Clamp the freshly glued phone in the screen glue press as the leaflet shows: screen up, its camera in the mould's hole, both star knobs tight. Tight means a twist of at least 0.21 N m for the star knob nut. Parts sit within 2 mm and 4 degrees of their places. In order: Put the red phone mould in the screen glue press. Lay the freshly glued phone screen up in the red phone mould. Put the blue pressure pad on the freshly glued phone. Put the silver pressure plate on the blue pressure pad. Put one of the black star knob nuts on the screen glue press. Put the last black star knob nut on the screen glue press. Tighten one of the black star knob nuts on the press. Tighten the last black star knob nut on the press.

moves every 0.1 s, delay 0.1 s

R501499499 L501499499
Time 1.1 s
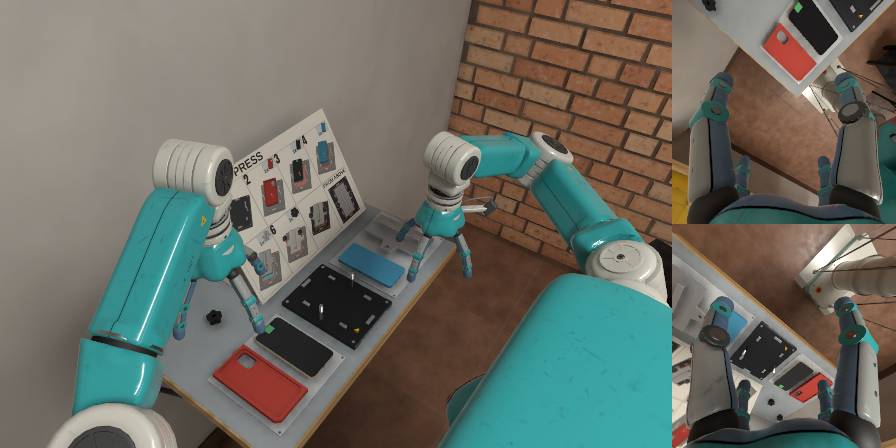C542 R547663415500600500437500423126t500427623i572500623m500572623r428500623e602637453 L463635362500600500563500578126t500573623i573500623m500427623r427500623e455611296

B500500497
B500500487
B500500473
R502498500 L502498500 B500499461
L502498501 B501498451
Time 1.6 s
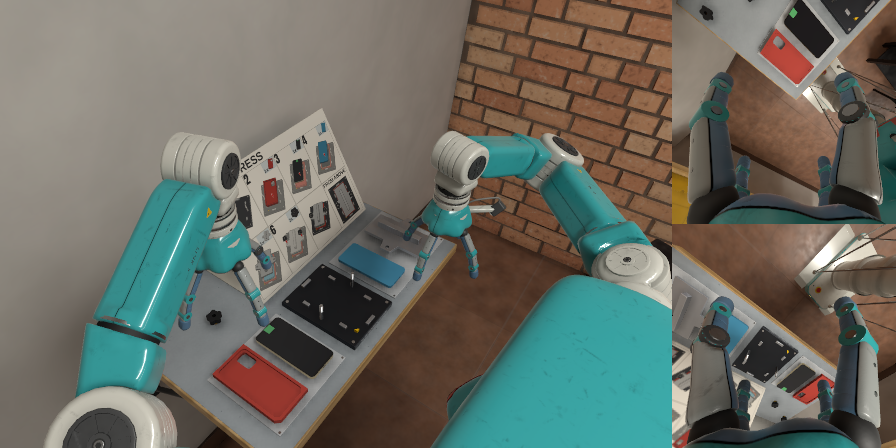C542 R551663416501600500434500425126t500427623i572500623m500572623r428500623e607637452 L464635366500600500566500575126t500573623i573500623m500427623r427500623e454611300

B501496442
B501495435
R501498499 B501493430
L501498500 B500490430
R501499500 B500488429
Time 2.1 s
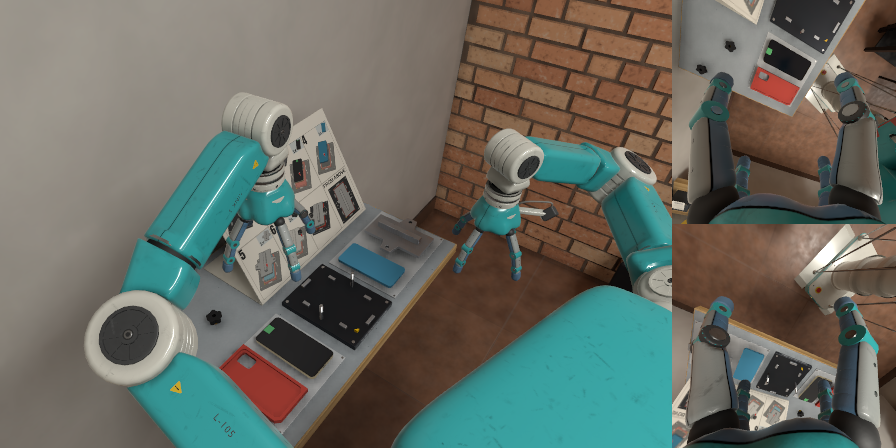C542 R575663417500600500417500444126t500427623i572500623m500572623r428500623e635637440 L479635391500600500583500556126t500573623i573500623m500427623r427500623e452611328

B501485428
B503483431
B503480439
B504478451
B504476462
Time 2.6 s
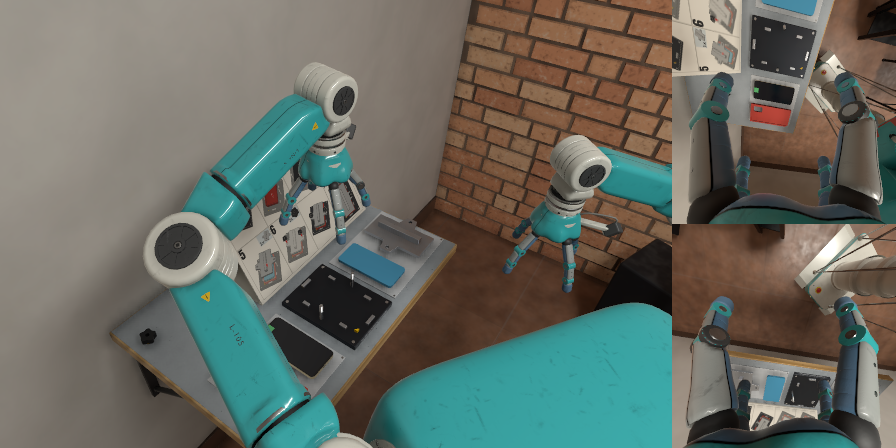C542 R598663413500600500406500465126t500427623i572500623m500572623r428500623e664637418 L498635411500600500594500535126t500573623i573500623m500427623r427500623e457611358

B503474475
R499499500 B502473486
R499497498 B504472489
L501498497 B511472487
B524471486
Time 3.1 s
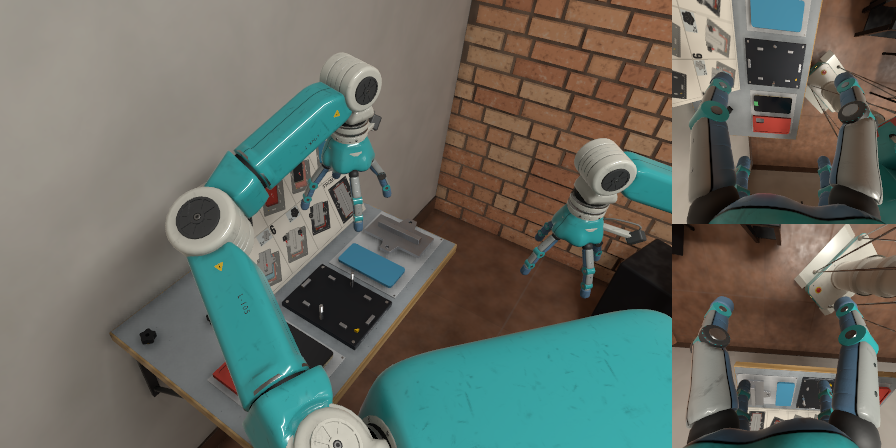C542 R606663411500600500403500476126t500427623i572500623m500572623r428500623e673637409 L507634419500600500597500525126t500573623i573500623m500427623r427500623e461611372

B539471482
B550471475
B556472470
B558471469
B555470472
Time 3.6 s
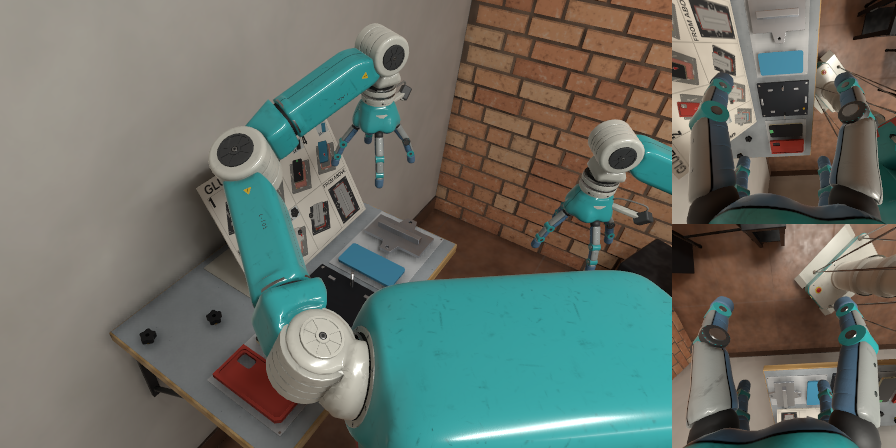C542 R617663425500600500400500491126t500427623i572500623m500572623r428500623e682637413 L520635449500600500600500509126t500573623i573500623m500427623r427500623e467611409

B547469479
B536469492
B521468507
L499496495 B508467521
R499498496 B502466532
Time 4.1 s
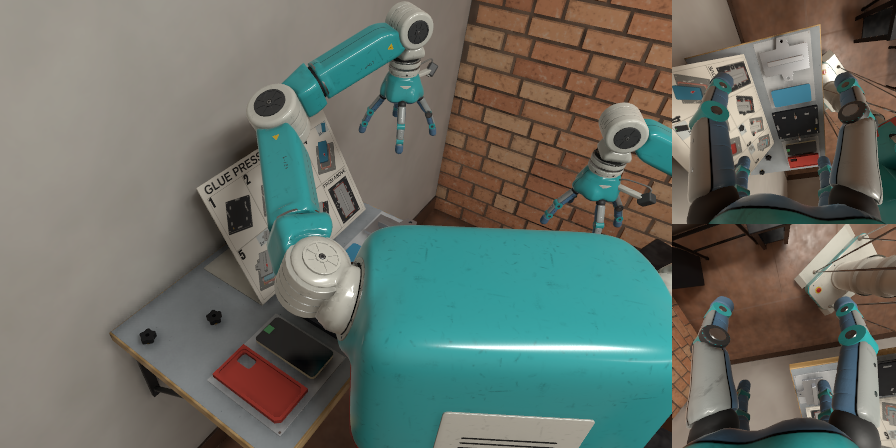C542 R627663441500600499400500505126t500427623i572500623m500572623r428500623e690637418 L534635477500600500600500496126t500573623i573500623m500427623r427500623e476611444

L498498498 B500467531
B499469530
B499469537
R499498499 L499498499 B499471542
B499473549
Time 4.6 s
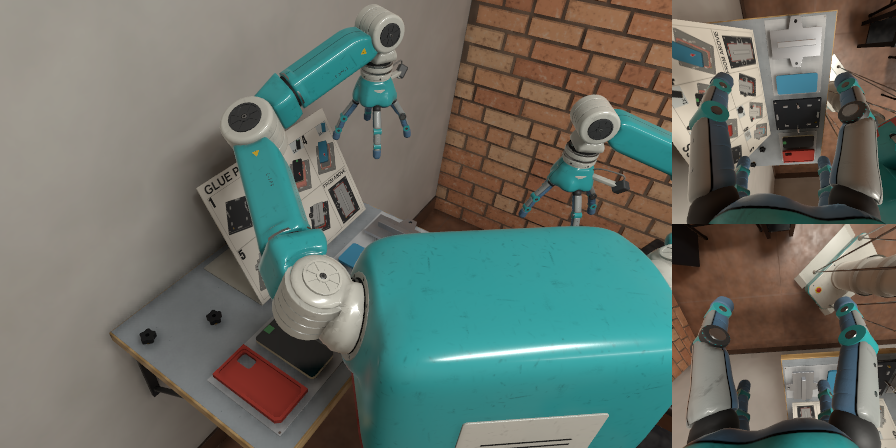C542 R616663449500600500400500491126t500427623i572500623m500572623r428500623e682637434 L519635471500600500600500510126t500573623i573500623m500427623r427500623e467611433

B500475557
L499499499 B501476562
R500498500 B501478571
L499498499 B501481576
R499498499 B501484575
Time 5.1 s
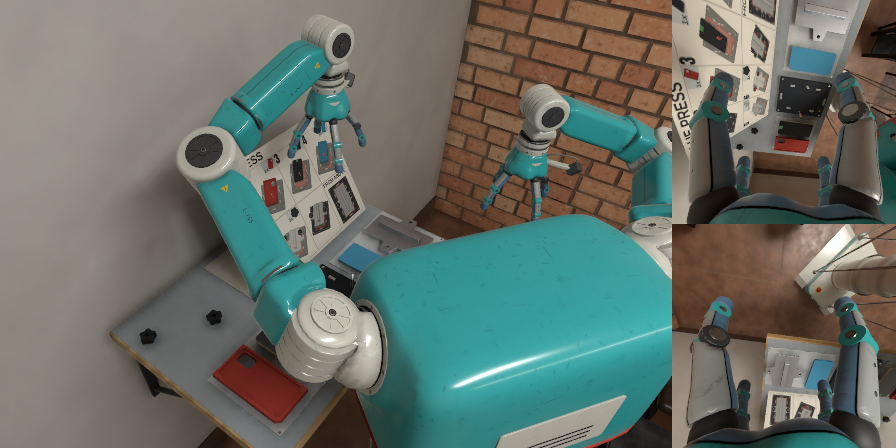C542 R595663459500600500406500467126t500427623i572500623m500572623r428500623e664637459 L495635457500600500594500533126t500573623i573500623m500427623r427500623e455611409

B502487576
B503489577
B504492578
B504494577
B505497573
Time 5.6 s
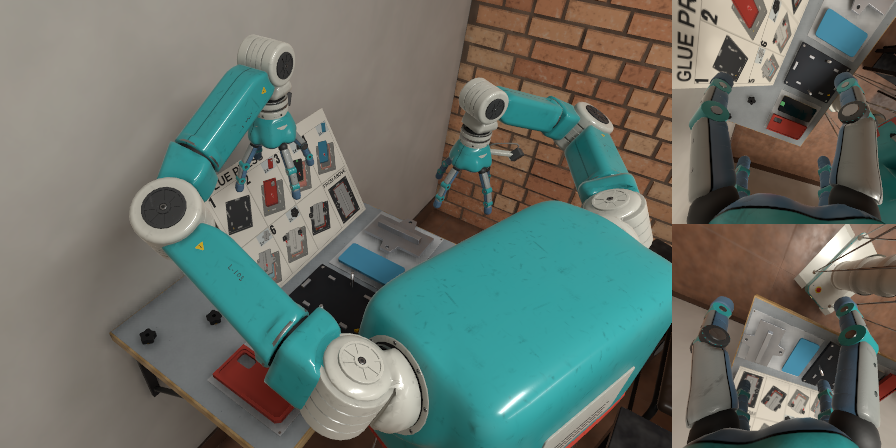C542 R568663464500600500419500442126t500427623i572500623m500572623r428500623e634637484 L473635434500600500581500559126t500573623i573500623m500427623r427500623e447611376

B505499567
R500499500 L500499500 B505502563
B505504555
B504506547
B503508537
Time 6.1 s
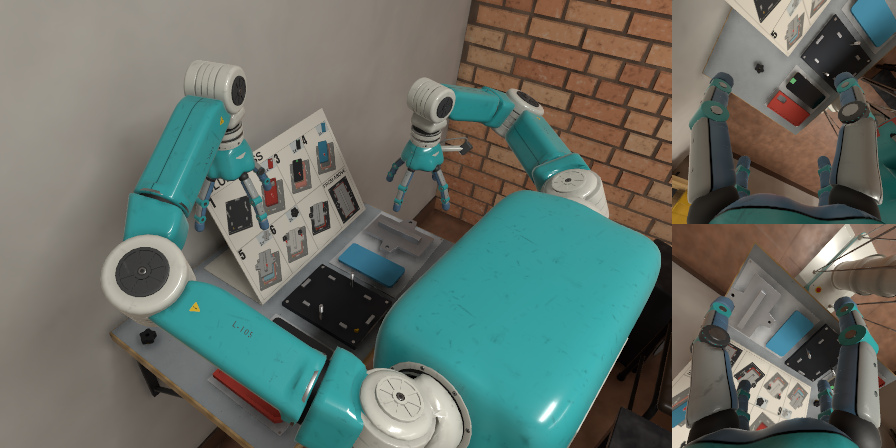C542 R544663463500600500435500424126t500427623i572500623m500572623r428500623e602637499 L458635412500600500565500576126t500573623i573500623m500427623r427500623e448611349

L501498500 B502509528
B501511519
R502498499 B501512510
R503498499 L502498500
hold
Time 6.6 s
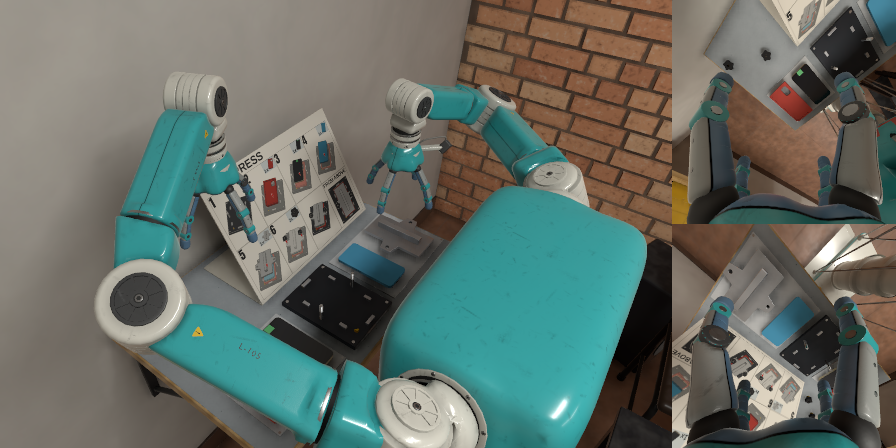C542 R536663462501600500441500419126t500427623i572500623m500572623r428500623e588637503 L454635405500600500559500581126t500573623i573500623m500427623r427500623e449611339

hold
hold
B500500500
Lt500507497i507500497m500493497r493500497
Lt500518490i518500490m500482490r482500490
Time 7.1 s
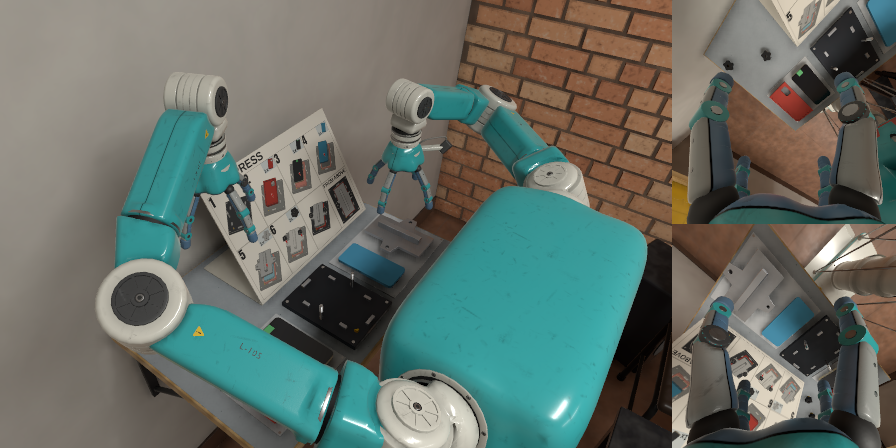C542 R536663463500600500441500419126t500427623i572500623m500572623r428500623e588637503 L454635405500600500559500581126t500573623i573500623m500427623r427500623e450611339

Lt500526482i527500481m500473481r473500481
Lt500524480i526500479m500474479r474500479
Lt500516485i518500483m500482483r482500483
Li509500490m500491490r491500490
hold
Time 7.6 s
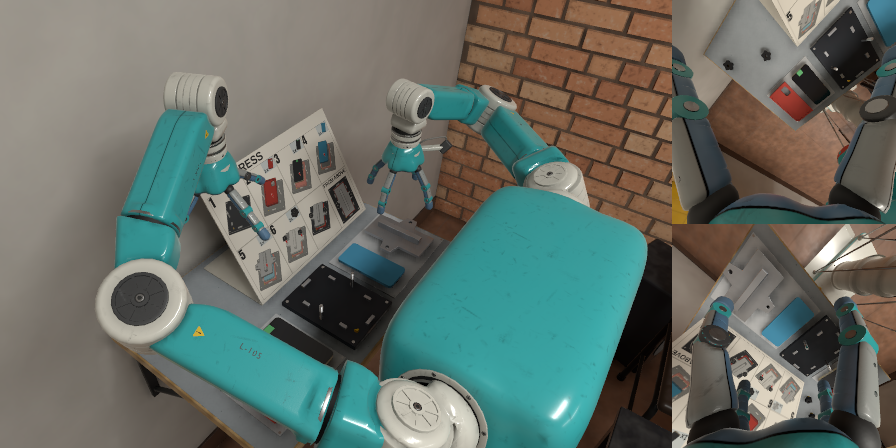C542 R536663462500600500441500419126t500427623i572500623m500572623r428500623e588637503 L454635405500600500559500581126t500602603i603500602m500397602r397500602e450611339

Lt500502497
L501498499500495500500t500498502i497500504m500503504r503500504
L501498500500475500500t500488510i490500508m500510508r510500508e504481492
L502498500500455500500t500490508i490500508m500510508r510500508e510462486
L502496499500446500500i489500508m500511508r511500508e511465487
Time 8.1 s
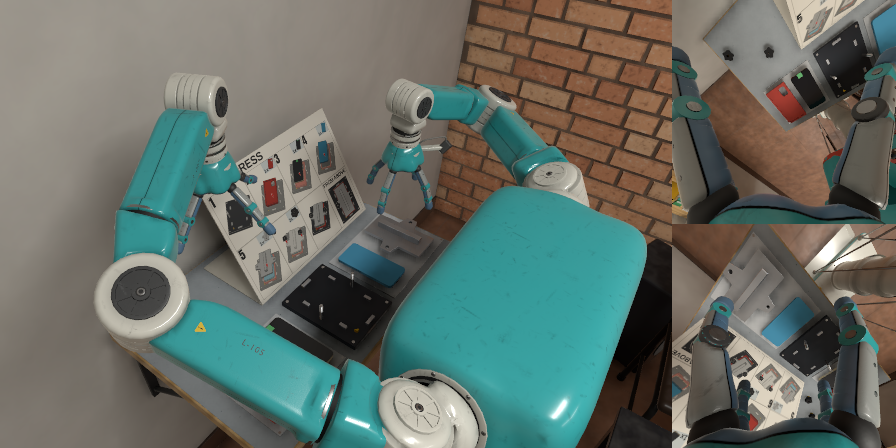C542 R536663463501600500441500419126t500427623i572500623m500572623r428500623e588637503 L454635405500600500536500593126t500595610i597500607m500403607r403500607e450608338

L501499498500449500500i488500509m500512509r512500509e507481492
L500507496500465500500t500503495i488500508m500512508r512500508
L502514494500480500500t500495502m500510506r510500506
L504519492500484500500t500492506i492500505m500508505r508500505
L505522491500483500500t500488509i495500503m500505503r505500503
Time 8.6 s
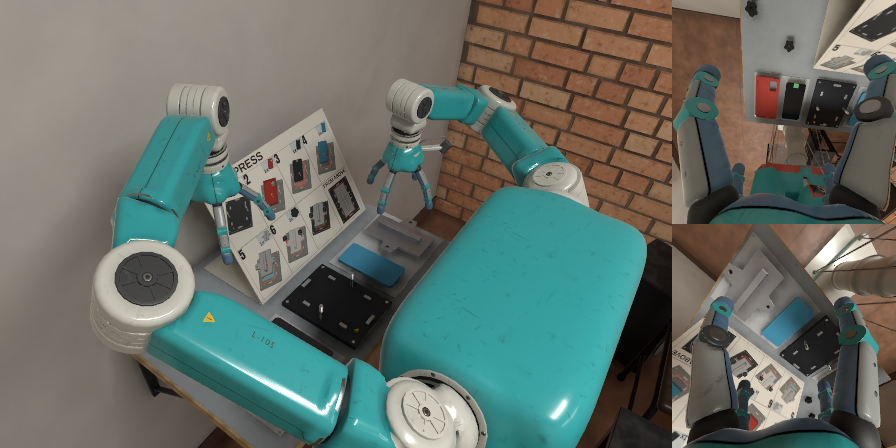C542 R536663463500600500441500419126t500427623i572500623m500572623r428500623e588637503 L455639403500600500469500595126t500590611i582500618m500419618r419500618e453599332

L504523490500483500500t500488508i495500503m500504503r504500503
L503523490500482500500t500498501
L504524490500482500500t500494502i486500505m500514505r514500505
L504524490500482500500t500497502i498500501m500502501r502500501
L504524490500482500500
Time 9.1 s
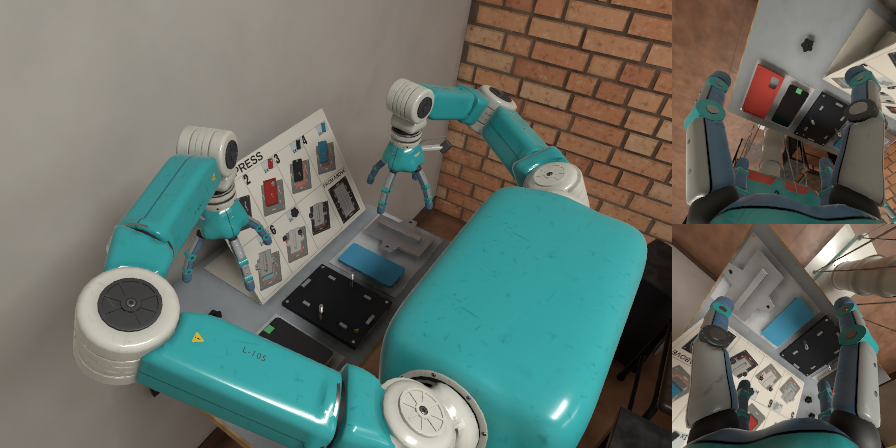C542 R536663462500600500441500419126t500427623i572500623m500572623r428500623e588637503 L457652399500600500441500581126t500580618i575500622m500425622r425500622e449603326

L504523490500482500500t500497502e494511492
L505523491500482500500
L504523491500482500500
L504524490500482500500
L504524490500482501500
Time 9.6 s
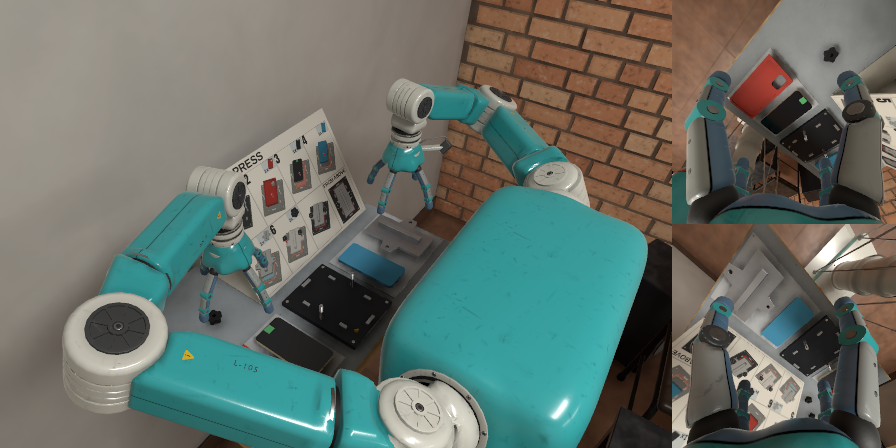C542 R536663463500600500441500419126t500427623i572500623m500572623r428500623e588637503 L459667393500600500415500553126t500575622i575500622m500425622r425500622e447608322

L504524490500482500500
L504523490500482500500
L504523491500482500500
L504524491500482500500
L504524490500482500500
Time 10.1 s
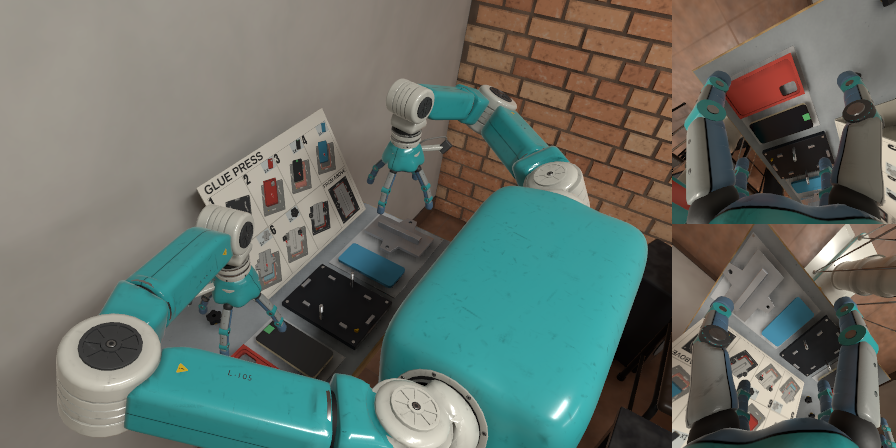C542 R536663462500600500441500419126t500427623i572500623m500572623r428500623e588637503 L461680389500600500403500525126t500575622i575500622m500425622r425500622e445612319

L503523490500482500500
L503522491500482500500
L504521492500484500500
L503516493500488501500
L502510495500492501500
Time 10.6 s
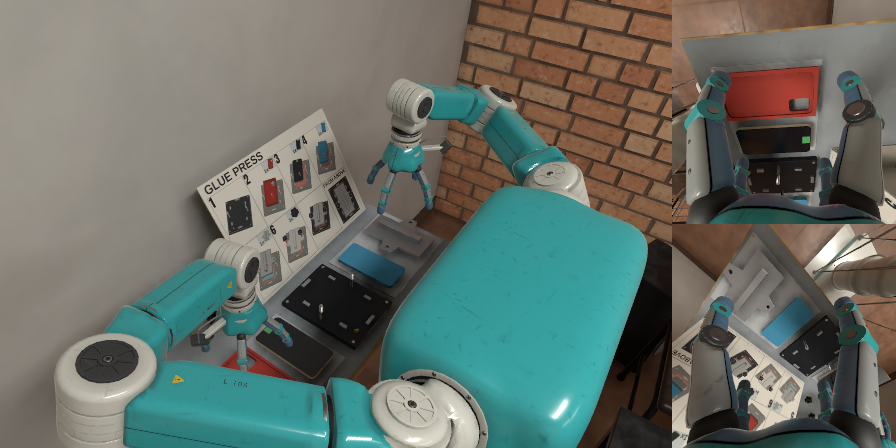C542 R536663462500600500441500419126t500427623i572500623m500572623r428500623e588637503 L463694384500600500401500490126t500575622i575500622m500425622r425500622e443618317

L502503497500496500500
L501499499
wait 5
L501497500
hold
L501497499
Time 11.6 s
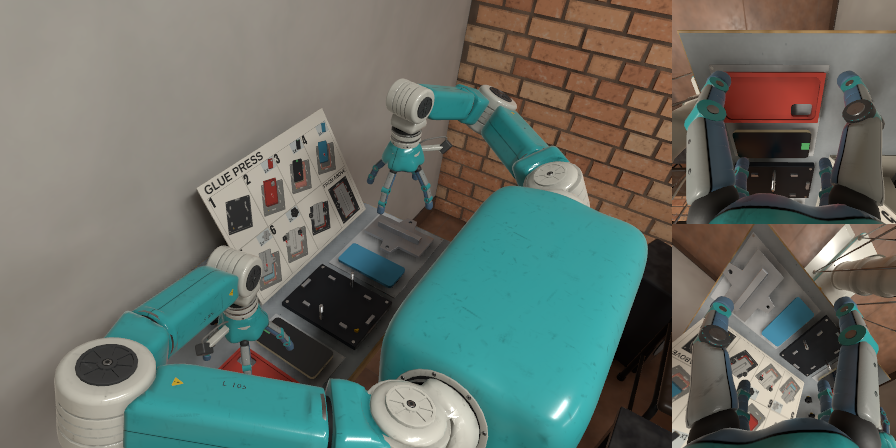C542 R536663462500600500441500419126t500427623i572500623m500572623r428500623e588637503 L463696383500600500401500484126t500575622i575500622m500425622r425500622e443619317

hold
hold
R498506499500495500500t500505500i495500500m500495500r505500500e501499500 L501511497e500502502
R494515499500490500500e502498500 L502525495e499510503
R491521499500486500500e500498500 L503532495500499500500
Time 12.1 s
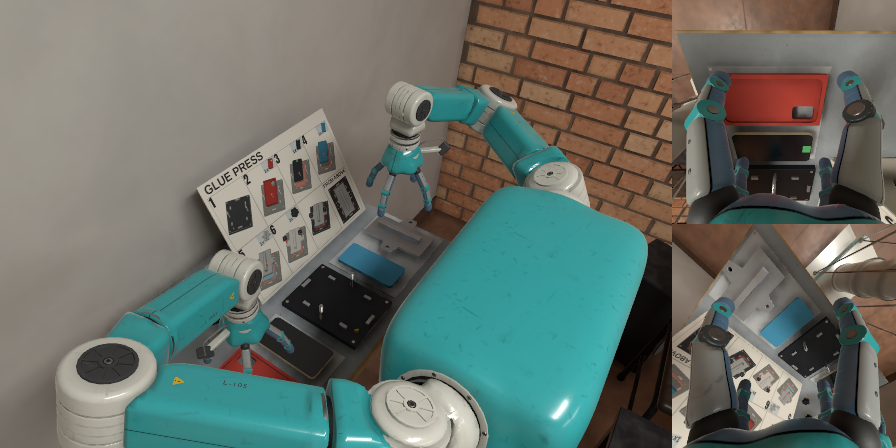C542 R535666462501600500445500416126t500430623i570500624m500570624r430500624e588637503 L463700382500600500401500484126t500575622i575500622m500425622r425500622e443620317

R490525498500484501500t500502501i496500501m500496501r504500501e499496499 L502533496
R490527498500483501500t500508502i487500503m500487503r513500503e499500500 L501527498
R490527499500483500500t500501501i497500501m500497501r503500501e496508500 L500519499t500495501i497500501m500504501r504500501
R489527499500482500500t500505501i491500501m500491501r509500501 L501509500t500484501i489500501m500512501r512500501
R489526499500482501500t500497499i506500498m500506498r494500498 L500502500t500485501
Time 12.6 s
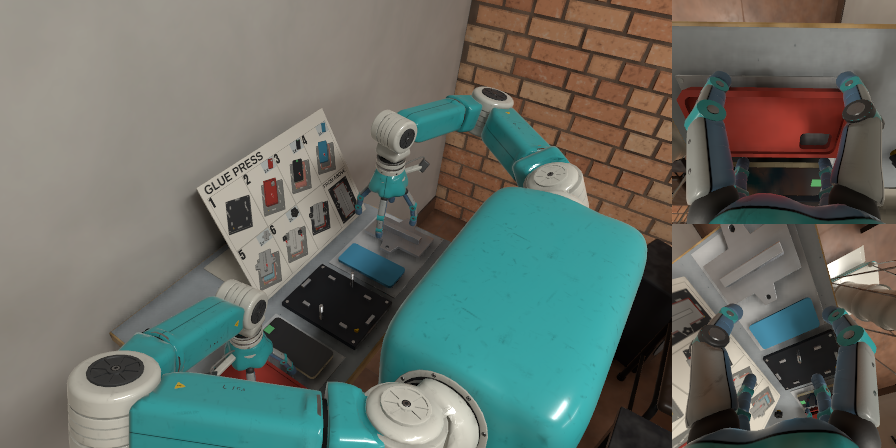C542 R529681462501600500474500404111t500436625i561500625m500561625r439500625e587638503 L464715381500600500401500484126t500572622i574500622m500427622r427500622e442628319

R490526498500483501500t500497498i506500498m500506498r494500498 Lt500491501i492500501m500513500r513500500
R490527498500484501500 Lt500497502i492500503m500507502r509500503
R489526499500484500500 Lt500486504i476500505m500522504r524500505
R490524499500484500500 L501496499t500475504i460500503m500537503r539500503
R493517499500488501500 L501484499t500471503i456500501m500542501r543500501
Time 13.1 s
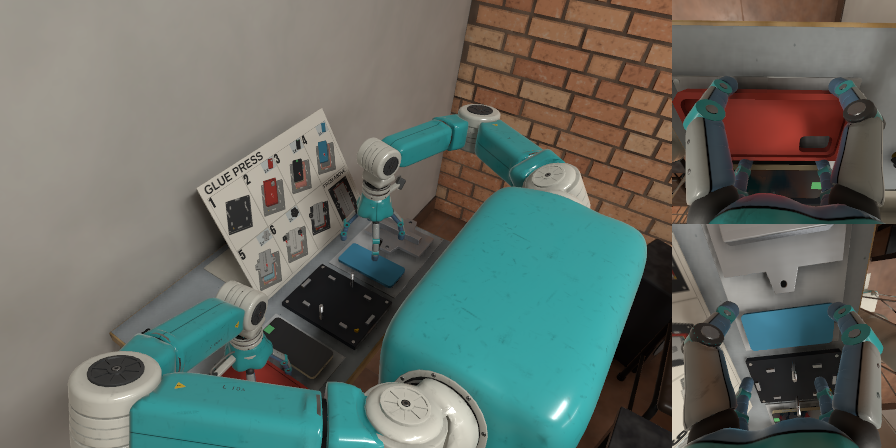C542 R523697461501600500506500400119t500433623i566500623m500566623r434500623e583647502 L464715381500600500401500484118t500566623i567500623m500435623r433500623e442629319

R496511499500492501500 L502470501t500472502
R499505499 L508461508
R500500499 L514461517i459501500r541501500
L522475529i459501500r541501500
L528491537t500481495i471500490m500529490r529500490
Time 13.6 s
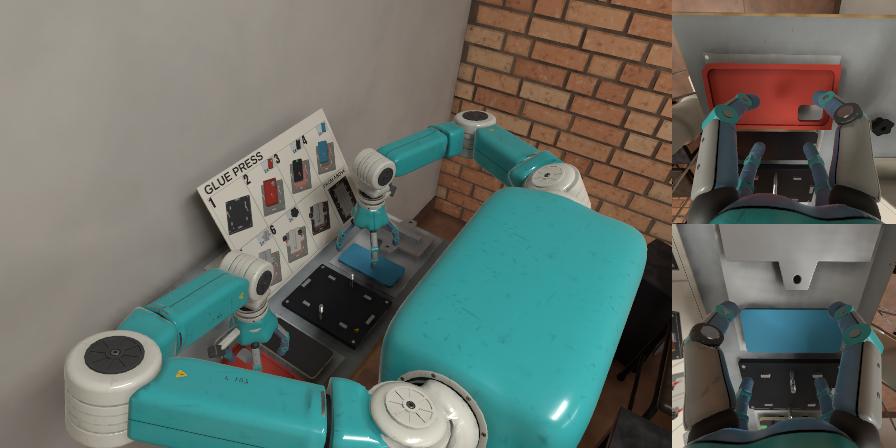C542 R521702461500600500516500401120t500433623i566500623m500566623r434500623e582651501 L468699386500600500401500484064t500543626i535500626m500465626r465500626e443621320

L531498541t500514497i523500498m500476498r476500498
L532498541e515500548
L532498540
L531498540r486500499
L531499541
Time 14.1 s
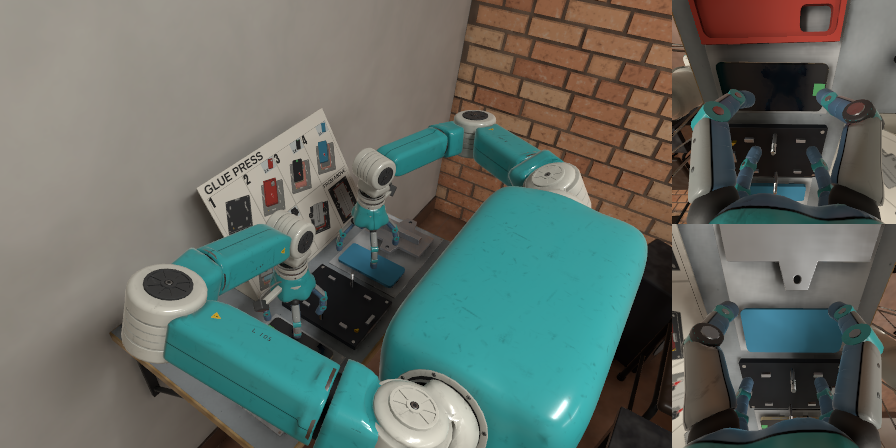C542 R521701461500600500516500401120t500433623i566500623m500566623r434500623e582650501 L483699407500600500401500484088t500553623i549500624m500451624r451500624e450622346

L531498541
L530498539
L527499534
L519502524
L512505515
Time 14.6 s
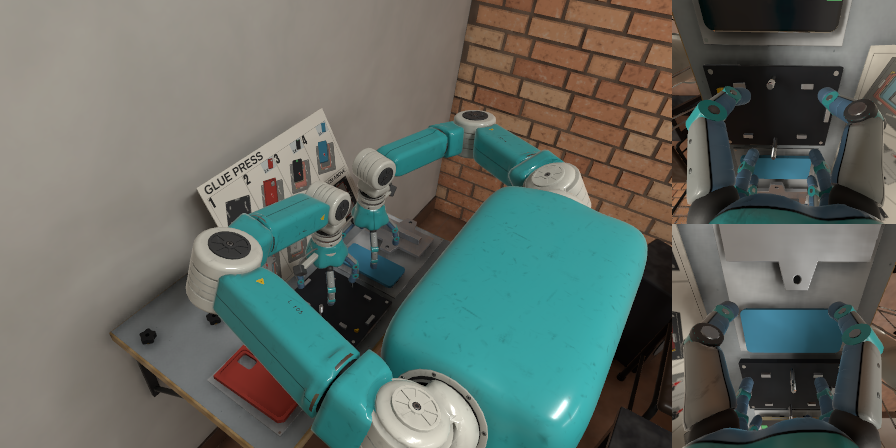C542 R521701461500600500516500401120t500433623i566500623m500566623r434500623e582650501 L499699430500600500401500484095t500554623i554500623m500446623r446500623e464626368

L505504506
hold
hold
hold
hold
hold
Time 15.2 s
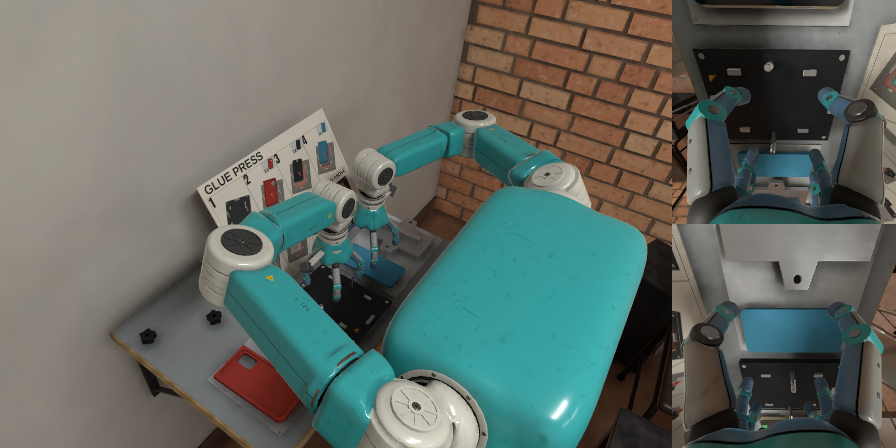C542 R521701461500600500516500401120t500433623i566500623m500566623r434500623e582650501 L501701432500600500401500484095t500554623i554500623m500446623r446500623e467628371

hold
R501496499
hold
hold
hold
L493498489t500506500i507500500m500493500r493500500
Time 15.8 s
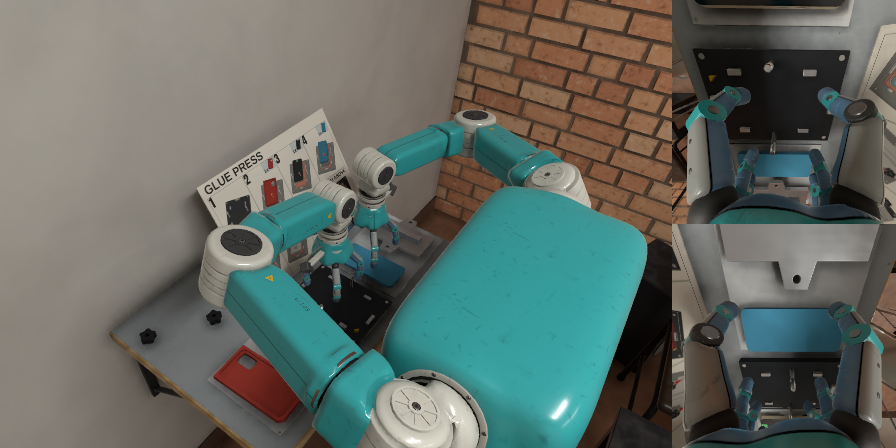C542 R521701461500600500516500401120t500433623i566500623m500566623r434500623e582650501 L501701432500600500401500484095t500554623i554500623m500446623r446500623e467628371

L484498477t500515500i515500500m500485500r485500500
L477499467t500519499i520500499m500480499r481500499
L473499462t500512499r485500498
L471499461t500506500
L471498460t500504499
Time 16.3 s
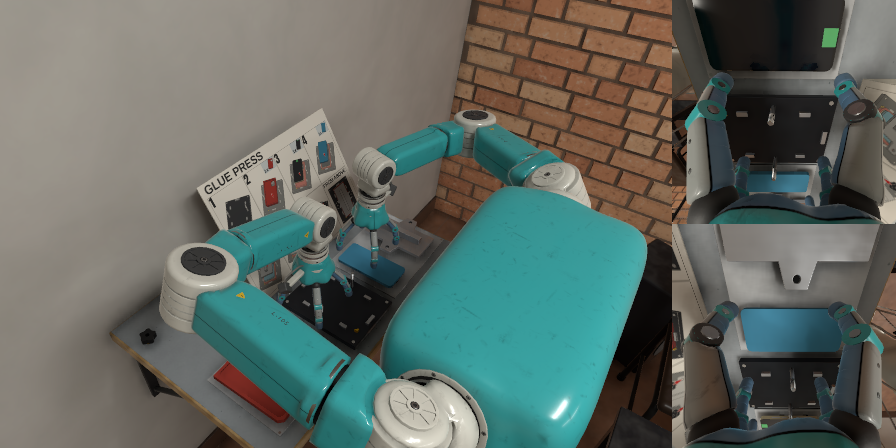C542 R521701461500600500516500401120t500433623i566500623m500566623r434500623e582650501 L490701417500600500401500484126t500572622i574500622m500426622r427500622e457625359

L472499460500501500500r499500500
L471499460t500501499
L471499460
L472499461
L473498462e492492459
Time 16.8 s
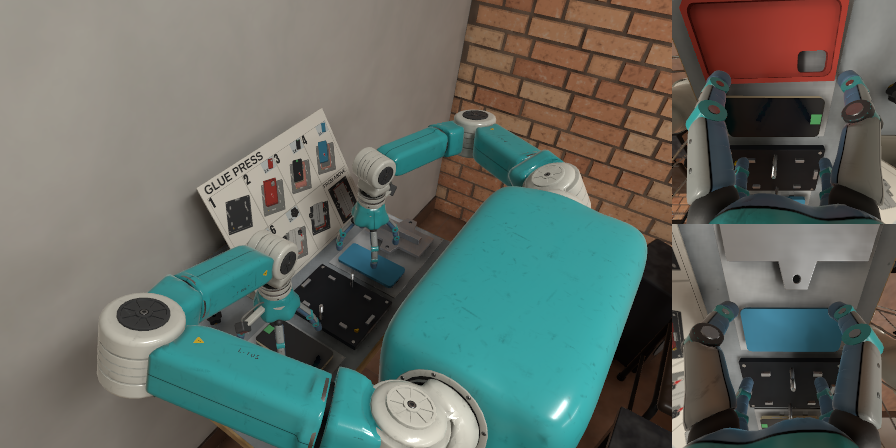C542 R521701461500600500516500401120t500433623i566500623m500566623r434500623e582650501 L474702395500600501401500484126t500575622i575500622m500425622r425500622e446623335

L475498465e495493462
L481498474
L487499482
L494498490
hold
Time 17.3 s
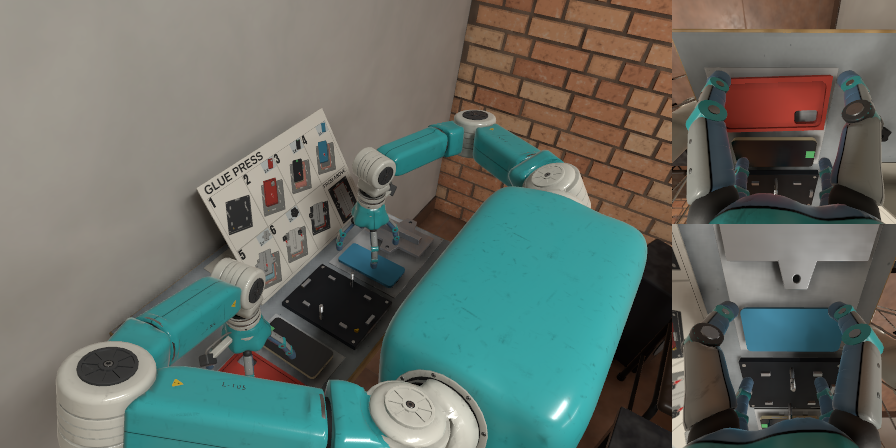C542 R521701461500600500516500401120t500433623i566500623m500566623r434500623e582650501 L464702381500600501401500484126t500575621i575500622m500425622r425500622e443621317

hold
hold
L501508500499498500500
L502518499499497500500
L502523499500497500500
L502523500
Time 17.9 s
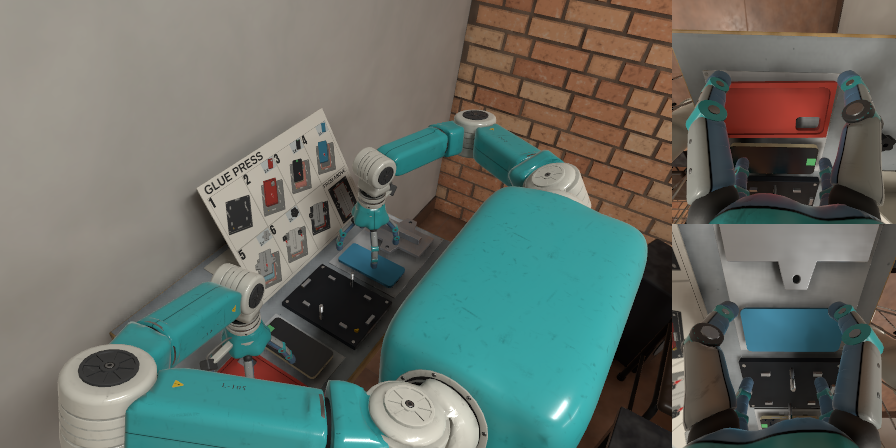C542 R521701461500600500516500401120t500433623i566500623m500566623r434500623e582650501 L464706380500600499402500482126t500575621i575500622m500425622r425500622e442623317

L501519499
L500512499t500495501i496500501m500506501r503500501
L501506500500500501500t500487501i488500501m500514501r511500501
L501501500t500485501m500512501
Lt500488500i488500500m500506500r513500500
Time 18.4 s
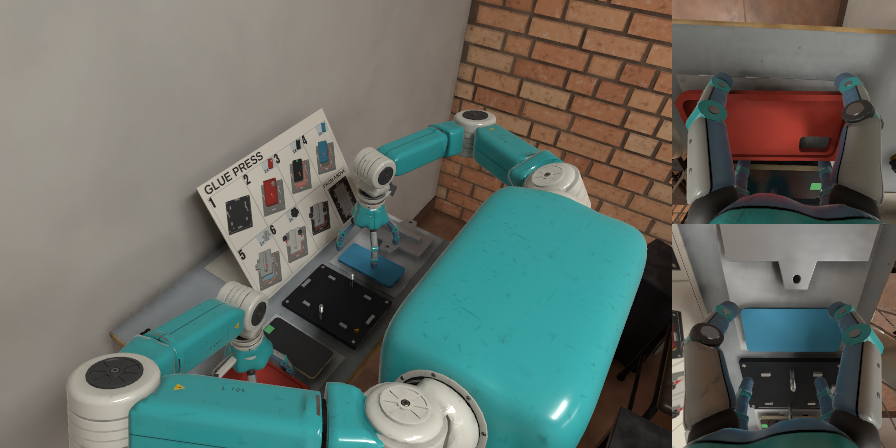C542 R521701461500600500516500401120t500433623i566500623m500566623r434500623e581650501 L464715380500600500402500481126t500572622i573500623m500428623r426500622e442629319

Lt500497502i492500503m500509503r509500503
Lt500487505i476500505m500526505r525500506
Lt500476505i461500503m500542502r541500504
Lt500473503i457500501m500544500r543500501
L500497500t500473502r542500501
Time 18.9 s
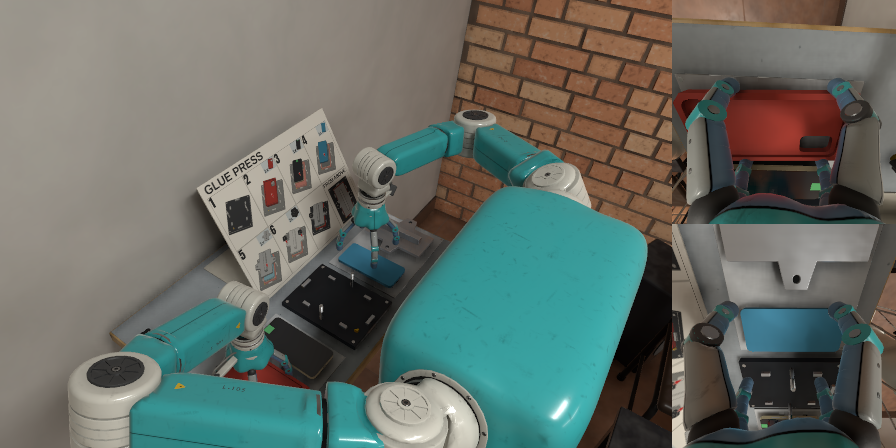C542 R521701461500600500516500401120t500433623i566500623m500566623r434500623e581650501 L464715380500600500402499481117t500565624i566500624m500435624r434500624e442629319

L501487499
L501477499m500542500
L501474500
L501479500
L501487500e501492499
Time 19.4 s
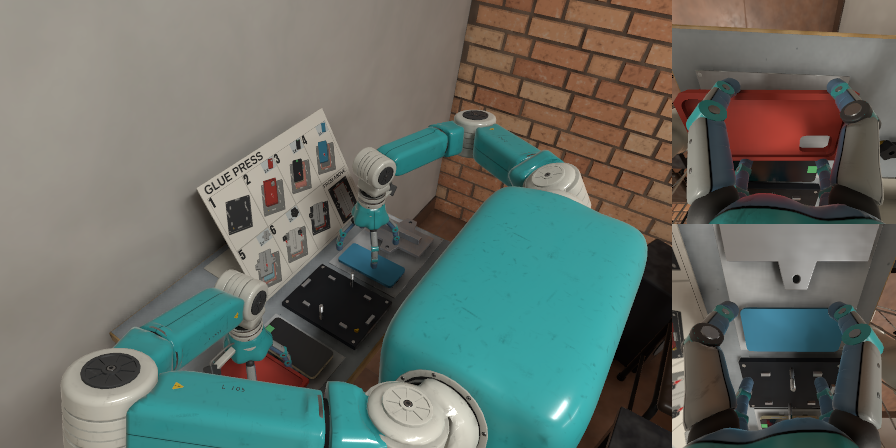C542 R521701461500600500516500401120t500433623i566500623m500566623r434500623e581650501 L464707380499600500402499481117t500565624i566500624m500435624r434500624e442625317

Le501494501
hold
hold
L504486505
L510476512
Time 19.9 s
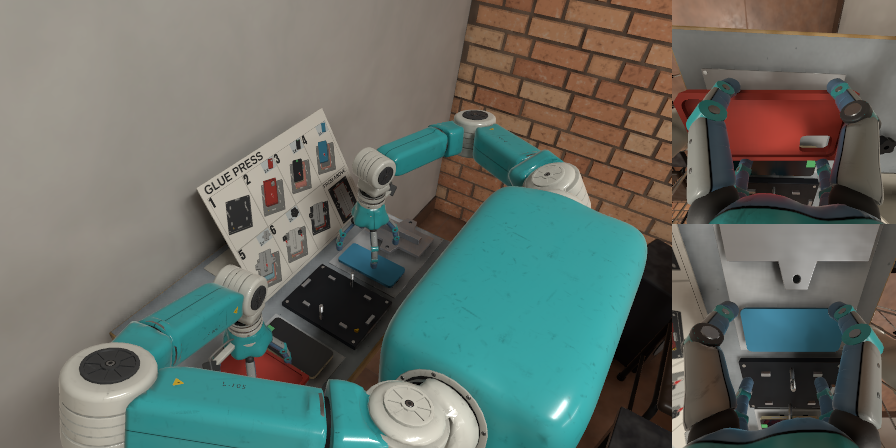C542 R521701461500600500516500401120t500433623i566500623m500566623r434500623e581650501 L464705380500600499402500481117t500565624i566500624m500435624r434500624e443623317

L520480525500501500500
L527491537
L531497542
L532498543500501499500
L532498542
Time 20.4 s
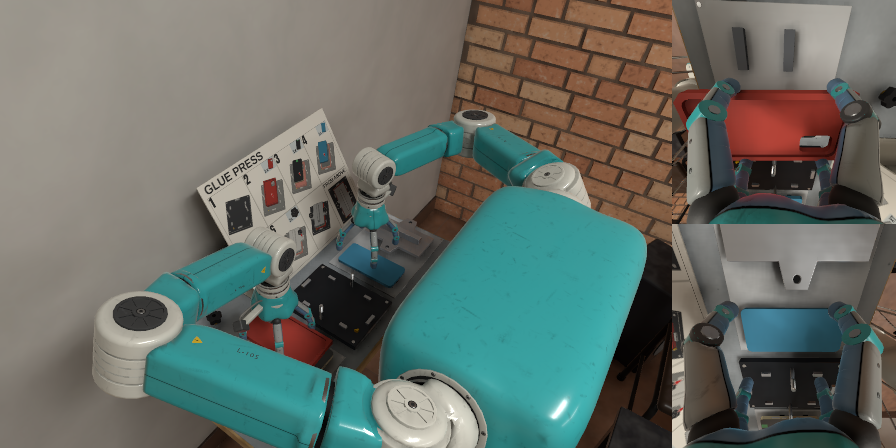C542 R521701461500600500516500401120t500433623i566500623m500566623r434500623e581650501 L477699398500600499402500482117t500565624i566500624m500435624r434500624e445621334

L532498542500501500500e521504547
L532498542e524502544
L531498542
L530498540501501500500
L528499536
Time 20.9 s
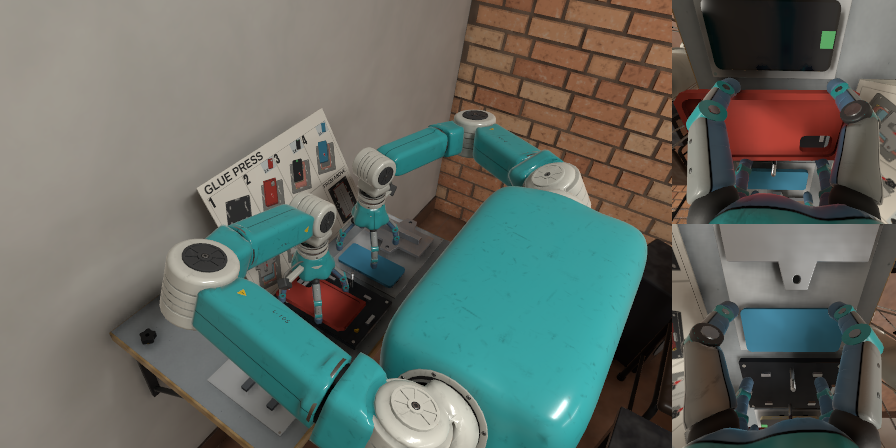C542 R521701461500600500516500401120t500433623i566500623m500566623r434500623e581650501 L493699422500600499401500483117t500565624i566500624m500435624r434500624e457624360

L520502526
L512504515
L505503506
Lt500475502i457499500m501543500
hold
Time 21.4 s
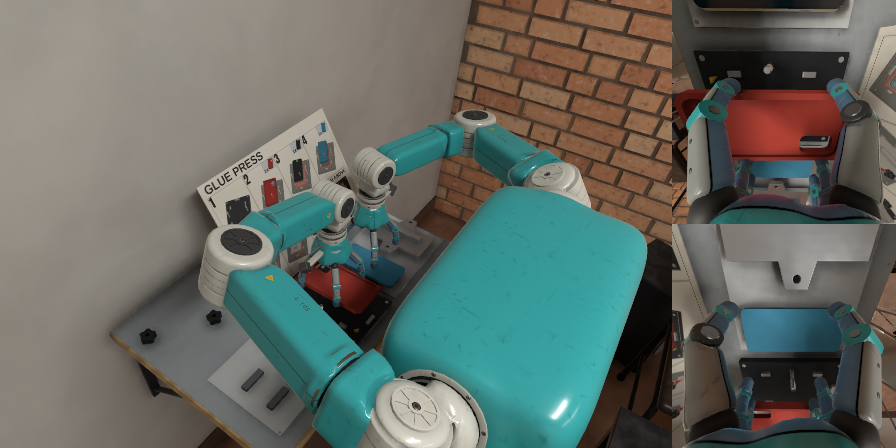C542 R521701461500600500516500401120t500433623i566500623m500566623r434500623e581650501 L501701432500600499401500484117t500565624i566500624m500435624r434500624e467627371

hold
hold
L501509499500501500500
L501520499
L500524499
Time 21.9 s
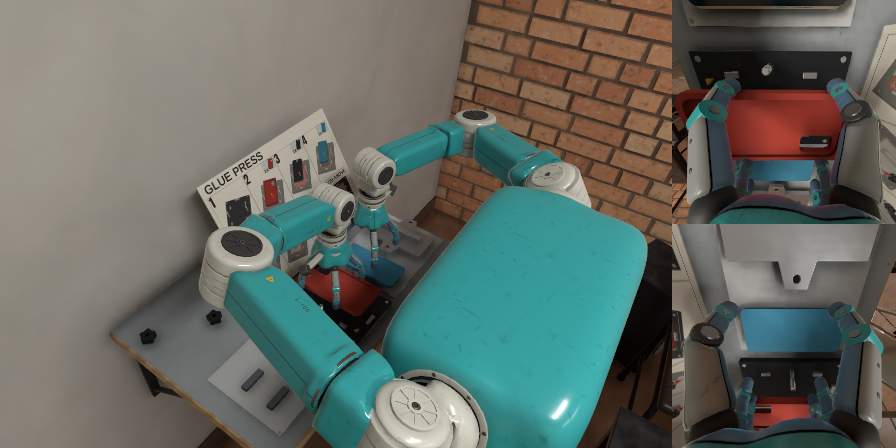C542 R521701461500600500516500401120t500433623i566500623m500566623r434500623e581650501 L501704432500600500401500485117t500565624i566500624m500435624r434500624e467628371

L500521499
L501516499
L501511499t500481502i467499502m501533502r531499502
L500505500t500494501i489500502m500511502r510500502
Lt500501500i501500500m500499500r499500500
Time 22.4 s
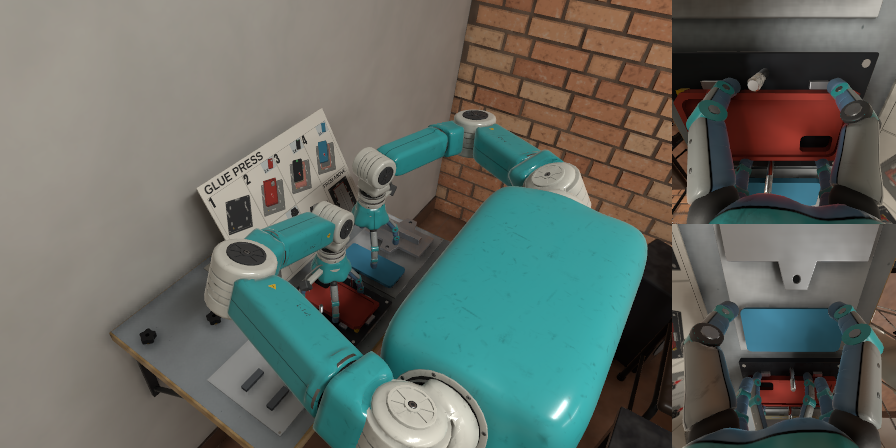C542 R521701461500600500516500401120t500433623i566500623m500566623r434500623e581650501 L501714432500600500401500485117t500566624i566500624m500435624r434500624e468635372

L501500499t500502500i502500500m500498500r498500500
Lt500503501i503500501m500497501r497500501
Lt500503500i503500500m500497500r497500500
L501497500t500510496i511500496m500489496r489500495
L500486500t500512494i512500494m500488494r488500494
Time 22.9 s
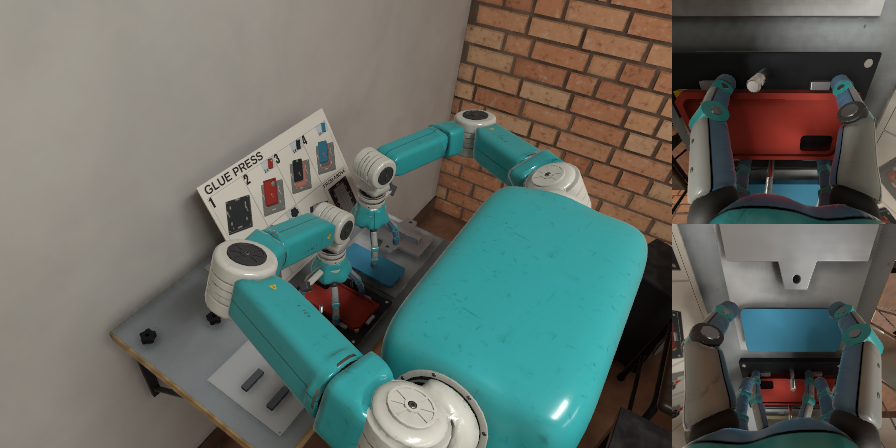C542 R521701461500600500516500401120t500433623i566500623m500566623r434500623e581650501 L501715432500600500401500485126t500570624i571500624m500430624r429500624e468635372

L500471499t500502498i498500499m500500499r501500499
L498459496t500492503i492500503m500510504r511500505
L495457490t500480507i476500507m500527508r527500508
L486473478t500494502i498500502m500502502r502500502
L477491466t500497501i494500502m500504501r504500501
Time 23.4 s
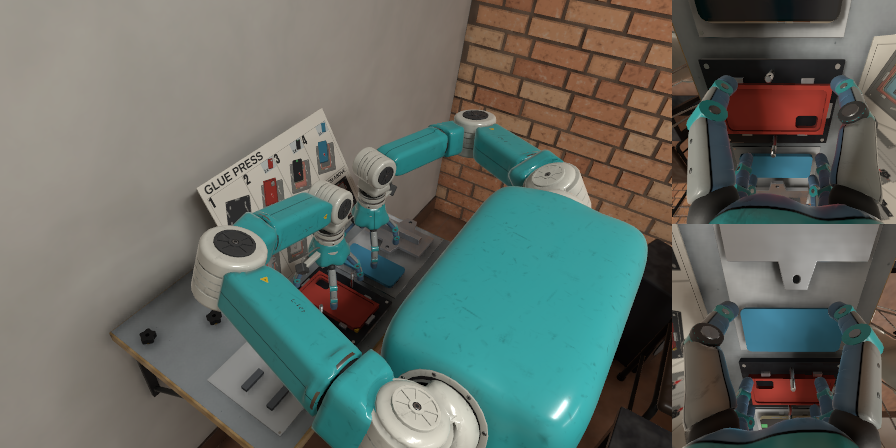C542 R521701461500600500516500401120t500433623i566500623m500566623r434500623e581650501 L499700430500600500401500485123t500569624i569500624m500433624r432500624e465626369

L472502460500500500500t500492501i484500502m500513501r513500501
L472505460t500503499i503500499m500496498r497500498
L474506461t500496501i494500501m500505501r505500501
L476504464t500507498i512500497m500489497r489500497
L482503472
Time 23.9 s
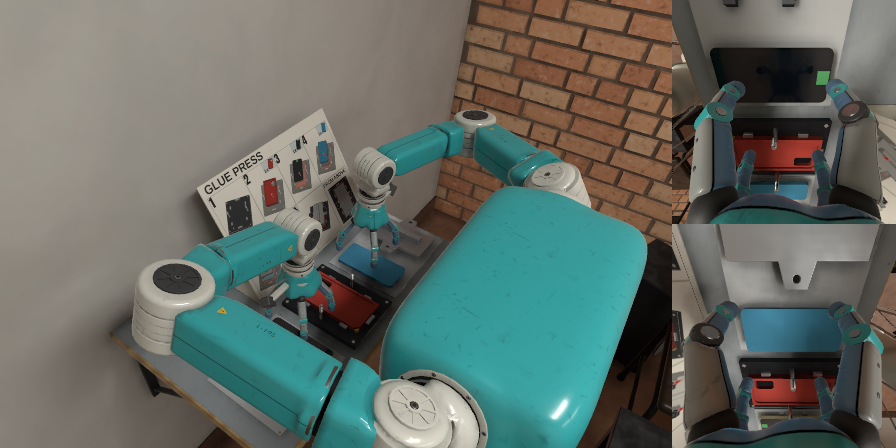C542 R521701461500600500516500401120t500433623i566500623m500566623r434500623e582650501 L484700408500600500401500485111t500564625i561500626m500439626r439500626e451623350

L488502482t500505498i508500497
L494500491
Lm500498499
hold
hold
hold
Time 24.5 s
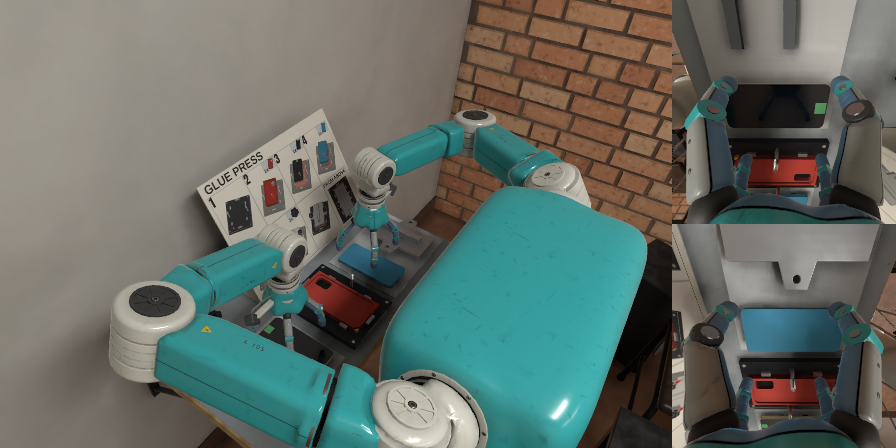C542 R521701461500600500516500401120t500433623i566500623m500566623r434500623e582650501 L479702401500600500401500485123t500569623i569500623m500432623r432500624e447623340

L501508499
L501517499500499501500
L501522500
L501523500e500512504
L501519499e501509504
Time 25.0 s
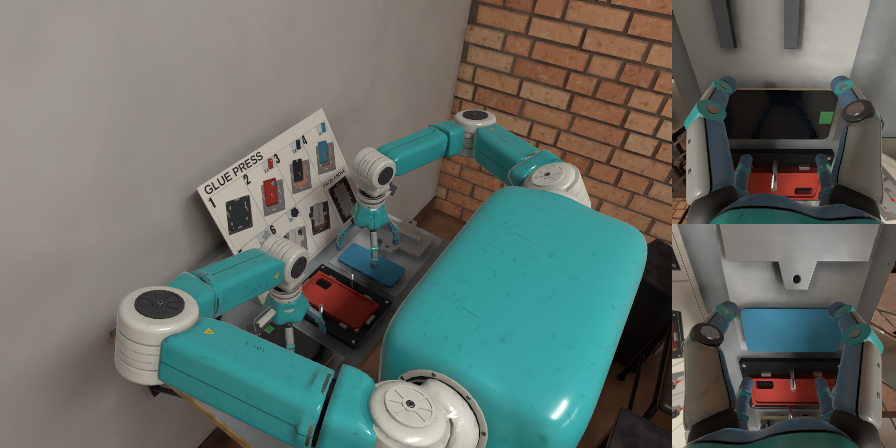C542 R521701461500600500516500401120t500433623i566500623m500566623r434500623e581650501 L480710401500600500401499484124t500569623i569500623m500431623r432500624e447627342

L501511499t500495500i496500500m500504500r503500500
L501505500t500487500i488500500m500512500r511500500
Li488500500m500512500
Lt500491500i489500500m500511500r510500500
Lt500506500i502500500r498500499
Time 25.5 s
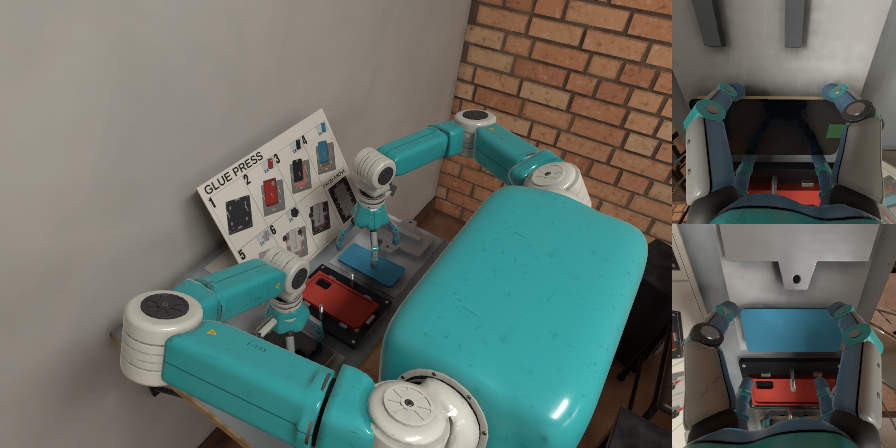C542 R521701461500600500516500401120t500433623i566500623m500566623r434500623e582650501 L480715401499600500401499484105t500559623i560500623m500441623r440500624e448631344

Lt500497501i486500501m500514501r513500501
Lt500485501i470500499m500528499r529500499
Lt500473500i457500495m500540495r540500496
Lr537500496
Lt500476500m500539494
L501496499
L501485499
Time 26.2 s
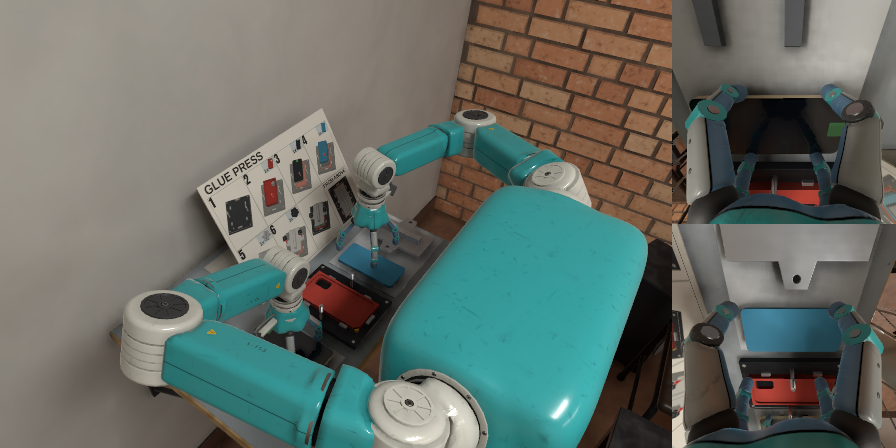C542 R521701461500600500516500401120t500433623i566500623m500566623r434500623e582650501 L480715401499600500401499484100t500558624i558500623m500445624r445500624e448631343

L501472501
L506463507
L512461514
L520473525
L526487534
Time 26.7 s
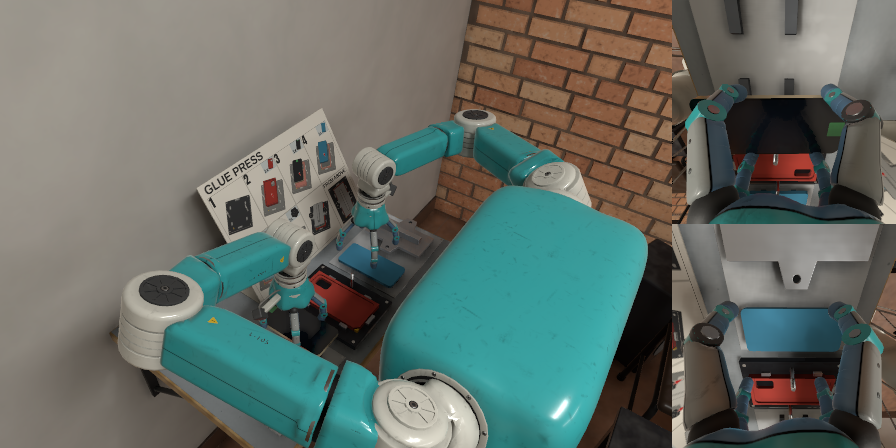C542 R521701461500600500516500401120t500433623i566500623m500566623r434500623e582650501 L483700406499600500401499484100t500558624i558500623m500445624r445500624e449623344

L530496538m501538494
L530498539
L528498536m501538494
L525499532m501538494
L518502523m501538494
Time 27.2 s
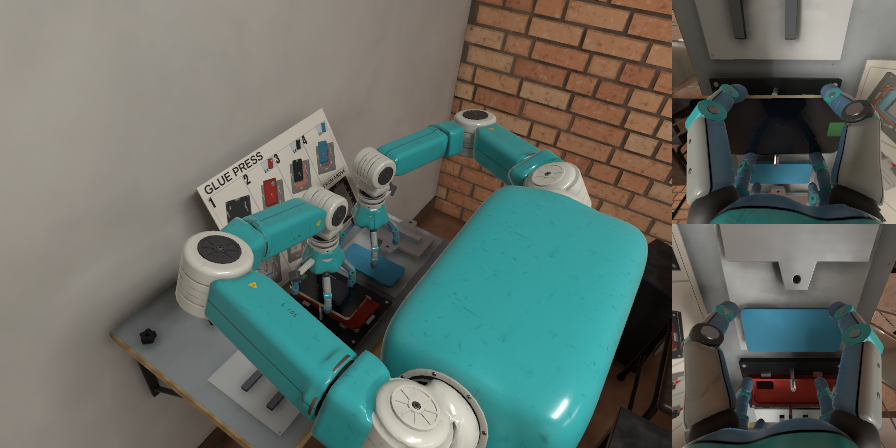C542 R521701461500600500516500401120t500433623i566500623m500566623r434500623e582650501 L497699424499600499401499484100t500558624i558500623m500445624r445500624e461625365

L511504513m502538494r535499495
L505503505m502538494r535499495
L502500501501500499500m502538494r535499495
Lm502538494r535499495
L500497499i460499494m502538494r535499495
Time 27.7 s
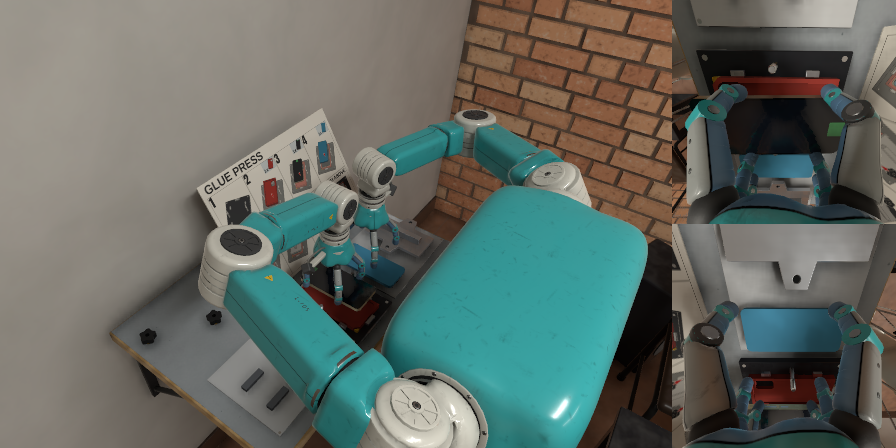C542 R521701461500600500516500401120t500433623i566500623m500566623r434500623e582650501 L502701432500600500401500484100t500558624i558500623m500445624r445500624e467628371

Li460499494m502538494r535499495
Li460499494m502538494r535499495
Li460499494m502538494r535499495
Li460499494m502538494r535499495
L501499499i460499494m503538494r535499495
L501506499i460499494m503538494r535499495
R500500500 L500514499500501500500i460499494m503538494r535499495
R498508500 L500517500i460499494m503538494r535499495
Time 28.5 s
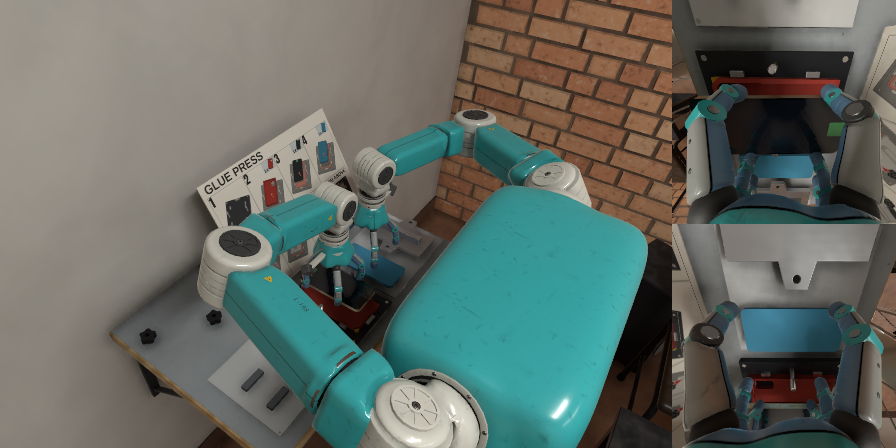C542 R521701461500600500516500401120t500433623i566500623m500566623r434500623e582650501 L502702431500600500401500484100t500558624i558500623m500445624r445500624e467628371

R496517500 L500517500499501500500i460499494m503538494r535499495
R497523500 L501514499499501500500i460499494m503538494r535499495
R499524500 L501509500t500482501i469499498m502529498r527499498
R500519500 L500504500t500494501i489500501m501510501r509500501
R501513499t500506501i496500500m500496500r504500500 Lt500501500i501500500m500499500r499500500
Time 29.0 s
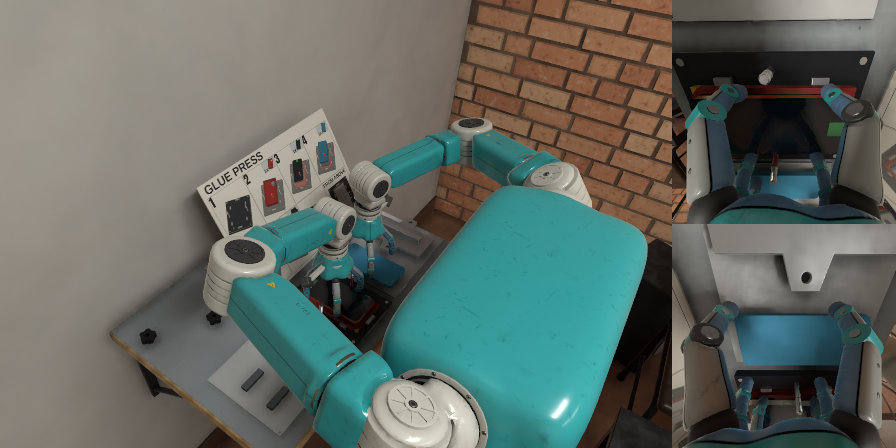C542 R519711461500600500516500401120t500433623i566500623m500566623r434500623e581655499 L502711431500600499401500486100t500558624i558500623m500445624r445500624e468634372

R501506500t500514501i489500500m500489500r511500500 Lt500502500i502500500m500498500r498500500
R500502500t500513500i489500500m500489500r511500500 Lt500503500i502500500m500497500r497500500
Ri489500500m500489500r511500500 Lt500503500i503500500m500496500r495500501
Rt500498501i495500501m500495501r505500501 L500499500t500507500i510500500m500488500r487500500
Rt500508502i480500501m500480501r521500501 L500491499t500509498i508500500r485500499
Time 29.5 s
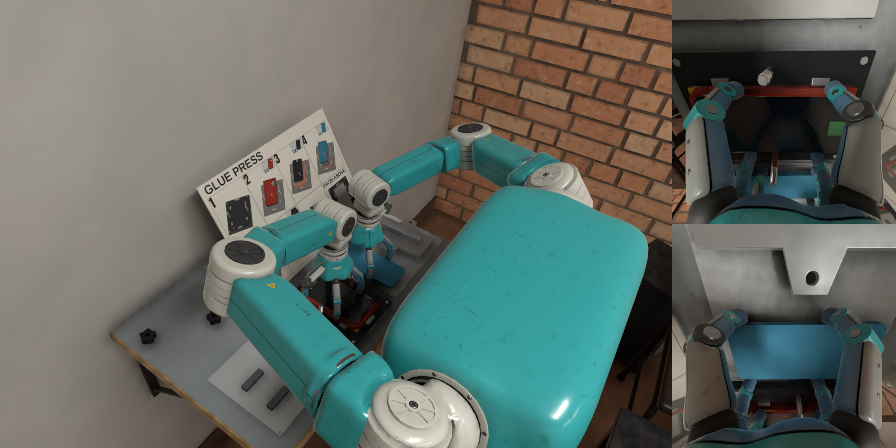C542 R520715461500600500516500401102t500443623i558500623m500558623r441500623e581658499 L502712431500600500401500486108t500563624i562500623m500441624r443500624e467634372

Rt500520500i465500497m500466497r535500497 L500483499t500505499i504500500m500493500r484500498
Rt500525499i460500495m500462495r539500495 L501476499500500500500t500501499m500499499r496500499
R501496500 L501473499r501500500
R501484500m500463495 L501478499t500499500r504500500
R501471500 L501484499
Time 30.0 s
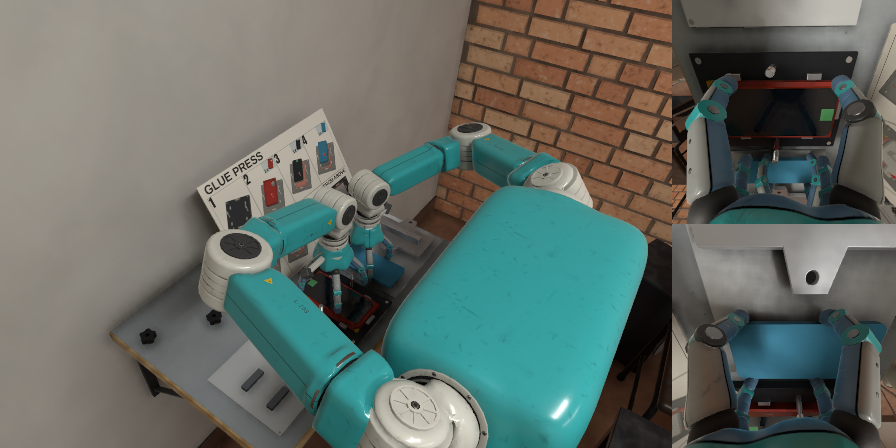C542 R519715461500600500516500401098t500444624i556500624m500555624r444500624e581657499 L502704431500600500401500485124t500569623i569500623m500431623r428500623e467629371

R501469500i461499495 L501491499
R501475499
R501485499
hold
hold
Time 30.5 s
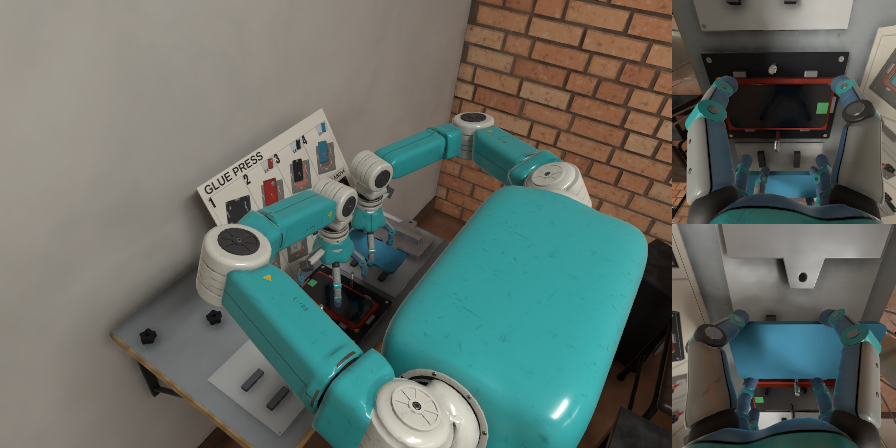C542 R520703461500600500516500401098t500444624i556500624m500555624r444500624e581651500 L502699431500600500401500485124t500569623i568500623m500432623r432500623e466627370

R500498500
Ri461499495r538499495 L501500499
Ri461499495r538499495 L503507498
Ri461499495r537499495 L505515496
Ri461498495r537498495 L505519495500499500500
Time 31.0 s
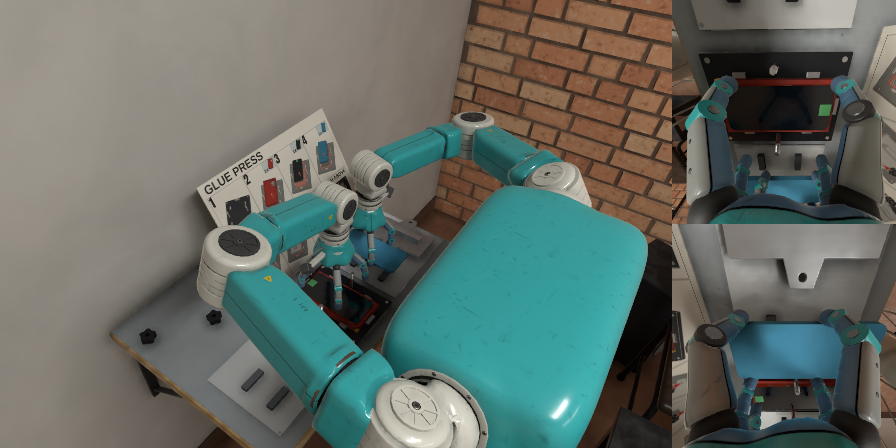C542 R520703461500600500516500401098t500444624i556500624m500555624r444500624e581651500 L502702431500600500401500485124t500569623i568500623m500432623r432500623e466627371

Ri461498495r537498495 L504520495
Ri461498495r537498495 L503517497
Ri461498495r537498495 L502513499t500496500i496500500m500505500r505500500
Ri461498495m501463495r537498495 L501507500t500488500i488500500m500513500r513500500
Ri461498495m501463495r537498495 Lm500513500
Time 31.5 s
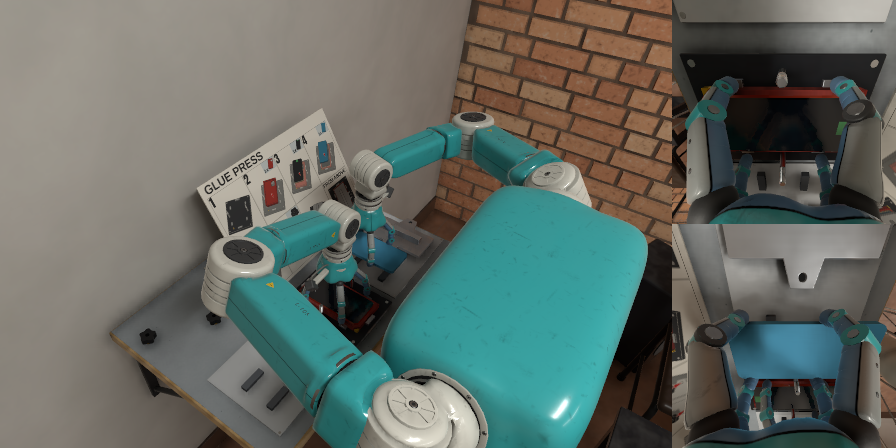C542 R520703461500600500516500401098t500444624i556500624m500555624r444500624e581651500 L504711429500600500401500485122t500568623i567500623m500433623r433500623e467633371

Ri461498495m501463495r537498495 L500499499t500491500i489500500m500512500r512500500
Ri461498495m501463495r537498495 Lt500501501i499500500m500502501r504500501
Ri461498495m501463495r537498495 L500499499t500500502i492500502m500509502r510500502
Ri461497495m501463495r537497495 Li492500501
Ri461497495m501463495r537497495 L501499500t500496500i489500500m500512500r512500501
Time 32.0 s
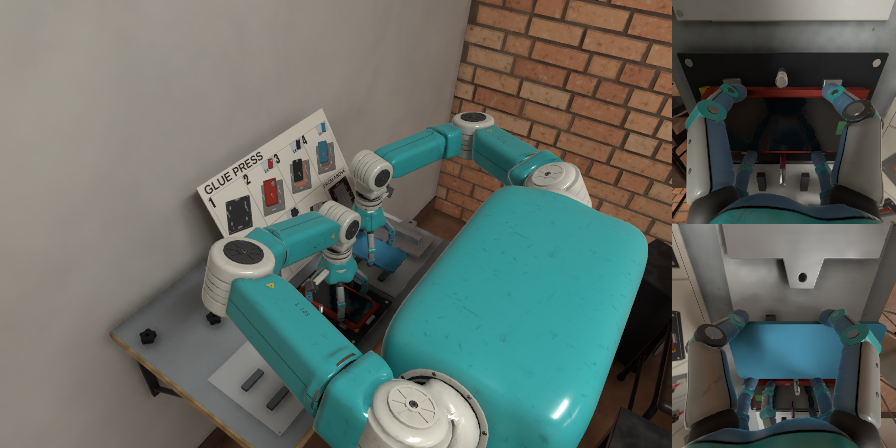C542 R520703461500600500516500401098t500444624i556500624m500555624r444500624e581651500 L504712429500600500401500485104t500560624i558500623m500442623r441500623e467634371

Ri461497495m501463495r537497495 L501499500i490500500
Ri461497495m501463495r537497495 L502500501r509500500
Ri461497495m501463495r537497495 L502501501500499501500t500496500i493500500m500506500r507500500
Ri461497495m501463495r537497495 L502502501t500499500i498500500m500500501r501500500
Ri461497495m501463495r537497495 Lt500502500i502500500m500496500r497500500
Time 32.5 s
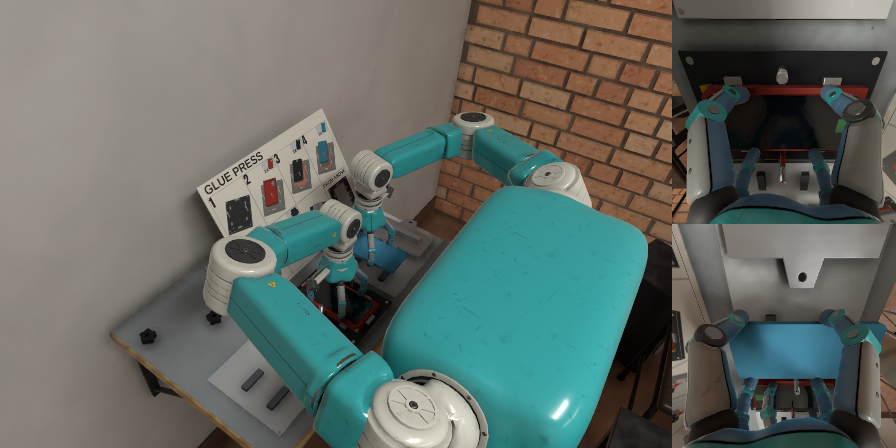C542 R520703461500600500516500401098t500444624i556500624m500555624r444500624e581651500 L504711430500600500401499484096t500558624i555500623m500448623r447500623e468633372

Ri461497495m501463495r537497495 Lt500504500i503500500m500495500r495500500
Ri461497495m501463495r537497495 L502502500t500505500i504500500m500494500r494500500
Ri461496495m501463495r537496495 Lt500505500i505500500m500494500r494500500
Ri461496495m501463495r537496495 L501500500t500508500i513500500m500485500r487500500
Ri461496495m501463495r537496495 L500492500t500507500i514500500m500484499r485500499
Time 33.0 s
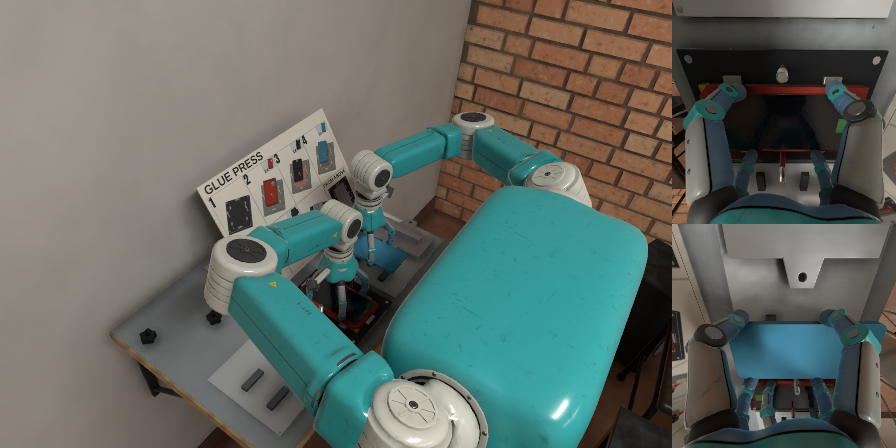C542 R520703461500600500516500401098t500444624i556500624m500555624r444500624e581651500 L504712430499600500401499484109t500564624i560500623m500441623r442500624e468633372

Ri461496495m501463495r537496495 L498483502t500504500i509500500m500491500r483500498
Ri461496495m501463495r537496495 L496475502i501500500m500499500r496500499
R501498499501500500500i461496495m501463495r537496495 L495473501i497500500r502500500
Ri461496495m501463495r537496495 L496477501m500502500
Ri461496495m501463495r537496495 L497484501i499500500
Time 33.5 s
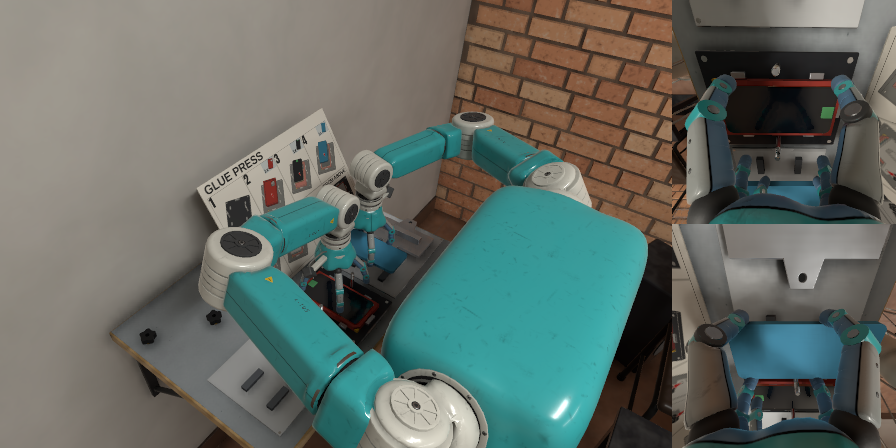C542 R520703461500600500516500401098t500444624i556500624m500555624r444500624e581651500 L503703431499600500401499484125t500569624i570500623m500430623r429500623e467629371

Ri461496495m501463495r537496495 L499491501
Ri461496495m501463495r537496495 L501496500
Ri461496495m501463495r537496495
Ri461495495m501463495r537495495
Ri461495495m502463495r537495495
Ri461495495m502463495r537495495
R500498498i461495495m502464495r537495495 L499498497
R494497491i461495494m502464495r537495495 L491497487
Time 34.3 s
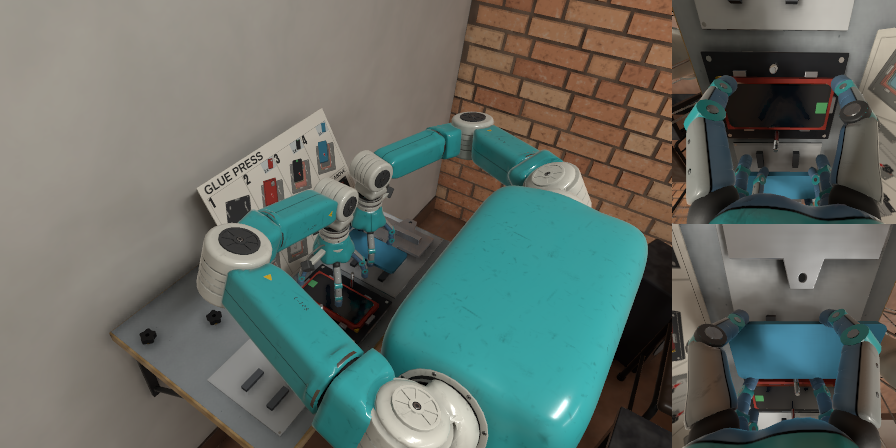C542 R520703461500600501516501401098t500444624i556500624m500555624r444500624e580651500 L502699431499600500401499484124t500569624i569500623m500431623r431500623e467626371

R487495481i461495494m502464495r537495495 L482496475
R480494472i461495494m502464495r537495495 L473496464
R476494467i461495494m502464495r537495495 L469495458
R475494465i461495494m502464495r537495495 L469495457e473488457
R475493465i461495494m502464495r537495495 L471495459
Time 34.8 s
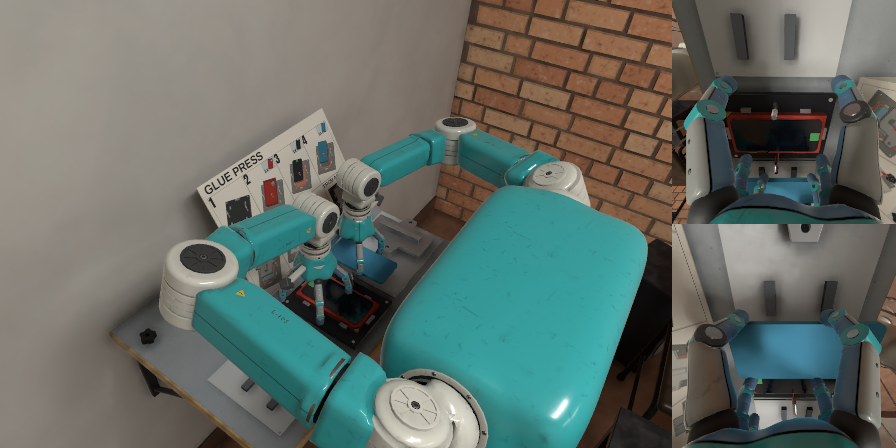C542 R511701450500600501516501401098t500444624i556500624m500555624r444500624e568653495 L491698417499600500401500484124t500569624i569500623m500431623r431500623e455623357

R477494467i461495494m502464495r537495495 L478495468
R480496471i461495494m502464495r537495495 L486497478
R486500481i461495495m502464496r537495495 L493498489
R493503489i461495495m502464496r537495495
R498502495t500524499i461495495m502464496r537495495
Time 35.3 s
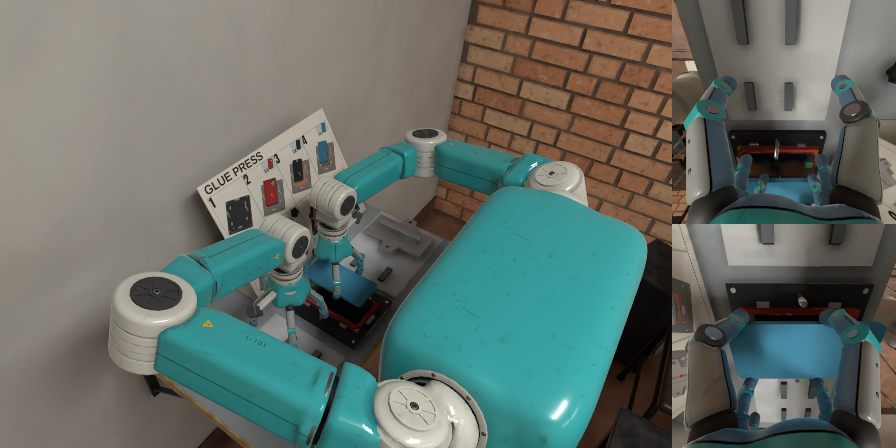C542 R500700435500600501516501401098t500444624i556500624m500555624r444500624e551653484 L481697402500600500401500484124t500569624i569500623m500431623r431500623e448620341

Ri461495495m502464496r537495495
Ri461495495m502464496r537495495
Ri461495495m502464496r537495495
R501499500i461495495m502465496r537494495
Ri461494495m502465496r537494495
Ri461494495m502465496r537494495
Ri461494495m502465496r537494495
R500500499i461494495m502465496r537494495
R500507500499500500500i461494494m502465495r537494495
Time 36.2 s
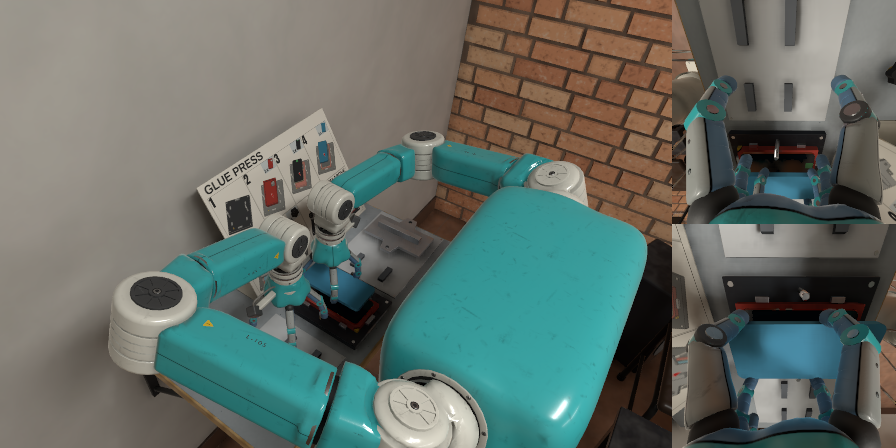C542 R499701433500600501516501401098t500444624i556500624m500555624r444500624e551654483 L480697402500600500401500484124t500569624i569500623m500431623r431500623e448620341

R501515500i461494494m502465495r537494495
R501516500i461494495m502465496r537494495
R501513499i461494495m502465496r537494495
R500510499i461494495m502465496r537494495
R500508500t500518500i470497498m502473498r528497498
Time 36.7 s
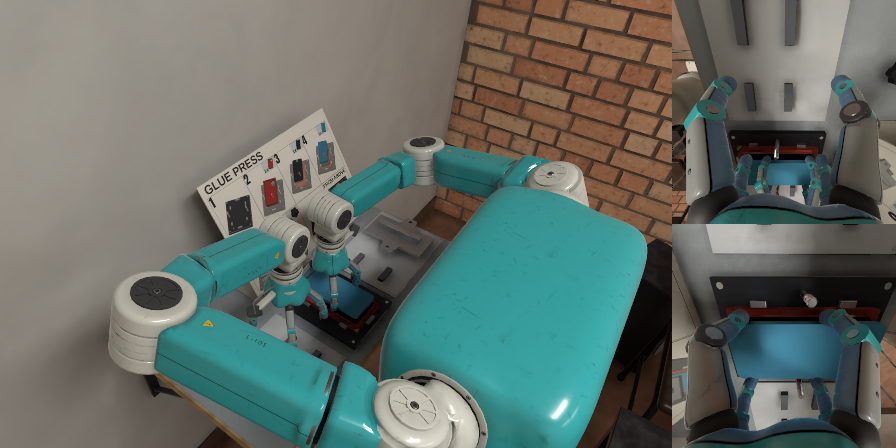C542 R499708433500600500516500401098t500444624i556500624m500555624r444500624e552658483 L480697402500600500401500484124t500569624i569500623m500431623r431500623e448620341

R501505500t500506501i490498501m501491501r510498501
Rt500499500i501500500m500501500r499500500
R501499499t500498500i502500500m500502500r498500500
Rt500497500i503500500m500503500r497500500
Rt500496500i503500500m500504500r497500500
R501496500t500490499i509500500m500510500r491500500
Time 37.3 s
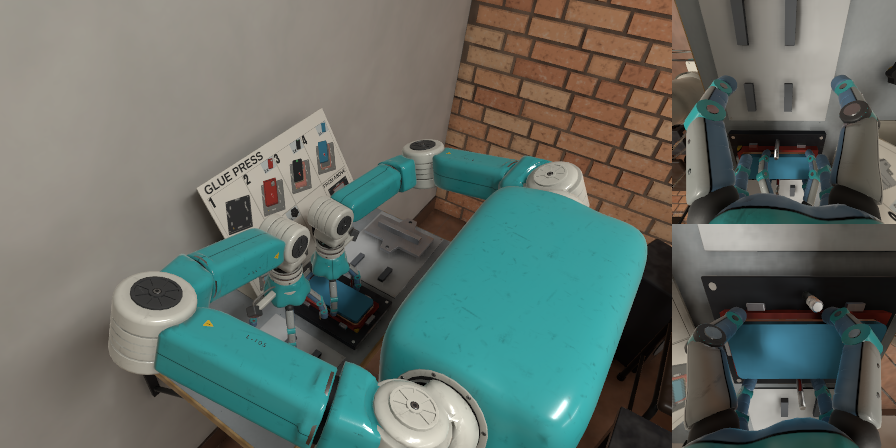C542 R499711433500600500516500401105t500440624i560500624m500559624r441500624e552659483 L480697402500600500401500484124t500569624i569500623m500431623r431500623e448620341

R501484500t500490498i510500499m500511499r491500499
R502470501t500501499i497500499m500497499r503500499
R508464508t500516500i489500500m500490500r511500500
R516466517m500489500
R526479528t500511500i488500500m500489500r512500500
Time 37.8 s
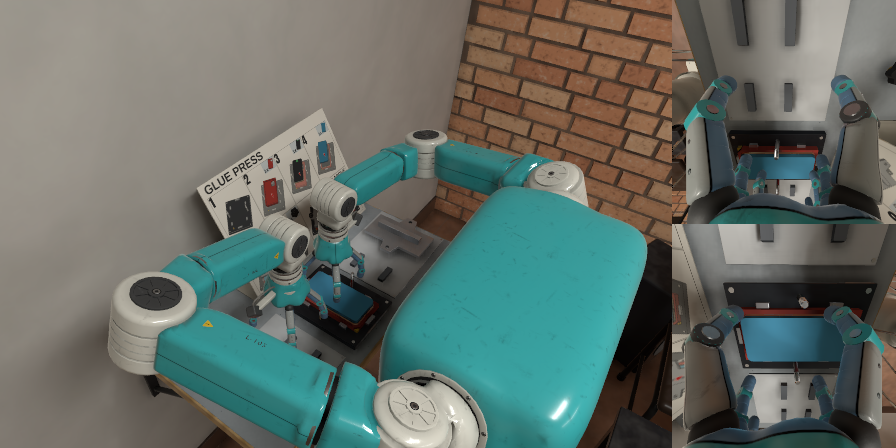C542 R501699436500600500516500401104t500442624i559500623m500559623r442500623e552654485 L480697402500600500401500484124t500569624i569500623m500431623r431500623e448620341

R532493535i489500500m500489500r511500500
R535500539i489500500m500489500r511500500
R535501539t500503500i488500500m500489500r511500500
R535500538t500505500i488500500m500489500r512500500
R535500538t500508500i488500500m500488500r512500500
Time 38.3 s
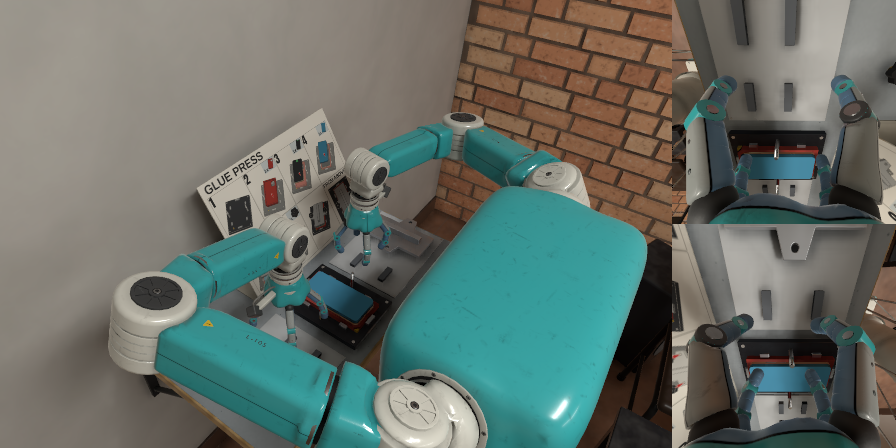C542 R519697456500600500516500401081t500450624i544500623m500544623r457500623e574650498 L480697402500600500401500484124t500569624i569500623m500431623r431500623e448620341

R535500538t500509500i488500500m500488500r512500500
R535500539t500510500i489500500m500488500r506500500
R533500537t500512500i494500500m500494500r506500500
R531500534t500513500i496500500m500495500r504500500
R524500526t500504499i493500498m500493498r508500498
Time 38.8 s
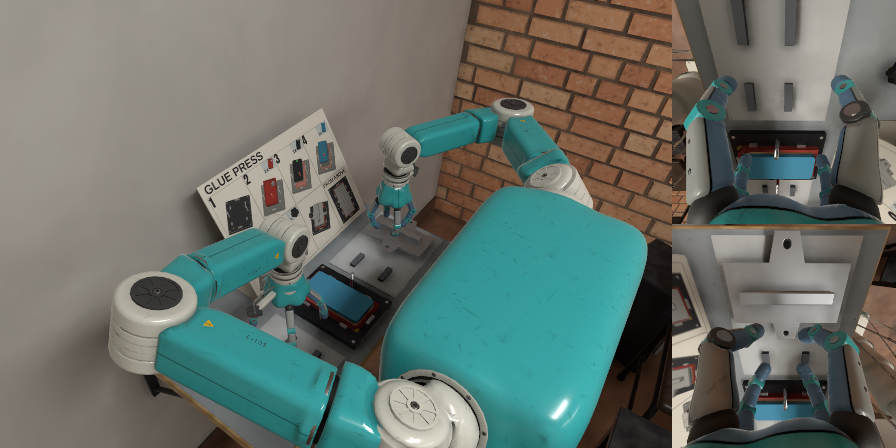C542 R535698476500600500516500401054t500463624i530500623m500530624r469500623e602645504 L480697402500600500401500484124t500569624i569500623m500431623r431500623e448620341

R516499518t500509497i483500494m500483494r518500494
R508499509t500503500i499500500m500499500r501500500
R503499503i504500501m500504501
Rt500499501
Ri505500501r495500501
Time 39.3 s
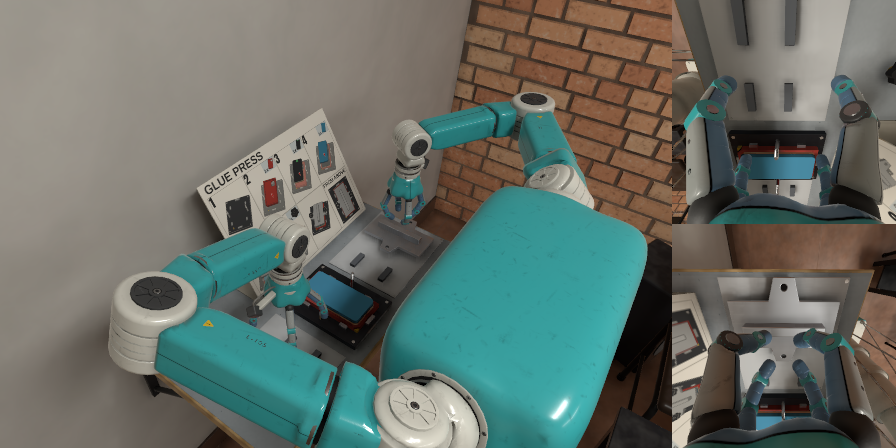C542 R543698485500600500516500401037t500473623i523500622m500523622r477500622e613641504 L480697402500600500401500484124t500569624i569500623m500431623r431500623e448620341

hold
hold
R500507499 L491497489t500497499i495500500m500504500r504500500
R500517499 L480496478t500489499i488500500m500512500r512500500
R500522499 L471496469t500489500i488500500m500512500r512500500
R500523499e499508500 L466496465500501500500t500490500i488500500m500511500r511500500
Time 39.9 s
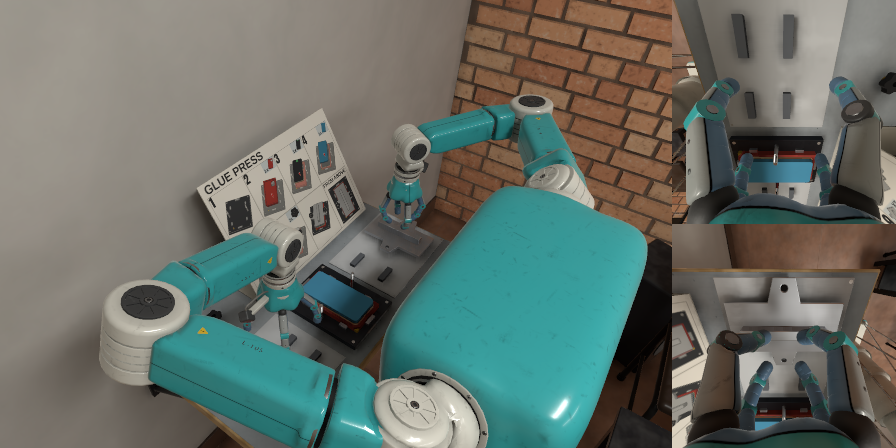C542 R543702485500600500516500401042t500472623i527500623m500527623r472500623e612643504 L476696397499600500401499484116t500565623i564500623m500436623r436500623e446619335

R500518499e499506500 L462496468t500494500i488500500m500511500r512500500
R500512499t500504500i497500500m500497500r504500500 L458497474t500495500i488500500m500512500r512500500
R501506500t500512500i489500500m500489500r512500500 L454500485t500495500i488500500m500511500r512500500
R501501500i489500500r512500500 L452503496501500501500t500493500i488500500m500512500r512500500
Rt500498500i488500500m500489500r512500500 L452505508t500492500i489500500m500512500r512500500
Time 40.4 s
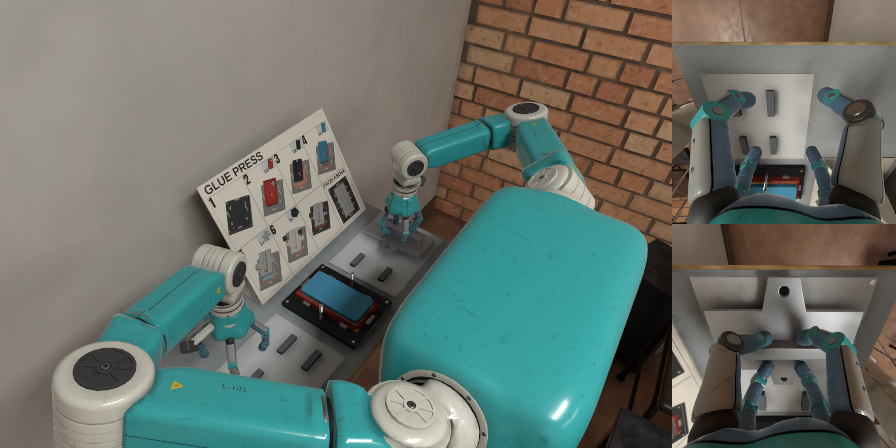C542 R543711484500600500516500401039t500474623i526500623m500526623r474500623e612647503 L457695383500600500401500485089t500554623i548500623m500452623r452500623e443619314

Rt500497499i499500499m500490500r509500499 L454506517501500501500t500491500i495500500m500505500r505500500
Rt500511495i488500494m500490495r511500494 L456507523501500501500t500491500i495500500m500505500r505500500e500509522
R500499499500501500500t500522491i476500485m500479486r522500485 L457507525t500489500m500503500
Rt500526486i467500477m500472477r529500477 L458507526501500502500t500495499i490500498m500511498r510500498
R500495499t500517492i475500486m500479486r521500486 L459508525t500498500i499500500m500502500r501500500
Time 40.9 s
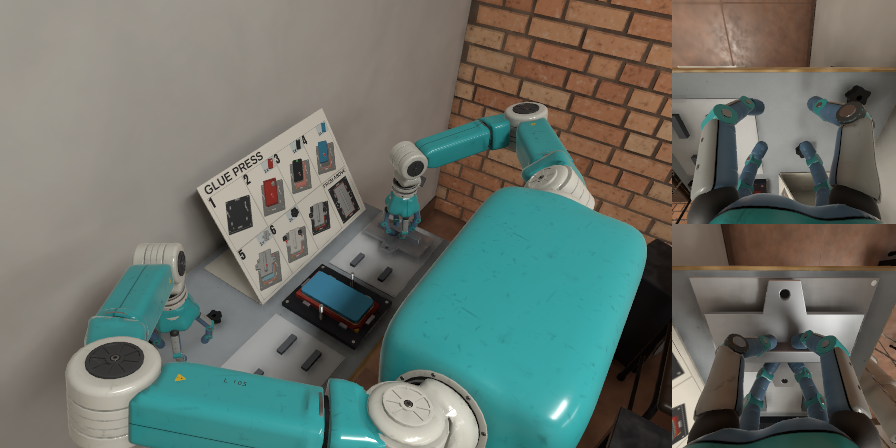C542 R543712484500600500516500401022t500480622i520500623m500515623r485500623e612647503 L431700390499600501401499485065t500542623i537500623m500463623r463500623e443625322

R501482499t500516492i477500487m500481488r520500487 L459507524502500501500t500495499i495500499m500506499r505500499
R500468498t500517491i476500486m500480487r521500486 L462506523502500501500t500497501i503500501m500497501r497500501
R493459490t500519489i473501483m500477484r524501483 L471505517t500498500
R486461480t500521488i471501481m500475482r527501481 L481503512
R478475468t500522486i469501479m500473480r528501479 L491501506m500498500
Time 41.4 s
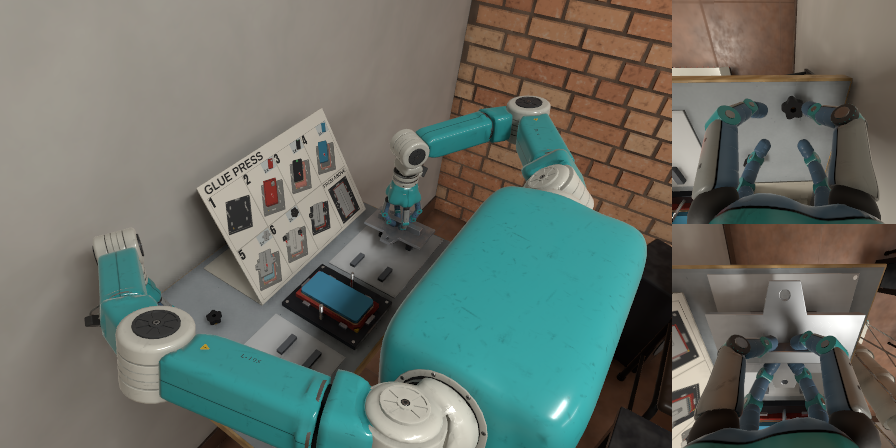C542 R541701483500600500515500401020t500482623i519500622m500515622r485500622e610642504 L407705404497600503401498485054t500535623i533500623m500467623r467500623e447636342

R472490461t500522487i469501480r528501480 L498499501
R469496457500499500500i469501480r528501480
R469497456i469501480m500474481r527501480
R469498457i470501479r527501480
R469498457i470502480m500474482r527502481
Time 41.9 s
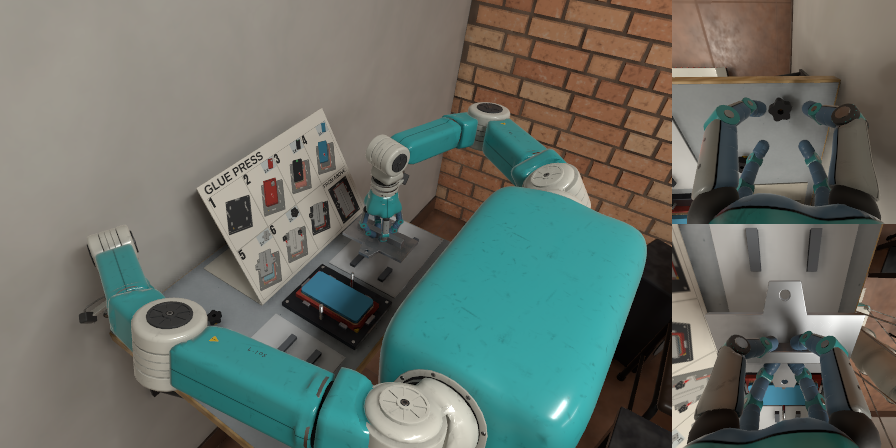C542 R528695464500600500516500401019t500482622i519500622m500515622r485500622e586647502 L405705405497600503401497485056t500535623i534500623m500465623r466500623e448638346

R469498457i470502480r527502481
R470498457i470502480r527502481
R471498459i470502480r527502481
R473498463t500522487i470502480m499475482r527502481
R481501472i470502480m499475482r527502481
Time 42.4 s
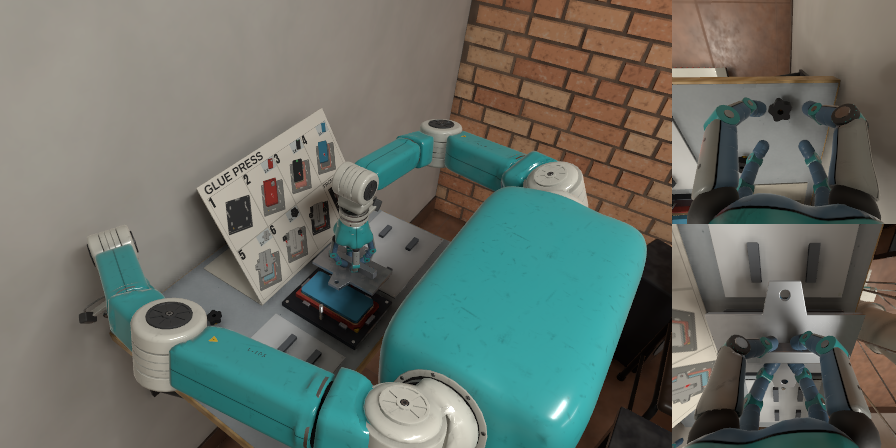C542 R509696438500600500516500401019t500482622i519500622m500515622r485500622e559651490 L405705405497600503401497485056t500535623i534500623m500465623r466500623e448637346

R489504483i470503480m499475482r527503481
R496503493i470503480m499475482r527503481
Ri470503480m499474482r527503481
Ri470503480m499474482r527503481
Ri470503480m499475482r527503481
Rt500522486i470503479m499475482r527503480
Ri470503479m499475482r527504481
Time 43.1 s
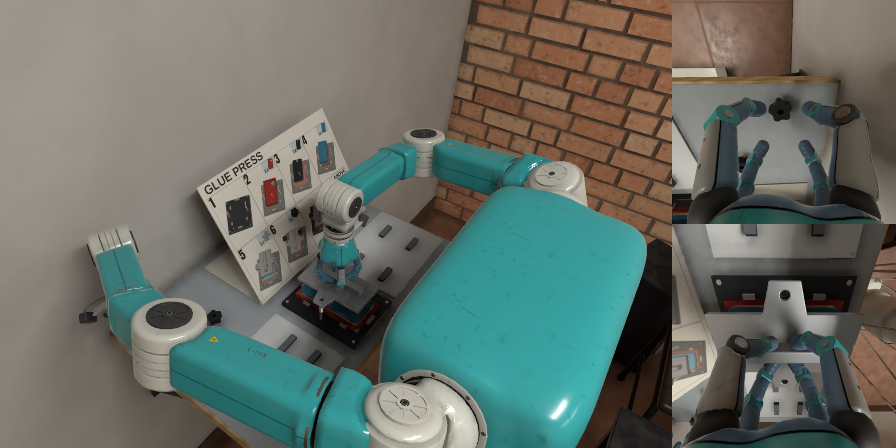C542 R503698430500600500516500401019t500482622i519500622m500515622r485500622e551653484 L405705405497600503401497485056t500535623i534500623m500465623r466500623e448637346

Ri470504479m499475482r527504481
Ri470504480m499475483r527504481
Ri470504480m499475483r527504481
R500499499i470504480m499475483r527504481
R500502499i470504480m499475483r527504481
R500504499t500522487i470504480m499475483r527504481
R501505499i470504480m499475483r527504481
R501507499i470504480m499475483r527504481
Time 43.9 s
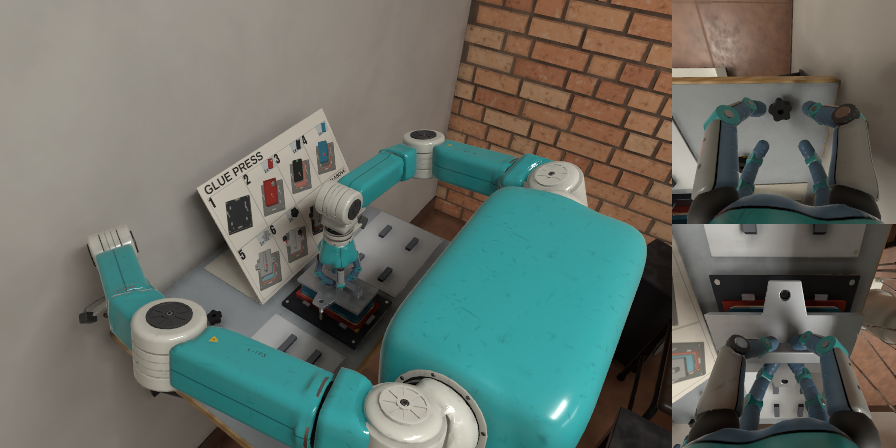C542 R503699430500600500516500401019t500482622i519500622m500515622r485500622e551654484 L405705405497600503401497485056t500535623i534500623m500465623r466500623e448637346

R501509499500499501500i470504480m499475483r527504481
R501510500i470504480m499475483r527504481
R501509500i470504480m499475483r527505481
Ri470505480m499475483r527505481
R501500499i470505480m498475483r527505481
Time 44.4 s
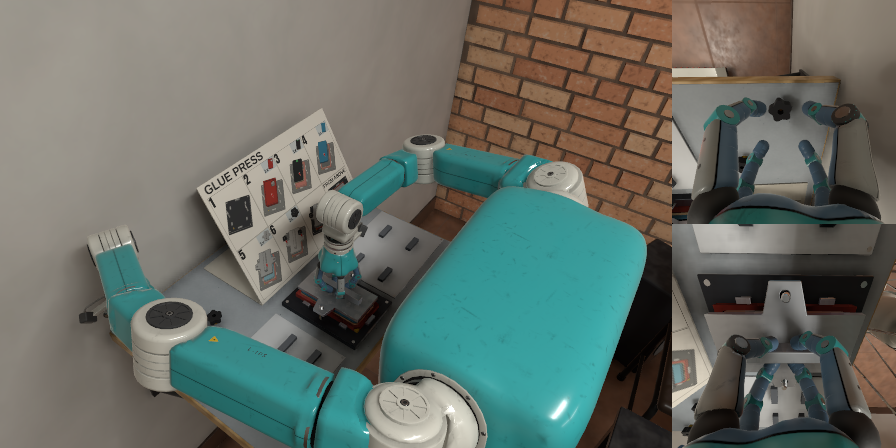C542 R503705430499600500516500401019t500482622i519500622m500515622r485500622e552657484 L405705405497600503401497485056t500535623i534500623m500465623r466500623e448637346

R501499499i470505480m498475483r527505481
Ri470505480m498475483r527505481
Ri470505480m498475483r527505481
R501498499500501500500i470505480m498475483r527505481
R502499498i470505480m498475483r527505481
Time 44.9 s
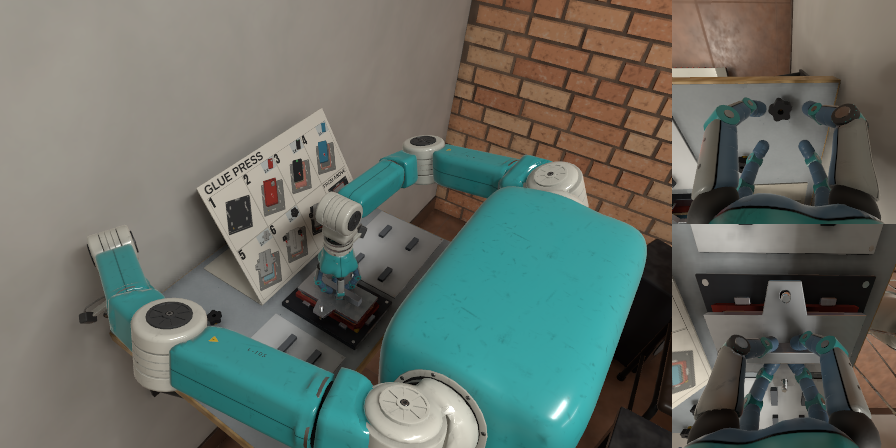C542 R503706430500600500516500401019t500482622i518500622m500515622r485500622e552657483 L405705405497600503401497485056t500535623i534500623m500465623r466500623e448637346

Ri470505480m498475483r527505481
R501498499500501500500i470505480m498475483r526505481
Ri470505480m498475483r527506481
R501498499500500500500t500521487i470506480m498475483r527506481
Ri470506480m498475483r527506481
Ri470506480m498475483r526506481
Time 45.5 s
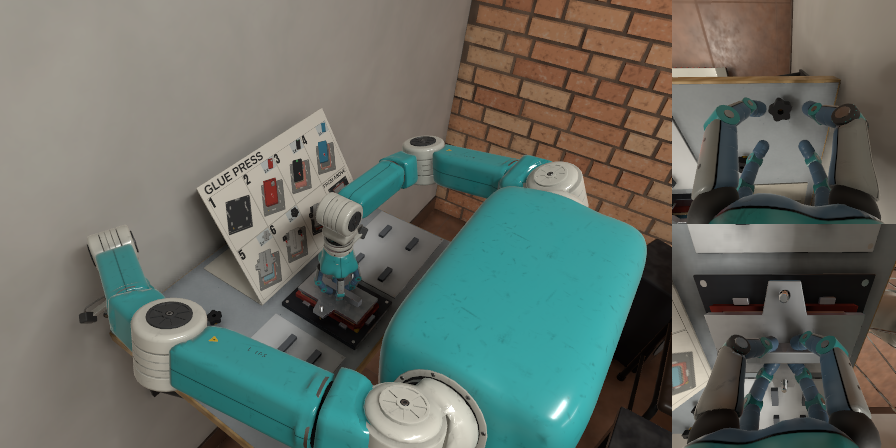C542 R503706430499600500515500401019t500482622i518500622m500515622r485500622e552657483 L405705405497600503401497485056t500535623i534500623m500465623r466500623e448637346

Ri470506480m498476483r526506481
Ri470506480m498476483r526506481
Ri470506480m498476483r526506481
Ri470506480m498476484r526506481
R501499499t500516491i477502487m498481489r521505487 L501501499
Rt500506498i491502497m499493497r508502497 L501511498501499501500
R501500499t500499500i501500500m500501500r499500500 L502522498
Rt500498500i502500500m500502500r498500500 L502523498
Rt500497500i503500500m500503500r497500500 L501518499500500501500t500496500i495500500m500505500r505500500
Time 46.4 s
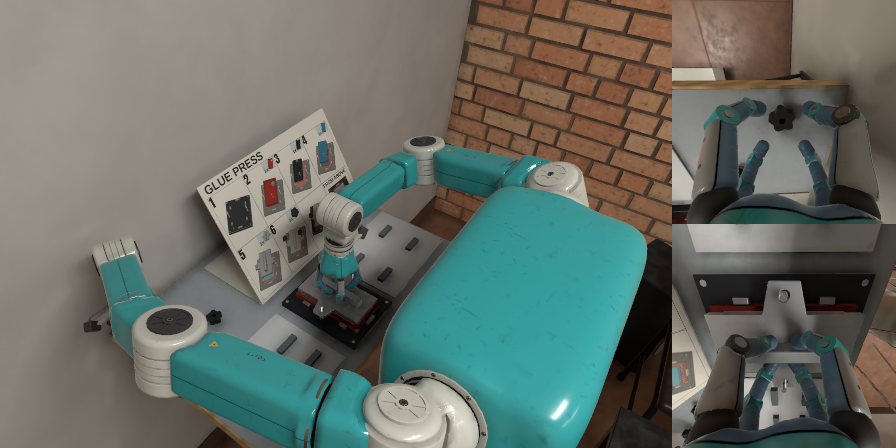C542 R503706430499600500515500401022t500480623i520500623m500516622r484500623e552657483 L405712405496600504401497484056t500535623i534500623m500465623r466500623e448640345

Rt500496500i504500500m500504500r496500500 L501509500t500488500i488500500m500512500r513500500
R500498500t500488500i512500500m500515500r485500500 L501502500t500488500i488500500m500512500
R498490502t500487500i514500500m500515500r484500500 Lt500488500i487500500m500513500r513500500
R495482504t500493500i510500500m500511500r489500500 Lt500488500i488500500m500513500r512500500
R495481504i503500500 Lt500494498i490500496m500510496r510500496
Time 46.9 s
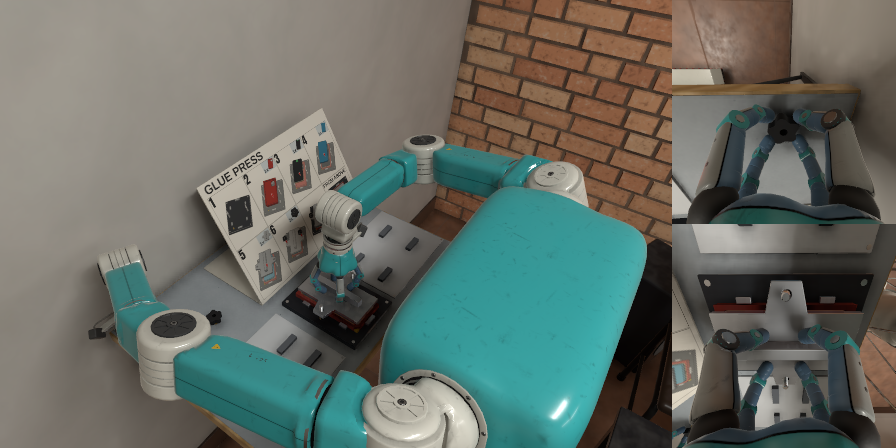C542 R503705430500600500515500401044t500470623i529500623m500527622r473500623e551657483 L405716405495600504401496484033t500523623i523500624m500477624r477500624e449643346

R496485503m500501500 L501496500t500488493i480500488m500519489r521500488
R498491502 L501487500t500481487i470500479m500529479r531500478
Ri499500500m500500501 L500475499t500480487i469500479m500529480r531500479
L501473499
L501478499t500482489m500530480
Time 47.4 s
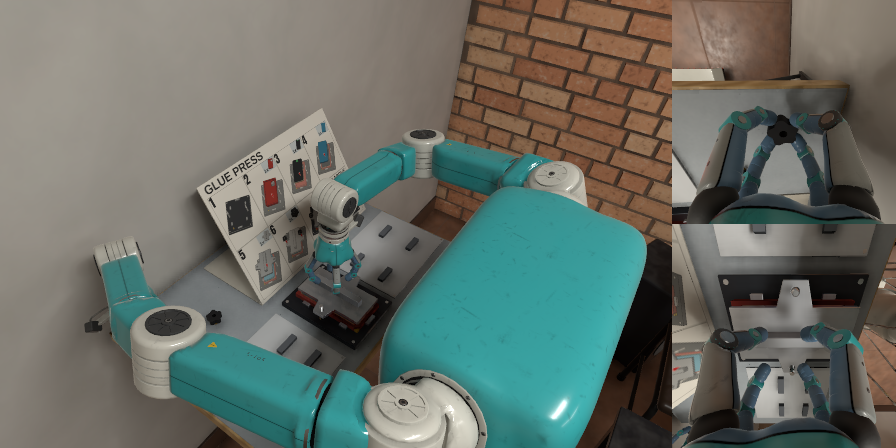C542 R501699432500600500515500401050t500468623i532500623m500532623r468500623e550653484 L405711405495600504401496484024t500518622i520500622m500480622r481500623e448640344

L501487500m500531480
hold
hold
hold
R507497506500495500500i499500500m500498499r501500500 L502483499
R513497513500489500500t500506499i491500498m500489497r509500498 L506470497
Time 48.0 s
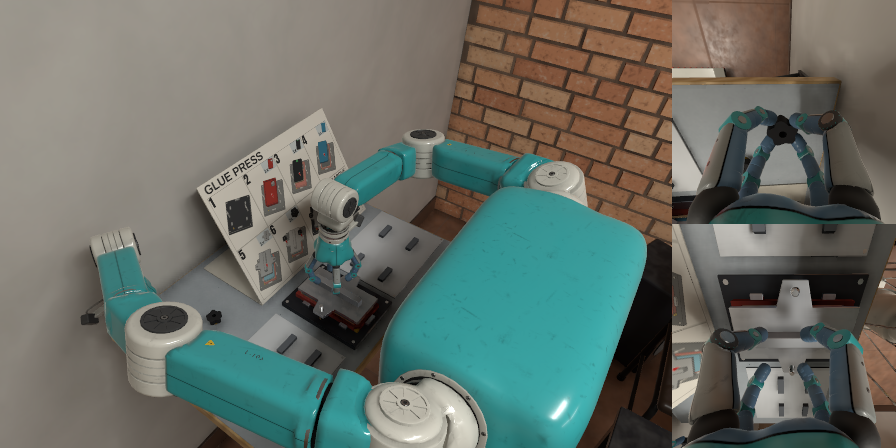C542 R501699432500600500515500401050t500468623i532500623m500532623r468500623e551653484 L405705405495600504401496484024t500517621i519500622m500480622r481500623e447637343

R517496518500486500500t500502500i497500500m500497500r502500500 L518469490500499500500
R519496519501485500500t500505499i493500498m500493498r507500498 L530479481500498500500
R520496521501483500500t500500501i501500501m500502501r499500501 L538487476500497500500
R522496522500482500500t500504499i495500499m500494499r505500499 L544494474t500483490i470499480r531499479
R523496523500482500500t500499501i502500502m500503502r498500502 L546498473500498499500
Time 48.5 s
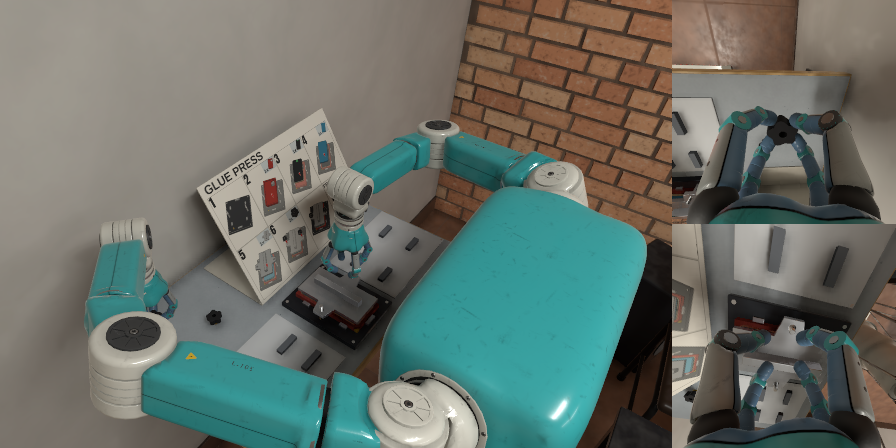C542 R508698440500600500537500407040t500472622i526500622m500525622r473500622e561651492 L414694399495600504402495482024t500517621i519500622m500480622r481500623e444625329

R522496522500482500500i502500501m500503501 L545499472500497499500i470499480m500531479r531499479
R521496522500482500500r497500501 L546499473499497500500i470499480r531499479e501486476
R521496523500482500500 L547499476499497500500i470499480r531499479
R522496523500482500500 L549499483500497499500i470498480r531499479
R522496522501482500500 L551499492500496499500i470498480r531498479
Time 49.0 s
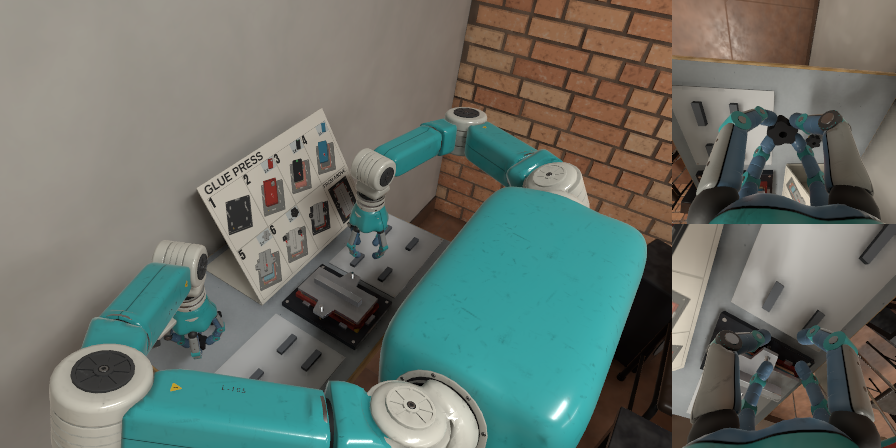C542 R521696454499600500569500427043t500472623i528500623m500528623r472500623e577648500 L442694384494600503403495476024t500517621i519500622m500480622r481500623e443618313

R521495522501483500500 L550498506500496500500i470498480r531498479
R522495523500483499500 L547498518500497500500i470498480r531498479
R521496523500482500500 L543498529499497500500i470498480r531498479
R519496521500483500500 L538498535500496500500i470498480r531498479
R516496517500487500500 L536499538500496499500i470498480r531498479e512501550
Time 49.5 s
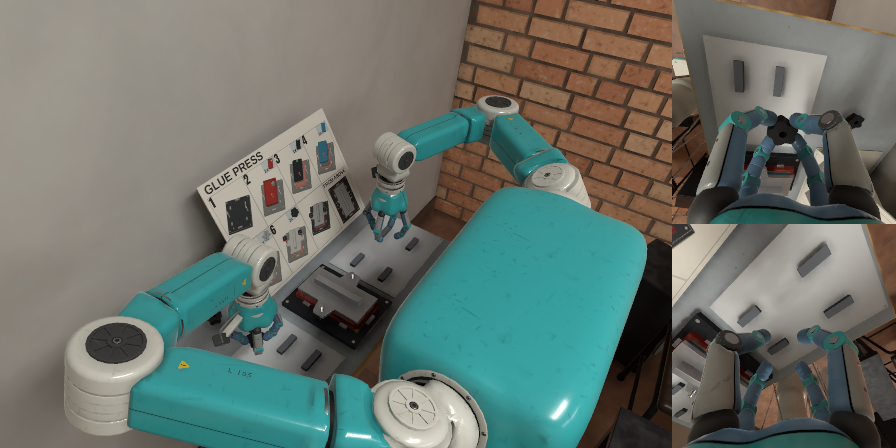C542 R532695467500600500589500454043t500472623i528500623m500528623r472500623e595643504 L468694390495600503405496470024t500517621i519500622m500480622r481500623e444617325

R512497511500491500500 L535499538500497499500t500483491i470498481r531498479
R506497506500495500500 L535498538500497500500i470498481r531498479
R502498502500498500500 L535498538500497500500i470498481r531498479
R501498500 L535498539501497500500i470498481r531498479
L536498539501496500500i470497480r531497479
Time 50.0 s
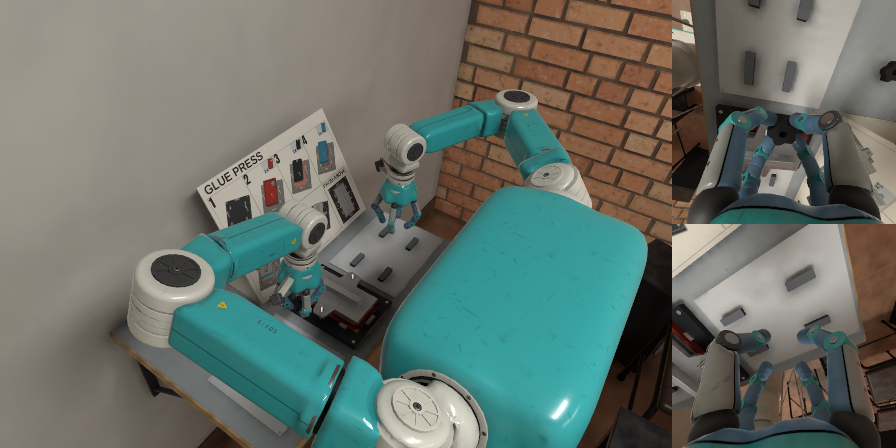C542 R537694473500600500595500469043t500472623i528500623m500528623r472500623e603640504 L487694411495600502407496464024t500517621i519500622m500480622r481500623e453618351

L536498538501496500500i470497481r531497479
L535498538501497500500i470497481r531497479
L534499537500497500500i470497481r531497479
L532499535500497500500i470497481r531497479
L524501526i470497481r531497479
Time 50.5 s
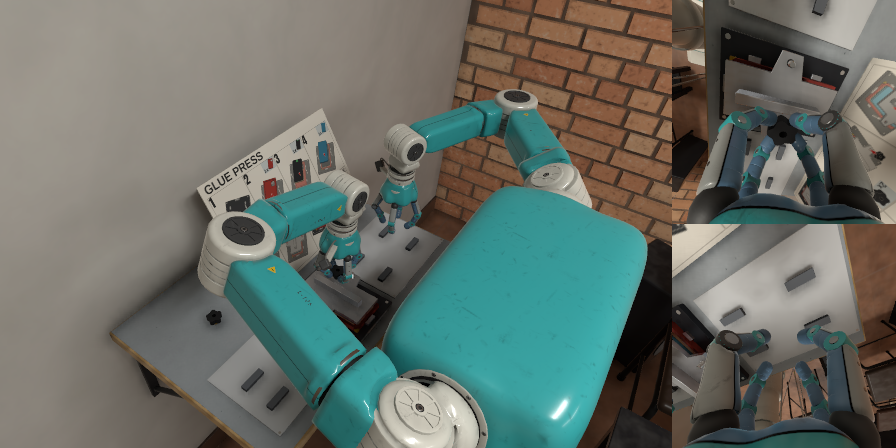C542 R537694473500600500595500469043t500472623i528500623m500528623r472500623e603640504 L504694431495600502409496458024t500517621i519500622m500480622r481500623e470622373

L515504515501499500500i470497481r531497479
L507504507i470497481r531497479
Li470497481r531497479
Li470497481r531497479
Li470497481m500532479r531497479
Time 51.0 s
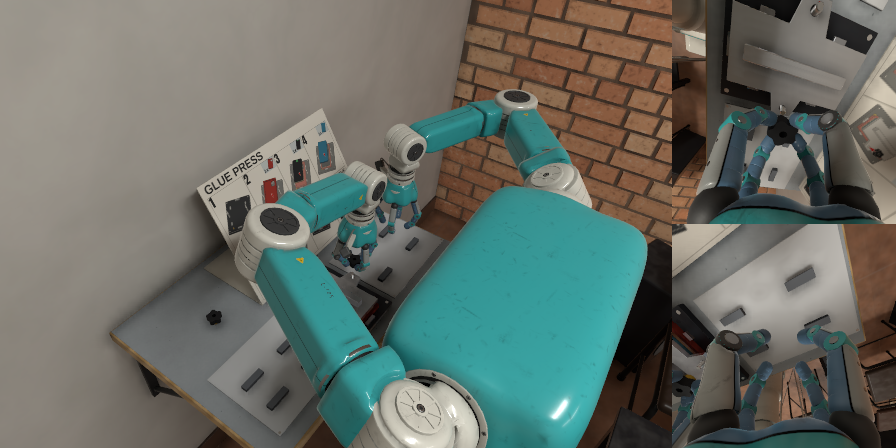C542 R537694473500600500595500469043t500472623i528500623m500528623r472500623e603640504 L513696441495600502410496456024t500517621i519500622m500480622r481500623e479625380

Li470497481r531497479
Li470497481r531497479
Li470496481r531497479
Li470496481r531497479
Li470496481r531496479
L500504499t500484491i470496481r531496479
L499510498i470496481r531496479
L499512498i470496481r531496479
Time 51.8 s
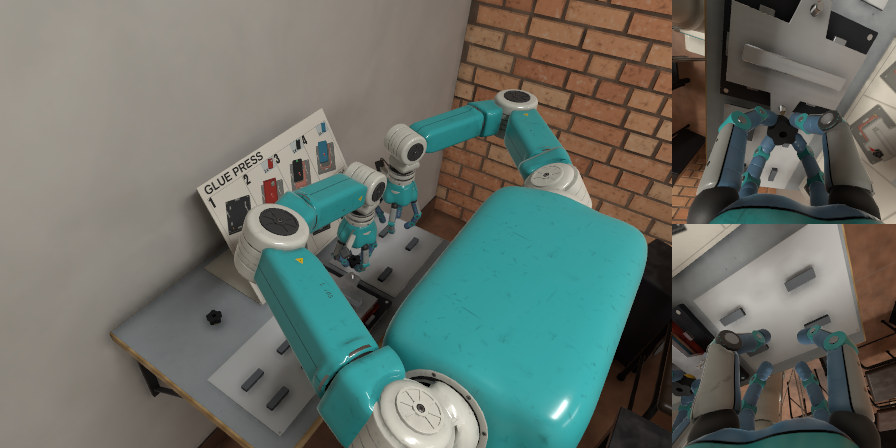C542 R537694473500600500595500469043t500472623i528500623m500528623r472500623e603640504 L513697441495600502410496456024t500517621i519500622m500480622r481500623e479625380

L499509499i470496481m500532478r531496479
L500508500500500499500i470496481r531496479
L501508500500501499500i470496481r531496478
L500506499500513500500i470496481r531496479
L500501500500529501500i470496480r531496478
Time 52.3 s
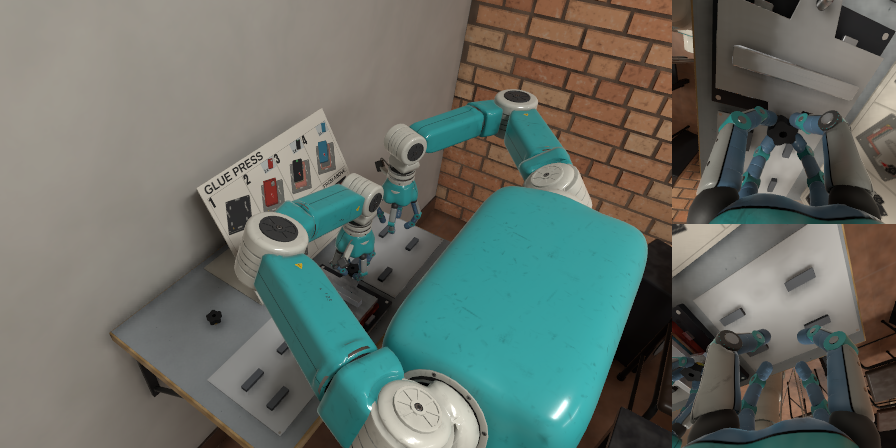C542 R537694473500600500595500469043t500472623i528500623m500528623r472500623e603640504 L512703441496600502410497456024t500517621i519500622m500480622r481500623e478629380

L500499500500538500500i470496481m500531479r531496479
L499499500500539500500i470496481r531496479
L500499500500526500500i470496481r531496479
L500499500500510501500i470496480r531496478
Li470496481r531496479
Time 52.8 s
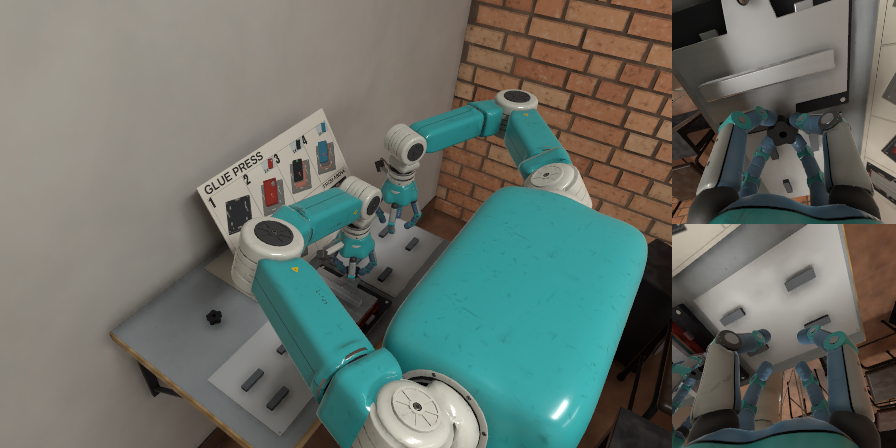C542 R537694473500600500595500469043t500472623i528500623m500528623r472500623e603640504 L512704441498600504401497512024t500518621i519500622m500480622r481500622e477631379

Li470496481r531496479
L500499500500500500500t500486493i474498484m500527483r527498483
Lt500494498i488498495m500513495r512498495
Lt500501500i501500500m500500501r499500500
L500498500t500502500i502500500m500498500r499500500
R500499499 Lt500499500i499500500m500501500r501500500
R494499492500496500500 L497488497t500500499i500500499m500500499r500500499
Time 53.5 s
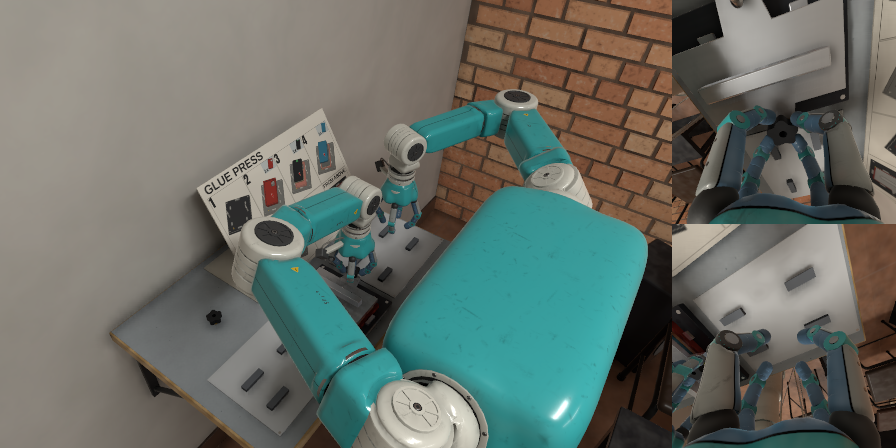C542 R537694473500600500595500469043t500472623i528500623m500528623r472500623e603640504 L512704441497600504401497514027t500519622i521500623m500478623r479500623e477631379

R485499482500491501500 L494476493t500504500i503500500m500497500r497500500
R477499472500487501500 L483476482500498500500t500514500i513500500m500488499r486500499
R473499466499484501500 L473485470500497500500t500514501r486500500
R471500465499483502500 L466492463500497500500m500491500r490500500
R471500465499483502500 L465496462500497500500
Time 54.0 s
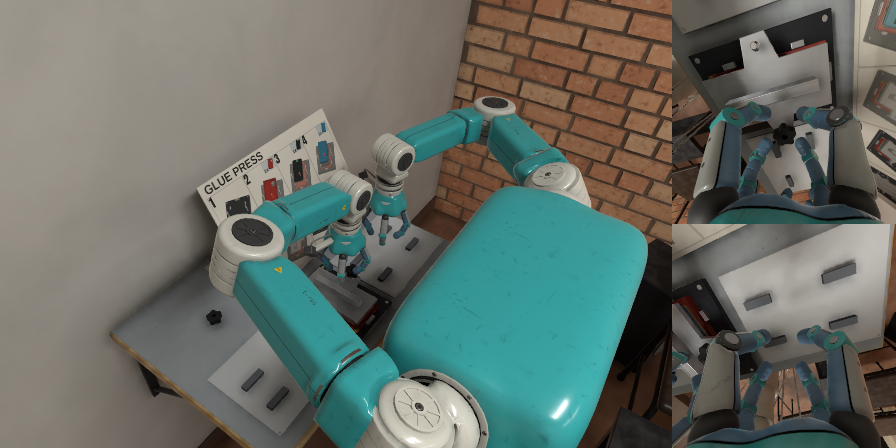C542 R528694462499600499599501487043t500472623i528500623m500528623r472500623e589644503 L505696434497600504401496511047t500530622i530500623m500469623r470500623e468624372

R472500465499483501500 L465497461500496500500
R473499467499484501500 L465497461499496500500t500501500
R479499474499487501500 L465497462499496500500
R486499482499491501500 L465497463500496500500
R493499490499495501500 L461499468500496500500
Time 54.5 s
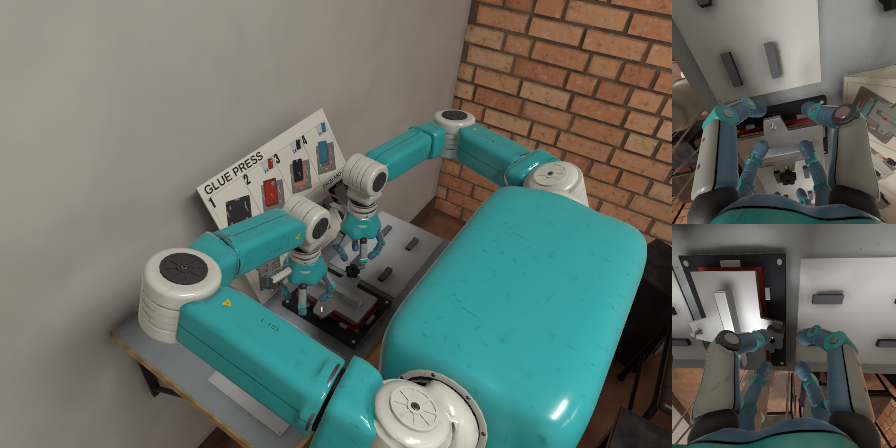C542 R514695444498600496599503516043t500472623i528500623m500528623r472500623e567648496 L485695413497600504400497504055t500534623i534500623m500466623r466500623e452621350

R498499496 L457502476499495500500e487499466
L454506489498494499500e492503478
R501498500e500495501 L453507503499494499500
Re500495501 L455510515499495499500
L458512523499495499500
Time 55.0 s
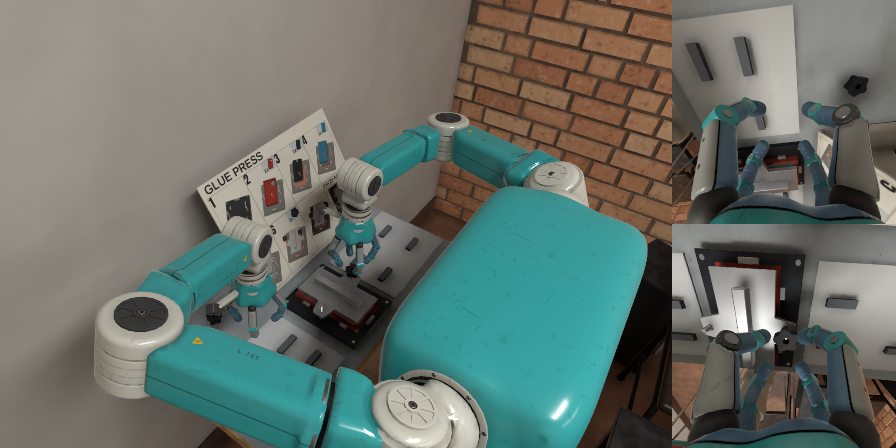C542 R512696442497600495598503521043t500472623i528500623m500528623r472500623e564648494 L462698403498600503400498494055t500534623i534500623m500466623r466500623e445622334

L461512527499494499500
L464511526499495499500
L471508521499496500500
L481505515500497500500
L490501508
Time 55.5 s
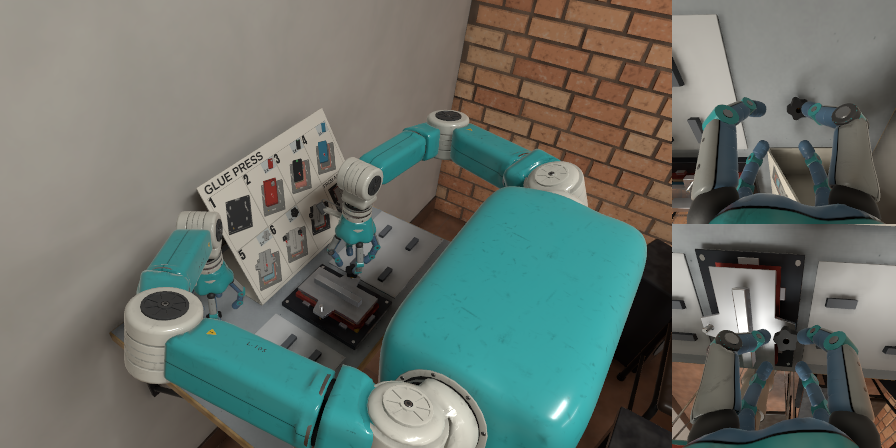C542 R512695442497600495598504521043t500472623i528500623m500528623r472500623e564647495 L442704415500600500401500486055t500534623i534500623m500466623r466500623e448632346

L497500502
L500499500
hold
hold
L500511500
L500523500499499501500
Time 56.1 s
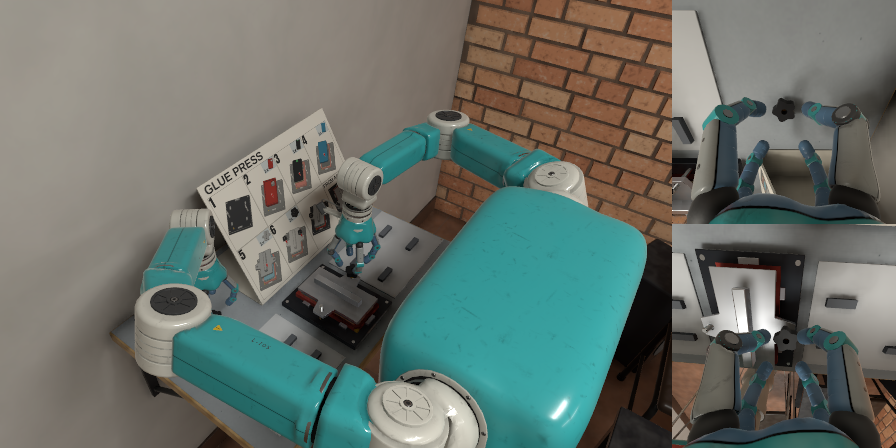C542 R512695442497600495598504521043t500472623i528500623m500528623r472500623e564647495 L438705418500600500401500484055t500534623i534500623m500466623r466500623e450633348

L500524500
L500517500500500500500t500497500i497500500m500504500r504500500
L501510499t500489500i489500500m500511500r511500500
Lm500511500r511500500
Lt500489500i489500500m500512500r511500500
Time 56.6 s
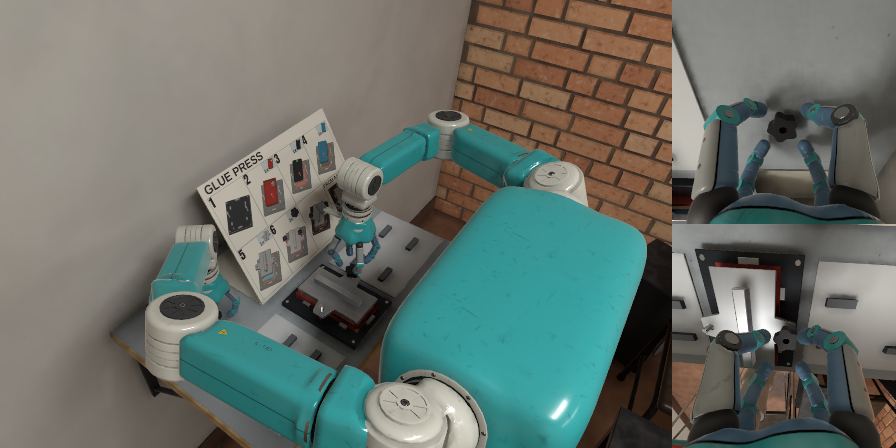C542 R512695442497600495598504521043t500472623i528500623m500528623r472500623e564647495 L438716418500600500401500484052t500533623i533500623m500467623r467500623e451639350

Lt500489500i489500500m500512500r512500500
Lt500493500i493500500m500507500r507500500
L500497499t500495498i491500496m500509496r509500496
L501487499t500488493i481500490m500520489r518500490
L501475500t500485491i477500487m500523486r521500487
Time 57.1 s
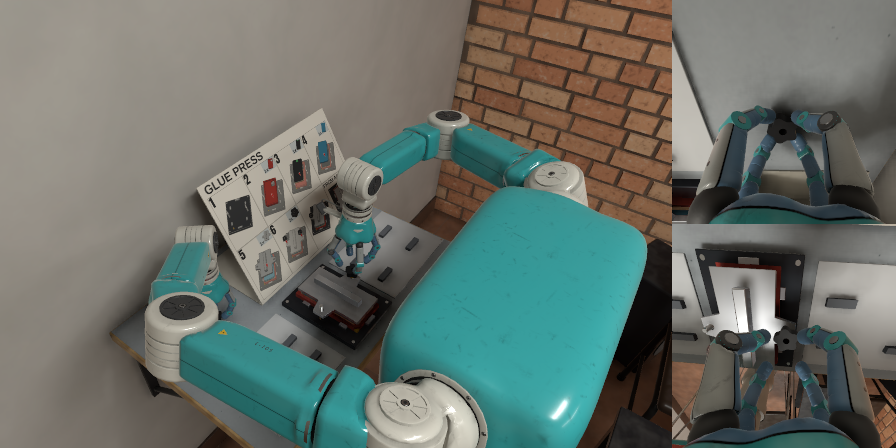C542 R512695442497600495598504521043t500472623i528500623m500528623r472500623e564647495 L437716418500600500401500484027t500520624i521500624m500479624r480500624e451639350

L501472500i478500488
L501478500m500521488r519500489
L500487499t500486493
hold
hold
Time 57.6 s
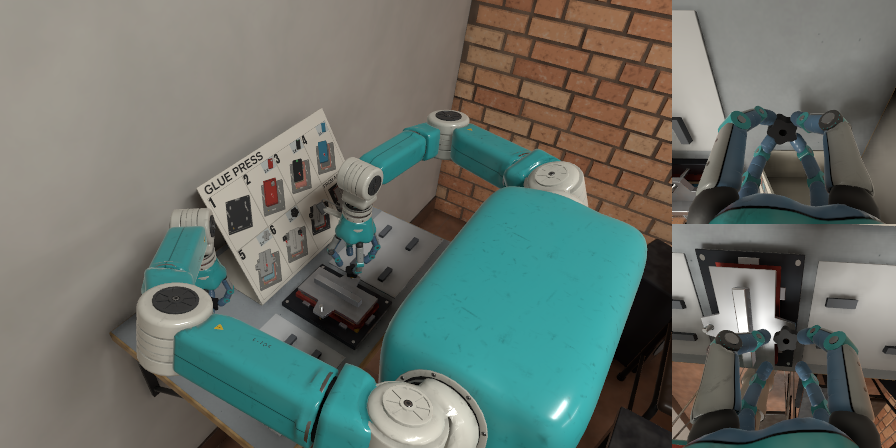C542 R512695442497600495598504521043t500472623i528500623m500528623r472500623e564647495 L437705418500600500401500484025t500519622i520500623m500481622r482500622e450633349

hold
hold
L501499500
hold
hold
L501499499
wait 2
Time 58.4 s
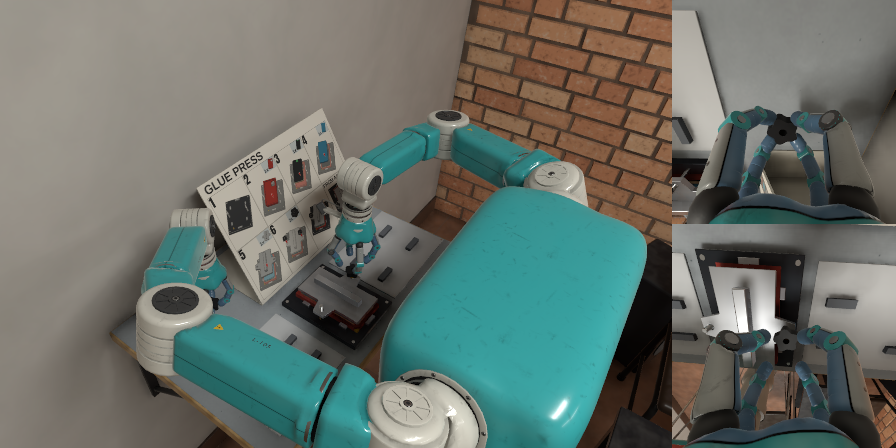C542 R512695442497600495598504521043t500472623i528500623m500528623r472500623e564647495 L438706418500600500401500484025t500519622i520500623m500481622r482500622e450633349

L502484499
L506470496500499500500
L518469487500497500500
L531477477500495500500
L538487472500494500500
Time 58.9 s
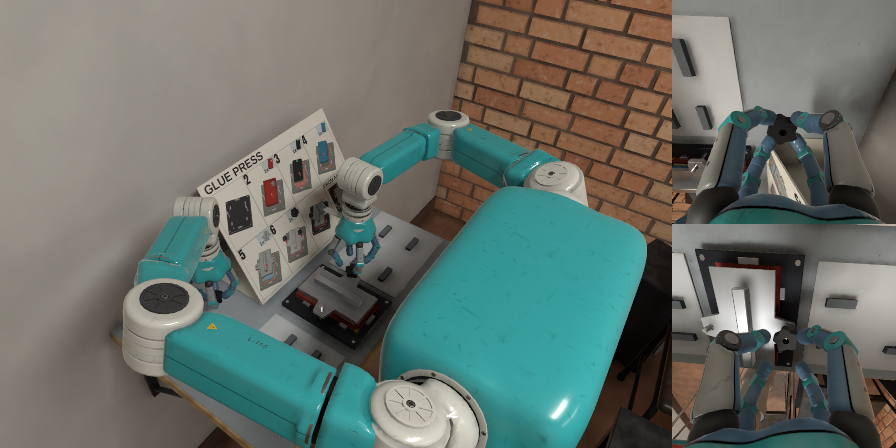C542 R512695442497600495598504521043t500472623i528500623m500528623r472500623e564647495 L443696414500600500402500481025t500519622i520500623m500481622r482500622e448627345

L541495470500493500500t500484491i476500485m501524486r521500488
L544499473499492500500t500482489i473500483m501527483r524500486
L546499478499491500500t500480487i470500480m501529480r527500483
L549499490500489500500t500480488i471500481m501529481e504491507
L550499503500487500500t500483490i474500484m501526484r524500486e509492522
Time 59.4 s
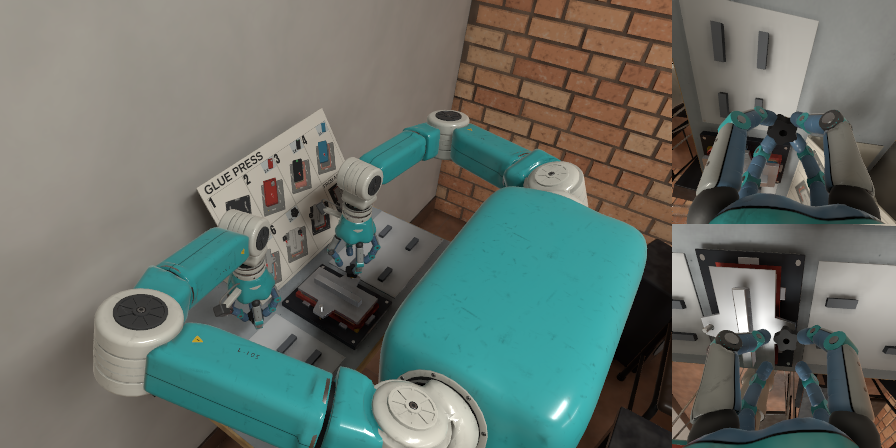C542 R512695442497600495598504521043t500472623i528500623m500528623r472500623e564647495 L467694401499600500406499466024t500519622i520500622m500481622r482500622e446620334

L548499517500486499500t500485492i477500487m501523487r521500489
L543499526500485499500t500487494i479500489m501521489r518500491
L539499530500485500500t500487493m501521488
L535499529500487500500m501521488
L526502521500491500500
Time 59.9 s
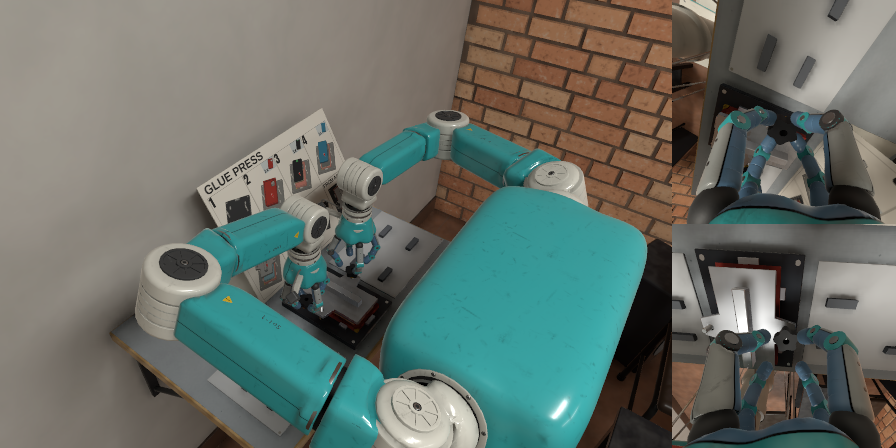C542 R512695442497600495598503521043t500472623i528500623m500528623r472500623e564647495 L490694413500600500418499442025t500519622i520500622m500481622r481500622e453619352

L515505512500495500500
L506503505
L502500501501499500500
hold
hold
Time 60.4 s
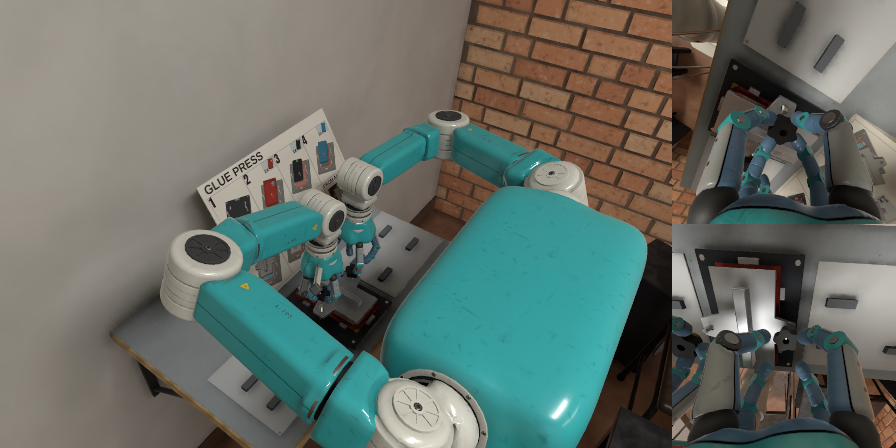C542 R512695442497600495598504521043t500472623i528500623m500528623r472500623e564647495 L496696418500600500423500436025t500519622i520500622m500481622r481500622e458620360

hold
L500505498500501500500
R501500500 L499511498
R501506500501500501500 L500511498
R501512500t500504500i496500500m500496500r504500500 L500508499
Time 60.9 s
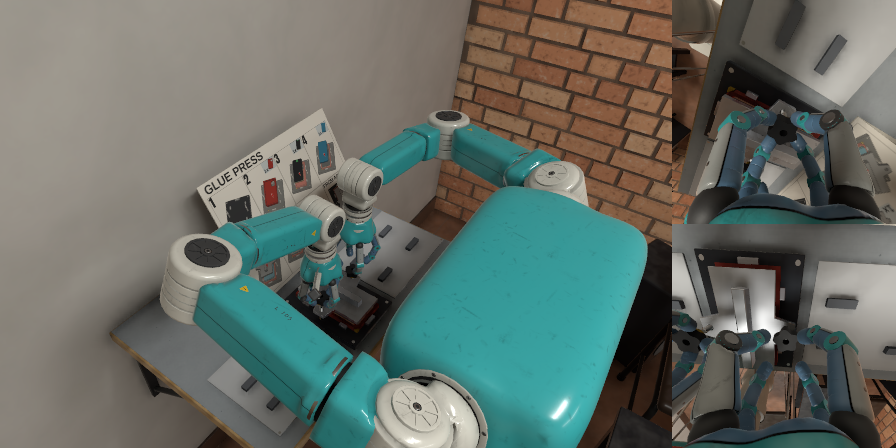C542 R512696442497600495598504521043t500472623i528500623m500528623r472500623e565647495 L495700418500600500422500437025t500519622i520500622m500481622r481500622e458622360

R502515500t500512500i488500500m500488500r512500500 L500508499
R501514500500504500500t500512500i488500500m500488500 L500508500500504500500
R500508499499523499500t500505500i495500500m500495500r505500500 L501504500499523500500
R501502499499544498500t500506496i491500495m500490495r509500495 L500500499499544500500
R501501499498553498500t500514491i479500488m500478487r520500488 L500500499500554500500t500484492i476501486m501524486r522501488
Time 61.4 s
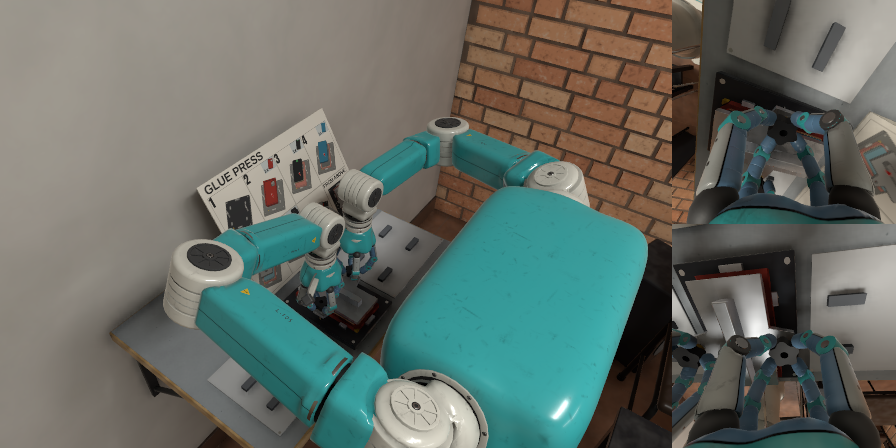C542 R512702442496600496600504497028t500479624i521500624m500521624r480500624e565652494 L496704418500600499410499457025t500519622i520500622m500481622r481500622e458625361

R501500499498555498500t500521487i471500481m500470480r528500481 L500500500500555500500t500482490i474501483m501527483r525501485
R501499499498556497500i471500481r528500482 L500500500500556500500t500480489i471500481m501529481r527501483
R501498499497556497500 L500500500500556500500m501529481
R501498499497555498500m500471481 L500500500500556500500m501529481
R501498499498555498500 L500500500500556500500m501529481
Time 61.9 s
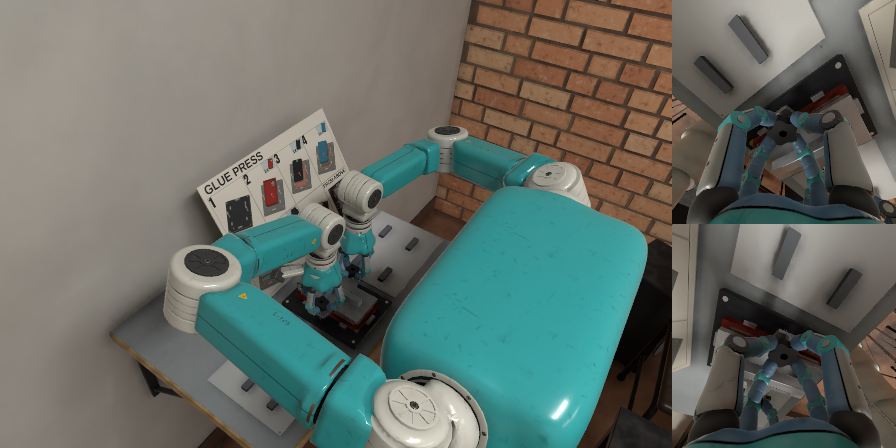C542 R512703442496600496548498412025t500481622i519500622m500519622r481500622e566656493 L496704418500600500417500556024t500519622i519500622m500481622r482500622e457627360

R501498499498555497500 L500500500500556500500e500499501
R500498499497556497500 L500500500500556500500
R500498499497556498500 L500499500500556500500
R500498499498555498500e501505498 L500500500500555500500
R500498499497555498500e501500499 L500500501500555500500
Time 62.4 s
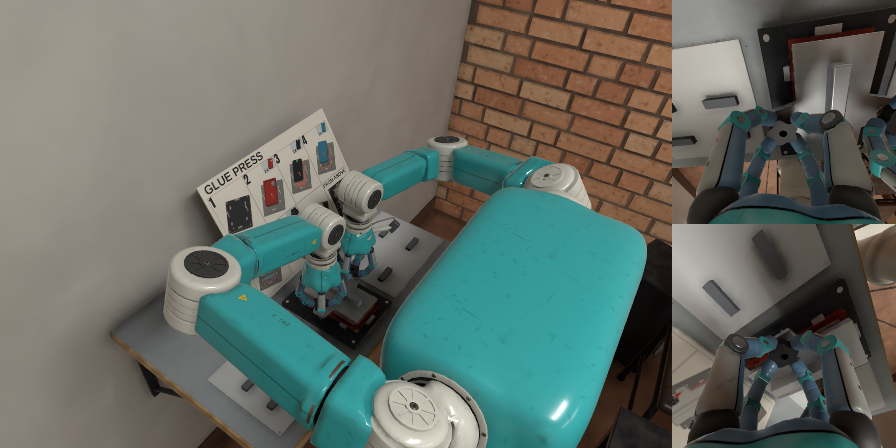C542 R512703442497600497448496415025t500481622i519500622m500519622r481500622e566662492 L496704418500600500507500600024t500519622i519500622m500481622r482500622e457628360

R500498499497551498500 L500500501500552500500
R500497499498532499500 L500500501501533500500
R500497499499511500500 L500499501501512500500
hold
hold
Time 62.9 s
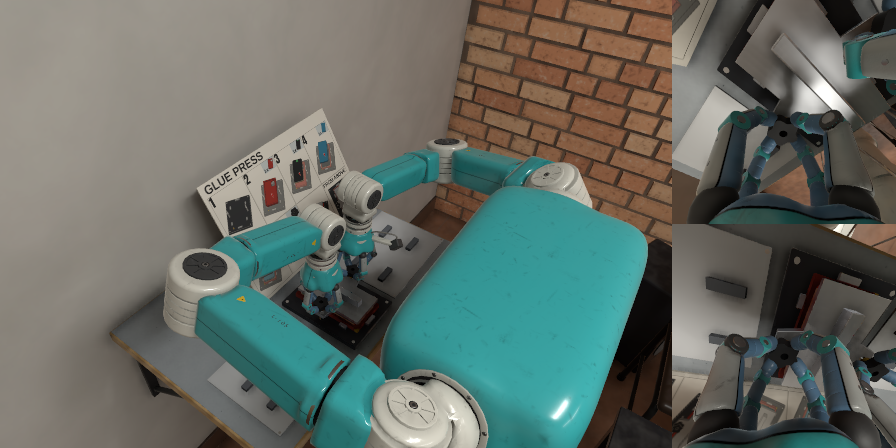C542 R512703442497600497409496459025t500481622i519500622m500519622r481500621e566663491 L496704418500600500563500578024t500519622i519500622m500481622r481500622e457629360

R500498499499502500500t500515492i478500487m500477486r521500488 L500500501500501500500t500485492i478500487m501523487r521500488
R500498499499500500500t500505498i492500497m500491497r508500497 L500500501500499500500t500495498i492500497m500509497r508500497
R500497499500479501500t500499500i501500500m500501500r499500500 L500499501501479499500t500501500i501500500m500499500r499500500
R500497499501456502500t500498500i502500500m500502500r498500500 L500499500502457499500t500502500i502500500m500498500r498500500
R501498499501446503500t500497500i503500500m500503500r497500500 L500499500502446498500t500503500i503500500m500497500r497500500
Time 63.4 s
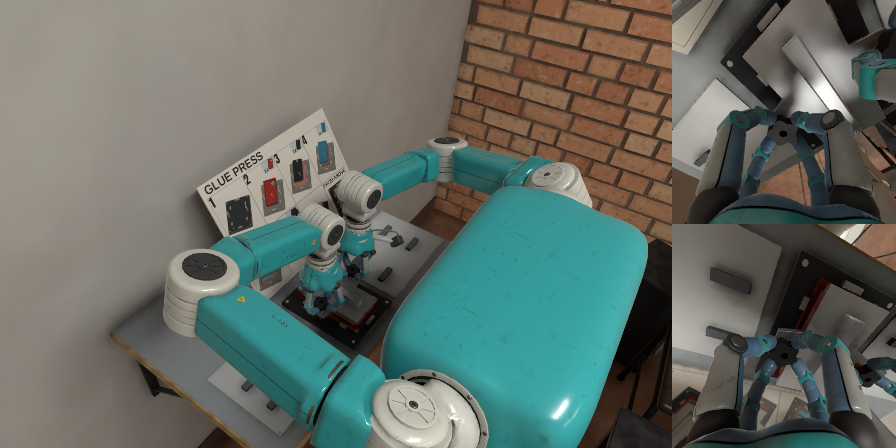C542 R512703442497600497419496441028t500479622i521500623m500521623r480500622e566662491 L496704418500600501546499589028t500520622i521500622m500479623r480500622e457629360

R501498500502445503500t500497500i504500500m500504500r497500500 L500499500501444498500t500504500i504500500m500497500r497500500
R501498500502445502500t500493500i507500500m500507500r493500500 L500498499500444497500t500507500i507500500m500493500r492500500
R501498500502445502500t500494501i506500500r493500501 L501497499500445497500t500506501i506500501
R500499500502445503500i505500501m500505500 L501497499500445498500t500505501
R501499500502445503500 L501497499499445498500m500498501
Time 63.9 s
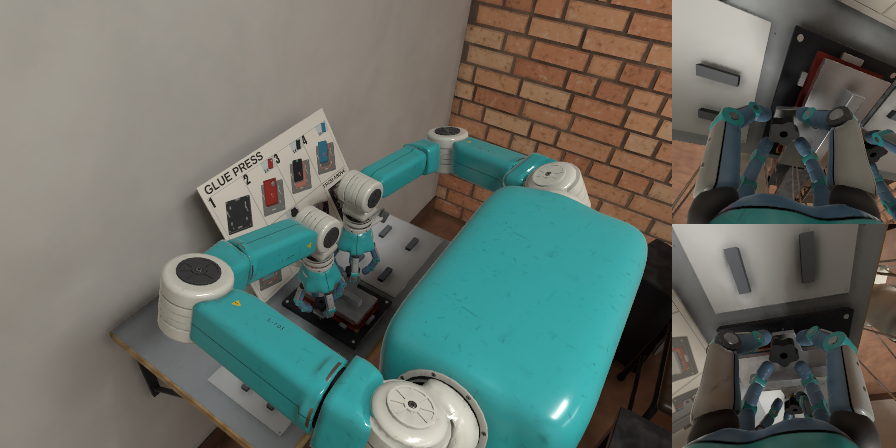C542 R512703442497600496510497401042t500472623i527500623m500528623r472500622e566657493 L496704418503600504446499584042t500527622i528500622m500472622r472500622e456629358

R501498499502445502500t500499500 L500498499499445498500i502500501r499500501e500495499
R501498499503445502500i501500500 L500498500499445498500i501500500
R500498500503445503500 L501498500498445498500i501500500
R501498500502445502500t500504500i495500500m500496500r504500500 L501498500498445498500t500496500i496500500m500505500r504500500
R501498500502445502500t500511500i488500500m500488500r511500500 L501498499498444498500t500489500i488500500m500513500r512500500
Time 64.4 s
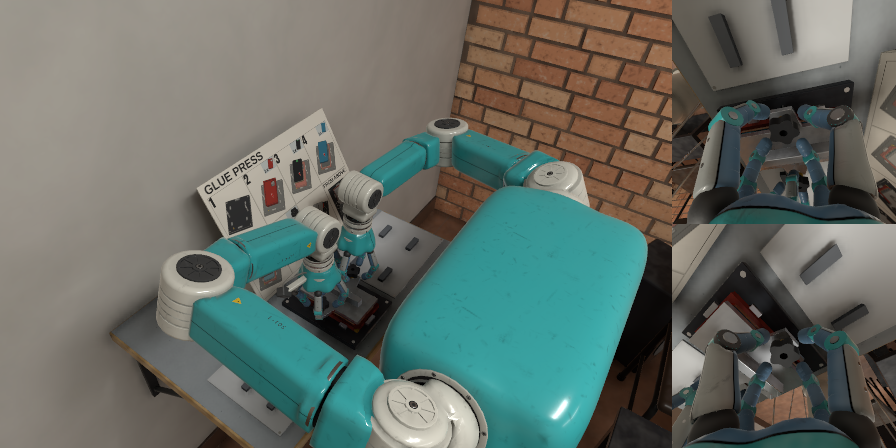C542 R512703442497600497591502459045t500471623i529500623m500529623r471500623e565652494 L496704418503600504400503495045t500529623i529500623m500471623r470500623e456627358

R501499500502452502500t500511500i488500500r512500500 L501498499499452498500t500489500r513500500
R501498499500491501500t500511500m500488500r512500500 L500498500500491500500t500491500
R501498499498532499500t500505498i491500496m500493497r507500497 L500498500501532501500t500494497i491500496m500510495r509500496
R501498499498551498500t500513492i479500488m500482489r519500489 L501499500502551502500t500486492i479500488m500522487r519500488
R501498499498554497500t500520486i470500479m500472480r528500480 L501499500502554502500t500482489i475500484m500527483r524500484
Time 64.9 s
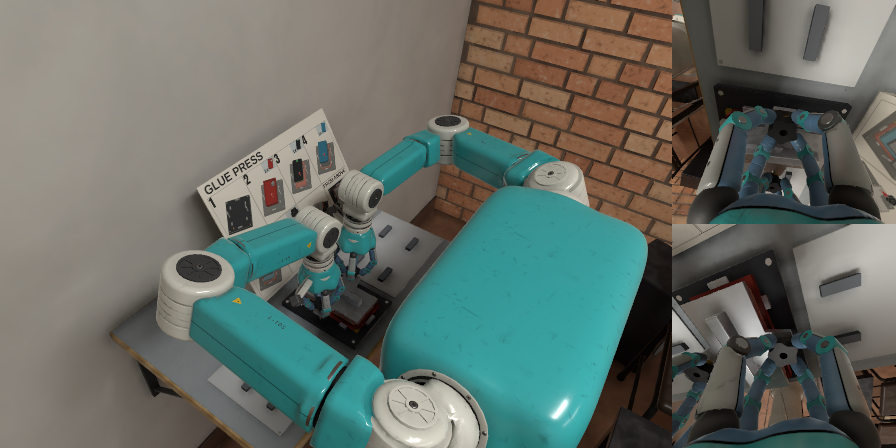C542 R512703442496600496597502474027t500480624i520500624m500520624r480500624e566651494 L496704418503600504402504479027t500521623i520500623m500480624r481500624e456627358

R500498499498554498500t500520488i471500481r528500481 L501497500502555502500t500486492i479500488m500522487r519500489e500498500
R500497499498555498500t500520488i471500480m500472482r529500481 L500497500502555502500t500485491i478500487m500523486r520500488
R501496499498555498500 L500497500502555503500t500486492i480500488m500522487r519500489
R500496499498555498500 L500497500502555503500t500485492i478500488m500524486r521500488
R500496499498555498500 L500497500502555502500t500483491i476500486m500526484r524500486
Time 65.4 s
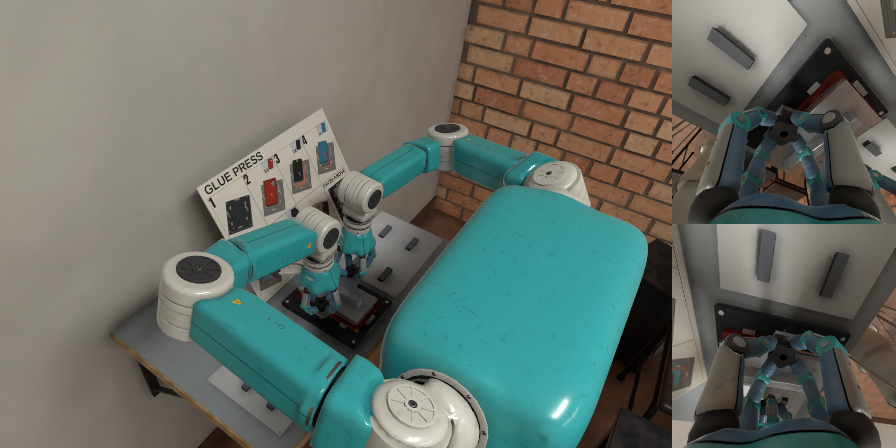C542 R512703442497600496537498407024t500481622i519500622m500519622r481500622e566655494 L496704418503600504425500566025t500520622i519500622m500481623r481500622e456628358

R500496499498554498500 L500497500502554502500t500481489i473500483m500529481r527500483
R500496499498554498500 L500497500503554502500t500480488i472500482m500530480r528500482
R500496499497555498500t500515492i477500486m500478487r523500487 L500496500503555502500t500484492i478500488m500524487r522500488
R500496499497555498500t500505498i491500497m500492497r508500497 L500496500502555502500t500495498i492500497m500509497r508500497
R500496500498547498500t500499500i501500500m500501500r499500500 L500496500502548502500t500501500i501500500m500499500r499500500
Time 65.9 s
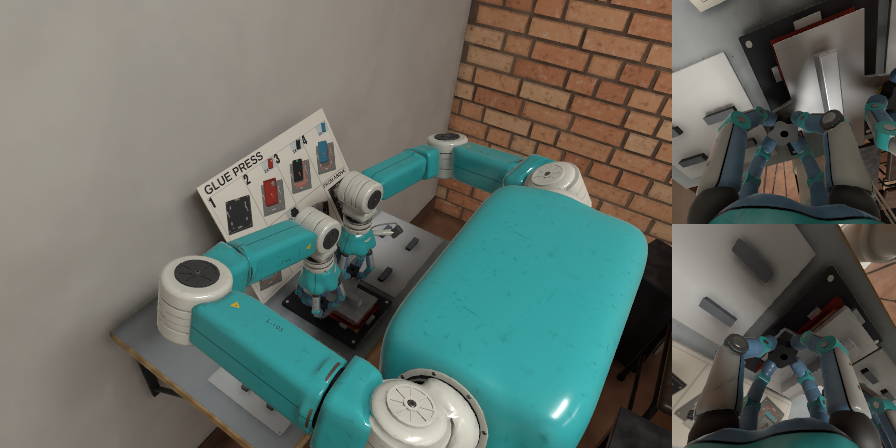C542 R512703442497600496432495427025t500481622i519500623m500519622r481500622e566660492 L496704417503600504528496596025t500520622i519500622m500481622r481500622e455630357

R500496500500509500500t500498500i502500500m500502500r498500500 L500497500501509500500t500502500i502500500m500498500r498500500
R501497499501468502500t500497500i502500499m500503499r497500500 L501497500500467499500t500503500i503500500m500497500r497500500e501496501
R501498500502448502500t500497499i503500499m500504499r496500499 L501498500499448498500t500504500i504500500m500496500r497500500
R501499500502445502500t500493500i508500500m500508500r493500500 L501498500499445498500t500506500i508500500m500492500r493500500
R501499499502445502500t500494501 L500498499498445498500t500505500m500492500
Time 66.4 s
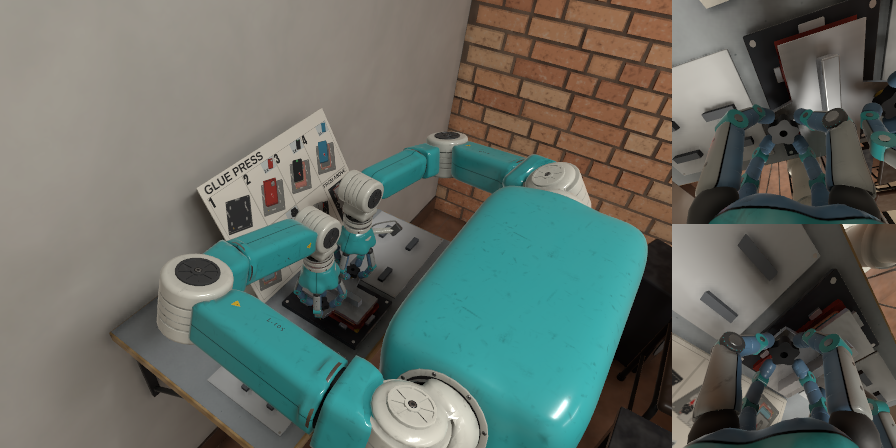C542 R512703442496600497453495412033t500476622i523500623m500523622r477500622e566659492 L496704418503600504502496600035t500524623i523500623m500476623r477500623e455629358

R501499499502445502500r495500501 L501498499498445498500t500504500m500495500
R501498500502445502500 L501498499498445498500
R501498500502445502500 L501499499498445498500
R502499500502445502500 L500499499498445498500
R501498499502445503500 L501498500498445498500e501494500
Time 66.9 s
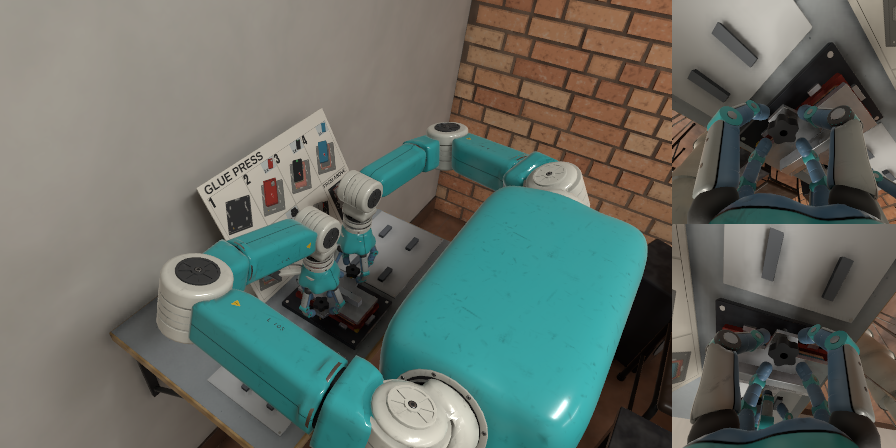C542 R512703442497600496544498410045t500471623i529500623m500529623r471500623e566654494 L496704418503600504420500561045t500529623i529500623m500470623r471500623e455629358

R501498499502445503500 L501498500498444498500
R501498500502445502500t500504500i496500500m500497500r504500500 L501498500499445498500t500497500i497500500m500504500r504500500
R500498500502444502500t500512500i488500500m500489500r512500500 L501498499499445498500t500489500i489500500m500511500r512500500
R501498499502453502500 L500498499498453498500m500511500
R501498499501491501500t500510500i488500500m500489500r511500500 L500498500499491500500t500489500i489500500m500512500r511500500
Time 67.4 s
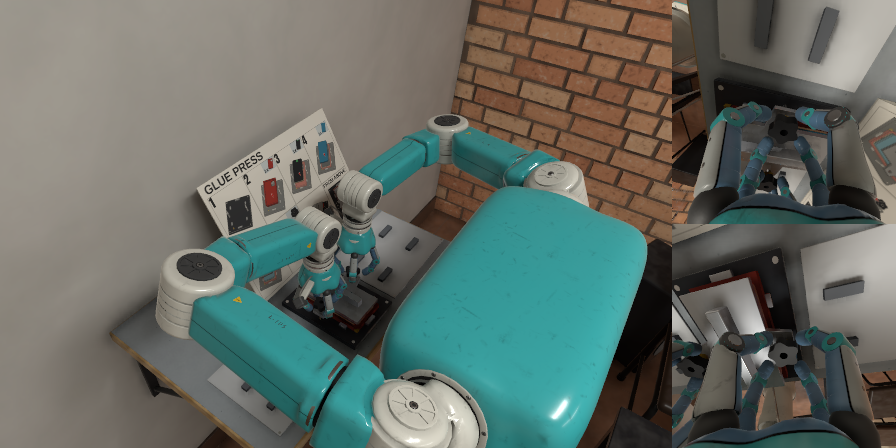C542 R512703442497600496600503493038t500475623i526500623m500527623r474500623e565650494 L496704418503600505408505462039t500526623i527500623m500473623r474500623e456627358

R501498500499532499500t500500499i494500500m500495500r506500500 L501498500501532502500t500501500i499500500m500505500r506500500
R501498499498552498500t500509495i488500494m500489495r512500494 L501498499502551502500t500496498i493500497m500506497r507500497
R501499499498556498500t500518490i477500486m500477487r524500486 L501499499502555502500t500487493i481500490m500518490r520500489
R501499499498555498500t500523488i471500481m500472482r529500480 L500499499502556502500t500479489i472500483m500527483r529500481
R501498499498555498500t500523487i470500480m500471481r531500479 L500498499502556502500t500484492i477500488m500522487r524500486
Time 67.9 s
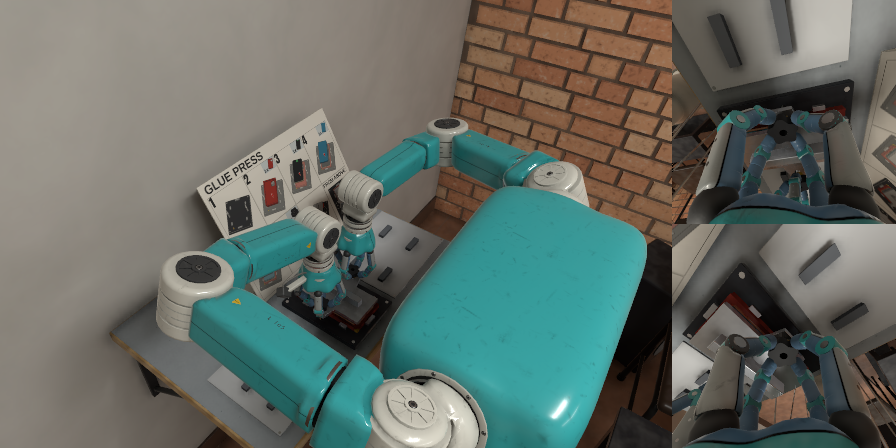C542 R512703442497600497586501448026t500480623i519500623m500520623r481500624e565652494 L496704418503600504400503507026t500520623i521500623m500480623r481500624e455628358

R501498499498555498500i470500479m500470480r531500478 L500497499502555503500t500483491i476500487m500523486r525500485
R501497499498555498500t500523487 L500497499502555503500t500481489i474500485m500526484r528500482
R501497499497556498500r532500478 L500497499502556503500t500479488i471500483m500529482r530500480e500499500
R500497499497555498500 L500497500502555502500t500478487i470500481m500530480r532500478
R500497499498555498500 L500497500502555502500
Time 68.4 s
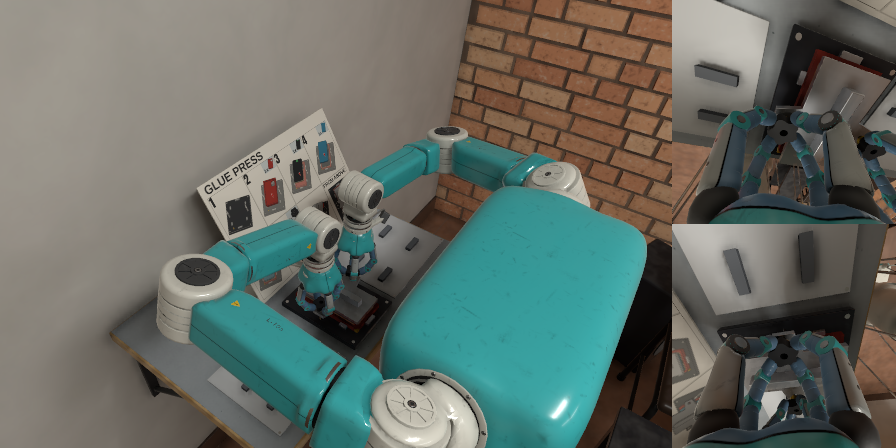C542 R512703442496600497498496400025t500481623i519500623m500519623r481500623e566657493 L496704418503600504456498590024t500519623i520500622m500481622r481500623e455629358

R500497499498556497500t500517491i476500486m500476486r525500485 L500497500502556502500t500483491i477500487m500524487r525500485
R500497499497556498500t500506497i491500496m500491496r509500496 L500497500502555502500t500494498i491500497m500509497r509500497
R500497499497548499500t500499500i501500500m500501500r499500500 L500497500502548502500t500501500i501500500m500499500r499500500e500498500
R500497499499509500500t500498500i502500500m500502500r498500500 L500497500501509501500t500502500i502500500m500498500r498500500
R501498499501467501500t500497500i503500500m500503500r497500500 L500498500500468499500t500503500i503500500m500497500r497500500
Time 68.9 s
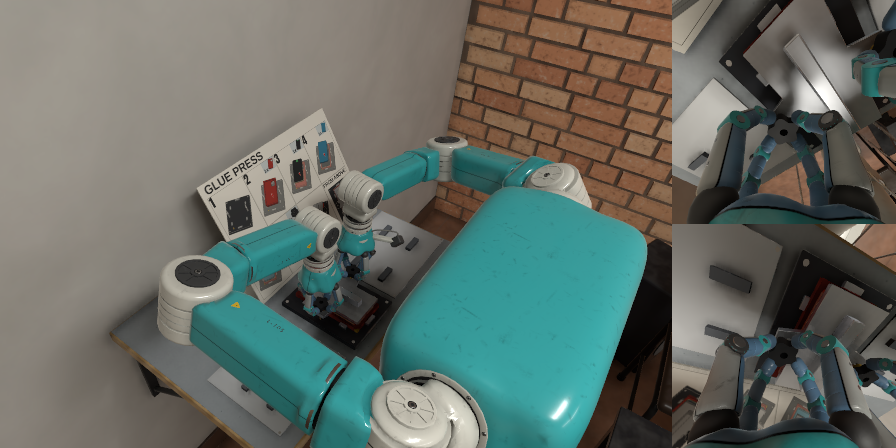C542 R512703442496600497414495449029t500479623i521500624m500521623r479500623e566662492 L496704417503600503554495584027t500521623i522500623m500480623r480500624e455629358

R501498500502448502500t500497500i503500500m500504500r497500500 L500498500499448498500t500504500i503500500m500496500r497500500
R501499500502445502500t500492500i508500500m500508500r491500500 L501498500499445498500t500508500i507500500m500492500r491500499
R501499500502445502500t500494500 L501498500498445498500t500506500r492500499
R501498499502445502500r494500500 L501498499498444498500r494500499
R501498500502445502500 L501499499498444498500t500502500
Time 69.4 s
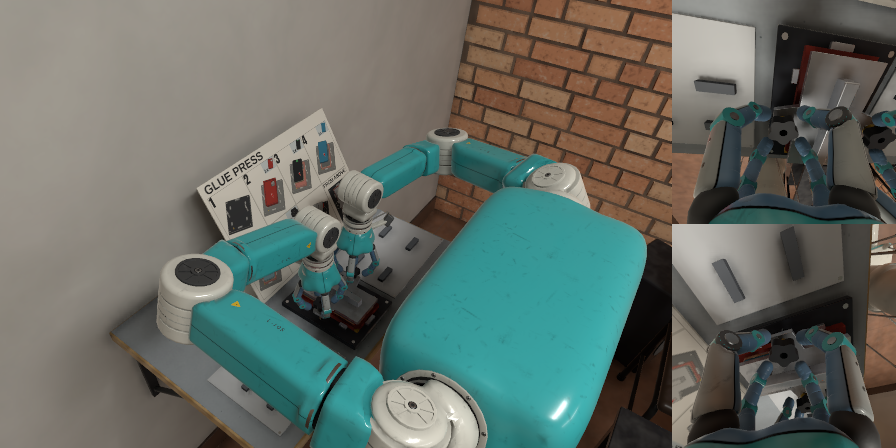C542 R512703442497600496493496400044t500471623i528500623m500528623r471500624e566657493 L496704418503600504461498592043t500528623i528500623m500472623r471500623e455629358

R501498500502445502500 L501498499499445498500
R501498500502445503500 L501498500499445498500
R500498499502445503500 L500498500498445498500e502494503
R501498499502445502500 L500498499498445498500
R501498500502444502500t500504500i495500500m500496500r505500500 L501498499498445498500t500496500i497500500m500503500r503500500
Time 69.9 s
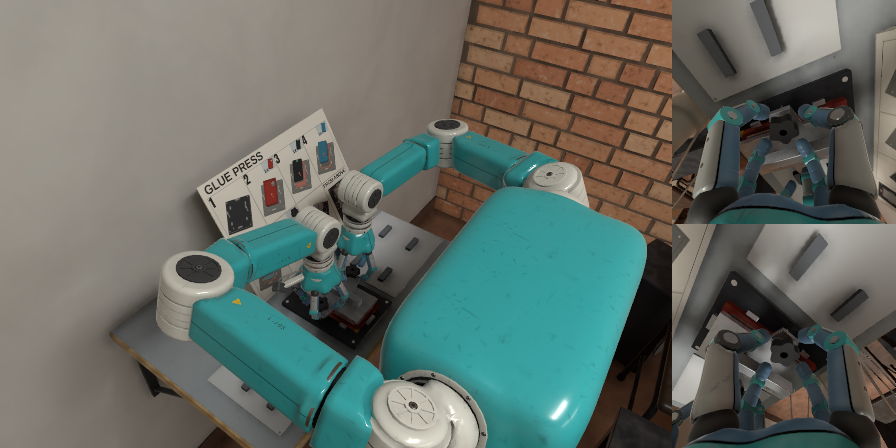C542 R512703442497600496583501444045t500471623i529500623m500530623r470500624e566653494 L496704418503600504401503513046t500530623i529500623m500470623r470500623e456628358

R501498500502444503500t500512500i487500500m500488500r513500500 L501499499498445498500t500488500i489500500m500511500r511500500
R501499500502449503500m500488500r513500500 L501498500498449498500t500488500m500511500
R501498499501468502500t500509500r510500499 L501498500499468499500t500489500i489500500m500512500r511500500
Rt500504497i492500496m500493496r508500496 L501498499500488500500t500499500i495500500m500505500r505500500
R501498499500498500500t500512492i481500488m500482489r519500488 Lt500498499i498500499m500502499r501500500
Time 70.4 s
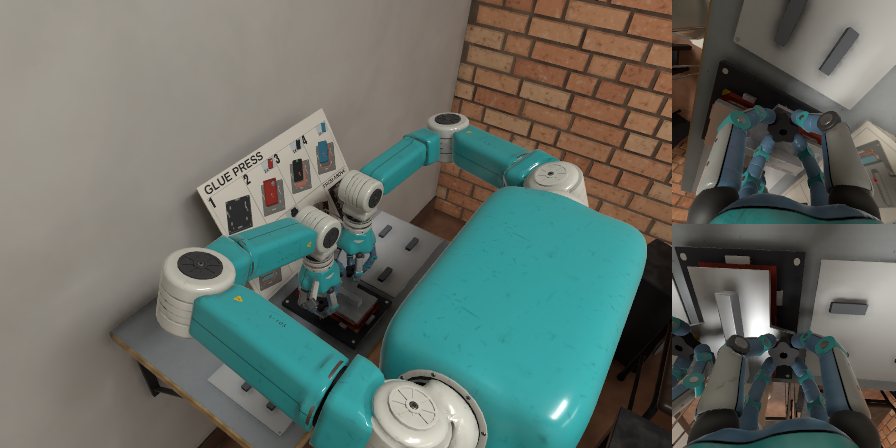C542 R512703442496600496598504521028t500479624i520500624m500521624r479500624e565649495 L496704418503600504422505437027t500520624i521500624m500479624r480500623e456626358

Rt500519487i471500480m500473481r528500481 L501499500t500489494i487500493m500514493r512500494
Rt500520488m500473483r529500481 Lt500480490i476500487m500524487r523500487
R501497499i472500481m500473483 Lt500476487i470500481m500530481r529500482
Rr529500481 Lt500476486i468500480m500531480r529500481
R501496499i472500481 Lm500532479r529500481
Lt500482490i476500486m500524486r522500487
L501497500t500483491i477500488m500523487r520500489
Lt500481490i476500486m500524486r522500487
hold
Lt500479489i473500484m500527484r525500485
R501496498500512499500 L501497500501512500500t500476486i469500480m500531479r529500481
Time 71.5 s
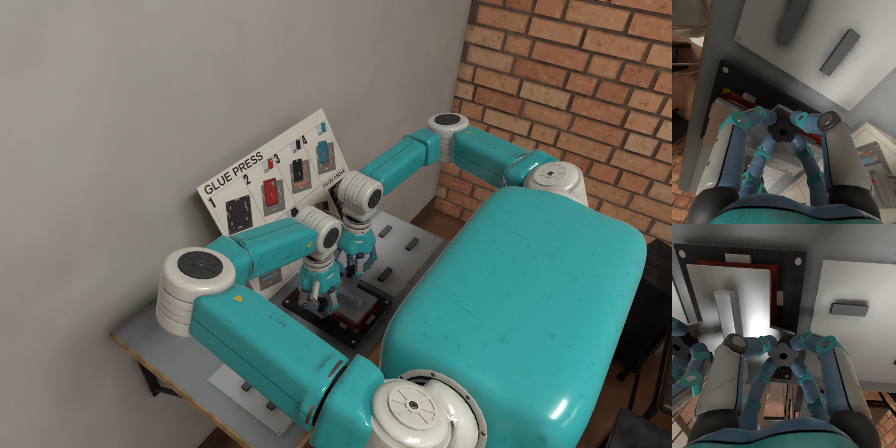C542 R512703442497600496598504521025t500480622i519500622m500519622r481500622e565649495 L496704418503600504423505437025t500519623i520500623m500481623r482500622e456626358

R501496498499535498500 L501497500501535501500
R501496499498550498500 L501497499502550502500
R501496499498555499500 L501497499502555502500t500477486
R501496498498556498500 L501497499502556502500
R501496499498556498500 L501497499502555502500t500482491i477500487m501524487r521500488
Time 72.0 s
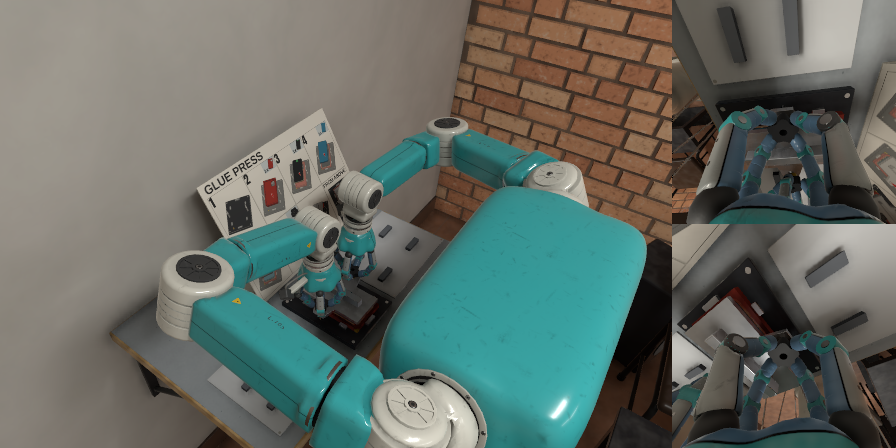C542 R512703442496600496586501448025t500481622i519500622m500519622r481500622e566652494 L496704418503600504400503507024t500519623i520500623m500481623r482500622e456628358

R501496499498555498500 L501497499502555502500t500483491i477500488m501523487r520500489
R501496499498555498500 L501497499502556502500m501523487
R501496499497555498500 L501497500503556502500m501523487r521500488e500498500
R501496499497556498500 L500497500503555502500
R501496499498556497500 L500497500503555502500t500481490i476500487m501524486r522500487
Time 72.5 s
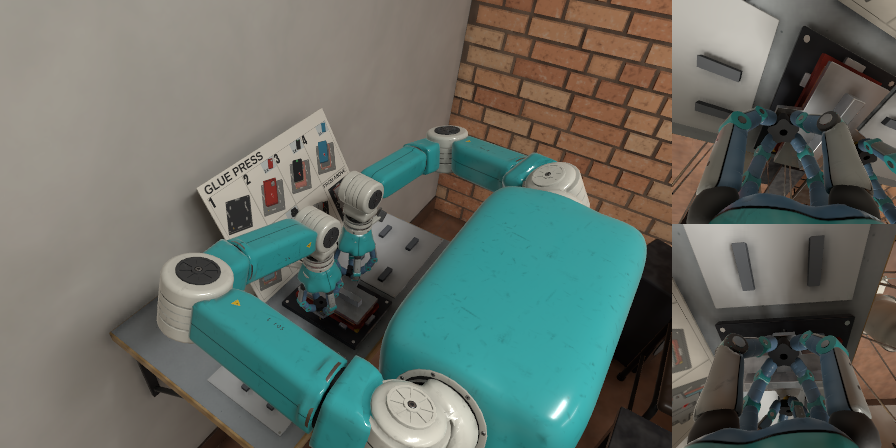C542 R512703442496600496499496400025t500481621i518500622m500519622r481500622e566656493 L496704418504600504456498590025t500519623i520500623m500481623r481500623e455629358

R501495499498555497500 L500497500502556502500t500479489i473500485m501527484r525500485
R501495499497555498500t500510495i484499492m500485492r516499492 L500497500503555503500t500489495i486500493m500515493r514500493
R501496499497556499500t500499500i499500500m500499500r501500500 L500497500503555502500t500500499i500500501m500500501r501500500
R501496499499530499500t500498500i501500500m500501500r499500500 L500497500502531501500t500502500i502500500m500499500r499500500
R501496499500486500500t500498500i502500500m500502500r498500500 L500497500500486500500t500503500i503500500m500497500r498500500
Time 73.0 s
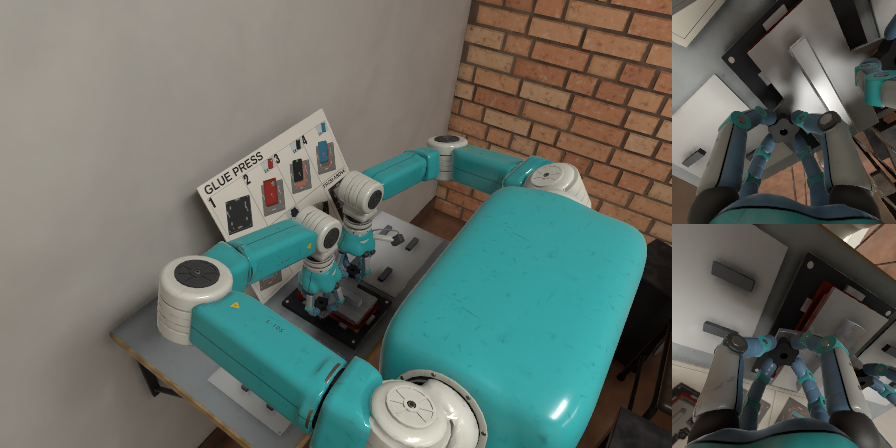C542 R512703442496600497418495443026t500480622i519500623m500520623r480500623e566661492 L496704417503600504547495588026t500520624i520500623m500480623r481500623e455630357

R501497499501456502500t500497499i503500499m500503499r497500499 L501498500499455499500t500503499i503500499m500497499r497500499
R501499500502446502500t500494501i508500500m500507500r493500500 L501499500499446498500t500508500i508500500m500493500r493500500e502496502
R501499500503445502500t500493501i508500500m500507500r493500500 L501499499499445497500t500508500m500492500r490500500
R501499500502445502500t500495501 L501498499498444497500t500506500m500494500r493500500
R501499499502444502500m500504500 L501498499498444498500r497500500
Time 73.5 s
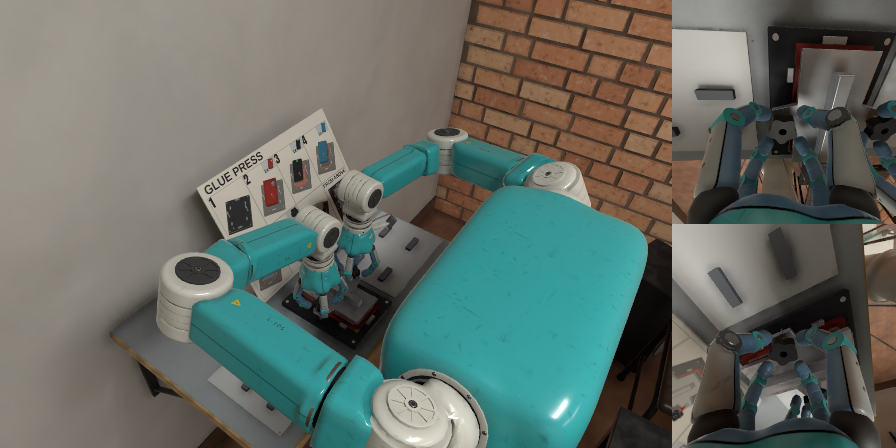C542 R512703442497600497472496404039t500473622i526500623m500526623r473500623e566657493 L496703418503600505482496598041t500528624i527500623m500473623r473500623e455628358

R501498500502444503500 L501498500498445499500
R501498500502445503500 L501498499498445498500
R501498499502445502500 L500498499498445498500
R501498499502445502500 L500498499499445498500
R501498500502445502500 L501498500499445498500
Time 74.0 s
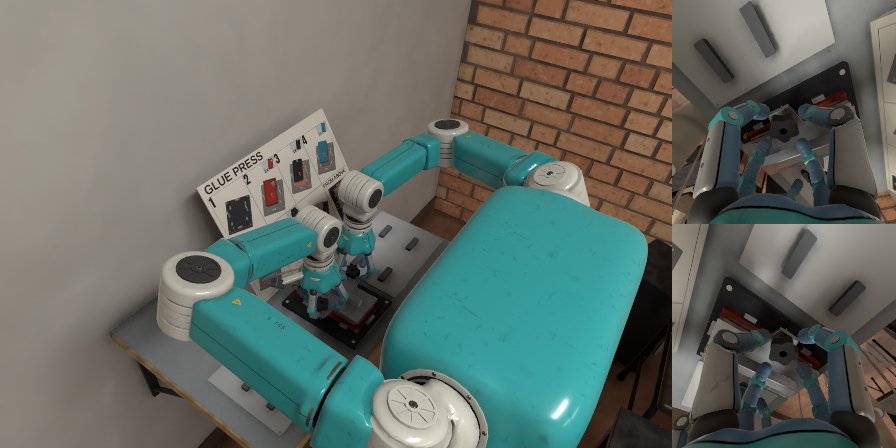C542 R512703442497600496577500436045t500471623i529500623m500530623r470500623e566653494 L496703418503600504403502523046t500530623i530500623m500470623r470500623e456628358

R501498500502445503500t500507500i492500500m500493500r508500500 L501498500498445498500t500491500i491500500m500508500r508500500
R501498500502445503500t500511500i489500500m500489500r512500500 L500498500498444498500t500488500i488500500m500512500r512500500e501496501
Rt500511500i488500500m500489500r512500500 L500498499499469499500t500488500i488500500m500512500r512500500
R500498499500513499500t500509500i493500500m500489500 L501498499501514500500t500498499i497500499m500504499r504500499
R501498499498545498500t500504497i493500496m500494497r507500496 L501498500502545501500t500493496i489500494m500509495r509500495
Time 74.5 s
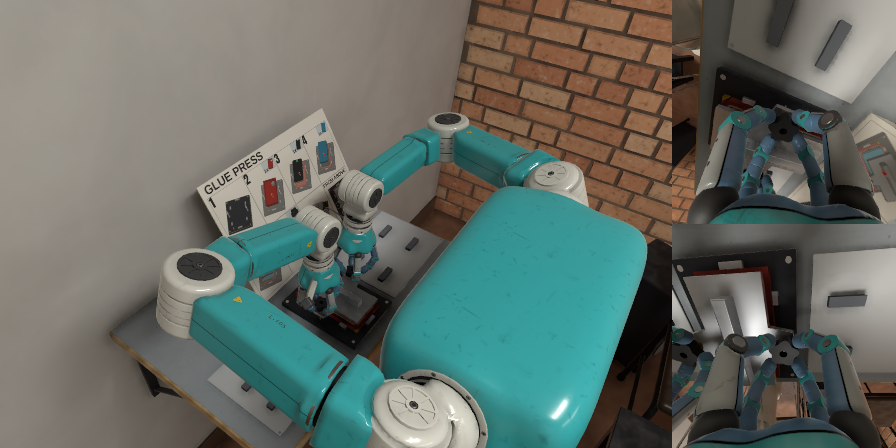C542 R512703442496600496599504509029t500479623i521500623m500522623r479500623e565649495 L496703418503600504416505446029t500521624i522500624m500478623r479500623e456627358

R501499499498554498500t500512492i480500488m500483490r519500488 L501498500501554502500t500485491i478500487m500520488r519500488
R501499499498556498500t500520487i470500480m500473481r529500480 L501498500502555503500t500484491i477500487m500522488r521500488
R501497499498556498500 L501497499502555502500t500485492i478500488
R501497499498555498500i472500482 L501497499502556502500r519500490e500498500
R501497499498555498500 L501497500502556503500m500520490
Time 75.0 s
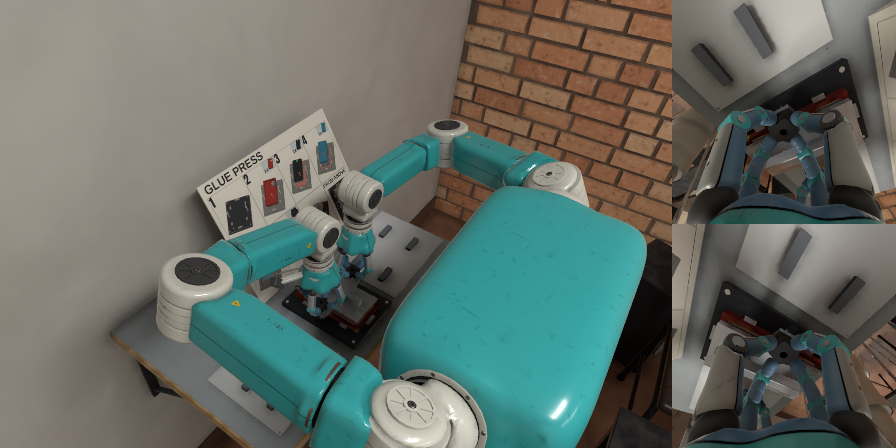C542 R512703442496600496557499418024t500480622i519500622m500518622r481500622e566653494 L496704418504600504412502547026t500520622i520500622m500480622r481500622e455629358

R501497499498555498500 L501497500502556503500
R501497499497555498500 L500497500502555502500
R501497499497555498500 L500497500502555502500t500484492i477500488m500522489r520500489
R501496499498555497500 L500497500503555502500t500482490i474500485m500524486r523500486
R501496499498556497500t500510496i485500493m500486493r515500493 L501497500503555502500t500491496i486500494m500513494r513500494
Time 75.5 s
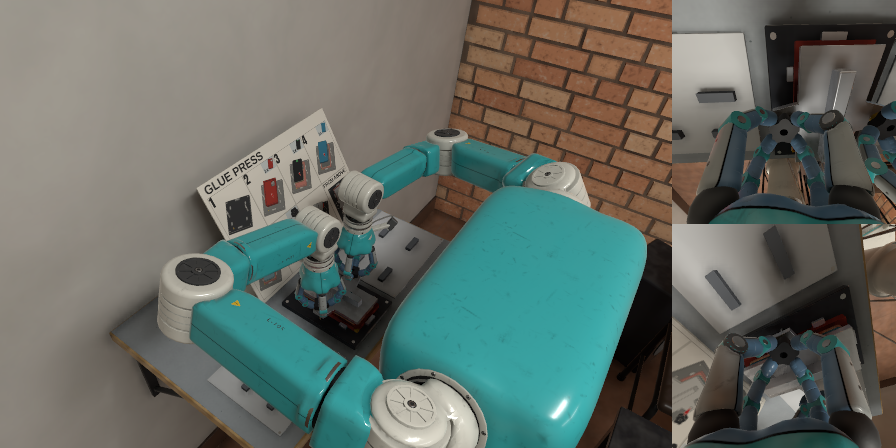C542 R512703442496600497458495409024t500481621i519500622m500519622r481500622e566658493 L496704418503600503497497600026t500519622i519500622m500480622r481500622e455629358

R501496499497555498500t500499500i499500500m500499500r501500500 L501496500502555502500t500501500i501500500m500500501r501500500
Rt500498500i501500500m500501500r499500500 L501496500501531501500t500502500i502500500m500498500r499500500
R501497499500486501500t500497500i502500500m500502500r498500500 L501497500500486499500t500502500i503500500m500497500r497500500
R501498499502455502500t500497499i503500499m500503499r497500499 L500498500500455498500t500503500i503500500m500497500r497500500e501496501
R501499500502446502500t500494500i507500500m500507500r494500500 L500499499499446498500t500506500i506500500m500494500r493500500
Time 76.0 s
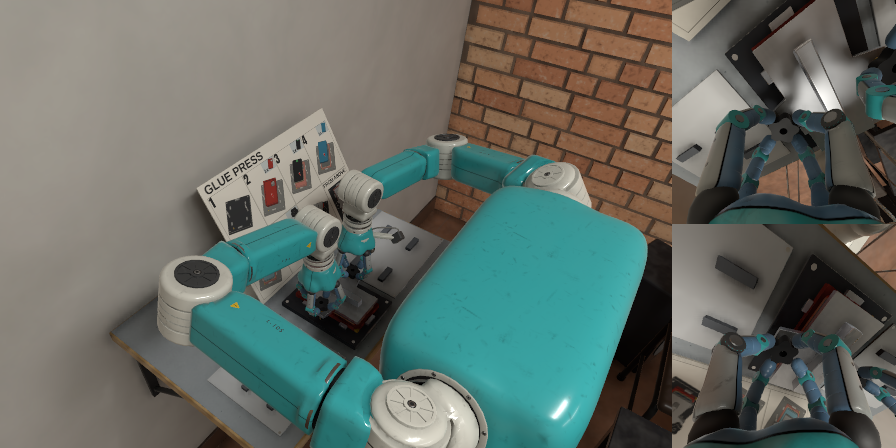C542 R512703442497600496428495430030t500477622i522500623m500521622r478500623e566660492 L496703418503600504532495594031t500522622i522500623m500477622r478500622e455630357

R501499500502445502500t500494501i507500500m500507500r493500500 L501499499498445498500t500506500i506500500r492500500
R501498500502445502500i506500501m500506501r495500501 L501498499498445498500t500505500i505500500
R501498499502445502500m500504501r497500501 L501498499498445498500m500497501r497500501
R501498499502445503500 L500498500498445498500t500502501
R501498500502445503500 L500498500498445498500
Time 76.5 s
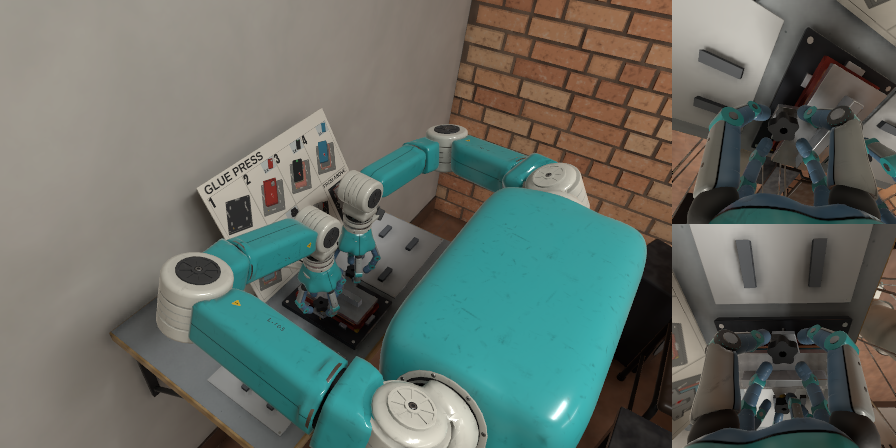C542 R512703442497600496524497403044t500471623i529500623m500528623r471500623e565656493 L496703418503600504435499576044t500529623i528500623m500471623r470500623e455628358

R501498500502445502500 L501499499498445498500i501500500
R501498499502445502500t500499501 L501499499498445498500
R501498499502445503500 L501498500498445498500
R501498500502445503500t500507500i492500500m500492500r509500500 L501498500499445498500t500491500i492500501m500509500r509500500
R501499500502445502500t500512500i488500500m500488500r512500500 L501498499499445498500t500487500i489500501m500513500r512500500
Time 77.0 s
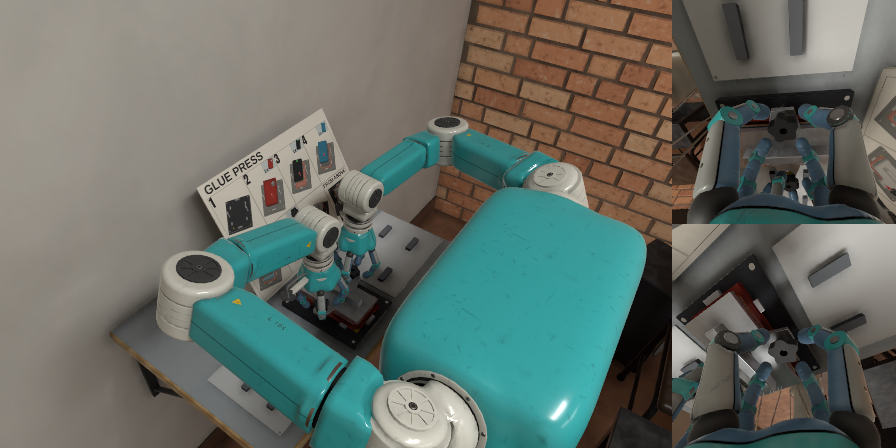C542 R512703442497600496593502462045t500470623i529500623m500529623r471500623e565651494 L496704418504600504400504492046t500530623i529500623m500470623r471500623e456628358

R500498500501470501500t500513500i488500500m500488500r513500500 L500498499499469499500t500487500i488500500m500513500r513500500
R500498499500514500500t500503499i496500498m500496498r505500498 L500498500500514501500t500497498i495500498m500505498r505500498
R501498499499544499500t500510494i485500492m500486493r515500492 L501498500501545502500t500491494i487500493m500513492r512500493
R501498499498554498500t500515491i477500487m500480488r522500487 L501498500502554502500t500483490i477500486m500524485r522500486
R501498500498556498500i478500488r521500488 L501497500502555502500t500479487i472500482m500529481r527500482
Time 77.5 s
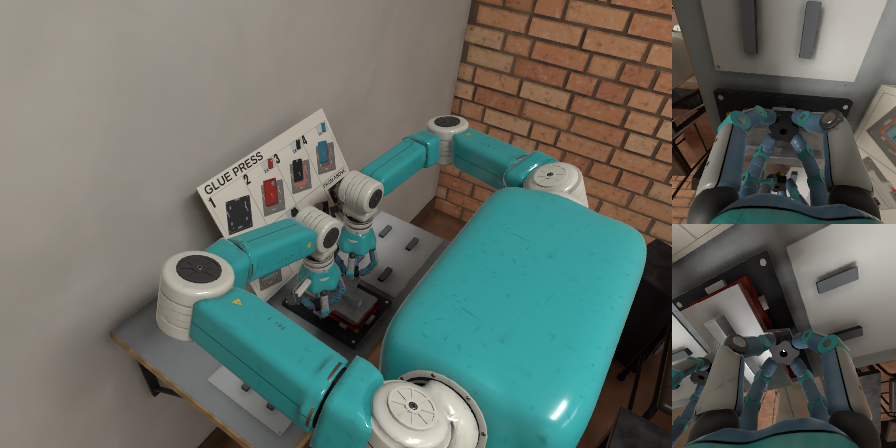C542 R512703442496600497597503478027t500479623i521500623m500519622r480500623e565651494 L496704418503600504403504477028t500521623i521500623m500479623r480500623e456628358

R501497500498556498500i478500488 L501496499502556503500t500479488i472500482r527500483e500499500
R501497500498555498500t500515492r521500488 L501496499502556503500i472500482m500529481r527500482e500498500
R501497500498555498500t500517491i476500486m500479488r524500486 L501496500502555502500e500499500
R501497500498556497500t500519489i473500483m500476485r527500483 L501496500502555502500e500499500
R501497500498556497500t500521488i471500481m500473483r530500480 L500496500502555502500
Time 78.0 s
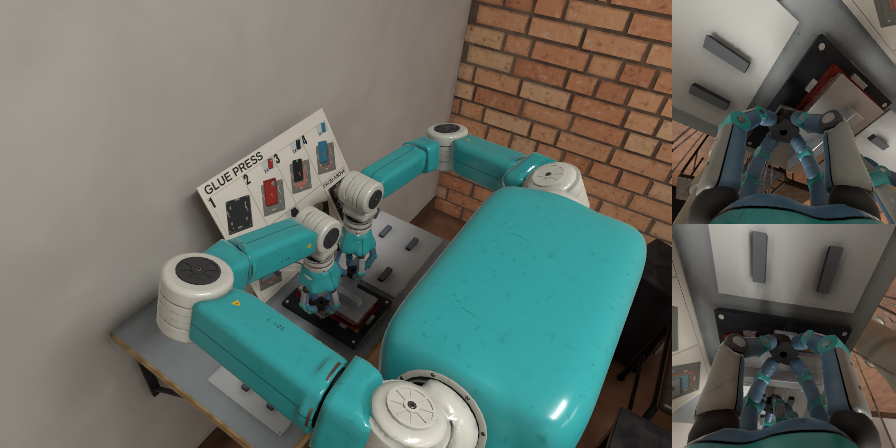C542 R512703442496600497519497402025t500480622i520500622m500518622r481500622e566655494 L496704418503600504438499579025t500519622i520500622m500481622r482500622e455628358

R501497500498556498500 L500496500502556502500
R501496500498556498500 L500496500502556502500
R502496499497555498500t500511495i484500492m500485493r516500492 L500496500503555502500t500489495i485500493m500516493r515500493
R502496499497555498500t500499500i499500500m500499500r500500501 L500496500503555502500t500499500i500500501m500500501r501500500
R502496499498543498500t500498500i501500500m500501500r499500500 L500496500502543502500t500501500i501500500m500499500r499500500
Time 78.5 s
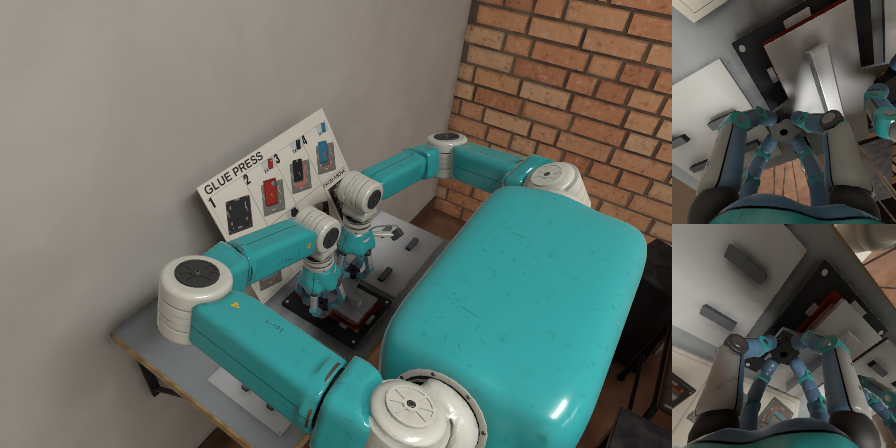C542 R512703442497600497432495427025t500480622i520500622m500518622r481500622e566660492 L496704418504600503527496596025t500520622i519500622m500481622r481500622e455630358

R501497499499521499500t500497500i502500500m500502499r498500500 L501497500502521501500t500502500i503500500m500498500r498500500
Rt500497500i503500499m500503499r497500499 Lt500503499i503500499m500497499r497500499
Rt500494500i507500499m500507499r493500499 L500498500500501500500t500507500i507500500m500494500r493500500
Ri507500501m500508501r492500500 Lm500493500r493500500
Rt500495501r494500501 Li505500501r494500501
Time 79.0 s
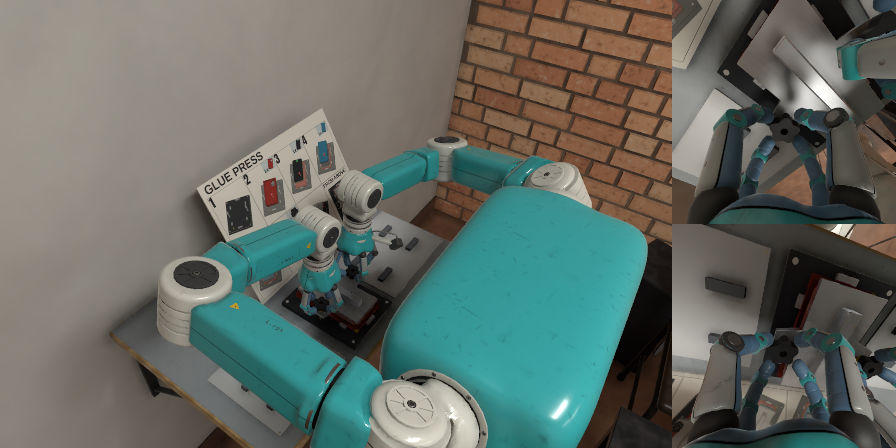C542 R512703442497600496409496459036t500474622i525500622m500524622r475500622e566662492 L496703418503600504563495578037t500526623i525500622m500475622r475500622e455630357

Ri503500501 Lt500502500
Li502500500
R501499500m500501500 L501499498t500501500r499500500
Li501500500
hold
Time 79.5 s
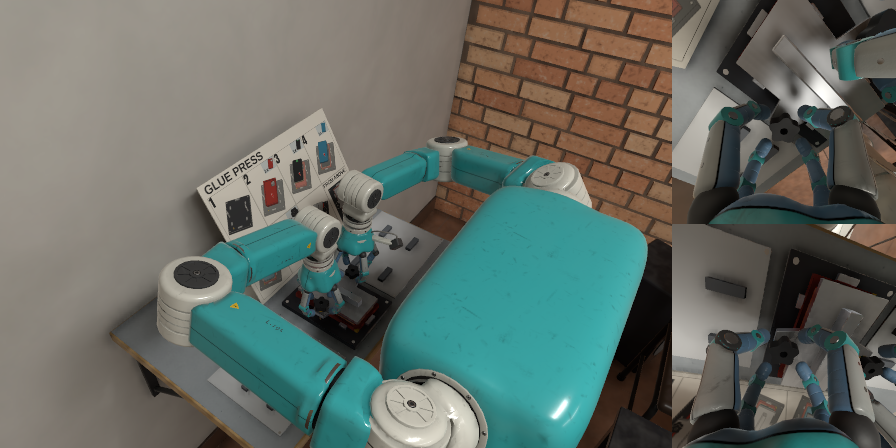C542 R512703442497600496409496459045t500471623i529500623m500529623r470500623e566662492 L496703418503600504563495578045t500529623i529500623m500470623r471500623e455630357

hold
R500499500501477501500 L501498500500477499500
R500499500502454502500 L501499500499453498500e501496501
R501499499502446502500 L500499499498445498500
R501499499502445502500 L500499499498445498500
R501499499502445503500 L501499499498445498500
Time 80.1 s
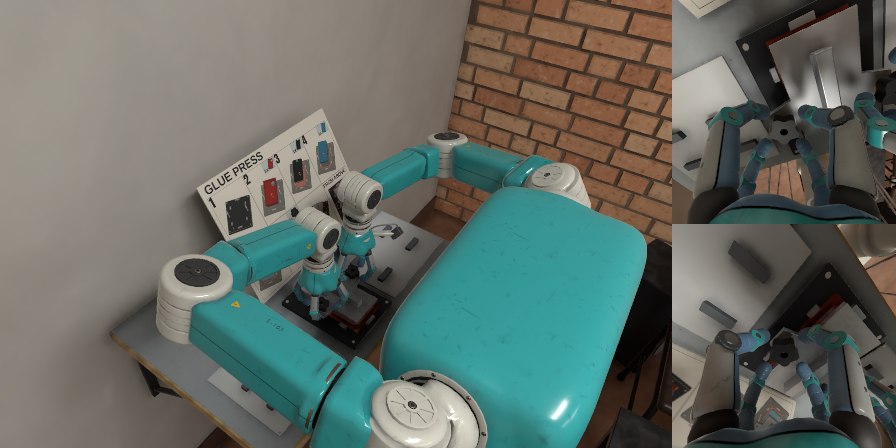C542 R512703442497600496444495417045t500471623i529500623m500529623r470500623e566659492 L496704418503600504512495599045t500529623i529500623m500470623r471500623e455629357

R501499499502444503500 L501499500498445498500
R501498500502444502500 L501498500498445498500
R500498500502445502500 L501498499498445498500
R500498499502446502500 L500498499498445498500
R501498499502445503500 L500498500498445499500
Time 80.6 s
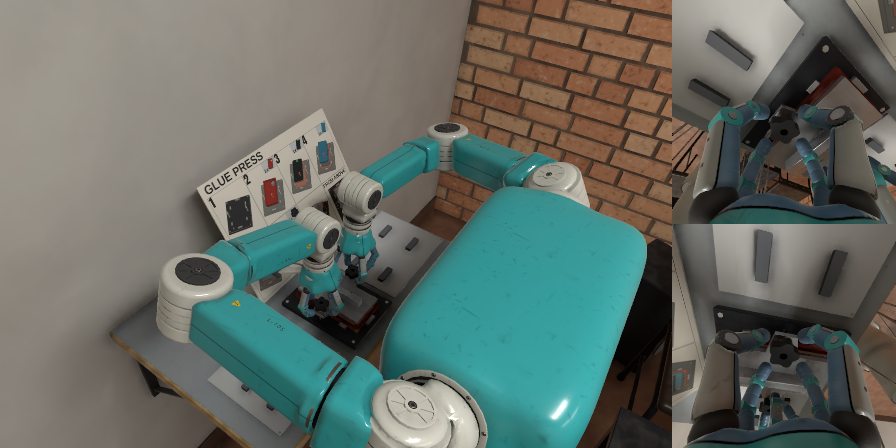C542 R512704442497600496544498410045t500471623i529500623m500529623r470500623e566654494 L496704417504600504420500561045t500529623i529500623m500470623r471500623e455629358

R501499500502445503500 L501498500499445499500
R501498500502445502500t500505500i496500500m500496500r505500500 L501498500499445498500t500497500i496500500m500503500r504500500
R501498500502445502500t500513500i488500500m500489500r513500500 L501498499498444498500t500489500i488500500m500511500r512500500
R501498499502452502500i488500500m500489500r513500500 L501498499498452498500t500489500
R501498499501491501500t500506500i489500500m500488500r512500500 L501498500500491500500t500489500i489500500m500511500r511500500
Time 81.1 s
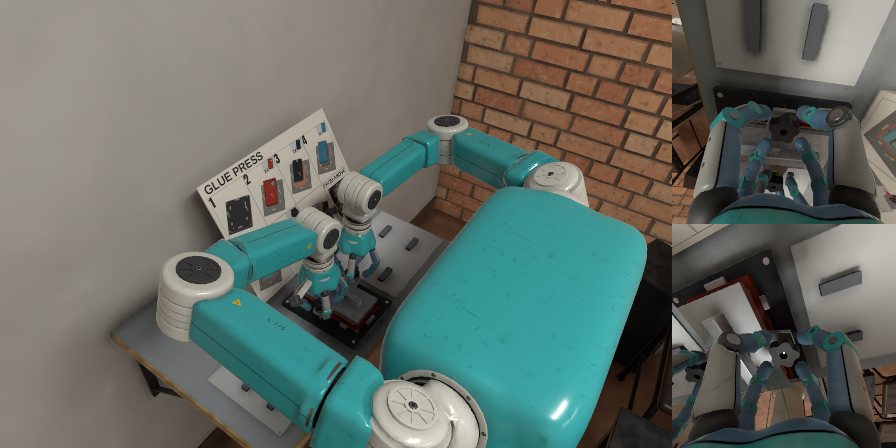C542 R512704442497600496598502482041t500473623i528500623m500528623r472500624e565650494 L496704418503600504404504472043t500528623i528500623m500471623r472500623e456628358

R501498499499532499500t500500499m500498500r507500499 L500498500501532501500t500499500i497500500m500505500r501500500
R501499499498551498500t500510495i488500494m500489495r513500494 L501498500502551502500t500496498i493500497m500505498r507500497e500499500
R501499499498555498500t500519491i477500487m500479488r522500487 L501499500502556502500t500487493i480500489m500517491r520500489
R501499499498556498500t500522488i473500482m500474484r527500482 L501499499502556502500t500480489i472500483m500525485r529500483
R501498499498556498500i472500483m500474484r528500482 L501498500502555502500t500483491i475500486m500521488r524500486
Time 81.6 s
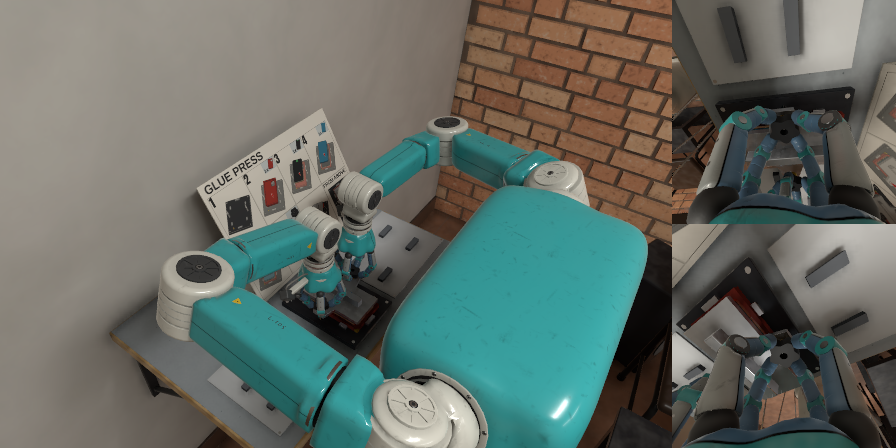C542 R512704442497600497586501449026t500480623i519500624m500520623r481500624e565652494 L496704418503600504400503507026t500520623i520500624m500480623r480500623e456628358

R501497499497555498500t500521489i472500483m500474484r528500482 L501498500502555502500m500521488r524500486
R501497499497555498500t500522488i471500482m500472483r530500481 L501498500502556502500t500483491i475500486m500522488r525500486
R501497499498555498500i471500481m500472482r530500480 L501497500502555502500t500481489i472500483m500525485r528500483
R500497499498555498500 L501497500502555502500t500480489
R500497499498555498500 L501497500502556502500i471500482m500526484r529500482
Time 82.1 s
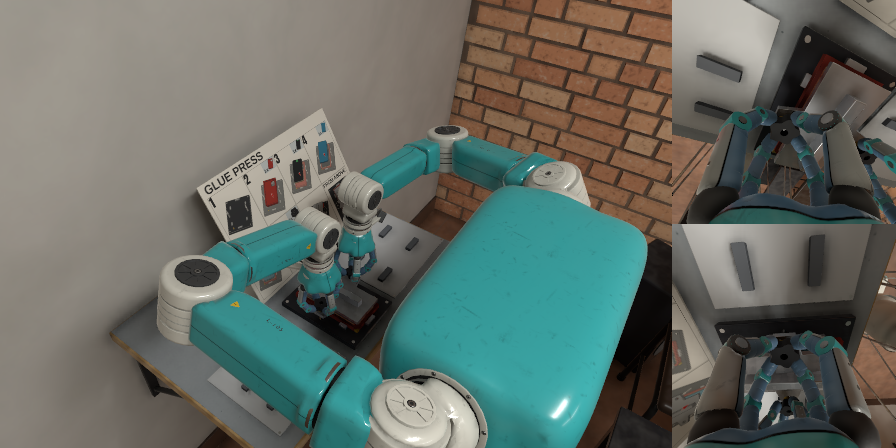C542 R512704442496600496509497400025t500481623i519500623m500519623r481500624e566657493 L496704418503600504447499585024t500519623i520500623m500481622r480500623e455629358

R500497499497556498500t500517492i477500487m500478488r524500487 L501497499503556502500t500484492i477500488m500520489r523500488e500498500
R500497499497556498500t500506498i491500497m500492497r509500497 L501497499503555502500t500495498i492500497m500507497r508500497
R500497499497547498500t500499500i501500500m500501500r499500500 L501497500502548502500t500501500i501500500m500499500r499500500
R500497499499508500500t500498500i502500500m500502500r498500500 L501498500501509500500t500502500i502500500m500498500r498500500
R501498499501468502500t500497499i503500499m500503499r497500499 L501498499499467499500t500503500i503500500m500497500r497500500
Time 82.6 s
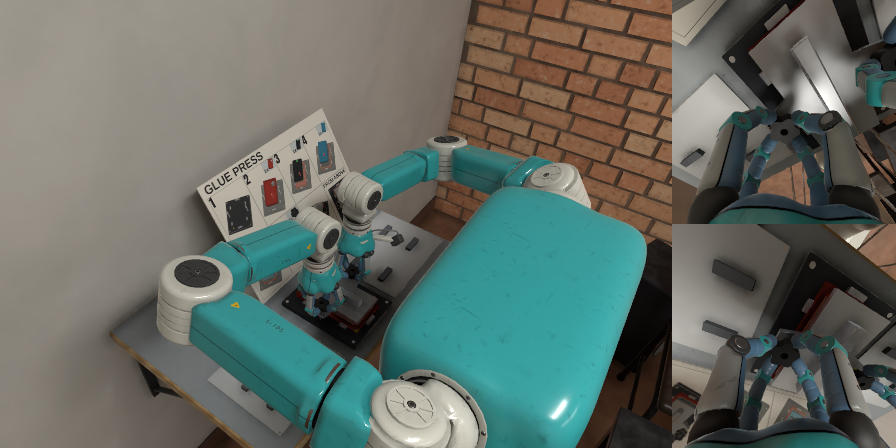C542 R512704442497600497419496442026t500480624i520500624m500520624r481500624e566662492 L496704417503600504546495589026t500520623i520500623m500481622r480500623e455630358

R501499499502449502500t500497499i503500499m500504499r496500499 L500498499498448498500t500504500i503500500m500497500r496500500
R501499500502445502500t500492499i508500499m500508499r490500499 L500499499498445498500t500508500i508500500m500492501r492500500
R501498500502445502500t500493500m500507500 L500499499499445498500i507500500
R501498500502445502500i506500500r494500500 L501499499499445498500
R501498500502445502500r498500500 L501498500498445498500e502495502
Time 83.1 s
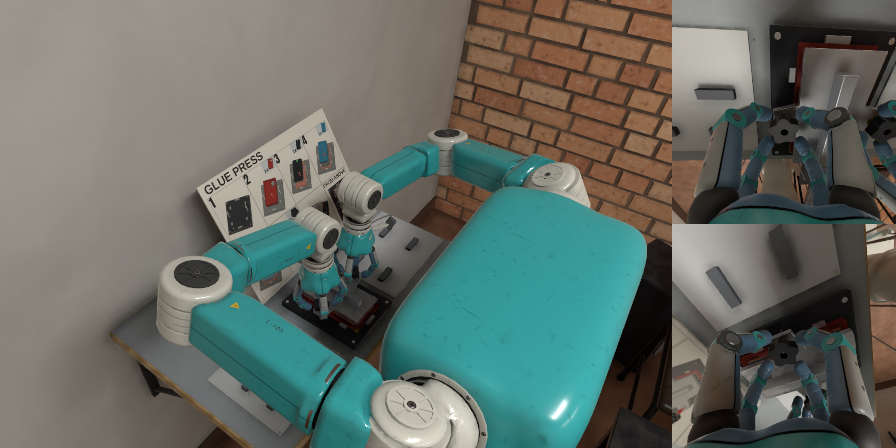C542 R512704442497600496472495404039t500473623i525500623m500526622r473500623e566657493 L496704418503600504481497598039t500527623i526500624m500474623r474500623e455630357

R501498499502445503500 L501498500498445498500m500499500
R501499499502445503500r501500500 L501498499498445498500
R501499499502444502500 L501499499498444498500
R500498500502444502500 L500498499498444498500
R500498500502445503500t500504500i496500500m500497500r504500500 L500498500498445498500t500496500i495500500m500505500r505500500
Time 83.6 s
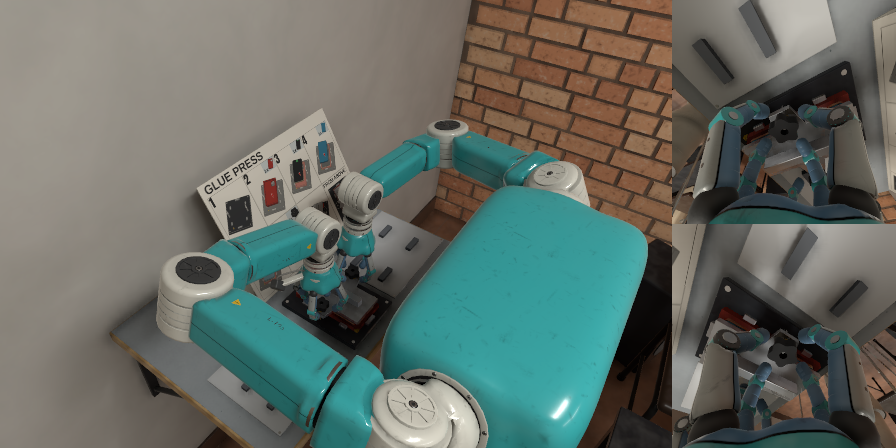C542 R512704442497600496576500436046t500470623i530500623m500529623r470500623e565653494 L496704417503600504403502523045t500530623i530500624m500470623r470500623e455628358

R501498500502445503500t500512500i489500500m500489500r511500500 L501498500498445498500t500488500i487500500m500513500r513500500
R501498499502452502500i488500500r512500500 L501498499499452498500t500488500i487500500
R501498500501491500500t500511500i488500500m500489500r512500500 L501498499500490500500t500492500i492500499m500507499r507500499
R501498500499533499500t500502498i496500498m500497498r504500498 L501498499501533502500t500493497i489500495m500511495r511500495
R501498499498551498500t500511494i485500492m500485492r514500492 L501498500501552502500t500485491i477500487m500523487r523500487
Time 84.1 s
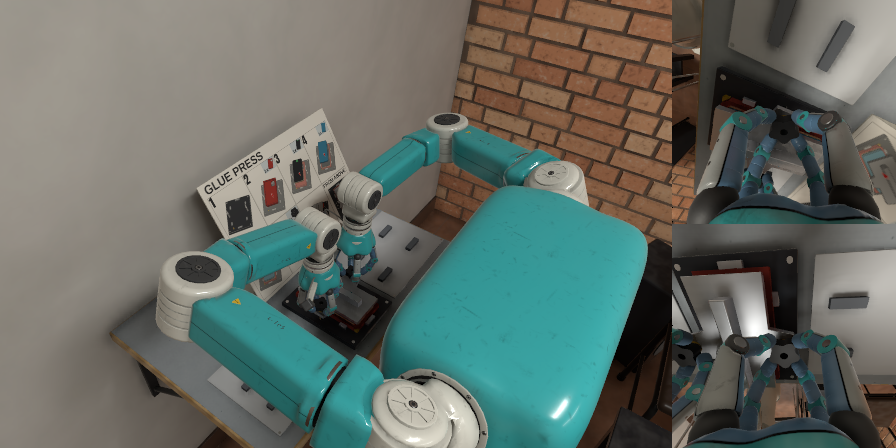C542 R512704442497600497600503505029t500479624i521500624m500521624r480500624e565649494 L496704417503600504413505450027t500520624i521500624m500479624r479500624e455628358

R501499499498555498500t500518489i475500484m500475484r525500484 L501498500502555502500t500479487i470500480m500530480r530500480
R501498499498555498500t500515492i480500489m500480489r520500489 L501498499502555502500
R501497499498555498500 L501497499502555502500t500479487i470500480m500530480r530500480
R501497499498556498500r520500489 L501497500502556502500e500498500
R501497499498556498500 L501497500502556502500
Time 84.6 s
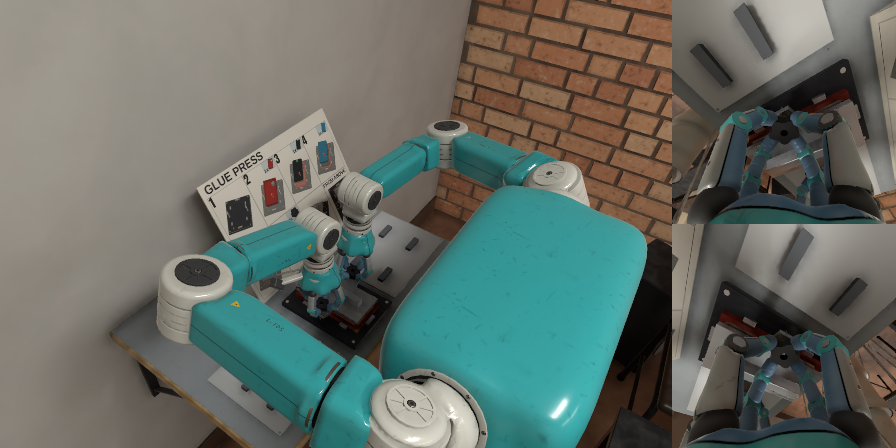C542 R512704442497600497557499418026t500480622i519500622m500520622r481500622e566654494 L496704417503600504412501547024t500519623i519500623m500481622r481500623e455629358

R501497499498555498500m500480489 L501497500502556502500i470500480
R501497499497555498500 L501497500502555502500
R500497499497556498500 L501497499503555502500
R500497499498555498500t500511495i485500492m500484492r515500492 L501497499503555502500t500484491i476500486m500523487r524500486
R500496499498555498500t500504499i494500498m500494498r505500498 L501497500502555502500t500494498i491500497m500509497r509500497
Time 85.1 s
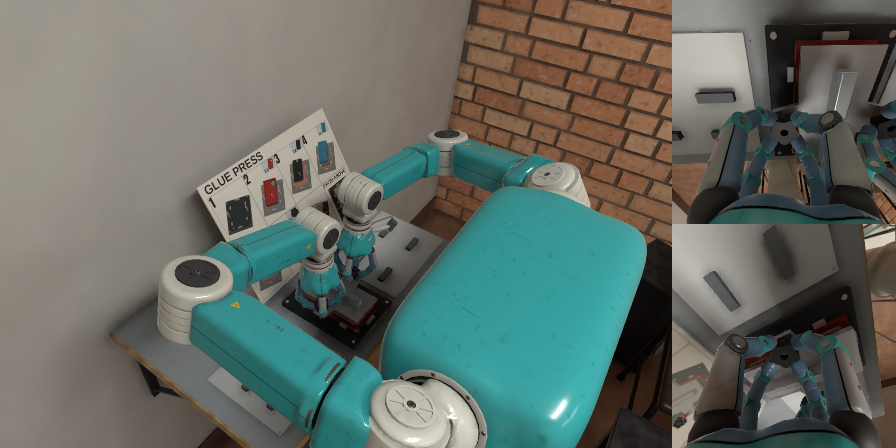C542 R512704442497600496457495410026t500480622i519500622m500520622r481500622e566659493 L496704417503600504497497600024t500519623i519500623m500481622r481500623e455630357

R501496499498548498500t500499500i501500500m500501500r499500500 L501497500502548502500t500501500i501500500m500499500r499500500
R501497499499509500500t500498500i502500500m500502500r498500500 L501497499501510501500t500502500i502500500m500498500r498500500e501496501
R501498499501467502500t500497499i503500499m500503499r497500500 L501498499500468499500t500503499i503500499m500497499r497500499
R501498500502449502500t500497500i504500500m500504500r496500500 L501498500499448498500t500504499i503500499m500497499r496500499
R501499499502445502500t500494500i507500500m500506500r492500500 L500499499499444498500t500508500i508500500m500492500r493500500
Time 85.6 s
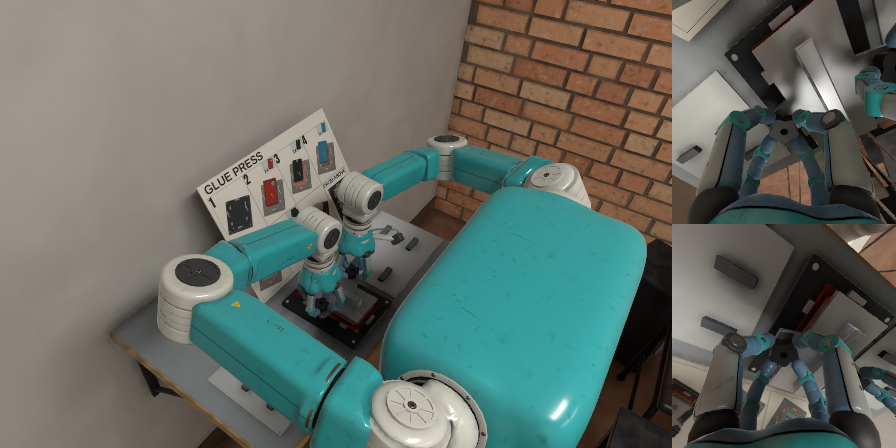C542 R512704442497600497422495438031t500478623i521500623m500522623r478500622e566661492 L496704418503600504542495591029t500522623i521500623m500479623r478500623e455629358

R501499499502445502500m500506501 L500499499498445498500t500506501r493500501
R501498500502445502500t500496501 L501498499498445498500
R501498500502445502500i503500501r498500501 L501498499498445498500
R501498500502445502500 L501498499499445498500t500501500
R501499500502444502500t500499500m500501500 L500498500499444498500
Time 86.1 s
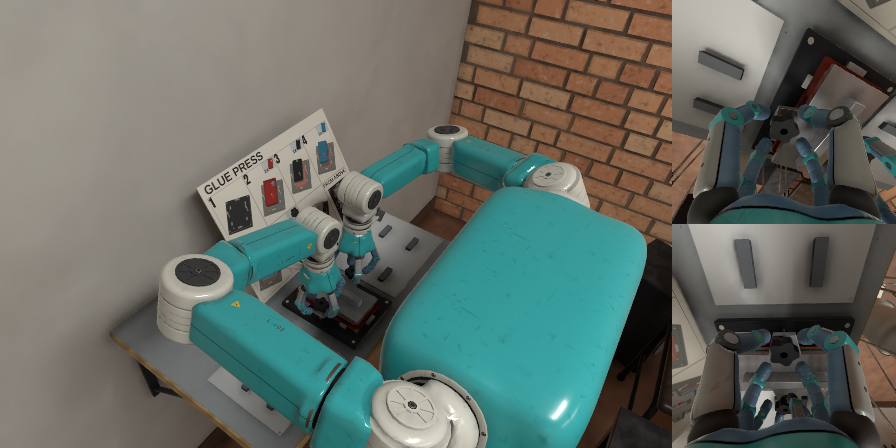C542 R512704442497600496513497401043t500471623i528500623m500528623r471500623e566655494 L496704418503600504443498582045t500529623i529500623m500471623r471500623e455629358

R500498499502445503500 L500498500498445498500
R501498499502445503500 L501499499498445498500e501495500
R501498499502445502500t500505500i495500500m500496500r505500500 L501499499498445498500t500496500i496500500m500503501r505500500
R501498500502445502500t500512500i487500500m500488500r513500500 L501498500498445498500t500488500i488500500m500511501r512500500
R501499500502449502500t500512500i487500500r513500500 L501498500499448498500t500488500i488500500m500511500r512500500
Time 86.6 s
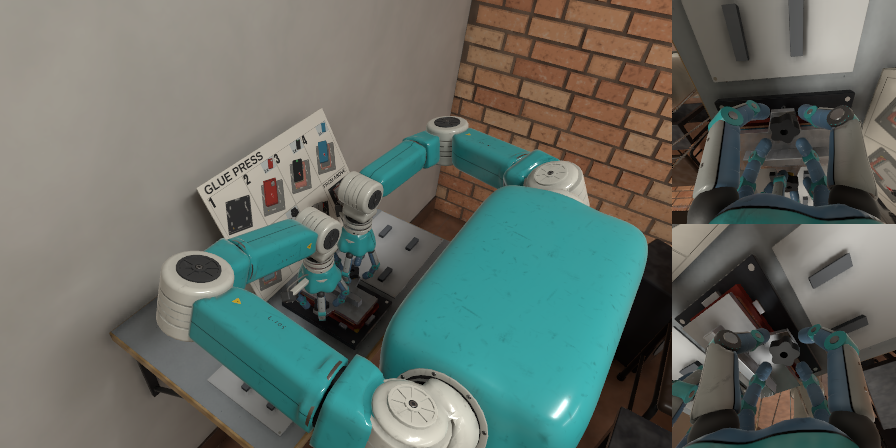C542 R512704442497600496596502472044t500471623i529500624m500529623r471500623e565651494 L496704417503600504402504482045t500529623i529500623m500470623r471500623e456628358

R501498500501468502500t500509500i491500499m500491500r509500499 L501498500500467499500t500489500i488500500m500513500r511500500
R501498499500488501500t500506497i491500495m500492496r509500495 L501498499t500495497i493500496m500508496r508500496
Rt500514492i480500488m500481489r520500488 Lt500487492i481500489m500518490r518500489
Rt500520487i471500481m500473482r528500481 Lt500483489i476500485m500524485r524500485
R501497499500504500500t500521487i470500481m500472482r530500481 L501498499500504500500t500485492i480500489m500520489r520500489
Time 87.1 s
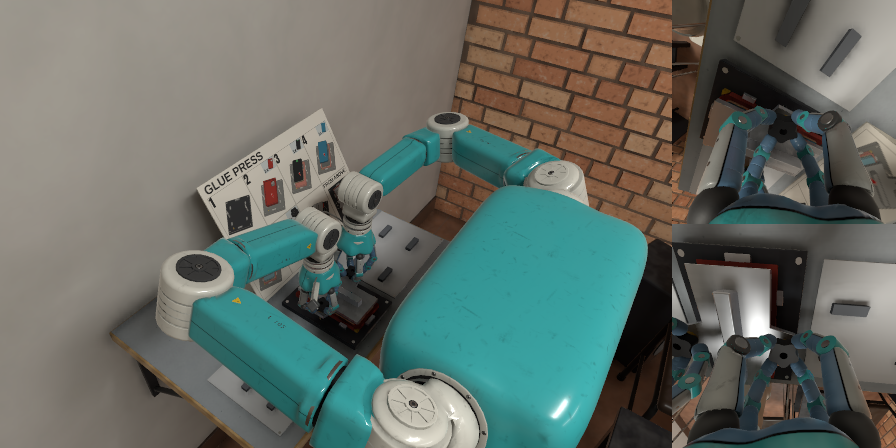C542 R512704442497600496598504521027t500480624i520500624m500520623r480500623e565649495 L496704418503600505423505437028t500521624i520500624m500479624r480500624e456627358

R501497499500523499500t500521487i470500480m500472482r530500480 L501497499500523501500i479500489m500520489r520500489
R501497499499544498500 L501498499501544502500t500485492i477500487m500522488r521500488
R501497499498553498500 L501498499502553502500t500482490i474500484m500525485r524500485
R501497499498555498500 L501498499502555502500t500484491i476500486m500523487r522500487
R501497499498556498500 L501498499502555502500t500486493i479500489m500520489r520500489
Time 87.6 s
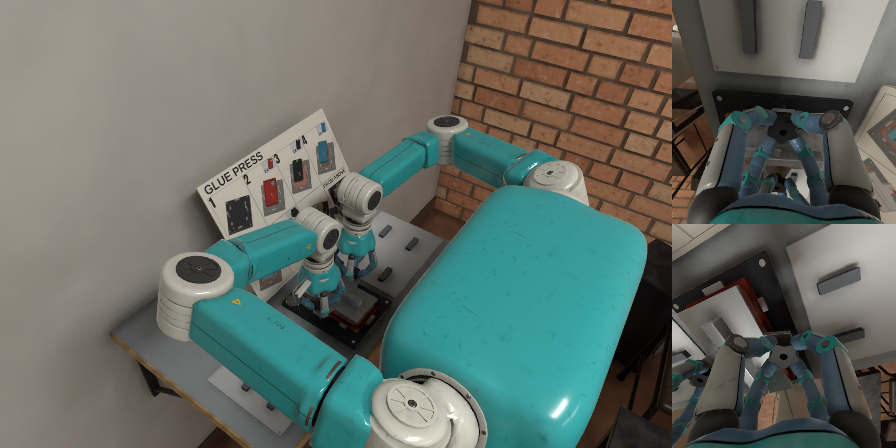C542 R512704442497600496595502468024t500481622i519500622m500519622r481500622e565651494 L496704418503600504401504486026t500519622i520500622m500480623r482500622e455628358

R501497499498555498500 L501498499502555502500
R501497499498555498500 L501498499502555503500
R501497499498556498500 L501498499502556503500
R501497499497556498500 L500498499502556502500e500498500
R500497499497555498500e501506499 L500498499502555502500
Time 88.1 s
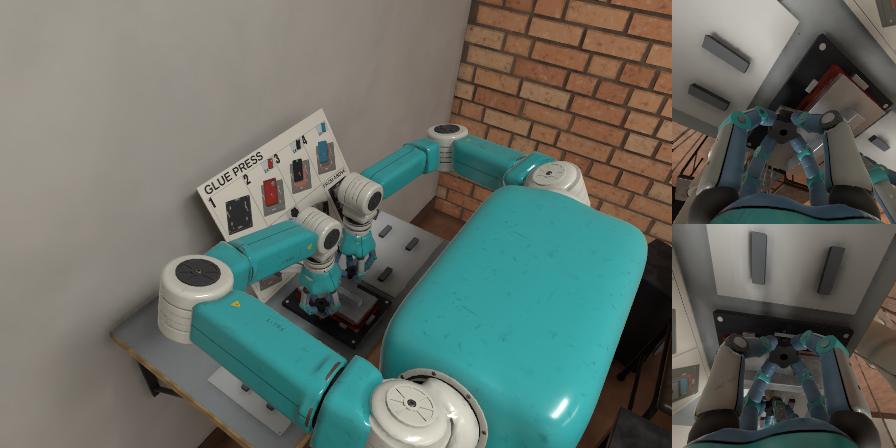C542 R512704442497600497519498402024t500481622i519500622m500519622r481500622e566656493 L496704418503600504439499579026t500520623i520500622m500480622r482500622e455630358

R500497499498555498500 L500497499502555502500t500484491i478501487m500521488r521501487
R500497499498555498500t500516492i477500487m500477487r524500487 L500498499502556502500t500487493i481501490m500518491r518501490
R500497499497556498500t500505498i491500497m500492497r509500497 L500498499503556502500t500495498i493500497m500506498r506500497
R500497499497548498500t500499500i501500500m500501500r499500500 L500497500502548502500t500501500i501500500m500499500r499500500
R500497499499509500500t500498500i502500500m500502500r498500500 L500497500501509500500t500502500i502500500m500498500r498500500
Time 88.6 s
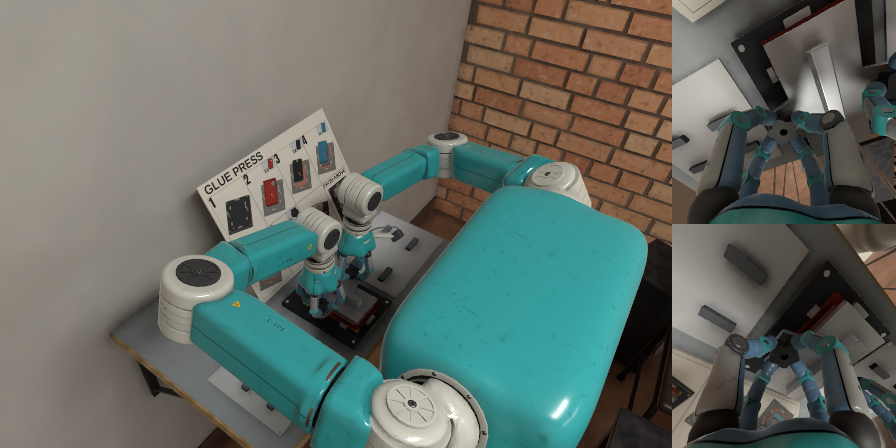C542 R512704442497600497425495434025t500481622i520500623m500520623r481500623e566660492 L496705417503600504538495593026t500520623i520500622m500480622r481500622e455630358

R501497499501468502500t500497499i503500499m500503499r497500499 L500498500500468498500t500503500i503500500m500497500r497500500
R501498499502449502500t500497499i503500499m500504499r496500499 L500498499499449498500t500504500i504500500m500496500r497500500
R501499500502445502500t500492500i508500500m500507500r492500500 L501498500498445498500t500507500i507500500m500493500r492500500
R501498500502445502500t500493501i507500500m500507501r493500501 L501498500498444498500m500494501r492500500e501496501
R501499500502445502500t500496501 L501499499498444498500r494500500
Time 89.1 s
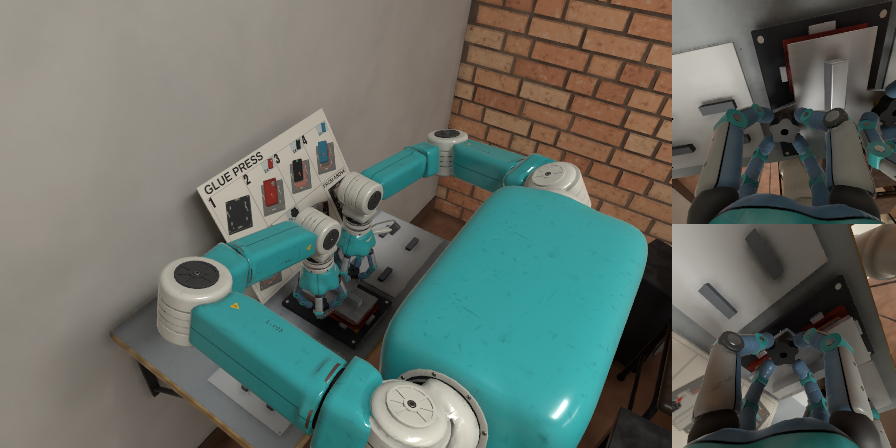C542 R512704442496600496453495412033t500476622i523500622m500523622r477500622e566658493 L496704417503600504502496600035t500524623i524500623m500476622r477500623e455630357

R501498500502444502500t500499501 L501498499498445498500
R501498500502445502500 L501498499498445498500m500499500
R501498499502445503500m500501500 L501498500499444498500m500499500
R501499499502445503500 L501498499499445498500
R501498499502444503500t500499500 L500498499498445498500
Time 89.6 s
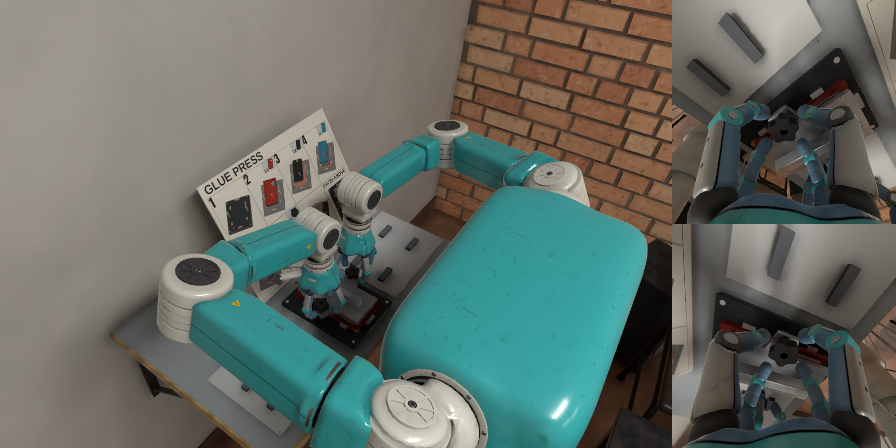C542 R512704442497600496561499421045t500471623i529500623m500529623r471500623e566653494 L496704418503600504410501543044t500529623i529500623m500471623r470500623e455629358

R501498500502445502500t500504500i497500501m500496500r504500500 L500498500498445498500t500496500i497500500m500504500r503500500
R501498500502445502500t500512500i489500501m500488500r512500500 L501499500498445498500t500489500i489500500m500512500r511500500
R500498500502452502500t500512500m500488500r512500500 L501499499498452498500t500489500
R500498499501491501500t500511500i488500500m500489500r511500500 L501498499500490500500t500489500i489500500m500511500r512500500e501496501
R501498499499532499500t500505497i492500496m500492496r508500496 L501498499501532501500t500501500i495500500m500506500r505500500
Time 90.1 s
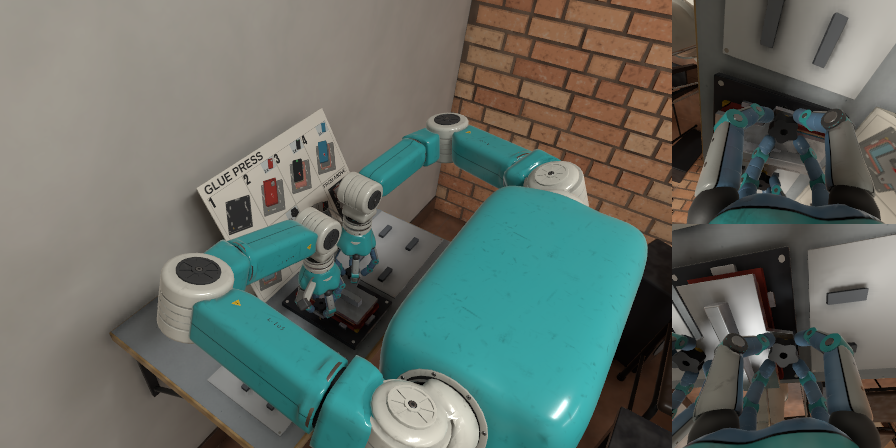C542 R512704442497600496600503501033t500478623i525500624m500524623r476500623e565649494 L496704418503600504411505454033t500523623i524500623m500476623r475500623e455629358

R501498499498551498500t500512492i482500489m500481489r519500489 L501498500501552502500t500495497i493500497m500508496r506500497
R501499499498555498500t500518488i474500483m500474483r527500482 L501499500502556502500t500486493i481500490m500520489r518500490
R501498499498555498500t500517490i476500486m500477486r524500485 L500498499502555502500t500478488i472500482m500529481r528500482
R501497499498556498500t500514493i480500489m500480489r521500488 L501497499502555502500t500477487i469500480m500531479r530500481
R501497499498556498500t500515492i479500488m500479488r522500487 L501498500502555502500i470500480m500532478r530500480
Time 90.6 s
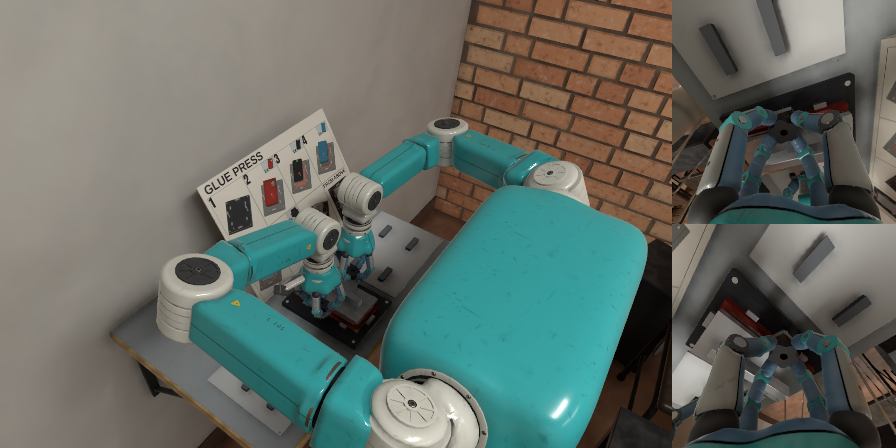C542 R512704442497600496580501440024t500481622i520500622m500519622r480500623e566652494 L496704418503600504402503518025t500520623i520500623m500481623r480500623e455629358

R501497499498555498500t500514493i480500489m500480488r521500488 L501497500502556502500
R501497499498555498500 L501497499502556503500m500531479
R501496499498555498500t500516492i477500487m500477486r524500486 L501497499503555502500t500478486
R501496499497556498500t500514493i480500489m500479488r521500488 L501497500503556502500e500498500
R500496499497555498500t500510495i484500493m500484492r516500492 L501497500502555502500t500482491i476500487m500524486r523500487
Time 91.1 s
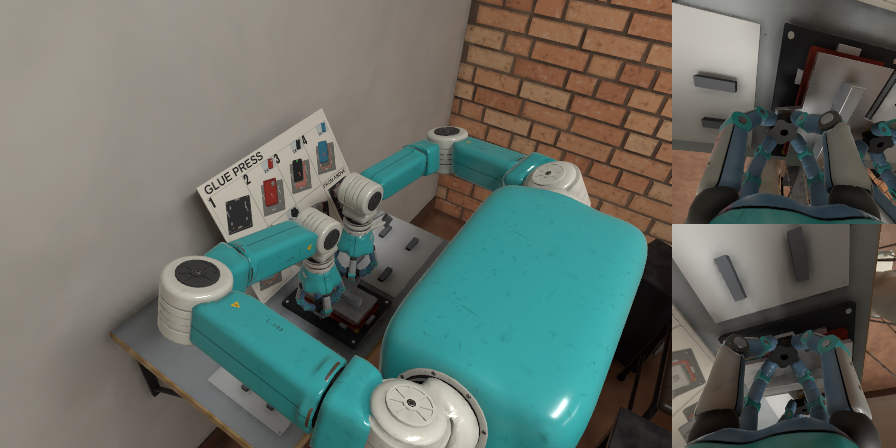C542 R512704442497600497478496403025t500481622i520500622m500519622r480500622e566657493 L496705417503600504476497597024t500519623i519500622m500481623r481500622e455630357

R500496499497555498500t500504499i494500498m500494498r506500498 L501497500502555502500t500494497i491500496m500509496r509500496
R500496499498548498500t500499500i501500500m500501500r499500500 L501497500502548502500t500501500i501500500m500499500r499500500
R501497499500509500500t500498500i502500499m500502500r498500500 L501497499501510500500t500502500i502500500m500498500r498500500
R501498499501468502500t500497499i503500499m500503499r497500499 L501497500500468499500t500503500i503500500m500497500r497500500
R501498499502449502500t500497500i504500500m500504500r496500500 L500498499499448498500t500504500i503500500m500497500r497500500
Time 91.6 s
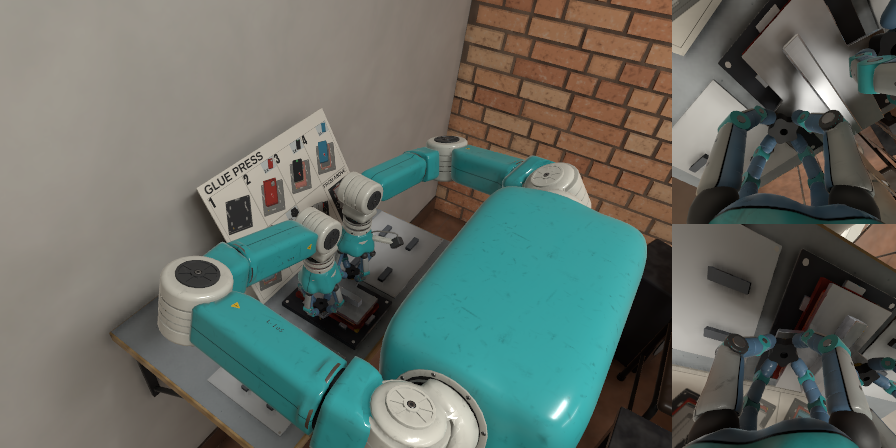C542 R512704442497600497417495444029t500479623i522500623m500521623r478500623e566661492 L496704418503600504549495587029t500521623i522500623m500479623r479500623e455630358

R501499500502445502500t500493500i506500500m500507500r493500500 L500499499498445498500t500508500i508500500m500492500r492500500
R501499500502445502500t500493501i506500501m500507501 L501499499498445498500i507500500m500492500r493500500e501497501
R501499500502445502500 L501499500498444498500i505500500m500494500
R501498499502445502500t500498500m500503500 L501498499499445498500m500498500
R501498499503444502500 L500499499498445498500
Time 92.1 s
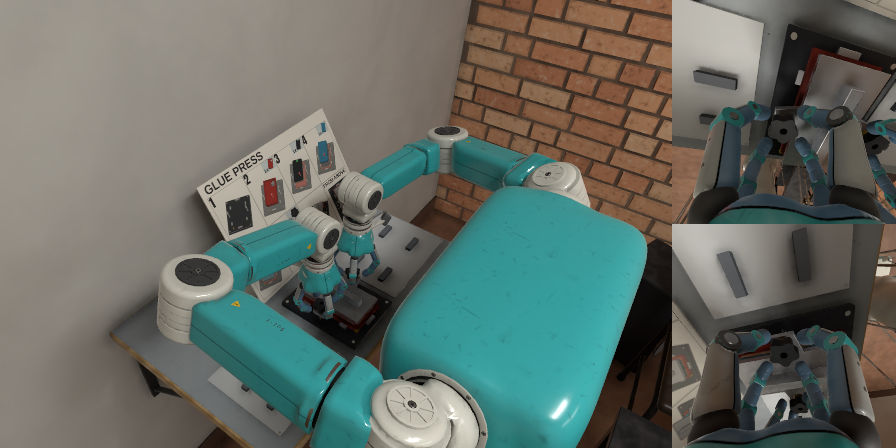C542 R512704442496600496503496400044t500471623i528500623m500528623r472500623e566656493 L496704418503600504452498588045t500529623i529500623m500471623r471500623e455629358

R500498500502444503500 L500498499498445498500
R501498500502445503500 L501498499498445498500
R501498500502446502500 L501498499498445498500
R501498499502445502500t500503500i495500500m500496500r503500500 L501498500498444498500t500496500i496500500m500504500r504500500
R501499499502445502500t500511500i488500500m500488500r511500500 L500498500498444498500t500488500i488500500m500512500r511500500
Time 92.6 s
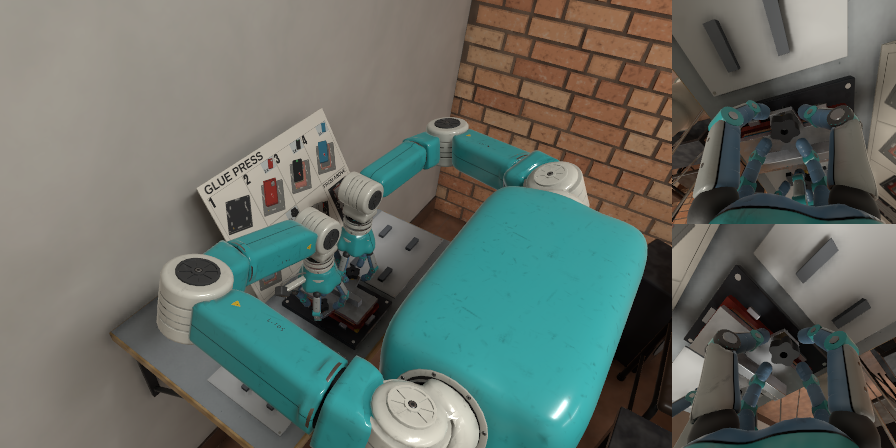C542 R512704442497600496588501453046t500470623i529500623m500530623r471500623e565651494 L496704417503600504400503503045t500529623i529500623m500470623r471500623e455629358

R501498500502452502500t500511500i488500500 L501499500499452499500t500488500i488500500m500512500r511500500e502495502
R500498500500491501500t500511500m500488500r511500500 L501499499500491500500t500489500i489500500m500512500r512500500
R501498499499532499500t500499500i499500499m500495500r505500500 L501498499501533501500t500495497i491500496m500509496r508500496
R501498499498552498500t500505498i490500496m500492497r507500497 L501498500502552502500t500487492i479500488m500520488r520500489
R501499499498555498500t500514492i478500488m500481489r519500489 L501498500502555502500t500480487i471500480m500528480r528500481
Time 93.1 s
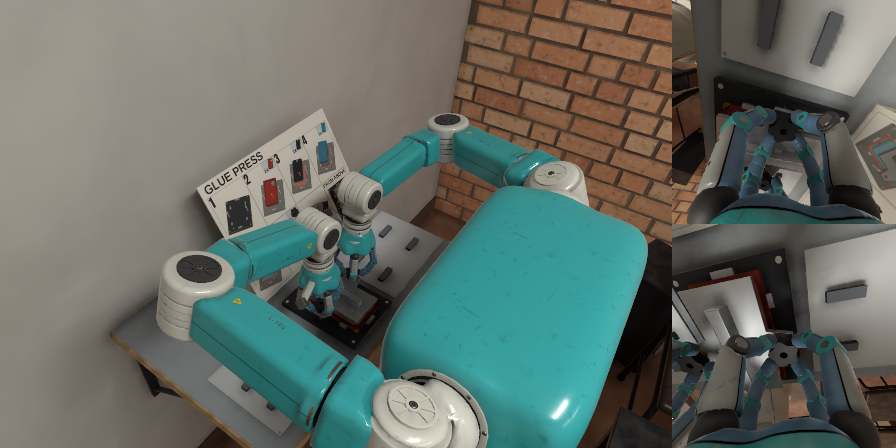C542 R512704442497600496599503488027t500479624i521500624m500520624r479500624e565650494 L496704417503600504406504467026t500520624i521500624m500480624r479500624e456628358

R500498499498555498500t500520489i470500482m500473483r526500483 L501497500502555502500t500486492i479500488m500520488r520500489
R500498499498555498500t500516491i475500486m500477486r522500487 L501497500502555502500i479500488m500520489r520500489
R501497499498556498500t500516492i475500486r522500487 L501497499502556502500
R501497499498556498500i474500486m500477486r523500487 L501497499502555502500i478500488
R500497499498555498500t500516492m500476486 L501497499502555502500
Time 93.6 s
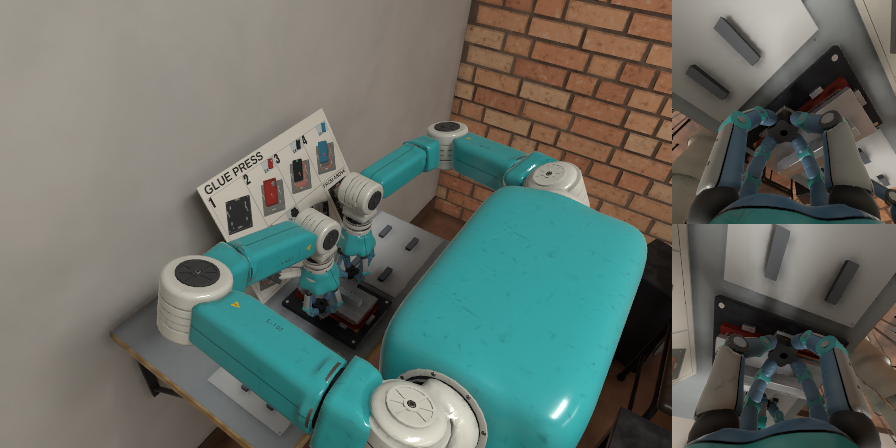C542 R512704442496600496548499413025t500481622i520500623m500519623r481500623e566654494 L496705418503600504417501556025t500519622i520500623m500481622r480500622e455630358

R500497499498555498500 L501497499502555503500e500498500
R501497499498555498500t500517491i473500484m500475484r525500485 L501497499502555503500
R501497499497555498500t500513494i478500489m500480489r519500490 L501497499502556502500t500489495i483500492m500516493r516500492
R500497499497555498500t500505498i492500497m500493497r507500497 L501497500502556502500t500496498i494500498m500505498r506500498
R501497499498551498500t500499500i501500500m500501500r499500500 L501496500502551502500t500501500i501500500m500499500r499500500
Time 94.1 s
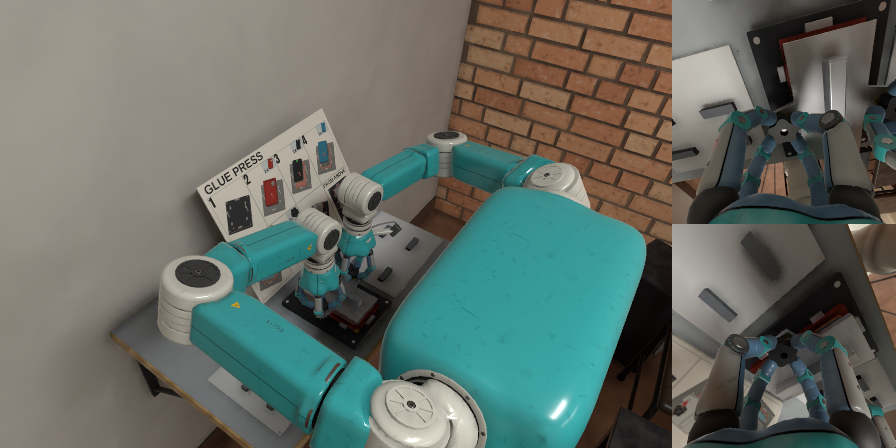C542 R512704442497600497440495420025t500481622i519500623m500519623r481500622e566660492 L496705418503600504518496598025t500519622i520500623m500481622r480500622e455630358

R501497499499532499500t500498500i502500500m500502500r498500500 L501497499502532501500t500502500i502500500m500498500r498500500
R501498499499512500500t500497500i503500500m500503500r497500500 L500498499501512500500t500503500i503500500m500497500r497500500
Rt500496500i504500500m500504500r496500500 Lt500504500i503500500m500497500r496500500
R501499500t500492500i508500499m500509500r492500500 Lt500507500i507500500m500493500r493500500
Rt500494500
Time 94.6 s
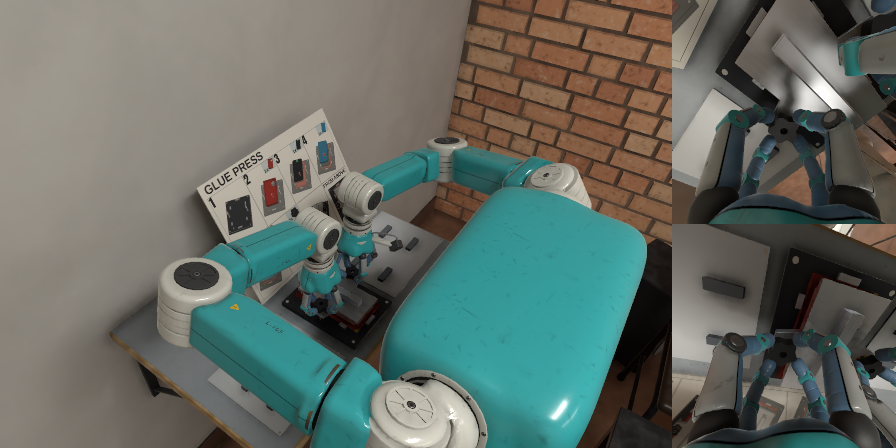C542 R512704442496600496409495459031t500477623i522500624m500522624r477500623e566662492 L496704418503600504563495578031t500522623i523500623m500478623r477500623e455630357

Rr495500500 Lt500505500m500495500
R501498500500499500500r498500500 L501498499500499500500
R501498500501483500500i501500500 L501498500500483499500e501497501
R500499499502461501500 L501499500499461499500r499500500
R500499499502449502500 L500499499498449498500
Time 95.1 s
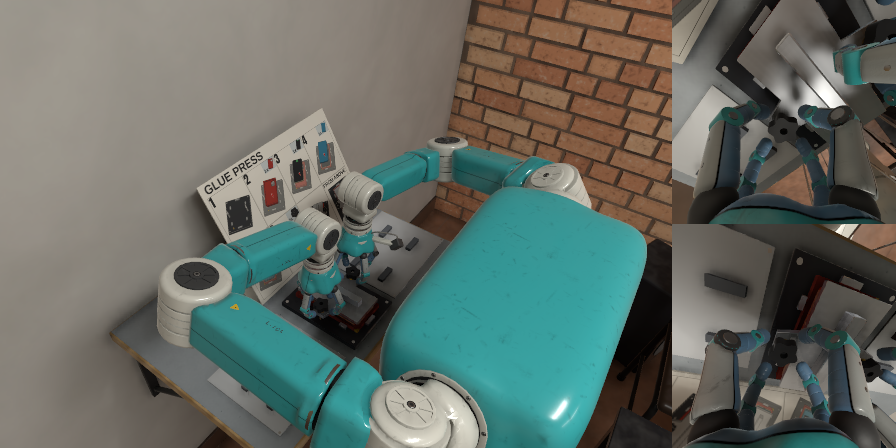C542 R512704442497600496414496449046t500471623i530500623m500530624r470500623e566662492 L496704418503600504554494584045t500530623i529500623m500471623r471500623e455630357

R501499500502446503500 L501499499498445498500
R501499500502445503500 L501498500498444498500
R501499499502445502500 L501498500498445498500
R501498499502445502500 L501498499499445498500
R501498500502444502500 L501498499499445498500
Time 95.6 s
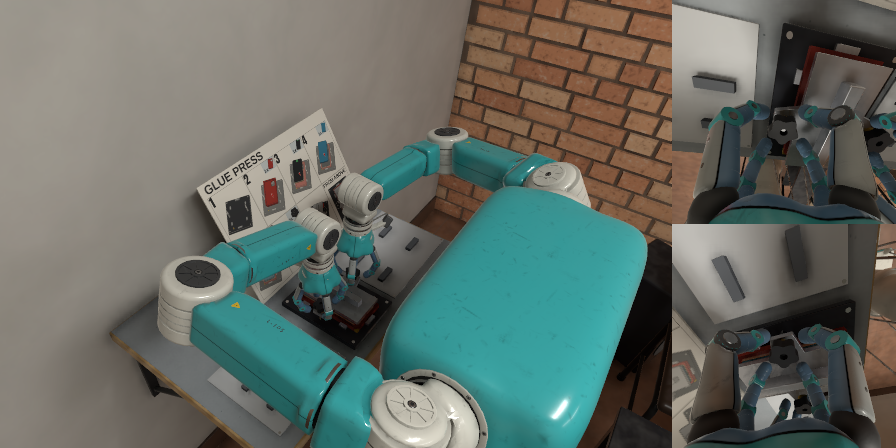C542 R512704442497600496497496400046t500471623i530500623m500530624r470500623e566656493 L496705418503600504457498590045t500530623i529500623m500471623r470500623e455630358

R501498499502445502500 L500498500498445498500
R501498499502445503500 L500498500498445498500e501496501
R500498499502445503500 L501498499498445498500
R501498500502445502500t500501500i499500500m500497499r501500500 L501498499498445498500t500499500i498500500m500501500r501500500
R501498500502444502500t500509500i490500500m500489499r510500500 L501499499498444498500t500491500i490500500m500509500r510500500
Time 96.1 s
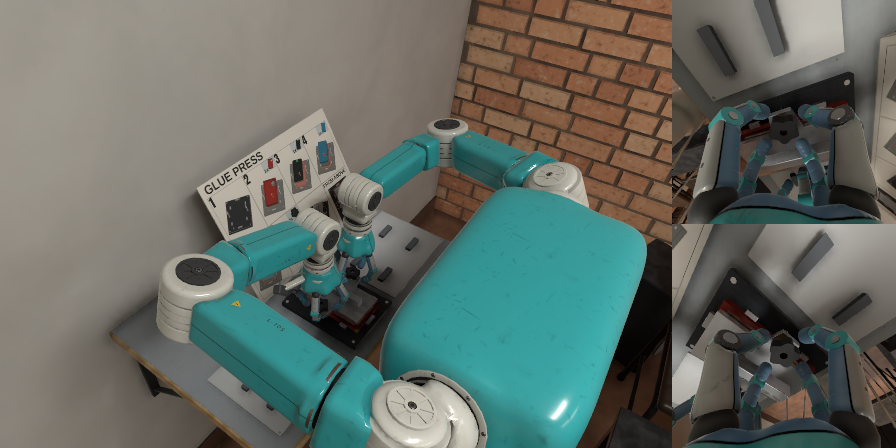C542 R512704442496600496585501447046t500471623i530500623m500530624r470500623e565652494 L496705418503600504400503509045t500530623i529500623m500471623r470500623e455629358

R501498500502446503500t500511500i488500500m500487499r512500500 L500499500498446498500t500489500i488500500m500511500r511500500
R501498500501478501500t500511500i488500500m500488500r512500500 L501498500500478499500t500489500i487500500m500511500r512500500
R500498499499522499500t500503499i495500498m500496498r505500498 L501498500501522501500t500499500i496500499m500503499r503500499
R500499499498548498500t500510494i486500492m500486492r514500492 L501498500501548502500t500492496i487500493m500512494r512500494
R501499499498555498500t500518489i475500484m500474483r525500484 L501498500502555502500t500486492i478500487m500521488r521500488
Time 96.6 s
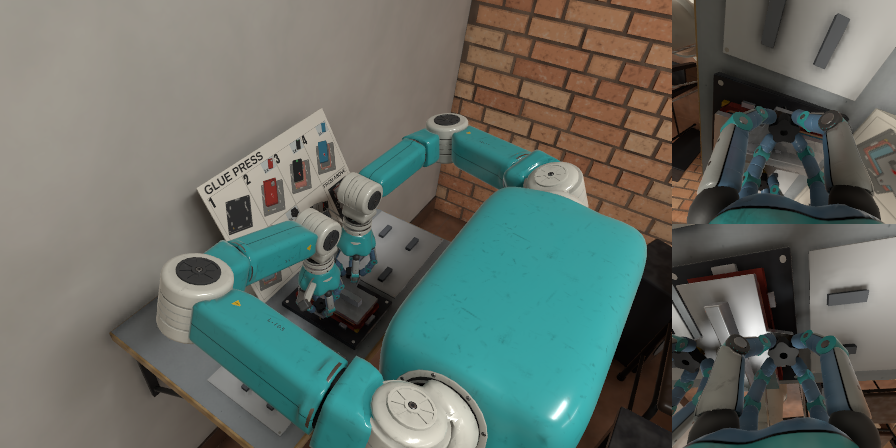C542 R512704442497600496600503494028t500479624i521500624m500521624r480500624e565650494 L496705418503600504408505461028t500521624i520500624m500479624r479500624e455629358

R501498499498556498500m500475485r524500486 L500498499502556502500t500484491i477500486m500521488r522500487
R500497499498556498500t500514493i481500490m500479489r519500490 L500497499502556502500t500485492i477500487m500521489e500499500
R501497499498555498500e501504499 L501497500502556503500t500486493i478500488m500520490r521500489
R501497499498555498500 L501497500502555503500
R500497499498556497500 L501497500502555502500
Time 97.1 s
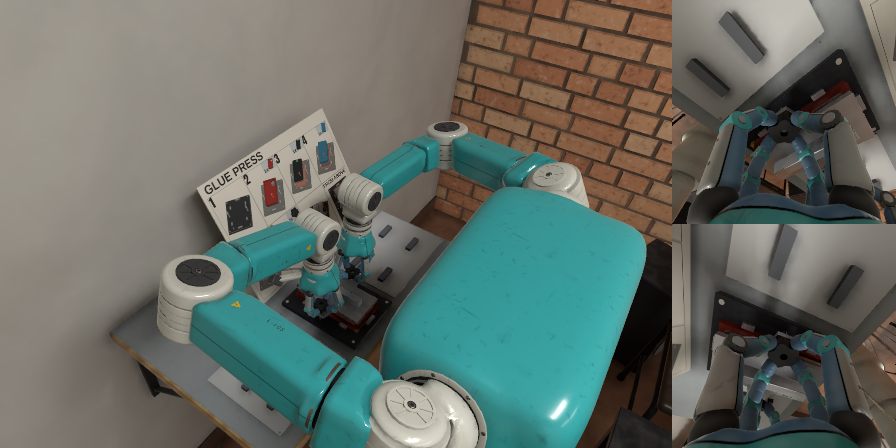C542 R512705442496600496545498411026t500480622i519500622m500520622r481500622e566654494 L496705418503600504420500560025t500520622i519500622m500481622r481500622e455629358

R500497499498556497500 L501497500502555502500
R501497499498555498500 L501497500502556502500t500484492i476500486m500522488r523500487
R501497499498555499500 L501497500502556502500
R501497499497555498500t500506497i491500496m500490495r509500496 L501497500503556502500t500493497i488500495m500510496r511500495
R501497499497554498500t500499500i501500500m500501500r499500500 L501497500503554502500t500501500i501500500m500499500r499500500
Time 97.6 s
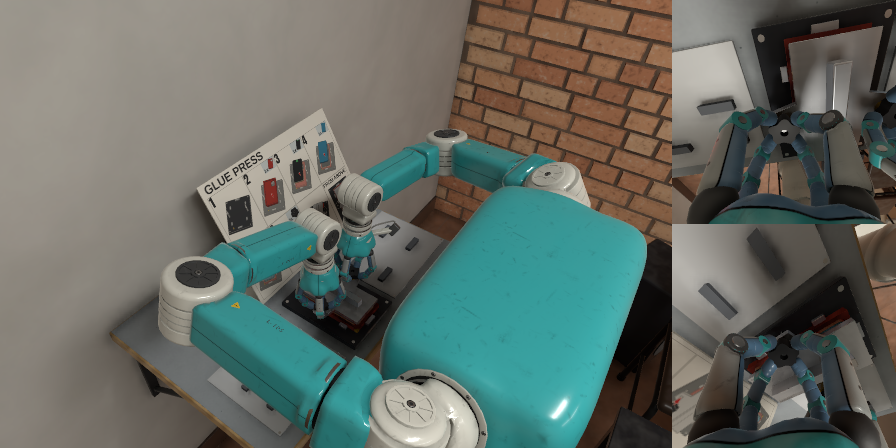C542 R512705442496600497445496417026t500480622i519500622m500520622r481500622e566658493 L496705418503600503511496599025t500520622i519500622m500481622r481500622e455630358

R500497499499523499500t500498500i502500500m500502500r498500500 L501497500501522501500t500502500i502500500m500498500r498500500e501497501
R501497499501478501500t500497500i503500500m500503500r497500500 L501497500500477499500t500503500i503500500m500497500r497500500
R501498500502452502500t500497500i504500500m500504500r497500500 L501498499499452498500t500504500i503500500m500497500r497500500
R501499500502445502500t500494500i507500500m500507500r493500500 L501499498498445498500t500506500i507500500m500494500r493500500
R501499500502445502500r493500500 L500499499498445498500t500506500i507500500
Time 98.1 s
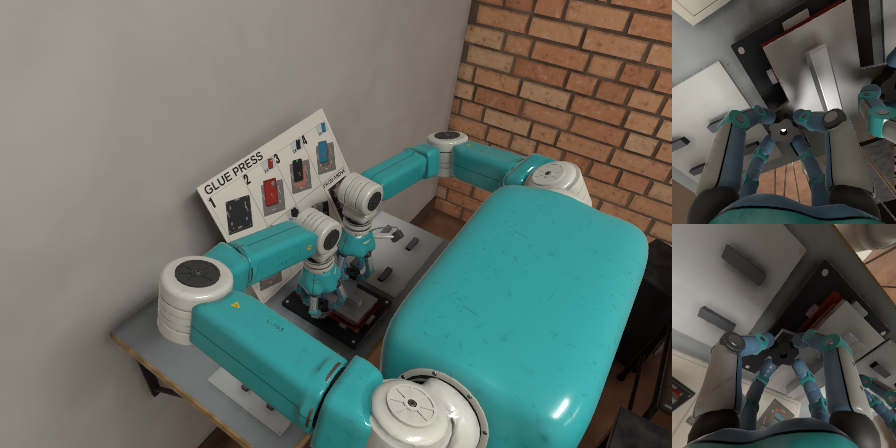C542 R512704442496600497439495421033t500476622i523500622m500523623r477500622e566658492 L496705418503600505518495598033t500523623i522500623m500477622r477500622e455630357

R501498499502444502500t500496501i505500501r495500501 L500498500498445498500m500495501
R501498499502444502500m500503501 L501498499499445498500
R501498500502445502500 L501499499499444498500e501495501
R501498500502446502500i501500500r499500500 L501499499498445498500m500499500
R501498499502445503500 L500498500498445498500
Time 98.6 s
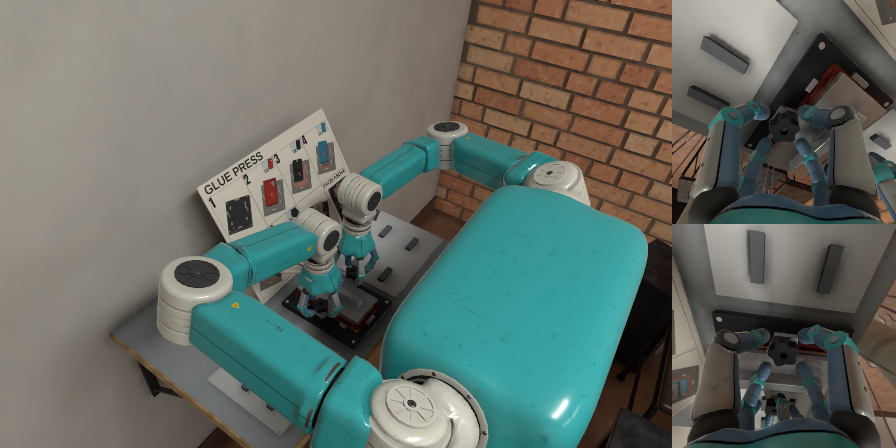C542 R512704442497600497538498407045t500471623i529500623m500529623r471500623e566653494 L496705417503600505424499565044t500529623i529500623m500471623r471500623e455629358

R500498499502444503500 L501498500498444498500
R501498500502444502500t500502500i498500500m500498500r502500500 L501498499498444498500i499500500m500502500
R501498500502445502500t500511500i490500500m500489500r510500500 L501498499498445498500t500491500i490500500m500510500r509500500
R501499500502446502500t500512500i488500500m500487500r512500500 L500498499499446498500t500489500i488500500m500512500r511500500
R501498500501475501500t500512500i488500500m500487500r512500500 L500498500500476499500t500489500i488500500m500512500r511500500
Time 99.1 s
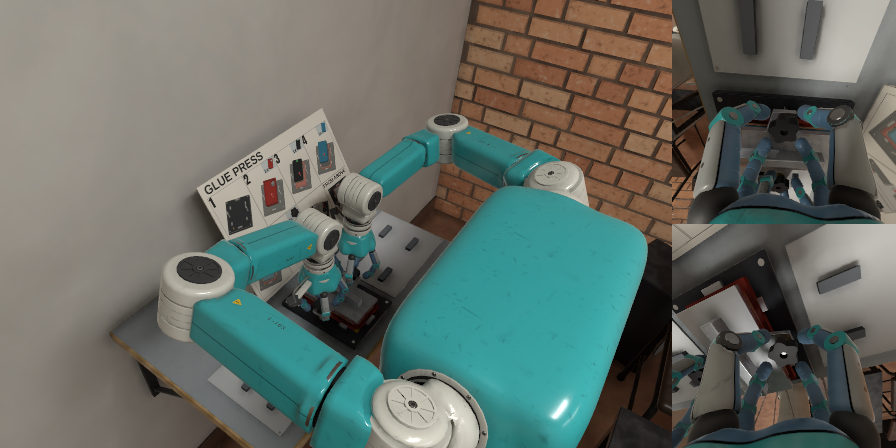C542 R512704442497600496597502476044t500472623i529500623m500529623r471500623e565649494 L496705417503600504403504477044t500529623i529500623m500471623r471500623e456628358

R501498499499516500500t500504498i494500498m500494497r506500498 L501498500501519501500t500498500i497500499m500503499r502500500
R501498499498539499500t500511493i485500491m500484490r515500491 L501498500501544502500t500493496i488500494m500513493r510500495
R501499499498545498500t500519488i475500483m500473482r525500484 L501499500501550502500t500484491i476500485m500525485r522500487
R500498499499546498500t500520488i474500484m500473483r525500484 L500498499501550502500t500478487i469500479m500530480r530500480
R501497499499546498500t500521487i472500482m500471481r527500482 L500497499502550502500
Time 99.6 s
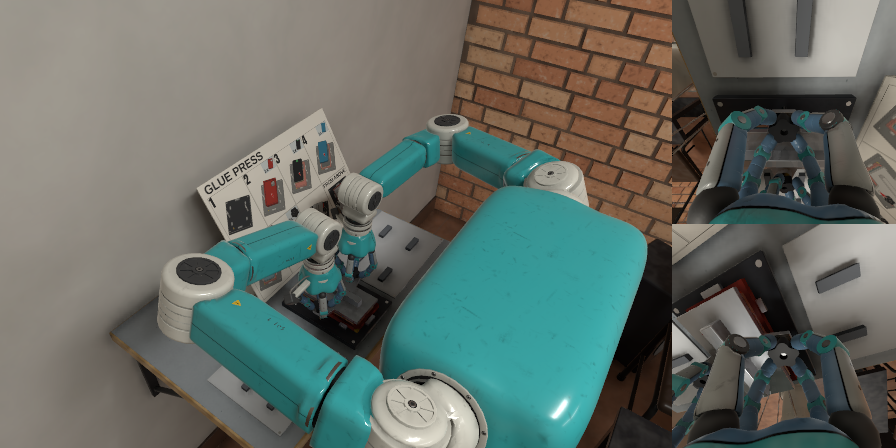C542 R512705442497600496594502465026t500480623i519500622m500519622r481500622e565651494 L496705418503600504400503495025t500520622i520500623m500481622r480500622e455629358

R501497499498546498500 L500497500502551502500i470500481m500528482r529500482
R501497499498546498500r527500483 L500497500502551502500i471500481m500527483r528500482
R501496499498546498500t500521488 L500497500502551502500
R501496499498547498500 L500497500502551502500e500498500
R501496499498547498500 L500497500502552502500
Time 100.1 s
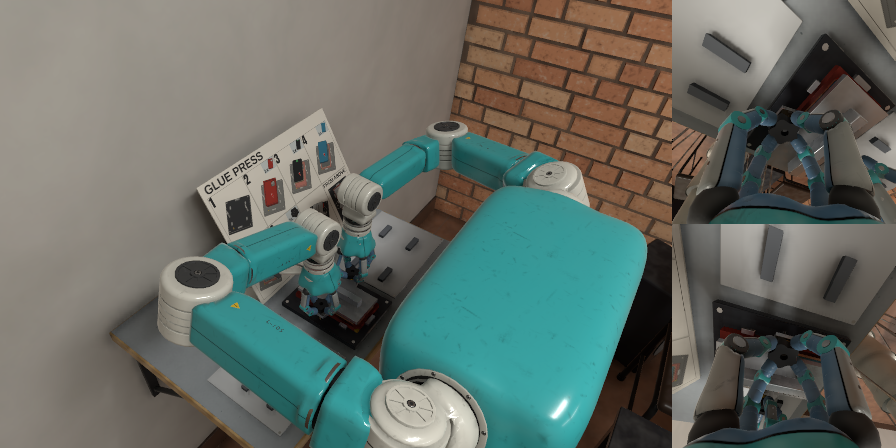C542 R512705442497600496536498407025t500481622i519500622m500519622r481500622e566654494 L496705417503600504437499577024t500520622i519500622m500482622r481500622e455630358

R501496499498546498500 L501497500502552502500
R501497499499534499500 L501497500502537502500
R501497499500516500500 L501497500502517501500
L502497500501506500500i473501483m500529481r528501482
Rm500474483r528499482 Li475501484r530501482
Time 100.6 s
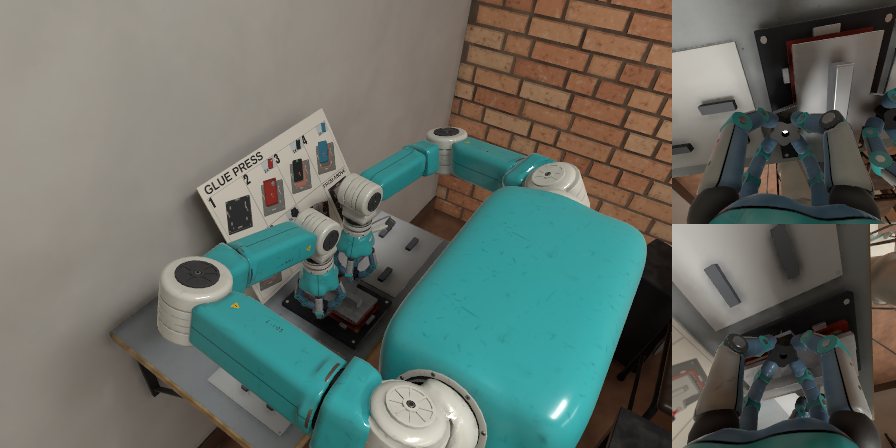C542 R512705442497600497474496404024t500480622i519500622m500517622r481500622e566657493 L495705418503600504500496600025t500519622i517500621m500481622r479500622e455630357

hold
hold
R501496501t500515493i481499490m500482490r519499490 L503496500t500486493i483501491m500520489r521501489
Rt500504498i495500498m500495498r505500498 Lt500497498i496500498m500505498r506500498
Rt500499500i501500500m500501500r499500500 Lt500501500i501500500m500499500r499500500
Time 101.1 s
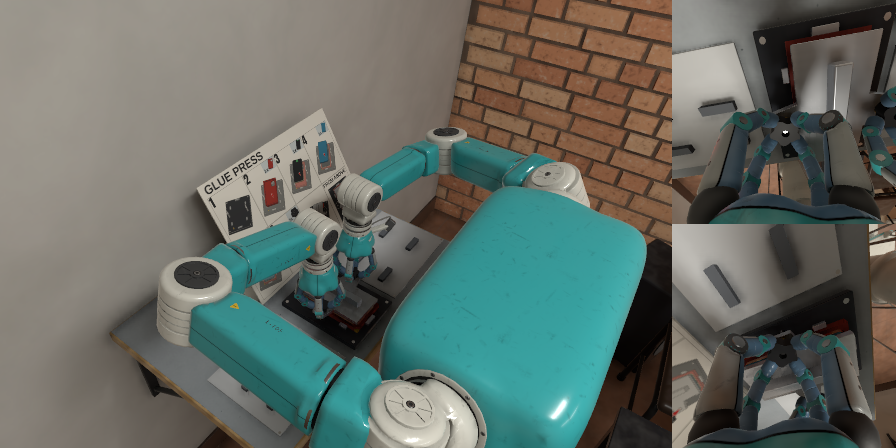C542 R512705442497600497474496404024t500480622i519500622m500517622r481500622e566657493 L495705418503600504501496600024t500519622i517500621m500481622r479500622e455630357

R501494501t500498500i502500500m500502500r498500500 L503493499t500502500i502500500m500498500r498500500
R502481501t500497500i503500500m500503500r497500500 L502481499t500503500i503500500m500498500r497500500
R503467501t500495500i505500500m500506500r495500500 L501467497t500505500i505500500m500495500r495500500
R513461506t500493500i508500500m500510500r492500500 L497461486t500508500i509500500m500492500r493500500
R523461513 L493461473t500507501i509500501
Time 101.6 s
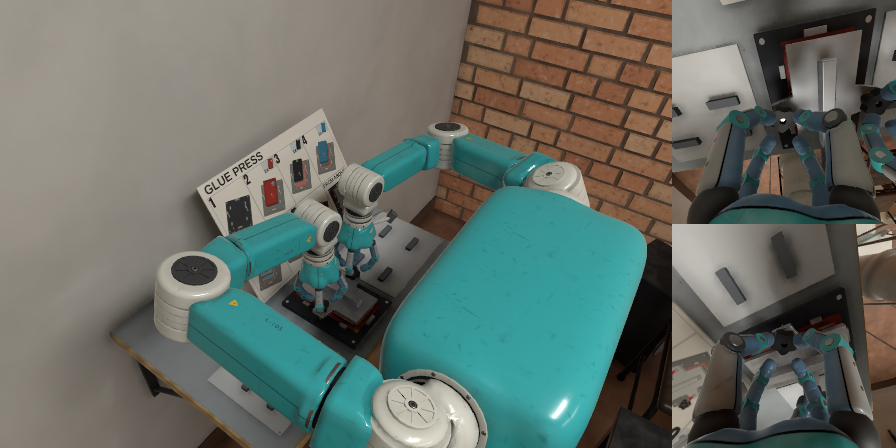C542 R512699442496600497472496404031t500476623i523500622m500521622r478500622e565653494 L496699418503600505503495600031t500522622i520500622m500478623r476500622e455626356

R532467520r495500500 L490467463r496500501
R536475522i502500501 L489474459e486480461
R531483518t500499501i501500501m500502501 L491482466m500498500
R521488512 L494488476
R511493507 L496493487
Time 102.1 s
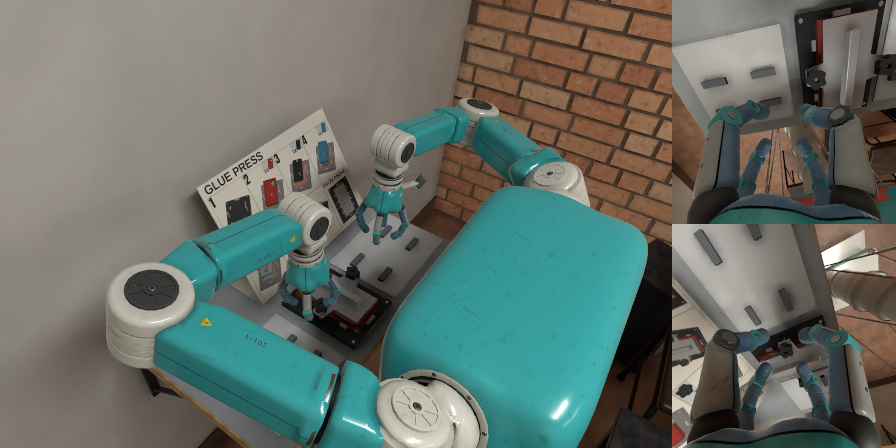C542 R527681452496600497472495404047t500470623i530500623m500530623r470500623e582643502 L491682400503600505503495600046t500530623i530500623m500470623r470500623e448615339

hold
hold
hold
hold
hold
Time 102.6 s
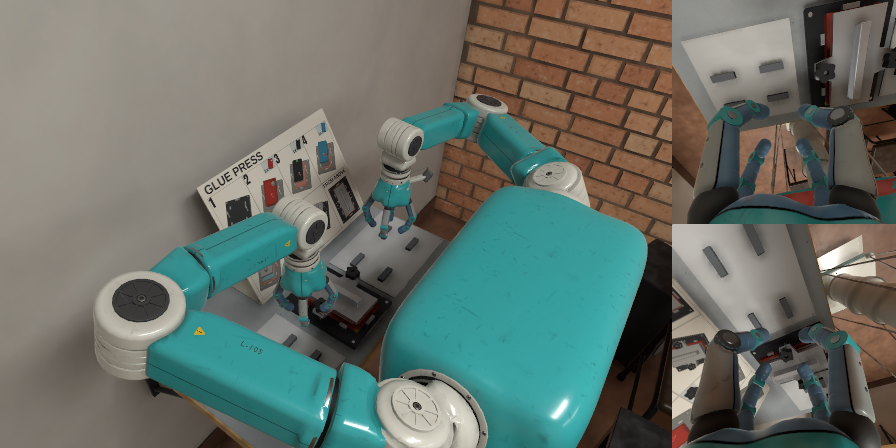C542 R530680454496600496472495404048t500469624i530500623m500531623r470500623e585642503 L490680396503600504503496600047t500530623i530500623m500469623r470500623e447614335

hold
hold
hold
hold
hold
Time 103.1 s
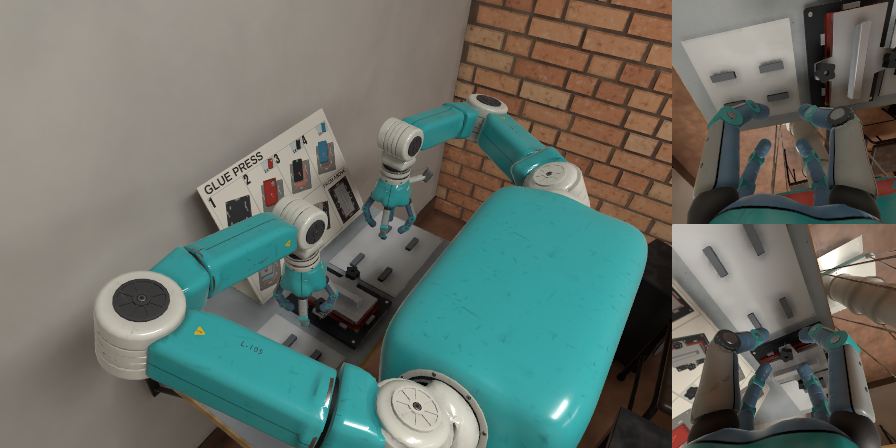C542 R530680454496600496472496404048t500469624i530500623m500531623r470500623e585642503 L490680397503600504503496600047t500530623i530500623m500469623r470500623e447614335

done
